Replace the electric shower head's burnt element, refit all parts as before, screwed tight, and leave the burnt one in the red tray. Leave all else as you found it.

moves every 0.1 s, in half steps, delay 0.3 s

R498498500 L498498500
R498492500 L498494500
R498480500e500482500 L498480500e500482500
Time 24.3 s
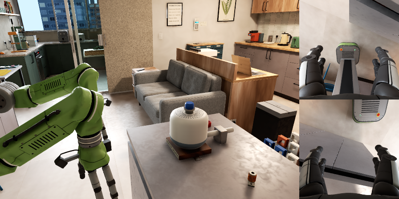C522 R458611360500600500440500580127t518426647i518574647m482574647r482426647e389574338 L437611432500600500560500420126t518574647i518426647m482426647r482574647e362563422

R496468499e500470500 L496466499e500468500
R496464499e500464500 L496464499e500464500
R496474499e500474500 L496474501e500474500
R498488502 Le500486500
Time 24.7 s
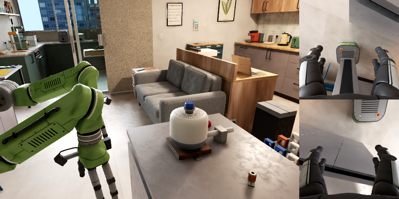C522 R458608360500600500440500580127t518426647i518574647m482574647r482426647e389572338 L437608432500600500560500420126t518574647i518426647m482426647r482574647e362561422

hold
hold
hold
hold
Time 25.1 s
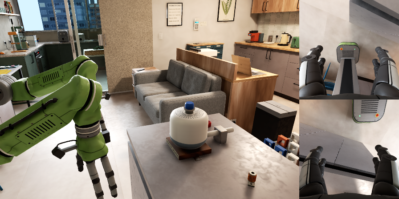C522 R457603360500600500440500580127t518426647i518574647m482574647r482426647e389567338 L436603432500600500560500420126t518574647i518426647m482426647r482574647e362556422

R498490510
R501478525
R498498500
hold
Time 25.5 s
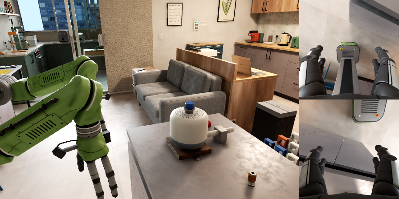C522 R458603361500600500440500580127t518426647i518574647m482574647r482426647e389567338 L437604432500600500560500420126t518574647i518426647m482426647r482574647e362556422

R496506491
hold
hold
R500498502 L496498501
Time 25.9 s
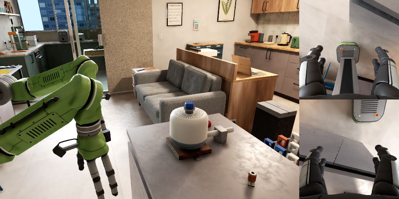C522 R458603361500600500440500580127t518426647i518574647m482574647r482426647e389567338 L437604432500600500560500420126t518574647i518426647m482426647r482574647e362556422

R509498508 L484492507
R520496514e523488509 L471486512e489500502
R536492526 L452476523
R548486536 L434468532
R550470547 L423464537
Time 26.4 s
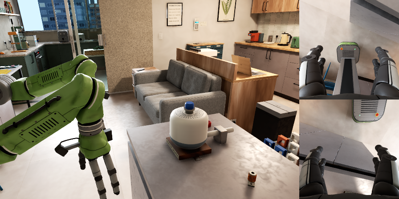C522 R459603362500600500440500580127t518426647i518574647m482574647r482426647e390567339 L435602433500600500560500420126t518574647i518426647m482426647r482574647e361555422

R545454552e536486515 L419460539e445492499
R532446551 L419460539
R523446548e527478516 L427464536e456492497
R515456536 L443472527
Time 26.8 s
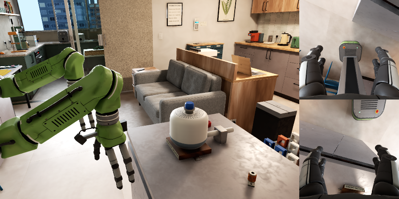C522 R469599371499600500440500580127t518426647i518574647m482574647r482426647e401563343 L421596440501600500560500420126t518574647i518426647m482426647r482574647e350554422

R510470522 L462482517e484498499
L480490508e494502499
R500494502
hold
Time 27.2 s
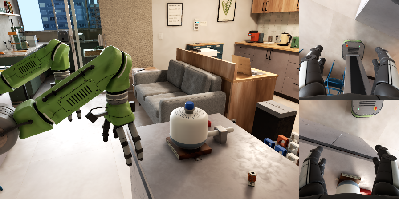C522 R474589379500600500440500580127t518426647i518574647m482574647r482426647e409555348 L408589446501600500560499420126t518574647i518426647m482426647r482574647e340553421

hold
hold
hold
R496498499 L496498499
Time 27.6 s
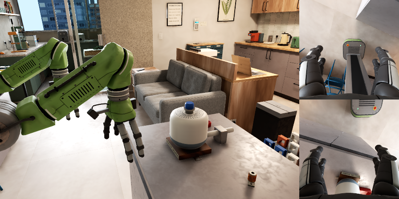C522 R475588380500600500440500580127t518426647i518574647m482574647r482426647e410553349 L407588447500600500560500420126t518574647i518426647m482426647r482574647e339553421

L494498499
hold
hold
hold
B503500497
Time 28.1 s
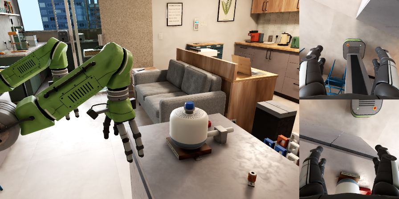C522 R474588380500600500440500580127t518426647i518574647m482574647r482426647e410553349 L406588447500600500560500420126t518574647i518426647m482426647r482574647e339553421

B510499488
B522498474
B533497461
B542496451
B548495444
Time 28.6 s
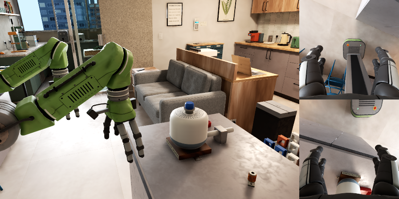C522 R475587379500600500441500581127t518426647i518574647m482574647r482426647e411553349 L408588447500600500559500419126t518574647i518426647m482426647r482574647e341553422

B552495440
B551495439
B549494442
B543495448
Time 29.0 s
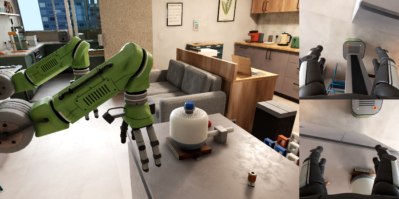C522 R491588370500600500453500588127t518426647i518574647m482574647r482426647e423553348 L433588446500600500547500412126t518574647i518426647m482426647r482574647e363553430

B536496457
B526498469
R492496499 B515499483
hold
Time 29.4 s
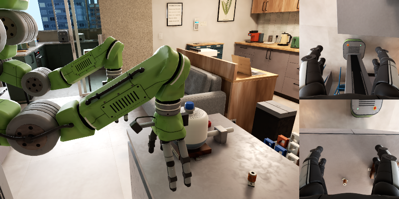C522 R509588355500600500468500595127t518426647i518574647m482574647r482426647e436553345 L465588439500600500531500405126t518574647i518426647m482426647r482574647e392553435

hold
hold
hold
hold
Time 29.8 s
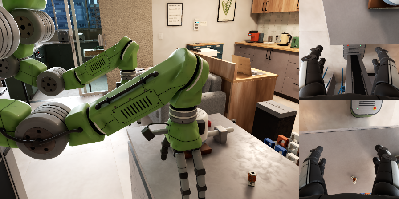C522 R514588348499600500474500597127t518426647i518574647m482574647r482426647e441553343 L476589435499600500525500403126t518574647i518426647m482426647r482574647e402553436

hold
hold
hold
hold
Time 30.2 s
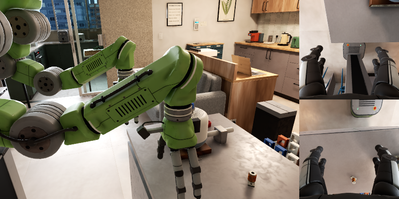C522 R512588348500600500474500597127t518426647i518574647m482574647r482426647e441553343 L474588435500600500526500403126t518574647i518426647m482426647r482574647e402553436

hold
hold
Lt500504498i500496498m500496498r500504498
Lt500513492i500487493m500487493r500513493
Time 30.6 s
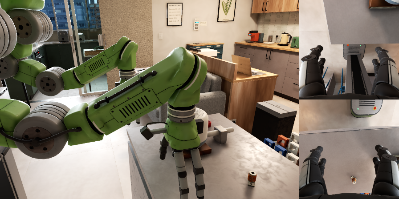C522 R513588348500600500474500597127t518426647i518574647m482574647r482426647e441553343 L475588436500600500526500403126t518574647i518426647m482426647r482574647e402553436

Lt500521486i500478487m500478487r500522487
Lt500522484i500477485m500477485r500523485
Lt500515488i500484488m500484488r500516488
Lt500506494
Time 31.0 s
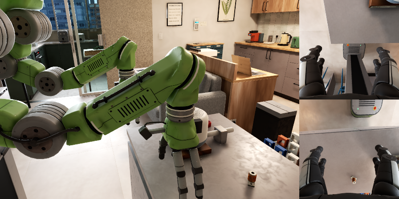C522 R513588348500600500474500597127t518426647i518574647m482574647r482426647e442553343 L474588436500600500526500403126t518579644i518421644m482421644r482579644e403553436

hold
hold
R503492516500514500500t500502500i500498500m500498500r500502500
R506482533502530498500t500508500i500492500m500492500r500508500
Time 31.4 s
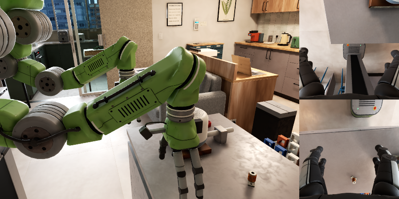C522 R513588348500600500474500597127t518426647i518574647m482574647r482426647e441553343 L474588436500600500526500403126t518601628i518399630m482399630r482601630e402553436

R510468555503552491500t500512500i500488500m500488500r500512500
R511458573504570487500t500511500i500489500m500489500r500511500
R515452585506580491500t500508500i500489500m500489500r500511500
R516450591509584494500t500505500i500489500m500489500r500511500
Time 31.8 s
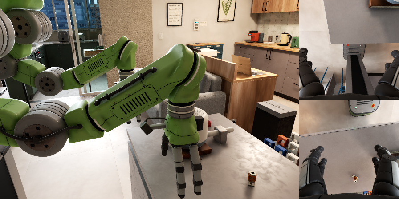C522 R514586351500600500484500599125t518430647i518570647m482570647r482430647e442552344 L475588435500600500526500403126t518601627i518399630m482399630r482601630e403553436

R519448594510588500500t500505500i500489500m500489500r500511500
R521450594507588505500t500506500i500489500m500489500r500511500
R521450592504590509500t500507500i500489500m500489500r500511500
R521454594500590512500t500508500i500489500m500489500r500511500
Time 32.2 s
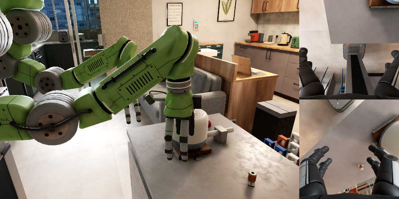C522 R518577368508600501539496592097t518442647i518555647m482555647r482445647e446548349 L474588436500600500526500403126t518601627i518399630m482399630r482601630e402553436

R520460598502590510500t500509500i500489500m500489500r500511500
R520468598503592504500t500509500i500488500m500488500r500512500
R520480596502590500500t500509500i500488500m500488500r500512500
R518490590502582498500t500509500i500489500m500489500r500511500
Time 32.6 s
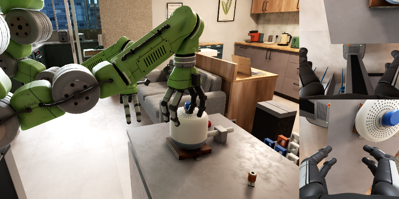C522 R522567388502600500587499549075t518451647i518542647m482542647r482458647e456533359 L475588436500600500526500403126t518601627i518399630m482399630r482601630e402553436

R513496571502564498500t500512499i500494499m500494499r500506499
R508498545502544498500t500512499i500496499m500496499r500504499
R504500520502524500500t500504499i500493498m500493498r500507498
R501498504t500514496i500475491m500475491r500525491
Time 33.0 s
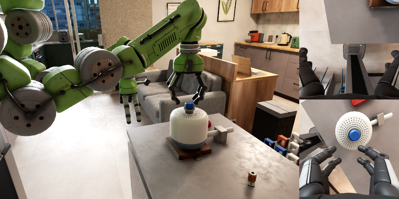C522 R527562409499600499599501488050t518462647i518528647m482528647r482472647e466527371 L475588436500600500526500403126t518601627i518399630m482399630r482601630e402553436

Rt500504501i500501501m500501501r500499501
Rt500510498i500491497m500491497r500509497
Rt500497502i500513504m500513504r500487504
R498500498
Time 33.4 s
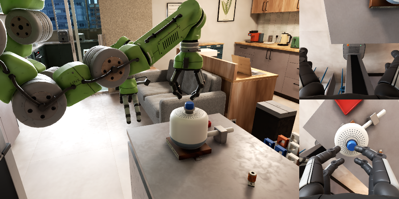C522 R528562416499600500594501467026t518475645i518516644m482516644r482484644e469527375 L474588436500600500526500403126t518601627i518399630m482399630r482601630e402553436

hold
R499500496
R499500496
hold
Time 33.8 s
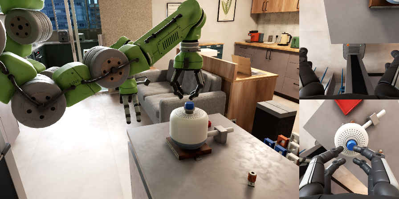C522 R528562416500600500594500467027t518478646i518520646m482520646r482480646e469527375 L474588436500600500526500403126t518601627i518399630m482399630r482601630e402553436

hold
hold
R505508505
R514518510500500498500t500503500i500497500m500497500r500503500
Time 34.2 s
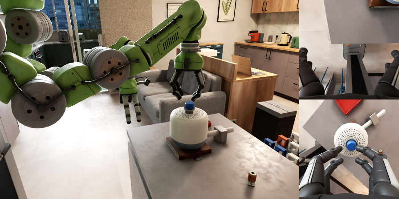C522 R529563415500600500594501467032t518476647i518524647m482524647r482476647e469528375 L474588436500600500526500403126t518601627i518399630m482399630r482601630e402553436

R514530510t500505500i500495500m500495500r500505500
R507534507t500505500i500495500m500495500r500505500
R502530502t500505500i500495500m500495500r500505500
R498522498t500505500i500495500m500495500r500505500
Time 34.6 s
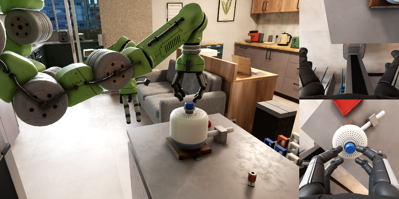C522 R531565417500600500594500467029t518478647i518523647m482523647r482477647e470529376 L474588436500600500526500403126t518601627i518399630m482399630r482601630e402553436

Rt500505500i500495500m500495500r500505500
R497502496500492500500t500505500i500495500m500495500r500505500
R498498498500452500500t500505500i500495500m500495500r500505500
R498498498500410500500t500500499i500495500m500495500r500505500
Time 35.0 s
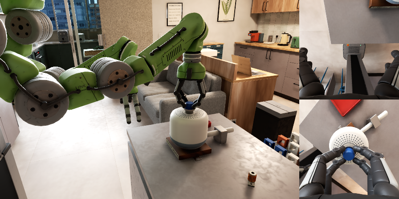C522 R532572418500600500594500467016t518485647i518516647m482516647r482484647e471535377 L475588436500600500526500403126t518601627i518399630m482399630r482601630e402553436

R498498498500388500500t500499500i500495500m500500499r500503500
R498500498500384500500t500501500i500499499m500499499r500503499
R498500498500384500500t500506498i500494497m500493497r500508496
R498498498500382500500t500509497i500489495m500488496r500513495
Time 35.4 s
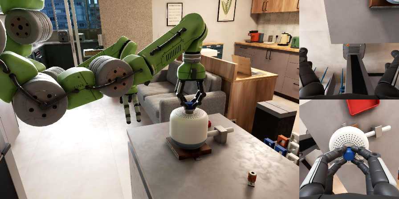C522 R531572418500600500599500511008t519488646i518512647m482512647r482487648e471534377 L474588436500600500526500403126t518601627i518399630m482399630r482601630e402553436

R498498498500382500500t500509496i500486494m500486494r500515493
R500498498500384500500m500487495e495472497 Le502502500
R500498498500384500500m500488495e498484498
R500496498500384500500
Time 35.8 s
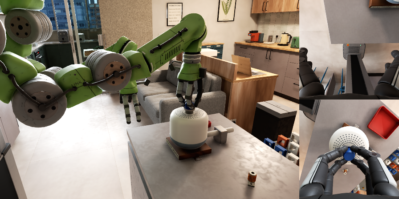C522 R531572418500600500557500582005t519490646i518510646m482510646r482488647e470530376 L474588436500600500526500403126t518601627i518399630m482399630r482601630e402553436

R500496498500384498500i500488495e500498500
R500496498500384498500r500514494e500502500
R500496498500382500500e502502502
R500496498500382500500
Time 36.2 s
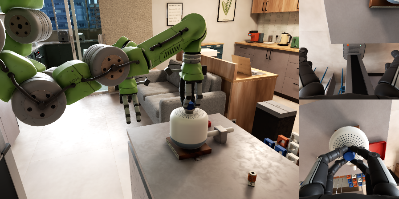C522 R531572418500600500476500597004t519491646i518510646m482509646r482488646e469526375 L474588436500600500526500403126t518601627i518399630m482399630r482601630e402553436

R500496498500384500500e502496502
R500496498500384500500e502500502
R500496500500384498500e502502502
R500496500500384498500e502502502
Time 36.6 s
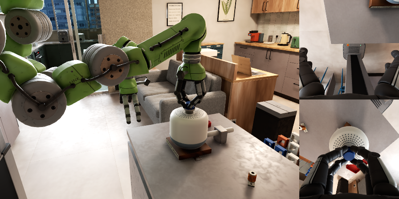C522 R531572417500600500411500545004t519491646i518510646m482509646r482488646e469526375 L474588436500600500526500403126t518601627i518399630m482399630r482601630e402553436

R498496500500382500500e502498502
R500496500500382500500e502498500
R500496500500384500500e502498500
R498496498500384500500e502502500
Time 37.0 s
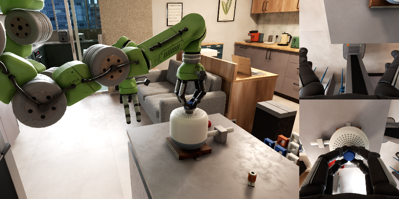C522 R531572417500600500407500463004t519491646i518510646m482510646r482489646e469526375 L474588436500600500526500403126t518601627i518399630m482399630r482601630e402553436

R498496498500382500500
R498496500502382500500e502500500 Le502498500
R498496498502384500500i501486494e502504502
R498496498500384500500t499505498i500490496m500490496r500510496e502500502
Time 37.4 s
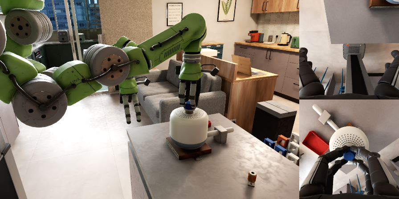C522 R531572417500600500467500405004t519491645i518510646m482510646r482489646e469526376 L474588436500600500526500403126t518601627i518399630m482399630r482601630e402553436

R498496500500384500500t500502500i500497499m500497499r500504499e502494502
R498496500500390500500t500499500i500501500m500501500r500500499
R498498498500430500500i500501500m500501500r500499500e500496500
Rt500498500i500502500m500502500r500499500
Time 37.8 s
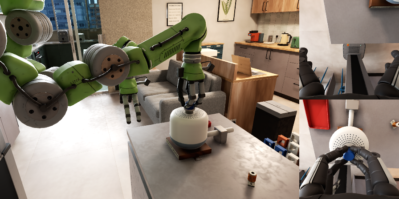C522 R532572417500600500550500413004t519491646i518510646m482510646r482488647e469526375 L475588436500600500526500403126t518601627i518399630m482399630r482601630e402553436

R498498498500496500500t500498500i500502500m500503500r500498500
Rt500494500i500506500m500506500r500495500
Rt499491500i500507500m500508500r500493499
Rt499494501i500505500r500496500
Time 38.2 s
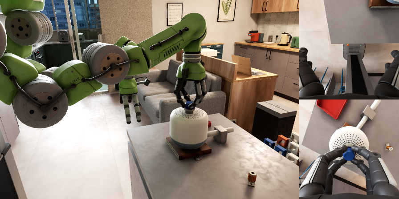C522 R531571417500600500581500441008t519489646i518513647m482512647r482486647e469525375 L474588436500600500526500403126t518601627i518399630m482399630r482601630e402553436

Rt499497500m500503500r500498500
R498500498502526500500
R498500498502570500500
R498498498500604500500
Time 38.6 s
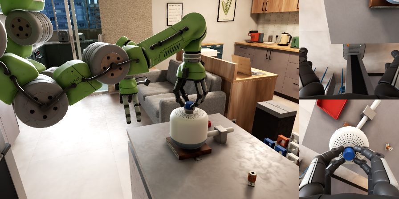C522 R532571417500600500581500441023t519481647i518519647m482520647r482480647e469525375 L474588436500600500526500403126t518601627i518399630m482399630r482601630e402553436

R498498498500616500500
R498498498500616500500
R498500498500616500500e504506501
R498498498500616500500
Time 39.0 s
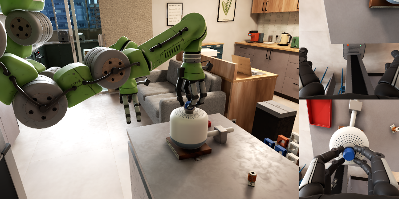C522 R532571417500600500538500408023t518481646i518520647m482520647r482480647e469528376 L474588436500600500526500403126t518601627i518399630m482399630r482601630e402553436

R496498499500616500500e500500500
R496498499500616500500e500498500
R498498498500618500500e502496500
R498500498500618500500e502500500
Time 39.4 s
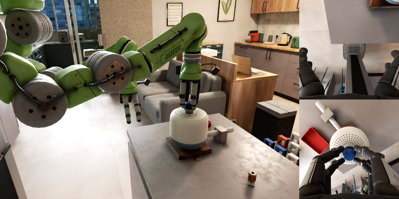C522 R532571417500600500456500410023t518481646i518520647m482520647r482480647e470531376 L474588436500600500526500403126t518601627i518399630m482399630r482601630e402553436

R498498498500616500500e502500500
R498498498500616500500e502502502
R498498498500618500500e502500502
R498498498500618500500e502498500
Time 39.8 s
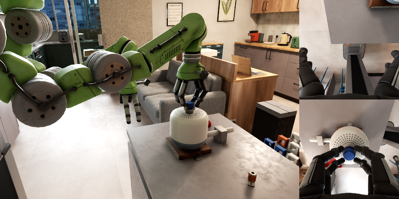C522 R531571417500600500403500475023t518481646i518520647m482520647r482480647e470530376 L474588436500600500526500403126t518601627i518399630m482399630r482601630e402553436

R498498498500616500500e502498500
R498500498500616500500e502500500
R498498498500616500500e502502502
R498498498500616500500e502502500
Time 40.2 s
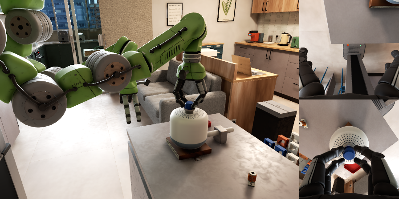C522 R531571417500600500417500556023t518481646i518520647m482520647r482480647e470530376 L474588436500600500526500403126t518601627i518399630m482399630r482601630e402553436

R498498498500618500500e502500500
R498498498502618500500e502498500
R498498498502618500500e502500500
R497498496500616500500e502502502
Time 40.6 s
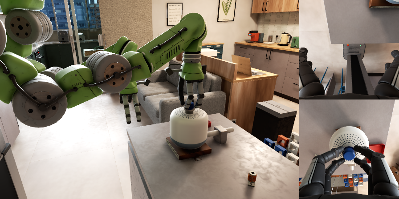C522 R531571417500600500488500599023t518481646i518520647m482520647r482480647e470531376 L474588436500600500526500403126t518601627i518399630m482399630r482601630e402553436

R498498498500616500500e502500502
R498498498500616500500t500504501i500494500m500495500r500505500e502498502
R498498498500618500500e502500502
R498500498500618500500t500504500i500494500m500495500r500505500
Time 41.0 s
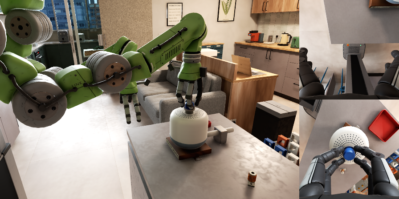C522 R531571417500600500567500574023t518481646i518520647m482520647r482480647e470531376 L474588436500600500526500403126t518601627i518399630m482399630r482601630e402553436

R498498498500616500500t500506500i500494500m500495500r500505500
R498498498500566500500t500506500i500494500m500495500r500505500
R498500498500474498500t500505500i500494500m500499500r500505500
R498500498500408498500t500502498i500496498m500496498r500503498
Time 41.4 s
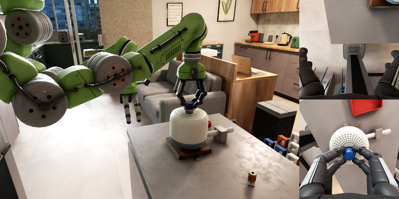C522 R531571417500600500600500497013t518485647i518514647m482515647r482485647e470532376 L474588436500600500526500403126t518601627i518399630m482399630r482601630e402553436

R497498496500386500500t500505497i500492496m500492496r500508496e495474495 Le502502500
R497498496500382500500t500508496i500488494m500487495r500513494
R500498498500382500500i500487494m500487495
R498496498500384500500r500513495
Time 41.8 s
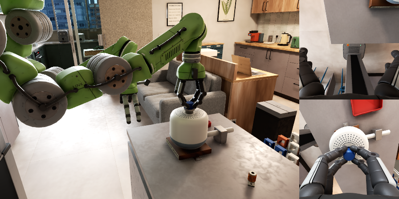C522 R531571418500600500598500521005t519489646i518510647m482513647r482488647e470532376 L474588436500600500526500403126t518601627i518399630m482399630r482601630e402553436

R497496496500384500500
R497496496500382500500e502494500
R497496496500382500500r500512495
R500496498500384500500e504500501
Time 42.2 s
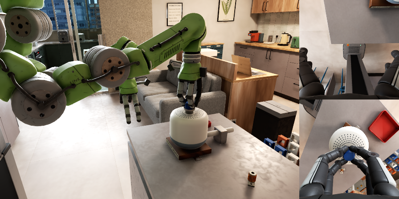C522 R531572418500600500549500587001t519491645i518508646m482511646r482489646e469527376 L474588436500600500526500403126t518601627i518399630m482399630r482601630e402553436

R500496498500384500500
R500496498500382500500e504498501
R500496498500382500500e504500501
R500496498500384500500e502500502
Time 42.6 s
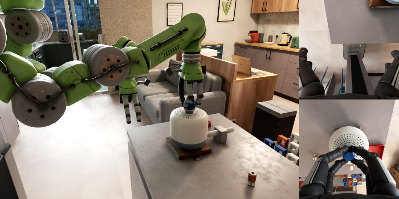C522 R531572418500600500466500594000t519492645i518508646m482511646r482489646e468526375 L474588436500600500526500403126t518601627i518399630m482399630r482601630e402553436

R500496498500384498500e502496502
R500496498500384498500e502496502
R500496500500382498500e503500504
R500496500500382500500e505500503
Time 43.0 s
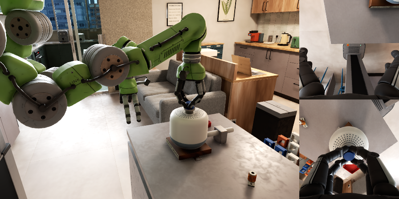C522 R531571417500600500407500536000t519492645i518508646m482511646r482489646e469526375 L474588436500600500526500403126t518601627i518399630m482399630r482601630e403553436

R498496500500382500500e503498504
R498496500500384498500e502496502
R498496500500382498500e500498502
R498496500500382500500e502502502
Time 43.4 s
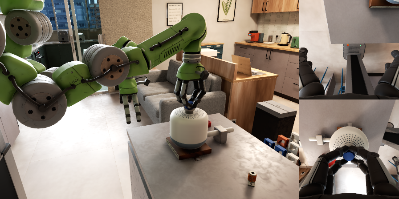C522 R531571417500600500412500453000t519492645i518508646m482511646r482489646e469526375 L474588436500600500526500403126t518601627i518399630m482399630r482601630e403553436

R498496500500382500500e504500501
R498496500500384500500e502498502
R496496501500384498500e500498502
R496496501500382498500t499504498i500491496m500490496r500510496e500498500
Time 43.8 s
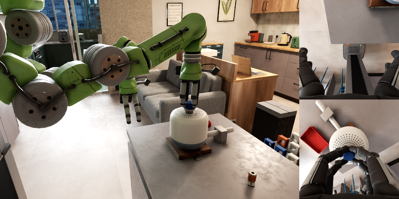C522 R531571417500600500478500402000t519492645i518508646m482511646r482489646e469526375 L475588436500600500526500403126t518601627i518399630m482399630r482601630e402553436

R496496501500382500500t499498500i500499498m500497498r500503498e502494500
R496496499500408500500t499491501i500508500m500505500r500494500
R496496499502454500500t499489502i500511501m500508501r500492501
Rt499489502i500511501m500508501r500492501
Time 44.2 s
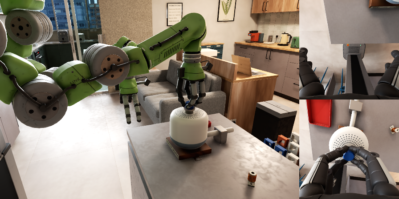C522 R532571417500600499559499419001t519492645i518508646m482511646r482489646e469526375 L475588436500600500526500403126t518601627i518399630m482399630r482601630e402553436

Rt500495501i500506501
Rt500499500i500502500m500502500r500498500
R500500498500526500500
R500500498500570500500
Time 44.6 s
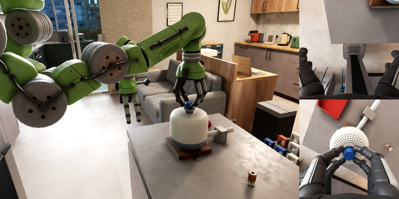C522 R531571418501600500581500441024t518480647i518519647m482519647r482481647e468525375 L474588436500600500526500403126t518601627i518399630m482399630r482601630e402553436

R500498498500604500500
R497498496500616500500
R495498497500616500500
R495500497500616500500e504510501
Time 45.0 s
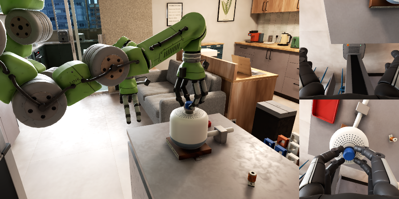C522 R531571417500600500557500418024t518480647i518520647m482520647r482480647e469526375 L475588436500600500526500403126t518601627i518399630m482399630r482601630e402553436

R498498498500618500500
R498498498500618500500e504502501
R498500498500618500500e502498500
R498500498502616500500e500496500
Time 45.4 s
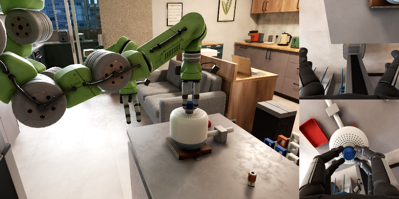C522 R531571417500600500476500403024t518480647i518520647m482520647r482480647e469530376 L474588436500600500526500403126t518601627i518399630m482399630r482601630e402553436

R498498498500616500500e502498500
R498498498500618500500e502502502
R498498498500618500500e502502502
R498498498500616500500e502500500
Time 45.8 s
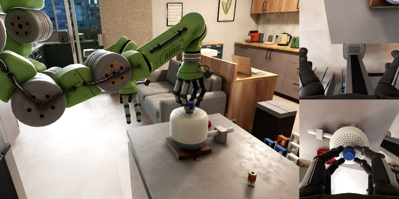C522 R531571417500600500411500454024t518480647i518520647m482520647r482480647e469530376 L474588436500600500526500403126t518601627i518399630m482399630r482601630e402553436

R498498498500616500500e502496500
R498500498500616500500e502500500
R498498498500616500500e502502500
R498498498500618500500e502502500
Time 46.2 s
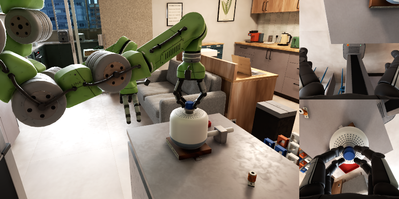C522 R531571417500600500407500538024t518480647i518520647m482520647r482480647e470530376 L474588436500600500526500403126t518601627i518399630m482399630r482601630e402553436

R498498498502618500500e502500500
R498498498502616500500e502498500
R498498498500616500500e502500500
R498498498500616500500e502500502
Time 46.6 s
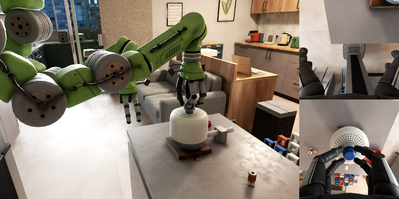C522 R531571417500600500468500595024t518480647i518520647m482520647r482480647e470530376 L474588436500600500526500403126t518601627i518399630m482399630r482601630e402553436

R498500498500618500500e502502502
R498498498500618500500e502502500
R498498498500618500500t500506500i500495500m500495500r500505500e502502500
R498498498502616500500e502504502
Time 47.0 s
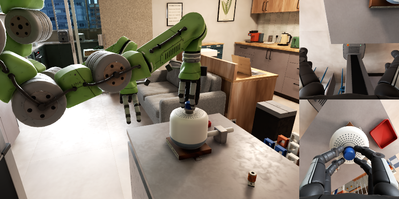C522 R531571417500600500550500587024t518480647i518520647m482520647r482480647e470530376 L474588436500600500526500403126t518601627i518399630m482399630r482601630e402553436

R498498498502616500500t500506500i500495500m500495500r500505500
R498498498500618500500t500506500i500495500m500495500r500505500
R498498498500566500500t500506500i500495500m500495500r500505500
R498500498500474500500t500501499i500495500m500495500r500506500
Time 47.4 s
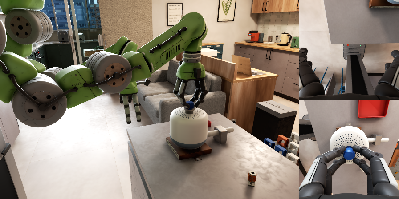C522 R531571417500600500598500519015t518485647i518516647m482516647r482484647e470531376 L474588436500600500526500403126t518601627i518399630m482399630r482601630e402553436

R497500496500408500500i500494500m500497500r500506500
R497498496500386500500i500499499m500500499r500507499
R498498498500384500500t500504499i500496498m500495498r500505498e495472495 Le502502500
R498498498500382500500t500508498i500491496m500490496r500508496
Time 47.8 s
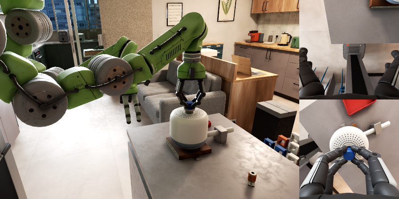C522 R531571417500600500600500500008t519489647i518512647m482512647r482488648e470533377 L474588436500600500526500403126t518601627i518399630m482399630r482601630e402553436

R498498498500382500500t500511496i500486494m500485494r500513493
R498498498500384500500i500485494r500514493
R498496498500384500500e500498500
R496496499500382500500
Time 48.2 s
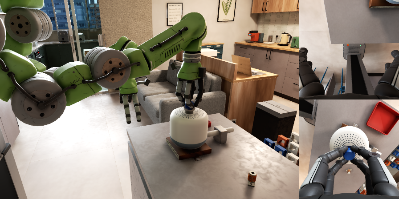C522 R531571417500600500566500576004t519491646i518511647m482510646r482491647e469528376 L474588436500600500526500403126t518601627i518399630m482399630r482601630e402553436

R496496499500382500500e502498500
R497496496500384500500e502498500
R497496496500384500500e502502500
R497496496500382500500e502500502
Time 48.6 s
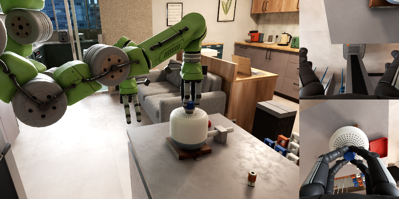C522 R531571417500600500486500599002t519492646i518509646m482509646r482492646e469526375 L475588436500600500526500403126t518601627i518399630m482399630r482601630e402554436

R497496496500382500500
R497496496500384498500e500496500
R497496496500384498500e502502502
R497496496500382500500e504502501
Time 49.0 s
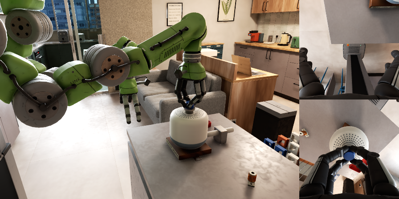C522 R531571417500600500416500554002t519492646i518509646m482509646r482492646e469526375 L474588436500600500526500403126t518601627i518399630m482399630r482601630e402554436

R497496496500382500500e504500501
R497496496500384500500e502498502
R498496498500384500500e502498502
R498496498500382500500e502500502
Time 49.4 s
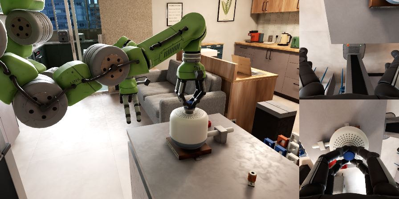C522 R531571417500600500404500472001t519492646i518509646m482508646r482491646e469526375 L474588436500600500526500403126t518601627i518399630m482399630r482601630e402553436

R497494496502382500500e502500500
R498496498502384500500e502498500
R498496498500384498500e502496500
R498494498500382498500e502498502
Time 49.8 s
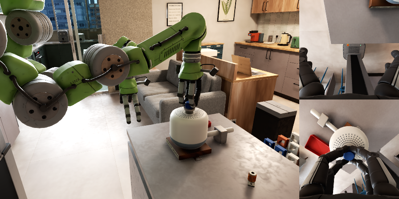C522 R531571417500600500458500409001t519492646i518509646m482508646r482491646e469526375 L474588436500600500526500403126t518601627i518399630m482399630r482601630e402554436

R498496498500382500500t499506497i500490495m500490496r500511495
R498496498500384500500t499499499i500498498m500498498r500502498e502492500
R498494498500410500500t499492500i500507500m500508500r500493500
R498496498500454500500t499490501i500510501m500511501r500490501
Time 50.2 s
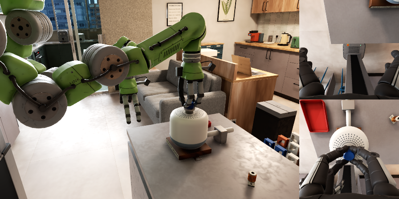C522 R531571417500600500541500409001t519492646i518509646m482508646r482491646e468526375 L474588436500600500526500403126t518601627i518399630m482399630r482601630e402554436

R496496499500486500500t499490501i500510500m500511501r500489500
R496498499t500493501i500506500m500508501r500492500
Rt500498500i500502500m500502500r500497500
R498500498500526500500t500501500r500501500
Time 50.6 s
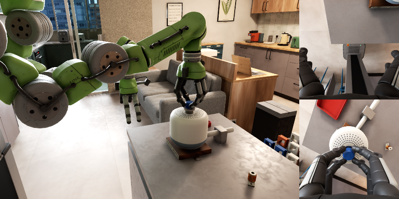C522 R532571417500600500581500441017t518483646i518516647m482516646r482484647e468524375 L475588436500600500526500403126t518601627i518399630m482399630r482601630e403553436

R497500496500572500500
R497500496500604500500m500499500r500501500
R497500496502616500500
R498500498502616500500
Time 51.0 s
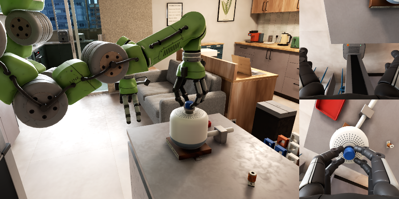C522 R531570417500600500572500431024t518480647i518520647m482520647r482480646e468524375 L474588436500600500526500403126t518601627i518399630m482399630r482601630e403554436

R498498498500616500500e505508503
R498498498500616500500e502496502
R496498499500618500500
R496500499500618500500e502504502
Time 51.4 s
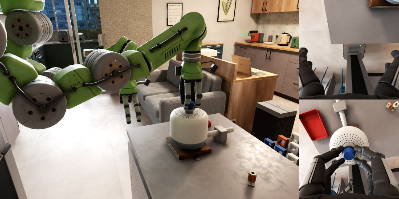C522 R531571417500600500497500400024t518481647i518520647m482520646r482480646e469530376 L474588436500600500526500403126t518601627i518399630m482399630r482601630e403554436

R498498500500616500500e502498502
R498498498500616500500e502496502
R498500498500616500500e502500502
R498498498500616500500e502502502
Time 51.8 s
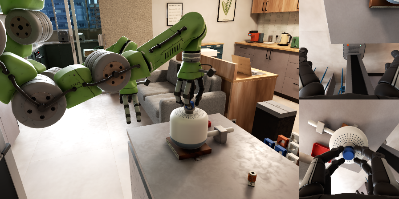C522 R531571417500600500422500437024t518481647i518520647m482520646r482480646e469530376 L474588436500600500526500403126t518601627i518399630m482399630r482601630e402553436

R498498498500618500500e502500502
R498498498502618500500e502498500
R498498498502616500500e502500500
R498500498500616500500e502500502
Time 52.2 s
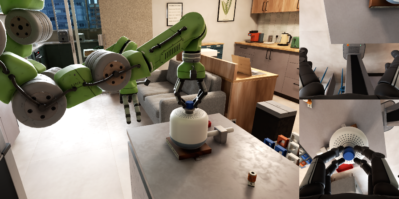C522 R531571417500600500401500517024t518481647i518520647m482520646r482480646e469530376 L474588436500600500526500403126t518601627i518399630m482399630r482601630e402553436

R498500498500616500500e502500502
R498498498500618500500e504500501
R498498498500618500500e504500501
R498498498500616500500e502500502
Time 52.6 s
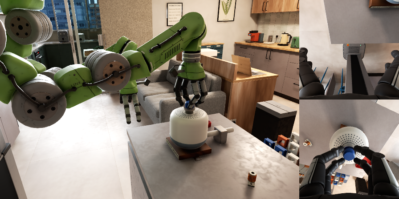C522 R531571417500600500448500585024t518481647i518520647m482520646r482480646e469530376 L474588436500600500526500403126t518601627i518399630m482399630r482601630e402553436

R498498498502616500500e502500500
R498498498502618500500e502500500
R497498496500618500500e502500502
R498500498500616500500t500505500i500495500m500495500r500505500e502500502
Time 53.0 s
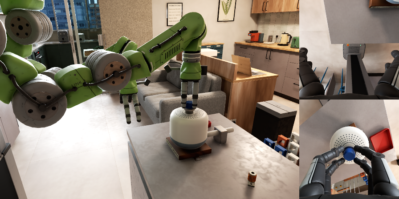C522 R531571417500600500530500595024t518481647i518520647m482520646r482480646e469530376 L474588436500600500526500403126t518601627i518399630m482399630r482601630e402553436

R498500498500616500500
R498498498500616500500t500505500i500495500m500495500r500505500
R498498498502618500500t500505500i500495500m500495500r500505500e507516503
R498498498502566500500t500505500i500495500m500495500r500505500
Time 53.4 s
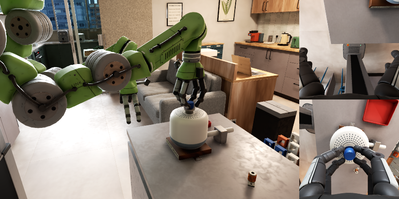C522 R531571417500600500592500540019t518483647i518518647m482517647r482482647e469530376 L474588436500600500526500403126t518601627i518399630m482399630r482601630e402553436

R497500496500476500500t500505500i500498500m500495500r500505500
R497500496500408498500t500501499i500498499m500498499r500501499
R498498498500386498500t500503498i500493497m500494497r500506497
R498498498500382500500t500508497i500486495m500488495r500512495
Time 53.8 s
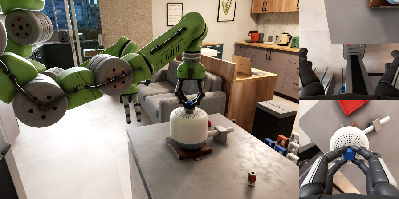C522 R531571417500600500598500482008t518489647i518513647m482513647r482487647e470533376 L475588436500600500526500403126t518601627i518399630m482399630r482601630e402553436

R498498498500382500500t500509496i500484494m500486494r500515494
R498496498500382500500r500513495
R496496499500384500500t499507497
R496496499500384500500i500488495e500488500
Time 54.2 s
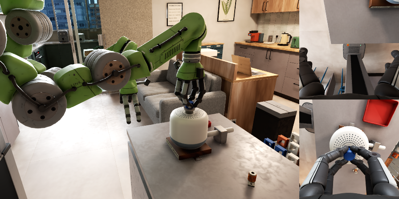C522 R531571417500600500580500560002t519492646i518510646m482509646r482491645e469529376 L474588436500600500526500403126t518601627i518399630m482399630r482601630e402553436

R495496497500382498500e502498502
R495496497500382498500e502500502
R496496499500384500500e502496502
R496496499500384500500e505496503
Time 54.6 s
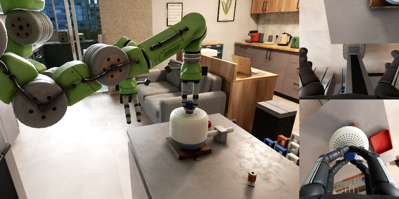C522 R531571417500600500508500600000t519493645i518509646m482508645r482491645e468526375 L475588436500600500526500403126t518601627i518399630m482399630r482601630e402553436

R495496497500382500500e505500503
R495496497500382500500e503500504
R496496499500384498500e502500502
R495496497500384498500e502498502
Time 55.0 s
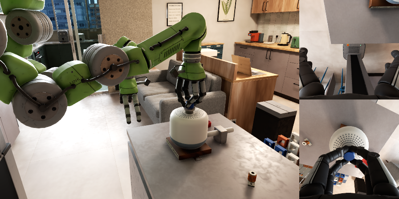C522 R531571417500600500430500571000t519493646i518509646m482508645r482491646e468526375 L475588436500600500526500403126t518601627i518399630m482399630r482601630e402553436

R495496497500382500500e504498501
R498496498500382500500e505500503
R498496498500382500500e502498502
R496496499500382498500e502498502
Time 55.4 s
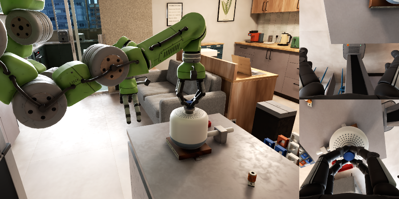C522 R531571417500600500400500494000t519492646i518508646m482508645r482491646e468526375 L475588436500600500526500403126t518601627i518399630m482399630r482601630e402553436

R496496499500384498500e502498502
R496496499500384500500e502500502
R496496499500382500500e504500501
R496496499500382500500e504498501
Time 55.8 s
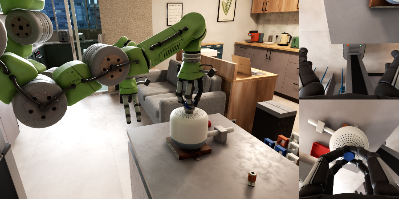C522 R531571417500600500439500420000t519493646i518508646m482508645r482491646e468526375 L475588436500600500526500403126t518601627i518399630m482399630r482601630e402553436

R496496499500384500500e502496502
R496496499500384500500t499506497i500490495m500491496r500510495e502498502
R496496499500382500500t499499499i500499498m500499498r500502498
R496496499500408500500t499491501i500508501m500508501r500493501
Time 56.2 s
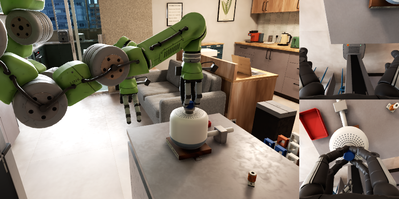C522 R531571417500600500520500402000t519493646i518508646m482508645r482491646e468526375 L475588436500600500526500403126t518601627i518399630m482399630r482601630e402553436

R495496497500454500500t499488501i500510501m500511501r500490501
Rt499489501i500510501m500511501r500489501
Ri500508501m500509501r500494501
Rt500499500i500503500m500503500
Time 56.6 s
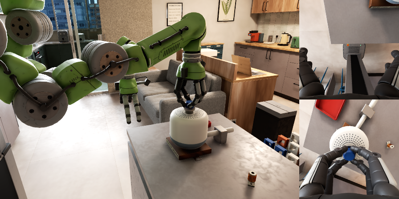C522 R531571417500600500580500440010t519487646i518513646m482512646r482488646e468524375 L475588436500600500526500403126t518601627i518399630m482399630r482601630e402553436

R500500498500526500500i500500499m500499500
R500498498500570500500i500499500
R498498498502604500500i500499500
R498498498500616500500
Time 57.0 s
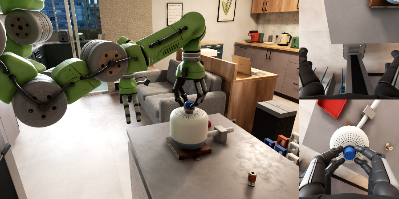C522 R531571417500600500580500440026t518480646i518521647m482521647r482480647e468523375 L474588436500600500526500403126t518601627i518399630m482399630r482601630e402553436

R498500498500616500500
R498498498500616500500
R498500498500616500500e504508501
R500498498500616500500e502496500
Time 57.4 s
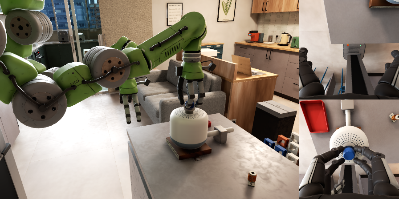C522 R531571417500600500518500402024t518480646i518520647m482519646r482480647e469527375 L474588436500600500526500403126t518601627i518399630m482399630r482601630e402553436

R498498498500618500500e500496500
R498498498500618500500e500500500
R498498498500616500500e502502502
R498498498500616500500e502502502
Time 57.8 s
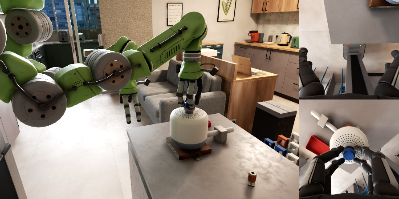C522 R531571417500600500438500422024t518480646i518520647m482519646r482480647e470529376 L474588436500600500526500403126t518601627i518399630m482399630r482601630e402553436

R498498498500618500500e502500500
R498498498500616500500e500496500
R498498498500616500500e502500500
R498498498500616500500e502502502
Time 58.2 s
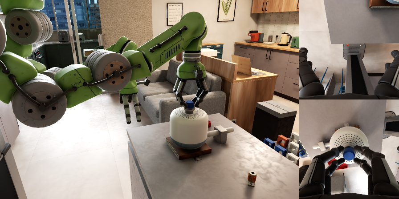C522 R531571417500600500400500496024t518480646i518520647m482519646r482480647e470530376 L474588436500600500526500403126t518601627i518399630m482399630r482601630e402553436

R498500498500618500500e502500502
R498498498500618500500e502498500
R498498498500616500500e502500500
R498498498500616500500e502500500
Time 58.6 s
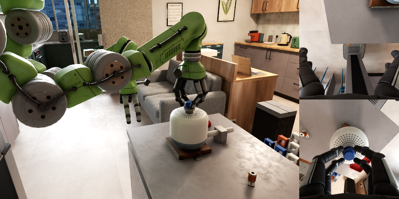C522 R531571417500600500431500572024t518480646i518520647m482519646r482480647e470530376 L474588436500600500526500403126t518601627i518399630m482399630r482601630e402553436

R498498498500618500500e502500500
R498498498500618500500e502500500
R498498498502618500500e502500500
R498498498502616500500e502502500
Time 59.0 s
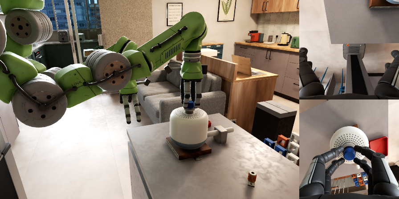C522 R531571417500600500509500600024t518480646i518520647m482519646r482480647e470530376 L474588436500600500526500403126t518601627i518399630m482399630r482601630e402553436

R497500496500616500500t500505500i500495500m500496500r500506499e502502500
R497500496500618500500
R498498498500618500500t500505500i500495500m500495500r500506500
R498498498500616500500t500505500i500495500m500495500r500505500
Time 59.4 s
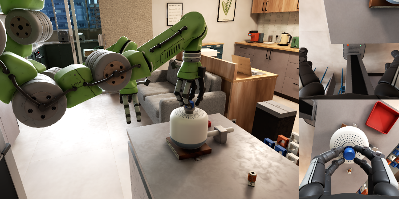C522 R531571417500600500581500558024t518480646i518520647m482519646r482480647e470530376 L474588436500600500526500403126t518601627i518399630m482399630r482601630e402553436

R498498498500566500500t500505500i500495500m500495500r500505500e506508501
R498500498500474500500t501500500i500501500m500495500r500505500
R497500496500408500500t500499500m500495500r500499500
R497500496500384500500t500504499i500494498m500497499r500505498
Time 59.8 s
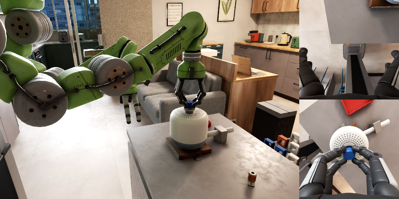C522 R531570417500600500598500480012t518487647i518514647m482513647r482487647e471533377 L474588436500600500526500403126t518601627i518399630m482399630r482601630e402553436

R498498498500382500500t500508497i500487496m500493496r500509496
R498498498500384500500t500511496i500483494m500489494r500513494
R498498498500384500500
R498496498500382500500r500510496
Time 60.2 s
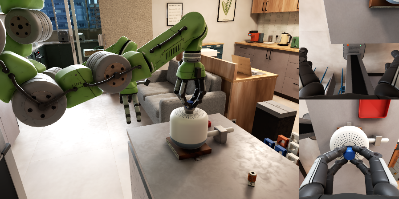C522 R531571417500600500591500541010t519488647i518514647m482509646r482490646e470531376 L474588436500600500526500403126t518601627i518399630m482399630r482601630e402553436

R496496499500382498500
R496496499502384498500r500510496e500496500
R496496499500384500500e502502502
R495496497500384500500e504500501
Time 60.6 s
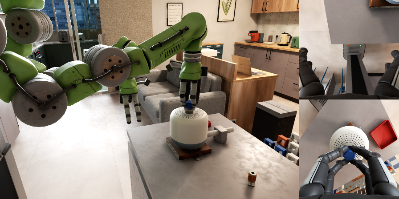C522 R532571417500600500528500596004t519491646i518511646m482508645r482493645e469527375 L475588436500600500526500403126t518601627i518399630m482399630r482601630e402553436

R495496497500382500500e502498502
R495496497500382500500e502500502
R495496497500384498500e502502502
R495496497500384498500
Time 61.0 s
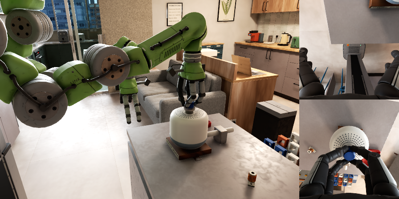C522 R532571417500600500447500584003t519492646i518511646m482508645r482493645e469526375 L475588436500600500526500403126t518601627i518399630m482399630r482601630e402553436

R495496497500384500500e502496502
R497498496500384500500e504502501
R497500496500384500500e504504501
R497500496500382500500e502502502
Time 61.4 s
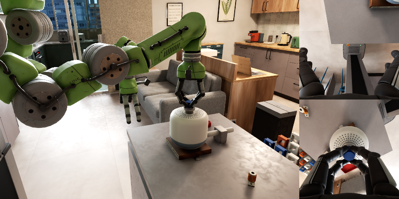C522 R531571417500600500401500515003t519491646i518510646m482507645r482493645e468525375 L474588436500600500526500403126t518601627i518399630m482399630r482601630e402553436

R497500496500382500500e502500502
R497498496500384500500e502500502
R497498496500384498500e502502502
R497498496500382498500e502500500
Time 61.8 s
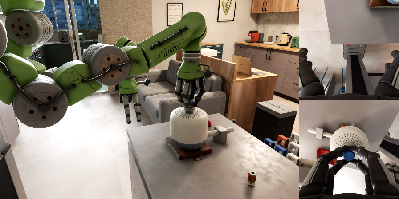C522 R531571417500600500424500435003t519491646i518510646m482507645r482493645e469526375 L474588436500600500526500403126t518601627i518399630m482399630r482601630e402554436

R497498496500382500500e502498502
R500498498500384500500e504498501
R500498498500384500500t499506497i500489495m500492496r500508496e502498502
R497498496500382500500t499499499i500497498m500500499r500500499e502494500
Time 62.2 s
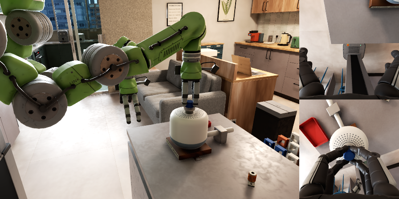C522 R531571417500600500499500400003t519491646i518510646m482507645r482493645e468526375 L474588436500600500526500403126t518601627i518399630m482399630r482601630e402554436

R498498498500408500500t499491500i500507500m500509501r500490501
R498500498500454500500t499490501i500510501m500512502r500488502
Rt499490501i500511501m500513502r500487502
Rm500508501
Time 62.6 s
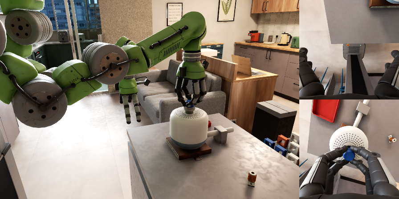C522 R531571417500600500574500432005t519489646i518510646m482508645r482492645e468525375 L474588436500600500526500403126t518601627i518399630m482399630r482601630e402553436

Rt500499500i500502500m500502500r500497500
Rr500501500
Ri500499500m500499500
R498496498r500501500
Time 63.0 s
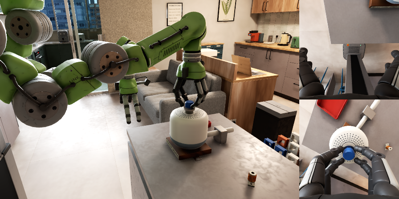C522 R531571417500600500581500441027t518479646i518521647m482521646r482479647e468524375 L474588436500600500526500403126t518601627i518399630m482399630r482601630e402553436

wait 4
R498496498
R498482498
R498464498e505484503
R497448494500508500500e509478503
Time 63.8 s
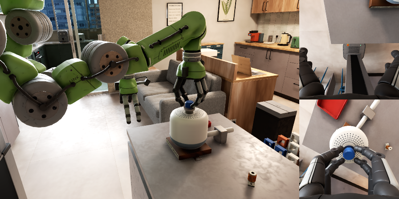C522 R531570417500600500581500441025t518480646i518520646m482520646r482480647e468524375 L474588436500600500526500403126t518601627i518399630m482399630r482601630e402553436

R500444490500522500500t500497500i500503500m500503500r500497500e510476500
R507460480500552500500t500496500i500504500m500504500r500496500
R511484470500584500500m500504500r500496500
R514500463500604500500
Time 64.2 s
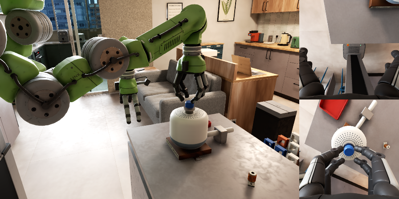C522 R531564417500600500579500439025t518480646i518520646m482520646r482480647e469521375 L474588436500600500526500403126t518601627i518399630m482399630r482601630e402553436

R515502461500610500500
R515502461500612500500e509510482
R513504461500614500500e507504480
R513502459500614500500e507502480
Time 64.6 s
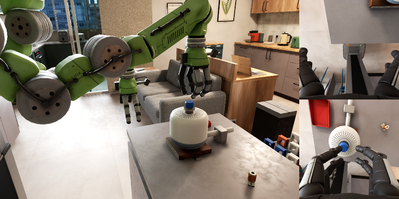C522 R534559412500600500536500407032t518476646i518524647m482524647r482476647e471521374 L474588436500600500526500403126t518601627i518399630m482399630r482601630e402553436

R513504461500614500500e509504482 Lt500497502i500503502m500503502r500497502
R515502461500614500500e509500482 L504496497501500494500t500492507i500510506m500510506r500490506
R515502461500612500500e509502482 L511494494500500490500t500488510i500512508m500512508r500488508e502510500
R515502461500614500500 L521488492500500488500t500496502i500507504m500507504r500493504
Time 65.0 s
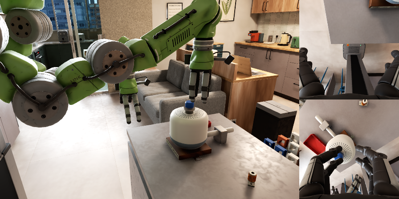C522 R537560403500600500456500410033t518476646i518524647m482525647r482475647e472523370 L475588436500600500526500403126t518601627i518399630m482399630r482601630e402553436

R515502461500614500500e509504484 L530482488500500488500t500485508i500525511m500525511r500475511e508502501
R513504461500614500500e507498482 L552474482498500490500t500499501i500503502m500503502r500497502
R513504461500614500500e507494482 L575466474t500488506i500521508m500521508r500479508e578486494
R515506461500614500500e509504484 L588462472499500506500t500497503i500497500m500497500r500503500e610466488
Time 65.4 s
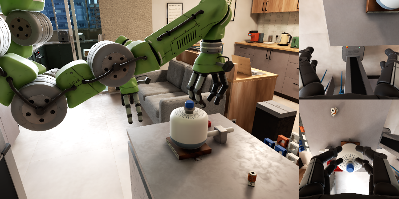C522 R541561395500600500404500472033t518476646i518524647m482525647r482475647e474524366 L477587435506600500526499403126t518591635i518410637m482410637r482590637e403555436

R517504460500614500500 L596458468501500514500t500503500i500491496m500491496r500509496
R517504460500614500500 L596454468501500514500t500507497i500486493m500486493r500514493
R513504461500614500500 L594454469501500508500
R511502461500614500500 L590454469500500502500
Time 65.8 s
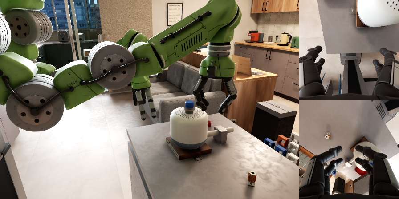C522 R544562387500600500415500553033t518476646i518524647m482525647r482475647e475524362 L492581430507600499526498403126t518581641i518426644m482426644r482574644e417551435

R511500461500614500500 L590456469
R512500463500614500500 L590464469
R514502463500612500500 L586478472
R514504465500608502500 L562514481
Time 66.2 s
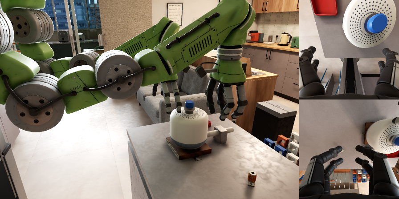C522 R548563379501600500482500598033t518476646i518524647m482525647r482475647e478528359 L512572424499600500526501403126t518588638i518413638m482413638r482587638e441536431

R512502465500602500500 L533546490
R506500475500580500500 L509554496
R501498484500554500500 L498542500
R497496494500528500500 L492524503
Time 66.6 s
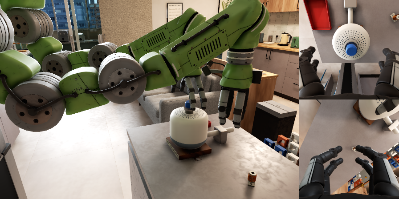C522 R552564371500600500560500580033t518476646i518524647m482525647r482475647e481529355 L530569418499600500526501403126t518588638i518412638m482412638r482588638e458531427

hold
hold
hold
hold
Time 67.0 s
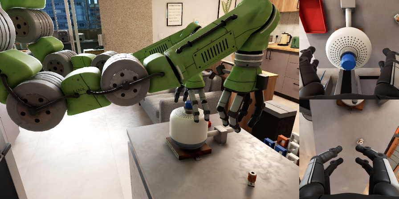C522 R554564367500600500588500547033t518476646i518524647m482525647r482475647e482529353 L532578417500600500526500403126t518588638i518412638m482412638r482588638e458538427

hold
Re487464498 Le494462501
R494498503
Re487464498
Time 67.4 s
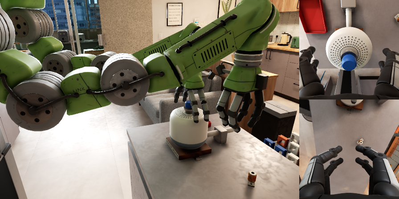C522 R554564367500600500588500547033t518476646i518524647m482525647r482475647e483529353 L532578417500600500526500403126t518588638i518412638m482412638r482588638e458538427

Re488464500
hold
hold
L498508500t500496503i500504503m500504503r500496503
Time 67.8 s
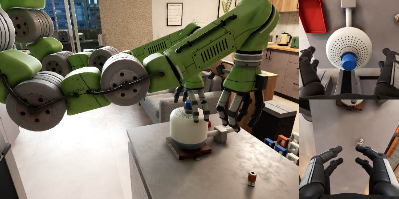C522 R554564367500600500588500547033t518476646i518524647m482525647r482475647e482529353 L532578417500600500526500403126t518588638i518412638m482412638r482588638e457534427

L496518501t500496502i500504502m500504502r500496502
L494528501t500498502i500500501m500500501r500499501
L494534501t500499501i500501501m500501501r500499501
L496530501t500494503i500509504m500509504r500491504
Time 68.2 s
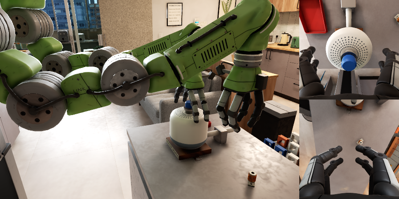C522 R554564367500600500588500547033t518476646i518524647m482525647r482475647e483529353 L532579417500600500526500403126t518587639i518413638m482413638r482587638e457534427

L498522500t500499500i500502501m500502501r500499500
L496510501r500501500
hold
L496498503
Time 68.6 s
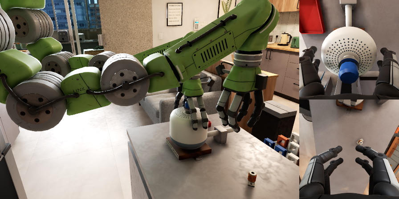C522 R554564367500600500588500547033t518476646i518524647m482525647r482475647e482529353 L531586417500600500526500403126t518583641i518417641m482417641r482583641e456538427

Lt500499501i500501501m500501501r500499501
Lt500493505i500507505m500507505r500493505
Lt500489506i500511506m500511506r500488506
Lt500489504i500512505m500512505r500487505
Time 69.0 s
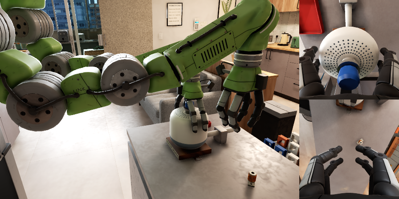C522 R554564367500600500588500547033t518476646i518524647m482525647r482475647e482529353 L532587417500600500526500403126t518583641i518416641m482416641r482584641e456539428

Lt500492501r500494502
Lt500500499i500503501m500503501r500497501
Lt500502500i500511504m500511504r500488504
Lt500495502i500520506m500520506r500479506
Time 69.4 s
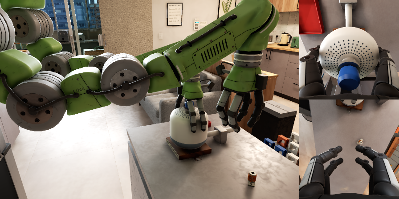C522 R554564367500600500588500547033t518476646i518524647m482525647r482475647e483529353 L532587417500600500526500403126t518573646i518426646m482426646r482574646e456539428

Lt500489504i500525506m500525506r500473507
Li500522505m500522505
Lr500473506
hold
hold
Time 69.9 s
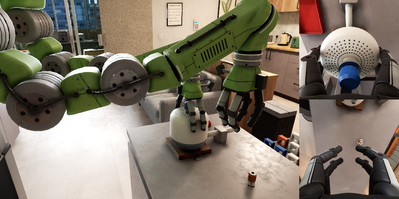C522 R554564367500600500588500547033t518476646i518524647m482525647r482475647e483529353 L531587417500600500526500403126t519573646i518429647m482429647r482573646e456539428

L496496501
L496492501
L498488500
L498486500
L496484501
L496486499
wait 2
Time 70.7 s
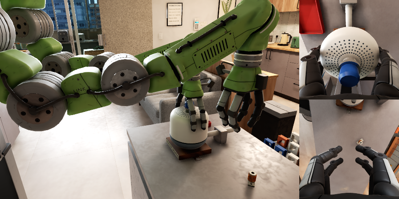C522 R554564367500600500588500547033t518476646i518524647m482525647r482475647e482529353 L532586417500600500526500403126t519573646i518429647m482429647r482573646e456538428

L498484500
L496470501
L496456501
L496448499
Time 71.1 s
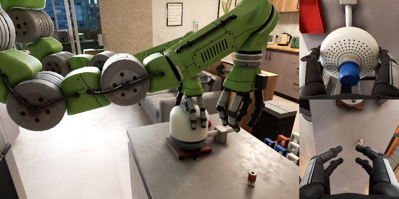C522 R554564367500600500588500547033t518476646i518524647m482525647r482475647e482529353 L531584417500600500526500403126t519573646i518429647m482429647r482573646e456538428

L498444500
L498442500t500489503i500521505m500521505
L496442503
L496442503
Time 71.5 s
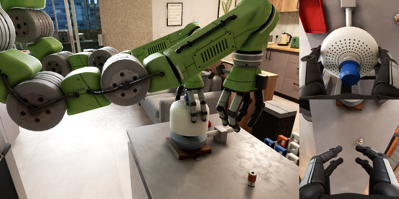C522 R554564367500600500588500547033t518476646i518524647m482525647r482475647e482529353 L531577417500600500526500403126t519573646i518429647m482429647r482573646e457533427

L496440501
L494438503
L494446511
R494496503t500499500i500501500m500501500r500499500 L492458526
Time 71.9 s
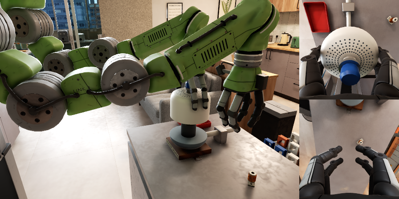C522 R554564367500600500588500547033t518476646i518524647m482525647r482475647e482529353 L532565417500600500526500403126t519573646i518429647m482429647r482573646e458524427

R489496516500498498500 L491470542
R483496531500494498500i500501500 L490478555
R474494556500488500500 L487488563
R467492573500484500500 L486492568
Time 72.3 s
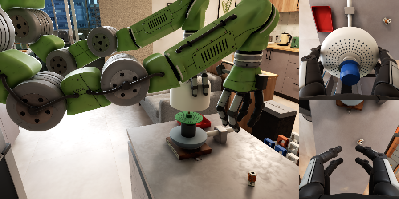C522 R554564367500600500588500547033t518476646i518524647m482525647r482475647e482529353 L531555419500600500526500403126t519573646i518429647m482429647r482573646e458516428

R461492586500480500500 L486496570
R460494593500480500500 L488498569
R460492595500480500500 L488498567t499488503i501520505m501520505r501473506
R460492593500478500500 L488498567e502510532
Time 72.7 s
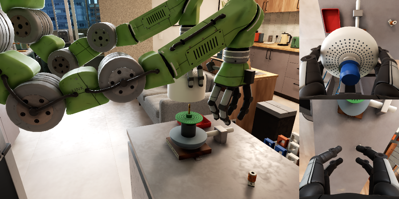C522 R550563377500600500584500554035t518475646i518525647m482525647r482475647e479529358 L530552432500600500526500403126t519573646i518429647m482429647r482573646e456513434

R460492591500478500500 L488498567
R459496589500480500500 L488500567
R465506576502484500500 L488496567
R474522556502486500500 L488498567
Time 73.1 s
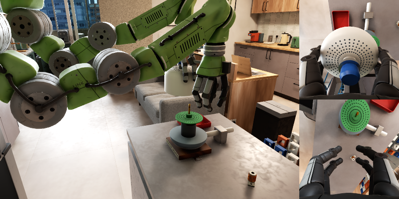C522 R542562397501600500575500566035t518475646i518525647m482525647r482475647e475528367 L528552446500600500526500403126t519572646i518428647m482428647r482573646e454514441

R485540529 L489498565
R493556507 L489498565
R497564496 L489498565
R499560494 L489496563
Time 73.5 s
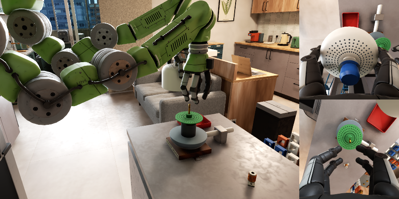C522 R535564414501600500566500575035t518475646i518525647m482525647r482475647e473530375 L526552461500600500526500403126t519572646i518428647m482428647r482572646e453514448

R497548496 L487498563
R495532497500500500500t500502500i500497500m500497500r500503500 L488496565
R495514497t500508500i500492500m500492500r500509500 L488498565
Rt500501500i500498500m500498500r500502500 L488498567
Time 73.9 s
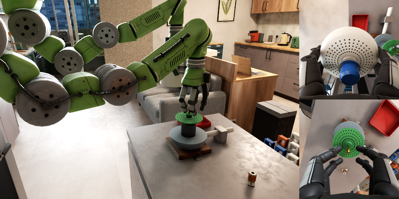C522 R535577415500600500565500576035t518475646i518525647m482525647r482475647e472540376 L524552475500600500526500403126t519572646i518428647m482428647r482572646e453513455

Rt500505499i500492498m500493498r500508498 L488498565
Rt500508498i500487496m500487496r500513496 L489496561
Rt500510497i500486495m500486495r500514495 L491498548
R497498496t500498501i500503502m500500502r500500502 L492498534
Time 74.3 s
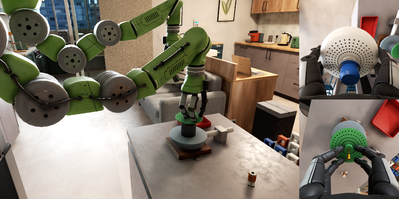C522 R535581415500600500565500576025t518480646i518520647m482521647r482480647e472544376 L522552490500600500526500403126t519572646i518428647m482428647r482572646e454511462

Rt500500501i500500501m500505502r500496502 L493496518
Rt500504499i500495499m500501501r500500501
Rt500508497i500488496m500492497r500508497
Rt500508496i500488495m500491496r500509496
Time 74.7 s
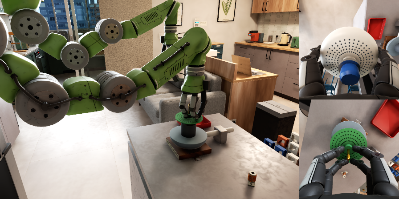C522 R535582415500600500565500576018t518482646i518516645m482510643r482491644e472544376 L521553502500600499526500403126t519572646i518428647m482428647r482572646e454510468

Rt500509497i500487495m500492497r500508497
hold
R497498496m500496499r500504499 L497496494
R499498494 L497496492
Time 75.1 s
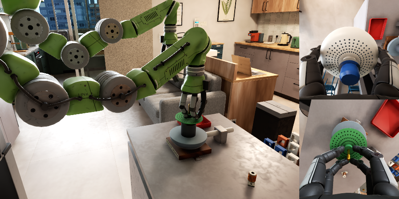C522 R535582415500600500565500576016t518483646i518515646m482508643r482493643e472544376 L521552502500600500526500403126t519572646i518428647m482428647r482572646e454510468

Lt499488504i501520505m501520505r501473506
hold
hold
R497482494
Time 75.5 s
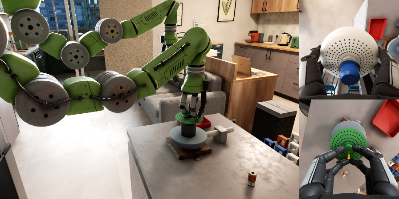C522 R535582415500600500565500576016t518483646i518515646m482507643r482494643e472544376 L521552502500600500526500403126t519572646i518428647m482428647r482572646e454510468

R497466494
R497452494
R497444494
R497440494
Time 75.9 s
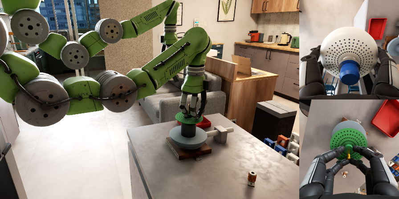C522 R535581415500600500565500576016t518484646i518515646m482507643r482494643e472543375 L521552502500600500526500403126t518572647i518428647m482428647r482572647e454510468

R499440494
R505440485
R515446471
R531480450500502500500
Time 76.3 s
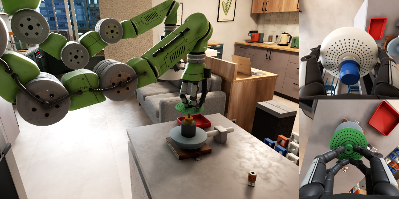C522 R535570415501600500565500576016t518484646i518515646m482507643r482494643e473535376 L521552502500600500526500403126t518572647i518428647m482428647r482572647e454510468

R547522433
R550556428
R547570433500498500500
R541580438500496500500
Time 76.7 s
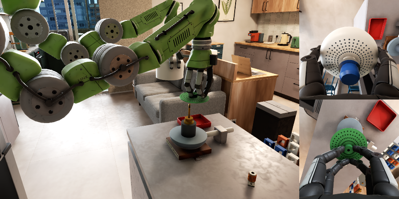C522 R539561409501600500566500575016t518484646i518515646m482507643r482494643e475526373 L521552502500600500526500403126t518572647i518428647m482428647r482572647e454510468

R538582442
R533588447500496498500
R528590454
R520598466502498498500
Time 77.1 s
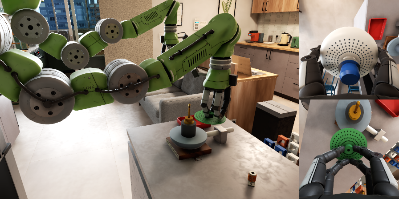C522 R549575395500600500565501576016t518484646i518515646m482507643r482494643e481536367 L521552502500600500526500403126t518572647i518428647m482428647r482572647e454510468

R512600477
R504594489
R499578496
R496556501
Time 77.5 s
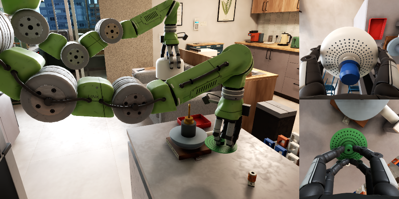C522 R556595386500600500563500578016t518484646i518515646m482507643r482494643e484546362 L521552502500600500526500403126t518572647i518428647m482428647r482572647e454510468

R494534501
R496514499
Re507466503
hold
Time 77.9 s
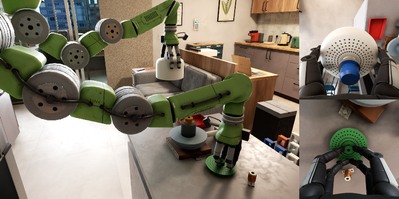C522 R557612385500600500563500578016t518484646i518515646m482507643r482494643e483551361 L521552502500600500526500403126t518572647i518428647m482428647r482572647e454510468

hold
hold
hold
Rt500504499i500493498m500498499r500502499
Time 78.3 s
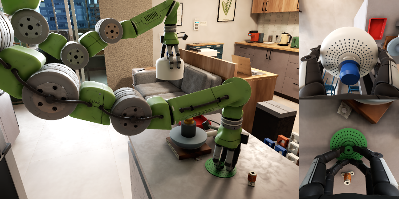C522 R557614385500600500563500578016t518484646i518515646m482507643r482494643e483552361 L521552502500600500526500403126t518572647i518428647m482428647r482572647e454510468

Rt500499500i500499500m500499500r500501500
Ri500501500m500501500r500499500
Rt500499500i500502500m500502500r500498500
Rt500498500i500502500m500503500r500497500 Li501520505m501520505r501474506
Rt500497500i500503500m500503500r500497500
Rt500492500i500507500m500510502r500488502
Rt500492500i500509500m500511502r500487502
Rt500493500i500508500m500510502r500489502
Rt500495500i500506500m500507501r500493501
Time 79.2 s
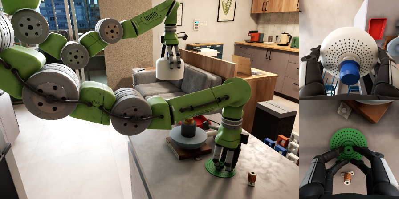C522 R557614385500600500563500578022t518481646i518518646m482510643r482491644e483552361 L521552502500600500526500403126t518572647i518428647m482428647r482572647e454510468

R498488498t500499501i500502501m500504501r500496501
R498472498t500502500i500498500m500499500r500501500
R498448498t500507499i500491498m500493498r500508498
R495426497t500509497i500486496m500487496r500513496
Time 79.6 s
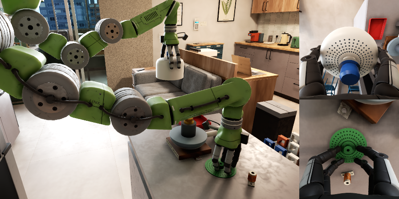C522 R557614385500600500563500578039t518472646i518526646m482521646r482478646e483552361 L521552502500600500526500403126t518572647i518428647m482428647r482572647e454510468

R494406499t500499500i500501501m500503501r500497501
R494394501500502500500t500498501i500505502r500492502
R486392511500514502500m500509503
R474398527500532502500t500500501r500496501
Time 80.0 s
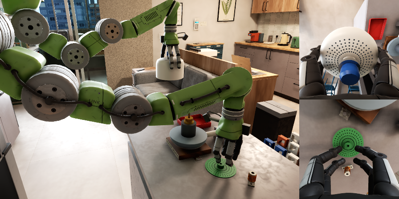C522 R557604385501600500563499578026t518478645i518519644m482516644r482484644e483550361 L521552502500600500526500403126t518572647i518428647m482428647r482572647e454510468

R460410546498550502500i500499500m500499500r500501500
R446426561498566502500t500503499i500493498m500493498r500507498
R438438572500580500500t500501500i500499500m500499500r500501500
R433448577500586500500m500502501r500498501
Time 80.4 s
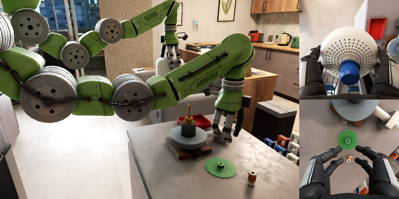C522 R555583388501600501571499570032t518476646i518524646m482523647r482477646e484542363 L521552502500600500526500403126t518572647i518428647m482428647r482572647e454510468

R432454575500586502500i500503501 Li501519505m501519505r501474506
R434460575500584502500m500502500
R444478561502572502500
R461504542502550502500e481494518 Le504502501
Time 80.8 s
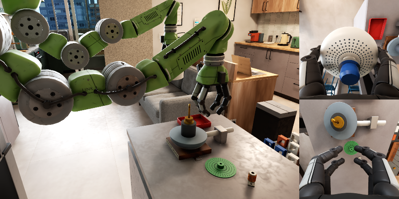C522 R543569403501600500597499523029t518477646i518521646m482521646r482479646e478535371 L521552502500600500526500403126t518572647i518428647m482428647r482572647e454510468

R477532520500528502500
R491556506500512500500
R497570496t500505500i500496500m500495500r500505500
R499572496
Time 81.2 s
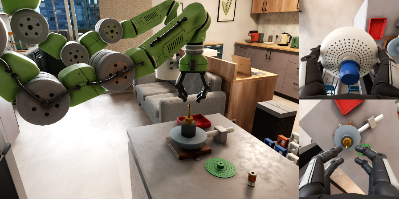C522 R532565416500600500596500473030t518477647i518522646m482523646r482477647e471530376 L521552502500600500526500403126t518572647i518427647m482428647r482572647e454510468

R497562496t500505500i500496500r500506500
R497546496t500505500i500496500m500495500r500506500
R495526497t500505500i500496500m500495500r500506500
R497510496t500505500i500496500m500495500r500506500
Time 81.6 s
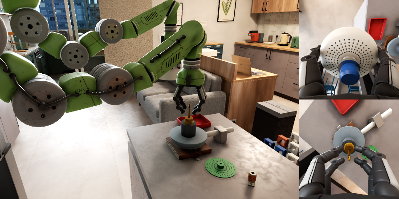C522 R531579417500600500595500467024t518480647i518520646m482520646r482480647e470540376 L521552502500600500526500403126t518572647i518427647m482428647r482572647e454510468

Rt500505500i500496500m500495500r500506500
Rt500505500i500496500m500495500r500506500
R497498496500474500500t500505500i500496500m500499500r500506499 Lt499488503i501520505m501520505r501475505
R497498496500430500500t500505500i500496500m500501500r500504499
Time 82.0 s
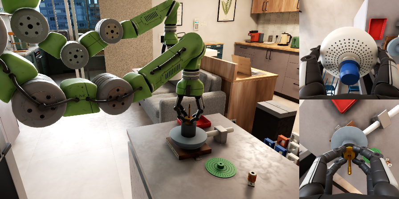C522 R531586418500600500595500467013t518487647i518516646m482514647r482487647e469546376 L521552502500600500526500403126t518572647i518427647m482428647r482572647e454510468

R497498496500396500500t500505500i500495500r500502499
R499498496500384500500t500501499i500499499m500497499r500505498
R499498496500384500500t500503498i500495497m500491497r500512495
R499498496500382500500t500507496i500490495m500486495r500518493
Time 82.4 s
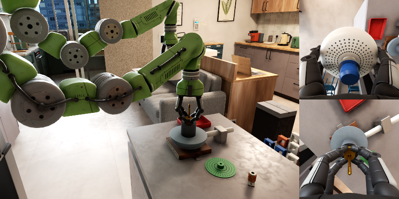C522 R531586418500600500599500490003t519492647i518511647m482513647r482489648e469545376 L521552502500600500526500403126t518572647i518427647m482427647r482572647e454510468

R497498496500382500500t499508496i500487494m500486494r500518492
R498496498500382500500t499504498i500491497m500492497r500513495
R498496498500384500500t499505498i500490496m500494497r500513494
R496496499500384500500i500489496m500493497r500514494
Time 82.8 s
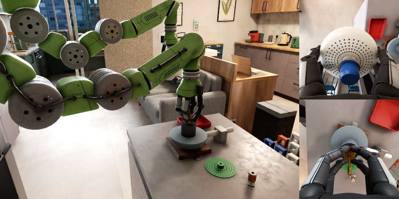C522 R531586417500600500573500568000t519496645i518509646m482509646r482490647e469542375 L521552502500600500526500403126t518572647i518427647m482427647r482572647e454510468

R496496499500384500500t499507497i500488495m500491496r500516493
R496496499500382500500
R495496497500382500500
R495496497500382502500m500492496
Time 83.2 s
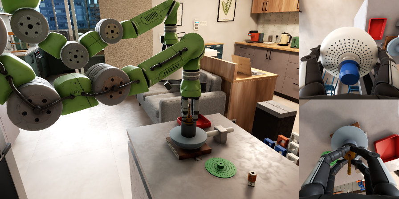C522 R532586417500600499497501600000t520496645i518509646m482506645r482492647e468538375 L521552502500600500526500403126t518572647i518427647m482427647r482572647e454510468

R495496497500384502500
R495496497500384500500e504494501
R495496497500382500500e505502503
R495496497500382500500
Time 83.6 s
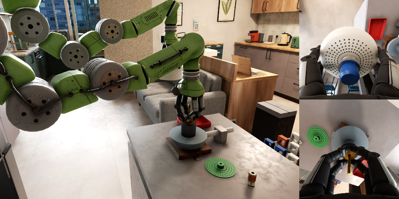C522 R532586417500600500422500563000t520496645i518509646m482505645r482492647e467534374 L521552502500600500526500403126t518572647i518427647m482427647r482572647e454510468

R497496496500384500500
R497496494500384500500
R497496494498384500500
R497496496498384498500
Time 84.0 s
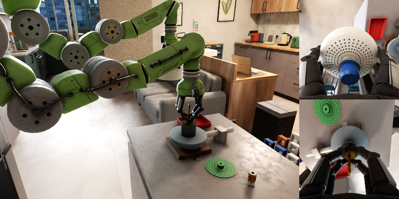C522 R531586418500600500402500482000t520496645i518509646m482505644r482492647e467533374 L521552502500600500526500403126t518572647i518427647m482427647r482572647e454510468

R497496496500382498500
R497496494500382500500 L497496494
R499496494500384500500
R499496496500384500500
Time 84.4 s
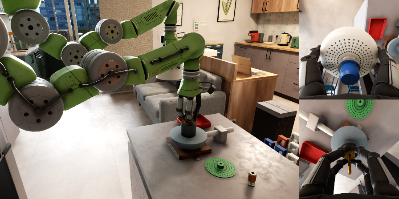C522 R531586418500600500448500415000t520497645i518509646m482505645r482492647e467529374 L521552502500600500526500403126t518572647i518427647m482427647r482572647e454510468

R499496496500382498500t499504497i500489495m500494497r500513493
R499496496500382498500t499496499i500497498m500502499r500504496
R499496496500408498500t499488501i500506500m500510502r500493499
R499496496500454500500t499486502i500509501m500513502r500490500
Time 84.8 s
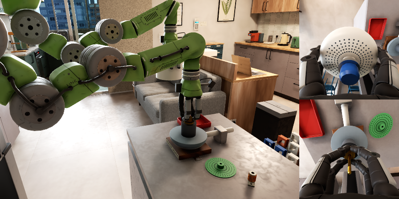C522 R531586418500600500530500405000t520497645i518509646m482505644r482492647e467526374 L521552502500600500526500403126t518572647i518427647m482427647r482572647e454510468

Rt499488502i500510502m500513503r500489501e507546503
Ri500506501m500509501r500493500e507548503
Rt500499500i500502500m500503500r500498500
Rm500499500
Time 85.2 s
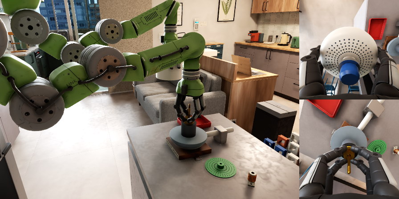C522 R531585417500600500581500441012t519486646i518513646m482513646r482487646e467526374 L521552502500600500526500403126t518572647i518427647m482427647r482572647e454510468

R495500497
hold
hold
R497500496
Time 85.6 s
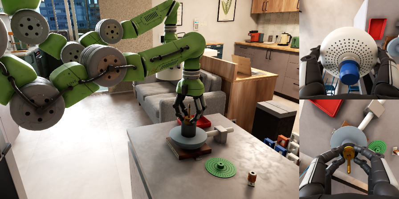C522 R531585417500600500581500441022t519481647i518519647m482519647r482481647e467526374 L521552502500600500526500403126t518572647i518427647m482427647r482572647e454510468

hold
hold
R498498498500546500500
R498498498502594500500
R497498496502614498500 Li501520505m501520505r501476505
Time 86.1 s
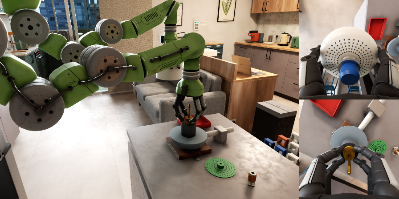C522 R531586417500600500581500441022t519481647i518518646m482518647r482481647e466526374 L521552502500600500526500403126t518572647i518427647m482427647r482572647e454510468

R497498494500618500500
R497498496500618500500
R500498498500616500500
R497500496500616500500
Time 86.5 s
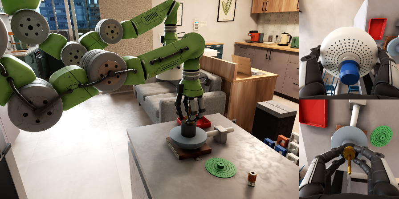C522 R531586417501600500539500408022t519481647i518518646m482518647r482481647e466530374 L521552502500600500526500403126t518572647i518427647m482427647r482572647e454510468

R497498496500618500500
R497498496500616500500
R497498496500616500500
R497498496500616500500
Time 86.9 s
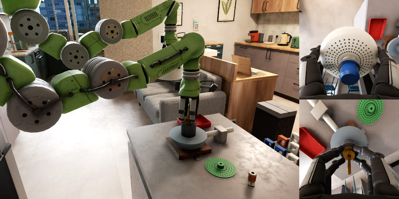C522 R531586417500600500456500410022t519481647i518519646m482518647r482481647e467535374 L521552502500600500526500403126t518572647i518427647m482427647r482572647e454510468

R499498496500618500500
R499498496500616498500
R497498496500616498500
R496498499502616500500
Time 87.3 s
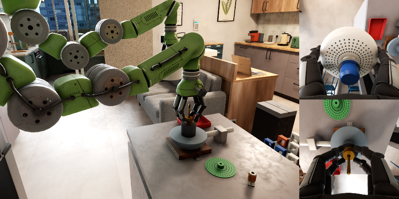C522 R531586417500600500403500474022t519481647i518519646m482518647r482481647e468539375 L521552502500600500526500403126t518572647i518427647m482427647r482572647e454510468

R498498498502616500500
R497498496500616500500
R497498496500616500500e507508503
R497498496502616500500e506500501
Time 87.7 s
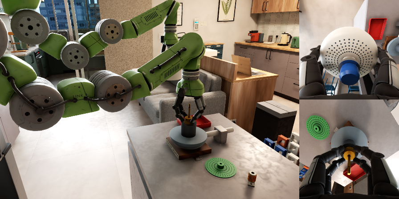C522 R531586417501600500417500556022t519481647i518519646m482518647r482481647e469544376 L521552502500600500526500403126t518572647i518427647m482427647r482572647e454510468

R497498496502616500500e506498499
R497498496500618500500
R497498496500618500500
R497498496502616500500
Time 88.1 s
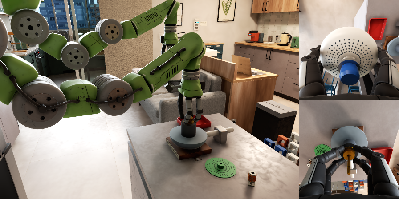C522 R531586417501600500488500599022t519481647i518519646m482518647r482481647e469546376 L521552502500600500526500403126t518572647i518427647m482427647r482572647e454510468

R497498496502616500500t500503500i500498500m500497500r500503500
R497498496500616500500t500505500i500495500m500494500r500505500
R497498496500616500500t500505500r500506500
R497498496502616500500t500505500i500495500m500494500r500506500
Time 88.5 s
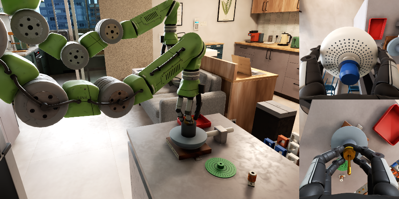C522 R531586417500600500567500574022t519481647i518519646m482518647r482481647e470549376 L521552502500600500526500403126t518572647i518427647m482427647r482572647e454510468

R497496494502600500500t500505500i500495500m500494500r500506500
R497496494500522500500t500505500i500495500m500499500r500506500
R495498497500436500500t500505500i500495500r500506500
R496498499500392500500t500502499i500498499m500497499r500503499
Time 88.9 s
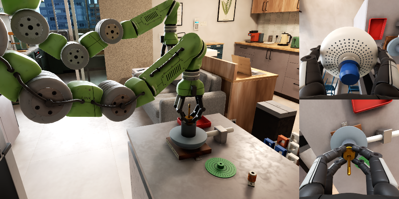C522 R531586418500600500600500498011t519487647i518514647m482513647r482487647e471551377 L521552502500600500526500403126t518572647i518427647m482427647r482572647e454510468

R497498496500382500500t500505498i500493497m500490497r500508496
R497498496500382500500t500508497i500488495m500485495r500514494
R497498496500384500500t499509496i500486494m500484493r500515493
R497496496500384500500
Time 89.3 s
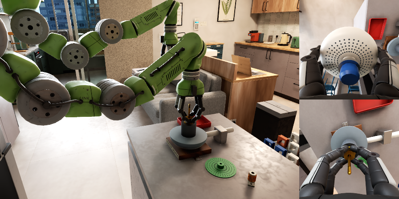C522 R531586417500600500598500521002t519492647i518510647m482511647r482491648e471550377 L521552502500600500526500403126t518572647i518427647m482427647r482572647e454510468

R497496496500382500500m500487494
R497496496500382500500
R497496496500384500500
R497496496500384500500
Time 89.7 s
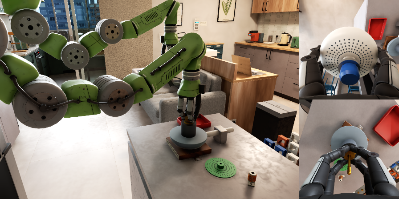C522 R531586417500600500548500588000t519495646i518508646m482506646r482493646e470547376 L521552502500600500526500403126t518572647i518427647m482427647r482572647e454510468

R497496496500384500500
R495496497500384500500
R497496496500384500500
R497496496500382500500
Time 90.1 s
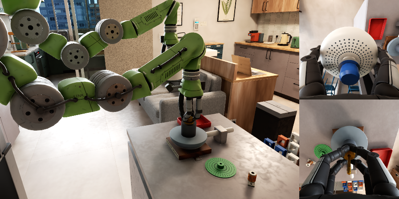C522 R531586417500600500465500594000t519495646i518508646m482506646r482493646e469543375 L521552502500600500526500403126t518572647i518427647m482427647r482572647e454510468

R497496496500382500500
R497496496500384498500
R497496496502384500500
R497496496500382500500
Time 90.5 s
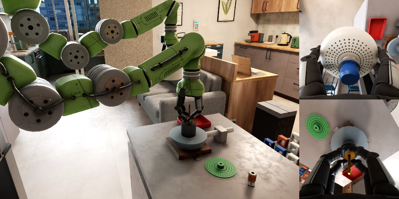C522 R531586417500600500406500535000t519495646i518508646m482506646r482493646e468539375 L521552502500600500526500403126t518572647i518427647m482427647r482572647e454510468

R497496496500382500500
R497496496500384500500e502488500
R497496496500384500500e504496501
R497496496500384500500e504502501
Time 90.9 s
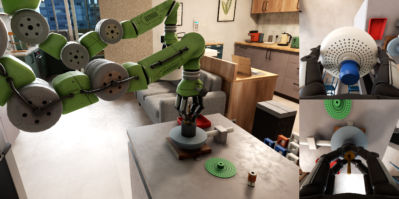C522 R531586417500600500412500453000t519495646i518508646m482506646r482493646e467535375 L521552502500600500526500403126t518572647i518427647m482427647r482572647e454510468

R497496496500382500500
R497496496500382500500
R497496496502382500500
R497496496502384500500t499502498i500493497m500493496r500508496
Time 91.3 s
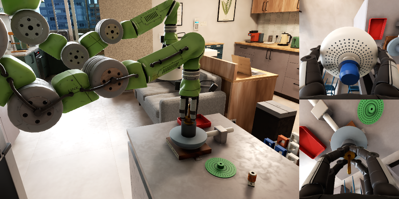C522 R531586417500600500478500403000t519495646i518508646m482506646r482493646e467534374 L521552502500600500526500403126t518572647i518427647m482427647r482572647e454510468

R497496496500392500500t499493500i500503499m500504499r500497499
R497496496500430498500t499488501i500510501m500512501r500489500 Lt500488503i500521505r500477505
Rt499488501i500511501m500513501r500488500
R495498497500496500500t500490501i500509501m500512501r500489501
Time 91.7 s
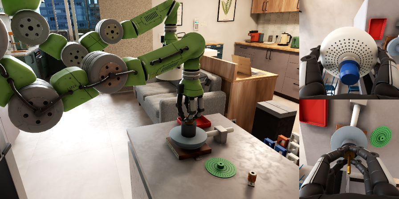C522 R531585417500600500559500419000t519494646i518508646m482506646r482493646e467530374 L521552502500600500526500403126t518572647i518427647m482427647r482572647e454510468

Rt500497500i500504500m500505500r500496500
R497500496500508500500i500501500m500501500
R499498496502548500500t500502500m500499500r500501500
R497498496502590500500
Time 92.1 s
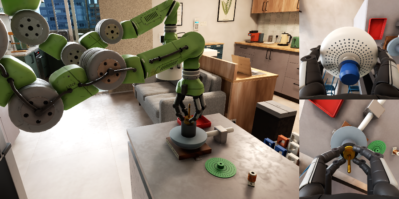C522 R531585417501600500581499441021t518481646i518518647m482518647r482482646e466528374 L521552502500600500526500403126t519572647i518428647m482428647r482572647e454510468

R497498496500612500500
R497500496500616500500
R497498496500618500500
R497500496500618500500
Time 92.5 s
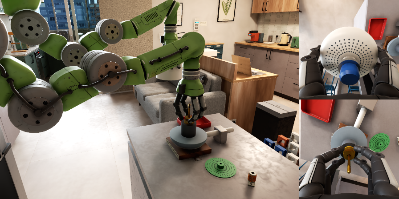C522 R531585417501600500557500418022t518481646i518519647m482519646r482481646e466530374 L521552502500600500526500403126t519572647i518428647m482428647r482572647e454510468

R497498496500616500500
R498498498502616500500
R497498496502618500500
R497498496500616500500
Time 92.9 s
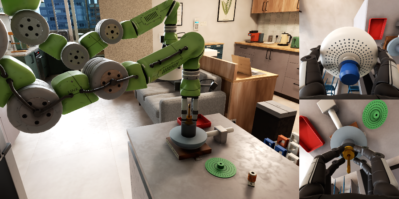C522 R531585417500600500475500403022t518482646i518519647m482519646r482481646e467535374 L521552502500600500526500403126t519572647i518428647m482428647r482572647e454510468

R497498496500616500500
R498498498500616500500
R497500496500616500500
R497498496500616500500
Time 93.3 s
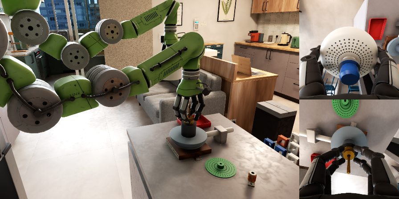C522 R531585417500600500411500455021t518482646i518519647m482519646r482481646e468540375 L521552502500600500526500403126t519572647i518428647m482428647r482572647e454510468

R497498496502616500500
R497498496502618500500e507510503
R497498496500616500500
R497498496500616500500e507500503
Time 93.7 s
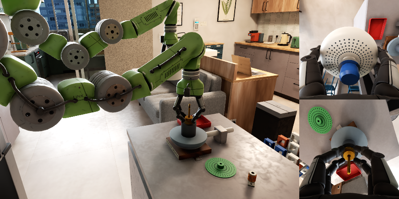C522 R531585417500600500407501537021t518482646i518519647m482519646r482481646e469544376 L521552502500600500526500403126t519572647i518428647m482428647r482572647e454510468

R496498499502616500500
R495498497502616500500
R497498496500618500500
R499498496500618500500
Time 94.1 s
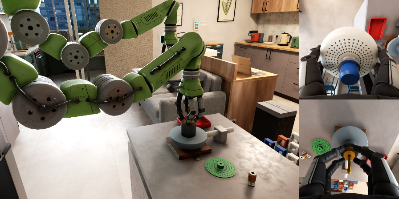C522 R531585417501600500467501595021t518482646i518519647m482519646r482481647e470546376 L521552502500600500526500403126t519572647i518428647m482428647r482572647e454510468

R497498496502616500500
R497498496502616500500t500503500i500497500m500498500r500503500
R497498496500616500500t500505500i500495500m500495500r500505500
R497496496500616500500t500505500i500495500r500505500
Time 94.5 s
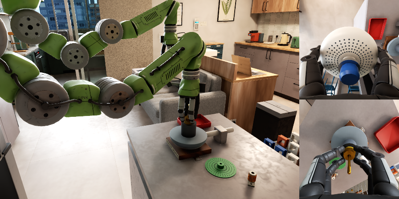C522 R531585417500600499550500586021t518482646i518519647m482519646r482481646e470549377 L521552502500600500526500403126t519572647i518428647m482428647r482572647e454510468

R495496495502616500500t500505500i500495500m500495500r500505500
R495498495502602500500t500505500i500495500m500495500r500505500
R497498496500522500500t500505500i500495500m500495500r500505500
R497496496500436500500t500505500i500495500m500495500r500505500
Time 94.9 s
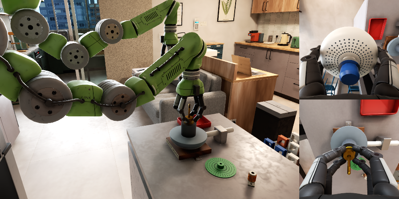C522 R531585418500600500598500519013t518486647i518515647m482515647r482485647e471551377 L521552502500600500526500403126t519572647i518428647m482428647r482572647e454510468

R497498496500392500500t500499500i500494500m500500499r500500499
R497498496500382500500t500498500i500494500m500501500
R497498496500382500500t500503499i500496498m500496499r500506498
R497498496500384500500t500508497i500491495m500490496r500511496
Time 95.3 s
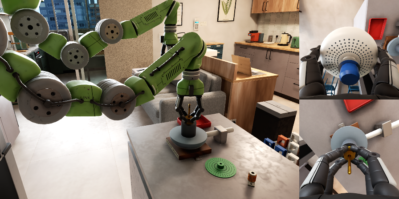C522 R531585417500600500600500500002t518492647i518510647m482510647r482489647e471550377 L521552502500600500526500403126t519572647i518428647m482428647r482572647e454510468

R495498495500384500500t500511496i500487493m500486494r500516494 Lt499488503i501521505m501521505r501478505
R495496497500384500500
R497496496500382500500
R497496496500382500500
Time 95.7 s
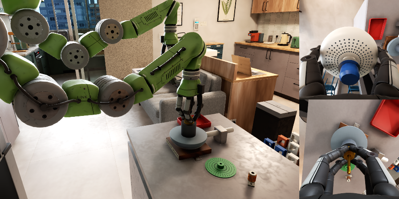C522 R531585417500600500566500575000t519493646i518508647m482508646r482491646e470547376 L521552502500600500526500403126t519572647i518428647m482428647r482572647e454510468

R497496496500384500500m500488495
R497496496500384500500
R497496496500382500500
R497496496500382500500
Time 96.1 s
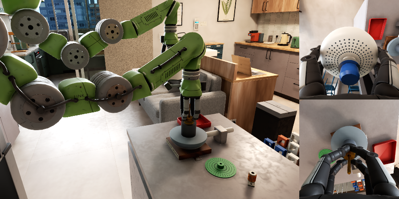C522 R531585417500600500486500599000t519497645i518506646m482506645r482493646e469544376 L521552502500600500526500403126t519572647i518428647m482428647r482572647e454510468

R497496496500384500500
R497496496500384500500
R497496496500384498500
R497496496500384498500
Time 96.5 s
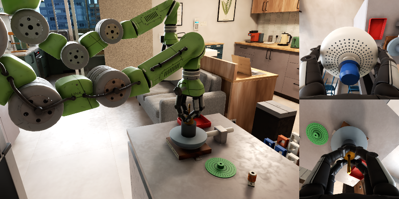C522 R531585417500600500416500554000t519497645i518506646m482506645r482493646e468540375 L521552502500600500526500403126t519572647i518428647m482428647r482572647e454510468

R497496496500382500500
R497496496500382500500
R497496496500384500500e504492501
R497496496500384500500
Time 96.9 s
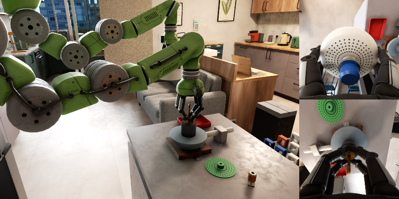C522 R531585417501600500404500473000t519497645i518506646m482506645r482493646e467536375 L521552502500600500526500403126t519572647i518428647m482428647r482572647e454510468

R497496496500384500500e505500503 Le504498501
R497496496500382500500
R495496497500382500500
R495496497500382500500t499506497m500489495
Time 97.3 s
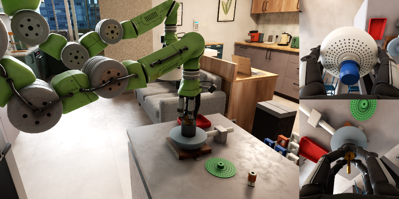C522 R531585417500600500457500409000t519497645i518506646m482506645r482493646e467533374 L521552502500600500526500403126t519572647i518428647m482428647r482572647e454510468

R495496497500382500500t499501498i500494496m500495497r500507496
R495496497500392500500t499492500i500504499m500505500r500497499
R495496497502432500500t499486501i500511500m500512501r500490500
R495496497502474500500t499486502i500512501m500512501r500489501
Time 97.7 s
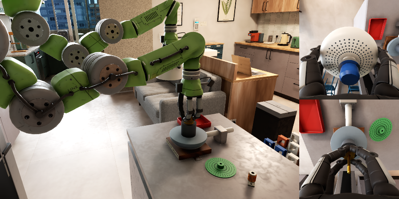C522 R531585417500600500541500409000t520497645i518506646m482506645r482493646e467530374 L521552502500600500526500403126t519572647i518428647m482428647r482572647e454510468

Rt499489501i500510501m500511501r500490501
Rt500496501i500504501m500505501r500496501
Rt500500501m500501500
Rt500502500i500499500m500499500
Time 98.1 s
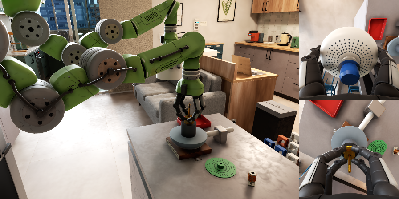C522 R531585417500600500581500441016t519484646i518515646m482515646r482485646e466528374 L521552502500600500526500403126t519572647i518428647m482428647r482572647e454510468

R499498496
R499498496
hold
hold
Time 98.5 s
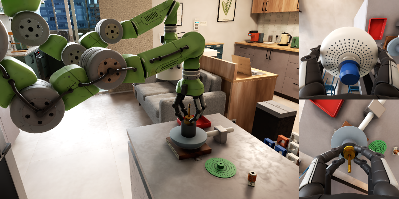C522 R531585417500600500581500441023t518481647i518519647m482519647r482481647e467528374 L521552502500600500526500403126t519572647i518428647m482428647r482572647e454510468

hold
R497498496500546500500
R497498496500594500500
R498500498500616500500
R497498496500618500500
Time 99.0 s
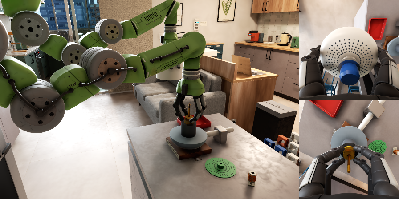C522 R531585417500600500581500441022t518482647i518519647m482519646r482481647e467528374 L521552502500600500526500403126t519572647i518428647m482428647r482572647e454510468

R497498496500616500500
R497498496500616498500
R497498496500616498500
R495498497500616500500
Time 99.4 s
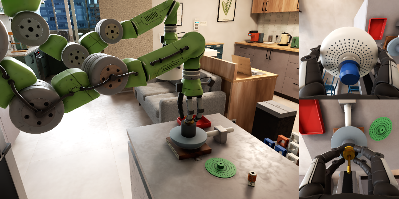C522 R531585417500600500518500402022t518482647i518519647m482519646r482481647e467532374 L521552502500600500526500403126t519572647i518428647m482428647r482572647e454510468

R497500496502618500500
R498500498502618500500
R498498498500616500500
R497496496500616500500
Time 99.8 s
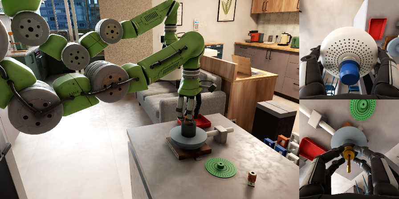C522 R531585417500600500438500422022t518482647i518519647m482519646r482481647e468537375 L521552502500600500526500403126t519572647i518428647m482428647r482572647e454510468

R497498496500616500500
R497498496502616500500
R497498496502616500500
R497500496500618502500e511508502
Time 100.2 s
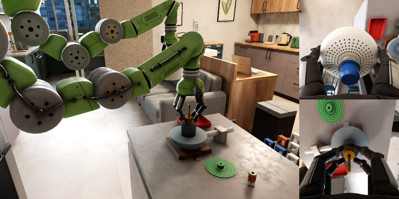C522 R531585417501600500400501496022t518482647i518519647m482519646r482481647e469542375 L521552502500600500526500403126t519572647i518428647m482428647r482572647e454510468

R497498496500616502500e509498503
R497496496500616500500e506494501
R497498496500616500500e504498501
R497498496502616500500e506500501
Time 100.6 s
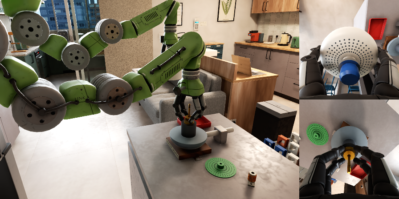C522 R531585417500600500431500573022t518482647i518519647m482519646r482481647e470546376 L521552502500600500526500403126t519572647i518428647m482428647r482572647e454510468

R497498496502618500500e506500501
R497498496500618500500e504498501
R497498496500616500500e506498501
R497498496500616500500t500503500i500497500m500498500r500503500e504500501
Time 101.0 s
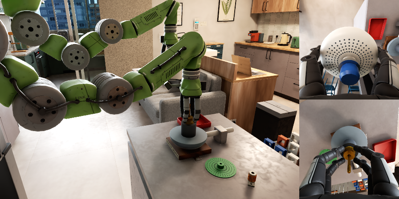C522 R531585417500600500509500600022t518482647i518519647m482519646r482481647e470545376 L521552502500600500526500403126t519572647i518428647m482428647r482572647e454510468

R497498496500618500500t500505500i500495500m500495500r500505500e504500501
R497498496500618500500t500505500i500495500r500505500
R497498496500616500500t500505500i500494500m500495500r500505500
R497498496500600498500t500505500i500494500m500495500r500505500
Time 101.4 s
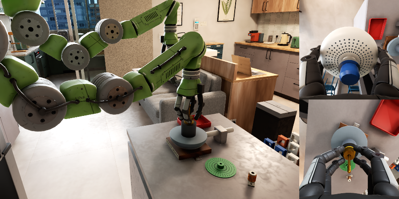C522 R531585417500600500581500558020t518482647i518518647m482518646r482482647e470545376 L521552502500600500526500403126t519572647i518428647m482428647r482572647e454510468

R497498496502522498500t500505500i500494500m500495500r500505500
R497498496502436500500t500505500i500494500m500495500r500501500
R497498496500392500500t500501500i500498499m500499500r500502499
R497498496500382500500t500504498i500493497m500494498r500508497
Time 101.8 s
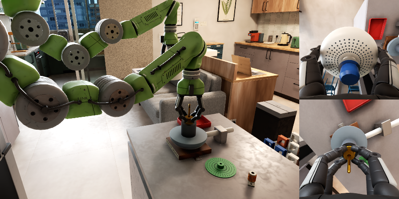C522 R531585417500600500598500481007t518489647i518512647m482512647r482488647e470548377 L521552502500600500526500403126t519572647i518428647m482428647r482572647e454510468

R497498496500382500500t500507496i500488494m500490495r500513495
R497498496500384500500t500509496i500485493m500487494r500516494
R497496496500384500500
R497496496500382498500r500512495
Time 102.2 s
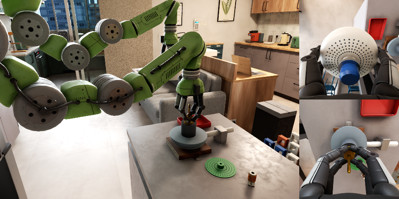C522 R531585417500600500591500541000t519493646i518508647m482509646r482490647e470546376 L521552502500600500526500403126t519572647i518428647m482428647r482572647e454510468

R497496496500382498500
R497496496500384500500
R497496496500384500500
R497496496500384500500
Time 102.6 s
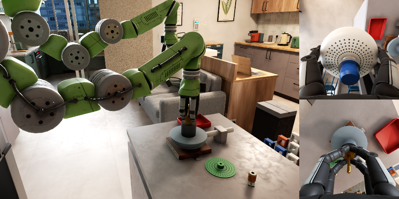C522 R531585418500600500528500596000t519496645i518506646m482506645r482493646e469542375 L521552502500600500526500403126t519572647i518428647m482428647r482572647e454510468

R497496496500382500500
R499496496500382500500
R499496496500384500500
R499496496500384498500 Li501521505m501520505r501478505
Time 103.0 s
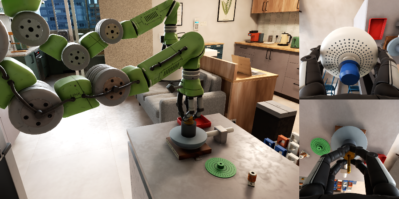C522 R531585417500600500447500585000t520496645i518506646m482506645r482493646e468539375 L521552502500600500526500403126t519572647i518428647m482428647r482572647e454510468

R497496496500384498500e502488502 Li501521505m501520505r501478505
R497496496500384500500e504496501 Li501521505m501520505r501478505
R499496496500382500500e507498503 Li501521505m501520505r501478505
R497496496500382500500e503500504 Li501521505m501520505r501478505
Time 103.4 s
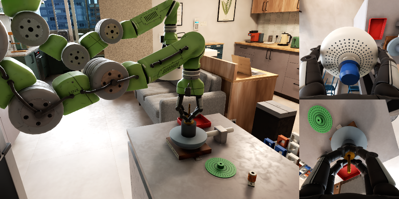C522 R531585417500600500401500515000t520496645i518506646m482506645r482493646e467534374 L521552502500600500526500403126t519572647i518428647m482428647r482572647e454510468

R497496496500382498500 Li501521505m501520505r501478505
R497496496500384500500 Li501521505m501520505r501478505
R497496496500384500500 Li501521505m501520505r501478505
R498496498500382500500 Li501521505m501520505r501478505
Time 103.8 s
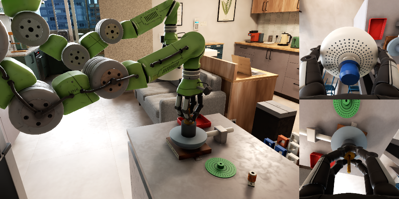C522 R531585417500600500424500435000t520496645i518506646m482506645r482493646e467534374 L521552502500600500526500403126t519572647i518428647m482428647r482572647e454510468

R498496498500382500500 Li501521505m501520505r501478505
R497496496500384500500 Li501521505m501520505r501478505
R497496496502384500500t499501499i500494497m500494497r500507497 Li501521505m501520505r501478505
R498496498502390500500t499492501i500505500m500505500r500496499 Li501521505m501520505r501478505
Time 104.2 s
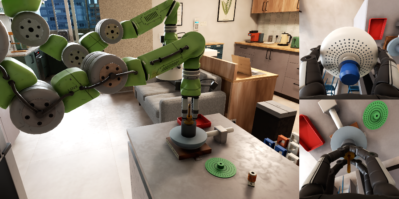C522 R531585417500600500499500400000t520496645i518506646m482506645r482493646e467530374 L521552502500600500526500403126t519572647i518428647m482428647r482572647e454510468

R497496496500430500500t499486501i500512500m500511501r500489500 Li501521505m501520505r501478505
Rt499486502i500512501m500512502r500489501e507548505 Li501521505m501520505r501478505
R497498496500496500500t499490501i500510501m500511501r500490501 Li501521505m501520505r501478505
Rt500497500i500504500m500505500r500496500 Li501521505m501520505r501478505
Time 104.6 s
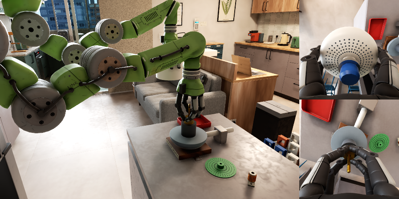C522 R531585417500600500573500432000t519494645i518507646m482507645r482492646e467527374 L521552502500600500526500403126t519572647i518428647m482428647r482572647e454510468

Ri500501500m500501500r500499500 Li501521505m501520505r501478505
R497500496500508500500t500501500r500501500 Li501521505m501520505r501478505
R497498496500548500500t500501500m500499500 Li501521505m501520505r501478505
R495498497500590500500 Li501521505m501520505r501478505
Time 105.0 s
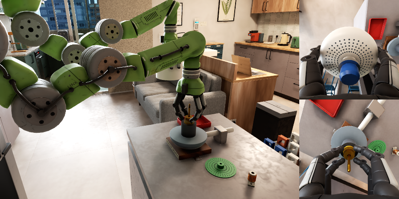C522 R531584417500600500581500441023t518480647i518519647m482519647r482481646e467527374 L521552502500600500526500403126t519572647i518428647m482428647r482572647e454510468

R495500497500612498500 Li501521505m501520505r501478505
R497500496500616498500 Li501521505m501520505r501478505
R498498498502616500500 Li501521505m501520505r501478505
R498498498502616500500 Li501521505m501520505r501478505
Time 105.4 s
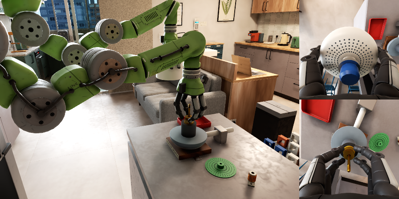C522 R531584417500600500557500418022t518481646i518519646m482519647r482481646e467529374 L521552502500600500526500403126t519572647i518428647m482428647r482572647e454510468

R497498496500618500500 Li501521505m501520505r501478505
R497498496500618500500 Li501521505m501520505r501478505
R497498496500616500500 Li501521505m501520505r501478505
R497500496500616500500 Li501521505m501520505r501478505
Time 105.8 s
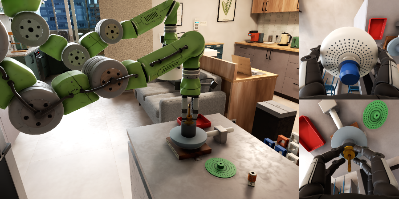C522 R531584417500600500476500403022t518481646i518519646m482519647r482481646e467534374 L521552502500600500526500403126t519572647i518428647m482428647r482572647e454510468

R497498496502616500500 Li501521505m501520505r501478505
R497498496502616500500 Li501521505m501520505r501478505
R497498496500616500500 Li501521505m501520505r501478505
R498498498500616500500 Li501521505m501520505r501478505
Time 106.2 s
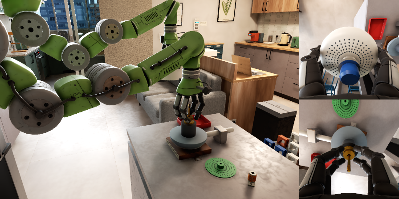C522 R531585417500600500411500455022t518481646i518519646m482519647r482481646e468539375 L521552502500600500526500403126t519572647i518428647m482428647r482572647e454510468

R498498498500618500500 Li501521505m501520505r501478505
R497500496500618500500e507510503 Li501521505m501520505r501478505
R497498496502616500500e506500501 Li501521505m501520505r501478505
R497498496502616500500e506498499 Li501521505m501520505r501478505
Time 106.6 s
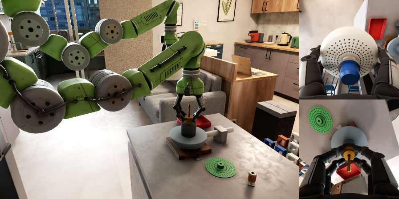C522 R531584417501600500407501537022t518481646i518519646m482519647r482481646e469544376 L521552502500600500526500403126t519572647i518428647m482428647r482572647e454510468

R497498496500616500500e506498501 Li501521505m501520505r501478505
R497498496500616500500e504498501 Li501521505m501520505r501478505
R497498496502616500500e504500501 Li501521505m501520505r501478505
R497498496502618500500e506500499 Li501521505m501520505r501478505
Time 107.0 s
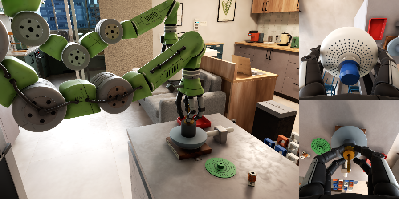C522 R531585418501600500467500595022t518481646i518519646m482519647r482481646e469545376 L521552502500600500526500403126t519572647i518428647m482428647r482572647e454510468

R497498496500618500500e504498501 Li501521505m501520505r501478505
R497496496500616500500t500502500i500498500m500497500r500502500e504498501 Li501521505m501520505r501478505
R497498496502616500500t500505500i500495500m500495500r500505500e504500501 Li501521505m501520505r501478505
R497498496502618500500m500495500 Li501521505m501520505r501478505
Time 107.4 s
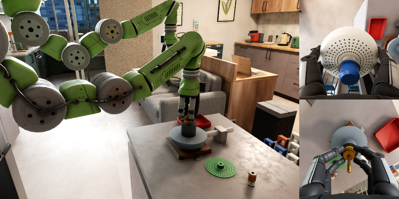C522 R531585417500600500550500587022t518481646i518519646m482519647r482481646e469545376 L521552502500600500526500403126t519572647i518428647m482428647r482572647e454510468

R497498496500618500500t500505500i500495500m500495500r500505500 Li501521505m501520505r501479505
R497498496500602500500t500505500i500495500m500495500r500505500 Li501521505m501520505r501479505
R497498496500520500500t500505500i500495500m500495500r500505500 Li501521505m501520505r501478505
R497498496500434500500t500505500i500495500m500495500r500499500 Li501521505m501520505r501478505
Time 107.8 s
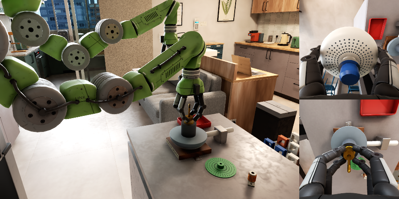C522 R531585417500600500598500519014t518485646i518515647m482515647r482485647e470546376 L521552502500600500526500403126t519572647i518428647m482428647r482572647e454510468

R497498496500392500500t500501500i500501500m500495500r500499500 Li501521505m501520505r501479505
R497498496500384500500t500503499i500495498m500495498r500507498 Li501521505m501520505r501479505
R497498496500382500500t500506498i500490496m500491496r500513496 Li501521505m501520505r501479505
R495498497500382500500t500509496i500485494m500487494r500516494 Li501521505m501520505r501478505
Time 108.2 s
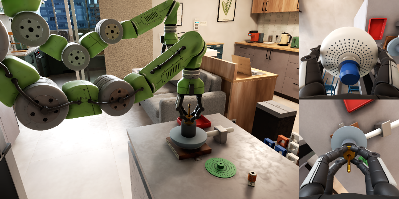C522 R531585417500600500600500500003t519491647i518510647m482509647r482488647e470547376 L521552502500600500526500403126t519572647i518428647m482428647r482572647e454510468

R495498497500384500500m500488494 Li501521505m501520505r501479505
R497498496500384500500 Li501521505m501520505r501479505
R497498496500384500500t499507497 Li501521505m501520505r501479505
R497496496500382500500 Li501521505m501520505r501479505
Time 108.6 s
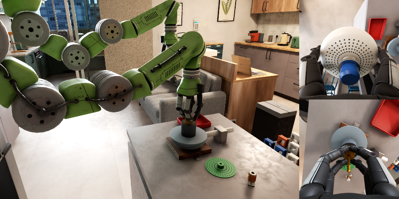C522 R531585417500600500565500576000t519494646i518508646m482506646r482492646e469543376 L521552502500600500526500403126t519572647i518428647m482428647r482572647e454510468

R497496496500382500500 Li501521505m501520505r501479505
R497498496500384500500 Li501521505m501520505r501479505
R497498496500384500500 Li501521505m501520505r501479505
R497498496500384500500 Li501521505m501520505r501479505
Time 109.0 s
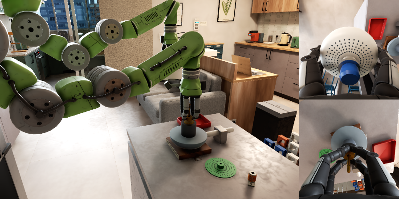C522 R531585418500600500486500599000t519496645i518506646m482505646r482493646e468540375 L521552502500600500526500403126t519572647i518428647m482428647r482572647e454510468

R497498496500382500500 Li501521505m501520505r501479505
R499498496500382500500e504488501 Li501521505m501520505r501479505
R499498496500384500500 Li501521505m501520505r501479505
R497498496500384500500e502496502 Li501521505m501520505r501479505
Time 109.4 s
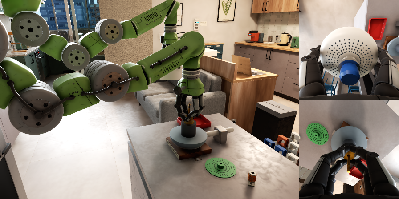C522 R531585418500600500416500555000t519496645i518506646m482505646r482493646e468536375 L521552502500600500526500403126t519572647i518428647m482428647r482572647e454510468

R499498496500384498500e504504501 Li501521505m501520505r501479505e504498501
R499498496500382498500e505502503 Li501521505m501520505r501479505
R498498498500382500500 Li501521505m501520505r501479505
R498498498500382500500 Li501521505m501520505r501479505
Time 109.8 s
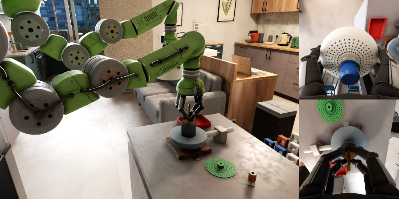C522 R531585417500600500404500473000t519496645i518506646m482505645r482493646e467533374 L521552502500600500526500403126t519572647i518428647m482428647r482572647e454510468

R497498496500384500500 Li501521505m501520505r501479505
R497498496500384500500 Li501521505m501520505r501479505
R498498498500382500500 Li501521505m501520505r501479505
R498498498500382500500m500489495 Li501521505m501520505r501479505
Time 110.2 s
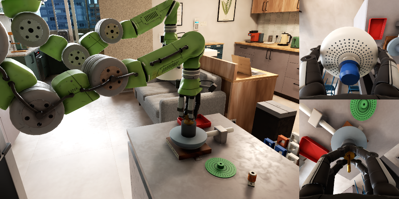C522 R531585417500600500458500409000t519496645i518506646m482506646r482493646e467532374 L521552502500600500526500403126t519572647i518428647m482428647r482572647e454510468

R497498496500384500500t499496500i500499498m500498498r500503498 Li501521505m501520505r501479505
R497498496500392500500t499480502i500517501m500517501r500485501 Li501521505m501520505r501479505
R497498496500430500500t499470501i500529501m500529501r500472501 Li501521505m501520505r501479505
Rt499472501i500530501m500530501r500471501 Li501521505m501520505r501479505
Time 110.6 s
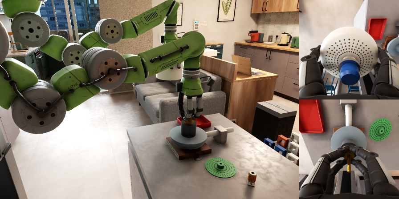C522 R531585417500600500541500409000t519496645i518506645m482506646r482493646e467527374 L521552502500600500526500403126t519572647i518428647m482428647r482572647e454510468

R497498496502496500500t500485500i500518500m500518500r500482500 Li501521505m501520505r501479505
Rt500496500i500507500m500507500 Li501521505m501520505r501479505
Ri500501500r500499500 Li501521505m501520505r501479505
Re512546508 Li501521505m501520505r501479505
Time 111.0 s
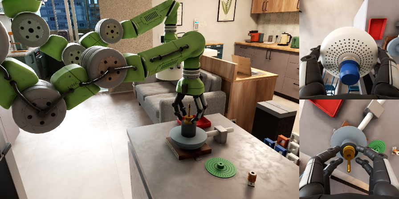C522 R531585417500600499581499441047t518468647i518530647m482530647r482470647e467527374 L521552502500600500526500403126t519572647i518428647m482428647r482572647e454510468

Re512546508 Li501521505m501520505r501479505
Li501521505m501520505r501479505
R495498497 Li501521505m501520505r501479505
Li501521505m501520505r501479505
Li501521505m501520505r501479505
Li501521505m501520505r501479505
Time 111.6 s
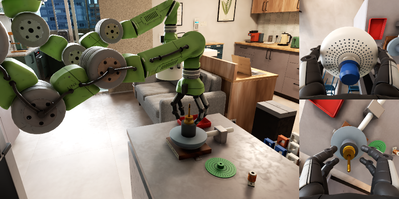C522 R531584417500600500581500441058t518464647i518537647m482537647r482464647e467527374 L521552502500600500526500403126t519572647i518428647m482428647r482572647e454510468

Li501521505m501520505r501479505
R497498496500518500500 Li501521505m501520505r501479505
R497498496500550500500 Li501521505m501520505r501479505
R498500498500574500500 Li501521505m501520505r501479505
R498500498500582500500 Li501521505m501520505r501479505
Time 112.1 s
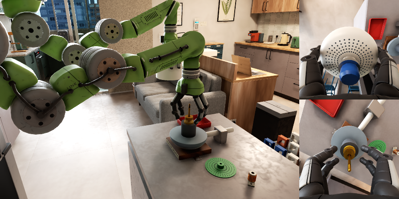C522 R531584417500600500581500441058t518464647i518537646m482537647r482464647e466527374 L521552502500600500526500403126t519572647i518428647m482428647r482572647e454510468

R497504496500566500500 Li501521505m501520505r501479505
R497512496500534500500 Li501521505m501520505r501479505
R497520496 Li501521505m501520505r501479505
R497524496 Li501521505m501520505r501479505
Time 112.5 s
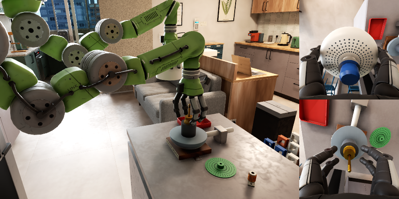C522 R531585417500600500546500411058t518464647i518537646m482537647r482464647e467530374 L521552502500600500526500403126t519572647i518428647m482428647r482572647e454510468

R497528496 Li501521505m501520505r501479505
R497526496 Li501521505m501520505r501479505
R499516496 Li501521505m501520505r501479505
Re504538501 Li501521505m501520505r501479505
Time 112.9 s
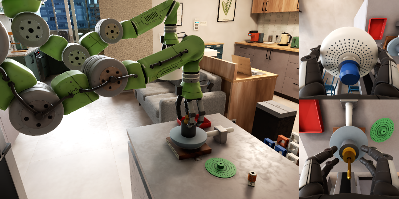C522 R531588417500600500532500405058t518464647i518537646m482537647r482464647e467533374 L521552502500600500526500403126t519572647i518428647m482428647r482572647e454510468

R497500496 Li501521505m501520505r501479505
Li501521505m501521505r501479505
Rt500506500i500494500m500494500r500506500 Li501521505m501521505r501479505
Rt500511500i500489500m500489500r500511500 Li501521505m501520505r501479505
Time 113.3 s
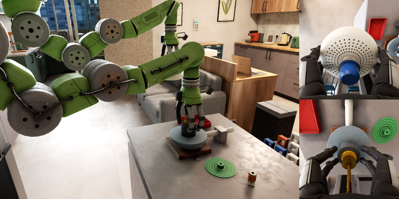C522 R531593417500600500532500405058t518464647i518537646m482537647r482464647e467537374 L521552502500600500526500403126t519572647i518428647m482428647r482572647e454510468

Rt500512500i500488500m500488500r500512500 Li501521505m501520505r501479505
Rt500503499i500496499m500496499r500504499 Li501521505m501520505r501479505
Rt500506497i500491497m500491497r500509497 Li501521505m501521505r501479505
Rt500512496i500483495m500483495r500516495 Li501521505m501521505r501479505
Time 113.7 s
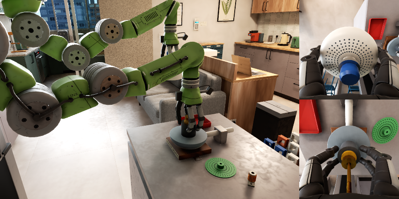C522 R531593417500600500532500405047t518469647i518532647m482532647r482469647e467538374 L521552502500600500526500403126t519572647i518428647m482428647r482572647e454510468

Rt500514496i500481494m500481494r500519494 Li501521505m501520505r501479505
Li501521505m501520505r501479505
Ri500482495 Li501521505m501520505r501479505
Li501520505m501521505r501479505
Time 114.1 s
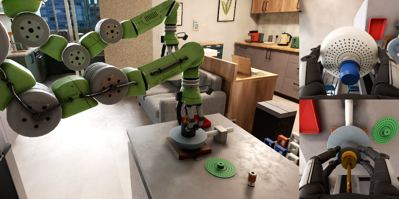C522 R531593417500600500532500405040t519473646i518528646m482527646r482473646e467538374 L521552502500600500526500403126t519572647i518428647m482428647r482572647e454510468

Li501521505m501521505r501479505
Li501521505m501521505r501479505
Li501521505m501520505r501479505
R498496498 Li501521505m501520505r501479505
R498492498 Li501521505m501520505r501479505
R497490496 Li501521505m501521505r501479505
R497490496 Li501521505m501521505r501479505
R497490496 Li501521505m501520505r501479505
R497490496 Li501521505m501520505r501479505
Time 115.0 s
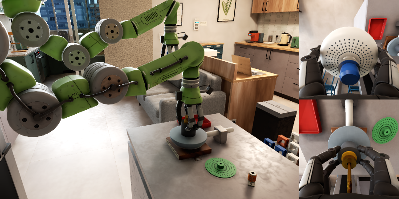C522 R531592417500600500532500405039t519473646i518528646m482527646r482473646e467537374 L521552502500600500526500403126t519572647i518428647m482428647r482572647e454510468

R497492496 Li501521505m501521505r501479505
Li501521505m501521505r501479505
Li501521505m501521505r501479505
Li501521505m501520505r501479505
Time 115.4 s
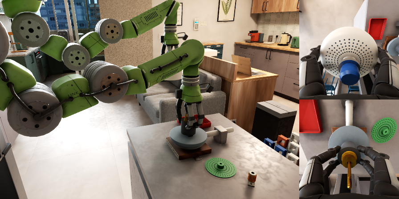C522 R531591417500600500532500405039t519473646i518528646m482527646r482473646e467537374 L521552502500600500526500403126t519572647i518428647m482428647r482572647e454510468

Li501521505m501520505r501479505
R497490496 Li501521505m501521505r501479505
R497476496 Li501521505m501521505r501479505
R497458496 Li501521505m501521505r501479505
R497444496 Li501521505m501521505r501479505
R497436496 Li501521505m501521505r502479505
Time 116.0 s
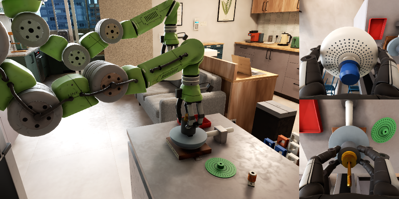C522 R531590417500600500532500405039t519473646i518528646m482527646r482473646e467536374 L521552502500600500526500403126t519572647i518428647m482428647r482572647e454510468

R498434498 Li501521505m501521505r502479505
R497434496 Li501521505m501521505r502479505
R497436496 Li501521505m501521505r502479505
R497436496 Li501521505m501521505r502479505
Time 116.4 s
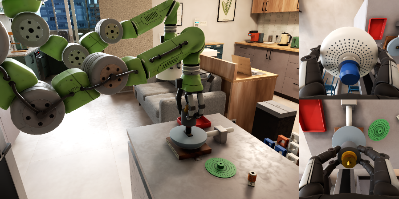C522 R531579417500600500532500405039t519473646i518528646m482527646r482473646e467530374 L521552502500600500526500403126t519572647i518428647m482428647r482572647e454510468

R497436496 Li501521505m501521505r502479505
R497440496 Li501521505m501521505r502479505
R497452494 Li501521505m501521505r502479505
R496468489 Li501521505m501521505r502479505
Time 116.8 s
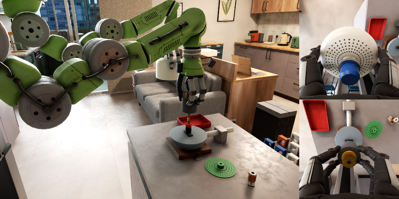C522 R531566417500600500532500405039t519473646i518527646m482527646r482473646e468521375 L521552502500600500526500403126t519572647i518428647m482428647r482572647e454510468

R498486476 Li501521505m501521505r502479505
R497502462 Li501521505m501521505r502479505
R497516450 Li501521505m501521505r502479505
R496522446 Li501521505m501521505r502479505
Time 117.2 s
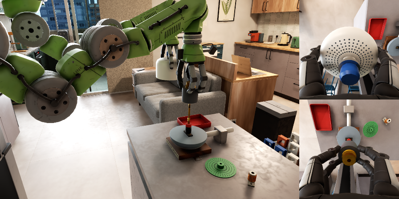C522 R531556417500600500532500405039t519473646i518527646m482527646r482473646e469515375 L521552502500600500526500403126t519572647i518428647m482428647r482572647e454510468

R498526445 Li501521505m501521505r502479505
R499526447 Li501521505m501521505r502479505
R497526448 Li501521505m501521505r502479505
R497526450 Li501521505m501521505r502479505
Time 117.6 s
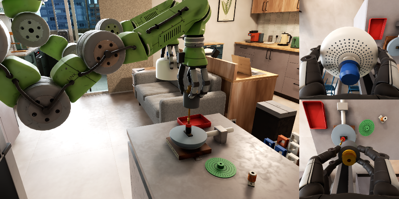C522 R531559408500600500532500405039t519473646i518527646m482527646r482473646e466518370 L521552502500600500526500403126t519572647i518428647m482428647r482572647e454510468

R497528450 Li501521505m501521505r502479505
R497530450500500500500 Li501521505m501521505r502479505
R497532452 Li501521505m501521505r502479505
R498536454i501482495m501483495r501518494 Li501521505m501521505r502479505
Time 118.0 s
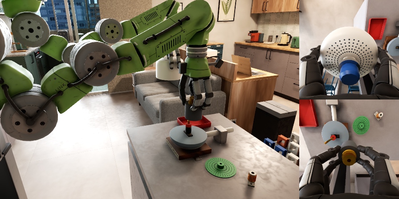C522 R531565397500600500532500405039t519473646i518527646m482527646r482473646e464523364 L521552502500600500526500403126t519572647i518428647m482428647r482572647e454510468

R498540458i501482495m501483495r501518494 Li501521505m501521505r502479505
R497546462i501482495m501483495r501518494 Li501521505m501521505r502479505
R498554466i501482495m501483495r501518495 Li501521505m501521505r502479505
R497566474i501482495m501483495r501518495 Li501521505m501521505r502479505
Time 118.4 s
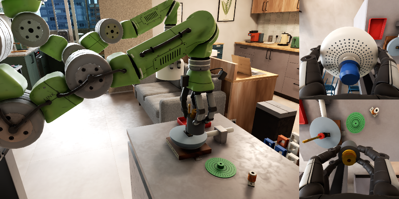C522 R531572388500600500532500405038t519473646i518527646m482527646r482473646e461528359 L521552502500600500526500403126t519572647i518428647m482428647r482572647e454510468

R497578482i501482495m501483495r501518495 Li501521505m501521505r502479505
R496586491i501482495m501483495r501518495 Li501521505m501521505r502479505
R497586496i501482495m501483495r501518495 Li501521505m501521505r502479505
R498574498i501482495m501483495r501518495 Li501521505m501521505r502479505
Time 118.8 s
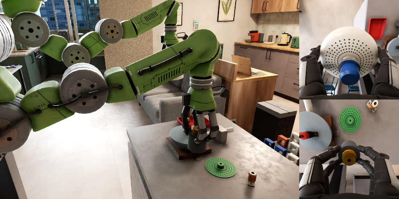C522 R531584381500600500533500405038t519473646i518527646m482527646r482473646e459536356 L521552502500600500526500403126t519572647i518428647m482428647r482572647e454510468

R498556498i502482495m502483495r502518495 Li501521505m501521505r502479505
R497538496i502482495m502483495r502518494 Li501521505m501521505r502479505
R498524498i502482495m502483495r502518494 Li501521505m501521505r502479505
R497514496i502482495m502483495r502518495 Li501521505m501521505r502479505
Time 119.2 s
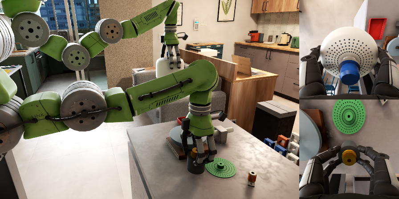C522 R531602380500600500532500405038t519473646i518527646m482527646r482473646e458546355 L521552502500600500526500403126t519572647i518428647m482428647r482572647e454510468

R495514497i502482495m502483495r502517495 Li501521505m501521505r502479505
Ri502482495m502483495r502517495 Li501521505m501521505r502479505
Rt499512497i502482495m502483496r502517496 Li501521505m501521505r502479505
Ri502482495m502483496r502517496 Li501521505m501521505r502479505
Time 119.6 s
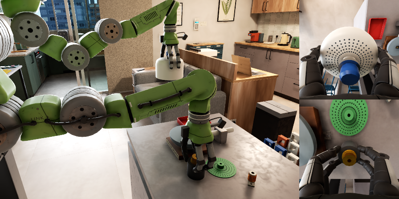C522 R531606380501600500532500405038t519474646i518527646m482527646r482474646e458548355 L520552502500600500526500403126t519572647i518428647m482428647r482572647e454510468

R495516497t499510497i502484496m502485496r502515496 Li501521505m501521505r502479505
R495522497t499509497i502485496m502486496r502514496 Li501521505m501521505r502479505
R495524497t499505499i501492499m501493499r501507499 Li501521505m501521505r502479505
Rt500500501i500500501m500500501r500500501 Li501521505m501521505r502479505
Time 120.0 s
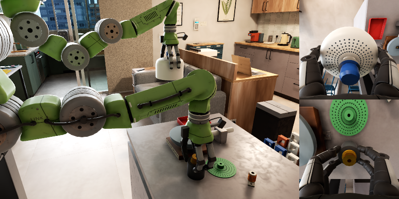C522 R532606380501600500532500405038t519474646i518527646m482527646r482474646e458548355 L521552502500600500526500403126t519572647i518428647m482428647r482572647e454510468

Rt500499500i500501500m500501500r500499500 Li501521505m501521505r502479505
Rt500499500i500501500m500501500r500499500 Li501521505m501521505r502479505
Rt500499500i500501500m500501500r500498500 Li501521505m501521505r502479505
R495498497t500498500i500502500m500502500r500498500 Li501521505m501521505r502479505
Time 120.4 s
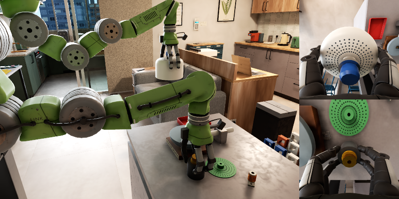C522 R531608380501600500532500405042t519472646i518529646m482528646r482472646e458549355 L521552502500600500526500403126t519572647i518428647m482428647r482572647e454510468

Rt500494500i500506500m500506500r500494500 Li501521505m501521505r502479505
Rt500494500i500505500 Li501521505m501521505r502479505
Ri500503500 Li501521505m501521505r502479505
Rm500501501 Li501521505m501521505r502479505
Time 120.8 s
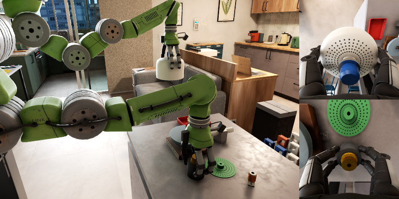C522 R531610380500600500532500405046t519470646i518531646m482530646r482470646e458550355 L521552502500600500526500403126t519572647i518428647m482428647r482572647e454510468

R500490500r500499501 Li501521505m501521505r502479505
R498472498 Li501521505m501521505r502479505
R498454498t499500500 Li501521505m501521505r502479505
R496444499 Li501521505m501521505r502479505
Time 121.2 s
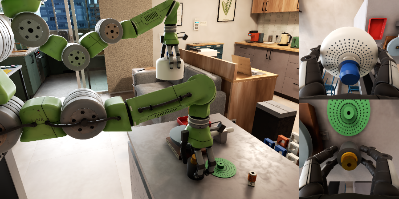C522 R531610380500600500532500405055t519465646i518535646m482535646r482465646e458550355 L521552502500600500526500403126t519572647i518428647m482428647r482572647e454510468

R496436499 Li501521505m501521505r502479505
R498432498 Li501521505m501521505r502479505
R498422500 Li501521505m501521505r502479505
R496408503e516460507 Li501521505m501521505r502479505
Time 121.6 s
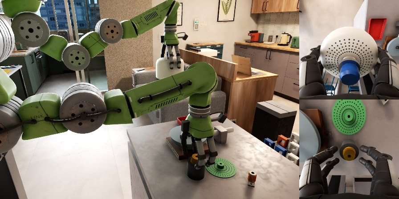C522 R531600380500600500532500405055t518465646i518535646m482535647r482465647e458546355 L521552502500600500526500403126t519572647i518428647m482428647r482572647e454510468

R494404521500502500500t500505501i500496501m500495500r500505500e521462514 Li501521505m501521505r502479505
R491414548t500510501 Li501521505m501521505r502479505
R489428573500504500500t500505500i500495500m500495500r500505500 Li501521505m501521505r502479505
R486444590500506502500t500505500i500494500m500495500r500506500 Li501521505m501521505r502479505
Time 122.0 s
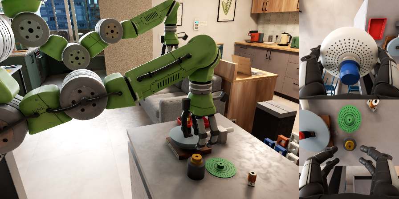C522 R531582381501600500532500405054t518465646i518535646m482535647r482465647e459538355 L521552502500600500526500403126t519572647i518428647m482428647r482572647e454510468

R485458598500506502500i500494500m500495500r500506500 Li501521505m501521505r502479505
R486464600500506500500t500505499i500495499m500495499r500505499 Li501521505m501521505r502479505
R488474588500506500500t500501500i500498500m500498500r500502500 Li501521505m501521505r502479505
R488492569502506500500 Li501521505m501521505r502479505
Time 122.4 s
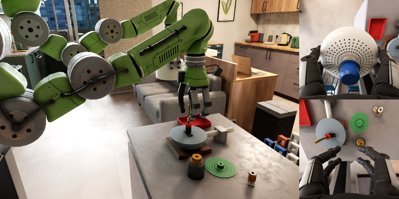C522 R529568397500600500529500404040t518473647i518528647m482528647r482472647e462529362 L521552502500600500526500403126t519572647i518428647m482428647r482572647e454510468

R491520542 Li501521505m501521505r502479505
R495548515 Li501521505m501521505r502479505
R496566499 Li501521505m501521505r502479505
R497572494 Li501521505m501521505r502479505
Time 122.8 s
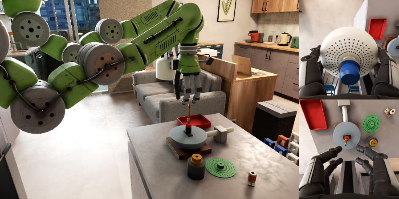C522 R527565415500600499525499403035t518475647i518525647m482525647r482474647e465525373 L521552502500600500526500403126t519572647i518428647m482428647r482572647e454510468

R497570496 Li501521505m501521505r502479505
R498570498 Li501521505m501521505r502479505
R498560498 Li501521505m501521505r502479505
R497544496 Li501521505m501521505r502479505
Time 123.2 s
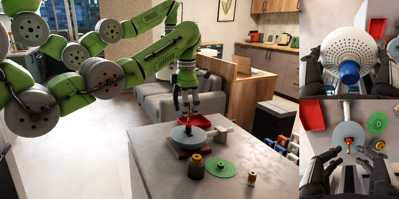C522 R527579416500600500525500403035t518475647i518525647m482525647r482475647e465534374 L521552502500600500526500403126t519572647i518428647m482428647r482572647e454510468

R497528496 Li501521505m501521505r502479505
Li501521505m501521505r502479505
Li501521505m501521505r502479505
Li501521505m501521505r502479505
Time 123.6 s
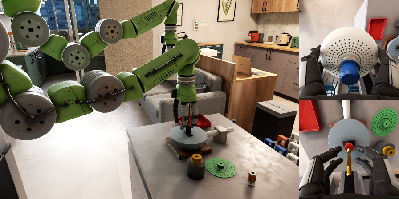C522 R527591416500600500525500403035t518475647i518525647m482525647r482475647e464543373 L521552502500600500526500403126t519572647i518428647m482428647r482572647e454510468

Rt500506500i500494500m500494500r500506500 Li501521505m501521505r502479505
Rt500511500i500489500m500489500r500511500 Li501521505m501521505r502479505
Rt500504499i500495499m500495499r500506499 Li501521505m501521505r502479505
Rt500502500i500498500m500498500r500502500 Li501521505m501521505r502479505
Rt500501500i500499500m500496500r500503500 Li501521505m501521505r502479505
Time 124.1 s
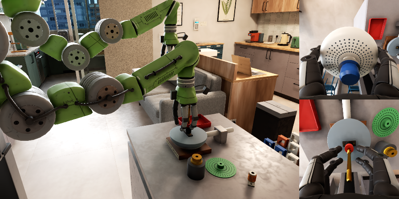C522 R527592416500600500525500403032t518476647i518524647m482524647r482476647e464544373 L521552502500600500526500403126t519572647i518428647m482428647r482572647e454510468

Rt500505499i500494499m500495499r500505499 Li501521505m501521505r502479505
Rt500508497i500489496m500490496r500510496 Li501521505m501521505r502479505
Rt500510496i500486495m500489495r500512495 Li501521505m501521505r502479505
Li501521505m501521505r502479505
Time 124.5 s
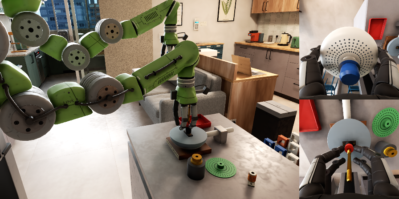C522 R527591416500600500525500403021t518482647i518519647m482518647r482482647e464544373 L521552502500600500526500403126t519572647i518428647m482428647r482572647e454510468

Ri500486495m500495498 Li501521505m501521505r502479505
Rm500497499 Li501521505m501521505r502479505
Rt500509497 Li501521505m501521505r502479505
Li501521505m501521505r502479505
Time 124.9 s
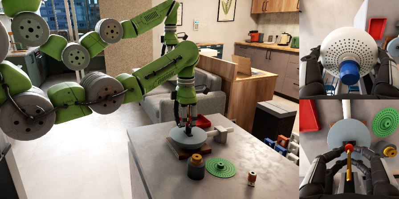C522 R527591416500600500525500403017t518484646i518517646m482507643r482493643e464544373 L521552502500600500526500403126t519572647i518428647m482428647r482572647e454510468

R497490496 Li501521505m501521505r502479505
R497474496 Li501521505m501521505r502479505
R499454496 Li501521505m501521505r502479505
R497442496 Li501521505m501521505r502479505
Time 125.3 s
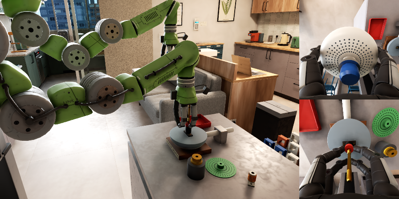C522 R527591416500600500525500403017t518484646i518517646m482507643r482494643e464544373 L521552502500600500526500403126t519572647i518428647m482428647r482572647e454510468

R497436496 Li501521505m501521505r502479505
R497436496 Li501521505m501521505r502479505
R498434498 Li501521505m501521505r502479505
R497434496 Li501521505m501521505r502479505
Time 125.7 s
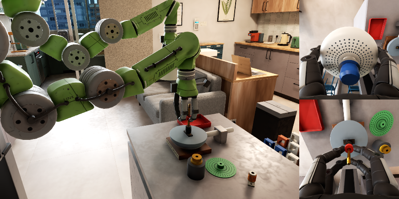C522 R527583416500600500525500403017t518484646i518517646m482507643r482494643e465539373 L521552502500600500526500403126t519572647i518428647m482428647r482572647e454510468

R495440495 Li501521505m501521505r502479505
R490452492 Li501521505m501521505r502479505
R477482486 Li501521505m501521505r502479505
R462516479 Li501521505m501521505r502479505
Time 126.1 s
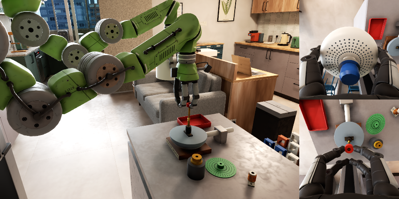C522 R527570416500600500525500403017t518484646i518517646m482507643r482494643e465529374 L521552502500600500526500403126t519572647i518428647m482428647r482572647e454510468

R446548471 Li501521505m501521505r502479505
R437566465 Li501521505m501521505r502479505
R434574463 Li501521505m501521505r502479505
R435576465 Li501521505m501521505r502479505
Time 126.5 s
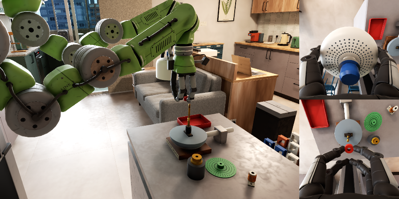C522 R523566414500600500525500403017t518484646i518517646m482507643r482494643e462527372 L521552502500600500526500403126t519572647i518428647m482428647r482572647e454510468

R439580466498502500500 Li501521505m501521505r502479505
R446586469 Li501521505m501521505r502479505
R457592477 Li501521505m501521505r502479505
R471598485500500502500 Li501521505m501521505r502479505
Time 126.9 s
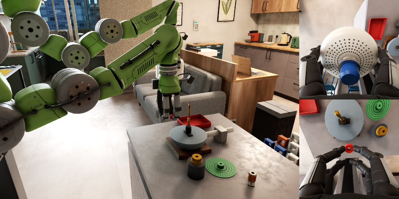C522 R510581407501600501525500403016t518484646i518516646m482507643r482494643e449541364 L521552502500600500526500403126t519572647i518428647m482428647r482572647e454510468

R484594491 Li501521505m501521505r502479505
R493582493 Li501521505m501521505r502479505
R497562496t501510496m500496499r500504499 Li501521505m501521505r502479505
R498540498 Li501521505m501521505r502479505
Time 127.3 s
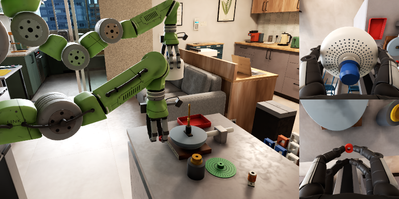C522 R501600403500600500524500403016t518484646i518516646m482507643r482494643e440554358 L521552502500600500526500403126t519572647i518428647m482428647r482572647e454510468

R498522498 Li501521505m501521505r502479505
Li501521505m501521505r502479505
Li501521505m501521505r502479505
Li501521505m501521505r502479505
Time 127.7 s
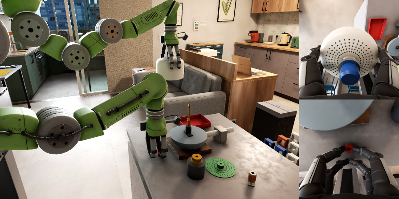C522 R500614402500600500524500403016t519485646i518516646m482507643r482494643e438561356 L521552502500600500526500403126t519572647i518428647m482428647r482572647e454510468

Li501521505m501521505r502479505
R497504496t499511496i500484494m500494497r500506497 Li501521505m501521505r502479505
R497506496 Li501521505m501521505r502479505
Rt500506498i500492498m500497499r500503499 Li501521505m501521505r502479505
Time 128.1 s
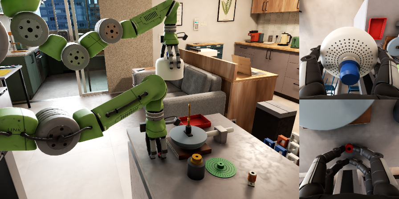C522 R500615403501600500524500403016t519485646i518516646m482507643r482494643e438562356 L521552502500600500526500403126t519572647i518428647m482428647r482572647e454510468

R497506496t501500500i500500501m500500501r500500501 Li501521505m501521505r502479505
Rt501499500i500501500m500501500r500499500 Li501521505m501521505r502479505
Rt500498500i500502500m500502500r500498500 Li501521505m501521505r502479505
Rt500498500i500503500m500502500r500498500 Li501521505m501521505r502479505
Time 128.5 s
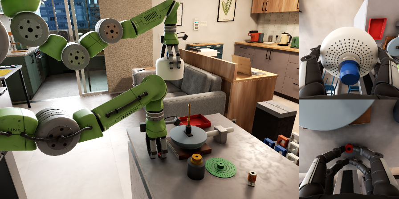C522 R500615403501600500524500403016t518485646i518516646m482507643r482494643e438562356 L521552502500600500526500403126t519572647i518428647m482428647r482572647e454510468

Rt500497500i500504500m500503500r500497500 Li501521505m501521505r502479505
Rt500491501i500509501m500511502r500489502 Li501521505m501521505r502479505
Rt500489501i500510501m500512502r500487502 Li501521505m501521505r502479505
Rt500489502i500511502m500511502r500489502 Li501521505m501521505r502479505
Rt500491502i500510502m500507502r500492502 Li501521505m501521505r502479505
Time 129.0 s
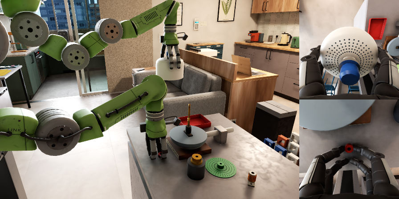C522 R500615403501600500524500403019t519484645i518518645m482509644r482491644e438562356 L521552502500600500526500403126t519572647i518428647m482428647r482572647e454510468

R497496496t499493502i500508502m500506502r500493502 Li501521505m501521505r502479505
R497480496t499498501i500503501 Li501521505m501521505r502479505
R497456496t500504499i500495499m500497499r500503499 Li501521505m501521505r502479505
R497430496t500511497i500486496m500489496r500512496 Li501521505m501521505r502479505
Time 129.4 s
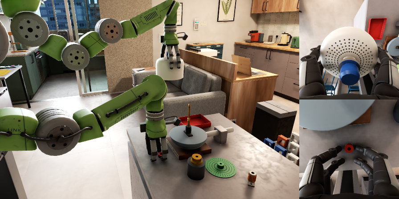C522 R500615403501600500524500403035t519475646i518525646m482520645r482480645e438562356 L521552502500600500526500403126t519572647i518428647m482428647r482572647e454510468

R502412500500500498500t500503500i500498500m500501500r500500499 Li501521505m501521505r502479505
R509400503501502492500i500501501r500496501 Li501521505m501521505r502479505
R524400510503502483500t500496501i500506502m500508502r500492502e514468512 Li501521505m501521505r502479505
R540408517506504475500t500497500r500495501 Li501521505m501521505r502479505
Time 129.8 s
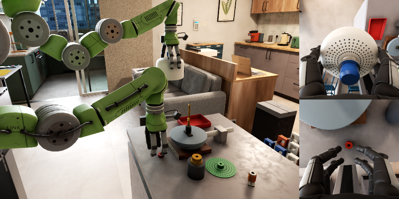C522 R500607402500600500524500403031t518476646i518523645m482519645r482480645e439558357 L521552502500600500526500403126t519572647i518428647m482428647r482572647e454510468

R553420525508504468500 Li501521505m501521505r502479505
R558432526508504464500 Li501521505m501521505r502479505
R558438526507506462500m500501500 Li501521505m501521505r502479505
R555440524507506462500 Li501521505m501521505r502479505
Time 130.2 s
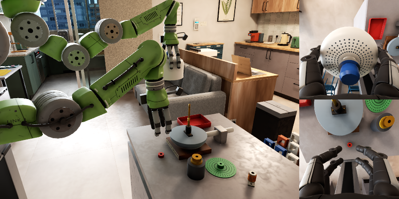C522 R506586405512599502522500403035t518475647i518525647m482525647r482475646e441551359 L521552502500600500526500403126t519572647i518428647m482428647r482572647e454510468

R555440524509504462500 Li501521505m501521505r502479505
R558442526509504462500 Li501521505m501521505r502479505
R553450525508504464500 Li501521505m501521505r502479505
R544464520504504469500 Li501521505m501521505r502479505
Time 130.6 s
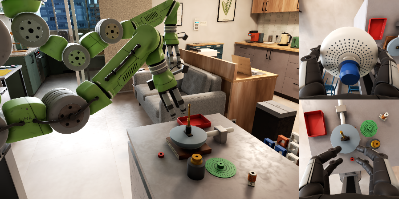C522 R519573411538592506519499402037t518474647i518526647m482526647r482474646e443551363 L521552502500600500526500403126t519572647i518428647m482428647r482572647e454510468

R531494513504504477500 Li501521505m501521505r502479505
R515528503502502487500 Li501521505m501521505r502479505
R504554497 Li501521505m501521505r502479505
R497566496 Li501521505m501521505r502479505
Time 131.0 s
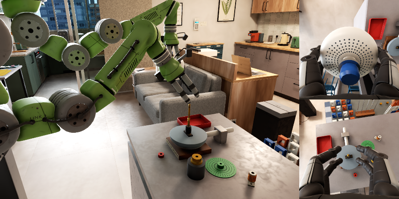C522 R531562417559580509516500401037t518474647i518526647m482526647r482474646e446553367 L521552502500600500526500403126t519572647i518428647m482428647r482572647e454510468

R497570496 Li501521505m501521505r502479505
R498572498 Li501521505m501521505r502479505
R498572498 Li501521505m501521505r502479505
R497570496 Li501521505m501521505r502479505
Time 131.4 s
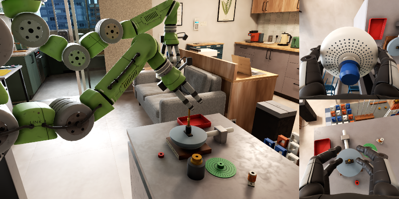C522 R534571418563577509515500401037t518474646i518526647m482526647r482474646e444559365 L521552502500600500526500403126t519572647i518428647m482428647r482572647e454510468

R497560496 Li501521505m501521505r502479505
R497544496 Li501521505m501521505r502479505
R497528496 Li501521505m501521505r502479505
Li501521505m501521505r502479505
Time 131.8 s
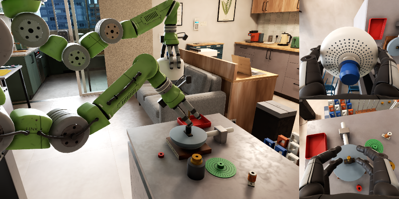C522 R534587418563577509515500401037t518474647i518526647m482526647r482474646e441566362 L521552502500600500526500403126t519572647i518428647m482428647r482572647e454510468

Li501521505m501521505r502479505
Li501521505m501521505r502479505
Rt500505500i500494500m500494500r500505500 Li501521505m501521505r502479505
Rt500511500i500489500m500489500r500511500 Li501521505m501521505r502479505
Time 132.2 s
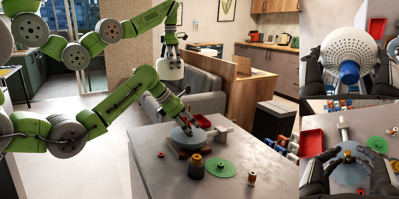C522 R534594418564577509515500401037t518474646i518526647m482526647r482474646e439568361 L521552502500600500526500403126t519572647i518428647m482428647r482572647e454510468

Rt500502499i500496499m500496499r500503499 Li501521505m501521505r502479505
Rt500506498i500490497m500490497r500510497 Li501521505m501521505r502479505
Rt500504500i500496500m500496500r500503500 Li501521505m501521505r502479505
Rt500502501m500500501r500499501 Li501521505m501521505r502479505
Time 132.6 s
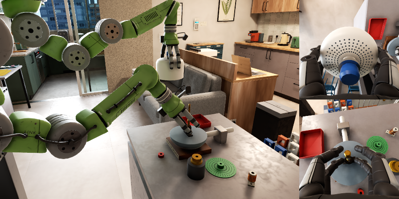C522 R534594418564577509515500401023t518481647i518519647m482519647r482481646e439568361 L521552502500600500526500403126t519572647i518428647m482428647r482572647e454510468

Rt500502501m500503501r500497501 Li501521505m501521505r502479505
Rt500501499i500497498m500495498r500505498 Li501521505m501521505r502479505
Rt500507497i500489496m500487496r500513496 Li501521505m501521505r502479505
Rt500510496i500484494m500481493r500518494 Li501521505m501521505r502479505
Ri500488495 Li501521505m501521505r502479505
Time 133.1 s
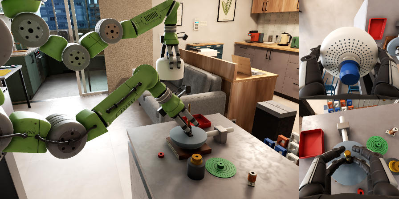C522 R534594418564577509515500401016t518484646i518515646m482518647r482481646e439568361 L521552502500600500526500403126t519572647i518428647m482428647r482572647e454510468

Ri500494497 Li501521505m501521505r502479505
Rt500497502i500504502m500493498r500507498 Li501521505m501521505r502479505
Rt500495502i500507503m500496499r500504499 Li501521505m501521505r502479505
Li501521505m501521505r502479505
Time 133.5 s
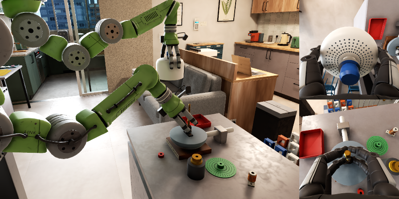C522 R534594418564577509515500401000t518491643i518504642m482515646r482483646e439568361 L521552502500600500526500403126t519572647i518428647m482428647r482572647e454510468

Rt500497502i500507503m500498500r500503500 Li501521505m501521505r502479505
Rr500504500 Li501521505m501521505r502479505
Rm500497500r500505500 Li501521505m501521505r502479505
R500500498m500496500 Li501521505m501521505r502479505
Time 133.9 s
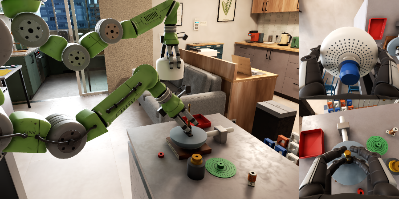C522 R534594418564577509515500401007t518487645i518510645m482516646r482483646e439568361 L521552502500600500526500403126t519572647i518428647m482428647r482572647e454510468

Rr500506499 Li501521505m501521505r502479505
Rm500495499 Li501521505m501521505r502479505
Rm500494499r500506499 Li501521505m501521505r502479505
Rm500494498r500507498 Li501521505m501521505r502479505
Rm500493498 Li501521505m501521505r502479505
R500500498 Li501521505m501521505r502479505
R500494498r500508498 Li501521505m501521505r502479505
R500484498m500492497r500508497 Li501521505m501521505r502479505
R502470498r500509497 Li501521505m501521505r502479505
R500456498m500491497 Li501521505m501521505r502479505
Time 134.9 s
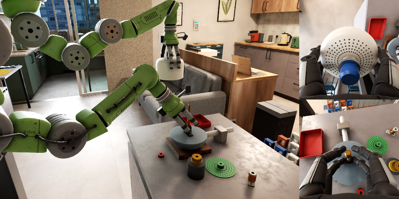C522 R534593418563577509515500401012t518486647i518514647m482517648r482483648e440568361 L521552502500600500526500403126t519572647i518428647m482428647r482572647e454510468

R500446498m500491497 Li501521505m501521505r502479505
R500436498r500510496 Li501521505m501521505r502479505
R499434496m500490496 Li501521505m501521505r502479505
R500434498r500510496 Li501521505m501521505r502479505
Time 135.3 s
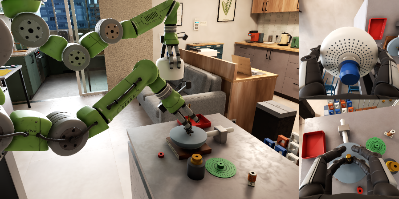C522 R534589418563577509515500401012t518486647i518514647m482516647r482484648e440566362 L521552502500600500526500403126t519572647i518428647m482428647r482572647e454510468

R500434498r500510496 Li501521505m501521505r502479505
R498434498m500489496r500511496 Li501521505m501521505r502479505
R497434496 Li501521505m501521505r502479505
R498438498m500488496r500511496 Li501521505m501521505r502479505
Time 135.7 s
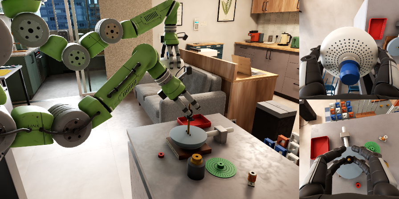C522 R534576418564577509515500401012t518486647i518514647m482517647r482484647e443561364 L521552502500600500526500403126t519572647i518428647m482428647r482572647e454510468

R499446504 Li501521505m501521505r502479505
R503460514r500512496 Li501521505m501521505r502479505
R510490535m500487495 Li501521505m501521505r502479505
R516522556r500512495 Li501521505m501521505r502479505
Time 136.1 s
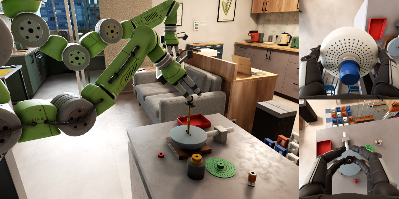C522 R534562418564577509515500401012t518486647i518514647m482517647r482484647e446555367 L521552502500600500526500403126t519572647i518428647m482428647r482572647e454510468

R521544571m500486495 Li501521505m501521505r502479505
R525552579r500513495 Li501521505m501521505r502479505
R525556581 Li501521505m501521505r502479505
R525556581502500498500m500485494 Li501521505m501521505r502479505
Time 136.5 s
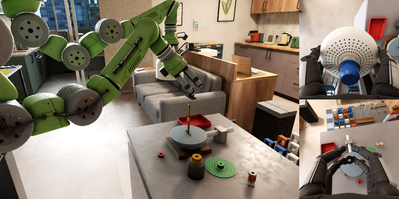C522 R536560425563577509514499401012t518486647i518514647m482516647r482484647e449551373 L521552502500600500526500403126t519572647i518428647m482428647r482572647e454510468

R523556579r500513495 Li501521505m501521505r502479505
R523558579m500484494r500514495 Li501521505m501521505r502479505
R522564575504500499500 Li501521505m501521505r502479505
R520570565 Li501521505m501521505r502479505
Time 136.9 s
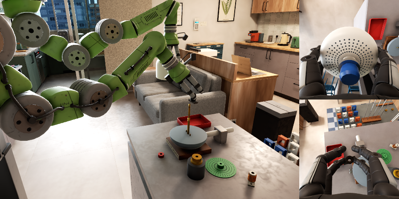C522 R542571443563577508514499401012t518486647i518514647m482516647r482484647e454550383 L521552502500600500526500403126t519572647i518428647m482428647r482572647e454510468

R513578547m500484494 Li501521505m501521505r502479505
R507582525m500483494r500515495 Li501521505m501521505r502479505
R501568508 Li501521505m501521505r502479505
R498546498m500483493 Li501521505m501521505r502479505
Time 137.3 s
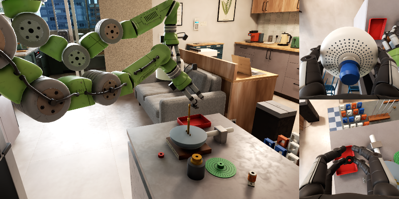C522 R547585459564577508513499401012t518486647i518514647m482516647r482484647e459546393 L521552502500600500526500403126t519572647i518428647m482428647r482572647e454510468

R495524495m500483493r500516494 Li501521505m501521505r502479505
Rr500517494 Li501521505m501521505r502479505
Li501521505m501521505r502479505
Li501521505m501521505r502479505
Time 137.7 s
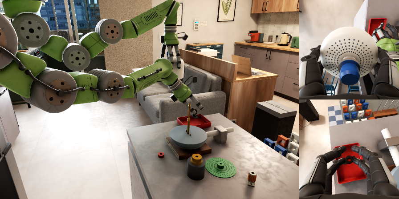C522 R549599463564577508513500401012t518486647i518514647m482515647r482484647e461547396 L521552502500600500526500403126t519572647i518428647m482428647r482572647e454510468

R499500496m500482492r500518493e505478503 Li501521505m501521505r502479505
R499514496e507480505 Li501521505m501521505r502479505
R499528494e505492505 Li501521505m501521505r502479505
R497536492e507506505 Li501521505m501521505r502479505e505500503
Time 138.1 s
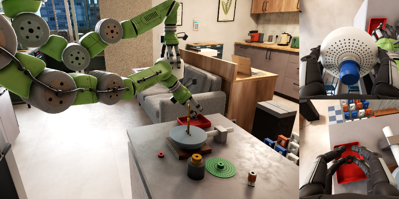C522 R548600463564576509514500401012t518486647i518514647m482516647r482484647e460548396 L521552502500600500526500403126t519572647i518428647m482428647r482572647e454510468

R499526496r500519492 Li501521505m501521505r502479505
R497516496 Li501521505m501521505r502479505
Rm500481492 Li501521505m501521505r502479505
Rr500519492 Li501521505m501521505r502479505
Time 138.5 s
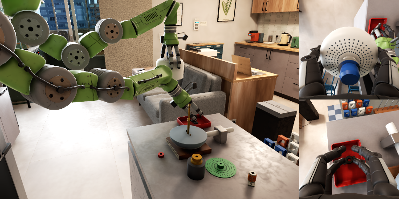C522 R549606463564577509514500401012t518486647i518514647m482515647r482484647e461546396 L521552502500600500526500403126t519572647i518428647m482428647r482572647e454510468

Rr500520492 Li501521505m501521505r502479505
Li501521505m501521505r502479505
Rt500496500i500504500m500484492r500516492 Li501521505m501521505r502479505
Rt500491500i500510500m500490493r500510493 Li501521505m501521505r502479505
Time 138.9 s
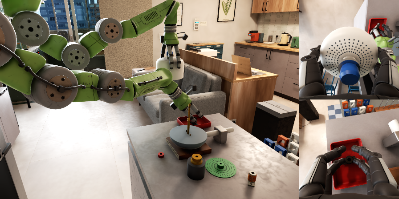C522 R549608463564576509514500401012t518486647i518514647m482516647r482484647e461547397 L521552502500600500526500403126t519572647i518428647m482428647r482572647e454509468

Rt500491500i500510500m500493494r500507494 Li501521505m501521505r502479505
Rm500494495r500506495 Li501521505m501521505r502479505
Rm500496496r500504497 Li501521505m501521505r502479505
Rm500497498r500503498 Li501521505m501521505r502479505
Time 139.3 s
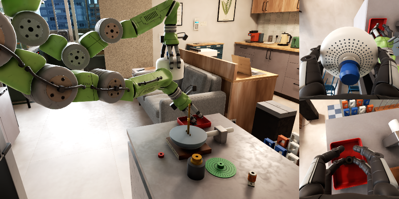C522 R549608463564577509514500401024t518480647i518520647m482516645r482484645e461547397 L521552502500600500526500403126t519572647i518428647m482428647r482572647e454509468

R497490496m500498499r500502500 Li501521505m501521505r502479505
R497476496m500499500r500500501 Li501521505m501521505r502479505
R499456494m500501501r500499501 Li501521505m501521505r502479505
R502432487m500502502r500498501 Li501521505m501521505r502479505
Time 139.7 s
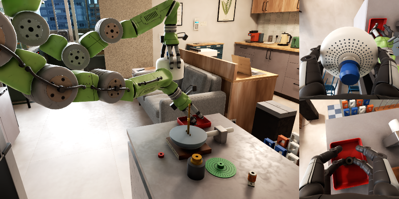C522 R549608463564577509514500401033t518476647i518524647m482517643r482483643e461547397 L521552502500600500526500403126t519572647i518428647m482428647r482572647e454509468

R509422474500504500500t500498500i500502500m500505502r500496501 Li501521505m501521505r502479505
R526442442498508500500m500506502r500494502 Li501521505m501521505r502479505
R541466413498512500500i500501500m500506502r500494502 Li501521505m501521505r502479505
R549486400500514500500m500504501 Li501521505m501521505r502479505
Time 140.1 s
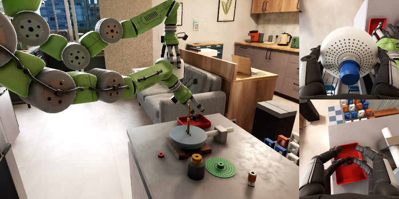C522 R549597462564576509514501401033t518476647i518524647m482519645r482481645e461546395 L521552502500600500526500403126t519572647i518428647m482428647r482572647e454509468

R552492397500514500500 Li501521505m501521505r502479505
R553498399500512500500r500498500 Li501521505m501521505r502479505
R551498399500512500500r500499500 Li501521505m501521505r502479505
R549498400500514498500 Li501521505m501521505r502479505
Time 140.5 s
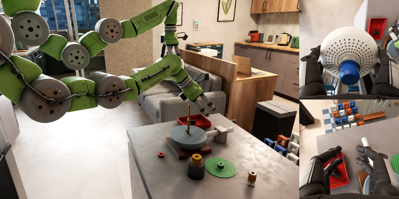C522 R558591444564577504505500400036t518474647i518526647m482525647r482475647e463547388 L521552502500600500526500403126t519572647i518428647m482428647r482572647e454509468

R549498400500514498500 Li501521505m501521505r502479505
R546500396500514500500 Li501521505m501521505r502479505
R542502395500514500500 Li501521505m501521505r502479505
R529510391500514500500 Li501521505m501521505r502479505
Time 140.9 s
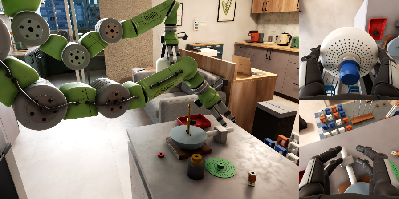C522 R570591423564576498496500400036t518474647i518526647m482526647r482474647e467550379 L521552502500600500526500403126t519572647i518428647m482428647r482572647e454509468

R514518390500512500500 Li501521505m501521505r502479505
R500522390500512498500 Li501521505m501521505r502479505
R489528392498512498500 Li501521505m501521505r502479505
R481532398498512500500 Li501521505m501521505r502479505
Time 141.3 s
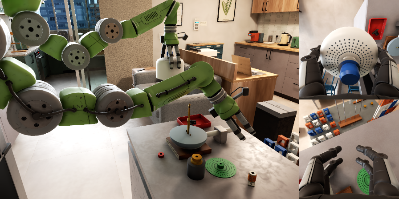C522 R578593401563577492486501401036t518474647i518526647m482526647r482474647e470552370 L521552502500600500526500403126t519572647i518428647m482428647r482572647e454509468

R479530408500510500500 Li501521505m501521505r502479505
R483522430500508500500 Li501521505m501521505r502479505
R489516453500506500500 Li501521505m501521505r502479505
R494506479 Li501521505m501521505r502479505
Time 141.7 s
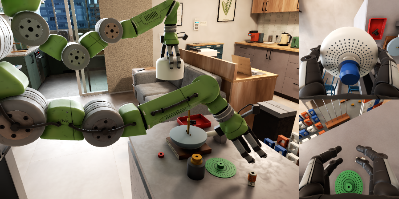C522 R576599379563577486478500402036t518474647i518526647m482526647r482474647e465559360 L521552502500600500526500403126t519572647i518428647m482428647r482572647e454509468

Li501521505m501521505r502479505
Li501521505m501521505r502479505
Li501521505m501521505r502479505
R498498498 Li501521505m501521505r502479505
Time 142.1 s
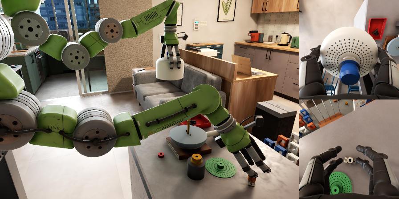C522 R574602370562577485475501403036t518474647i518526647m482526647r482474647e462562356 L521552502500600500526500403126t519572647i518428647m482428647r482572647e454509468

Re504486501 Li501521505m501521505r502479505
R497508494 Li501521505m501521505r502479505
R499520492 Li501521505m501521505r502479505
R497532492 Li501521505m501521505r502479505
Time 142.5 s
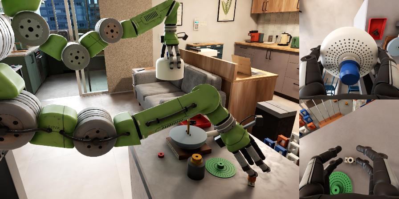C522 R574602371562577484475500403036t518474647i518526647m482526647r482474647e462562356 L521552502500600500526500403126t519572647i518428647m482428647r482572647e454509468

R499528496 Li501521505m501521505r502479505
R498520498 Li501521505m501521505r502479505
R498506498 Li501521505m501521505r502479505
Li501521505m501521505r502479505
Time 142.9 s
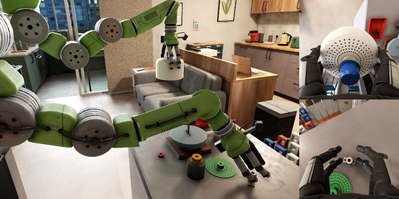C522 R574607370562577484475500403036t518474647i518526647m482526647r482474647e461562355 L521552502500600500526500403126t519572647i518428647m482428647r482572647e454509468

Rt500502500i500498500m500499500r500502500 Li501521505m501521505r502479505
Rt500507500i500493500m500493500r500507500 Li501521505m501521505r502479505
Rt500509500i500491500m500491500r500508500 Li501521505m501521505r502479505
Rt500505498i500493498m500493498r500507498 Li501521505m501521505r502479505
Rt500502500i500498500m500498500r500503500 Li501521505m501521505r502479505
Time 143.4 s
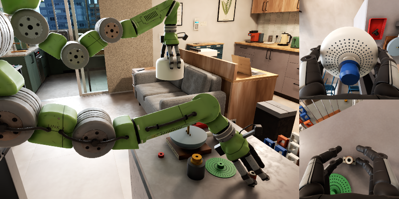C522 R574609370562577484475500403034t518475647i518525647m482525647r482475647e461563355 L521552502500600500526500403126t519572647i518428647m482428647r482572647e454509468

Rt500501500i500499500m500499500r500502500 Li501521505m501521505r502479505
Rt500504499i500494498m500494498r500506498 Li501521505m501521505r502479505
Rt500508497i500487496m500487496r500512496 Li501521505m501521505r502479505
Rt500510496i500485494m500484494r500516494 Li501521505m501521505r502479505
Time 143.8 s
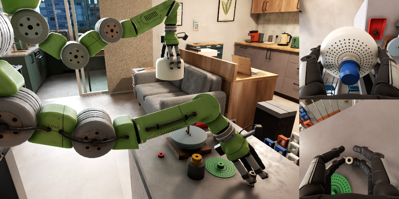C522 R574609370562577484475500403020t518482646i518518646m482518646r482482646e461563355 L521552502500600500526500403126t519572647i518428647m482428647r482572647e454509468

Rr500515494 Li501521505m501521505r502479505
Ri500495498 Li501521505m501521505r502479505
Rt500498501i500503501m500492497r500508497 Li501521505m501521505r502479505
Rt500494502i500509503m500498499r500502499 Li501521505m501521505r502479505
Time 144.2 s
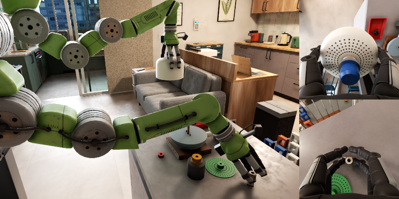C522 R574609370562577484475500403000t518491643i518505642m482516646r482484646e461563355 L521552502500600500526500403126t519572647i518428647m482428647r482572647e454509468

Ri500508503m500497499r500503499 Li501521505m501521505r502479505
Rt500501500i500499500m500490497r500510497 Li501521505m501521505r502479505
Rt500507497i500491496m500485494r500516494 Li501521505m501521505r502479505
Rr500515494 Li501521505m501521505r502479505
Rt500503499 Li501521505m501521505r502479505
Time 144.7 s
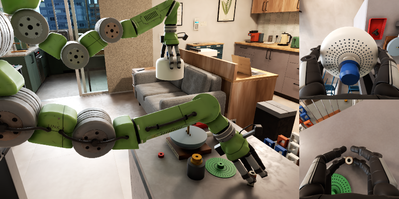C522 R574609370562577484475500403010t518486645i518512644m482517646r482483646e461563355 L521552502500600500526500403126t519572647i518428647m482428647r482572647e454509468

Ri500498500m500487495r500514495 Li501521505m501521505r502479505
Rt500494503i500508504m500497500r500503499 Li501521505m501521505r502479505
Rm500498499 Li501521505m501521505r502479505
Rt500497501i500503501m500494498r500507498 Li501521505m501521505r502479505
Rt500505498i500493497m500487495r500513495 Li501521505m501521505r502479505
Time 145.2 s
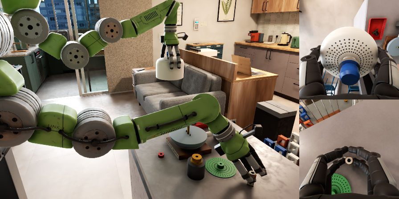C522 R574609370562577484475500403000t518492643i518505642m482516645r482484646e461563355 L521552502500600500526500403126t519572647i518428647m482428647r482572647e454509468

Rt500507497i500490495m500485494r500515494 Li501521505m501521505r502479505
Li501521505m501521505r502479505
Ri500497499 Li501521505m501521505r502479505
Rt500498501i500503502m500492498r500508497 Li501521505m501521505r502479505
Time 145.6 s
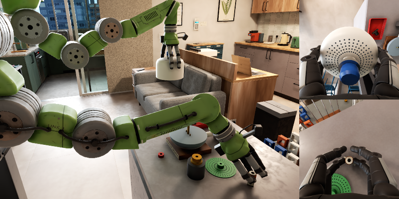C522 R574609370562577484475500403005t518488645i518509644m482516646r482484646e461563355 L521552502500600500526500403126t519572647i518428647m482428647r482572647e454509468

Rt500494502i500509503m500498499r500502499 Li501521505m501521505r502479505
Ri500507503m500497499r500503499 Li501521505m501521505r502479505
Rt500501500i500499500m500490497r500510497 Li501521505m501521505r502479505
Rt500507497i500491496m500485494r500516494 Li501521505m501521505r502479505
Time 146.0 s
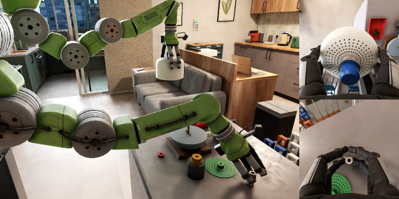C522 R574609370562577484475500403000t518490644i518506643m482516646r482484646e461563355 L521552502500600500526500403126t519572647i518428647m482428647r482572647e454509468

Rr500515494 Li501521505m501521505r502479505
Li501521505m501521505r502479505
Rt500501500i500498499m500487495r500513495 Li501521505m501521505r502479505
Rt500494502i500508503m500497499r500503499 Li501521505m501521505r502479505
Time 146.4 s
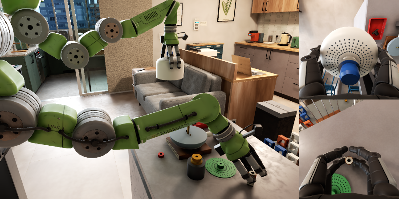C522 R574609370562577484475500403000t518491643i518506642m482516646r482484646e461563355 L521552502500600500526500403126t519572647i518428647m482428647r482572647e454509468

Rm500498499 Li501521505m501521505r502479505
Rt500497501i500503502m500494498r500507498 Li501521505m501521505r502479505
Rt500505498i500494497m500487495r500513495 Li501521505m501521505r502479505
Rt500507498i500490496m500485495r500515494 Li501521505m501521505r502479505
Li501521505m501521505r502479505
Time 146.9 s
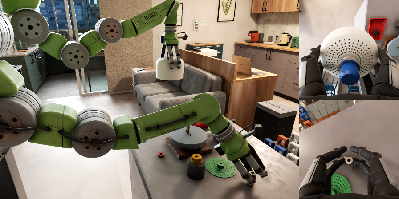C522 R574609370562577484475500403009t518487645i518511644m482517646r482483646e461563355 L521552502500600500526500403126t519572647i518428647m482428647r482572647e454509468

R496490499t500502499i500496498 Li501521505m501521505r502479505
R496476499t500496501i500505502m500494498r500506498 Li501521505m501521505r502479505
R492458503500498500500t500494502i500509503m500498499r500502499 Li501521505m501521505r502479505
R486438513498492500500t500496502i500506503m500496499r500505499 Li501521505m501521505r502479505
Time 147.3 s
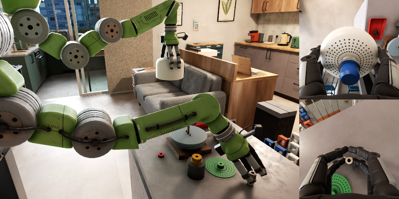C522 R574608370562577484475500403000t518492643i518505642m482516646r482484646e461563355 L521552502500600500526500403126t519572647i518428647m482428647r482572647e454509468

R472426527500484500500t500502499i500497499m500489496r500511496 Li501521505m501521505r502479505
R457424544500476500500t500507497i500490496m500485494r500515494 Li501521505m501521505r502479505
R447426556500470500500r500515494 Li501521505m501521505r502479505
R444426561500466500500t500503499i500495498 Li501521505m501521505r502479505
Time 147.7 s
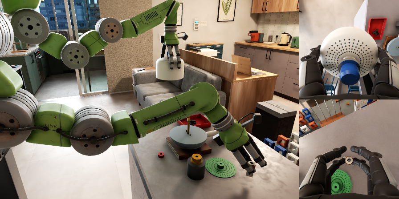C522 R573598372563576486479500402009t518487645i518511645m482516646r482483646e460561355 L521552502500600500526500403126t519572647i518428647m482428647r482572647e454509468

R446426561500466500500t500499500i500501500m500489496r500511496 Li501521505m501521505r502479505
R446428561500466502500t500494502i500509503m500498499r500502499 Li501521505m501521505r502479505
R444430561500464502500 Li501521505m501521505r502479505
R444432563500464500500t500499501i500502501m500493498r500508498 Li501521505m501521505r502479505
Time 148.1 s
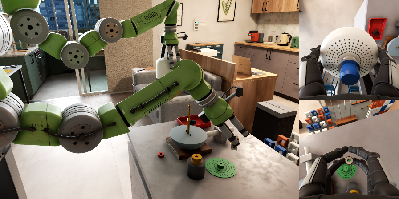C522 R562583384565576501501500400000t518492643i518505642m482516646r482484646e454560356 L521552502500600500526500403126t519572647i518428647m482428647r482572647e454509468

R443436565500464500500t500506498i500492497m500486495r500515495 Li501521505m501521505r502479505
R440446570500462502500i500490496m500485494r500515494 Li501521505m501521505r502479505
R438460570500462502500 Li501521505m501521505r502479505
R439478568500462502500 Li501521505m501521505r502479505
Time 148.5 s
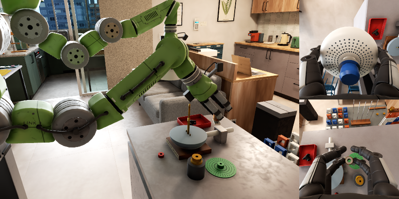C522 R551568398563576517526499404008t518488645i518511644m482516646r482483646e450556357 L521552502500600500526500403126t519572647i518428647m482428647r482572647e454509468

R446490561500468500500t500496501i500505502m500494498r500506498 Li501521505m501521505r502479505
R459496544502476500500t500494502i500509503m500498499r500502499 Li501521505m501521505r502479505
R474500525502484502500t500496502i500506503m500496499r500504499 Li501521505m501521505r502479505
Rt500503499i500497499m500489496r500511496 Li501521505m501521505r502479505
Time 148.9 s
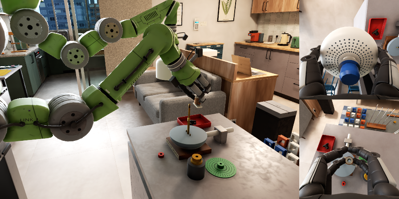C522 R538561414556577532551499414000t518491643i518505642m482516645r482484646e447554359 L521552502500600500526500403126t519572647i518428647m482428647r482572647e454509468

Rt500507497i500490496m500485494r500515494 Li501521505m501521505r502479505
R498498498500500500500 Li501521505m501521505r502479505
R498498498i500495498m500486495 Li501521505m501521505r502479505
Rt500500501i500501500m500489496r500511496 Li501521505m501521505r502479505
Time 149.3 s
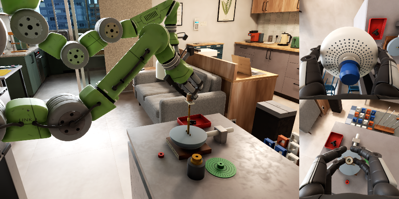C522 R533561419552577538559500419004t518489644i518509644m482516645r482484646e446554359 L521552502500600500526500403126t519572647i518428647m482428647r482572647e454509468

Rt500494503i500509504m500498500r500502500 Li501521505m501521505r502479505
Ri500508503 Li501521505m501521505r502479505
R497500496t500499500i500501500m500491497r500509497 Li501521505m501521505r502479505
R499504496500496500500t500507497i500491496m500485494r500516494 Li501521505m501521505r502479505
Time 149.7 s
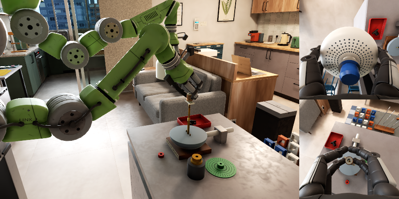C522 R534561419552577538559500419000t518491644i518506642m482516645r482484646e446554359 L521552502500600500526500403126t519572647i518428647m482428647r482572647e454509468

R499508496500494500500r500515494 Li501521505m501521505r502479505
R500512498t500504498 Li501521505m501521505r502479505
R498524498 Li501521505m501521505r502479505
R498538498t500495501i500506502m500495498r500505498 Li501521505m501521505r502479505
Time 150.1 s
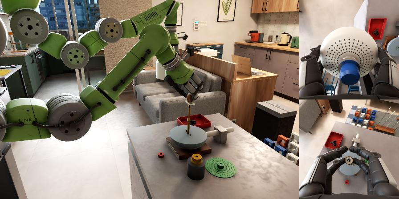C522 R534562419551577539560500420000t518491643i518506642m482516646r482484646e446554359 L521552502500600500526500403126t519572647i518428647m482428647r482572647e454509468

R497550496t500494502i500509503m500498499r500502499 Li501521505m501521505r502479505
R497552496t500496501i500505502m500495498r500505498 Li501521505m501521505r502479505
R497546496t500503499i500496498m500488496r500512495 Li501521505m501521505r502479505
R497532496t500507498i500490496m500485495r500515494 Li501521505m501521505r502479505
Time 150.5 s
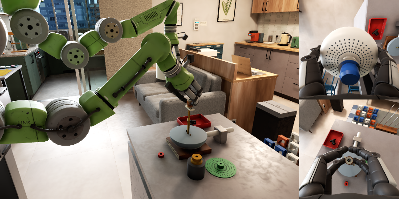C522 R534569419551577539561500421002t518489644i518507643m482516646r482483646e445556358 L521552502500600500526500403126t519572647i518428647m482428647r482572647e454509468

R497520496 Li501521505m501521505r502479505
R498508498i500496499 Li501521505m501521505r502479505
Rt500499500i500501500m500490496r500511496 Li501521505m501521505r502479505
Rt500494502i500509503m500498499r500503499 Li501521505m501521505r502479505
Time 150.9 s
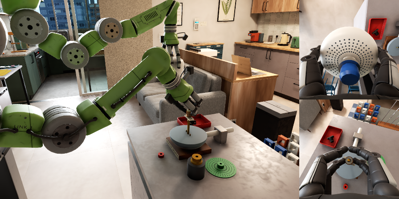C522 R534577419551577539561500421000t518491643i518505642m482516646r482484646e442561357 L521552502500600500526500403126t519572647i518428647m482428647r482572647e454509468

Li501521505m501521505r502479505
R497504496t501500500i500501500m500491497r500509497 Li501521505m501521505r502479505
R497516496t500507497i500491496m500485494r500515494 Li501521505m501521505r502479505
R497532496i500490496 Li501521505m501521505r502479505
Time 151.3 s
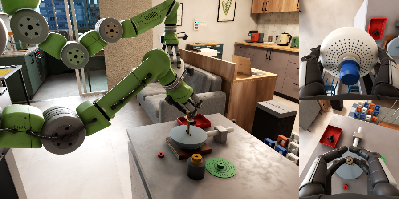C522 R534578419551577539561500421006t518488644i518509643m482517646r482483646e442561356 L521552502500600500526500403126t519572647i518428647m482428647r482572647e454509468

R498544498t500504499 Li501521505m501521505r502479505
R498546498t500501500i500497499r500514495 Li501521505m501521505r502479505
R498538498500498500500t500495502i500506503m500495499r500505499 Li501521505m501521505r502479505
R497528496t500494502i500508503m500498499r500502499 Li501521505m501521505r502479505
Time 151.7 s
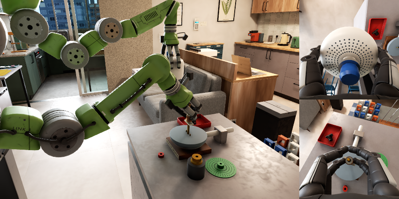C522 R534583419551577539561500421000t518492643i518505642m482516646r482484645e441563356 L521552502500600500526500403126t519572647i518428647m482428647r482572647e454509468

R497520496t500496501i500505502m500495498r500505498 Li501521505m501521505r502479505
R498514498t500503499i500496498m500488496r500512496 Li501521505m501521505r502479505
R500512498t500507497i500491496m500485494r500515494 Li501521505m501521505r502479505
R498510498 Li501521505m501521505r502479505
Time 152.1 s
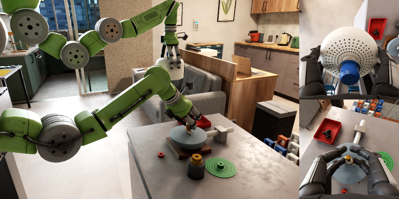C522 R534591419550577539562500421008t518487645i518510644m482517646r482483646e439565355 L521552502500600500526500403126t519572647i518428647m482428647r482572647e454509468

Rt500503499 Li501521505m501521505r502479505
Rt500499501i500501501m500490497r500510497 Li501521505m501521505r502479505
Rt500494503i500509504m500498500r500502500 Li501521505m501521505r502479505
Rt500494502 Li501521505m501521505r502479505
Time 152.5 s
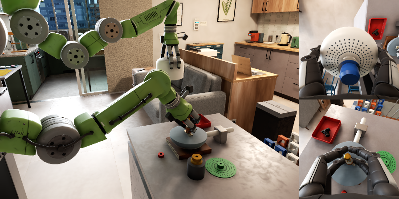C522 R534594419550577539562500421000t518492643i518505642m482516645r482484645e439566354 L521552502500600500526500403126t519572647i518428647m482428647r482572647e454509468

Rt500499500i500501500m500492497r500509497 Li501521505m501521505r502479505
Rt500501499i500499499m500493497r500507497 Li501521505m501521505r502479505
Rt500496500i500504500m500500499r500501499 Li501521505m501521505r502479505
Rt500489502i500512503m500506501r500494501 Li501521505m501521505r502479505
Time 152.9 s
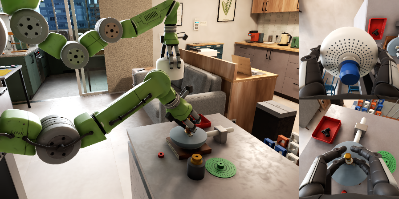C522 R534594419550577539562500421010t518486645i518512645m482517646r482483646e439566354 L521552502500600500526500403126t519572647i518428647m482428647r482572647e454509468

Rt500489502i500513503m500508501r500492501 Li501521505m501521505r502479505
Rm500507501r500492501 Li501521505m501521505r502479505
Rr500496500 Li501521505m501521505r502479505
Ri500502500r500499500 Li501521505m501521505r502479505
Li501521505m501521505r502479505
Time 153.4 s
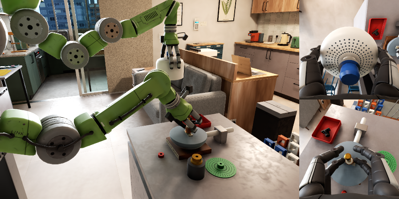C522 R534594419550577539562500421026t518478646i518520646m482521646r482479646e439566354 L521552502500600500526500403126t519572647i518428647m482428647r482572647e454509468

R499488496 Li501521505m501521505r502479505
R499472496 Li501521505m501521505r502479505
R498456498 Li501521505m501521505r502479505
R498444498 Li501521505m501521505r502479505
R498436498 Li501521505m501521505r502479505
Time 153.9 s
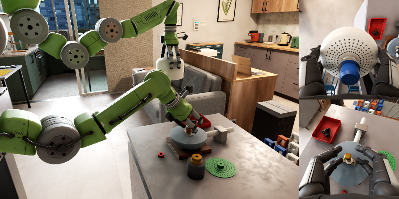C522 R534593419550577539562500421033t518476647i518524647m482525647r482475647e439566355 L521552502500600500526500403126t519572647i518428647m482428647r482572647e454509468

R498434498 Li501521505m501521505r502479505
R498436498 Li501521505m501521505r502479505
R497436496 Li501521505m501521505r502479505
R497438496 Li501521505m501521505r502479505
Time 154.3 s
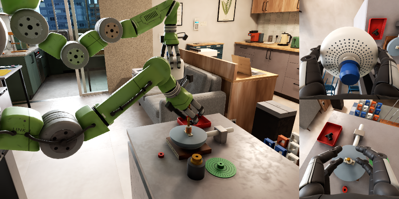C522 R534582419550577539562500421033t518476647i518524647m482525647r482475647e441563356 L521552502500600500526500403126t519572647i518428647m482428647r482572647e454509468

R497438496 Li501521505m501521505r502479505
R489458494499504504500 Li501521505m501521505r502479505
R478486490494508509500 Li501521505m501521505r502479505
R465514484489512516500t500499500i500501500m500501500r500499500 Li501521505m501521505r502479505
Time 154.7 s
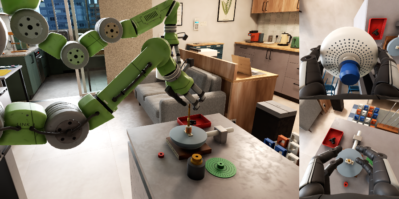C522 R534569419551577539562500421033t518476647i518524647m482525647r482475647e444558358 L521552502500600500526500403126t519572647i518428647m482428647r482572647e454509468

R455534478484516523500 Li501521505m501521505r502479505
R448548473483520528500 Li501521505m501521505r502479505
R446552473483520528500 Li501521505m501521505r502479505
R446552473485520527500 Li501521505m501521505r502479505
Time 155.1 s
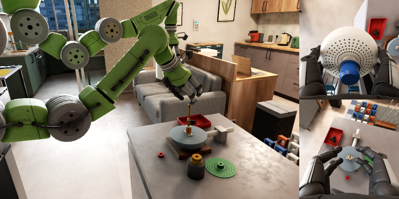C522 R530565417547581534558500418034t518476647i518525647m482525647r482475647e445554359 L521552502500600500526500403126t519572647i518428647m482428647r482572647e454509468

R446552473485520529500 Li501521505m501521505r502479505
R448554473485520531500 Li501521505m501521505r502479505
R448554473487518531500 Li501521505m501521505r502479505
R448560473489518530500 Li501521505m501521505r502479505
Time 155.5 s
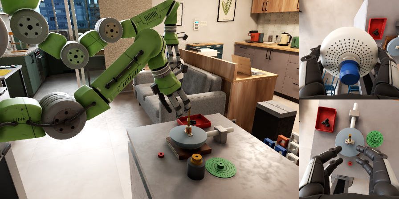C522 R518576412534593517545500411035t518475647i518525647m482526647r482475647e442553359 L521552502500600500526500403126t519572647i518428647m482428647r482572647e454509468

R448568473489520530500 Li501521505m501521505r502479505
R457578477492516526500 Li501521505m501521505r502479505
R472586483495510517500 Li501521505m501521505r502479505
R486576490497506509500 Li501521505m501521505r502479505
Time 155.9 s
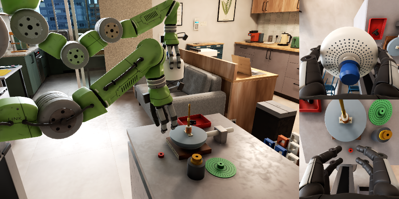C522 R507588406514599505532500405035t518475647i518525647m482526647r482475647e440552358 L521552502500600500526500403126t519572647i518428647m482428647r482572647e454509468

R493556495 Li501521505m501521505r502479505
R498532498 Li501521505m501521505r502479505
R498512498 Li501521505m501521505r502479505
Li501521505m501521505r502479505
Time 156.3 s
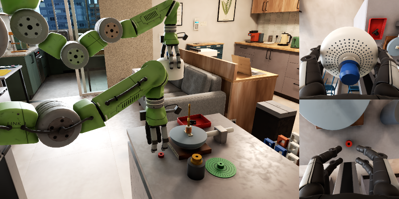C522 R501606402500600500524500403035t518475647i518525647m482526647r482475647e439558357 L521552502500600500526500403126t519572647i518428647m482428647r482572647e454509468

Li501521505m501521505r502479505
Li501521505m501521505r502479505
R498506498 Li501521505m501521505r502479505
R498514498 Li501521505m501521505r502479505
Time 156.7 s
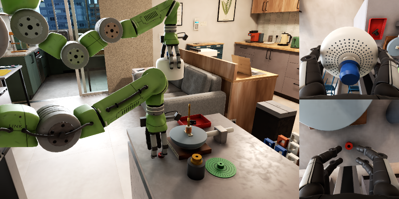C522 R500610403500600500523500403035t518475647i518525647m482526647r482475647e439560357 L521552502500600500526500403126t519572647i518428647m482428647r482572647e454509468

R498520498 Li501521505m501521505r502479505
R499520496 Li501521505m501521505r502479505
R499514496 Li501521505m501521505r502479505
R497506496 Li501521505m501521505r502479505
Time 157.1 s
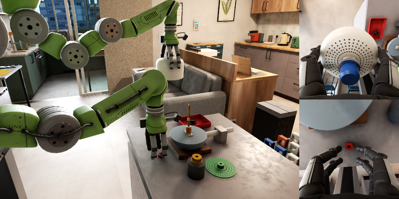C522 R500611403500600500523500403035t518475647i518525647m482526647r482475647e439561357 L521552502500600500526500403126t519572647i518428647m482428647r482572647e454509468

R498500498 Li501521505m501521505r502479505
Rt500501500i500499500m500499500r500501500 Li501521505m501521505r502479505
Rt500506500i500493500m500494500r500506500 Li501521505m501521505r502479505
Rt500511500i500489500m500489500r500511500 Li501521505m501521505r502479505
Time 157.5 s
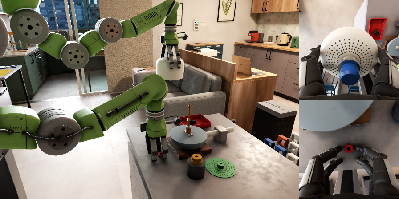C522 R500615402501600500523500403035t518475647i518525647m482525647r482475647e438562357 L521552502500600500526500403126t519572647i518428647m482428647r482572647e454509468

Rt500504499i500494499m500494499r500506499 Li501521505m501521505r502479505
Rt500507497i500489496m500488496r500511496 Li501521505m501521505r502479505
Rt500510497i500486495m500486495r500514495 Li501521505m501521505r502479505
Rr500511496 Li501521505m501521505r502479505
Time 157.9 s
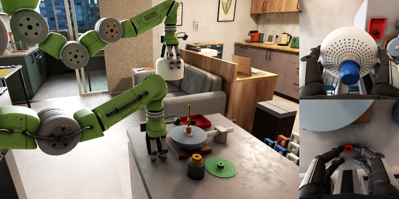C522 R500614403501600500523500403020t518483647i518518647m482519647r482482647e438562357 L521552502500600500526500403126t519572647i518428647m482428647r482572647e454509468

Rt500508497m500494498r500506498 Li501521505m501521505r502479505
Rt500508497 Li501521505m501521505r502479505
Li501521505m501521505r502479505
Li501521505m501521505r502479505
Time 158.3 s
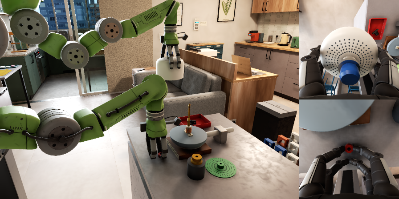C522 R500615403501600500523500403016t518484646i518516646m482507643r482493642e438562357 L521552502500600500526500403126t519572647i518428647m482428647r482572647e454509468

Li501521505m501521505r502479505
R498490498 Li501521505m501521505r502479505
R498476498 Li501521505m501521505r502479505
R502454500 Li501521505m501521505r502479505
R509434503 Li501521505m501521505r502479505
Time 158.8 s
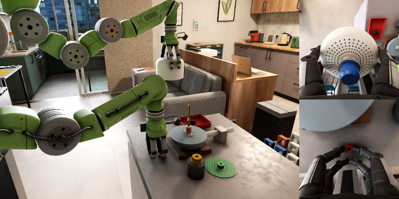C522 R500615402501600500523500403016t518484646i518516646m482507643r482493642e438562357 L521552502500600500526500403126t519572647i518428647m482428647r482572647e454509468

R520420509 Li501521505m501521505r502479505
R531410515500498502500 Li501521505m501521505r502479505
R540406519 Li501521505m501521505r502479505
R543406523 Li501521505m501521505r502479505
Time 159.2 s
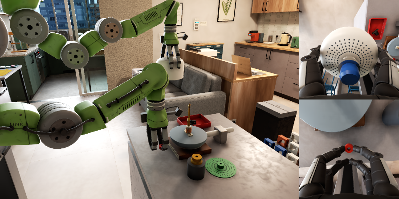C522 R502604403501600500523500403016t518484646i518516646m482507643r482493642e440558357 L521552502500600500526500403126t519572647i518428647m482428647r482572647e454509468

R543408523 Li501521505m501521505r502479505
R547406522 Li501521505m501521505r502479505
R551416523500498498500 Li501521505m501521505r502479505
R556430526 Li501521505m501521505r502479505
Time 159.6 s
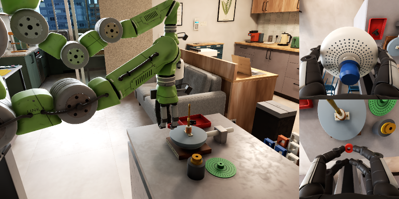C522 R511585408500600500524500403016t518484646i518516646m482507643r482493642e449545364 L521552502500600500526500403126t519572647i518428647m482428647r482572647e454509468

R551454525 Li501521505m501521505r502479505
R542478521 Li501521505m501521505r502479505
R525496512 Li501521505m501521505r502479505
Li501521505m501521505r502479505
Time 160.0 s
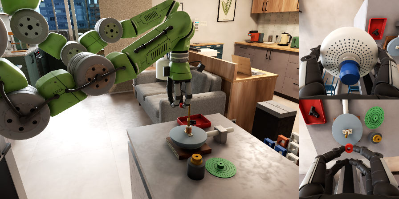C522 R522568414500600499525499403016t518484646i518516646m482507643r482493642e460530371 L521552502500600500526500403126t519572647i518428647m482428647r482572647e454509468

R499498496 Li501521505m501521505r502479505
Li501521505m501521505r502479505
Li501521505m501521505r502479505
R497504496 Li501521505m501521505r502479505
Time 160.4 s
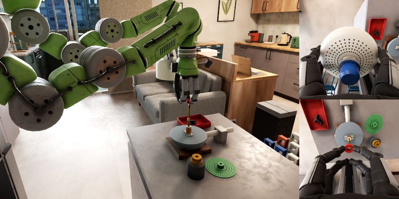C522 R527567417500600499525499403016t518484646i518516646m482507643r482493642e466527374 L521552502500600500526500403126t519572647i518428647m482428647r482572647e454509468

R497508496 Li501521505m501521505r502479505
R497514496 Li501521505m501521505r502479505
R497518496 Li501521505m501521505r502479505
R497528496 Li501521505m501521505r502479505
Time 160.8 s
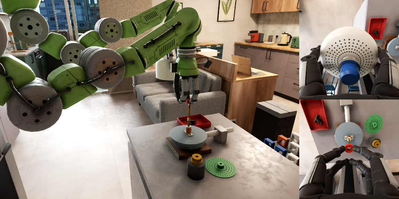C522 R527568416500600500525500403016t518484646i518516646m482507643r482493642e466527374 L521552502500600500526500403126t519572647i518428647m482428647r482572647e454509468

R497542496 Li501521505m501521505r502479505
R495550497 Li501521505m501521505r502479505
R497548496 Li501521505m501521505r502479505
R497538496 Li501521505m501521505r502479505
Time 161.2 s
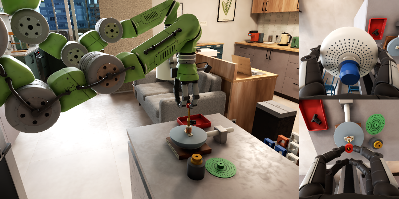C522 R527573416500600500525499403016t518484646i518516646m482507643r482493642e465531374 L521552502500600500526500403126t519572647i518428647m482428647r482572647e454509468

R497528496 Li501521505m501521505r502479505
R497516496502500500500 Li501521505m501521505r502479505
Li501521505m501521505r502479505
Li501521505m501521505r502479505
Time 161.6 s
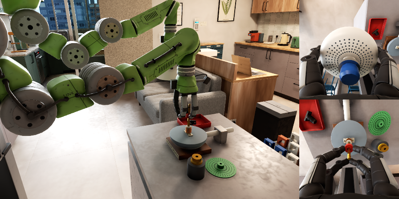C522 R527583416500600500525500403016t518484646i518516646m482507643r482493642e465538374 L521552502500600500526500403126t519572647i518428647m482428647r482572647e454509468

Li501521505m501521505r502479505
Li501521505m501521505r502479505
R498508498 Li501521505m501521505r502479505
R498522498 Li501521505m501521505r502479505
R497532496 Li501521505m501521505r502479505
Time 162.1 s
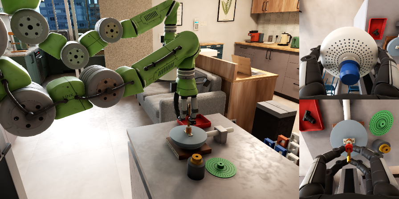C522 R527584416500600500525500403016t518484646i518516646m482507643r482493642e464539373 L521552502500600500526500403126t519572647i518428647m482428647r482572647e454509468

R497532496 Li501521505m501521505r502479505
R497520496 Li501521505m501521505r502479505
Li501521505m501521505r502479505
Li501521505m501521505r502479505
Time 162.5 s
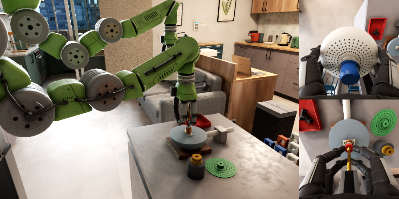C522 R527589416500600500525500403016t518484646i518516646m482507643r482493642e464542373 L521552502500600500526500403126t519572647i518428647m482428647r482572647e454509468

Li501521505m501521505r502479505
Ri500489496 Li501521505m501521505r502479505
Rt500504499i500495499m500499500r500501500 Li501521505m501521505r502479505
Rt500499500i500500501m500501500r500499500 Li501521505m501521505r502479505
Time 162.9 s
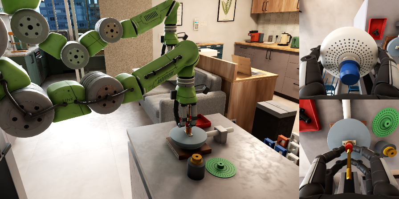C522 R527591416500600500525500403016t518484646i518516646m482507643r482493642e464544373 L521552502500600500526500403126t519572647i518428647m482428647r482572647e454509468

Ri500501500 Li501521505m501521505r502479505
Rt500498500i500501499m500502500r500498500 Li501521505m501521505r502479505
Rt500498500i500502499m500502500r500498500 Li501521505m501521505r502479505
Rt500497499i500503499m500504500r500496500 Li501521505m501521505r502479505
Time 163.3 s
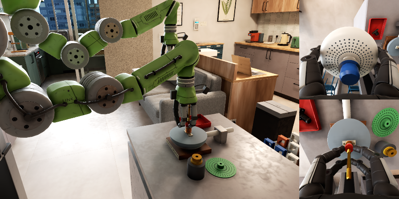C522 R527591416500600500525500403019t518483646i518517647m482507643r482492643e464544373 L521552502500600500526500403126t519572647i518428647m482428647r482572647e454509468

Rt500495500i500506500m500510502r500490502 Li501521505m501521505r502479505
Rm500512503r500489503 Li501521505m501521505r502479505
Rm500510503r500490503 Li501521505m501521505r502479505
Rm500507502r500494502 Li501521505m501521505r502479505
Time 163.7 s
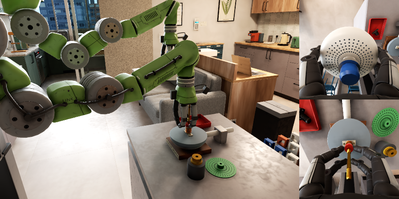C522 R527591416500600500525500403024t518480646i518520646m482511643r482489643e464544373 L521552502500600500526500403126t519572647i518428647m482428647r482572647e454509468

R497488496t500499500r500496501 Li501521505m501521505r502479505
R497472496 Li501521505m501521505r502479505
R500454498 Li501521505m501521505r502479505
R498442498 Li501521505m501521505r502479505
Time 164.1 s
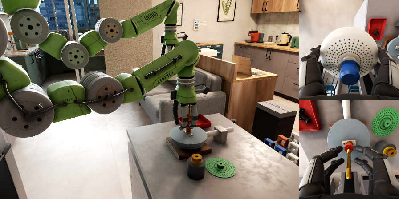C522 R527591416500600500525500403031t518477646i518524646m482522646r482478646e464544373 L521552502500600500526500403126t519572647i518428647m482428647r482572647e454509468

R497434496 Li501521505m501521505r502479505
R497436496 Li501521505m501521505r502479505
R497436496 Li501521505m501521505r502479505
R497434496 Li501521505m501521505r502479505
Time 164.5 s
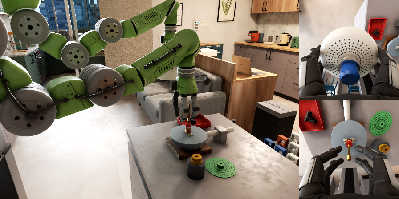C522 R527581416500600500525500403032t518476646i518524646m482523646r482477646e464539373 L521552502500600500526500403126t519572647i518428647m482428647r482572647e454509468

R499436486 Li501521505m501521505r502479505
R501440471t500499500i500501500m500502500r500498500 Li501521505m501521505r502479505
R505470448t500493500i500507500m500507500r500493500 Li501521505m501521505r502479505
R508512423t500488500i500512500m500512500r500488500 Li501521505m501521505r502479505
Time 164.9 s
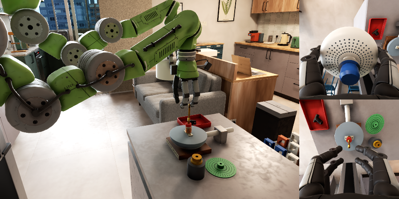C522 R527568416500600500525500403032t518476646i518524646m482523646r482477646e465529374 L521552502500600500526500403126t519572647i518428647m482428647r482572647e454509468

R509552413500498500500m500511500r500489500 Li501521505m501521505r502479505
R508572419500496500500t500494500i500507500 Li501521505m501521505r502479505
R507584428498494500500 Li501521505m501521505r502479505
R506588434498494500500 Li501521505m501521505r502479505
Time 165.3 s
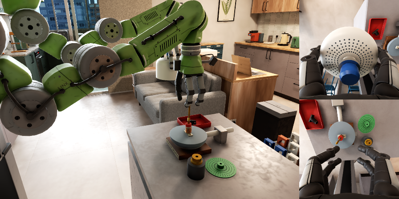C522 R529565404500600501525500403049t518467646i518532646m482532646r482468646e464525369 L521552502500600500526500403126t519572647i518428647m482428647r482572647e454509468

R507586438500494500500 Li501521505m501521505r502479505
R505582440500496500500 Li501521505m501521505r502479505
R503566451500496500500 Li501521505m501521505r502479505
R501548463 Li501521505m501521505r502479505
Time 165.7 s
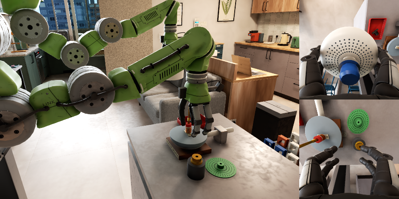C522 R531583389500600500529500404057t518464646i518536646m482536646r482464646e461537361 L521552502500600500526500403126t519572647i518428647m482428647r482572647e454509468

R500526478500498498500 Li501521505m501521505r502479505
Li501521505m501521505r502479505
R498500498 Li501521505m501521505r502479505
Li501521505m501521505r502479505
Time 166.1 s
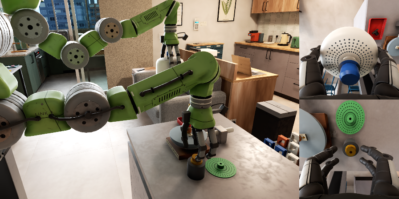C522 R532596380500600500532501405057t518464646i518536646m482536646r482464646e460546356 L521552502500600500526500403126t519572647i518428647m482428647r482572647e454509468

Li501521505m501521505r502479505
R498506498 Li501521505m501521505r502479505
R497518496 Li501521505m501521505r502479505
R495530497 Li501521505m501521505r502479505
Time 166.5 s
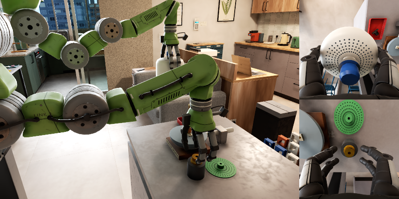C522 R532597380500600500532500405057t518464646i518536646m482536646r482464646e459547355 L521552502500600500526500403126t519572647i518428647m482428647r482572647e454509468

R495542497 Li501521505m501521505r502479505
R497540496 Li501521505m501521505r502479505
R498532498 Li501521505m501521505r502479505
R498518498 Li501521505m501521505r502479505
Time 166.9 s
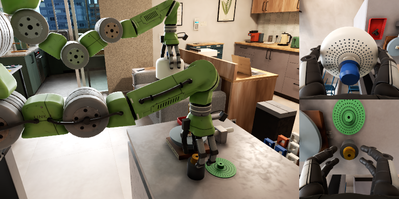C522 R532601380500600500532500405057t518464646i518536646m482536646r482464646e459549355 L521552502500600500526500403126t519572647i518428647m482428647r482572647e454509468

Li501521505m501521505r502479505
Li501521505m501521505r502479505
Rm500499500 Li501521505m501521505r502479505
Rt500506500i500494500m500494500r500506500 Li501521505m501521505r502479505
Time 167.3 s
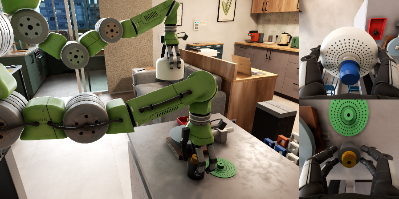C522 R532608380500600500532500405057t518464646i518536646m482536646r482464646e458552355 L521552502500600500526500403126t519572647i518428647m482428647r482572647e454509468

Rt500512500i500489500m500488500r500511500 Li501521505m501521505r502479505
R498500498t500512500i500488500m500488500r500512500 Li501521505m501521505r502479505
Rt500502500i500497500m500497500r500503500 Li501521505m501521505r502479505
Rt500504498i500493498m500491497r500507498 Li501521505m501521505r502479505
Rt500510497i500485496m500483495r500515496 Li501521505m501521505r502479505
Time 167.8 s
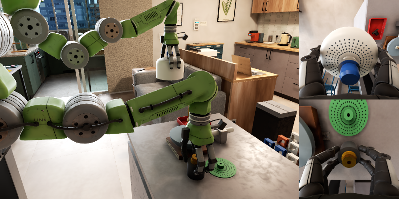C522 R532607380500600500532500405042t518472647i518529646m482529647r482471646e458553355 L521552502500600500526500403126t519572647i518428647m482428647r482572647e454509468

Rt500513496i500481494m500480494r500519494 Li501521505m501521505r502479505
Ri500483495 Li501521505m501521505r502479505
Li501521505m501521505r502479505
Li501521505m501521505r502479505
Li501521505m501521505r502479505
Li501521505m501521505r502479505
Li501521505m501521505r502479505
R498492498 Li501521505m501521505r502479505
R498484498 Li501521505m501521505r502479505
R498470498 Li501521505m501521505r502479505
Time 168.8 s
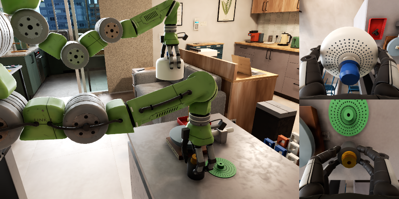C522 R532608380500600500532500405038t519473646i518527646m482527646r482473646e458553355 L521552502500600500526500403126t519572647i518428647m482428647r482572647e454509468

R496454499 Li501521505m501521505r502479505
R498432498 Li501521505m501521505r502479505
R498414498 Li501521505m501521505r502479505
R498406502 Li501521505m501521505r502479505
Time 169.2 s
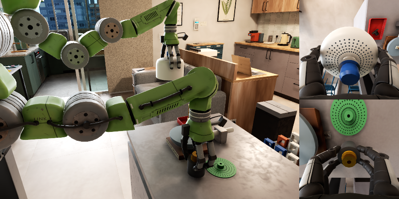C522 R532603380500600500532500405038t519473646i518527646m482527646r482473646e458551355 L521552502500600500526500403126t519572647i518428647m482428647r482572647e454509468

R497410509 Li501521505m501521505r502479505
R497422517 Li501521505m501521505r502479505
R498434525 Li501521505m501521505r502479505
R498444531 Li501521505m501521505r502479505
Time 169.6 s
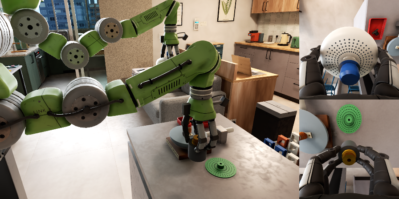C522 R532586380501600500532500405038t519473646i518527646m482526646r482473646e459543355 L521552502500600500526500403126t519572647i518428647m482428647r482572647e454509468

R497452537 Li501521505m501521505r502479505
R495458542 Li501521505m501521505r502479505
R496462543 Li501521505m501521505r502479505
R496464545 Li501521505m501521505r502479505
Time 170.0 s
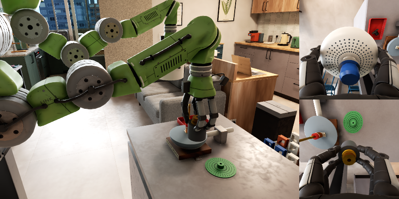C522 R532573386500600500532500405038t519473646i518527646m482526646r482473646e462533358 L521552502500600500526500403126t519572647i518428647m482428647r482572647e454509468

R498468547 Li501521505m501521505r502479505
R496470547 Li501521505m501521505r502479505
R496470547 Li501521505m501521505r502479505
R496468547 Li501521505m501521505r502479505
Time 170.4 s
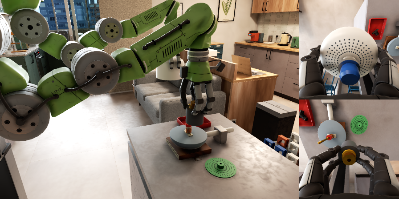C522 R532565396500600500532500405038t519473646i518527646m482526646r482473646e464527363 L521552502500600500526500403126t519572647i518428647m482428647r482572647e454509468

R496468547 Li501521505m501521505r502479505
R496472547 Li501521505m501521505r502479505
R496478547 Li501521505m501521505r502479505
R497488537 Li501521505m501521505r502479505
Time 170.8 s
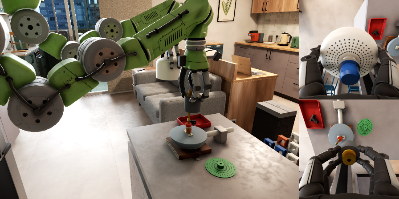C522 R532559407500600500532500405038t519473646i518527646m482526646r482473646e467521369 L521552502500600500526500403126t519572647i518428647m482428647r482572647e454509468

R498502523 Li501521505m501521505r502479505
R497522509 Li501521505m501521505r502479505
R498540498 Li501521505m501521505r502479505
R497552494i501483495m501483494r501517495 Li501521505m501521505r502479505
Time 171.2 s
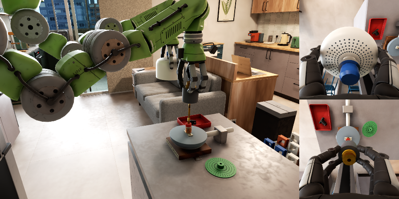C522 R531556417500600500532500405038t519473646i518527646m482526646r482473646e469517375 L521552502500600500526500403126t519572647i518428647m482428647r482572647e454509468

R497554494i501483495m501483494r501517495 Li501521505m501521505r502479505
R497546496i501483495m501483495r501517495 Li501521505m501521505r502479505
R497534496i501483495m501483495r501517495 Li501521505m501521505r502479505
R497520496i501483495m501483495r501517495 Li501521505m501521505r502479505
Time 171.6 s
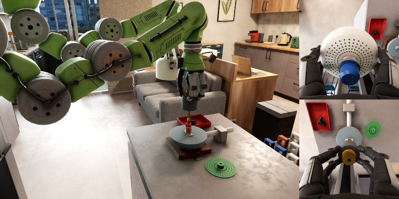C522 R532565417500600500532500405038t519473646i518527646m482526646r482473646e469523376 L521552502500600500526500403126t519572647i518428647m482428647r482572647e454509468

R497506496i501483495m501483495r501517495 Li501521505m501521505r502479505
Ri501483495m501483495r501517495 Li501521505m501521505r502479505
Ri501483495m501483495r501517495 Li501521505m501521505r502479505
Ri501483495m501483495r501517495 Li501521505m501521505r502479505
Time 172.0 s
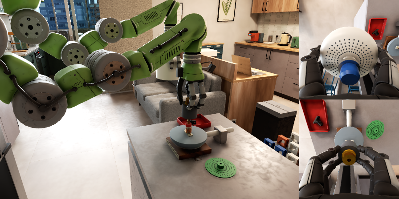C522 R532572417500600500532500405038t519473646i518527646m482526646r482473646e469530376 L521552502500600500526500403126t519572647i518428647m482428647r482572647e454509468

Ri502483495m502483495r502517495 Li501521505m501521505r502479505
R497498496i502483495m502483495r502517495 Li501521505m501521505r502479505
Ri502483495m502483495r502517495 Li501521505m501521505r502479505
Ri502483495m502483495r502517495 Li501521505m501521505r502479505
R497498494i502483495m502483495r502517495 Li501521505m501521505r502479505
Ri502483495m502483495r502517495 Li501521505m501521505r502479505
Ri502483495m502483495r502517495 Li501521505m501521505r502479505
R497498496i502483495m502483495r502517495 Li501521505m501521505r502479505
R497504496i502483495m502483495r502517495 Li501521505m501521505r502479505
R495512497i502483495m502483495r502517495 Li501521505m501521505r502479505
R495516497t499512496i502483495m502483495r502517495 Li501521505m501521505r502479505
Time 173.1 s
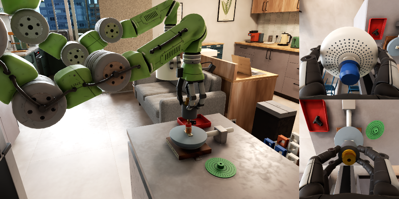C522 R531572417500600500532500405038t519473646i518527646m482526646r482473646e469530375 L521552502500600500526500403126t519572647i518428647m482428647r482572647e454509468

R497518496i502483495m502483495r502517495 Li501521505m501521505r502479505
R497528496i502483495m502483495r502517495 Li501521505m501521505r502479505
R497538496i502483495m502483495r502517495 Li501521505m501521505r502479505
R497538496i502483495m502483495r502517495 Li501521505m501521505r502479505
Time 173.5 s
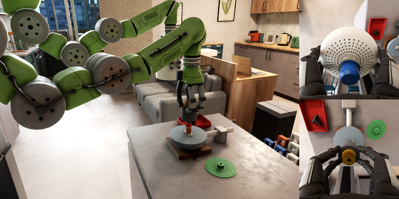C522 R531575417500600500532500405038t519473646i518527646m482526646r482473646e469532375 L521552502500600500526500403126t519572647i518428647m482428647r482572647e454509468

R497534496i502483495m502483495r502517495 Li501521505m501521505r502479505
R497526496i502483495m502483495r502517495 Li501521505m501521505r502479505
R497520496i502483495m502483495r502517495 Li501521505m501521505r502479505
Ri502483495m502483495r502517495 Li501521505m501521505r502479505
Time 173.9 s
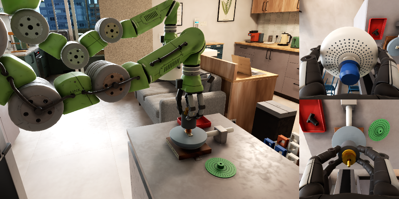C522 R531583417500600500532500405038t519473646i518527646m482526646r482473646e468537375 L521552502500600500526500403126t519572647i518428647m482428647r482572647e454509468

Ri502483495m502483495r502517495 Li501521505m501521505r502479505
Ri502483495m502483495r502517495 Li501521505m501521505r502479505
Ri502483495m502483495r502517495 Li501521505m501521505r502479505
R497500496i502483495m502483495r502517495 Li501521505m501521505r502479505
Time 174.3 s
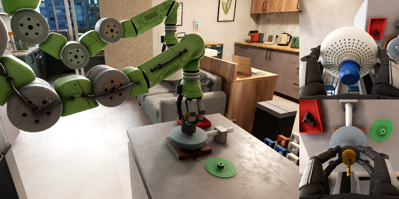C522 R531586417500600500532500405038t519473646i518527646m482526646r482473646e468540375 L521552502500600500526500403126t519572647i518428647m482428647r482572647e454509468

R497508496i502483495m502483495r502517495 Li501521505m501521505r502479505
R497516496i503483495m503483495r503517495 Li501521505m501521505r502479505
R497518496i503483495m503483495r503517495 Li501521505m501521505r502479505
R498514498i503483495m503483495r503517495 Li501521505m501521505r502479505
Ri503483495m503483495r503517495 Li501521505m501521505r502479505
R497500496i503483495m503483495r503517495 Li501521505m501521505r502479505
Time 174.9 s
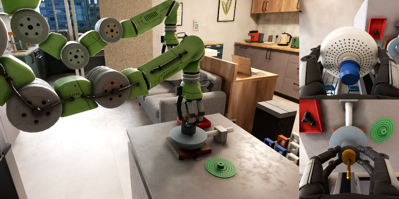C522 R531588417500600500532500405038t519473646i518527646m482526646r482473646e468541375 L521552502500600500526500403126t519572647i518428647m482428647r482572647e454509468

Ri503483495m503483495r503517495 Li501521505m501521505r502479505
Ri503483495m503483495r503517495 Li501521505m501521505r502479505
Rt499508498i502488497m502488497r502512497 Li501521505m501521505r502479505
Rt500502499i501496499m501496499r501504499 Li501521505m501521505r502479505
Rt500499500i500501500m500501500r500499500 Li501521505m501521505r502479505
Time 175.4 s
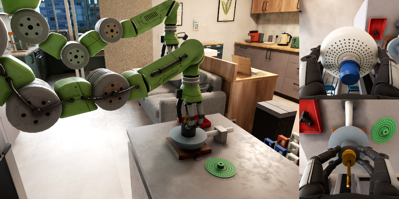C522 R531590417500600500532500405039t519473646i518527646m482527646r482473646e467542374 L521552502500600500526500403126t519572647i518428647m482428647r482572647e454509468

Rt500499500i500501500m500501500r500499500 Li501521505m501521505r502479505
Rt500498500i500502500m500502500r500498500 Li501521505m501521505r502479505
Ri500502500m500502500 Li501521505m501521505r502479505
R497496496500494500500t500499500 Li501521505m501521505r502479505
R497490496500474500500 Li501521505m501521505r502479505
R498484498500454500500 Li501521505m501521505r502479505
R498478498500446500500 Li501521505m501521505r502479505
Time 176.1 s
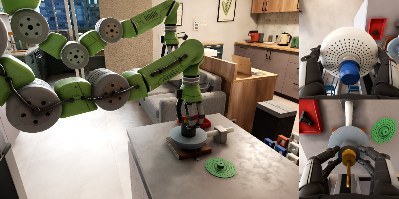C522 R531590417500600500532500405044t519470646i518530646m482529646r482470646e468542374 L521552502500600500526500403126t519572647i518428647m482428647r482572647e454509468

R497478496500446500500t499502501i500498501m500498501r500502501 Li501521505m501521505r502479505
R497478496500446500500t499504501i500496501m500496501r500504501 Li501521505m501521505r502479505
R497482496500450500500t499504500i500496500m500496500 Li501521505m501521505r502479505
R498488498500470500500t500505500i500495500m500494500r500505500 Li501521505m501521505r502479505
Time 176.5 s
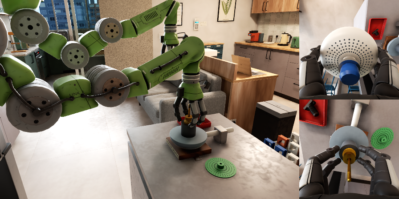C522 R531588417500600500557500418045t519470646i518530646m482530646r482470646e468539375 L521552502500600500526500403126t519572647i518428647m482428647r482572647e454509468

R497494496500490500500t500505500i500495500m500494500r500505500 Li501521505m501521505r502479505
Rt500505500i500495500m500495500r500505500 Li501521505m501521505r502479505
Rt500505500i500495500m500495500r500505500 Li501521505m501521505r502479505
Rt500505500i500495500m500495500r500505500 Li501521505m501521505r502479505
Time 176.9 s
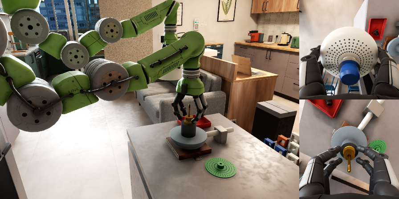C522 R531584417500600500581500441037t518474647i518526647m482526647r482474647e468535375 L521552502500600500526500403126t519572647i518428647m482428647r482572647e454509468

Rt500505500i500495500m500495500r500505500 Li501521505m501521505r502479505
Rt500505500i500495500m500495500r500505500 Li501521505m501521505r502479505
Rt500505500i500495500m500495500r500505500 Li501521505m501521505r502479505
Rt500505500i500495500m500495500r500505500 Li501521505m501521505r502479505
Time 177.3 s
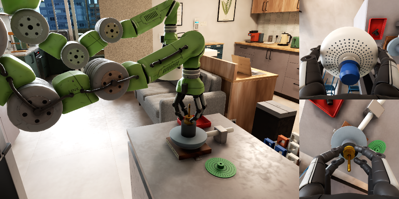C522 R531584417500600500581500441024t518481647i518520647m482519647r482480647e468535375 L521552502500600500526500403126t519572647i518428647m482428647r482572647e454509468

R497500496500510500500t500505500i500495500m500494500r500506500 Li501521505m501521505r502479505
R497500496500552500500t500503500i500495500m500494500r500506500 Li501521505m501521505r502479505
R497502496500596500500t500499500i500495500m500494500r500506500 Li501521505m501521505r502479505
R497504496502616500500i500495500m500494500r500506500 Li501521505m501521505r502479505
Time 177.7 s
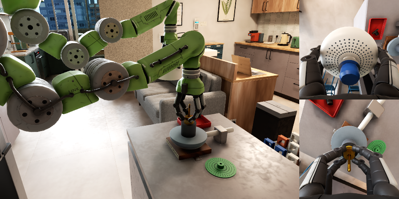C522 R531584417500600500581500441012t518487647i518514647m482513647r482486647e468535375 L521552502500600500526500403126t519572647i518428647m482428647r482572647e454509468

R497504496502618500500i500495500m500498499r500505500 Li501521505m501521505r502479505
R497504496500618500500t500503499i500497499m500495498r500504498 Li501521505m501521505r502479505
R498504498500618500500t500507497i500492496m500490495r500508495 Li501521505m501521505r502479505
R498502498500616500500t500510496i500488494m500486493r500513493 Li501521505m501521505r502479505
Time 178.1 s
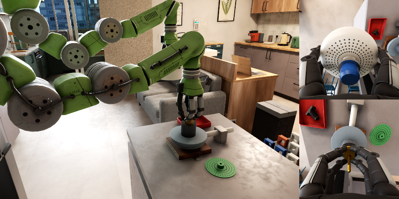C522 R531585417500600500535500406006t518488647i518509647m482509648r482491647e468538375 L521552502500600500526500403126t519572647i518428647m482428647r482572647e454509468

R498502498500616500500i500488494m500485493r500514493 Li501521505m501521505r502479505
R498500498500616500500 Li501521505m501521505r502479505
R497498496500616500500m500487494r500512495 Li501521505m501521505r502479505
R499498496500616500500i500490495e509504503 Li501521505m501521505r502479505
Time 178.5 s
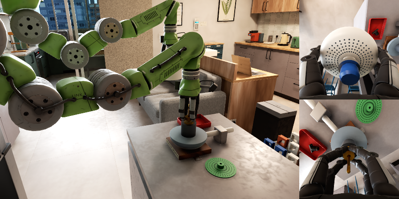C522 R531585417500600500452500412000t519491645i518506646m482507646r482493646e469543375 L521552502500600500526500403126t519572647i518428647m482428647r482572647e454509468

R500498498500618500500e506498501 Li501521505m501521505r502479505
R499498496500618500500e506498501 Li501521505m501521505r502479505
R499498496500616500500e504498501 Li501521505m501521505r502479505
R499498496500616500500e504498501 Li501521505m501521505r502479505
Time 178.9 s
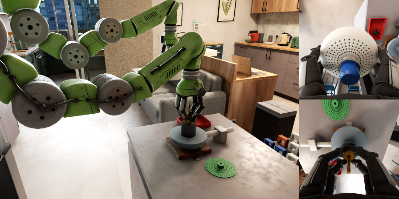C522 R531585417500600500403500478000t519492645i518506645m482506646r482494646e470546376 L521552502500600500526500403126t519572647i518428647m482428647r482572647e454509468

R497498496500616500500e502500500 Li501521505m501521505r502479505
R497498496500618500500e502500500 Li501521505m501521505r502479505
R497498496500616500500e504498499 Li501521505m501521505r502479505
R497498496500616500500e504498501 Li501521505m501521505r502479505
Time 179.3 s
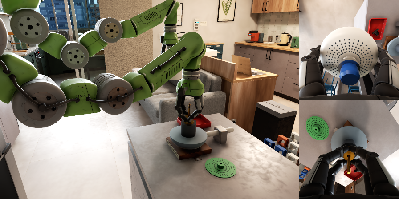C522 R531585418500600500419500559000t519492645i518506645m482506646r482494646e470546376 L521552502500600500526500403126t519572647i518428647m482428647r482572647e454509468

R497498496500616500500e504498501 Li501521505m501521505r502479505
R497498496502616500500e504500499 Li501521505m501521505r502479505
R497498496502618500500e502500502 Li501521505m501521505r502479505
R497498494500618500500e504498501 Li501521505m501521505r502479505
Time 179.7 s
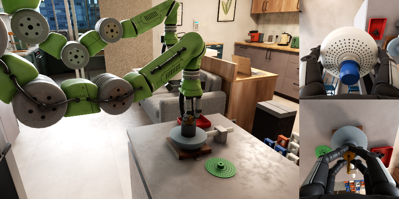C522 R531585418500600500491500600000t519492645i518506645m482506646r482494646e470546376 L521552502500600500526500403126t519572647i518428647m482428647r482572647e454509468

R497498496500616500500e504498501 Li501521505m501521505r502479505
R497498496500616500500e504498501 Li501521505m501521505r502479505
R495498497500618500500t499504498i500493497m500490496r500509496 Li501521505m501521505r502479505
R495498497502618500500t500501499i500498499m500497499r500503499 Li501521505m501521505r502479505
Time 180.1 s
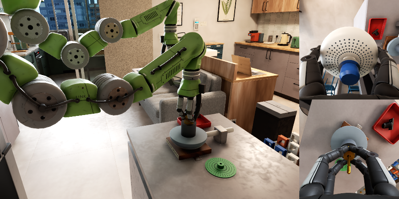C522 R531585417500600500569500572000t519492645i518506645m482506646r482494646e470546376 L521552502500600500526500403126t519572647i518428647m482428647r482572647e454509468

R495498497502606500500t500499500i500501500m500501500r500499500 Li501521505m501521505r502479505
R497498496500564500500t500499500i500501500m500501500r500499500 Li501521505m501521505r502479505
R497498496500522500500t500498500i500502500m500502500r500498500 Li501521505m501521505r502479505
Rt500497500i500502500m500502500r500497500 Li501521505m501521505r502479505
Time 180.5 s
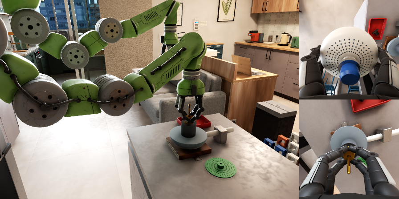C522 R532585417500600500600500496000t519492645i518506646m482507647r482494646e470547376 L521552502500600500526500403126t519572647i518428647m482428647r482572647e454509468

Rt500493500i500508500m500509499r500491500 Li501521505m501521505r502479505
R497498496500500500500t500491501i500511500m500512499r500487500 Li501521505m501521505r502479505
Rt499494501i500512501m500511500r500488500 Li501521505m501521505r502479505
R497498496500482500500i500507501m500504501r500494500 Li501521505m501521505r502479505
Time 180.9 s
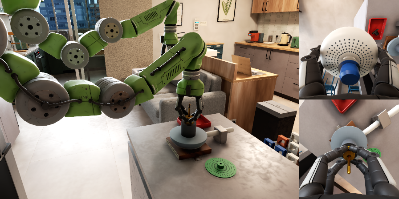C522 R531585417500600500595500467004t519489645i518509646m482509647r482492646e471549376 L521552502500600500526500403126t519572647i518428647m482428647r482572647e454509468

R497498496500438500500i500501501r500500501 Li501521505m501521505r502479505
R497496496500402500500r500502500 Li501521505m501521505r502479505
R495496497500386500500i500498500m500499500r500502500 Li501521505m501521505r502479505
R495498497500384500500 Li501521505m501521505r502479505
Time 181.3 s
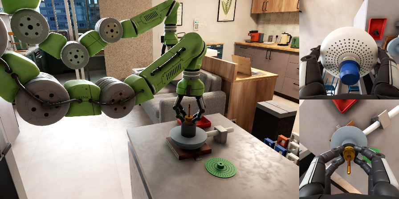C522 R531585417500600500596500472023t518482646i518520646m482520646r482479646e471548377 L521552502500600500526500403126t519572647i518428647m482428647r482572647e454509468

R497498496502382500500 Li501521505m501521505r502479505
R497498496502384500500 Li501521505m501521505r502479505
R497498496500384500500 Li501521505m501521505r502479505
R497498496500384500500 Li501521505m501521505r502479505
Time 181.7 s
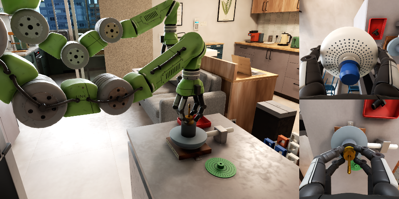C522 R531585417500600500588500547022t518481646i518519647m482519647r482481647e470546376 L521552502500600500526500403126t519572647i518428647m482428647r482572647e454509468

R497498496500382500500 Li501521505m501521505r502479505
R497496496500384500500 Li501521505m501521505r502479505
R497496496500384500500 Li501521505m501521505r502479505
R497498496500384498500 Li501521505m501521505r502479505
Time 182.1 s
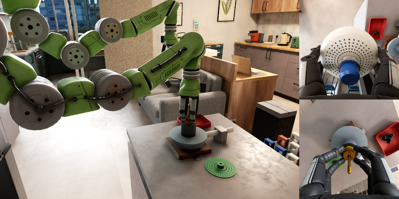C522 R531585417500600500522500597022t518481646i518519647m482519647r482481647e469542375 L521552502500600500526500403126t519572647i518428647m482428647r482572647e454509468

R497498496500384500500 Li501521505m501521505r502479505
R497498496500384500500 Li501521505m501521505r502479505
R497496496500384500500 Li501521505m501521505r502479505
R497498496500382500500 Li501521505m501521505r502479505
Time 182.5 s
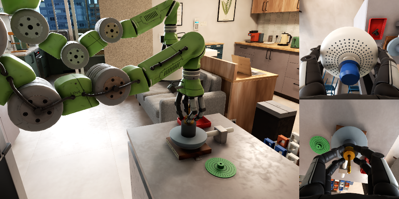C522 R531585417500600500441500581022t518481646i518519647m482519647r482481647e468538375 L521552502500600500526500403126t519572647i518428647m482428647r482572647e454509468

R498498498500382500500 Li501521505m501521505r502479505
R498498498502384500500e502492502 Li501521505m501521505r502479505
R497496496502384500500e504500501 Li501521505m501521505r502479505
R497498494500384500500e504500501 Li501521505m501521505r502479505
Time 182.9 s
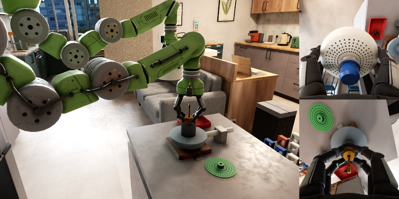C522 R531585417500600500400500509022t518481646i518519647m482519647r482481647e467534375 L521552502500600500526500403126t519572647i518428647m482428647r482572647e454509468

R497498496500384498500e502500502 Li501521505m501521505r502479505
R497498496500382500500e504498501 Li501521505m501521505r502479505
R497498496500382500500e504500501 Li501521505m501521505r502479505
R497498496500384500500t500504500i500495500m500495500r500504500e504500501 Li501521505m501521505r502479505
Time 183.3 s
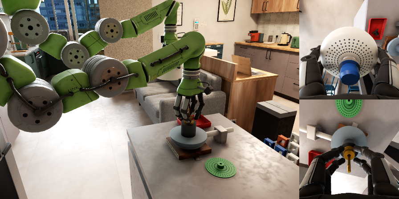C522 R531585417500600500428500431022t518481646i518519647m482519647r482481647e467533374 L521552502500600500526500403126t519572647i518428647m482428647r482572647e454509468

R497500496500384500500r500505500e504500501 Li501521505m501521505r502479505
R497498496500384500500t500505500i500495500m500495500r500505500e504498501 Li501521505m501521505r502479505
R497498496500382500500t500505500i500495500m500494500r500505500 Li501521505m501521505r502479505
R497498496500418500500t500504500i500495500m500495500r500505500 Li501521505m501521505r502479505
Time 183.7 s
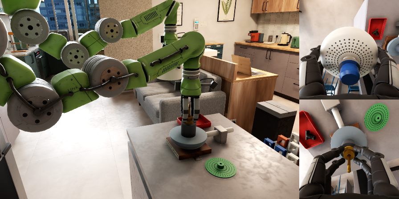C522 R531585417500600500505500400020t518482646i518518647m482518647r482482647e467533374 L521552502500600500526500403126t519572647i518428647m482428647r482572647e454509468

R498496498502506500500t500499500i500495500m500494500r500505500 Li501521505m501521505r502479505
R497498496502584500500i500494500m500499500r500505500 Li501521505m501521505r502479505
R497500496500616500500t500501500i500498500m500497499r500501500 Li501521505m501521505r502479505
R497500496500620500500t500506498i500495497m500493496r500505497 Li501521505m501521505r502479505
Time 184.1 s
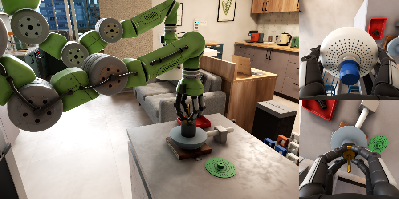C522 R531585417500600499573500432008t518488647i518511647m482512647r482488647e467531374 L521552502500600500526500403126t519572647i518428647m482428647r482572647e454509468

R497500496500618500500t500509497i500491495m500488495r500509495 Li501521505m501521505r502479505
R497498496500616500500t500510496i500488494m500486494r500512494 Li501521505m501521505r502479505
R498498498500616500500 Li501521505m501521505r502479505
R498498498500616500500 Li501521505m501521505r502479505
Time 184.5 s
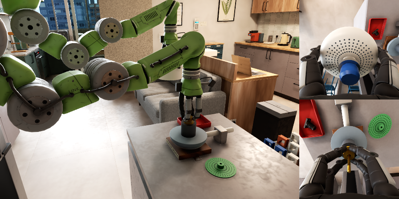C522 R531585417500600500510500401003t518489646i518507646m482509646r482492646e468536375 L521552502500600500526500403126t519572647i518428647m482428647r482572647e454509468

R497496496500618500500 Li501521505m501521505r502479505
R497496496500618498500 Li501521505m501521505r502479505
R498498498500616498500 Li501521505m501521505r502479505
R497498496500616500500 Li501521505m501521505r502479505
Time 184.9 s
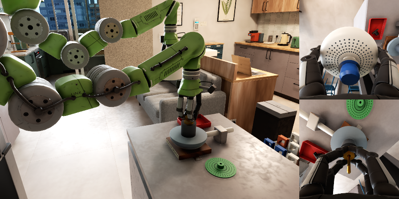C522 R531585417500600500432500427000t519492645i518506645m482506645r482493645e469540375 L521552502500600500526500403126t519572647i518428647m482428647r482572647e454509468

R497498496502616500500 Li501521505m501521505r502479505
R499498496500616500500e509506503 Li501521505m501521505r502479505
R497496496500616500500e507498503 Li501521505m501521505r502479505
R497498496500616500500e506496501 Li501521505m501521505r502479505
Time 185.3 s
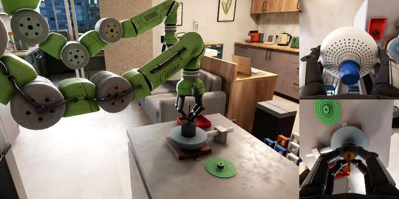C522 R531585417500600500400500503000t519492645i518505645m482506645r482493645e469545376 L521552502500600500526500403126t519572647i518428647m482428647r482572647e454509468

R497498496500618500500e506496501 Li501521505m501521505r502479505
R497496496500618500500e504498501 Li501521505m501521505r502479505
R497498496500616500500e504500501 Li501521505m501521505r502479505
R497498496502616500500e506498499 Li501521505m501521505r502479505
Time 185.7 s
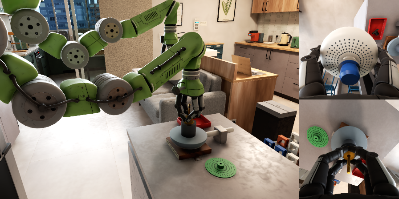C522 R531585418500600500436500577000t519492645i518505645m482506646r482493645e470546376 L521552502500600500526500403126t519572647i518428647m482428647r482572647e454509468

R497498494502616500500e506498499 Li501521505m501521505r502479505
R497498494500618500500e504500501 Li501521505m501521505r502479505
R497498496500618500500e504500501 Li501521505m501521505r502479505
R497498496500618500500e506498501 Li501521505m501521505r502479505
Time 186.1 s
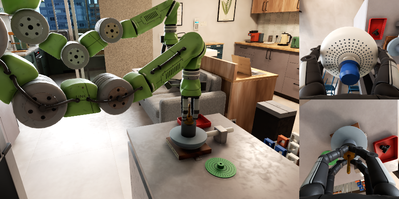C522 R531585418500600500516500599000t519492645i518505645m482506646r482493645e470546376 L521552502500600500526500403126t519572647i518428647m482428647r482572647e454509468

R495498495500616500500 Li501521505m501521505r502479505
R495498497500616500500t500505498i500491496m500490496r500510496 Li501521505m501521505r502479505
R497498496502616500500t500500499i500498498m500497498r500503498 Li501521505m501521505r502479505
R495496497502600500500t500493501i500508501m500507500r500493501 Li501521505m501521505r502479505
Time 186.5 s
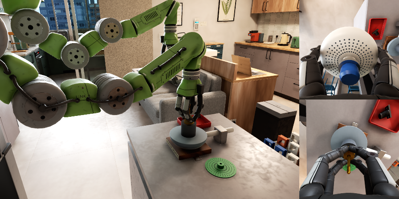C522 R531585417500600500585500552000t519492645i518505645m482506646r482493645e470546376 L521552502500600500526500403126t519572647i518428647m482428647r482572647e454509468

R495498497500556500500t500490501i500513501m500512501r500489501 Li501521505m501521505r502479505
Rt499490501i500513501m500512501r500488501 Li501521505m501521505r502479505
Rt500495501i500510501r500490501 Li501521505m501521505r502479505
R497498496500500500500i500504500m500503500r500497500 Li501521505m501521505r502479505
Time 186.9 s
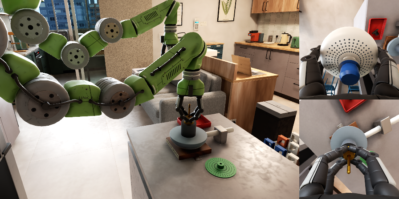C522 R531585417500600500597500475001t519490645i518507645m482508645r482492645e471549377 L521552502500600500526500403126t519572647i518428647m482428647r482572647e454509468

Ri500500501 Li501521505m501521505r502479505
R497498496500482500500i500498500m500499500 Li501521505m501521505r502479505
R497498496500438500500r500501500 Li501521505m501521505r502479505
R497496494500400500500i500499500 Li501521505m501521505r502479505
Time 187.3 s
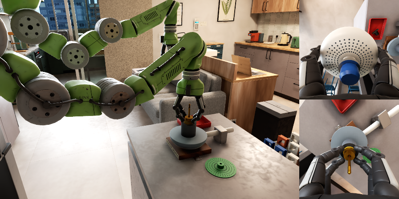C522 R531585418500600500594500467024t519481647i518520646m482519646r482480646e471549377 L521552502500600500526500403126t519572647i518428647m482428647r482572647e454509468

R495496495502386500500 Li501521505m501521505r502479505
R497498496500384500500 Li501521505m501521505r502479505
R497498496500384500500 Li501521505m501521505r502479505
R497496496500382500500 Li501521505m501521505r502479505
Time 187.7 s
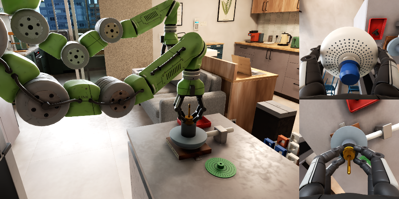C522 R531585417500600500600500507022t519481647i518519647m482518646r482481646e470548377 L521552502500600500526500403126t519572647i518428647m482428647r482572647e454509468

R497498496500382500500 Li501521505m501521505r502479505
R497498496500384500500 Li501521505m501521505r502479505
R497498496500384500500 Li501521505m501521505r502479505
R497498496500384500500 Li501521505m501521505r502479505
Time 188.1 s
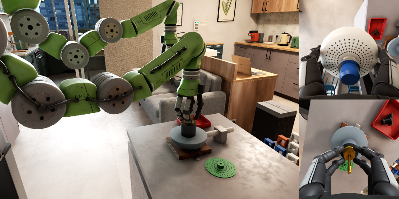C522 R531585417500600500561500580022t519481647i518518647m482518646r482481646e469545376 L521552502500600500526500403126t519572647i518428647m482428647r482572647e454509468

R497498496500384500500 Li501521505m501521505r502479505
R497498496500384500500 Li501521505m501521505r502479505
R497498496500384500500 Li501521505m501521505r502479505
R497498496500384500500 Li501521505m501521505r502479505
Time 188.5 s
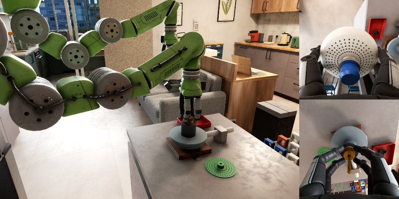C522 R531585417500600500480500598022t519481647i518518647m482518646r482481646e469541375 L521552502500600500526500403126t519572647i518428647m482428647r482572647e454509468

R497498496500384500500 Li501521505m501521505r502479505
R497498496500384500500 Li501521505m501521505r502479505
R497498496502382500500 Li501521505m501521505r502479505
R497496496502382500500 Li501521505m501521505r502479505
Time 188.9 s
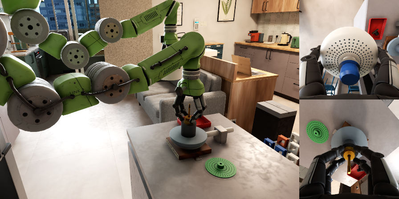C522 R531585417500600500413500549022t519481647i518518647m482518646r482481646e468537375 L521552502500600500526500403126t519572647i518428647m482428647r482572647e454509468

R497498496500384500500e504492501 Li501521505m501521505r502479505
R498498498500384500500e505500503 Li501521505m501521505r502479505
R498498498500382500500e505500503 Li501521505m501521505r502479505
R497496496500384500500e504502501 Li501521505m501521505r502479505e504496501
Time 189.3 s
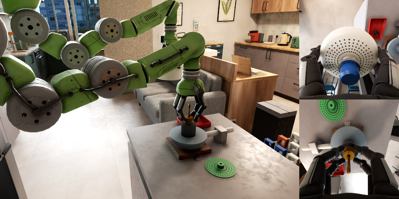C522 R531585417500600500406500466022t519481647i518518647m482518646r482481646e467533374 L521552502500600500526500403126t519572647i518428647m482428647r482572647e454509468

R497498496500384500500 Li501521505m501521505r502479505
R497498496502384500500t500505500i500495500m500496501r500504501 Li501521505m501521505r502479505
R497496496502382500500t500506500 Li501521505m501521505r502479505
R497498496500382500500t500506500i500494500m500495500r500505500 Li501521505m501521505r502479505
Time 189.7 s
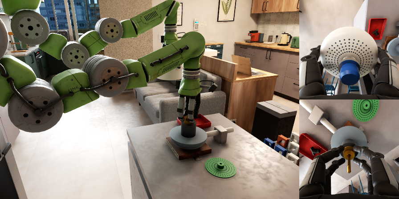C522 R531585417500600500464500407022t519481647i518518647m482518646r482481646e467533374 L521552502500600500526500403126t519572647i518428647m482428647r482572647e454509468

R497498496500384498500t500506500i500494500m500494500r500506500 Li501521505m501521505r502479505
R497498496502420500500t500506500i500494500m500494500r500506500 Li501521505m501521505r502479505
R497500496500508500500t500506500i500494500m500494500r500506500 Li501521505m501521505r502479505
R497500496500582500500t499506499i500499499m500499499r500506499 Li501521505m501521505r502479505
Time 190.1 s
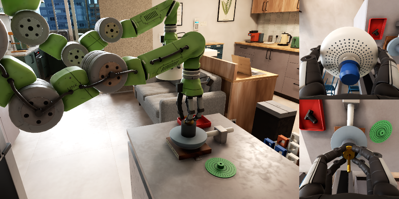C522 R531585417500600500546500411012t519487647i518514647m482515647r482485647e467529374 L521552502500600500526500403126t519572647i518428647m482428647r482572647e454509468

R497500496500614500500t499502499i500497499m500496499r500503499 Li501521505m501521505r502479505
R497500496500620500500t499506497i500492497m500490496r500507497 Li501521505m501521505r502479505
R497500494500618500500t500509496i500487495m500485494r500512495 Li501521505m501521505r502479505
R497500494500616500500t500510495i500485493m500485493r500513493 Li501521505m501521505r502479505
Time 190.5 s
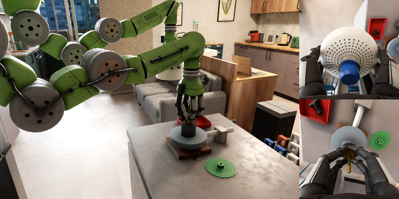C522 R531585417500600500552500414000t519493647i518509647m482510648r482492647e467529374 L521552502500600500526500403126t519572647i518428647m482428647r482572647e454509468

R497498496500618500500i500487494r500513494 Li501521505m501521505r502479505
R497498496500618500500 Li501521505m501521505r502479505
R497498496500616498500 Li501521505m501521505r502479505
R497498496500616498500 Li501521505m501521505r502479505
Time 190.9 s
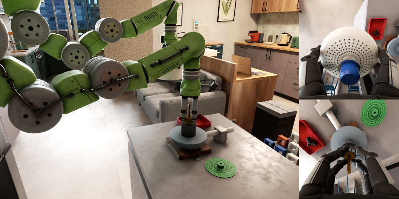C522 R531585417500600500469500405000t519495646i518505646m482506646r482494646e467535374 L521552502500600500526500403126t519572647i518428647m482428647r482572647e454509468

R497498496500616500500 Li501521505m501521505r502479505
R497498496500616500500 Li501521505m501521505r502479505
R497498496500616500500 Li501521505m501521505r502479505
R497498496500616500500 Li501521505m501521505r502479505
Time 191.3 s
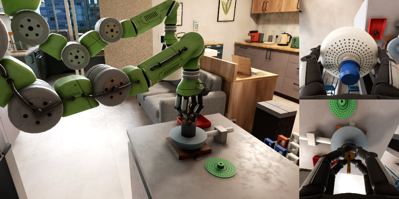C522 R531585417500600500408500462000t520496646i518505646m482506646r482494646e468540375 L521552502500600500526500403126t519572647i518428647m482428647r482572647e454509468

R497498496502616500500 Li501521505m501521505r502479505
R497498496500616500500 Li501521505m501521505r502479505
R497498496500618500500e507502503 Li501521505m501521505r502479505
R497498496500618500500e504494501 Li501521505m501521505r502479505
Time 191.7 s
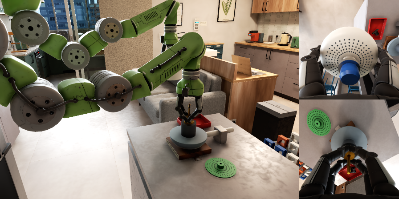C522 R531585417500600500410500544000t520496646i518505646m482506646r482494646e469544376 L521552502500600500526500403126t519572647i518428647m482428647r482572647e454509468

R497498494500616500500e504496499 Li501521505m501521505r502479505
R497498494502616500500e504500501 Li501521505m501521505r502479505
R497498496502616500500 Li501521505m501521505r502479505
R497498496500616500500 Li501521505m501521505r502479505
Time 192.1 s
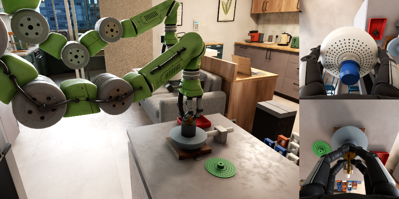C522 R531585417500600500475500597000t520496646i518505646m482506646r482494646e469546376 L521552502500600500526500403126t519572647i518428647m482428647r482572647e454509468

R497498496500618500500 Li501521505m501521505r502479505
R497498496500618500500 Li501521505m501521505r502479505
R497498496502616500500 Li501521505m501521505r502479505
R497498496502616500500t499506497i500490495m500489495r500510495 Li501521505m501521505r502479505
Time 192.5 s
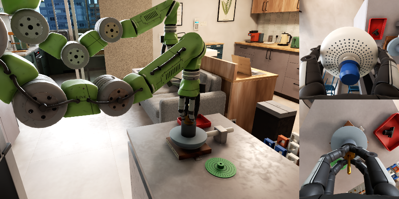C522 R531585417500600500556500583000t520496645i518505646m482506646r482494646e470547376 L521552502500600500526500403126t519572647i518428647m482428647r482572647e454509468

R497498494500616500500t499500499i500498498m500497498r500503498 Li501521505m501521505r502479505
R497498496500598500500t499491500i500508500m500507500r500492500 Li501521505m501521505r502479505
R495498497500554500500t499487501i500513501m500512501r500488501 Li501521505m501521505r502479505
Rt499487501i500514501m500513501r500488501 Li501521505m501521505r502479505
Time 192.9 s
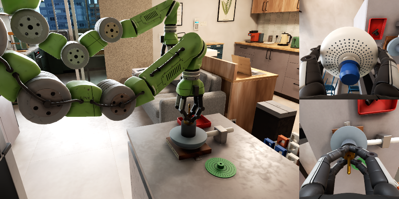C522 R531586417500600500599500512000t520496646i518505646m482506646r482494646e471551377 L521552502500600500526500403126t519572647i518428647m482428647r482572647e454509468

R495496497500502500500i500512501m500510501r500490501 Li501521505m501521505r502479505
R497496496t500498500i500504500m500503500r500496500 Li501521505m501521505r502479505
Rt500501500i500500501r500499500e495478495 Li501521505m501521505r502479505
Ri500498500r500501500 Li501521505m501521505r502479505
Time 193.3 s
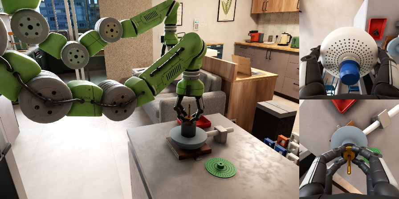C522 R531586417500600500594500467017t519483646i518516646m482516646r482484646e471551377 L521552502500600500526500403126t519572647i518428647m482428647r482572647e454509468

Rm500499500 Li501521505m501521505r502479505
R497498494502482500500r500501500 Li501521505m501521505r502479505
R497498494500438500500 Li501521505m501521505r502479505
R497498496500402500500 Li501521505m501521505r502479505
R495496497500386500500 Li501521505m501521505r502479505
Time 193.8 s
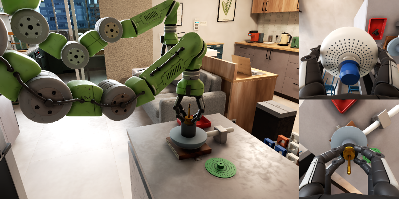C522 R531585417500600500594500467022t518482646i518519647m482519646r482481647e471551377 L521552502500600500526500403126t519572647i518428647m482428647r482572647e454509468

R495498497500384500500 Li501521505m501521505r502479505
R497496496500384500500 Li501521505m501521505r502479505
R497498496500384500500 Li501521505m501521505r502479505
R497498496500384500500 Li501521505m501521505r502479505
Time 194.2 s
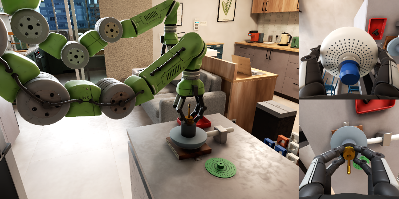C522 R531585417500600500596500527022t518482646i518519646m482519647r482481647e470549377 L521552502500600500526500403126t519572647i518428647m482428647r482572647e454509468

R497498496500382500500 Li501521505m501521505r502479505
R497498496500382500500 Li501521505m501521505r502479505
R497498496500384500500 Li501521505m501521505r502479505
R497498496500384500500 Li501521505m501521505r502479505
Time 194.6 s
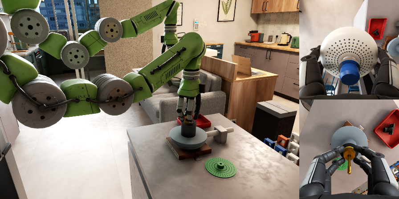C522 R531585417500600500543500590022t518482646i518519646m482519647r482481647e470546376 L521552502500600500526500403126t519572647i518428647m482428647r482572647e454509468

R497498496500384500500 Li501521505m501521505r502479505
R497496496500384500500 Li501521505m501521505r502479505
R497496496500384500500 Li501521505m501521505r502479505
R497498496500382500500 Li501521505m501521505r502479505
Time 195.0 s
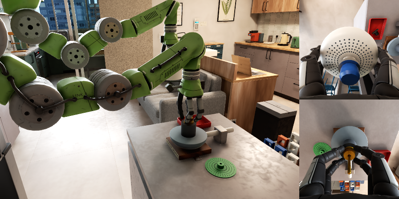C522 R531585417500600500460500591022t518482646i518519646m482519647r482481647e469542375 L521552502500600500526500403126t519572647i518428647m482428647r482572647e454509468

R497500496500384500500 Li501521505m501521505r502479505
R497498496500384500500 Li501521505m501521505r502479505
R497498496500384500500 Li501521505m501521505r502479505
R497498496502384500500 Li501521505m501521505r502479505
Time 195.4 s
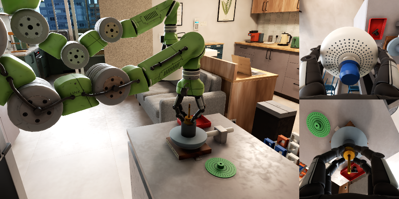C522 R531585417500600500404500529022t518482646i518519646m482519647r482481647e468538375 L521552502500600500526500403126t519572647i518428647m482428647r482572647e454509468

R497498496502382500500e502488500 Li501521505m501521505r502479505
R497498496500382500500 Li501521505m501521505r502479505
R497496496500384498500e502496502 Li501521505m501521505r502479505
R497498496500384500500e504506501 Li501521505m501521505r502479505e504498501
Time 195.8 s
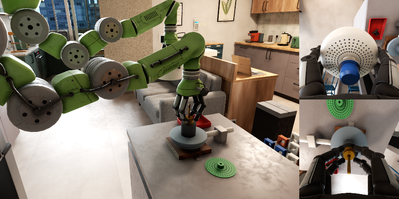C522 R531585417500600500415500448022t518482646i518519646m482519647r482481647e467534374 L521552502500600500526500403126t519572647i518428647m482428647r482572647e454509468

R497498496500382500500t500504500i500496500m500496500r500504500 Li501521505m501521505r502479505
R500496498500384500500i500495500m500495500r500505500 Li501521505m501521505r502479505
R497498496500384500500t500504500m500495500r500505500 Li501521505m501521505r502479505
R497498496500384500500t500504500i500495500m500495500r500505500 Li501521505m501521505r502479505
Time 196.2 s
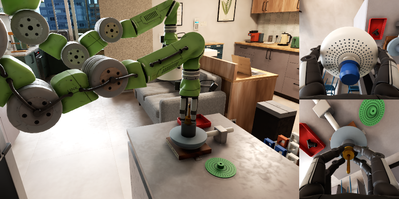C522 R531585417500600500484500401022t518482646i518519646m482519647r482481647e467533374 L521552502500600500526500403126t519572647i518428647m482428647r482572647e454509468

R497498496502418500500t500504500i500495500m500495500r500505500 Li501521505m501521505r502479505
R497498496502506500500t500499500i500495500m500495500r500505500 Li501521505m501521505r502479505
R497500496500584500500t500498500i500495500m500495500r500505500 Li501521505m501521505r502479505
R497500496500616500500i500498500m500500499r500501500 Li501521505m501521505r502479505
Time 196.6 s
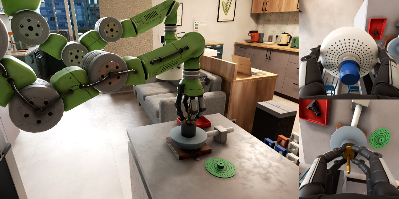C522 R531585417500600499564500423012t518487646i518514646m482513647r482487647e467529374 L521552502500600500526500403126t519572647i518428647m482428647r482572647e454509468

R497500496500620500500t500505499i500496498m500495498r500504498 Li501521505m501521505r502479505
R497500496500618500500t500509498i500492496m500491496r500508496 Li501521505m501521505r502479505
R497500496500616500500t500510496i500488494m500487494r500512494 Li501521505m501521505r502479505
R497498496500616500500t500508497m500488495r500512495 Li501521505m501521505r502479505
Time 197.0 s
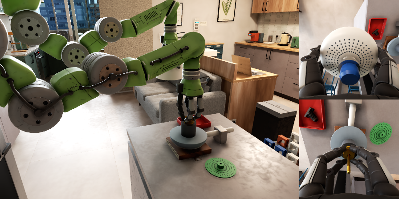C522 R531585417500600500531500405007t519486647i518509647m482509647r482492647e467532374 L521552502500600500526500403126t519572647i518428647m482428647r482572647e454509468

R497498496500616500500 Li501521505m501521505r502479505
R500498498500616500500 Li501521505m501521505r502479505
R499498496500618500500 Li501521505m501521505r502479505
R499498496500618498500i500489496m500488495 Li501521505m501521505r502479505
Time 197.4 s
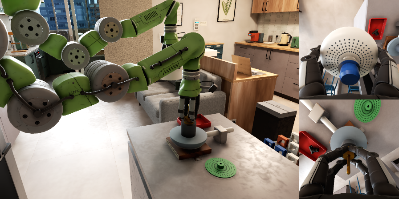C522 R531585417500600500449500414000t519492645i518506645m482506645r482493645e468537375 L521552502500600500526500403126t519572647i518428647m482428647r482572647e454509468

R499498496500616498500 Li501521505m501521505r502479505
R499498496500616500500 Li501521505m501521505r502479505
R499498496500616500500 Li501521505m501521505r502479505
R499498494500616500500t499507497i500489495r500512495 Li501521505m501521505r502479505
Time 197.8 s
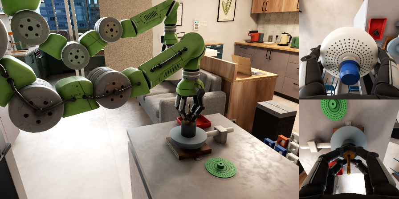C522 R531586417500600500402500482000t519492645i518506645m482506646r482494646e469542375 L521552502500600500526500403126t519572647i518428647m482428647r482572647e454509468

R499498494500616500500e505504503 Li501521505m501521505r502479505
R499498494500616500500 Li501521505m501521505r502479505
R497498494500616500500e506500501 Li501521505m501521505r502479505
R497498494500618500500e506500501 Li501521505m501521505r502479505
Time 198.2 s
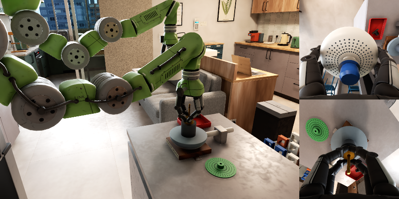C522 R531585418500600500422500562000t519492645i518506646m482506646r482494646e469546376 L521552502500600500526500403126t519572647i518428647m482428647r482572647e454509468

R497498494500618500500e506498501 Li501521505m501521505r502479505
R497498494500616500500e506496499 Li501521505m501521505r502479505
R497498494500616500500e504496499 Li501521505m501521505r502479505
R497498494502616500500e506500499 Li501521505m501521505r502479505
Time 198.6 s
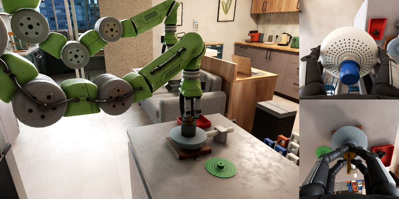C522 R531585417500600500496500600000t519492645i518506646m482507646r482494646e470546376 L521552502500600500526500403126t519572647i518428647m482428647r482572647e454508468

R497498494502616500500e504502501 Li501521505m501521505r502479505
R497498494500616500500 Li501521505m501521505r502479505
R497498494500616500500t500504498i500493497m500492497r500507497 Li501521505m501521505r502479505
R497498494500616500500t500501500i500499500m500499500r500501500 Li501521505m501521505r502479505
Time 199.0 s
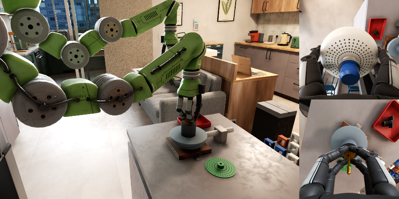C522 R531586417500600500572500569000t519492645i518506646m482507646r482494646e470546376 L521552502500600500526500403126t519572647i518428647m482428647r482572647e454508468

R495498495500600500500t500499500i500501500m500501500r500499500 Li501521505m501521505r502479505
R495498497500556500500t500499500i500501500m500502500r500499500 Li501521505m501521505r502479505
Rt500498500i500502500m500502500r500498500 Li501521505m501521505r502479505
Rt500497500i500503500m500503500r500497500 Li501521505m501521505r502479505
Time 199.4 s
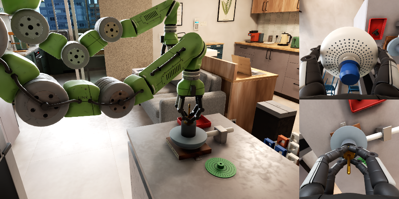C522 R532586417500600500600500491000t519492646i518506646m482507646r482493646e470549376 L521552502500600500526500403126t519572647i518428647m482428647r482572647e454508468

Rt499491500i500510500m500509500r500490500 Li501521505m501521505r502479505
Rt499490500i500512500m500511500r500487500 Li501521505m501521505r502479505
Rt500494500i500512500r500488500 Li501521505m501521505r502479505
R497498494500474500500i500505500m500503500r500496500 Li501521505m501521505r502479505
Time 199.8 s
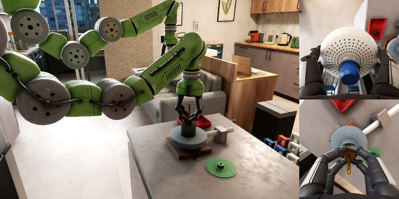C522 R531586417500600500594500467003t519490646i518509646m482509646r482492646e471550377 L521552502500600500526500403126t519572647i518428647m482428647r482572647e454508468

R497498494500430500500i500500501 Li501521505m501521505r502479505
R497498496500396500500r500502500 Li501521505m501521505r502479505
R497496496502384500500 Li501521505m501521505r502479505
R497498496500384500500t500501501i500499500 Li501521505m501521505r502479505
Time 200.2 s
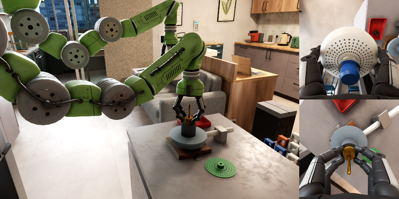C522 R531586417500600500596500474024t519481646i518521646m482519646r482479646e471549377 L521552502500600500526500403126t519572647i518428647m482428647r482572647e454508468

R497498496500384500500 Li501521505m501521505r502479505
R497498496500384500500 Li501521505m501521505r502479505
R497498496500384500500 Li501521505m501521505r502479505
R497498496500382500500 Li501521505m501521505r502479505
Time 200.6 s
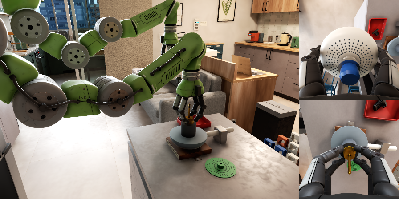C522 R531586417500600500586500551023t519481646i518519647m482519646r482481646e470547376 L521552502500600500526500403126t519572647i518428647m482428647r482572647e454508468

R497498496500384500500 Li501521505m501521505r502479505
R497498496500384500500 Li501521505m501521505r502479505
R497498496500384500500 Li501521505m501521505r502479505
R497498496500384500500 Li501521505m501521505r502479505
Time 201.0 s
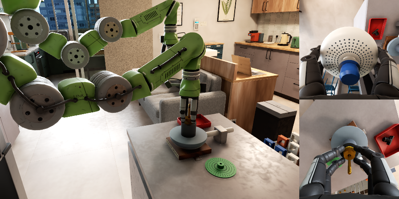C522 R531586417500600500518500598022t519482647i518519647m482519646r482481646e469544375 L521552502500600500526500403126t519572647i518428647m482428647r482572647e454508468

R497498496500384500500 Li501521505m501521505r502479505
R497498496500382500500 Li501521505m501521505r502479505
R497498496500382500500 Li501521505m501521505r502479505
R497498496500384500500 Li501521505m501521505r502479505
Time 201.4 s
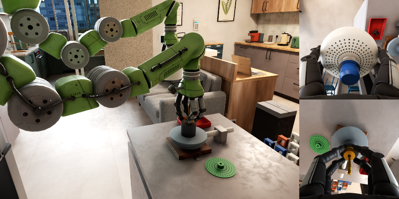C522 R531586417500600500438500579022t519482647i518519647m482519646r482481646e468540375 L521552502500600500526500403126t519572647i518428647m482428647r482572647e454508468

R498498498502384500500 Li501521505m501521505r502479505
R497498496502382500500 Li501521505m501521505r502479505
R497498496500384498500e502492502 Li501521505m501521505r502479505
R497498496500384498500 Li501521505m501521505r502479505
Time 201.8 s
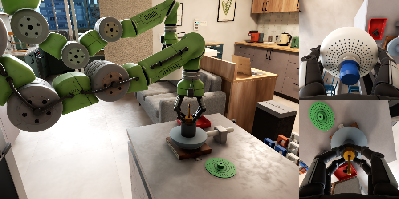C522 R531586417500600500400500505022t519482647i518519647m482519646r482481646e468536375 L521552502500600500526500403126t519572647i518428647m482428647r482572647e454508468

R495498497500384500500 Li501521505m501521505r502479505
R497496496500384500500 Li501521505m501521505r502479505
R497498496500382500500 Li501521505m501521505r502479505
R498498498500382500500t500506500i500494500m500496501r500504501 Li501521505m501521505r502479505
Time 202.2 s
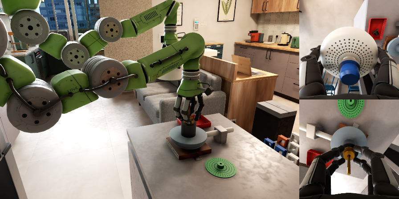C522 R531586417500600500431500428022t519482647i518519647m482519646r482481646e467533374 L521552502500600500526500403126t519572647i518428647m482428647r482572647e454509468

R497498496500384500500m500496501 Li501521505m501521505r502479505
R497498496502384500500t500506500i500494500m500495500r500505500 Li501521505m501521505r502479505
R497498496502384500500t500506500i500494500m500493500r500506500 Li501521505m501521505r502479505
R497500496500410500500t499506500i500494500m500493500r500506500 Li501521505m501521505r502479505
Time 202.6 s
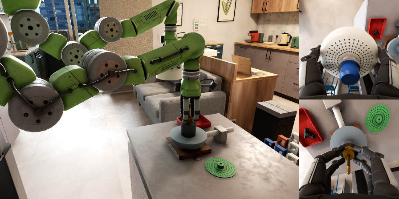C522 R531586417500600500510500401019t519483647i518518647m482518647r482482647e467528374 L521552502500600500526500403126t519572647i518428647m482428647r482572647e454508468

R497500496500454500500t499506500i500494500m500494500r500506500 Li501521505m501521505r502479505
Ri500499499m500499499r500503499 Li501521505m501521505r502479505
Rt499503498i500494497m500493497r500506497 Li501521505m501521505r502479505
R497500494500500500500t499506496i500488495m500488495r500511495 Li501521505m501521505r502479505
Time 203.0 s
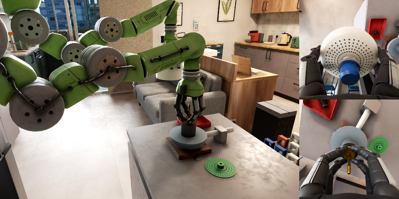C522 R531586417500600500577500436004t519491647i518511647m482511647r482488647e466526374 L521552502500600500526500403126t519572647i518428647m482428647r482572647e454508468

R497498494t499509495i500485493m500484493r500514493 Li501521505m501521505r502479505
Li501521505m501521505r502479505
R495498495500528500500 Li501521505m501521505r502479505
R495496495500574500500t499505497i500489495m500489495r500512495 Li501521505m501521505r502479505
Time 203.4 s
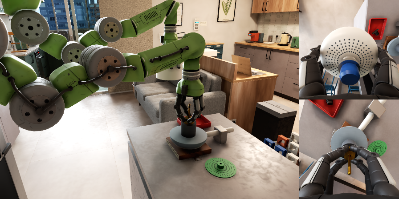C522 R531586418500600500581500441000t519494646i518509647m482510647r482490647e467526374 L521552502500600500526500403126t519572647i518428647m482428647r482572647e454509468

R495496497500606500500t499506497i500488495m500487494r500513495 Li501521505m501521505r502479505
R497496496500618500500i500488494r500511495 Li501521505m501521505r502479505
R497496496500622500500 Li501521505m501521505r502479505
R497496494500620500500 Li501521505m501521505r502479505
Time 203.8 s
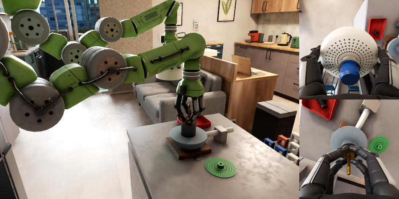C522 R531586417500600500565500424000t519495646i518507646m482506646r482492646e467528374 L521552502500600500526500403126t519572647i518428647m482428647r482572647e454508468

R497496496500620500500 Li501521505m501521505r502479505
R497496496500620500500 Li501521505m501521505r502479505
R497496496500620498500 Li501521505m501521505r502479505
R497496496500618498500 Li501521505m501521505r502479505
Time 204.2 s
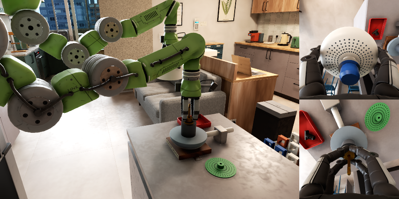C522 R531586417500600500484500401000t519494646i518506646m482506646r482493646e467533374 L521552502500600500526500403126t519572647i518428647m482428647r482572647e454508468

R497496496500620500500 Li501521505m501521505r502479505
R497496496500620500500 Li501521505m501521505r502479505
R497496496500618500500 Li501521505m501521505r502479505
R497496494502618500500 Li501521505m501521505r502479505
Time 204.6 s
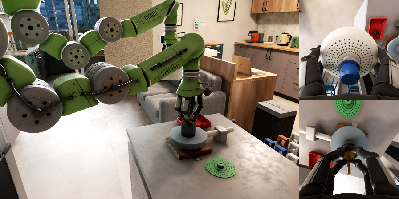C522 R531586417500600500414500449000t519494646i518506646m482506646r482493646e468538375 L521552502500600500526500403126t519572647i518428647m482428647r482572647e454508468

R497496494502618500500 Li501521505m501521505r502479505
R497496494500620500500 Li501521505m501521505r502479505
R497496496500608500500 Li501521505m501521505r502479505
R497496496500586500500 Li501521505m501521505r502479505
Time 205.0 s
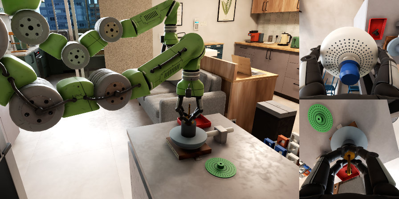C522 R531586417500600500406500533000t519494646i518506646m482506646r482493646e469543375 L521552502500600500526500403126t519572647i518428647m482428647r482572647e454508468

R497494494500568500500t500506497i500491496m500491496r500508496e509500503 Li501521505m501521505r502479505
R497496494500562500500t500505498i500492497m500493497r500507497e504492501 Li501521505m501521505r502479505e507500503
R497496496500562500500t499506497i500491496m500491496r500508496 Li501521505m501521505r502479505
R497496496502562500500t499507497i500490495m500490495r500509496 Li501521505m501521505r502479505
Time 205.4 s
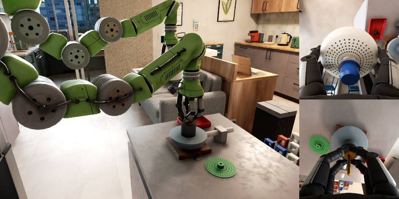C522 R531586417500600500455500589000t519494646i518506646m482506646r482493645e469547376 L521552502500600500526500403126t519572647i518428647m482428647r482572647e454508468

R497496494502562500500t499508497i500490495m500488495r500509496 Li501521505m501521505r502479505
R497496494500562500500 Li501521505m501521505r502479505
R497494496500562500500 Li501521505m501521505r502479505
R497494496500562500500i500491495m500487494r500508496 Li501521505m501521505r502479505
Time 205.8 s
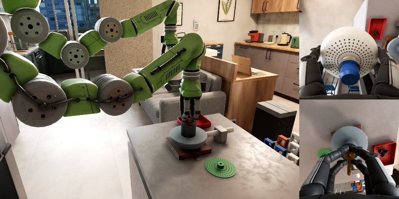C522 R531586417500600500499500600000t519495646i518504645m482507646r482495645e470547376 L521552502500600500526500403126t519572647i518428647m482428647r482572647e454509468

R497496496500552500500 Li501521505m501521505r502479505
R497496496500538500500 Li501521505m501521505r502479505
R497496494500528500500i500494497 Li501521505m501521505r502479505
R497498496500492500500t499511495 Li501521505m501521505r502479505
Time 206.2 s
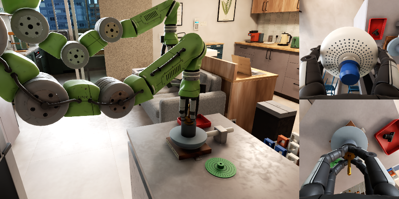C522 R531586417500600500542500591000t519494647i518501644m482508646r482498644e470549376 L521552502500600500526500403126t519572647i518428647m482428647r482572647e454509468

Li501521505m501521505r502479505
Li501521505m501521505r502479505
Li501521505m501521505r502479505
Li501521505m501521505r502479505
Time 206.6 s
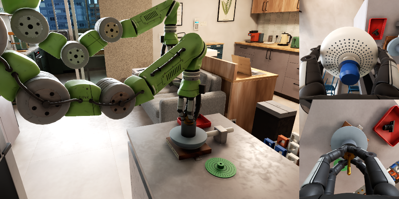C522 R531586418500600500554500584000t519493647i518500643m482507646r482498645e471549377 L521552502500600500526500403126t519572647i518428647m482428647r482572647e454509468

Rt499509496i500495498m500488495r500506497 Li501521505m501521505r502479505
Rt499501497i500504500m500497497r500498499 Li501521505m501521505r502479505
Rt499490500i500515503m500509500r500487502 Li501521505m501521505r502479505
Rt499485500i500521503m500514500r500482502 Li501521505m501521505r502479505
Rt499486501i500523505m500514501r500480503 Li501521505m501521505r502479505
Rt500493500i500522504r500483502 Li501521505m501521505r502479505
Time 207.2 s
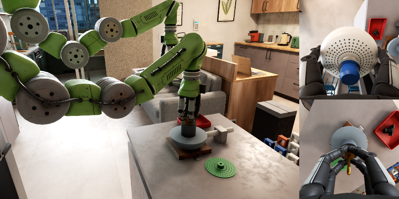C522 R531586418499600500551500586000t519493646i518501643m482507646r482497644e471549377 L521552502500600500526500403126t519572647i518428647m482428647r482572647e454509468

R497498496t500498500i500509501m500503500r500494500 Li501521505m501521505r502479505
Ri500501500r500501500 Li501521505m501521505r502479505
R495492497t500501500i500496500 Li501521505m501521505r502479505
R495476497r500502500 Li501521505m501521505r502479505
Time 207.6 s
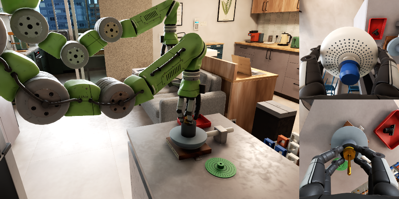C522 R531586417500600500551500586029t518478647i518522647m482521646r482478647e471549377 L521552502500600500526500403126t519572647i518428647m482428647r482572647e454509468

R495458497 Li501521505m501521505r502479505
R497446496 Li501521505m501521505r502479505
R497438496 Li501521505m501521505r502479505
R497434496 Li501521505m501521505r502479505
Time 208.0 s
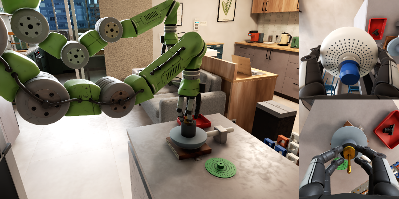C522 R531584417500600500551500586028t518478647i518522647m482522646r482478647e471548377 L521552502500600500526500403126t519572647i518428647m482428647r482572647e454509468

R497436494 Li501521505m501521505r502479505
R499442492 Li501521505m501521505r502479505
R507458482500502500500t500496500i500504500m500504500r500496500 Li501521505m501521505r502479505
R525488461500504500500 Li501521505m501521505r502479505
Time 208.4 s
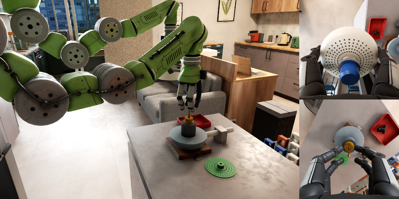C522 R531572417500600500551500586027t518479647i518521647m482522646r482478647e471537377 L521552502500600500526500403126t519572647i518428647m482428647r482572647e454509468

R540518442500508500500 Li501521505m501521505r502479505
R550538430502510500500 Li501521505m501521505r502479505
R555546423500510498500 Li501521505m501521505r502479505
R557548421500508498500 Li501521505m501521505r502479505
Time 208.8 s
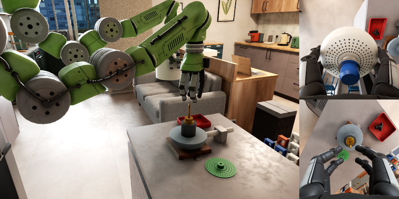C522 R534564414500600500552500585033t518476647i518524647m482524646r482476647e472529375 L521552502500600500526500403126t519572647i518428647m482428647r482572647e454509468

R553552425500508498500 Li501521505m501521505r502479505
R550558430500510498500 Li501521505m501521505r502479505
R543568437500508498500 Li501521505m501521505r502479505
R533580449500506498500 Li501521505m501521505r502479505
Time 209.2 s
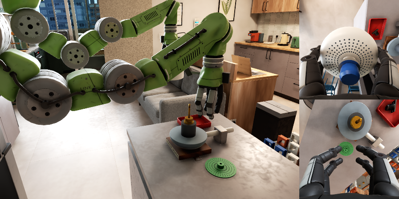C522 R546573399500600500558500581035t518475647i518525647m482526646r482474647e479536369 L521552502500600500526500403126t519572647i518428647m482428647r482572647e454509468

R522592465500504498500 Li501521505m501521505r502479505
R509594482 Li501521505m501521505r502479505
R499586494 Li501521505m501521505r502479505
R496564499502500498500 Li501521505m501521505r502479505
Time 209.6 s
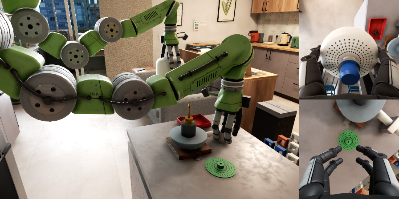C522 R556588386500600499563501578035t518475647i518525647m482526646r482474647e484544363 L521552502500600500526500403126t519572647i518428647m482428647r482572647e454509468

R494540501 Li501521505m501521505r502479505
R496516499 Li501521505m501521505r502479505
R496504499 Li501521505m501521505r502479505
Li501521505m501521505r502479505
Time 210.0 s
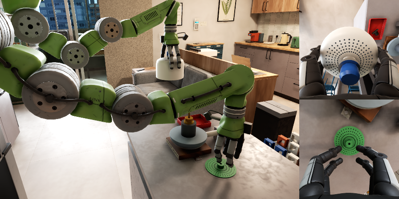C522 R558606384500600500563500577035t518475647i518525647m482526646r482474647e483550361 L521552502500600500526500403126t519572647i518428647m482428647r482572647e454509468

Li501521505m501521505r502479505
Li501521505m501521505r502479505
Li501521505m501521505r502479505
R496496499 Li501521505m501521505r502479505
Li501521505m501521505r502479505
R496498499 Li501521505m501521505r502479505
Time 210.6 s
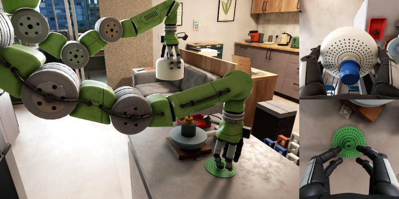C522 R558609384501600500563500577035t518475647i518525647m482526646r482474647e483551361 L521552502500600500526500403126t519572647i518428647m482428647r482572647e454509468

Li501521505m501521505r502479505
Li501521505m501521505r502479505
Li501521505m501521505r502479505
R496506499 Li501521505m501521505r502479505
R494516499 Li501521505m501521505r502479505
R494522499 Li501521505m501521505r502479505
R496522499500500500500 Li501521505m501521505r502479505
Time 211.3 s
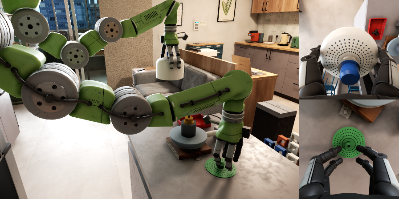C522 R557608384501600500563500577035t518475647i518525647m482526646r482474647e483551361 L521552502500600500526500403126t519572647i518428647m482428647r482572647e454509468

R497514496 Li501521505m501521505r502479505
Li501521505m501521505r502479505
Li501521505m501521505r502479505
Rt500502500i500498500m500499500r500502500 Li501521505m501521505r502479505
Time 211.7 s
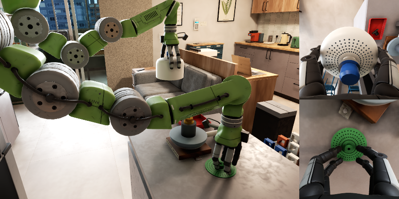C522 R557613384500600500563500577035t518475647i518525647m482526646r482474647e482552361 L521552502500600500526500403126t519572647i518428647m482428647r482572647e454509468

Rt500507500i500492500m500493500r500507500 Li501521505m501521505r502479505
Rt500511500i500489500m500489500r500511500 Li501521505m501521505r502479505
Rt500504499i500494498m500495499r500506499 Li501521505m501521505r502479505
Rt500507498i500489496m500490497r500511497 Li501521505m501521505r502479505
Rt500507497i500489496m500490497r500510496 Li501521505m501521505r502479505
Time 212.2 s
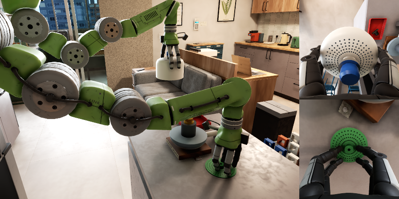C522 R557614384500600500563500577030t518477647i518523647m482524646r482477647e482552361 L521552502500600500526500403126t519572647i518428647m482428647r482572647e454509468

Rt500508497m500491497r500509497 Li501521505m501521505r502479505
Rt500508497i500489497m500494498r500506498 Li501521505m501521505r502479505
Rt500509497 Li501521505m501521505r502479505
Ri500488496 Li501521505m501521505r502479505
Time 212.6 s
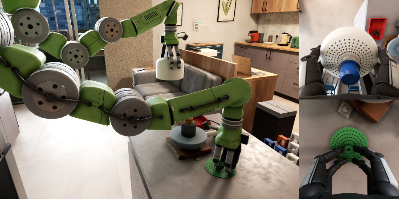C522 R557614384500600500563500577017t518483646i518516646m482512644r482489644e482552361 L521552502500600500526500403126t519572647i518428647m482428647r482572647e454509468

Rm500498499 Li501521505m501521505r502479505
Ri500487495m500497499r500502499 Li501521505m501521505r502479505
R498486498 Li501521505m501521505r502479505
R496470499 Li501521505m501521505r502479505
R494448501 Li501521505m501521505r502479505
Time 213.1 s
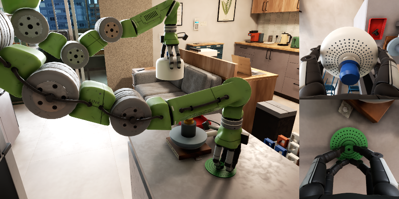C522 R557614384500600500563500577016t518484646i518516646m482508643r482494643e482552361 L521552502500600500526500403126t519572647i518428647m482428647r482572647e454509468

R491430504500502500500 Li501521505m501521505r502479505
R488412510500504500500 Li501521505m501521505r502479505
R483402517500506500500 Li501521505m501521505r502479505
R480398522500508502500 Li501521505m501521505r502479505
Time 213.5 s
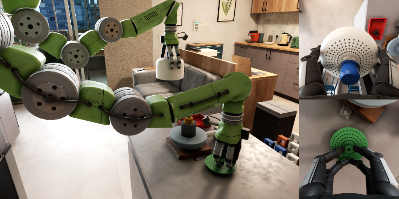C522 R557608385501600500563500577016t518484646i518516646m482507643r482494643e482552361 L521552502500600500526500403126t519572647i518428647m482428647r482572647e454509468

R478398524498508502500 Li501521505m501521505r502479505
R473400531498506502500 Li501521505m501521505r502479505
R466408539500504502500 Li501521505m501521505r502479505
R455426553 Li501521505m501521505r502479505
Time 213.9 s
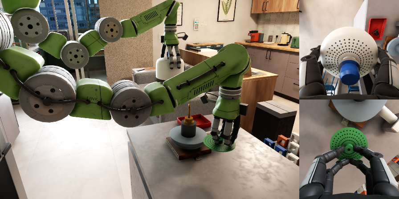C522 R554589388501600500566499575016t518484646i518516646m482507643r482494643e482546363 L521552502500600500526500403126t519572647i518428647m482428647r482572647e454509468

R445446565500498502500 Li501521505m501521505r502479505
R440468572500496500500 Li501521505m501521505r502479505
R440486572500494500500 Li501521505m501521505r502479505
R452498558500494502500 Li501521505m501521505r502479505
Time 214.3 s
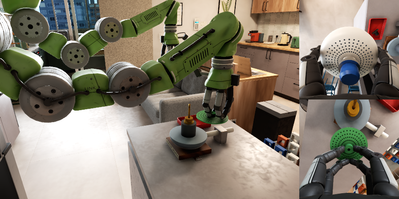C522 R548570397501600500569499572016t518484646i518516646m482507643r482494643e481535368 L521552502500600500526500403126t519572647i518428647m482428647r482572647e454509468

R467500541500496502500 Li501521505m501521505r502479505
R481500520 Li501521505m501521505r502479505
Li501521505m501521505r502479505
Li501521505m501521505r502479505
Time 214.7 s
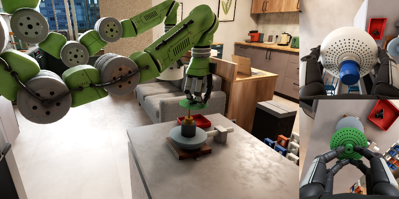C522 R537566412501600500566500575016t518484646i518516646m482507643r482494643e474532375 L521552502500600500526500403126t519572647i518428647m482428647r482572647e454509468

Li501521505m501521505r502479505
Li501521505m501521505r502479505
Li501521505m501521505r502479505
Li501521505m501521505r502479505
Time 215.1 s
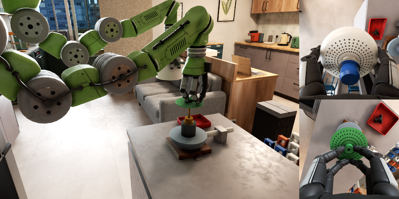C522 R535567415500600500566500575016t518484646i518516646m482507643r482494643e473532376 L521552502500600500526500403126t519572647i518428647m482428647r482572647e454509468

R497504496 Li501521505m501521505r502479505
R497510496 Li501521505m501521505r502479505
R497512494 Li501521505m501521505r502479505
R497510494 Li501521505m501521505r502479505
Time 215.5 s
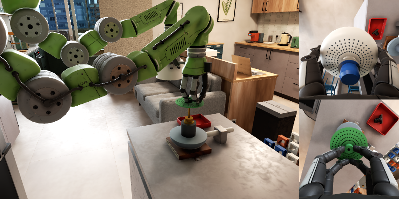C522 R535567415500600500566500575016t518484646i518516646m482507643r482494643e473532376 L521552502500600500526500403126t519572647i518428647m482428647r482572647e454509468

Li501521505m501521505r502479505
R495500497 Li501521505m501521505r502479505
Li501521505m501521505r502479505
Li501521505m501521505r502479505
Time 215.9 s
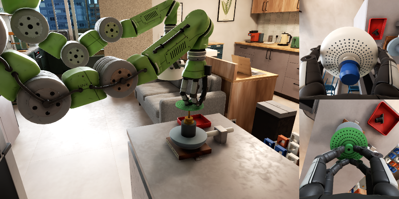C522 R535569415500600500566500575016t518484646i518516646m482507643r482494643e473534376 L521552502500600500526500403126t519572647i518428647m482428647r482572647e454509468

R497504496 Li501521505m501521505r502479505
R497516496 Li501521505m501521505r502479505
R497530496 Li501521505m501521505r502479505
R497544496 Li501521505m501521505r502479505
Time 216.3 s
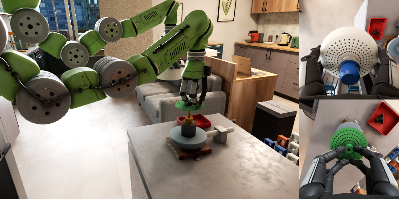C522 R534569415500600500566500575016t518484646i518516646m482507643r482494643e473534376 L521552502500600500526500403126t519572647i518428647m482428647r482572647e454509468

R497546496 Li501521505m501521505r502479505
R497536496 Li501521505m501521505r502479505
R497522496 Li501521505m501521505r502479505
Li501521505m501521505r502479505
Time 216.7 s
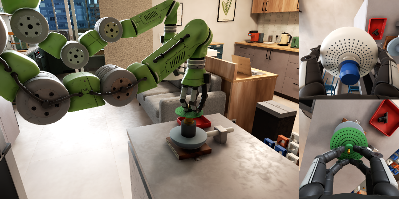C522 R535577415500600500566500575016t518484646i518516646m482507643r482494643e473540376 L521552502500600500526500403126t519572647i518428647m482428647r482572647e454509468

Li501521505m501521505r502479505
Li501521505m501521505r502479505
R497498496 Li501521505m501521505r502479505
Rt500505498i500492497m500499499 L498496490i501521505m501521505r502479505
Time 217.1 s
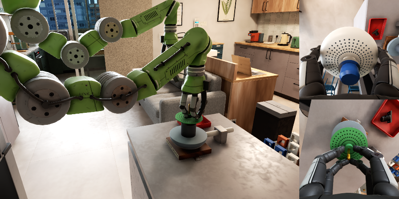C522 R535582415500600500566500575016t518484646i518516646m482507643r482494643e472545376 L521552502500600500526500403126t519572647i518428647m482428647r482572647e454509468

R497498496t500501500i500499500m500499500r500501500 L500496478i501521505m501521505r502479505e507508493
R497492496t500499500i500501500m500501500r500499500 L501496461i501521505m501521505r502479505e505516485
R497478496t500499500i500502500m500502500r500498500 L504498442i501521505m501521505r502479505
R497460496t500498500i500502500m500502500r500497500 L504496432i501521505m501521505r502479505
R495448495t500498500i500503500m500503500r500497500 L505496428i501521505m501521505r502479505
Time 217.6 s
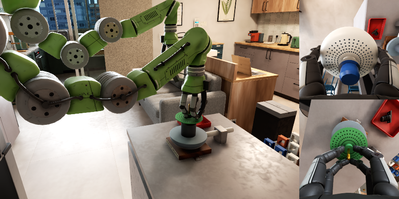C522 R535582415500600500566500575017t518483646i518516646m482507643r482494643e472545376 L521552500500600500526500403126t519572647i518428647m482428647r482572647e454509467

R495442495t500495500i500505500m500509502r500490502 L505496428i501521505m501521505r502479505
R497438496i500505500m500511503r500488503 L505496428i501521505m501521505r502479505
R501440492500498500500t500497500m500510503r500489503 L505498428i501521505m501521505r502479505
R506452475500494500500m500507502r500493502 L505498428i501521505m501521505r502479505
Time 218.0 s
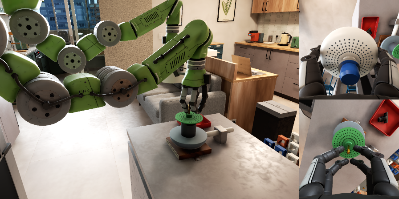C522 R535575415500600500566500575022t518481647i518519646m482510643r482491643e473539376 L523552488500600500526500403126t519572647i518428647m482428647r482572647e453512460

R515468450500488500500t500499500i500502500m500505501r500496501 L506496430i501521505m501521505r502479505
R525486424500482500500t500499500i500501500r500497500 L505496428i501521505m501521505r502479505
R532498409500478500500r500498500 L507496428i501521505m501521505r502479505
R535504402500476500500 L507496428i501521505m501521505r502479505
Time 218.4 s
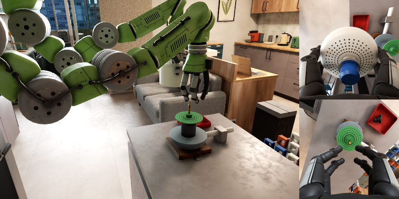C522 R535563413500600500564500577031t518477647i518523647m482521646r482479646e473529375 L525552473500600500526500403126t519572647i518428647m482428647r482572647e453513453

R535506402500476500500 L506496430i501521505m501521505r502479505
R535506404500476500500 L506496430i501521505m501521505r502479505
R534504406498478500500 L506496430i501521505m501521505r502479505
R533504411498478498500 L504498430i501521505m501521505r502479505
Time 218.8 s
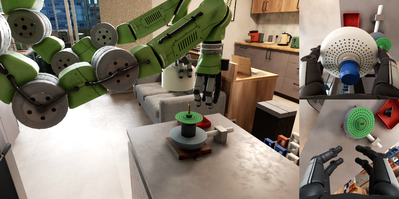C522 R542562395500600500552500586033t518476647i518524647m482524646r482476646e475527366 L527552458500600500526500403126t519572647i518428647m482428647r482572647e454514446

R527502424500480498500 L504496432i501521505m501521505r502479505
R518502444500486500500 L504496432i501521505m501521505r502479505
R510500464498478500500 L506496432i501521505m501521505r502479505
R501498486500450498500 L504498434i501521505m501521505r502479505
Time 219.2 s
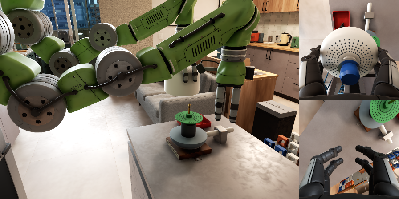C522 R550563375500600500536500593033t518476647i518524647m482524646r482476646e479526357 L528552443500600500526500403126t519572647i518428647m482428647r482572647e455514439

R498498498500424498500 L505500436i501521505m501521505r502479505
R496498503500412500500e498476500 L503504438i501521505m501521505r502479505
R496498503498410500500 L501510449i501521505m501521505r502479505
R494498501500410498500e500492500 L500516467i501521505m501521505r502479505e511522484
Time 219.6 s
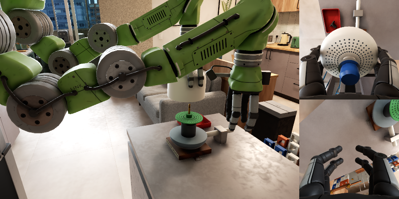C522 R554564367500600500515500599033t518476647i518524647m482524646r482476646e481525353 L530552428500600500526501403126t519572647i518428647m482428647r482572647e457514432

R494500501500412500500e504506501 L497528486i501521505m501521505r502479505e509518494
R496498501500412500500 L497536496i501521505m501521505r502479505
R496494503500410500500e506498501 L496542501i501521505m501521505r502479505e500514502
R494500503500410500500 L494550503i501521505m501521505r502479505
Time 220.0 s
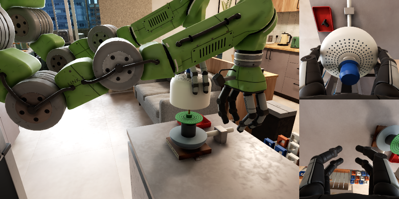C522 R554564367500600500452500588033t518476647i518524647m482524646r482476646e480521353 L532554417500600500526501403126t519572647i518428647m482428647r482572647e459516427

R496498503500410498500 L494546503i501521505m501521505r502479505
R496498501500412498500 L494546501i501521505m501521505r502479505
R496496501500412500500 L496542501i501521505m501521505r502479505
R496498501500410500500 L496534501i501521505m501521505r502479505
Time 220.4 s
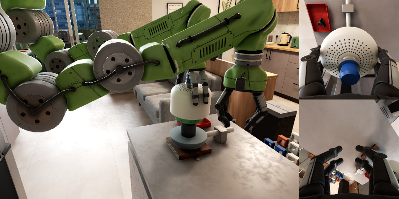C522 R554564367500600500409500540033t518476647i518524647m482524646r482476646e480521353 L532563417500600500526500403126t519572647i518428647m482428647r482572647e457520427

R496498501500410500500 L496522503i501521505m501521505r502479505
R496498501500412498500e503490504 L496510503i501521505m501521505r502479505e508532501
R496496501500412498500 Li501521505m501521505r502479505
R494498501500410500500 Li501521505m501521505r502479505
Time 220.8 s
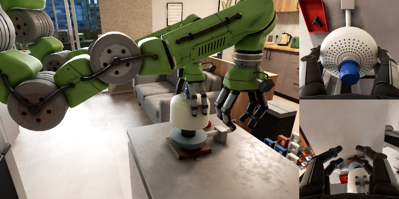C522 R554564367500600500403500476033t518476647i518524647m482524646r482476646e479517353 L532573417500600500526500403126t518572647i518428647m482428647r482572647e457528427

R494498501500410500500 Li501521505m501521505r502479505
R496498501500412500500 Li501521505m501521505r502479505
R496498501500424500500 Li501521505m501521505r502479505
R496498501500458500500 Li501521505m501521505r502479505
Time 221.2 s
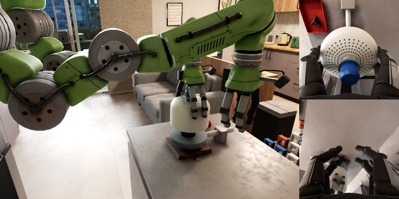C522 R554564367500600500438500422033t518476647i518524647m482524646r482476646e478516353 L532574417500600500526500403126t519572647i518428647m482428647r482572647e457532427

R496498501500486500500 Li501521505m501521505r502479505
Re513546506 Li501521505m501521505r502479505
Re513546502 Li501521505m501521505r502479505
Re513546502 Li501521505m501521505r502479505
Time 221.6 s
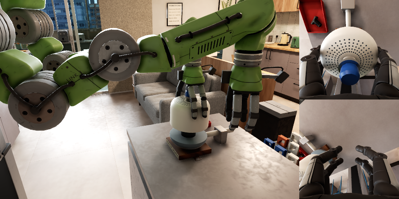C522 R554564367500600500483500401033t518476647i518524647m482524646r482476646e479516353 L532574417500600500526500403126t519572647i518428647m482428647r482572647e457532427

Li501521505m501521505r502479505
R494498503 L494498503i501521505m501521505r502479505
L495498505i501521505m501521505r502479505
Li501521505m501521505r502479505
R496498503 Li501521505m501521505r502479505
Re513544504 Li501521505m501521505r502479505
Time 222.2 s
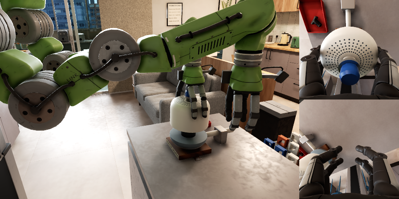C522 R554564367500600500484500401033t518476647i518524647m482524646r482476646e479516353 L532574417500600500526500403126t519572647i518428647m482428647r482572647e457532427

Re513546504 Li501521505m501521505r502479505
Li501521505m501521505r502479505
Li501521505m501521505r502479505
L494498503i501521505m501521505r502479505
L494502503i501521505m501521505r502479505
L494506501i501521505m501521505r502479505
L496508501i501521505m501521505r502479505
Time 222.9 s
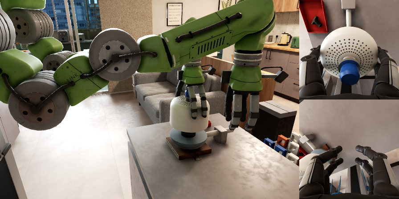C522 R554564367500600500484500401033t518476647i518524647m482524646r482476646e479516353 L532575417500600500526500403126t518572647i518428647m482428647r482572647e457532427

L496508501i501521505m501521505r502479505
L496510503i501521505m501521505r502479505
L496510501i501521505m501521505r502479505
L496510501i501521505m501521505r502479505
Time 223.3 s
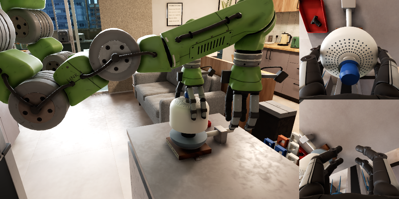C522 R554564367500600500484500401033t518476647i518524647m482524646r482476646e479516353 L531576417500600500526500403126t519572647i518428647m482428647r482572647e457533427

L496508501i501521505m501521505r502479505
L494508501i501521505m501521505r502479505
L494508501i501521505m501521505r502479505
L496508501i501521505m501521505r502479505
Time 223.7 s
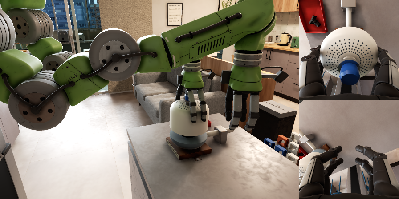C522 R554564367500600500484500401033t518476647i518524647m482524646r482476646e479516353 L531579417500600500526500403126t519572647i518428647m482428647r482572647e457535427

L498506502i501521505m501521505r502479505
L498506502i501521505m501521505r502479505
L498502502i501521505m501521505r502479505
L498504502i501521505m501521505r502479505
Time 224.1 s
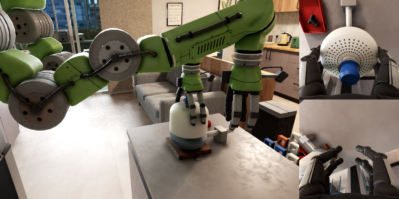C522 R554564367500600500484500401033t518476647i518524647m482524646r482476646e479516353 L531581417500600500526500403126t518572647i518428647m482428647r482572647e456536428

L496504503i501521505m501521505r502479505
L496504503i501521505m501520505r502479505
L496504503i501521505m501520505r502479505
Li501521505m501520505r502479505
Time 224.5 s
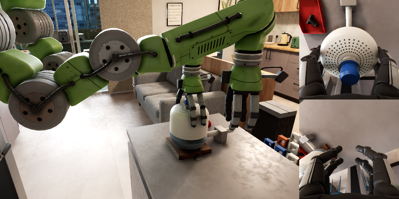C522 R554564367500600500484500401033t518476647i518524647m482524646r482476646e479516353 L532582417500600500526500403126t518572647i518428647m482428647r482572647e457537428

Li501520505m501520505r502479505
Li501520505m501520505r502479505
Li501520505m501520505r502479505
L496496501i501520505m501520505r502479505
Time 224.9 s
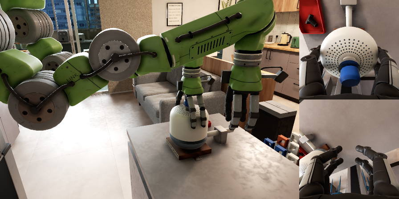C522 R554564367500600500484500401033t518476647i518524647m482524646r482476646e479516353 L532584418500600500526500403126t518572647i518428647m482428647r482572647e456538428

L494496499i501520505m501520505r502479505
L492496499i501521505m501521505r502479505
L494494499i501521505m501521505r502479505
L494492501i501520505m501520505r502479505
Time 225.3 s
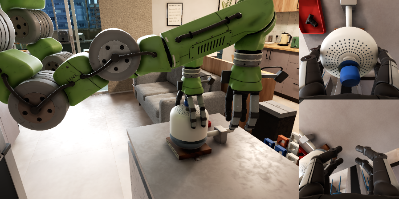C522 R554564367500600500484500401033t518476647i518524647m482524646r482476646e479516353 L532584418500600500526500403126t518572647i518428647m482428647r482572647e456538428

L494488501i501520505m501520505r502479505
L496490503i501521505m501520505r502479505
L498492502i501520505m501520505r502479505
L501496504i501520505m501520505r502479505
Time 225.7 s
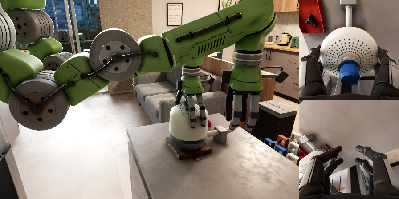C522 R554564367500600500484500401033t518476647i518524647m482524646r482476646e479516353 L531583417500600500526500403126t518572647i518428647m482428647r482572647e456538428

Li501520505m501520505r502479505
L498502502i501521505m501520505r502479505
L496508503i501521505m501520505r502479505
L496508503i501520505m501520505r502479505
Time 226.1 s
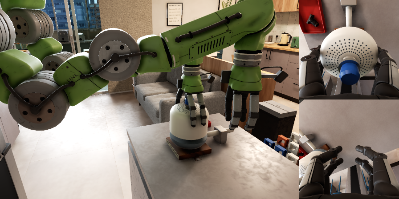C522 R554564367500600500484500401033t518476647i518524647m482524646r482476646e479516353 L532582418500600500526500403126t518572647i518428647m482428647r482572647e457537428

Li501520505m501520505r502479505
Li501520505m501520505r502479505
Li501520505m501520505r502479505
Li501520505m501520505r502479505
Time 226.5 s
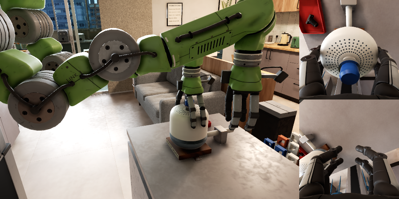C522 R554564367500600500484500401033t518476647i518524647m482524646r482476646e479516353 L532584418500600500526500403126t518572647i518428647m482428647r482572647e456538428

L496500503i501520505m501520505r502479505
L496502501i501520505m501520505r502479505
L496506501i501520505m501520505r502479505
L496506501i501521505m501520505r502479505
L496506501i501521505m501520505r502479505
L496504501i501520505m501520505r502479505
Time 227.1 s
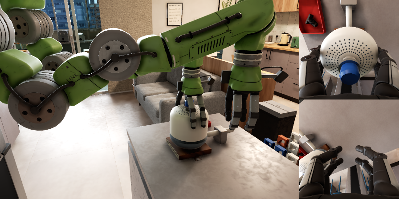C522 R554564367500600500484500401033t518476647i518524647m482524646r482476646e479516353 L531584418500600500526500403126t518572647i518428647m482428647r482572647e456538428

L494502501i501520505m501520505r502479505
Li501521505m501520505r502479505
L496500503i501521505m501520505r502479505
Li501520505m501520505r502479505
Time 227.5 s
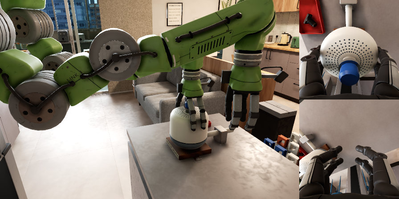C522 R554564367500600500484500401033t518476647i518524647m482524646r482476646e479516353 L532586417500600500526500403126t518572647i518428647m482428647r482572647e456539428

Li501520505m501520505r502479505
Lt500494502i501510503m500510503r501490503
Lt500499500i500501500m500500501r500500501
Lt500501500i500499500m500499500r500501500
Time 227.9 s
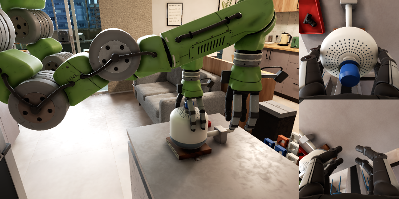C522 R554564367500600500484500401033t518476647i518524647m482524646r482476646e479516353 L531586418500600500526500403126t519573646i518427647m482427647r482573646e456540428

L496498501t500501500i500499500m500499500r500501500
Lt500502500i500498500m500499500r500501500
Lt500502499i500498499m500498499r500502499
Lt500507496i500494496m500494496r500506496
Lt500506497i500495497r500505497
hold
Li500498499m500498499
hold
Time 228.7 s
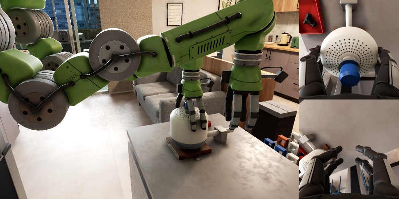C522 R554564367500600500484500401033t518476647i518524647m482524646r482476646e479516353 L531586418500600500526500403126t519577645i518423645m482423645r482577645e456539428

Lt500499500
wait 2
L496490501
L496474501
L496452501
L496430501
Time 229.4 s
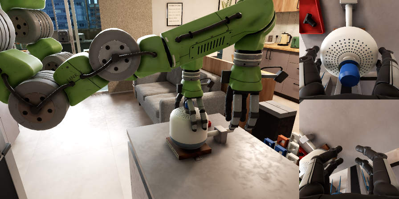C522 R554564367500600500484500401033t518476647i518524647m482524646r482476646e479516353 L531586418500600500526500403126t519581643i518419643m482419643r482581643e456539428

L496416503
L498412502
R492498510500494498500 L496422509
R484498525500484498500e498518513 L496436523e506442511
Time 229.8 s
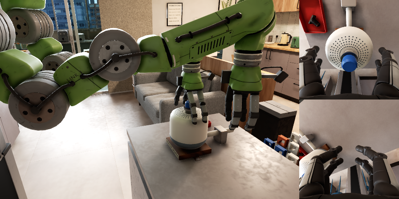C522 R554564367500600500484500401033t518476647i518524647m482524646r482476646e479516353 L531577417500600500526500403126t519581643i518419643m482419643r482581643e457534428

R474498549500470500500e496526523 L495458550500498500500t500506496i500495496m500495496r500506496e502458524
R465498575500454500500e492524534 L493476583500496500500t500507495i500493495m500493495r500507495e499474539
R456500595500444500500e486520543 L490490601500496500500
R452498604498438500500e482514546 L491494609500496500500
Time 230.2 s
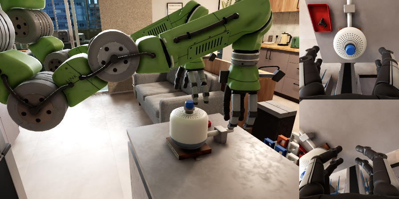C522 R553564369500600500489500401033t518476647i518524647m482524646r482476646e478517354 L531561419500600500526500403126t519581643i518419643m482419643r482581643e458521428

R450498605500436500500e484506548 L493496607500496500500
R452498602500434500500 L493496605500494500500
R453498598500436500500 L492498603
R454498594500440502500e488496547 L492496603502496500500
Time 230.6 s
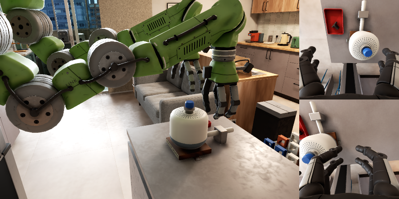C522 R545564387500600500527499404033t518476647i518524647m482524646r482476646e474522362 L531558438500600500528500404126t519587638i518413638m482412638r482587638e456518437

R462498580502448502500e495502542 L492496601502496500500
R470500558502462500500 L493496597502494500500
R482498534502478500500 L494496580
R490498512 L494496556
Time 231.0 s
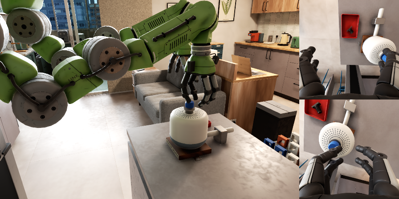C522 R535564409500600499568499427033t518476647i518524647m482524646r482476646e470521372 L530558461500600500531500405126t519588638i518412638m482412638r482588638e456516448

R496498499500498500500 L495498529500498500500
L497498509
L498498498
hold
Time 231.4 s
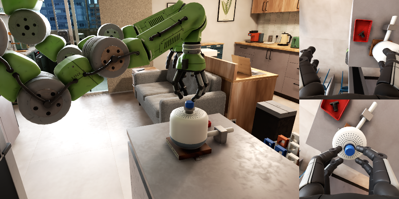C522 R531564418500600500581500441033t518476647i518524647m482524646r482476646e469521376 L529557479500600500534500406126t519588638i518412638m482412638r482588638e457514456

hold
hold
hold
R499500496 L497498494
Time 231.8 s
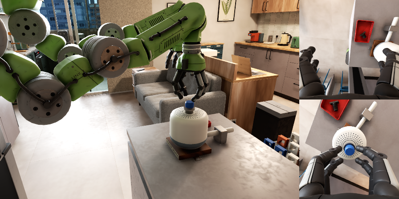C522 R531564418500600500581499441033t518476647i518524647m482524646r482476646e469521376 L529557480500600500535500406126t519588638i518412638m482412638r482588638e457514457

hold
R499498494
hold
hold
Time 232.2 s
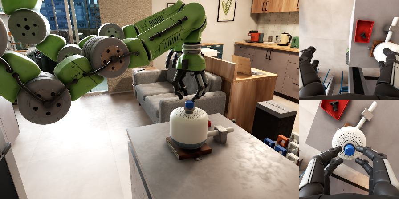C522 R531564418500600499581499441033t518476647i518524647m482524646r482476646e469521376 L529557480500600500535500406126t519588638i518412638m482412638r482588638e457514457

R498514498t500503500i500497500m500498500r500502500
R498528498t500505500i500495500m500496500r500504500e504508501 Le509512503
R498532498t500505500i500495500m500496500
R498522498t500505500i500495500m500496500r500504500
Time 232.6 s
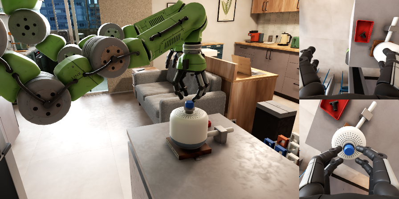C522 R532564417500600500581499441033t518476647i518524647m482524646r482476646e469521376 L529557480500600500535500406126t519588638i518412638m482412638r482588638e457514457

R495512497t500505500i500495500m500496500r500504500
R495504497t500505500i500495500m500496500r500504500
Rt500505500i500495500m500496500r500504500
R498498498500508500500t500505500i500495500m500496500r500504500
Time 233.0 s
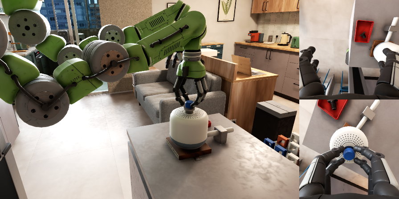C522 R532570418500600499581500441020t518482647i518518647m482519646r482480646e468524375 L529557480500600500535500406126t519588638i518412638m482412638r482588638e458516457

R500500498500548500500t500505500i500495500m500496500r500504500
R499502496502592500500t500505500i500495500m500495500r500504500
R497504496502614500500t500505500i500495500m500495500r500499500
R497504496500618500500t500501500i500495500m500501500
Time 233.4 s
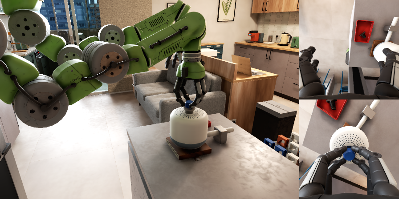C522 R531571418500600499577499436009t518489647i518513647m482515647r482485646e468524375 L529557480500600500535500406126t519588638i518412638m482412638r482588638e458516457

R495504497500618500500t500502499i500497500m500498499r500501500 L497498496
R495504497500618500500t500505498i500495498m500493497r500507498e505508503
R494502499500618502500t500509496i500492496m500487495r500512496
R494502499500616500500t500511495i500489494m500484494r500514495e506502501
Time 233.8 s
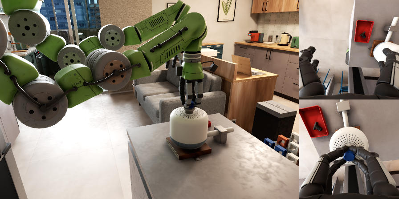C522 R532571417500600500506500400002t518491647i518508647m482514647r482485646e469529376 L529557480500600500535500406126t519588638i518412638m482412638r482588638e458516457

R494502499500616500500e504502501
R496500499500616500500i500489495e502496502 Le504500501
R496500501500616500500i500489495e506500501
R496500501500616500500m500486494e506502501
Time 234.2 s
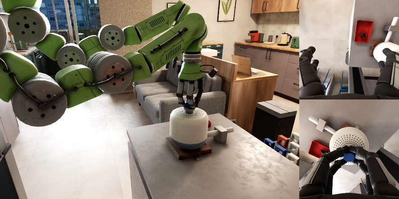C522 R532571417500600500429500430000t519493646i518506646m482512646r482488646e470531376 L529557480500600500535500406126t519588638i518412638m482412638r482588638e458515457

R496500501500618500500e506502501
R496500501500618500500e504500501
R498500502500616500500e504500501
R498500502500616500500e506498501
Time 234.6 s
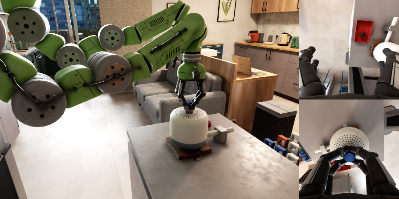C522 R531572417500600500400500507000t519493646i518506646m482512646r482488646e470531376 L529557480500600500535500406126t519588638i518412638m482412638r482588638e458516457

R498500500500616500500e504498501
R500500500500616500500e506500501
R500500500500616500500e506502501
R500498500500616500500e504500501
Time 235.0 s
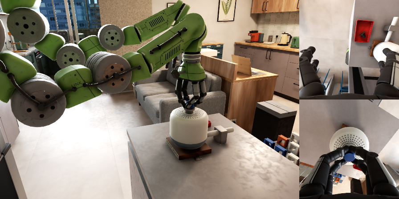C522 R531572417500600500440500580000t519493646i518506646m482512646r482488646e470531376 L529557480500600500535500406126t519588638i518412638m482412638r482588638e458515457

R500498500500616500500e504498499
R500500500500616500500e502500502
R500500498500618498500e502502500
R500498498500618498500e504500499
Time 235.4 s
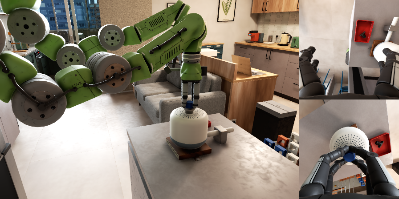C522 R531572417500600500520500598000t519493646i518506646m482512646r482488646e470531376 L529557480500600500535500406126t519588638i518412638m482412638r482588638e458516457

R500498498502616500500e504500499
R499498496502616500500t499508496i500490495m500487495r500512495
R499498496500618500500t499503498i500495497m500492497r500508497
R499498496500610500500t499494500i500506500m500501499r500499499e509514504
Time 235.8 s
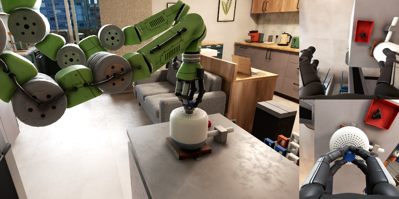C522 R531572418500600499587500549000t519493646i518506646m482512646r482488646e470531376 L529557480500600500535500406126t519588638i518412638m482412638r482588638e458516457

R497498496500570498500t499488500i500513501m500507500r500494500
Rt500488500i500514501m500507500r500493500
Ri500514502m500507501r500493501
Ri500507501m500503501r500497501
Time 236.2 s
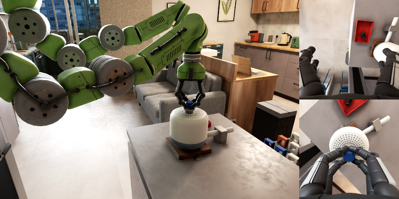C522 R531572418500600500596500472002t519490646i518507645m482513646r482486646e471534377 L529557480500600500535500406126t519588638i518412638m482412638r482588638e458516457

R497498496502492500500t500500501i500501500m500501500
R497498496502452500500r500501500
R497498496500410500500t500501500
R497498496498388500500i500499500
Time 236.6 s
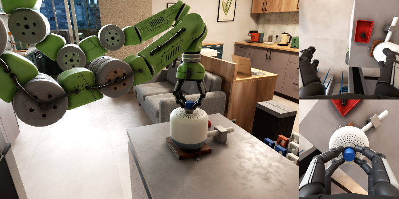C522 R531572418500600500595499468026t519480646i518521647m482520647r482480647e470534377 L529557480500600500535500406126t519588638i518412638m482412638r482588638e458516457

R498498498500384500500
R496498499500384500500
R497498496500384500500
R497498496500382500500
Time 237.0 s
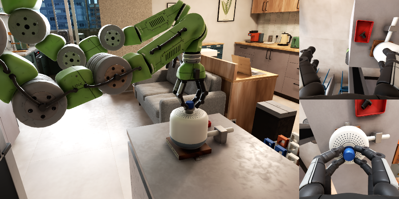C522 R531572417500600500595500532024t519481646i518520646m482520646r482480647e470532376 L529557480500600500535500406126t519588638i518412638m482412638r482588638e458516457

R497498496500382500500
R497498496500384500500e502486502
R498498498500384500500e505496503
R498498498500384500500e505500503
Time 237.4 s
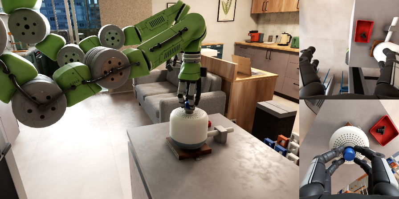C522 R531571417500600500538500592023t519481646i518520646m482520646r482480647e469528375 L529557480500600500535500406126t519588638i518412638m482412638r482588638e458516457

R498498498500384500500e505500503
R497498496500384500500e505498503
R497498496500382500500e504498501
R497498496500382498500e503500504
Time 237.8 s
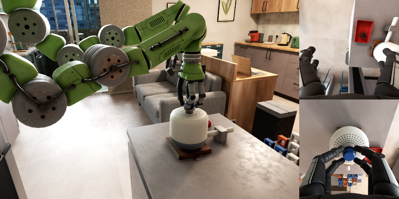C522 R531571417500600500456500590023t519481646i518520646m482520646r482480647e468526375 L529557480500600500535500406126t519588638i518412638m482412638r482588638e458516457

R498498498500384498500e505500503
R498498498500384500500e505500503
R498498498500384500500e505500503
R497498496500382500500e502500502
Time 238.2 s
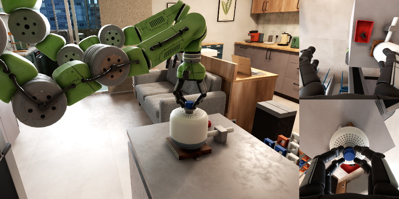C522 R531571417500600500403500525023t519481646i518520646m482520646r482480647e468526375 L529557480500600500535500406126t519588638i518412638m482412638r482588638e458516457

R497498496500384500500e502500502
R497498496500384500500e504500501
R498498498500384500500e504500501
R498498498500382500500e504500501
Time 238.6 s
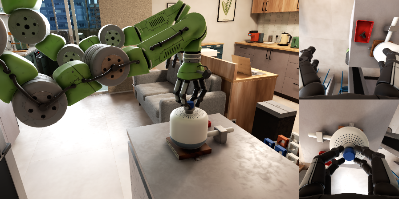C522 R531571417500600500417500444023t519481646i518520646m482520646r482480647e468526375 L529557480500600500535500406126t519588638i518412638m482412638r482588638e458516457

R498498498500382500500t500502500i500498500m500498500r500503500e502500502
R497498496500382500500t500504500i500495500m500495500r500505500e500500502
R497498496500384500500t500504500r500505500
R497498496500384500500t500504500i500495500m500495500r500505500e500494500
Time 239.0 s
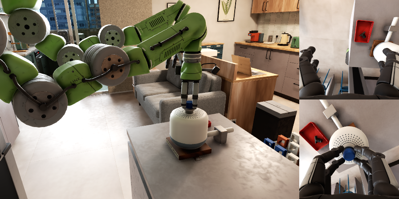C522 R531571417500600500488500401023t519481646i518520646m482520646r482481647e469526375 L529557480500600500535500406126t519588638i518412638m482412638r482588638e458516457

R496496499502398500500t500504500i500495500m500495500r500505500
R498498498502478500500t500504500i500495500m500495500r500501500
R497498496500566500500t500504500i500495500m500495500
R497500496500612500500t500505500i500495500m500500499
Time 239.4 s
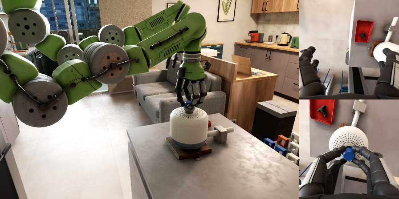C522 R531571417500600500566500425013t519486646i518514647m482514646r482486647e468525375 L529557480500600500535500406126t519588638i518412638m482412638r482588638e458516457

R498500498500620500500t500505500i500495500m500501500
R498500498500618500500t500506500i500494500
R498500498500616500500t500503498i500496498m500497499r500503499e505510505
R498500498500616500500t499507497i500491496m500491497r500509497
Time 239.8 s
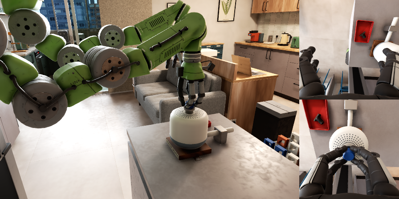C522 R532571417500600500527500404005t519490647i518510647m482512647r482487647e469527375 L529557480500600500535500406126t519588638i518412638m482412638r482588638e458516457

R498500498500618500500t499510495i500486493m500486495r500514495e506504501
R498500498500618500500t499511495i500484493m500485494r500515494e504500499
R497498496500616500500e504498499
R497498496500616500500e504500499
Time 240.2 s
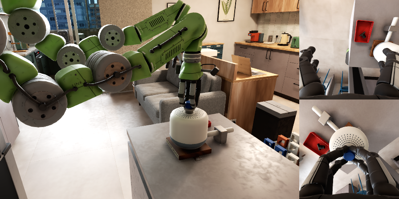C522 R531571417500600500445500416000t519492647i518508647m482511646r482489646e469530376 L529557480500600500535500406126t519588638i518412638m482412638r482588638e458516457

R498498498500616498500e504502501
R498498498500616498500e504502501
R498498498500618500500e506498501
R498498498500618500500e506496501
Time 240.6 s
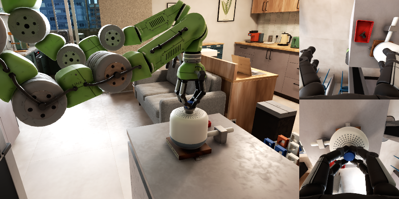C522 R531571417500600500401500486000t519493646i518507647m482510646r482490646e470530376 L529557480500600500535500406126t519588638i518412638m482412638r482588638e458516457

R498498498500616500500e504500501
R498498498500616500500e504500501
R498498498502618500500e506500501
R498498498500618500500e504500499
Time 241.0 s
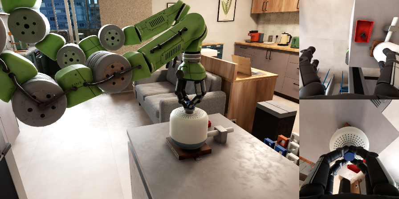C522 R531571417500600500425500566000t519493646i518507647m482510646r482490646e469531376 L529557480500600500535500406126t519588638i518412638m482412638r482588638e458515457

R498498498500616500500e504500501
R498498498500616500500e504498501
R497498496500616500500e504498501
R497498496500618500500e504500501
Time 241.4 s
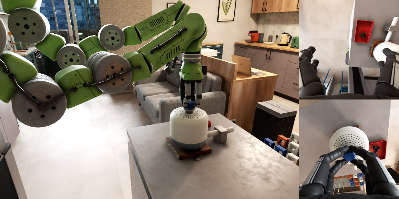C522 R531571417500600500500500600000t519493646i518507647m482509646r482490646e469531376 L529557480500600500535500406126t519588638i518412638m482412638r482588638e458516457

R497498496500618500500e504500501
R497498496500616500500e504500501
R497498496500616500500r500512495
R497498496500618498500t500504498i500492496m500493497r500507497e505512505
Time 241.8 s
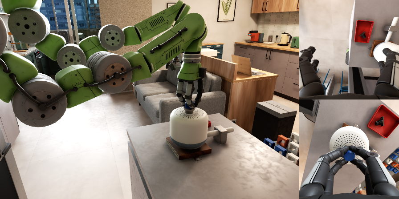C522 R531571417500600500575500566000t519493646i518507647m482509646r482490646e469531376 L529557480500600500535500406126t519588638i518412638m482412638r482588638e458516457

R497498496500610498500t500495499i500503498m500503499r500498499
R497498496502570500500t500489500i500511500m500509501r500491501
Rt499488500i500512500m500510500r500491500
R497498496500504500500i500512501m500509501r500490501
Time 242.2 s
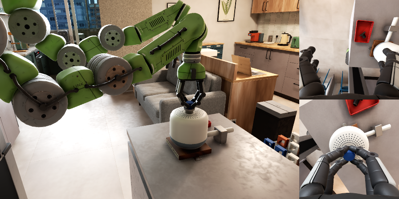C522 R531571417500600500599500487000t519492646i518508647m482510646r482490646e470532376 L529557480500600500535500406126t519588638i518412638m482412638r482588638e458516457

Rt500497500i500506500m500504500r500495500
Ri500501500m500501500r500499500
R498498498500492500500t500501500r500501500
R498498498500452500500
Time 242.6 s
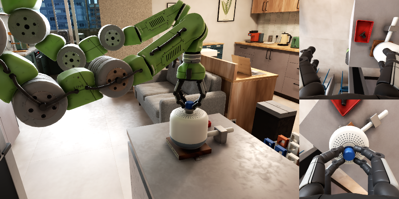C522 R531572417500600500594500467025t518480646i518520646m482520646r482480646e470534376 L529557480500600500535500406126t519588638i518412638m482412638r482588638e458516457

R497498496500410500500
R497498496500388500500
R497498496500384500500
R498498498500382500500
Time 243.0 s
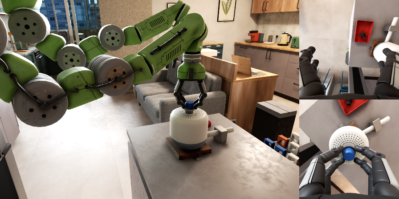C522 R532572417500600500599500489024t518481646i518520646m482520646r482480646e470533376 L529557480500600500535500406126t519588638i518412638m482412638r482588638e458516457

R498498498500384500500
R498498498500384500500
R497498496500384500500
R497498496500382500500e500490500
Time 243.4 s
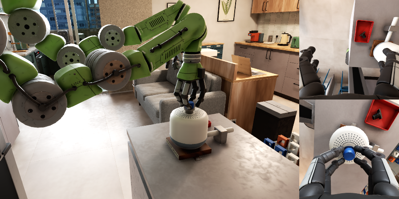C522 R532571417500600500574500568024t518481646i518520646m482520646r482480646e469529376 L529557480500600500535500406126t519588638i518412638m482412638r482588638e458516457

R497498496500382500500e502498502
R496498499500384500500e503502504
R498498498500384500500e505502503
R498500498500384500500e503498504
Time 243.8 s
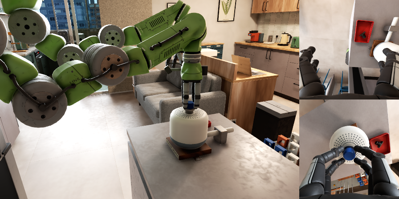C522 R532571417500600500497500600024t518481646i518520646m482520646r482480646e468526375 L529557480500600500535500406126t519588638i518412638m482412638r482588638e458516457

R497498496500384500500e502498502
R497498496500384500500e503502504
R497498496500382500500e505502503
R498498498500384500500e503500504
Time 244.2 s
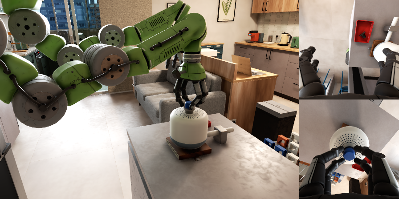C522 R532571417500600500423500564024t518481646i518520646m482520646r482480646e468526375 L529557480500600500535500406126t519588638i518412638m482412638r482588638e458516457

R498498498500384500500e503498504
R496498499500382500500e503500504
R498498498500382500500e502500502
R497498496500382500500e502500502
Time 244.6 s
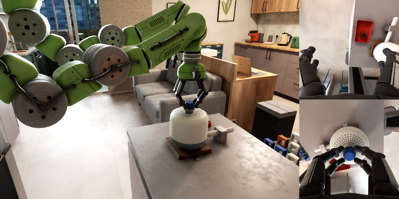C522 R531571417500600500401500484024t518481646i518520646m482520646r482480646e468526375 L529557480500600500535500406126t519588638i518412638m482412638r482588638e458516457

R497498496500384500500e502498502
R497498496500384500500e502500502
R498498498500382500500t500502500i500498500m500498500r500502500e502502502
R498498498502382500500t500504500i500496500m500496500r500504500e502502502
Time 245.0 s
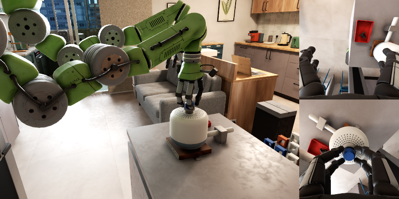C522 R531571417500600500448500415024t518481646i518520646m482520646r482480646e468526375 L529557480500600500535500406126t519588638i518412638m482412638r482588638e458516457

R498498498502384500500i500496500m500496500r500504500e504498501
R497498496500384500500t500504500i500496500m500496500r500505500e502496502
R497498496500398500500t500504500i500496500m500496500r500505500
R497500496500478500500t500504500i500496500m500496500r500505500
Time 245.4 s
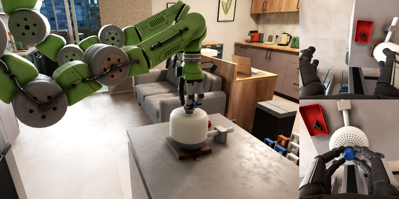C522 R531571417500600500530500405019t518483646i518518646m482518646r482483646e468526375 L529557480500600500535500406126t519588638i518412638m482412638r482588638e458516457

R497500496500566500500t500504500i500496500m500496500r500505500
R497500496500610500500t500499500i500496500m500495500r500505500
R497500496500620500500i500495500m500500499r500499500
R497500496500618500500t500504498i500496498m500495498r500504498
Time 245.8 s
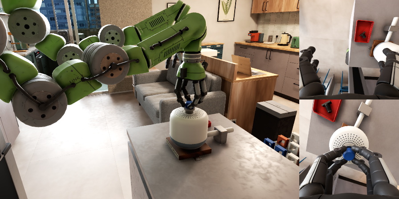C522 R531571417500600500565500424011t518487647i518513646m482514647r482488647e468525375 L529557480500600500535500406126t519588638i518412638m482412638r482588638e458516457

R498500498500616500500t500509497i500492496m500491496r500509496e507514505
R498500498500616500500t500511496i500489494m500486494r500513494e505502503
R498498498500618500500e504498501
R497498496500618500500e504500501
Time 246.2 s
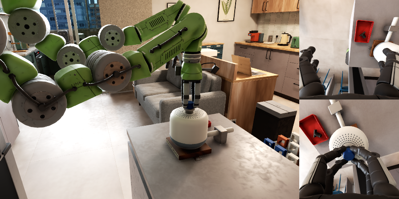C522 R531571417500600500485500401007t518487646i518510646m482512646r482490646e469530376 L529557480500600500535500406126t519588638i518412638m482412638r482588638e458516457

R497498496500616500500t500507497i500490496m500490496e504500501
R497496496500616500500e505496503
R497496496500616500500e505496503
R497498496500618500500e505500503
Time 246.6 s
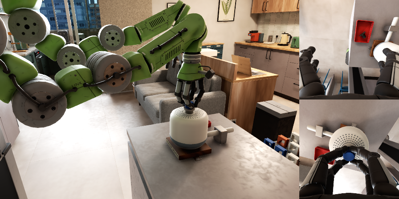C522 R531572417500600500415500447002t519491645i518508645m482509645r482492645e469531376 L529557480500600500535500406126t519588638i518412638m482412638r482588638e458516457

R497498496500618500500e505500503
R497498496500616500500e505498503
R497498496500616500500e505498503
R497498496500618500500e505498503
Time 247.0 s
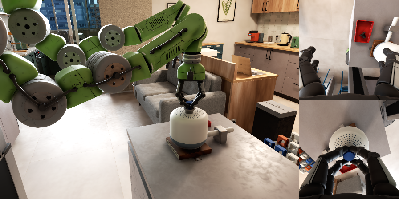C522 R531572417500600500404500529002t519491645i518509645m482509645r482492645e469531376 L529557480500600500535500406126t519588638i518412638m482412638r482588638e458516457

R497498496500618500500e505498503
R497498496500616500500e505498503
R497498496500616500500e503500504
R497498496500618500500e503500504
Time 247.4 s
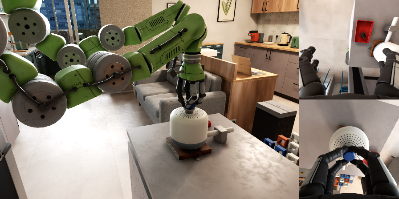C522 R531572417500600500459500591002t519491645i518509645m482509645r482492645e469531376 L529557480500600500535500406126t519588638i518412638m482412638r482588638e458516457

R497498496500618500500e502500502
R497498496500616500500e504498501
R497498496500616500500
R497498496500616500500e507506503
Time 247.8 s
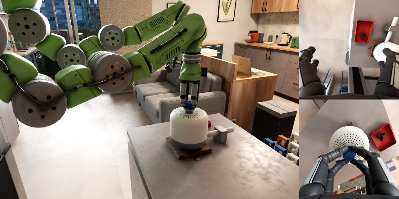C522 R531572417500600500542500591002t519491645i518509645m482509645r482492645e469531376 L529557480500600500535500406126t519588638i518412638m482412638r482588638e458516457

R497498496500616500500
R497498496500616498500t499502499i500495498m500495498r500505498e507514503
R498498498500610498500t499495500i500504500m500504500r500496500
R498498498502570500500t499490501i500510501m500510501r500489501
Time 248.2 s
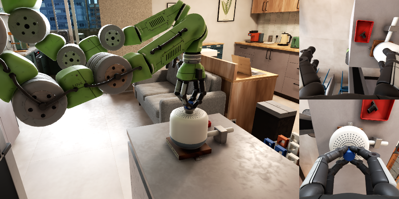C522 R531572417500600500596501529002t519491645i518509645m482509645r482492645e470532376 L529557480500600500535500406126t519588638i518412638m482412638r482588638e458516457

R497498496502526500500t500490501i500511501m500511501r500489501
R497498496500504500500t500492502i500511502m500510502r500489502
Rt500497501i500505501m500504501r500495501
Rt499500500i500501500r500499500
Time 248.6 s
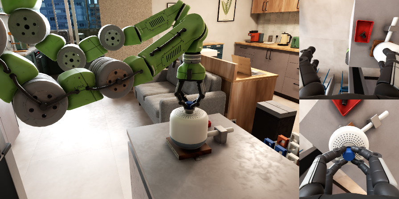C522 R532572417500600500594500467014t518484646i518514646m482514645r482486646e470535377 L529557480500600500535500406126t519588638i518412638m482412638r482588638e458516457

R496498499500492500500t500501500i500499500m500499500
R496498499500452500500r500501500
R498498498500410500500i500499500
R497498496500388500500
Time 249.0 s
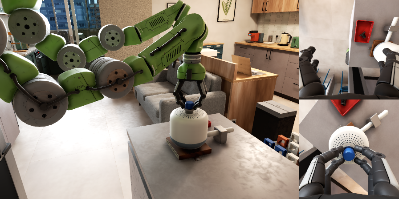C522 R532572417500600500594500467026t518480647i518521647m482520647r482480647e470535376 L529557480500600500535500406126t519588638i518412638m482412638r482588638e458516457

R497498496500382500500
R498498498500382500500
R496498499500384500500
R496498499500384500500
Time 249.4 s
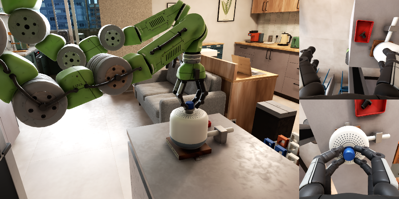C522 R531572417500600500595500531024t519480647i518520647m482520647r482480647e470532376 L529557480500600500535500406126t519588638i518412638m482412638r482588638e458516457

R495498497500384500500
R497498496500384500500
R497498496500384500500e504496501 Le504498501
R498498498500382500500e505500503
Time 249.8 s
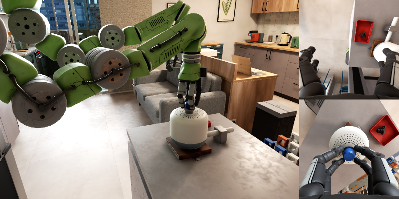C522 R531572417500600500539500592024t519480647i518520647m482520647r482480647e469528375 L529557480500600500535500406126t519588638i518412638m482412638r482588638e458516457

R498498498500382500500e505496503
R498498498500384500500e505496503
R497500496500384500500e505502503
R497500496500384500500e505502503
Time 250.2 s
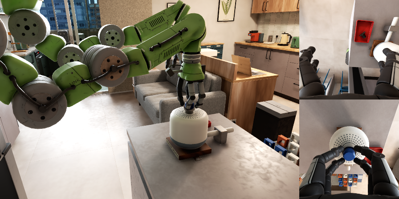C522 R531571417500600500456500590024t519480647i518520647m482520647r482480647e468526375 L529557480500600500535500406126t519588638i518412638m482412638r482588638e458515457

R497498496500382500500e503500504
R497498496500382500500e503498504
R498498498500382500500e503500504
R498498498500384498500e503500504
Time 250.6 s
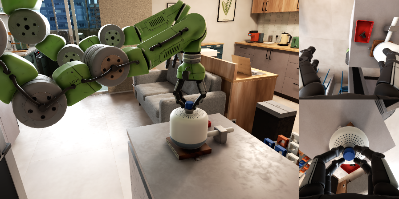C522 R531572417500600500403500526024t519480647i518520647m482520647r482480647e468526375 L529557480500600500535500406126t519588638i518412638m482412638r482588638e458515457

R498498498500384498500e502500502
R498496498500384500500e502498502
R495498497500384500500e505500503
R497498496500382500500e502502502
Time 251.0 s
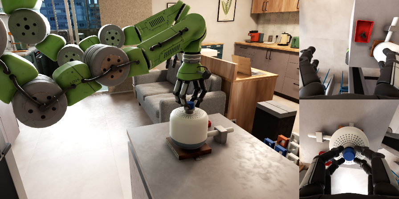C522 R531572417500600500417500444024t519480647i518520647m482520647r482480647e468526375 L529557480500600500535500406126t519588638i518412638m482412638r482588638e458515457

R497498496500382500500t500504500i500497500m500497500r500503500e502500502
R498498498500382500500t500506500i500495500m500495500r500505500e502498502
R498498498500382500500t500506500i500495500m500495500r500505500e503498504
R498500498500384500500t500506500i500495500m500495500r500505500e504498501
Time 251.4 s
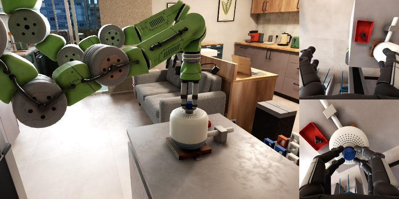C522 R531571417500600500488500401024t519480647i518520647m482519647r482480647e468526375 L529557480500600500535500406126t519588638i518412638m482412638r482588638e458515457

R497498496500400500500t500506500i500495500m500495500r500505500e504500501
R497498496500478500500t500501500i500495500m500500499r500505500
R497500496500566500500i500495500m500501500r500506500
R497500496500610500500t500504499i500498499m500496499r500503499
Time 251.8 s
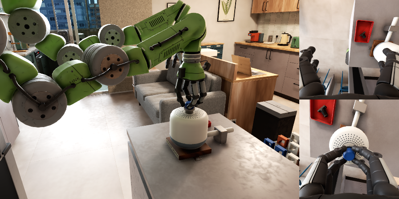C522 R531571418500600500566500425010t519488647i518514647m482514647r482486647e468526375 L529557480500600500535500406126t519588638i518412638m482412638r482588638e458515457

R497500496500618500500t500509496i500495497m500489496r500505497
R497500496500618500500t500512495i500489494m500485494r500511494e507514503
R497500496500618500500t499511495i500487494m500485494r500512494e504504501
R496498499500618500500e502500502
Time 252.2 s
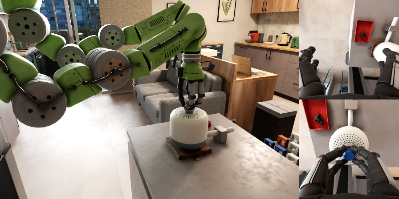C522 R531571417500600500527500404006t519489647i518511647m482513647r482490647e469528376 L529557480500600500535500406126t519588638i518412638m482412638r482588638e458515457

R496498499500616500500i500490496e504498499
R498498498500616498500e504498501
R498496498500616498500
R498496498500616500500e506506501
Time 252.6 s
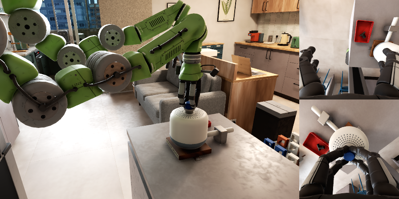C522 R531572417500600500445500417000t519493646i518508645m482510645r482491645e469530376 L529557480500600500535500406126t519588638i518412638m482412638r482588638e458515457

R498498498502618500500e506498499
R498498498500618500500e504496499
R495498497500616500500e506500501
R498498498500616500500e506502501
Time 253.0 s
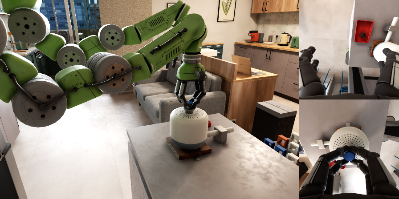C522 R531572417500600500401500486000t519493646i518508645m482510646r482492645e469531376 L529557480500600500535500406126t519588638i518412638m482412638r482588638e458515457

R498498498500618500500e506500501
R498498498500618500500e504498501
R498498498500616500500e504498501
R498498498500616500500e504500501
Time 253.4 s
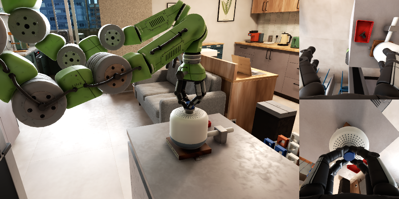C522 R531572417500600500425500566000t519493646i518508645m482509645r482492645e469531376 L529557480500600500535500406126t519588638i518412638m482412638r482588638e458515457

R498498498500616500500e504500501
R498498498500618500500e506500501
R497498496500618500500e506500501
R497498496500618500500e504500501
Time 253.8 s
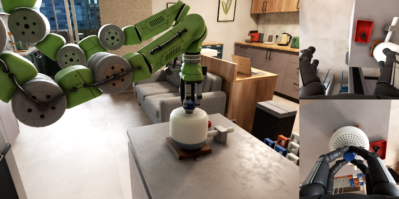C522 R531572417500600500500500600000t519493646i518508645m482509645r482492645e469531376 L529557480500600500535500406126t519588638i518412638m482412638r482588638e458515457

R498498498500616500500e504498501
R498498498500616500500e504500501
R497498496500616500500m500489496
R497498496500616500500t499503498i500495497m500494497r500505497
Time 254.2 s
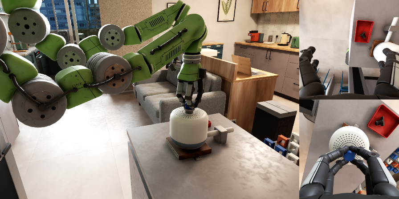C522 R531572417500600500575500566000t519493646i518508645m482509645r482492645e469531376 L529557480500600500535500406126t519588638i518412638m482412638r482588638e458515457

R498498498500608500500t499494500i500504500m500503500r500496500
R496498499500570500500t499489501i500511501m500509501r500490501
Rt499489501i500512502m500510501r500489501
R495498497500504500500t500490501i500511502m500510501r500490502
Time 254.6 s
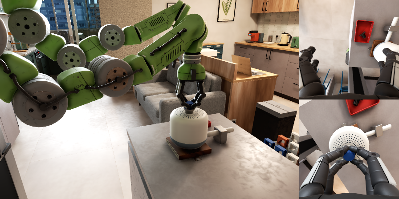C522 R531572417500600500599500487000t519492646i518508645m482510646r482491645e470534376 L529557480500600500535500406126t519588638i518412638m482412638r482588638e458515457

Rt500497501i500504501m500505501r500496501
R498498498500492500500m500501500
R498498498500452500500t500502500i500499500m500499500r500501500
R497498496500410500500
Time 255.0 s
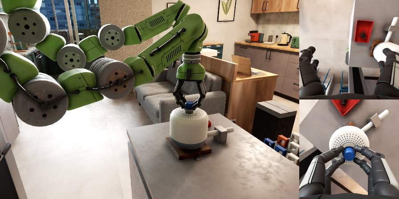C522 R531572417500600500594500467025t518479647i518520647m482520647r482480647e471535377 L529557480500600500535500406126t519588638i518412638m482412638r482588638e458515457

R497498496500388500500
R497498496502384500500
R497498496502384500500
R497498496500382500500
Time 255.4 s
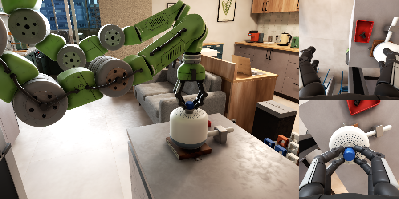C522 R531572417500600499600500510024t518481647i518520647m482520647r482480647e470534376 L529557480500600500535500406126t519588638i518412638m482412638r482588638e458515457

R498498498500384500500
R498498498500384500500
R497498496500384500500
R497498496500382500500e500488500
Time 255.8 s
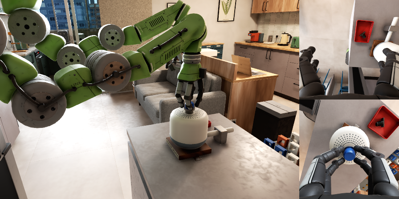C522 R531572417500600500557500582023t518481647i518520647m482520647r482480647e469530376 L529557480500600500535500406126t519588638i518412638m482412638r482588638e458515457

R498498498500384498500e502496502
R498498498500384500500e503500504
R498498498500384500500e505502503
R497500496500384500500e504500501
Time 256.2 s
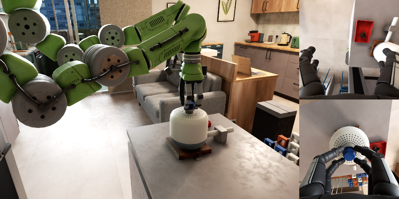C522 R531572417500600500476500597023t518481647i518520647m482520647r482480647e468526375 L529557480500600500535500406126t519588638i518412638m482412638r482588638e458515457

R497498496500384500500e502498502
R497498496500382500500e504498501
R498498498500382500500e503502504
R498498498500384500500e505500503
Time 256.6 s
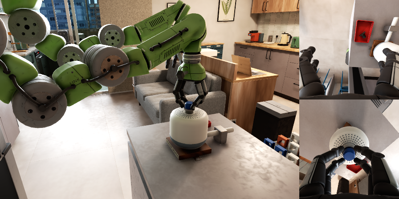C522 R531572417500600500411500546023t518481647i518520647m482520647r482480647e468526375 L529557480500600500535500406126t519588638i518412638m482412638r482588638e458515457

R496498499500384500500e504500501
R497498496500384500500e502498502
R497498496500382500500e502500502
R498498498500382500500e502502502
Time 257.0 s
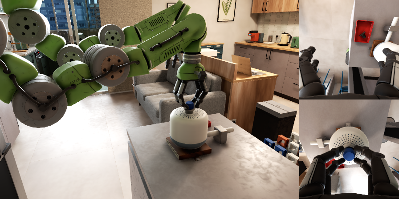C522 R531572417500600500407500463023t518481647i518520647m482520647r482480647e468526375 L529557480500600500535500406126t519588638i518412638m482412638r482588638e458515457

R498498498500382500500e502500502
R498498498502384500500t500504500i500497500m500497500r500503500e504498501
R497498496502384500500t500506500i500494500m500495500r500506500e502500500
R497498496500382500500t500506500m500495500e504500501
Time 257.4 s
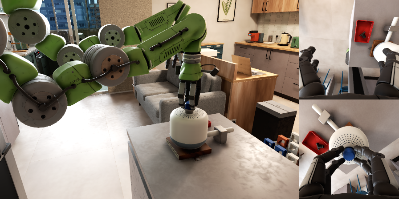C522 R531572417500600500467500406023t518481647i518520647m482520647r482480647e468526375 L529557480500600500535500406126t519588638i518412638m482412638r482588638e458515457

R497498496500382500500t500506500i500494500m500495500r500506500e504498501
R498498498500390500500t500506500i500494500m500495500r500506500
R495500497500432500500t500506500i500494500m500495500r500506500
R495498497500474500500t500506500i500494500m500500499r500501500
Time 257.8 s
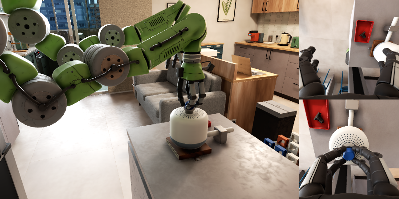C522 R531571417500600500550500413012t518487647i518515647m482515647r482485647e468526375 L529557480500600500535500406126t519588638i518412638m482412638r482588638e458515457

Rt499503499i500496499m500496499r500505498
Rt499505497i500491496m500491497r500509496
R497500494500510500500t499508495i500486493m500486494r500514493
R497500494500550500500t499509495i500486493m500485494r500515493
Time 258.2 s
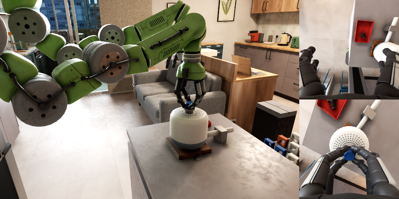C522 R531571418500600500581500441003t519492648i518511648m482514647r482488648e468524375 L529557480500600500535500406126t519588638i518412638m482412638r482588638e458515457

R497498496500592500500
R495496497500616498500
R495496497500620498500
R495498497502620500500
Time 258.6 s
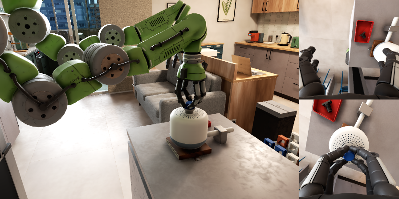C522 R532572417500600500565500424000t519494646i518508646m482512646r482490646e468525375 L529557480500600500535500406126t519588638i518412638m482412638r482588638e458515457

R495496497502618500500e511514502
R495496497500618500500e507502503
R496496499500620500500e507498503
R496496499500620498500e504498501
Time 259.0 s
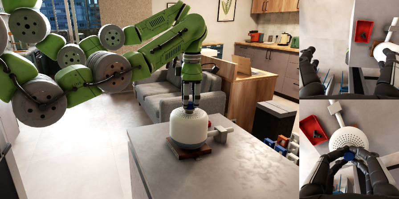C522 R531572417500600500483500401000t519494646i518508646m482512646r482490646e469530376 L529557480500600500535500406126t519588638i518412638m482412638r482588638e458515457

R496496499500620498500e504498501
R498496498500620500500e506498501
R498496498500618500500e506498501
R498496498500618500500e506498501
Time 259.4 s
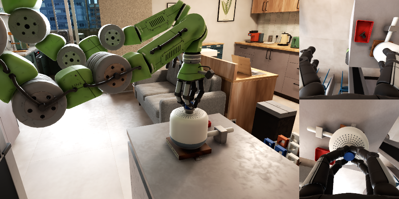C522 R531572417500600500414500449000t519494646i518508646m482512646r482490646e469531376 L529557480500600500535500406126t519588638i518412638m482412638r482588638e458515457

R498496498500616498500e504498501
R498496498500598500500
R498496498500580500500e505496503 Le504502501
R498496498500570500500t499506497i500490495m500488495r500511495
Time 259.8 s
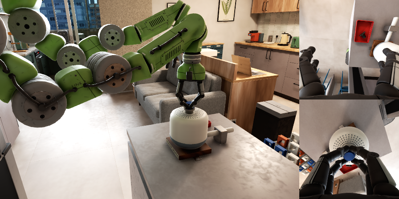C522 R531572417500600500405500533000t519494646i518508646m482512647r482490646e469531376 L529557480500600500535500406126t519588638i518412638m482412638r482588638e458515457

R498496498500566500500t499505498i500491496m500490496r500510496
R498496498500566500500
R498496498500566500500i500492496r500509496
R498496498500568500500t499506497i500491496m500489496r500511496
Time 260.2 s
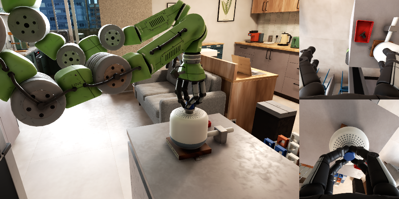C522 R531572417500600500439500580000t519493646i518508646m482512647r482490646e469531376 L529557480500600500535500406126t519588638i518412638m482412638r482588638e458515457

R498496498500568500500i500492496r500510496
R498496498500566500500t499508496i500490495m500488495r500511495
R498496498500566500500i500489495m500487495r500511495
R498496498500568500500t500509496m500487494r500512494
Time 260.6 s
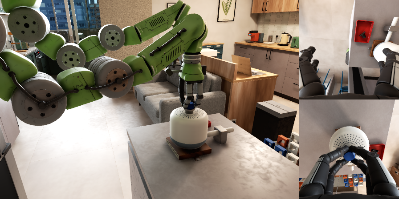C522 R531572417500600500484500599000t519493646i518507646m482511646r482492646e470534376 L529557480500600500535500406126t519588638i518412638m482412638r482588638e458515457

R498496498500568500500i500489495
R498494498500566500500
R497494496500566500500
R497494496500568500500
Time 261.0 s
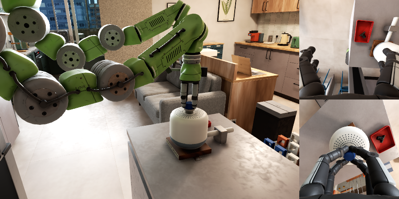C522 R531572417500600500532500595000t519493646i518507646m482510646r482492646e471537377 L529557480500600500535500406126t519588638i518412638m482412638r482588638e458515457

R497494496500570500500
R497494496500570500500
R497494496500566498500
R497494496500550498500
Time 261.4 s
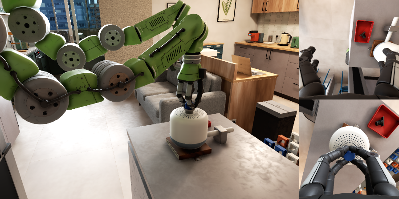C522 R531572417500600500572500569000t519494646i518506646m482510646r482493646e471537377 L529557480500600500535500406126t519588638i518412638m482412638r482588638e458515457

R497494496500536500500
R497498496500490500500
hold
hold
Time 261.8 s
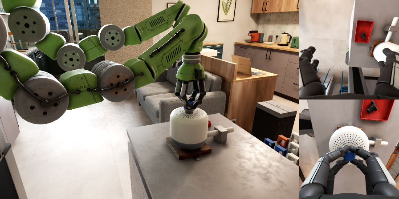C522 R531572417500600500593500537000t520494646i518506645m482510646r482493646e471537377 L529557480500600500535500406126t519588638i518412638m482412638r482588638e458515457

hold
hold
R497498496500516500500t499504499i500493497m500493498r500508497
R497498496500532502500
R497498496500540502500t499505498i500492497m500492497r500509497
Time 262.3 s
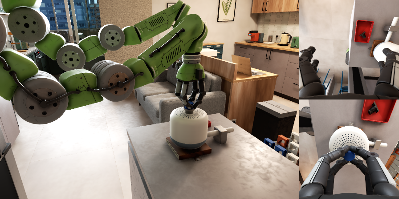C522 R531572417500600500590500543000t520495645i518507646m482509645r482492646e471537377 L529557480500600500535500406126t519588638i518412638m482412638r482588638e458515457

R497496496500540500500t499507497i500491496m500489496r500510496
R497498496500490500500t499508496i500490495m500488495r500511495
hold
hold
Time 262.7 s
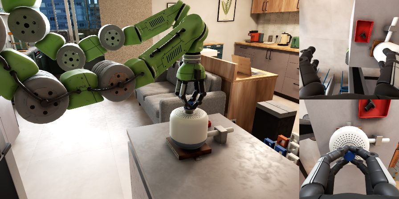C522 R531572417500600500596500527000t520494646i518506646m482510646r482493646e471537377 L529557480500600500535500406126t519588638i518412638m482412638r482588638e458515457

hold
hold
R497498496500516500500t498505498i500492496m500492496r500509496
R497498496502532500500
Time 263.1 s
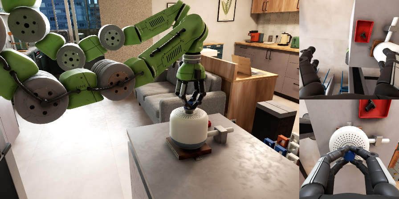C522 R531572417500600500595500531000t520496646i518507646m482508646r482492646e471536377 L529557480500600500535500406126t519588638i518412638m482412638r482588638e458515457

R497498496502538500500i500491496r500510496
R497498496500536500500t499507497i500491496m500489496r500511496
R498498498500526500500t499508496i500489495m500488495r500512495
R497498496500498500500m500487495
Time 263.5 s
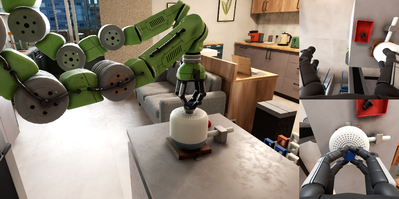C522 R531572417500600500598500521000t519495646i518506645m482509646r482493646e471537377 L529557480500600500535500406126t519588638i518412638m482412638r482588638e458515457

hold
hold
hold
hold
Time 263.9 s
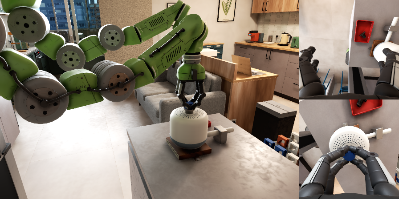C522 R531572417500600500600500509000t519495646i518506646m482509646r482493646e471537377 L529557480500600500535500406126t519588638i518412638m482412638r482588638e458515457

hold
Rt499504498i500492496m500491496r500509496
Rt499495500i500503499m500501499r500498499
Rt499486500i500513500m500510500r500488500
Rt499484501i500515501m500512501r500486501
Rt499486501i500516502m500513502r500485502
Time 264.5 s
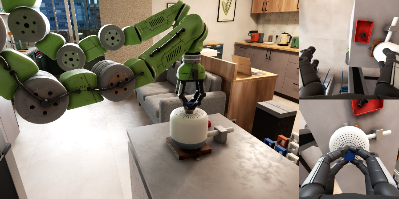C522 R531572417500600500599500511000t520495646i518506646m482509646r482493646e471537377 L529557480500600500535500406126t519588638i518412638m482412638r482588638e458515457

Rt500495500m500507500
Ri500503500m500502500r500498500
Rt500501500i500499500m500499500
R498488498t500501500
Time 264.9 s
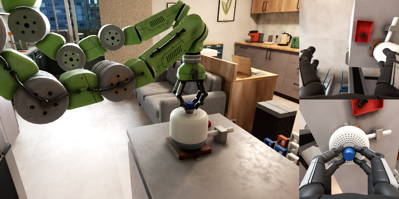C522 R531572417500600500599500510026t519479647i518520646m482520647r482480647e471537377 L529557480500600500535500406126t519588638i518412638m482412638r482588638e458515457

R498472498
R498456498
R495446497
R503448481
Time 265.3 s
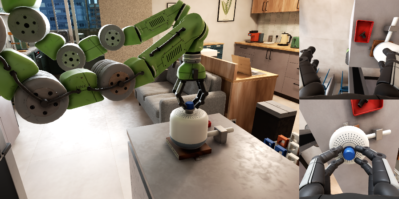C522 R531571417500600500599500510028t519478646i518522647m482522647r482478647e471536377 L529557480500600500535500406126t519588638i518412638m482412638r482588638e458515457

R511460461500496500500t500499500i500502500m500502500r500499500
R523478437500490500500t500493500i500507500m500507500r500493500
R532490419500488500500t500488500i500512500m500513500r500488500
R536498408500488500500t500484500i500516500m500516500r500484500
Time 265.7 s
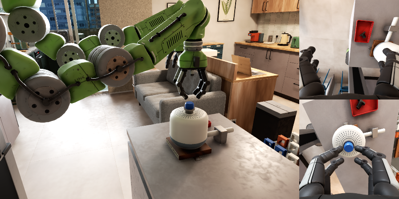C522 R532561415500600500599500510028t519478646i518522647m482521647r482478647e471527376 L529557480500600500535500406126t519588638i518412638m482412638r482588638e458515457

R538500406500486500500t500486500i500515500m500515500r500485500
R536502406500486500500t500491500
R534502408500486500500
R533500413500488498500
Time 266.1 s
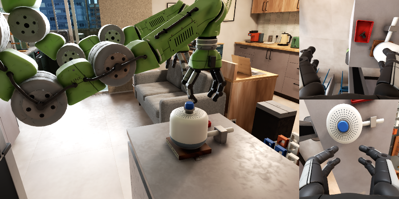C522 R540559399500600500598500519056t519464646i518535647m482535647r482464647e473524369 L529557480500600500535500406126t519588638i518412638m482412638r482588638e458515457

R532500417500488498500
R524500433500490500500
R516500454500494500500
R508500474
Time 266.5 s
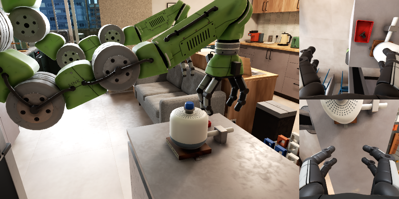C522 R547560380500600501596500529069t519458646i518542647m482542647r482457647e477524360 L529557480500600500535500406126t519588638i518412638m482412638r482588638e458515457

R500500490498498498500
Re498470500
R496496501500500500500
hold
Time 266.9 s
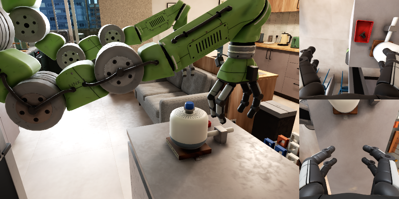C522 R551560371500600501595500532069t519458646i518542647m482542647r482457647e480523355 L529557480500600500535500406126t519588638i518412638m482412638r482588638e458515457

hold
hold
hold
hold
R496498501
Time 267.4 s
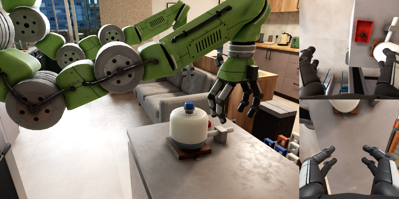C522 R551560371500600501594500533069t519458646i518542647m482542647r482457647e480523355 L529557480500600500535500406126t519588638i518412638m482412638r482588638e458515457

hold
hold
hold
hold
hold
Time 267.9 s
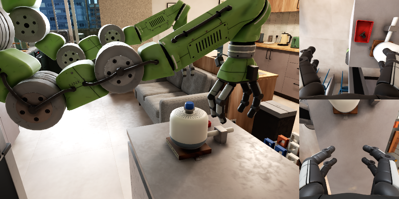C522 R551560371500600501594500533069t519458646i518542647m482542647r482457647e480523355 L529557480500600500535500406126t519588638i518412638m482412638r482588638e458515457

hold
hold
hold
hold
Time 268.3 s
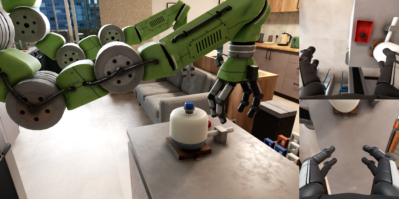C522 R551560371500600501594500533069t519458646i518542647m482542647r482457647e480523355 L529557480500600500535500406126t519588638i518412638m482412638r482588638e458515457

hold
hold
hold
hold
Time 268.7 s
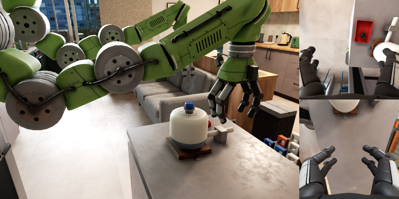C522 R551560371500600501594500533069t519458646i518542647m482542647r482457647e480523355 L529557480500600500535500406126t519588638i518412638m482412638r482588638e458515457

done
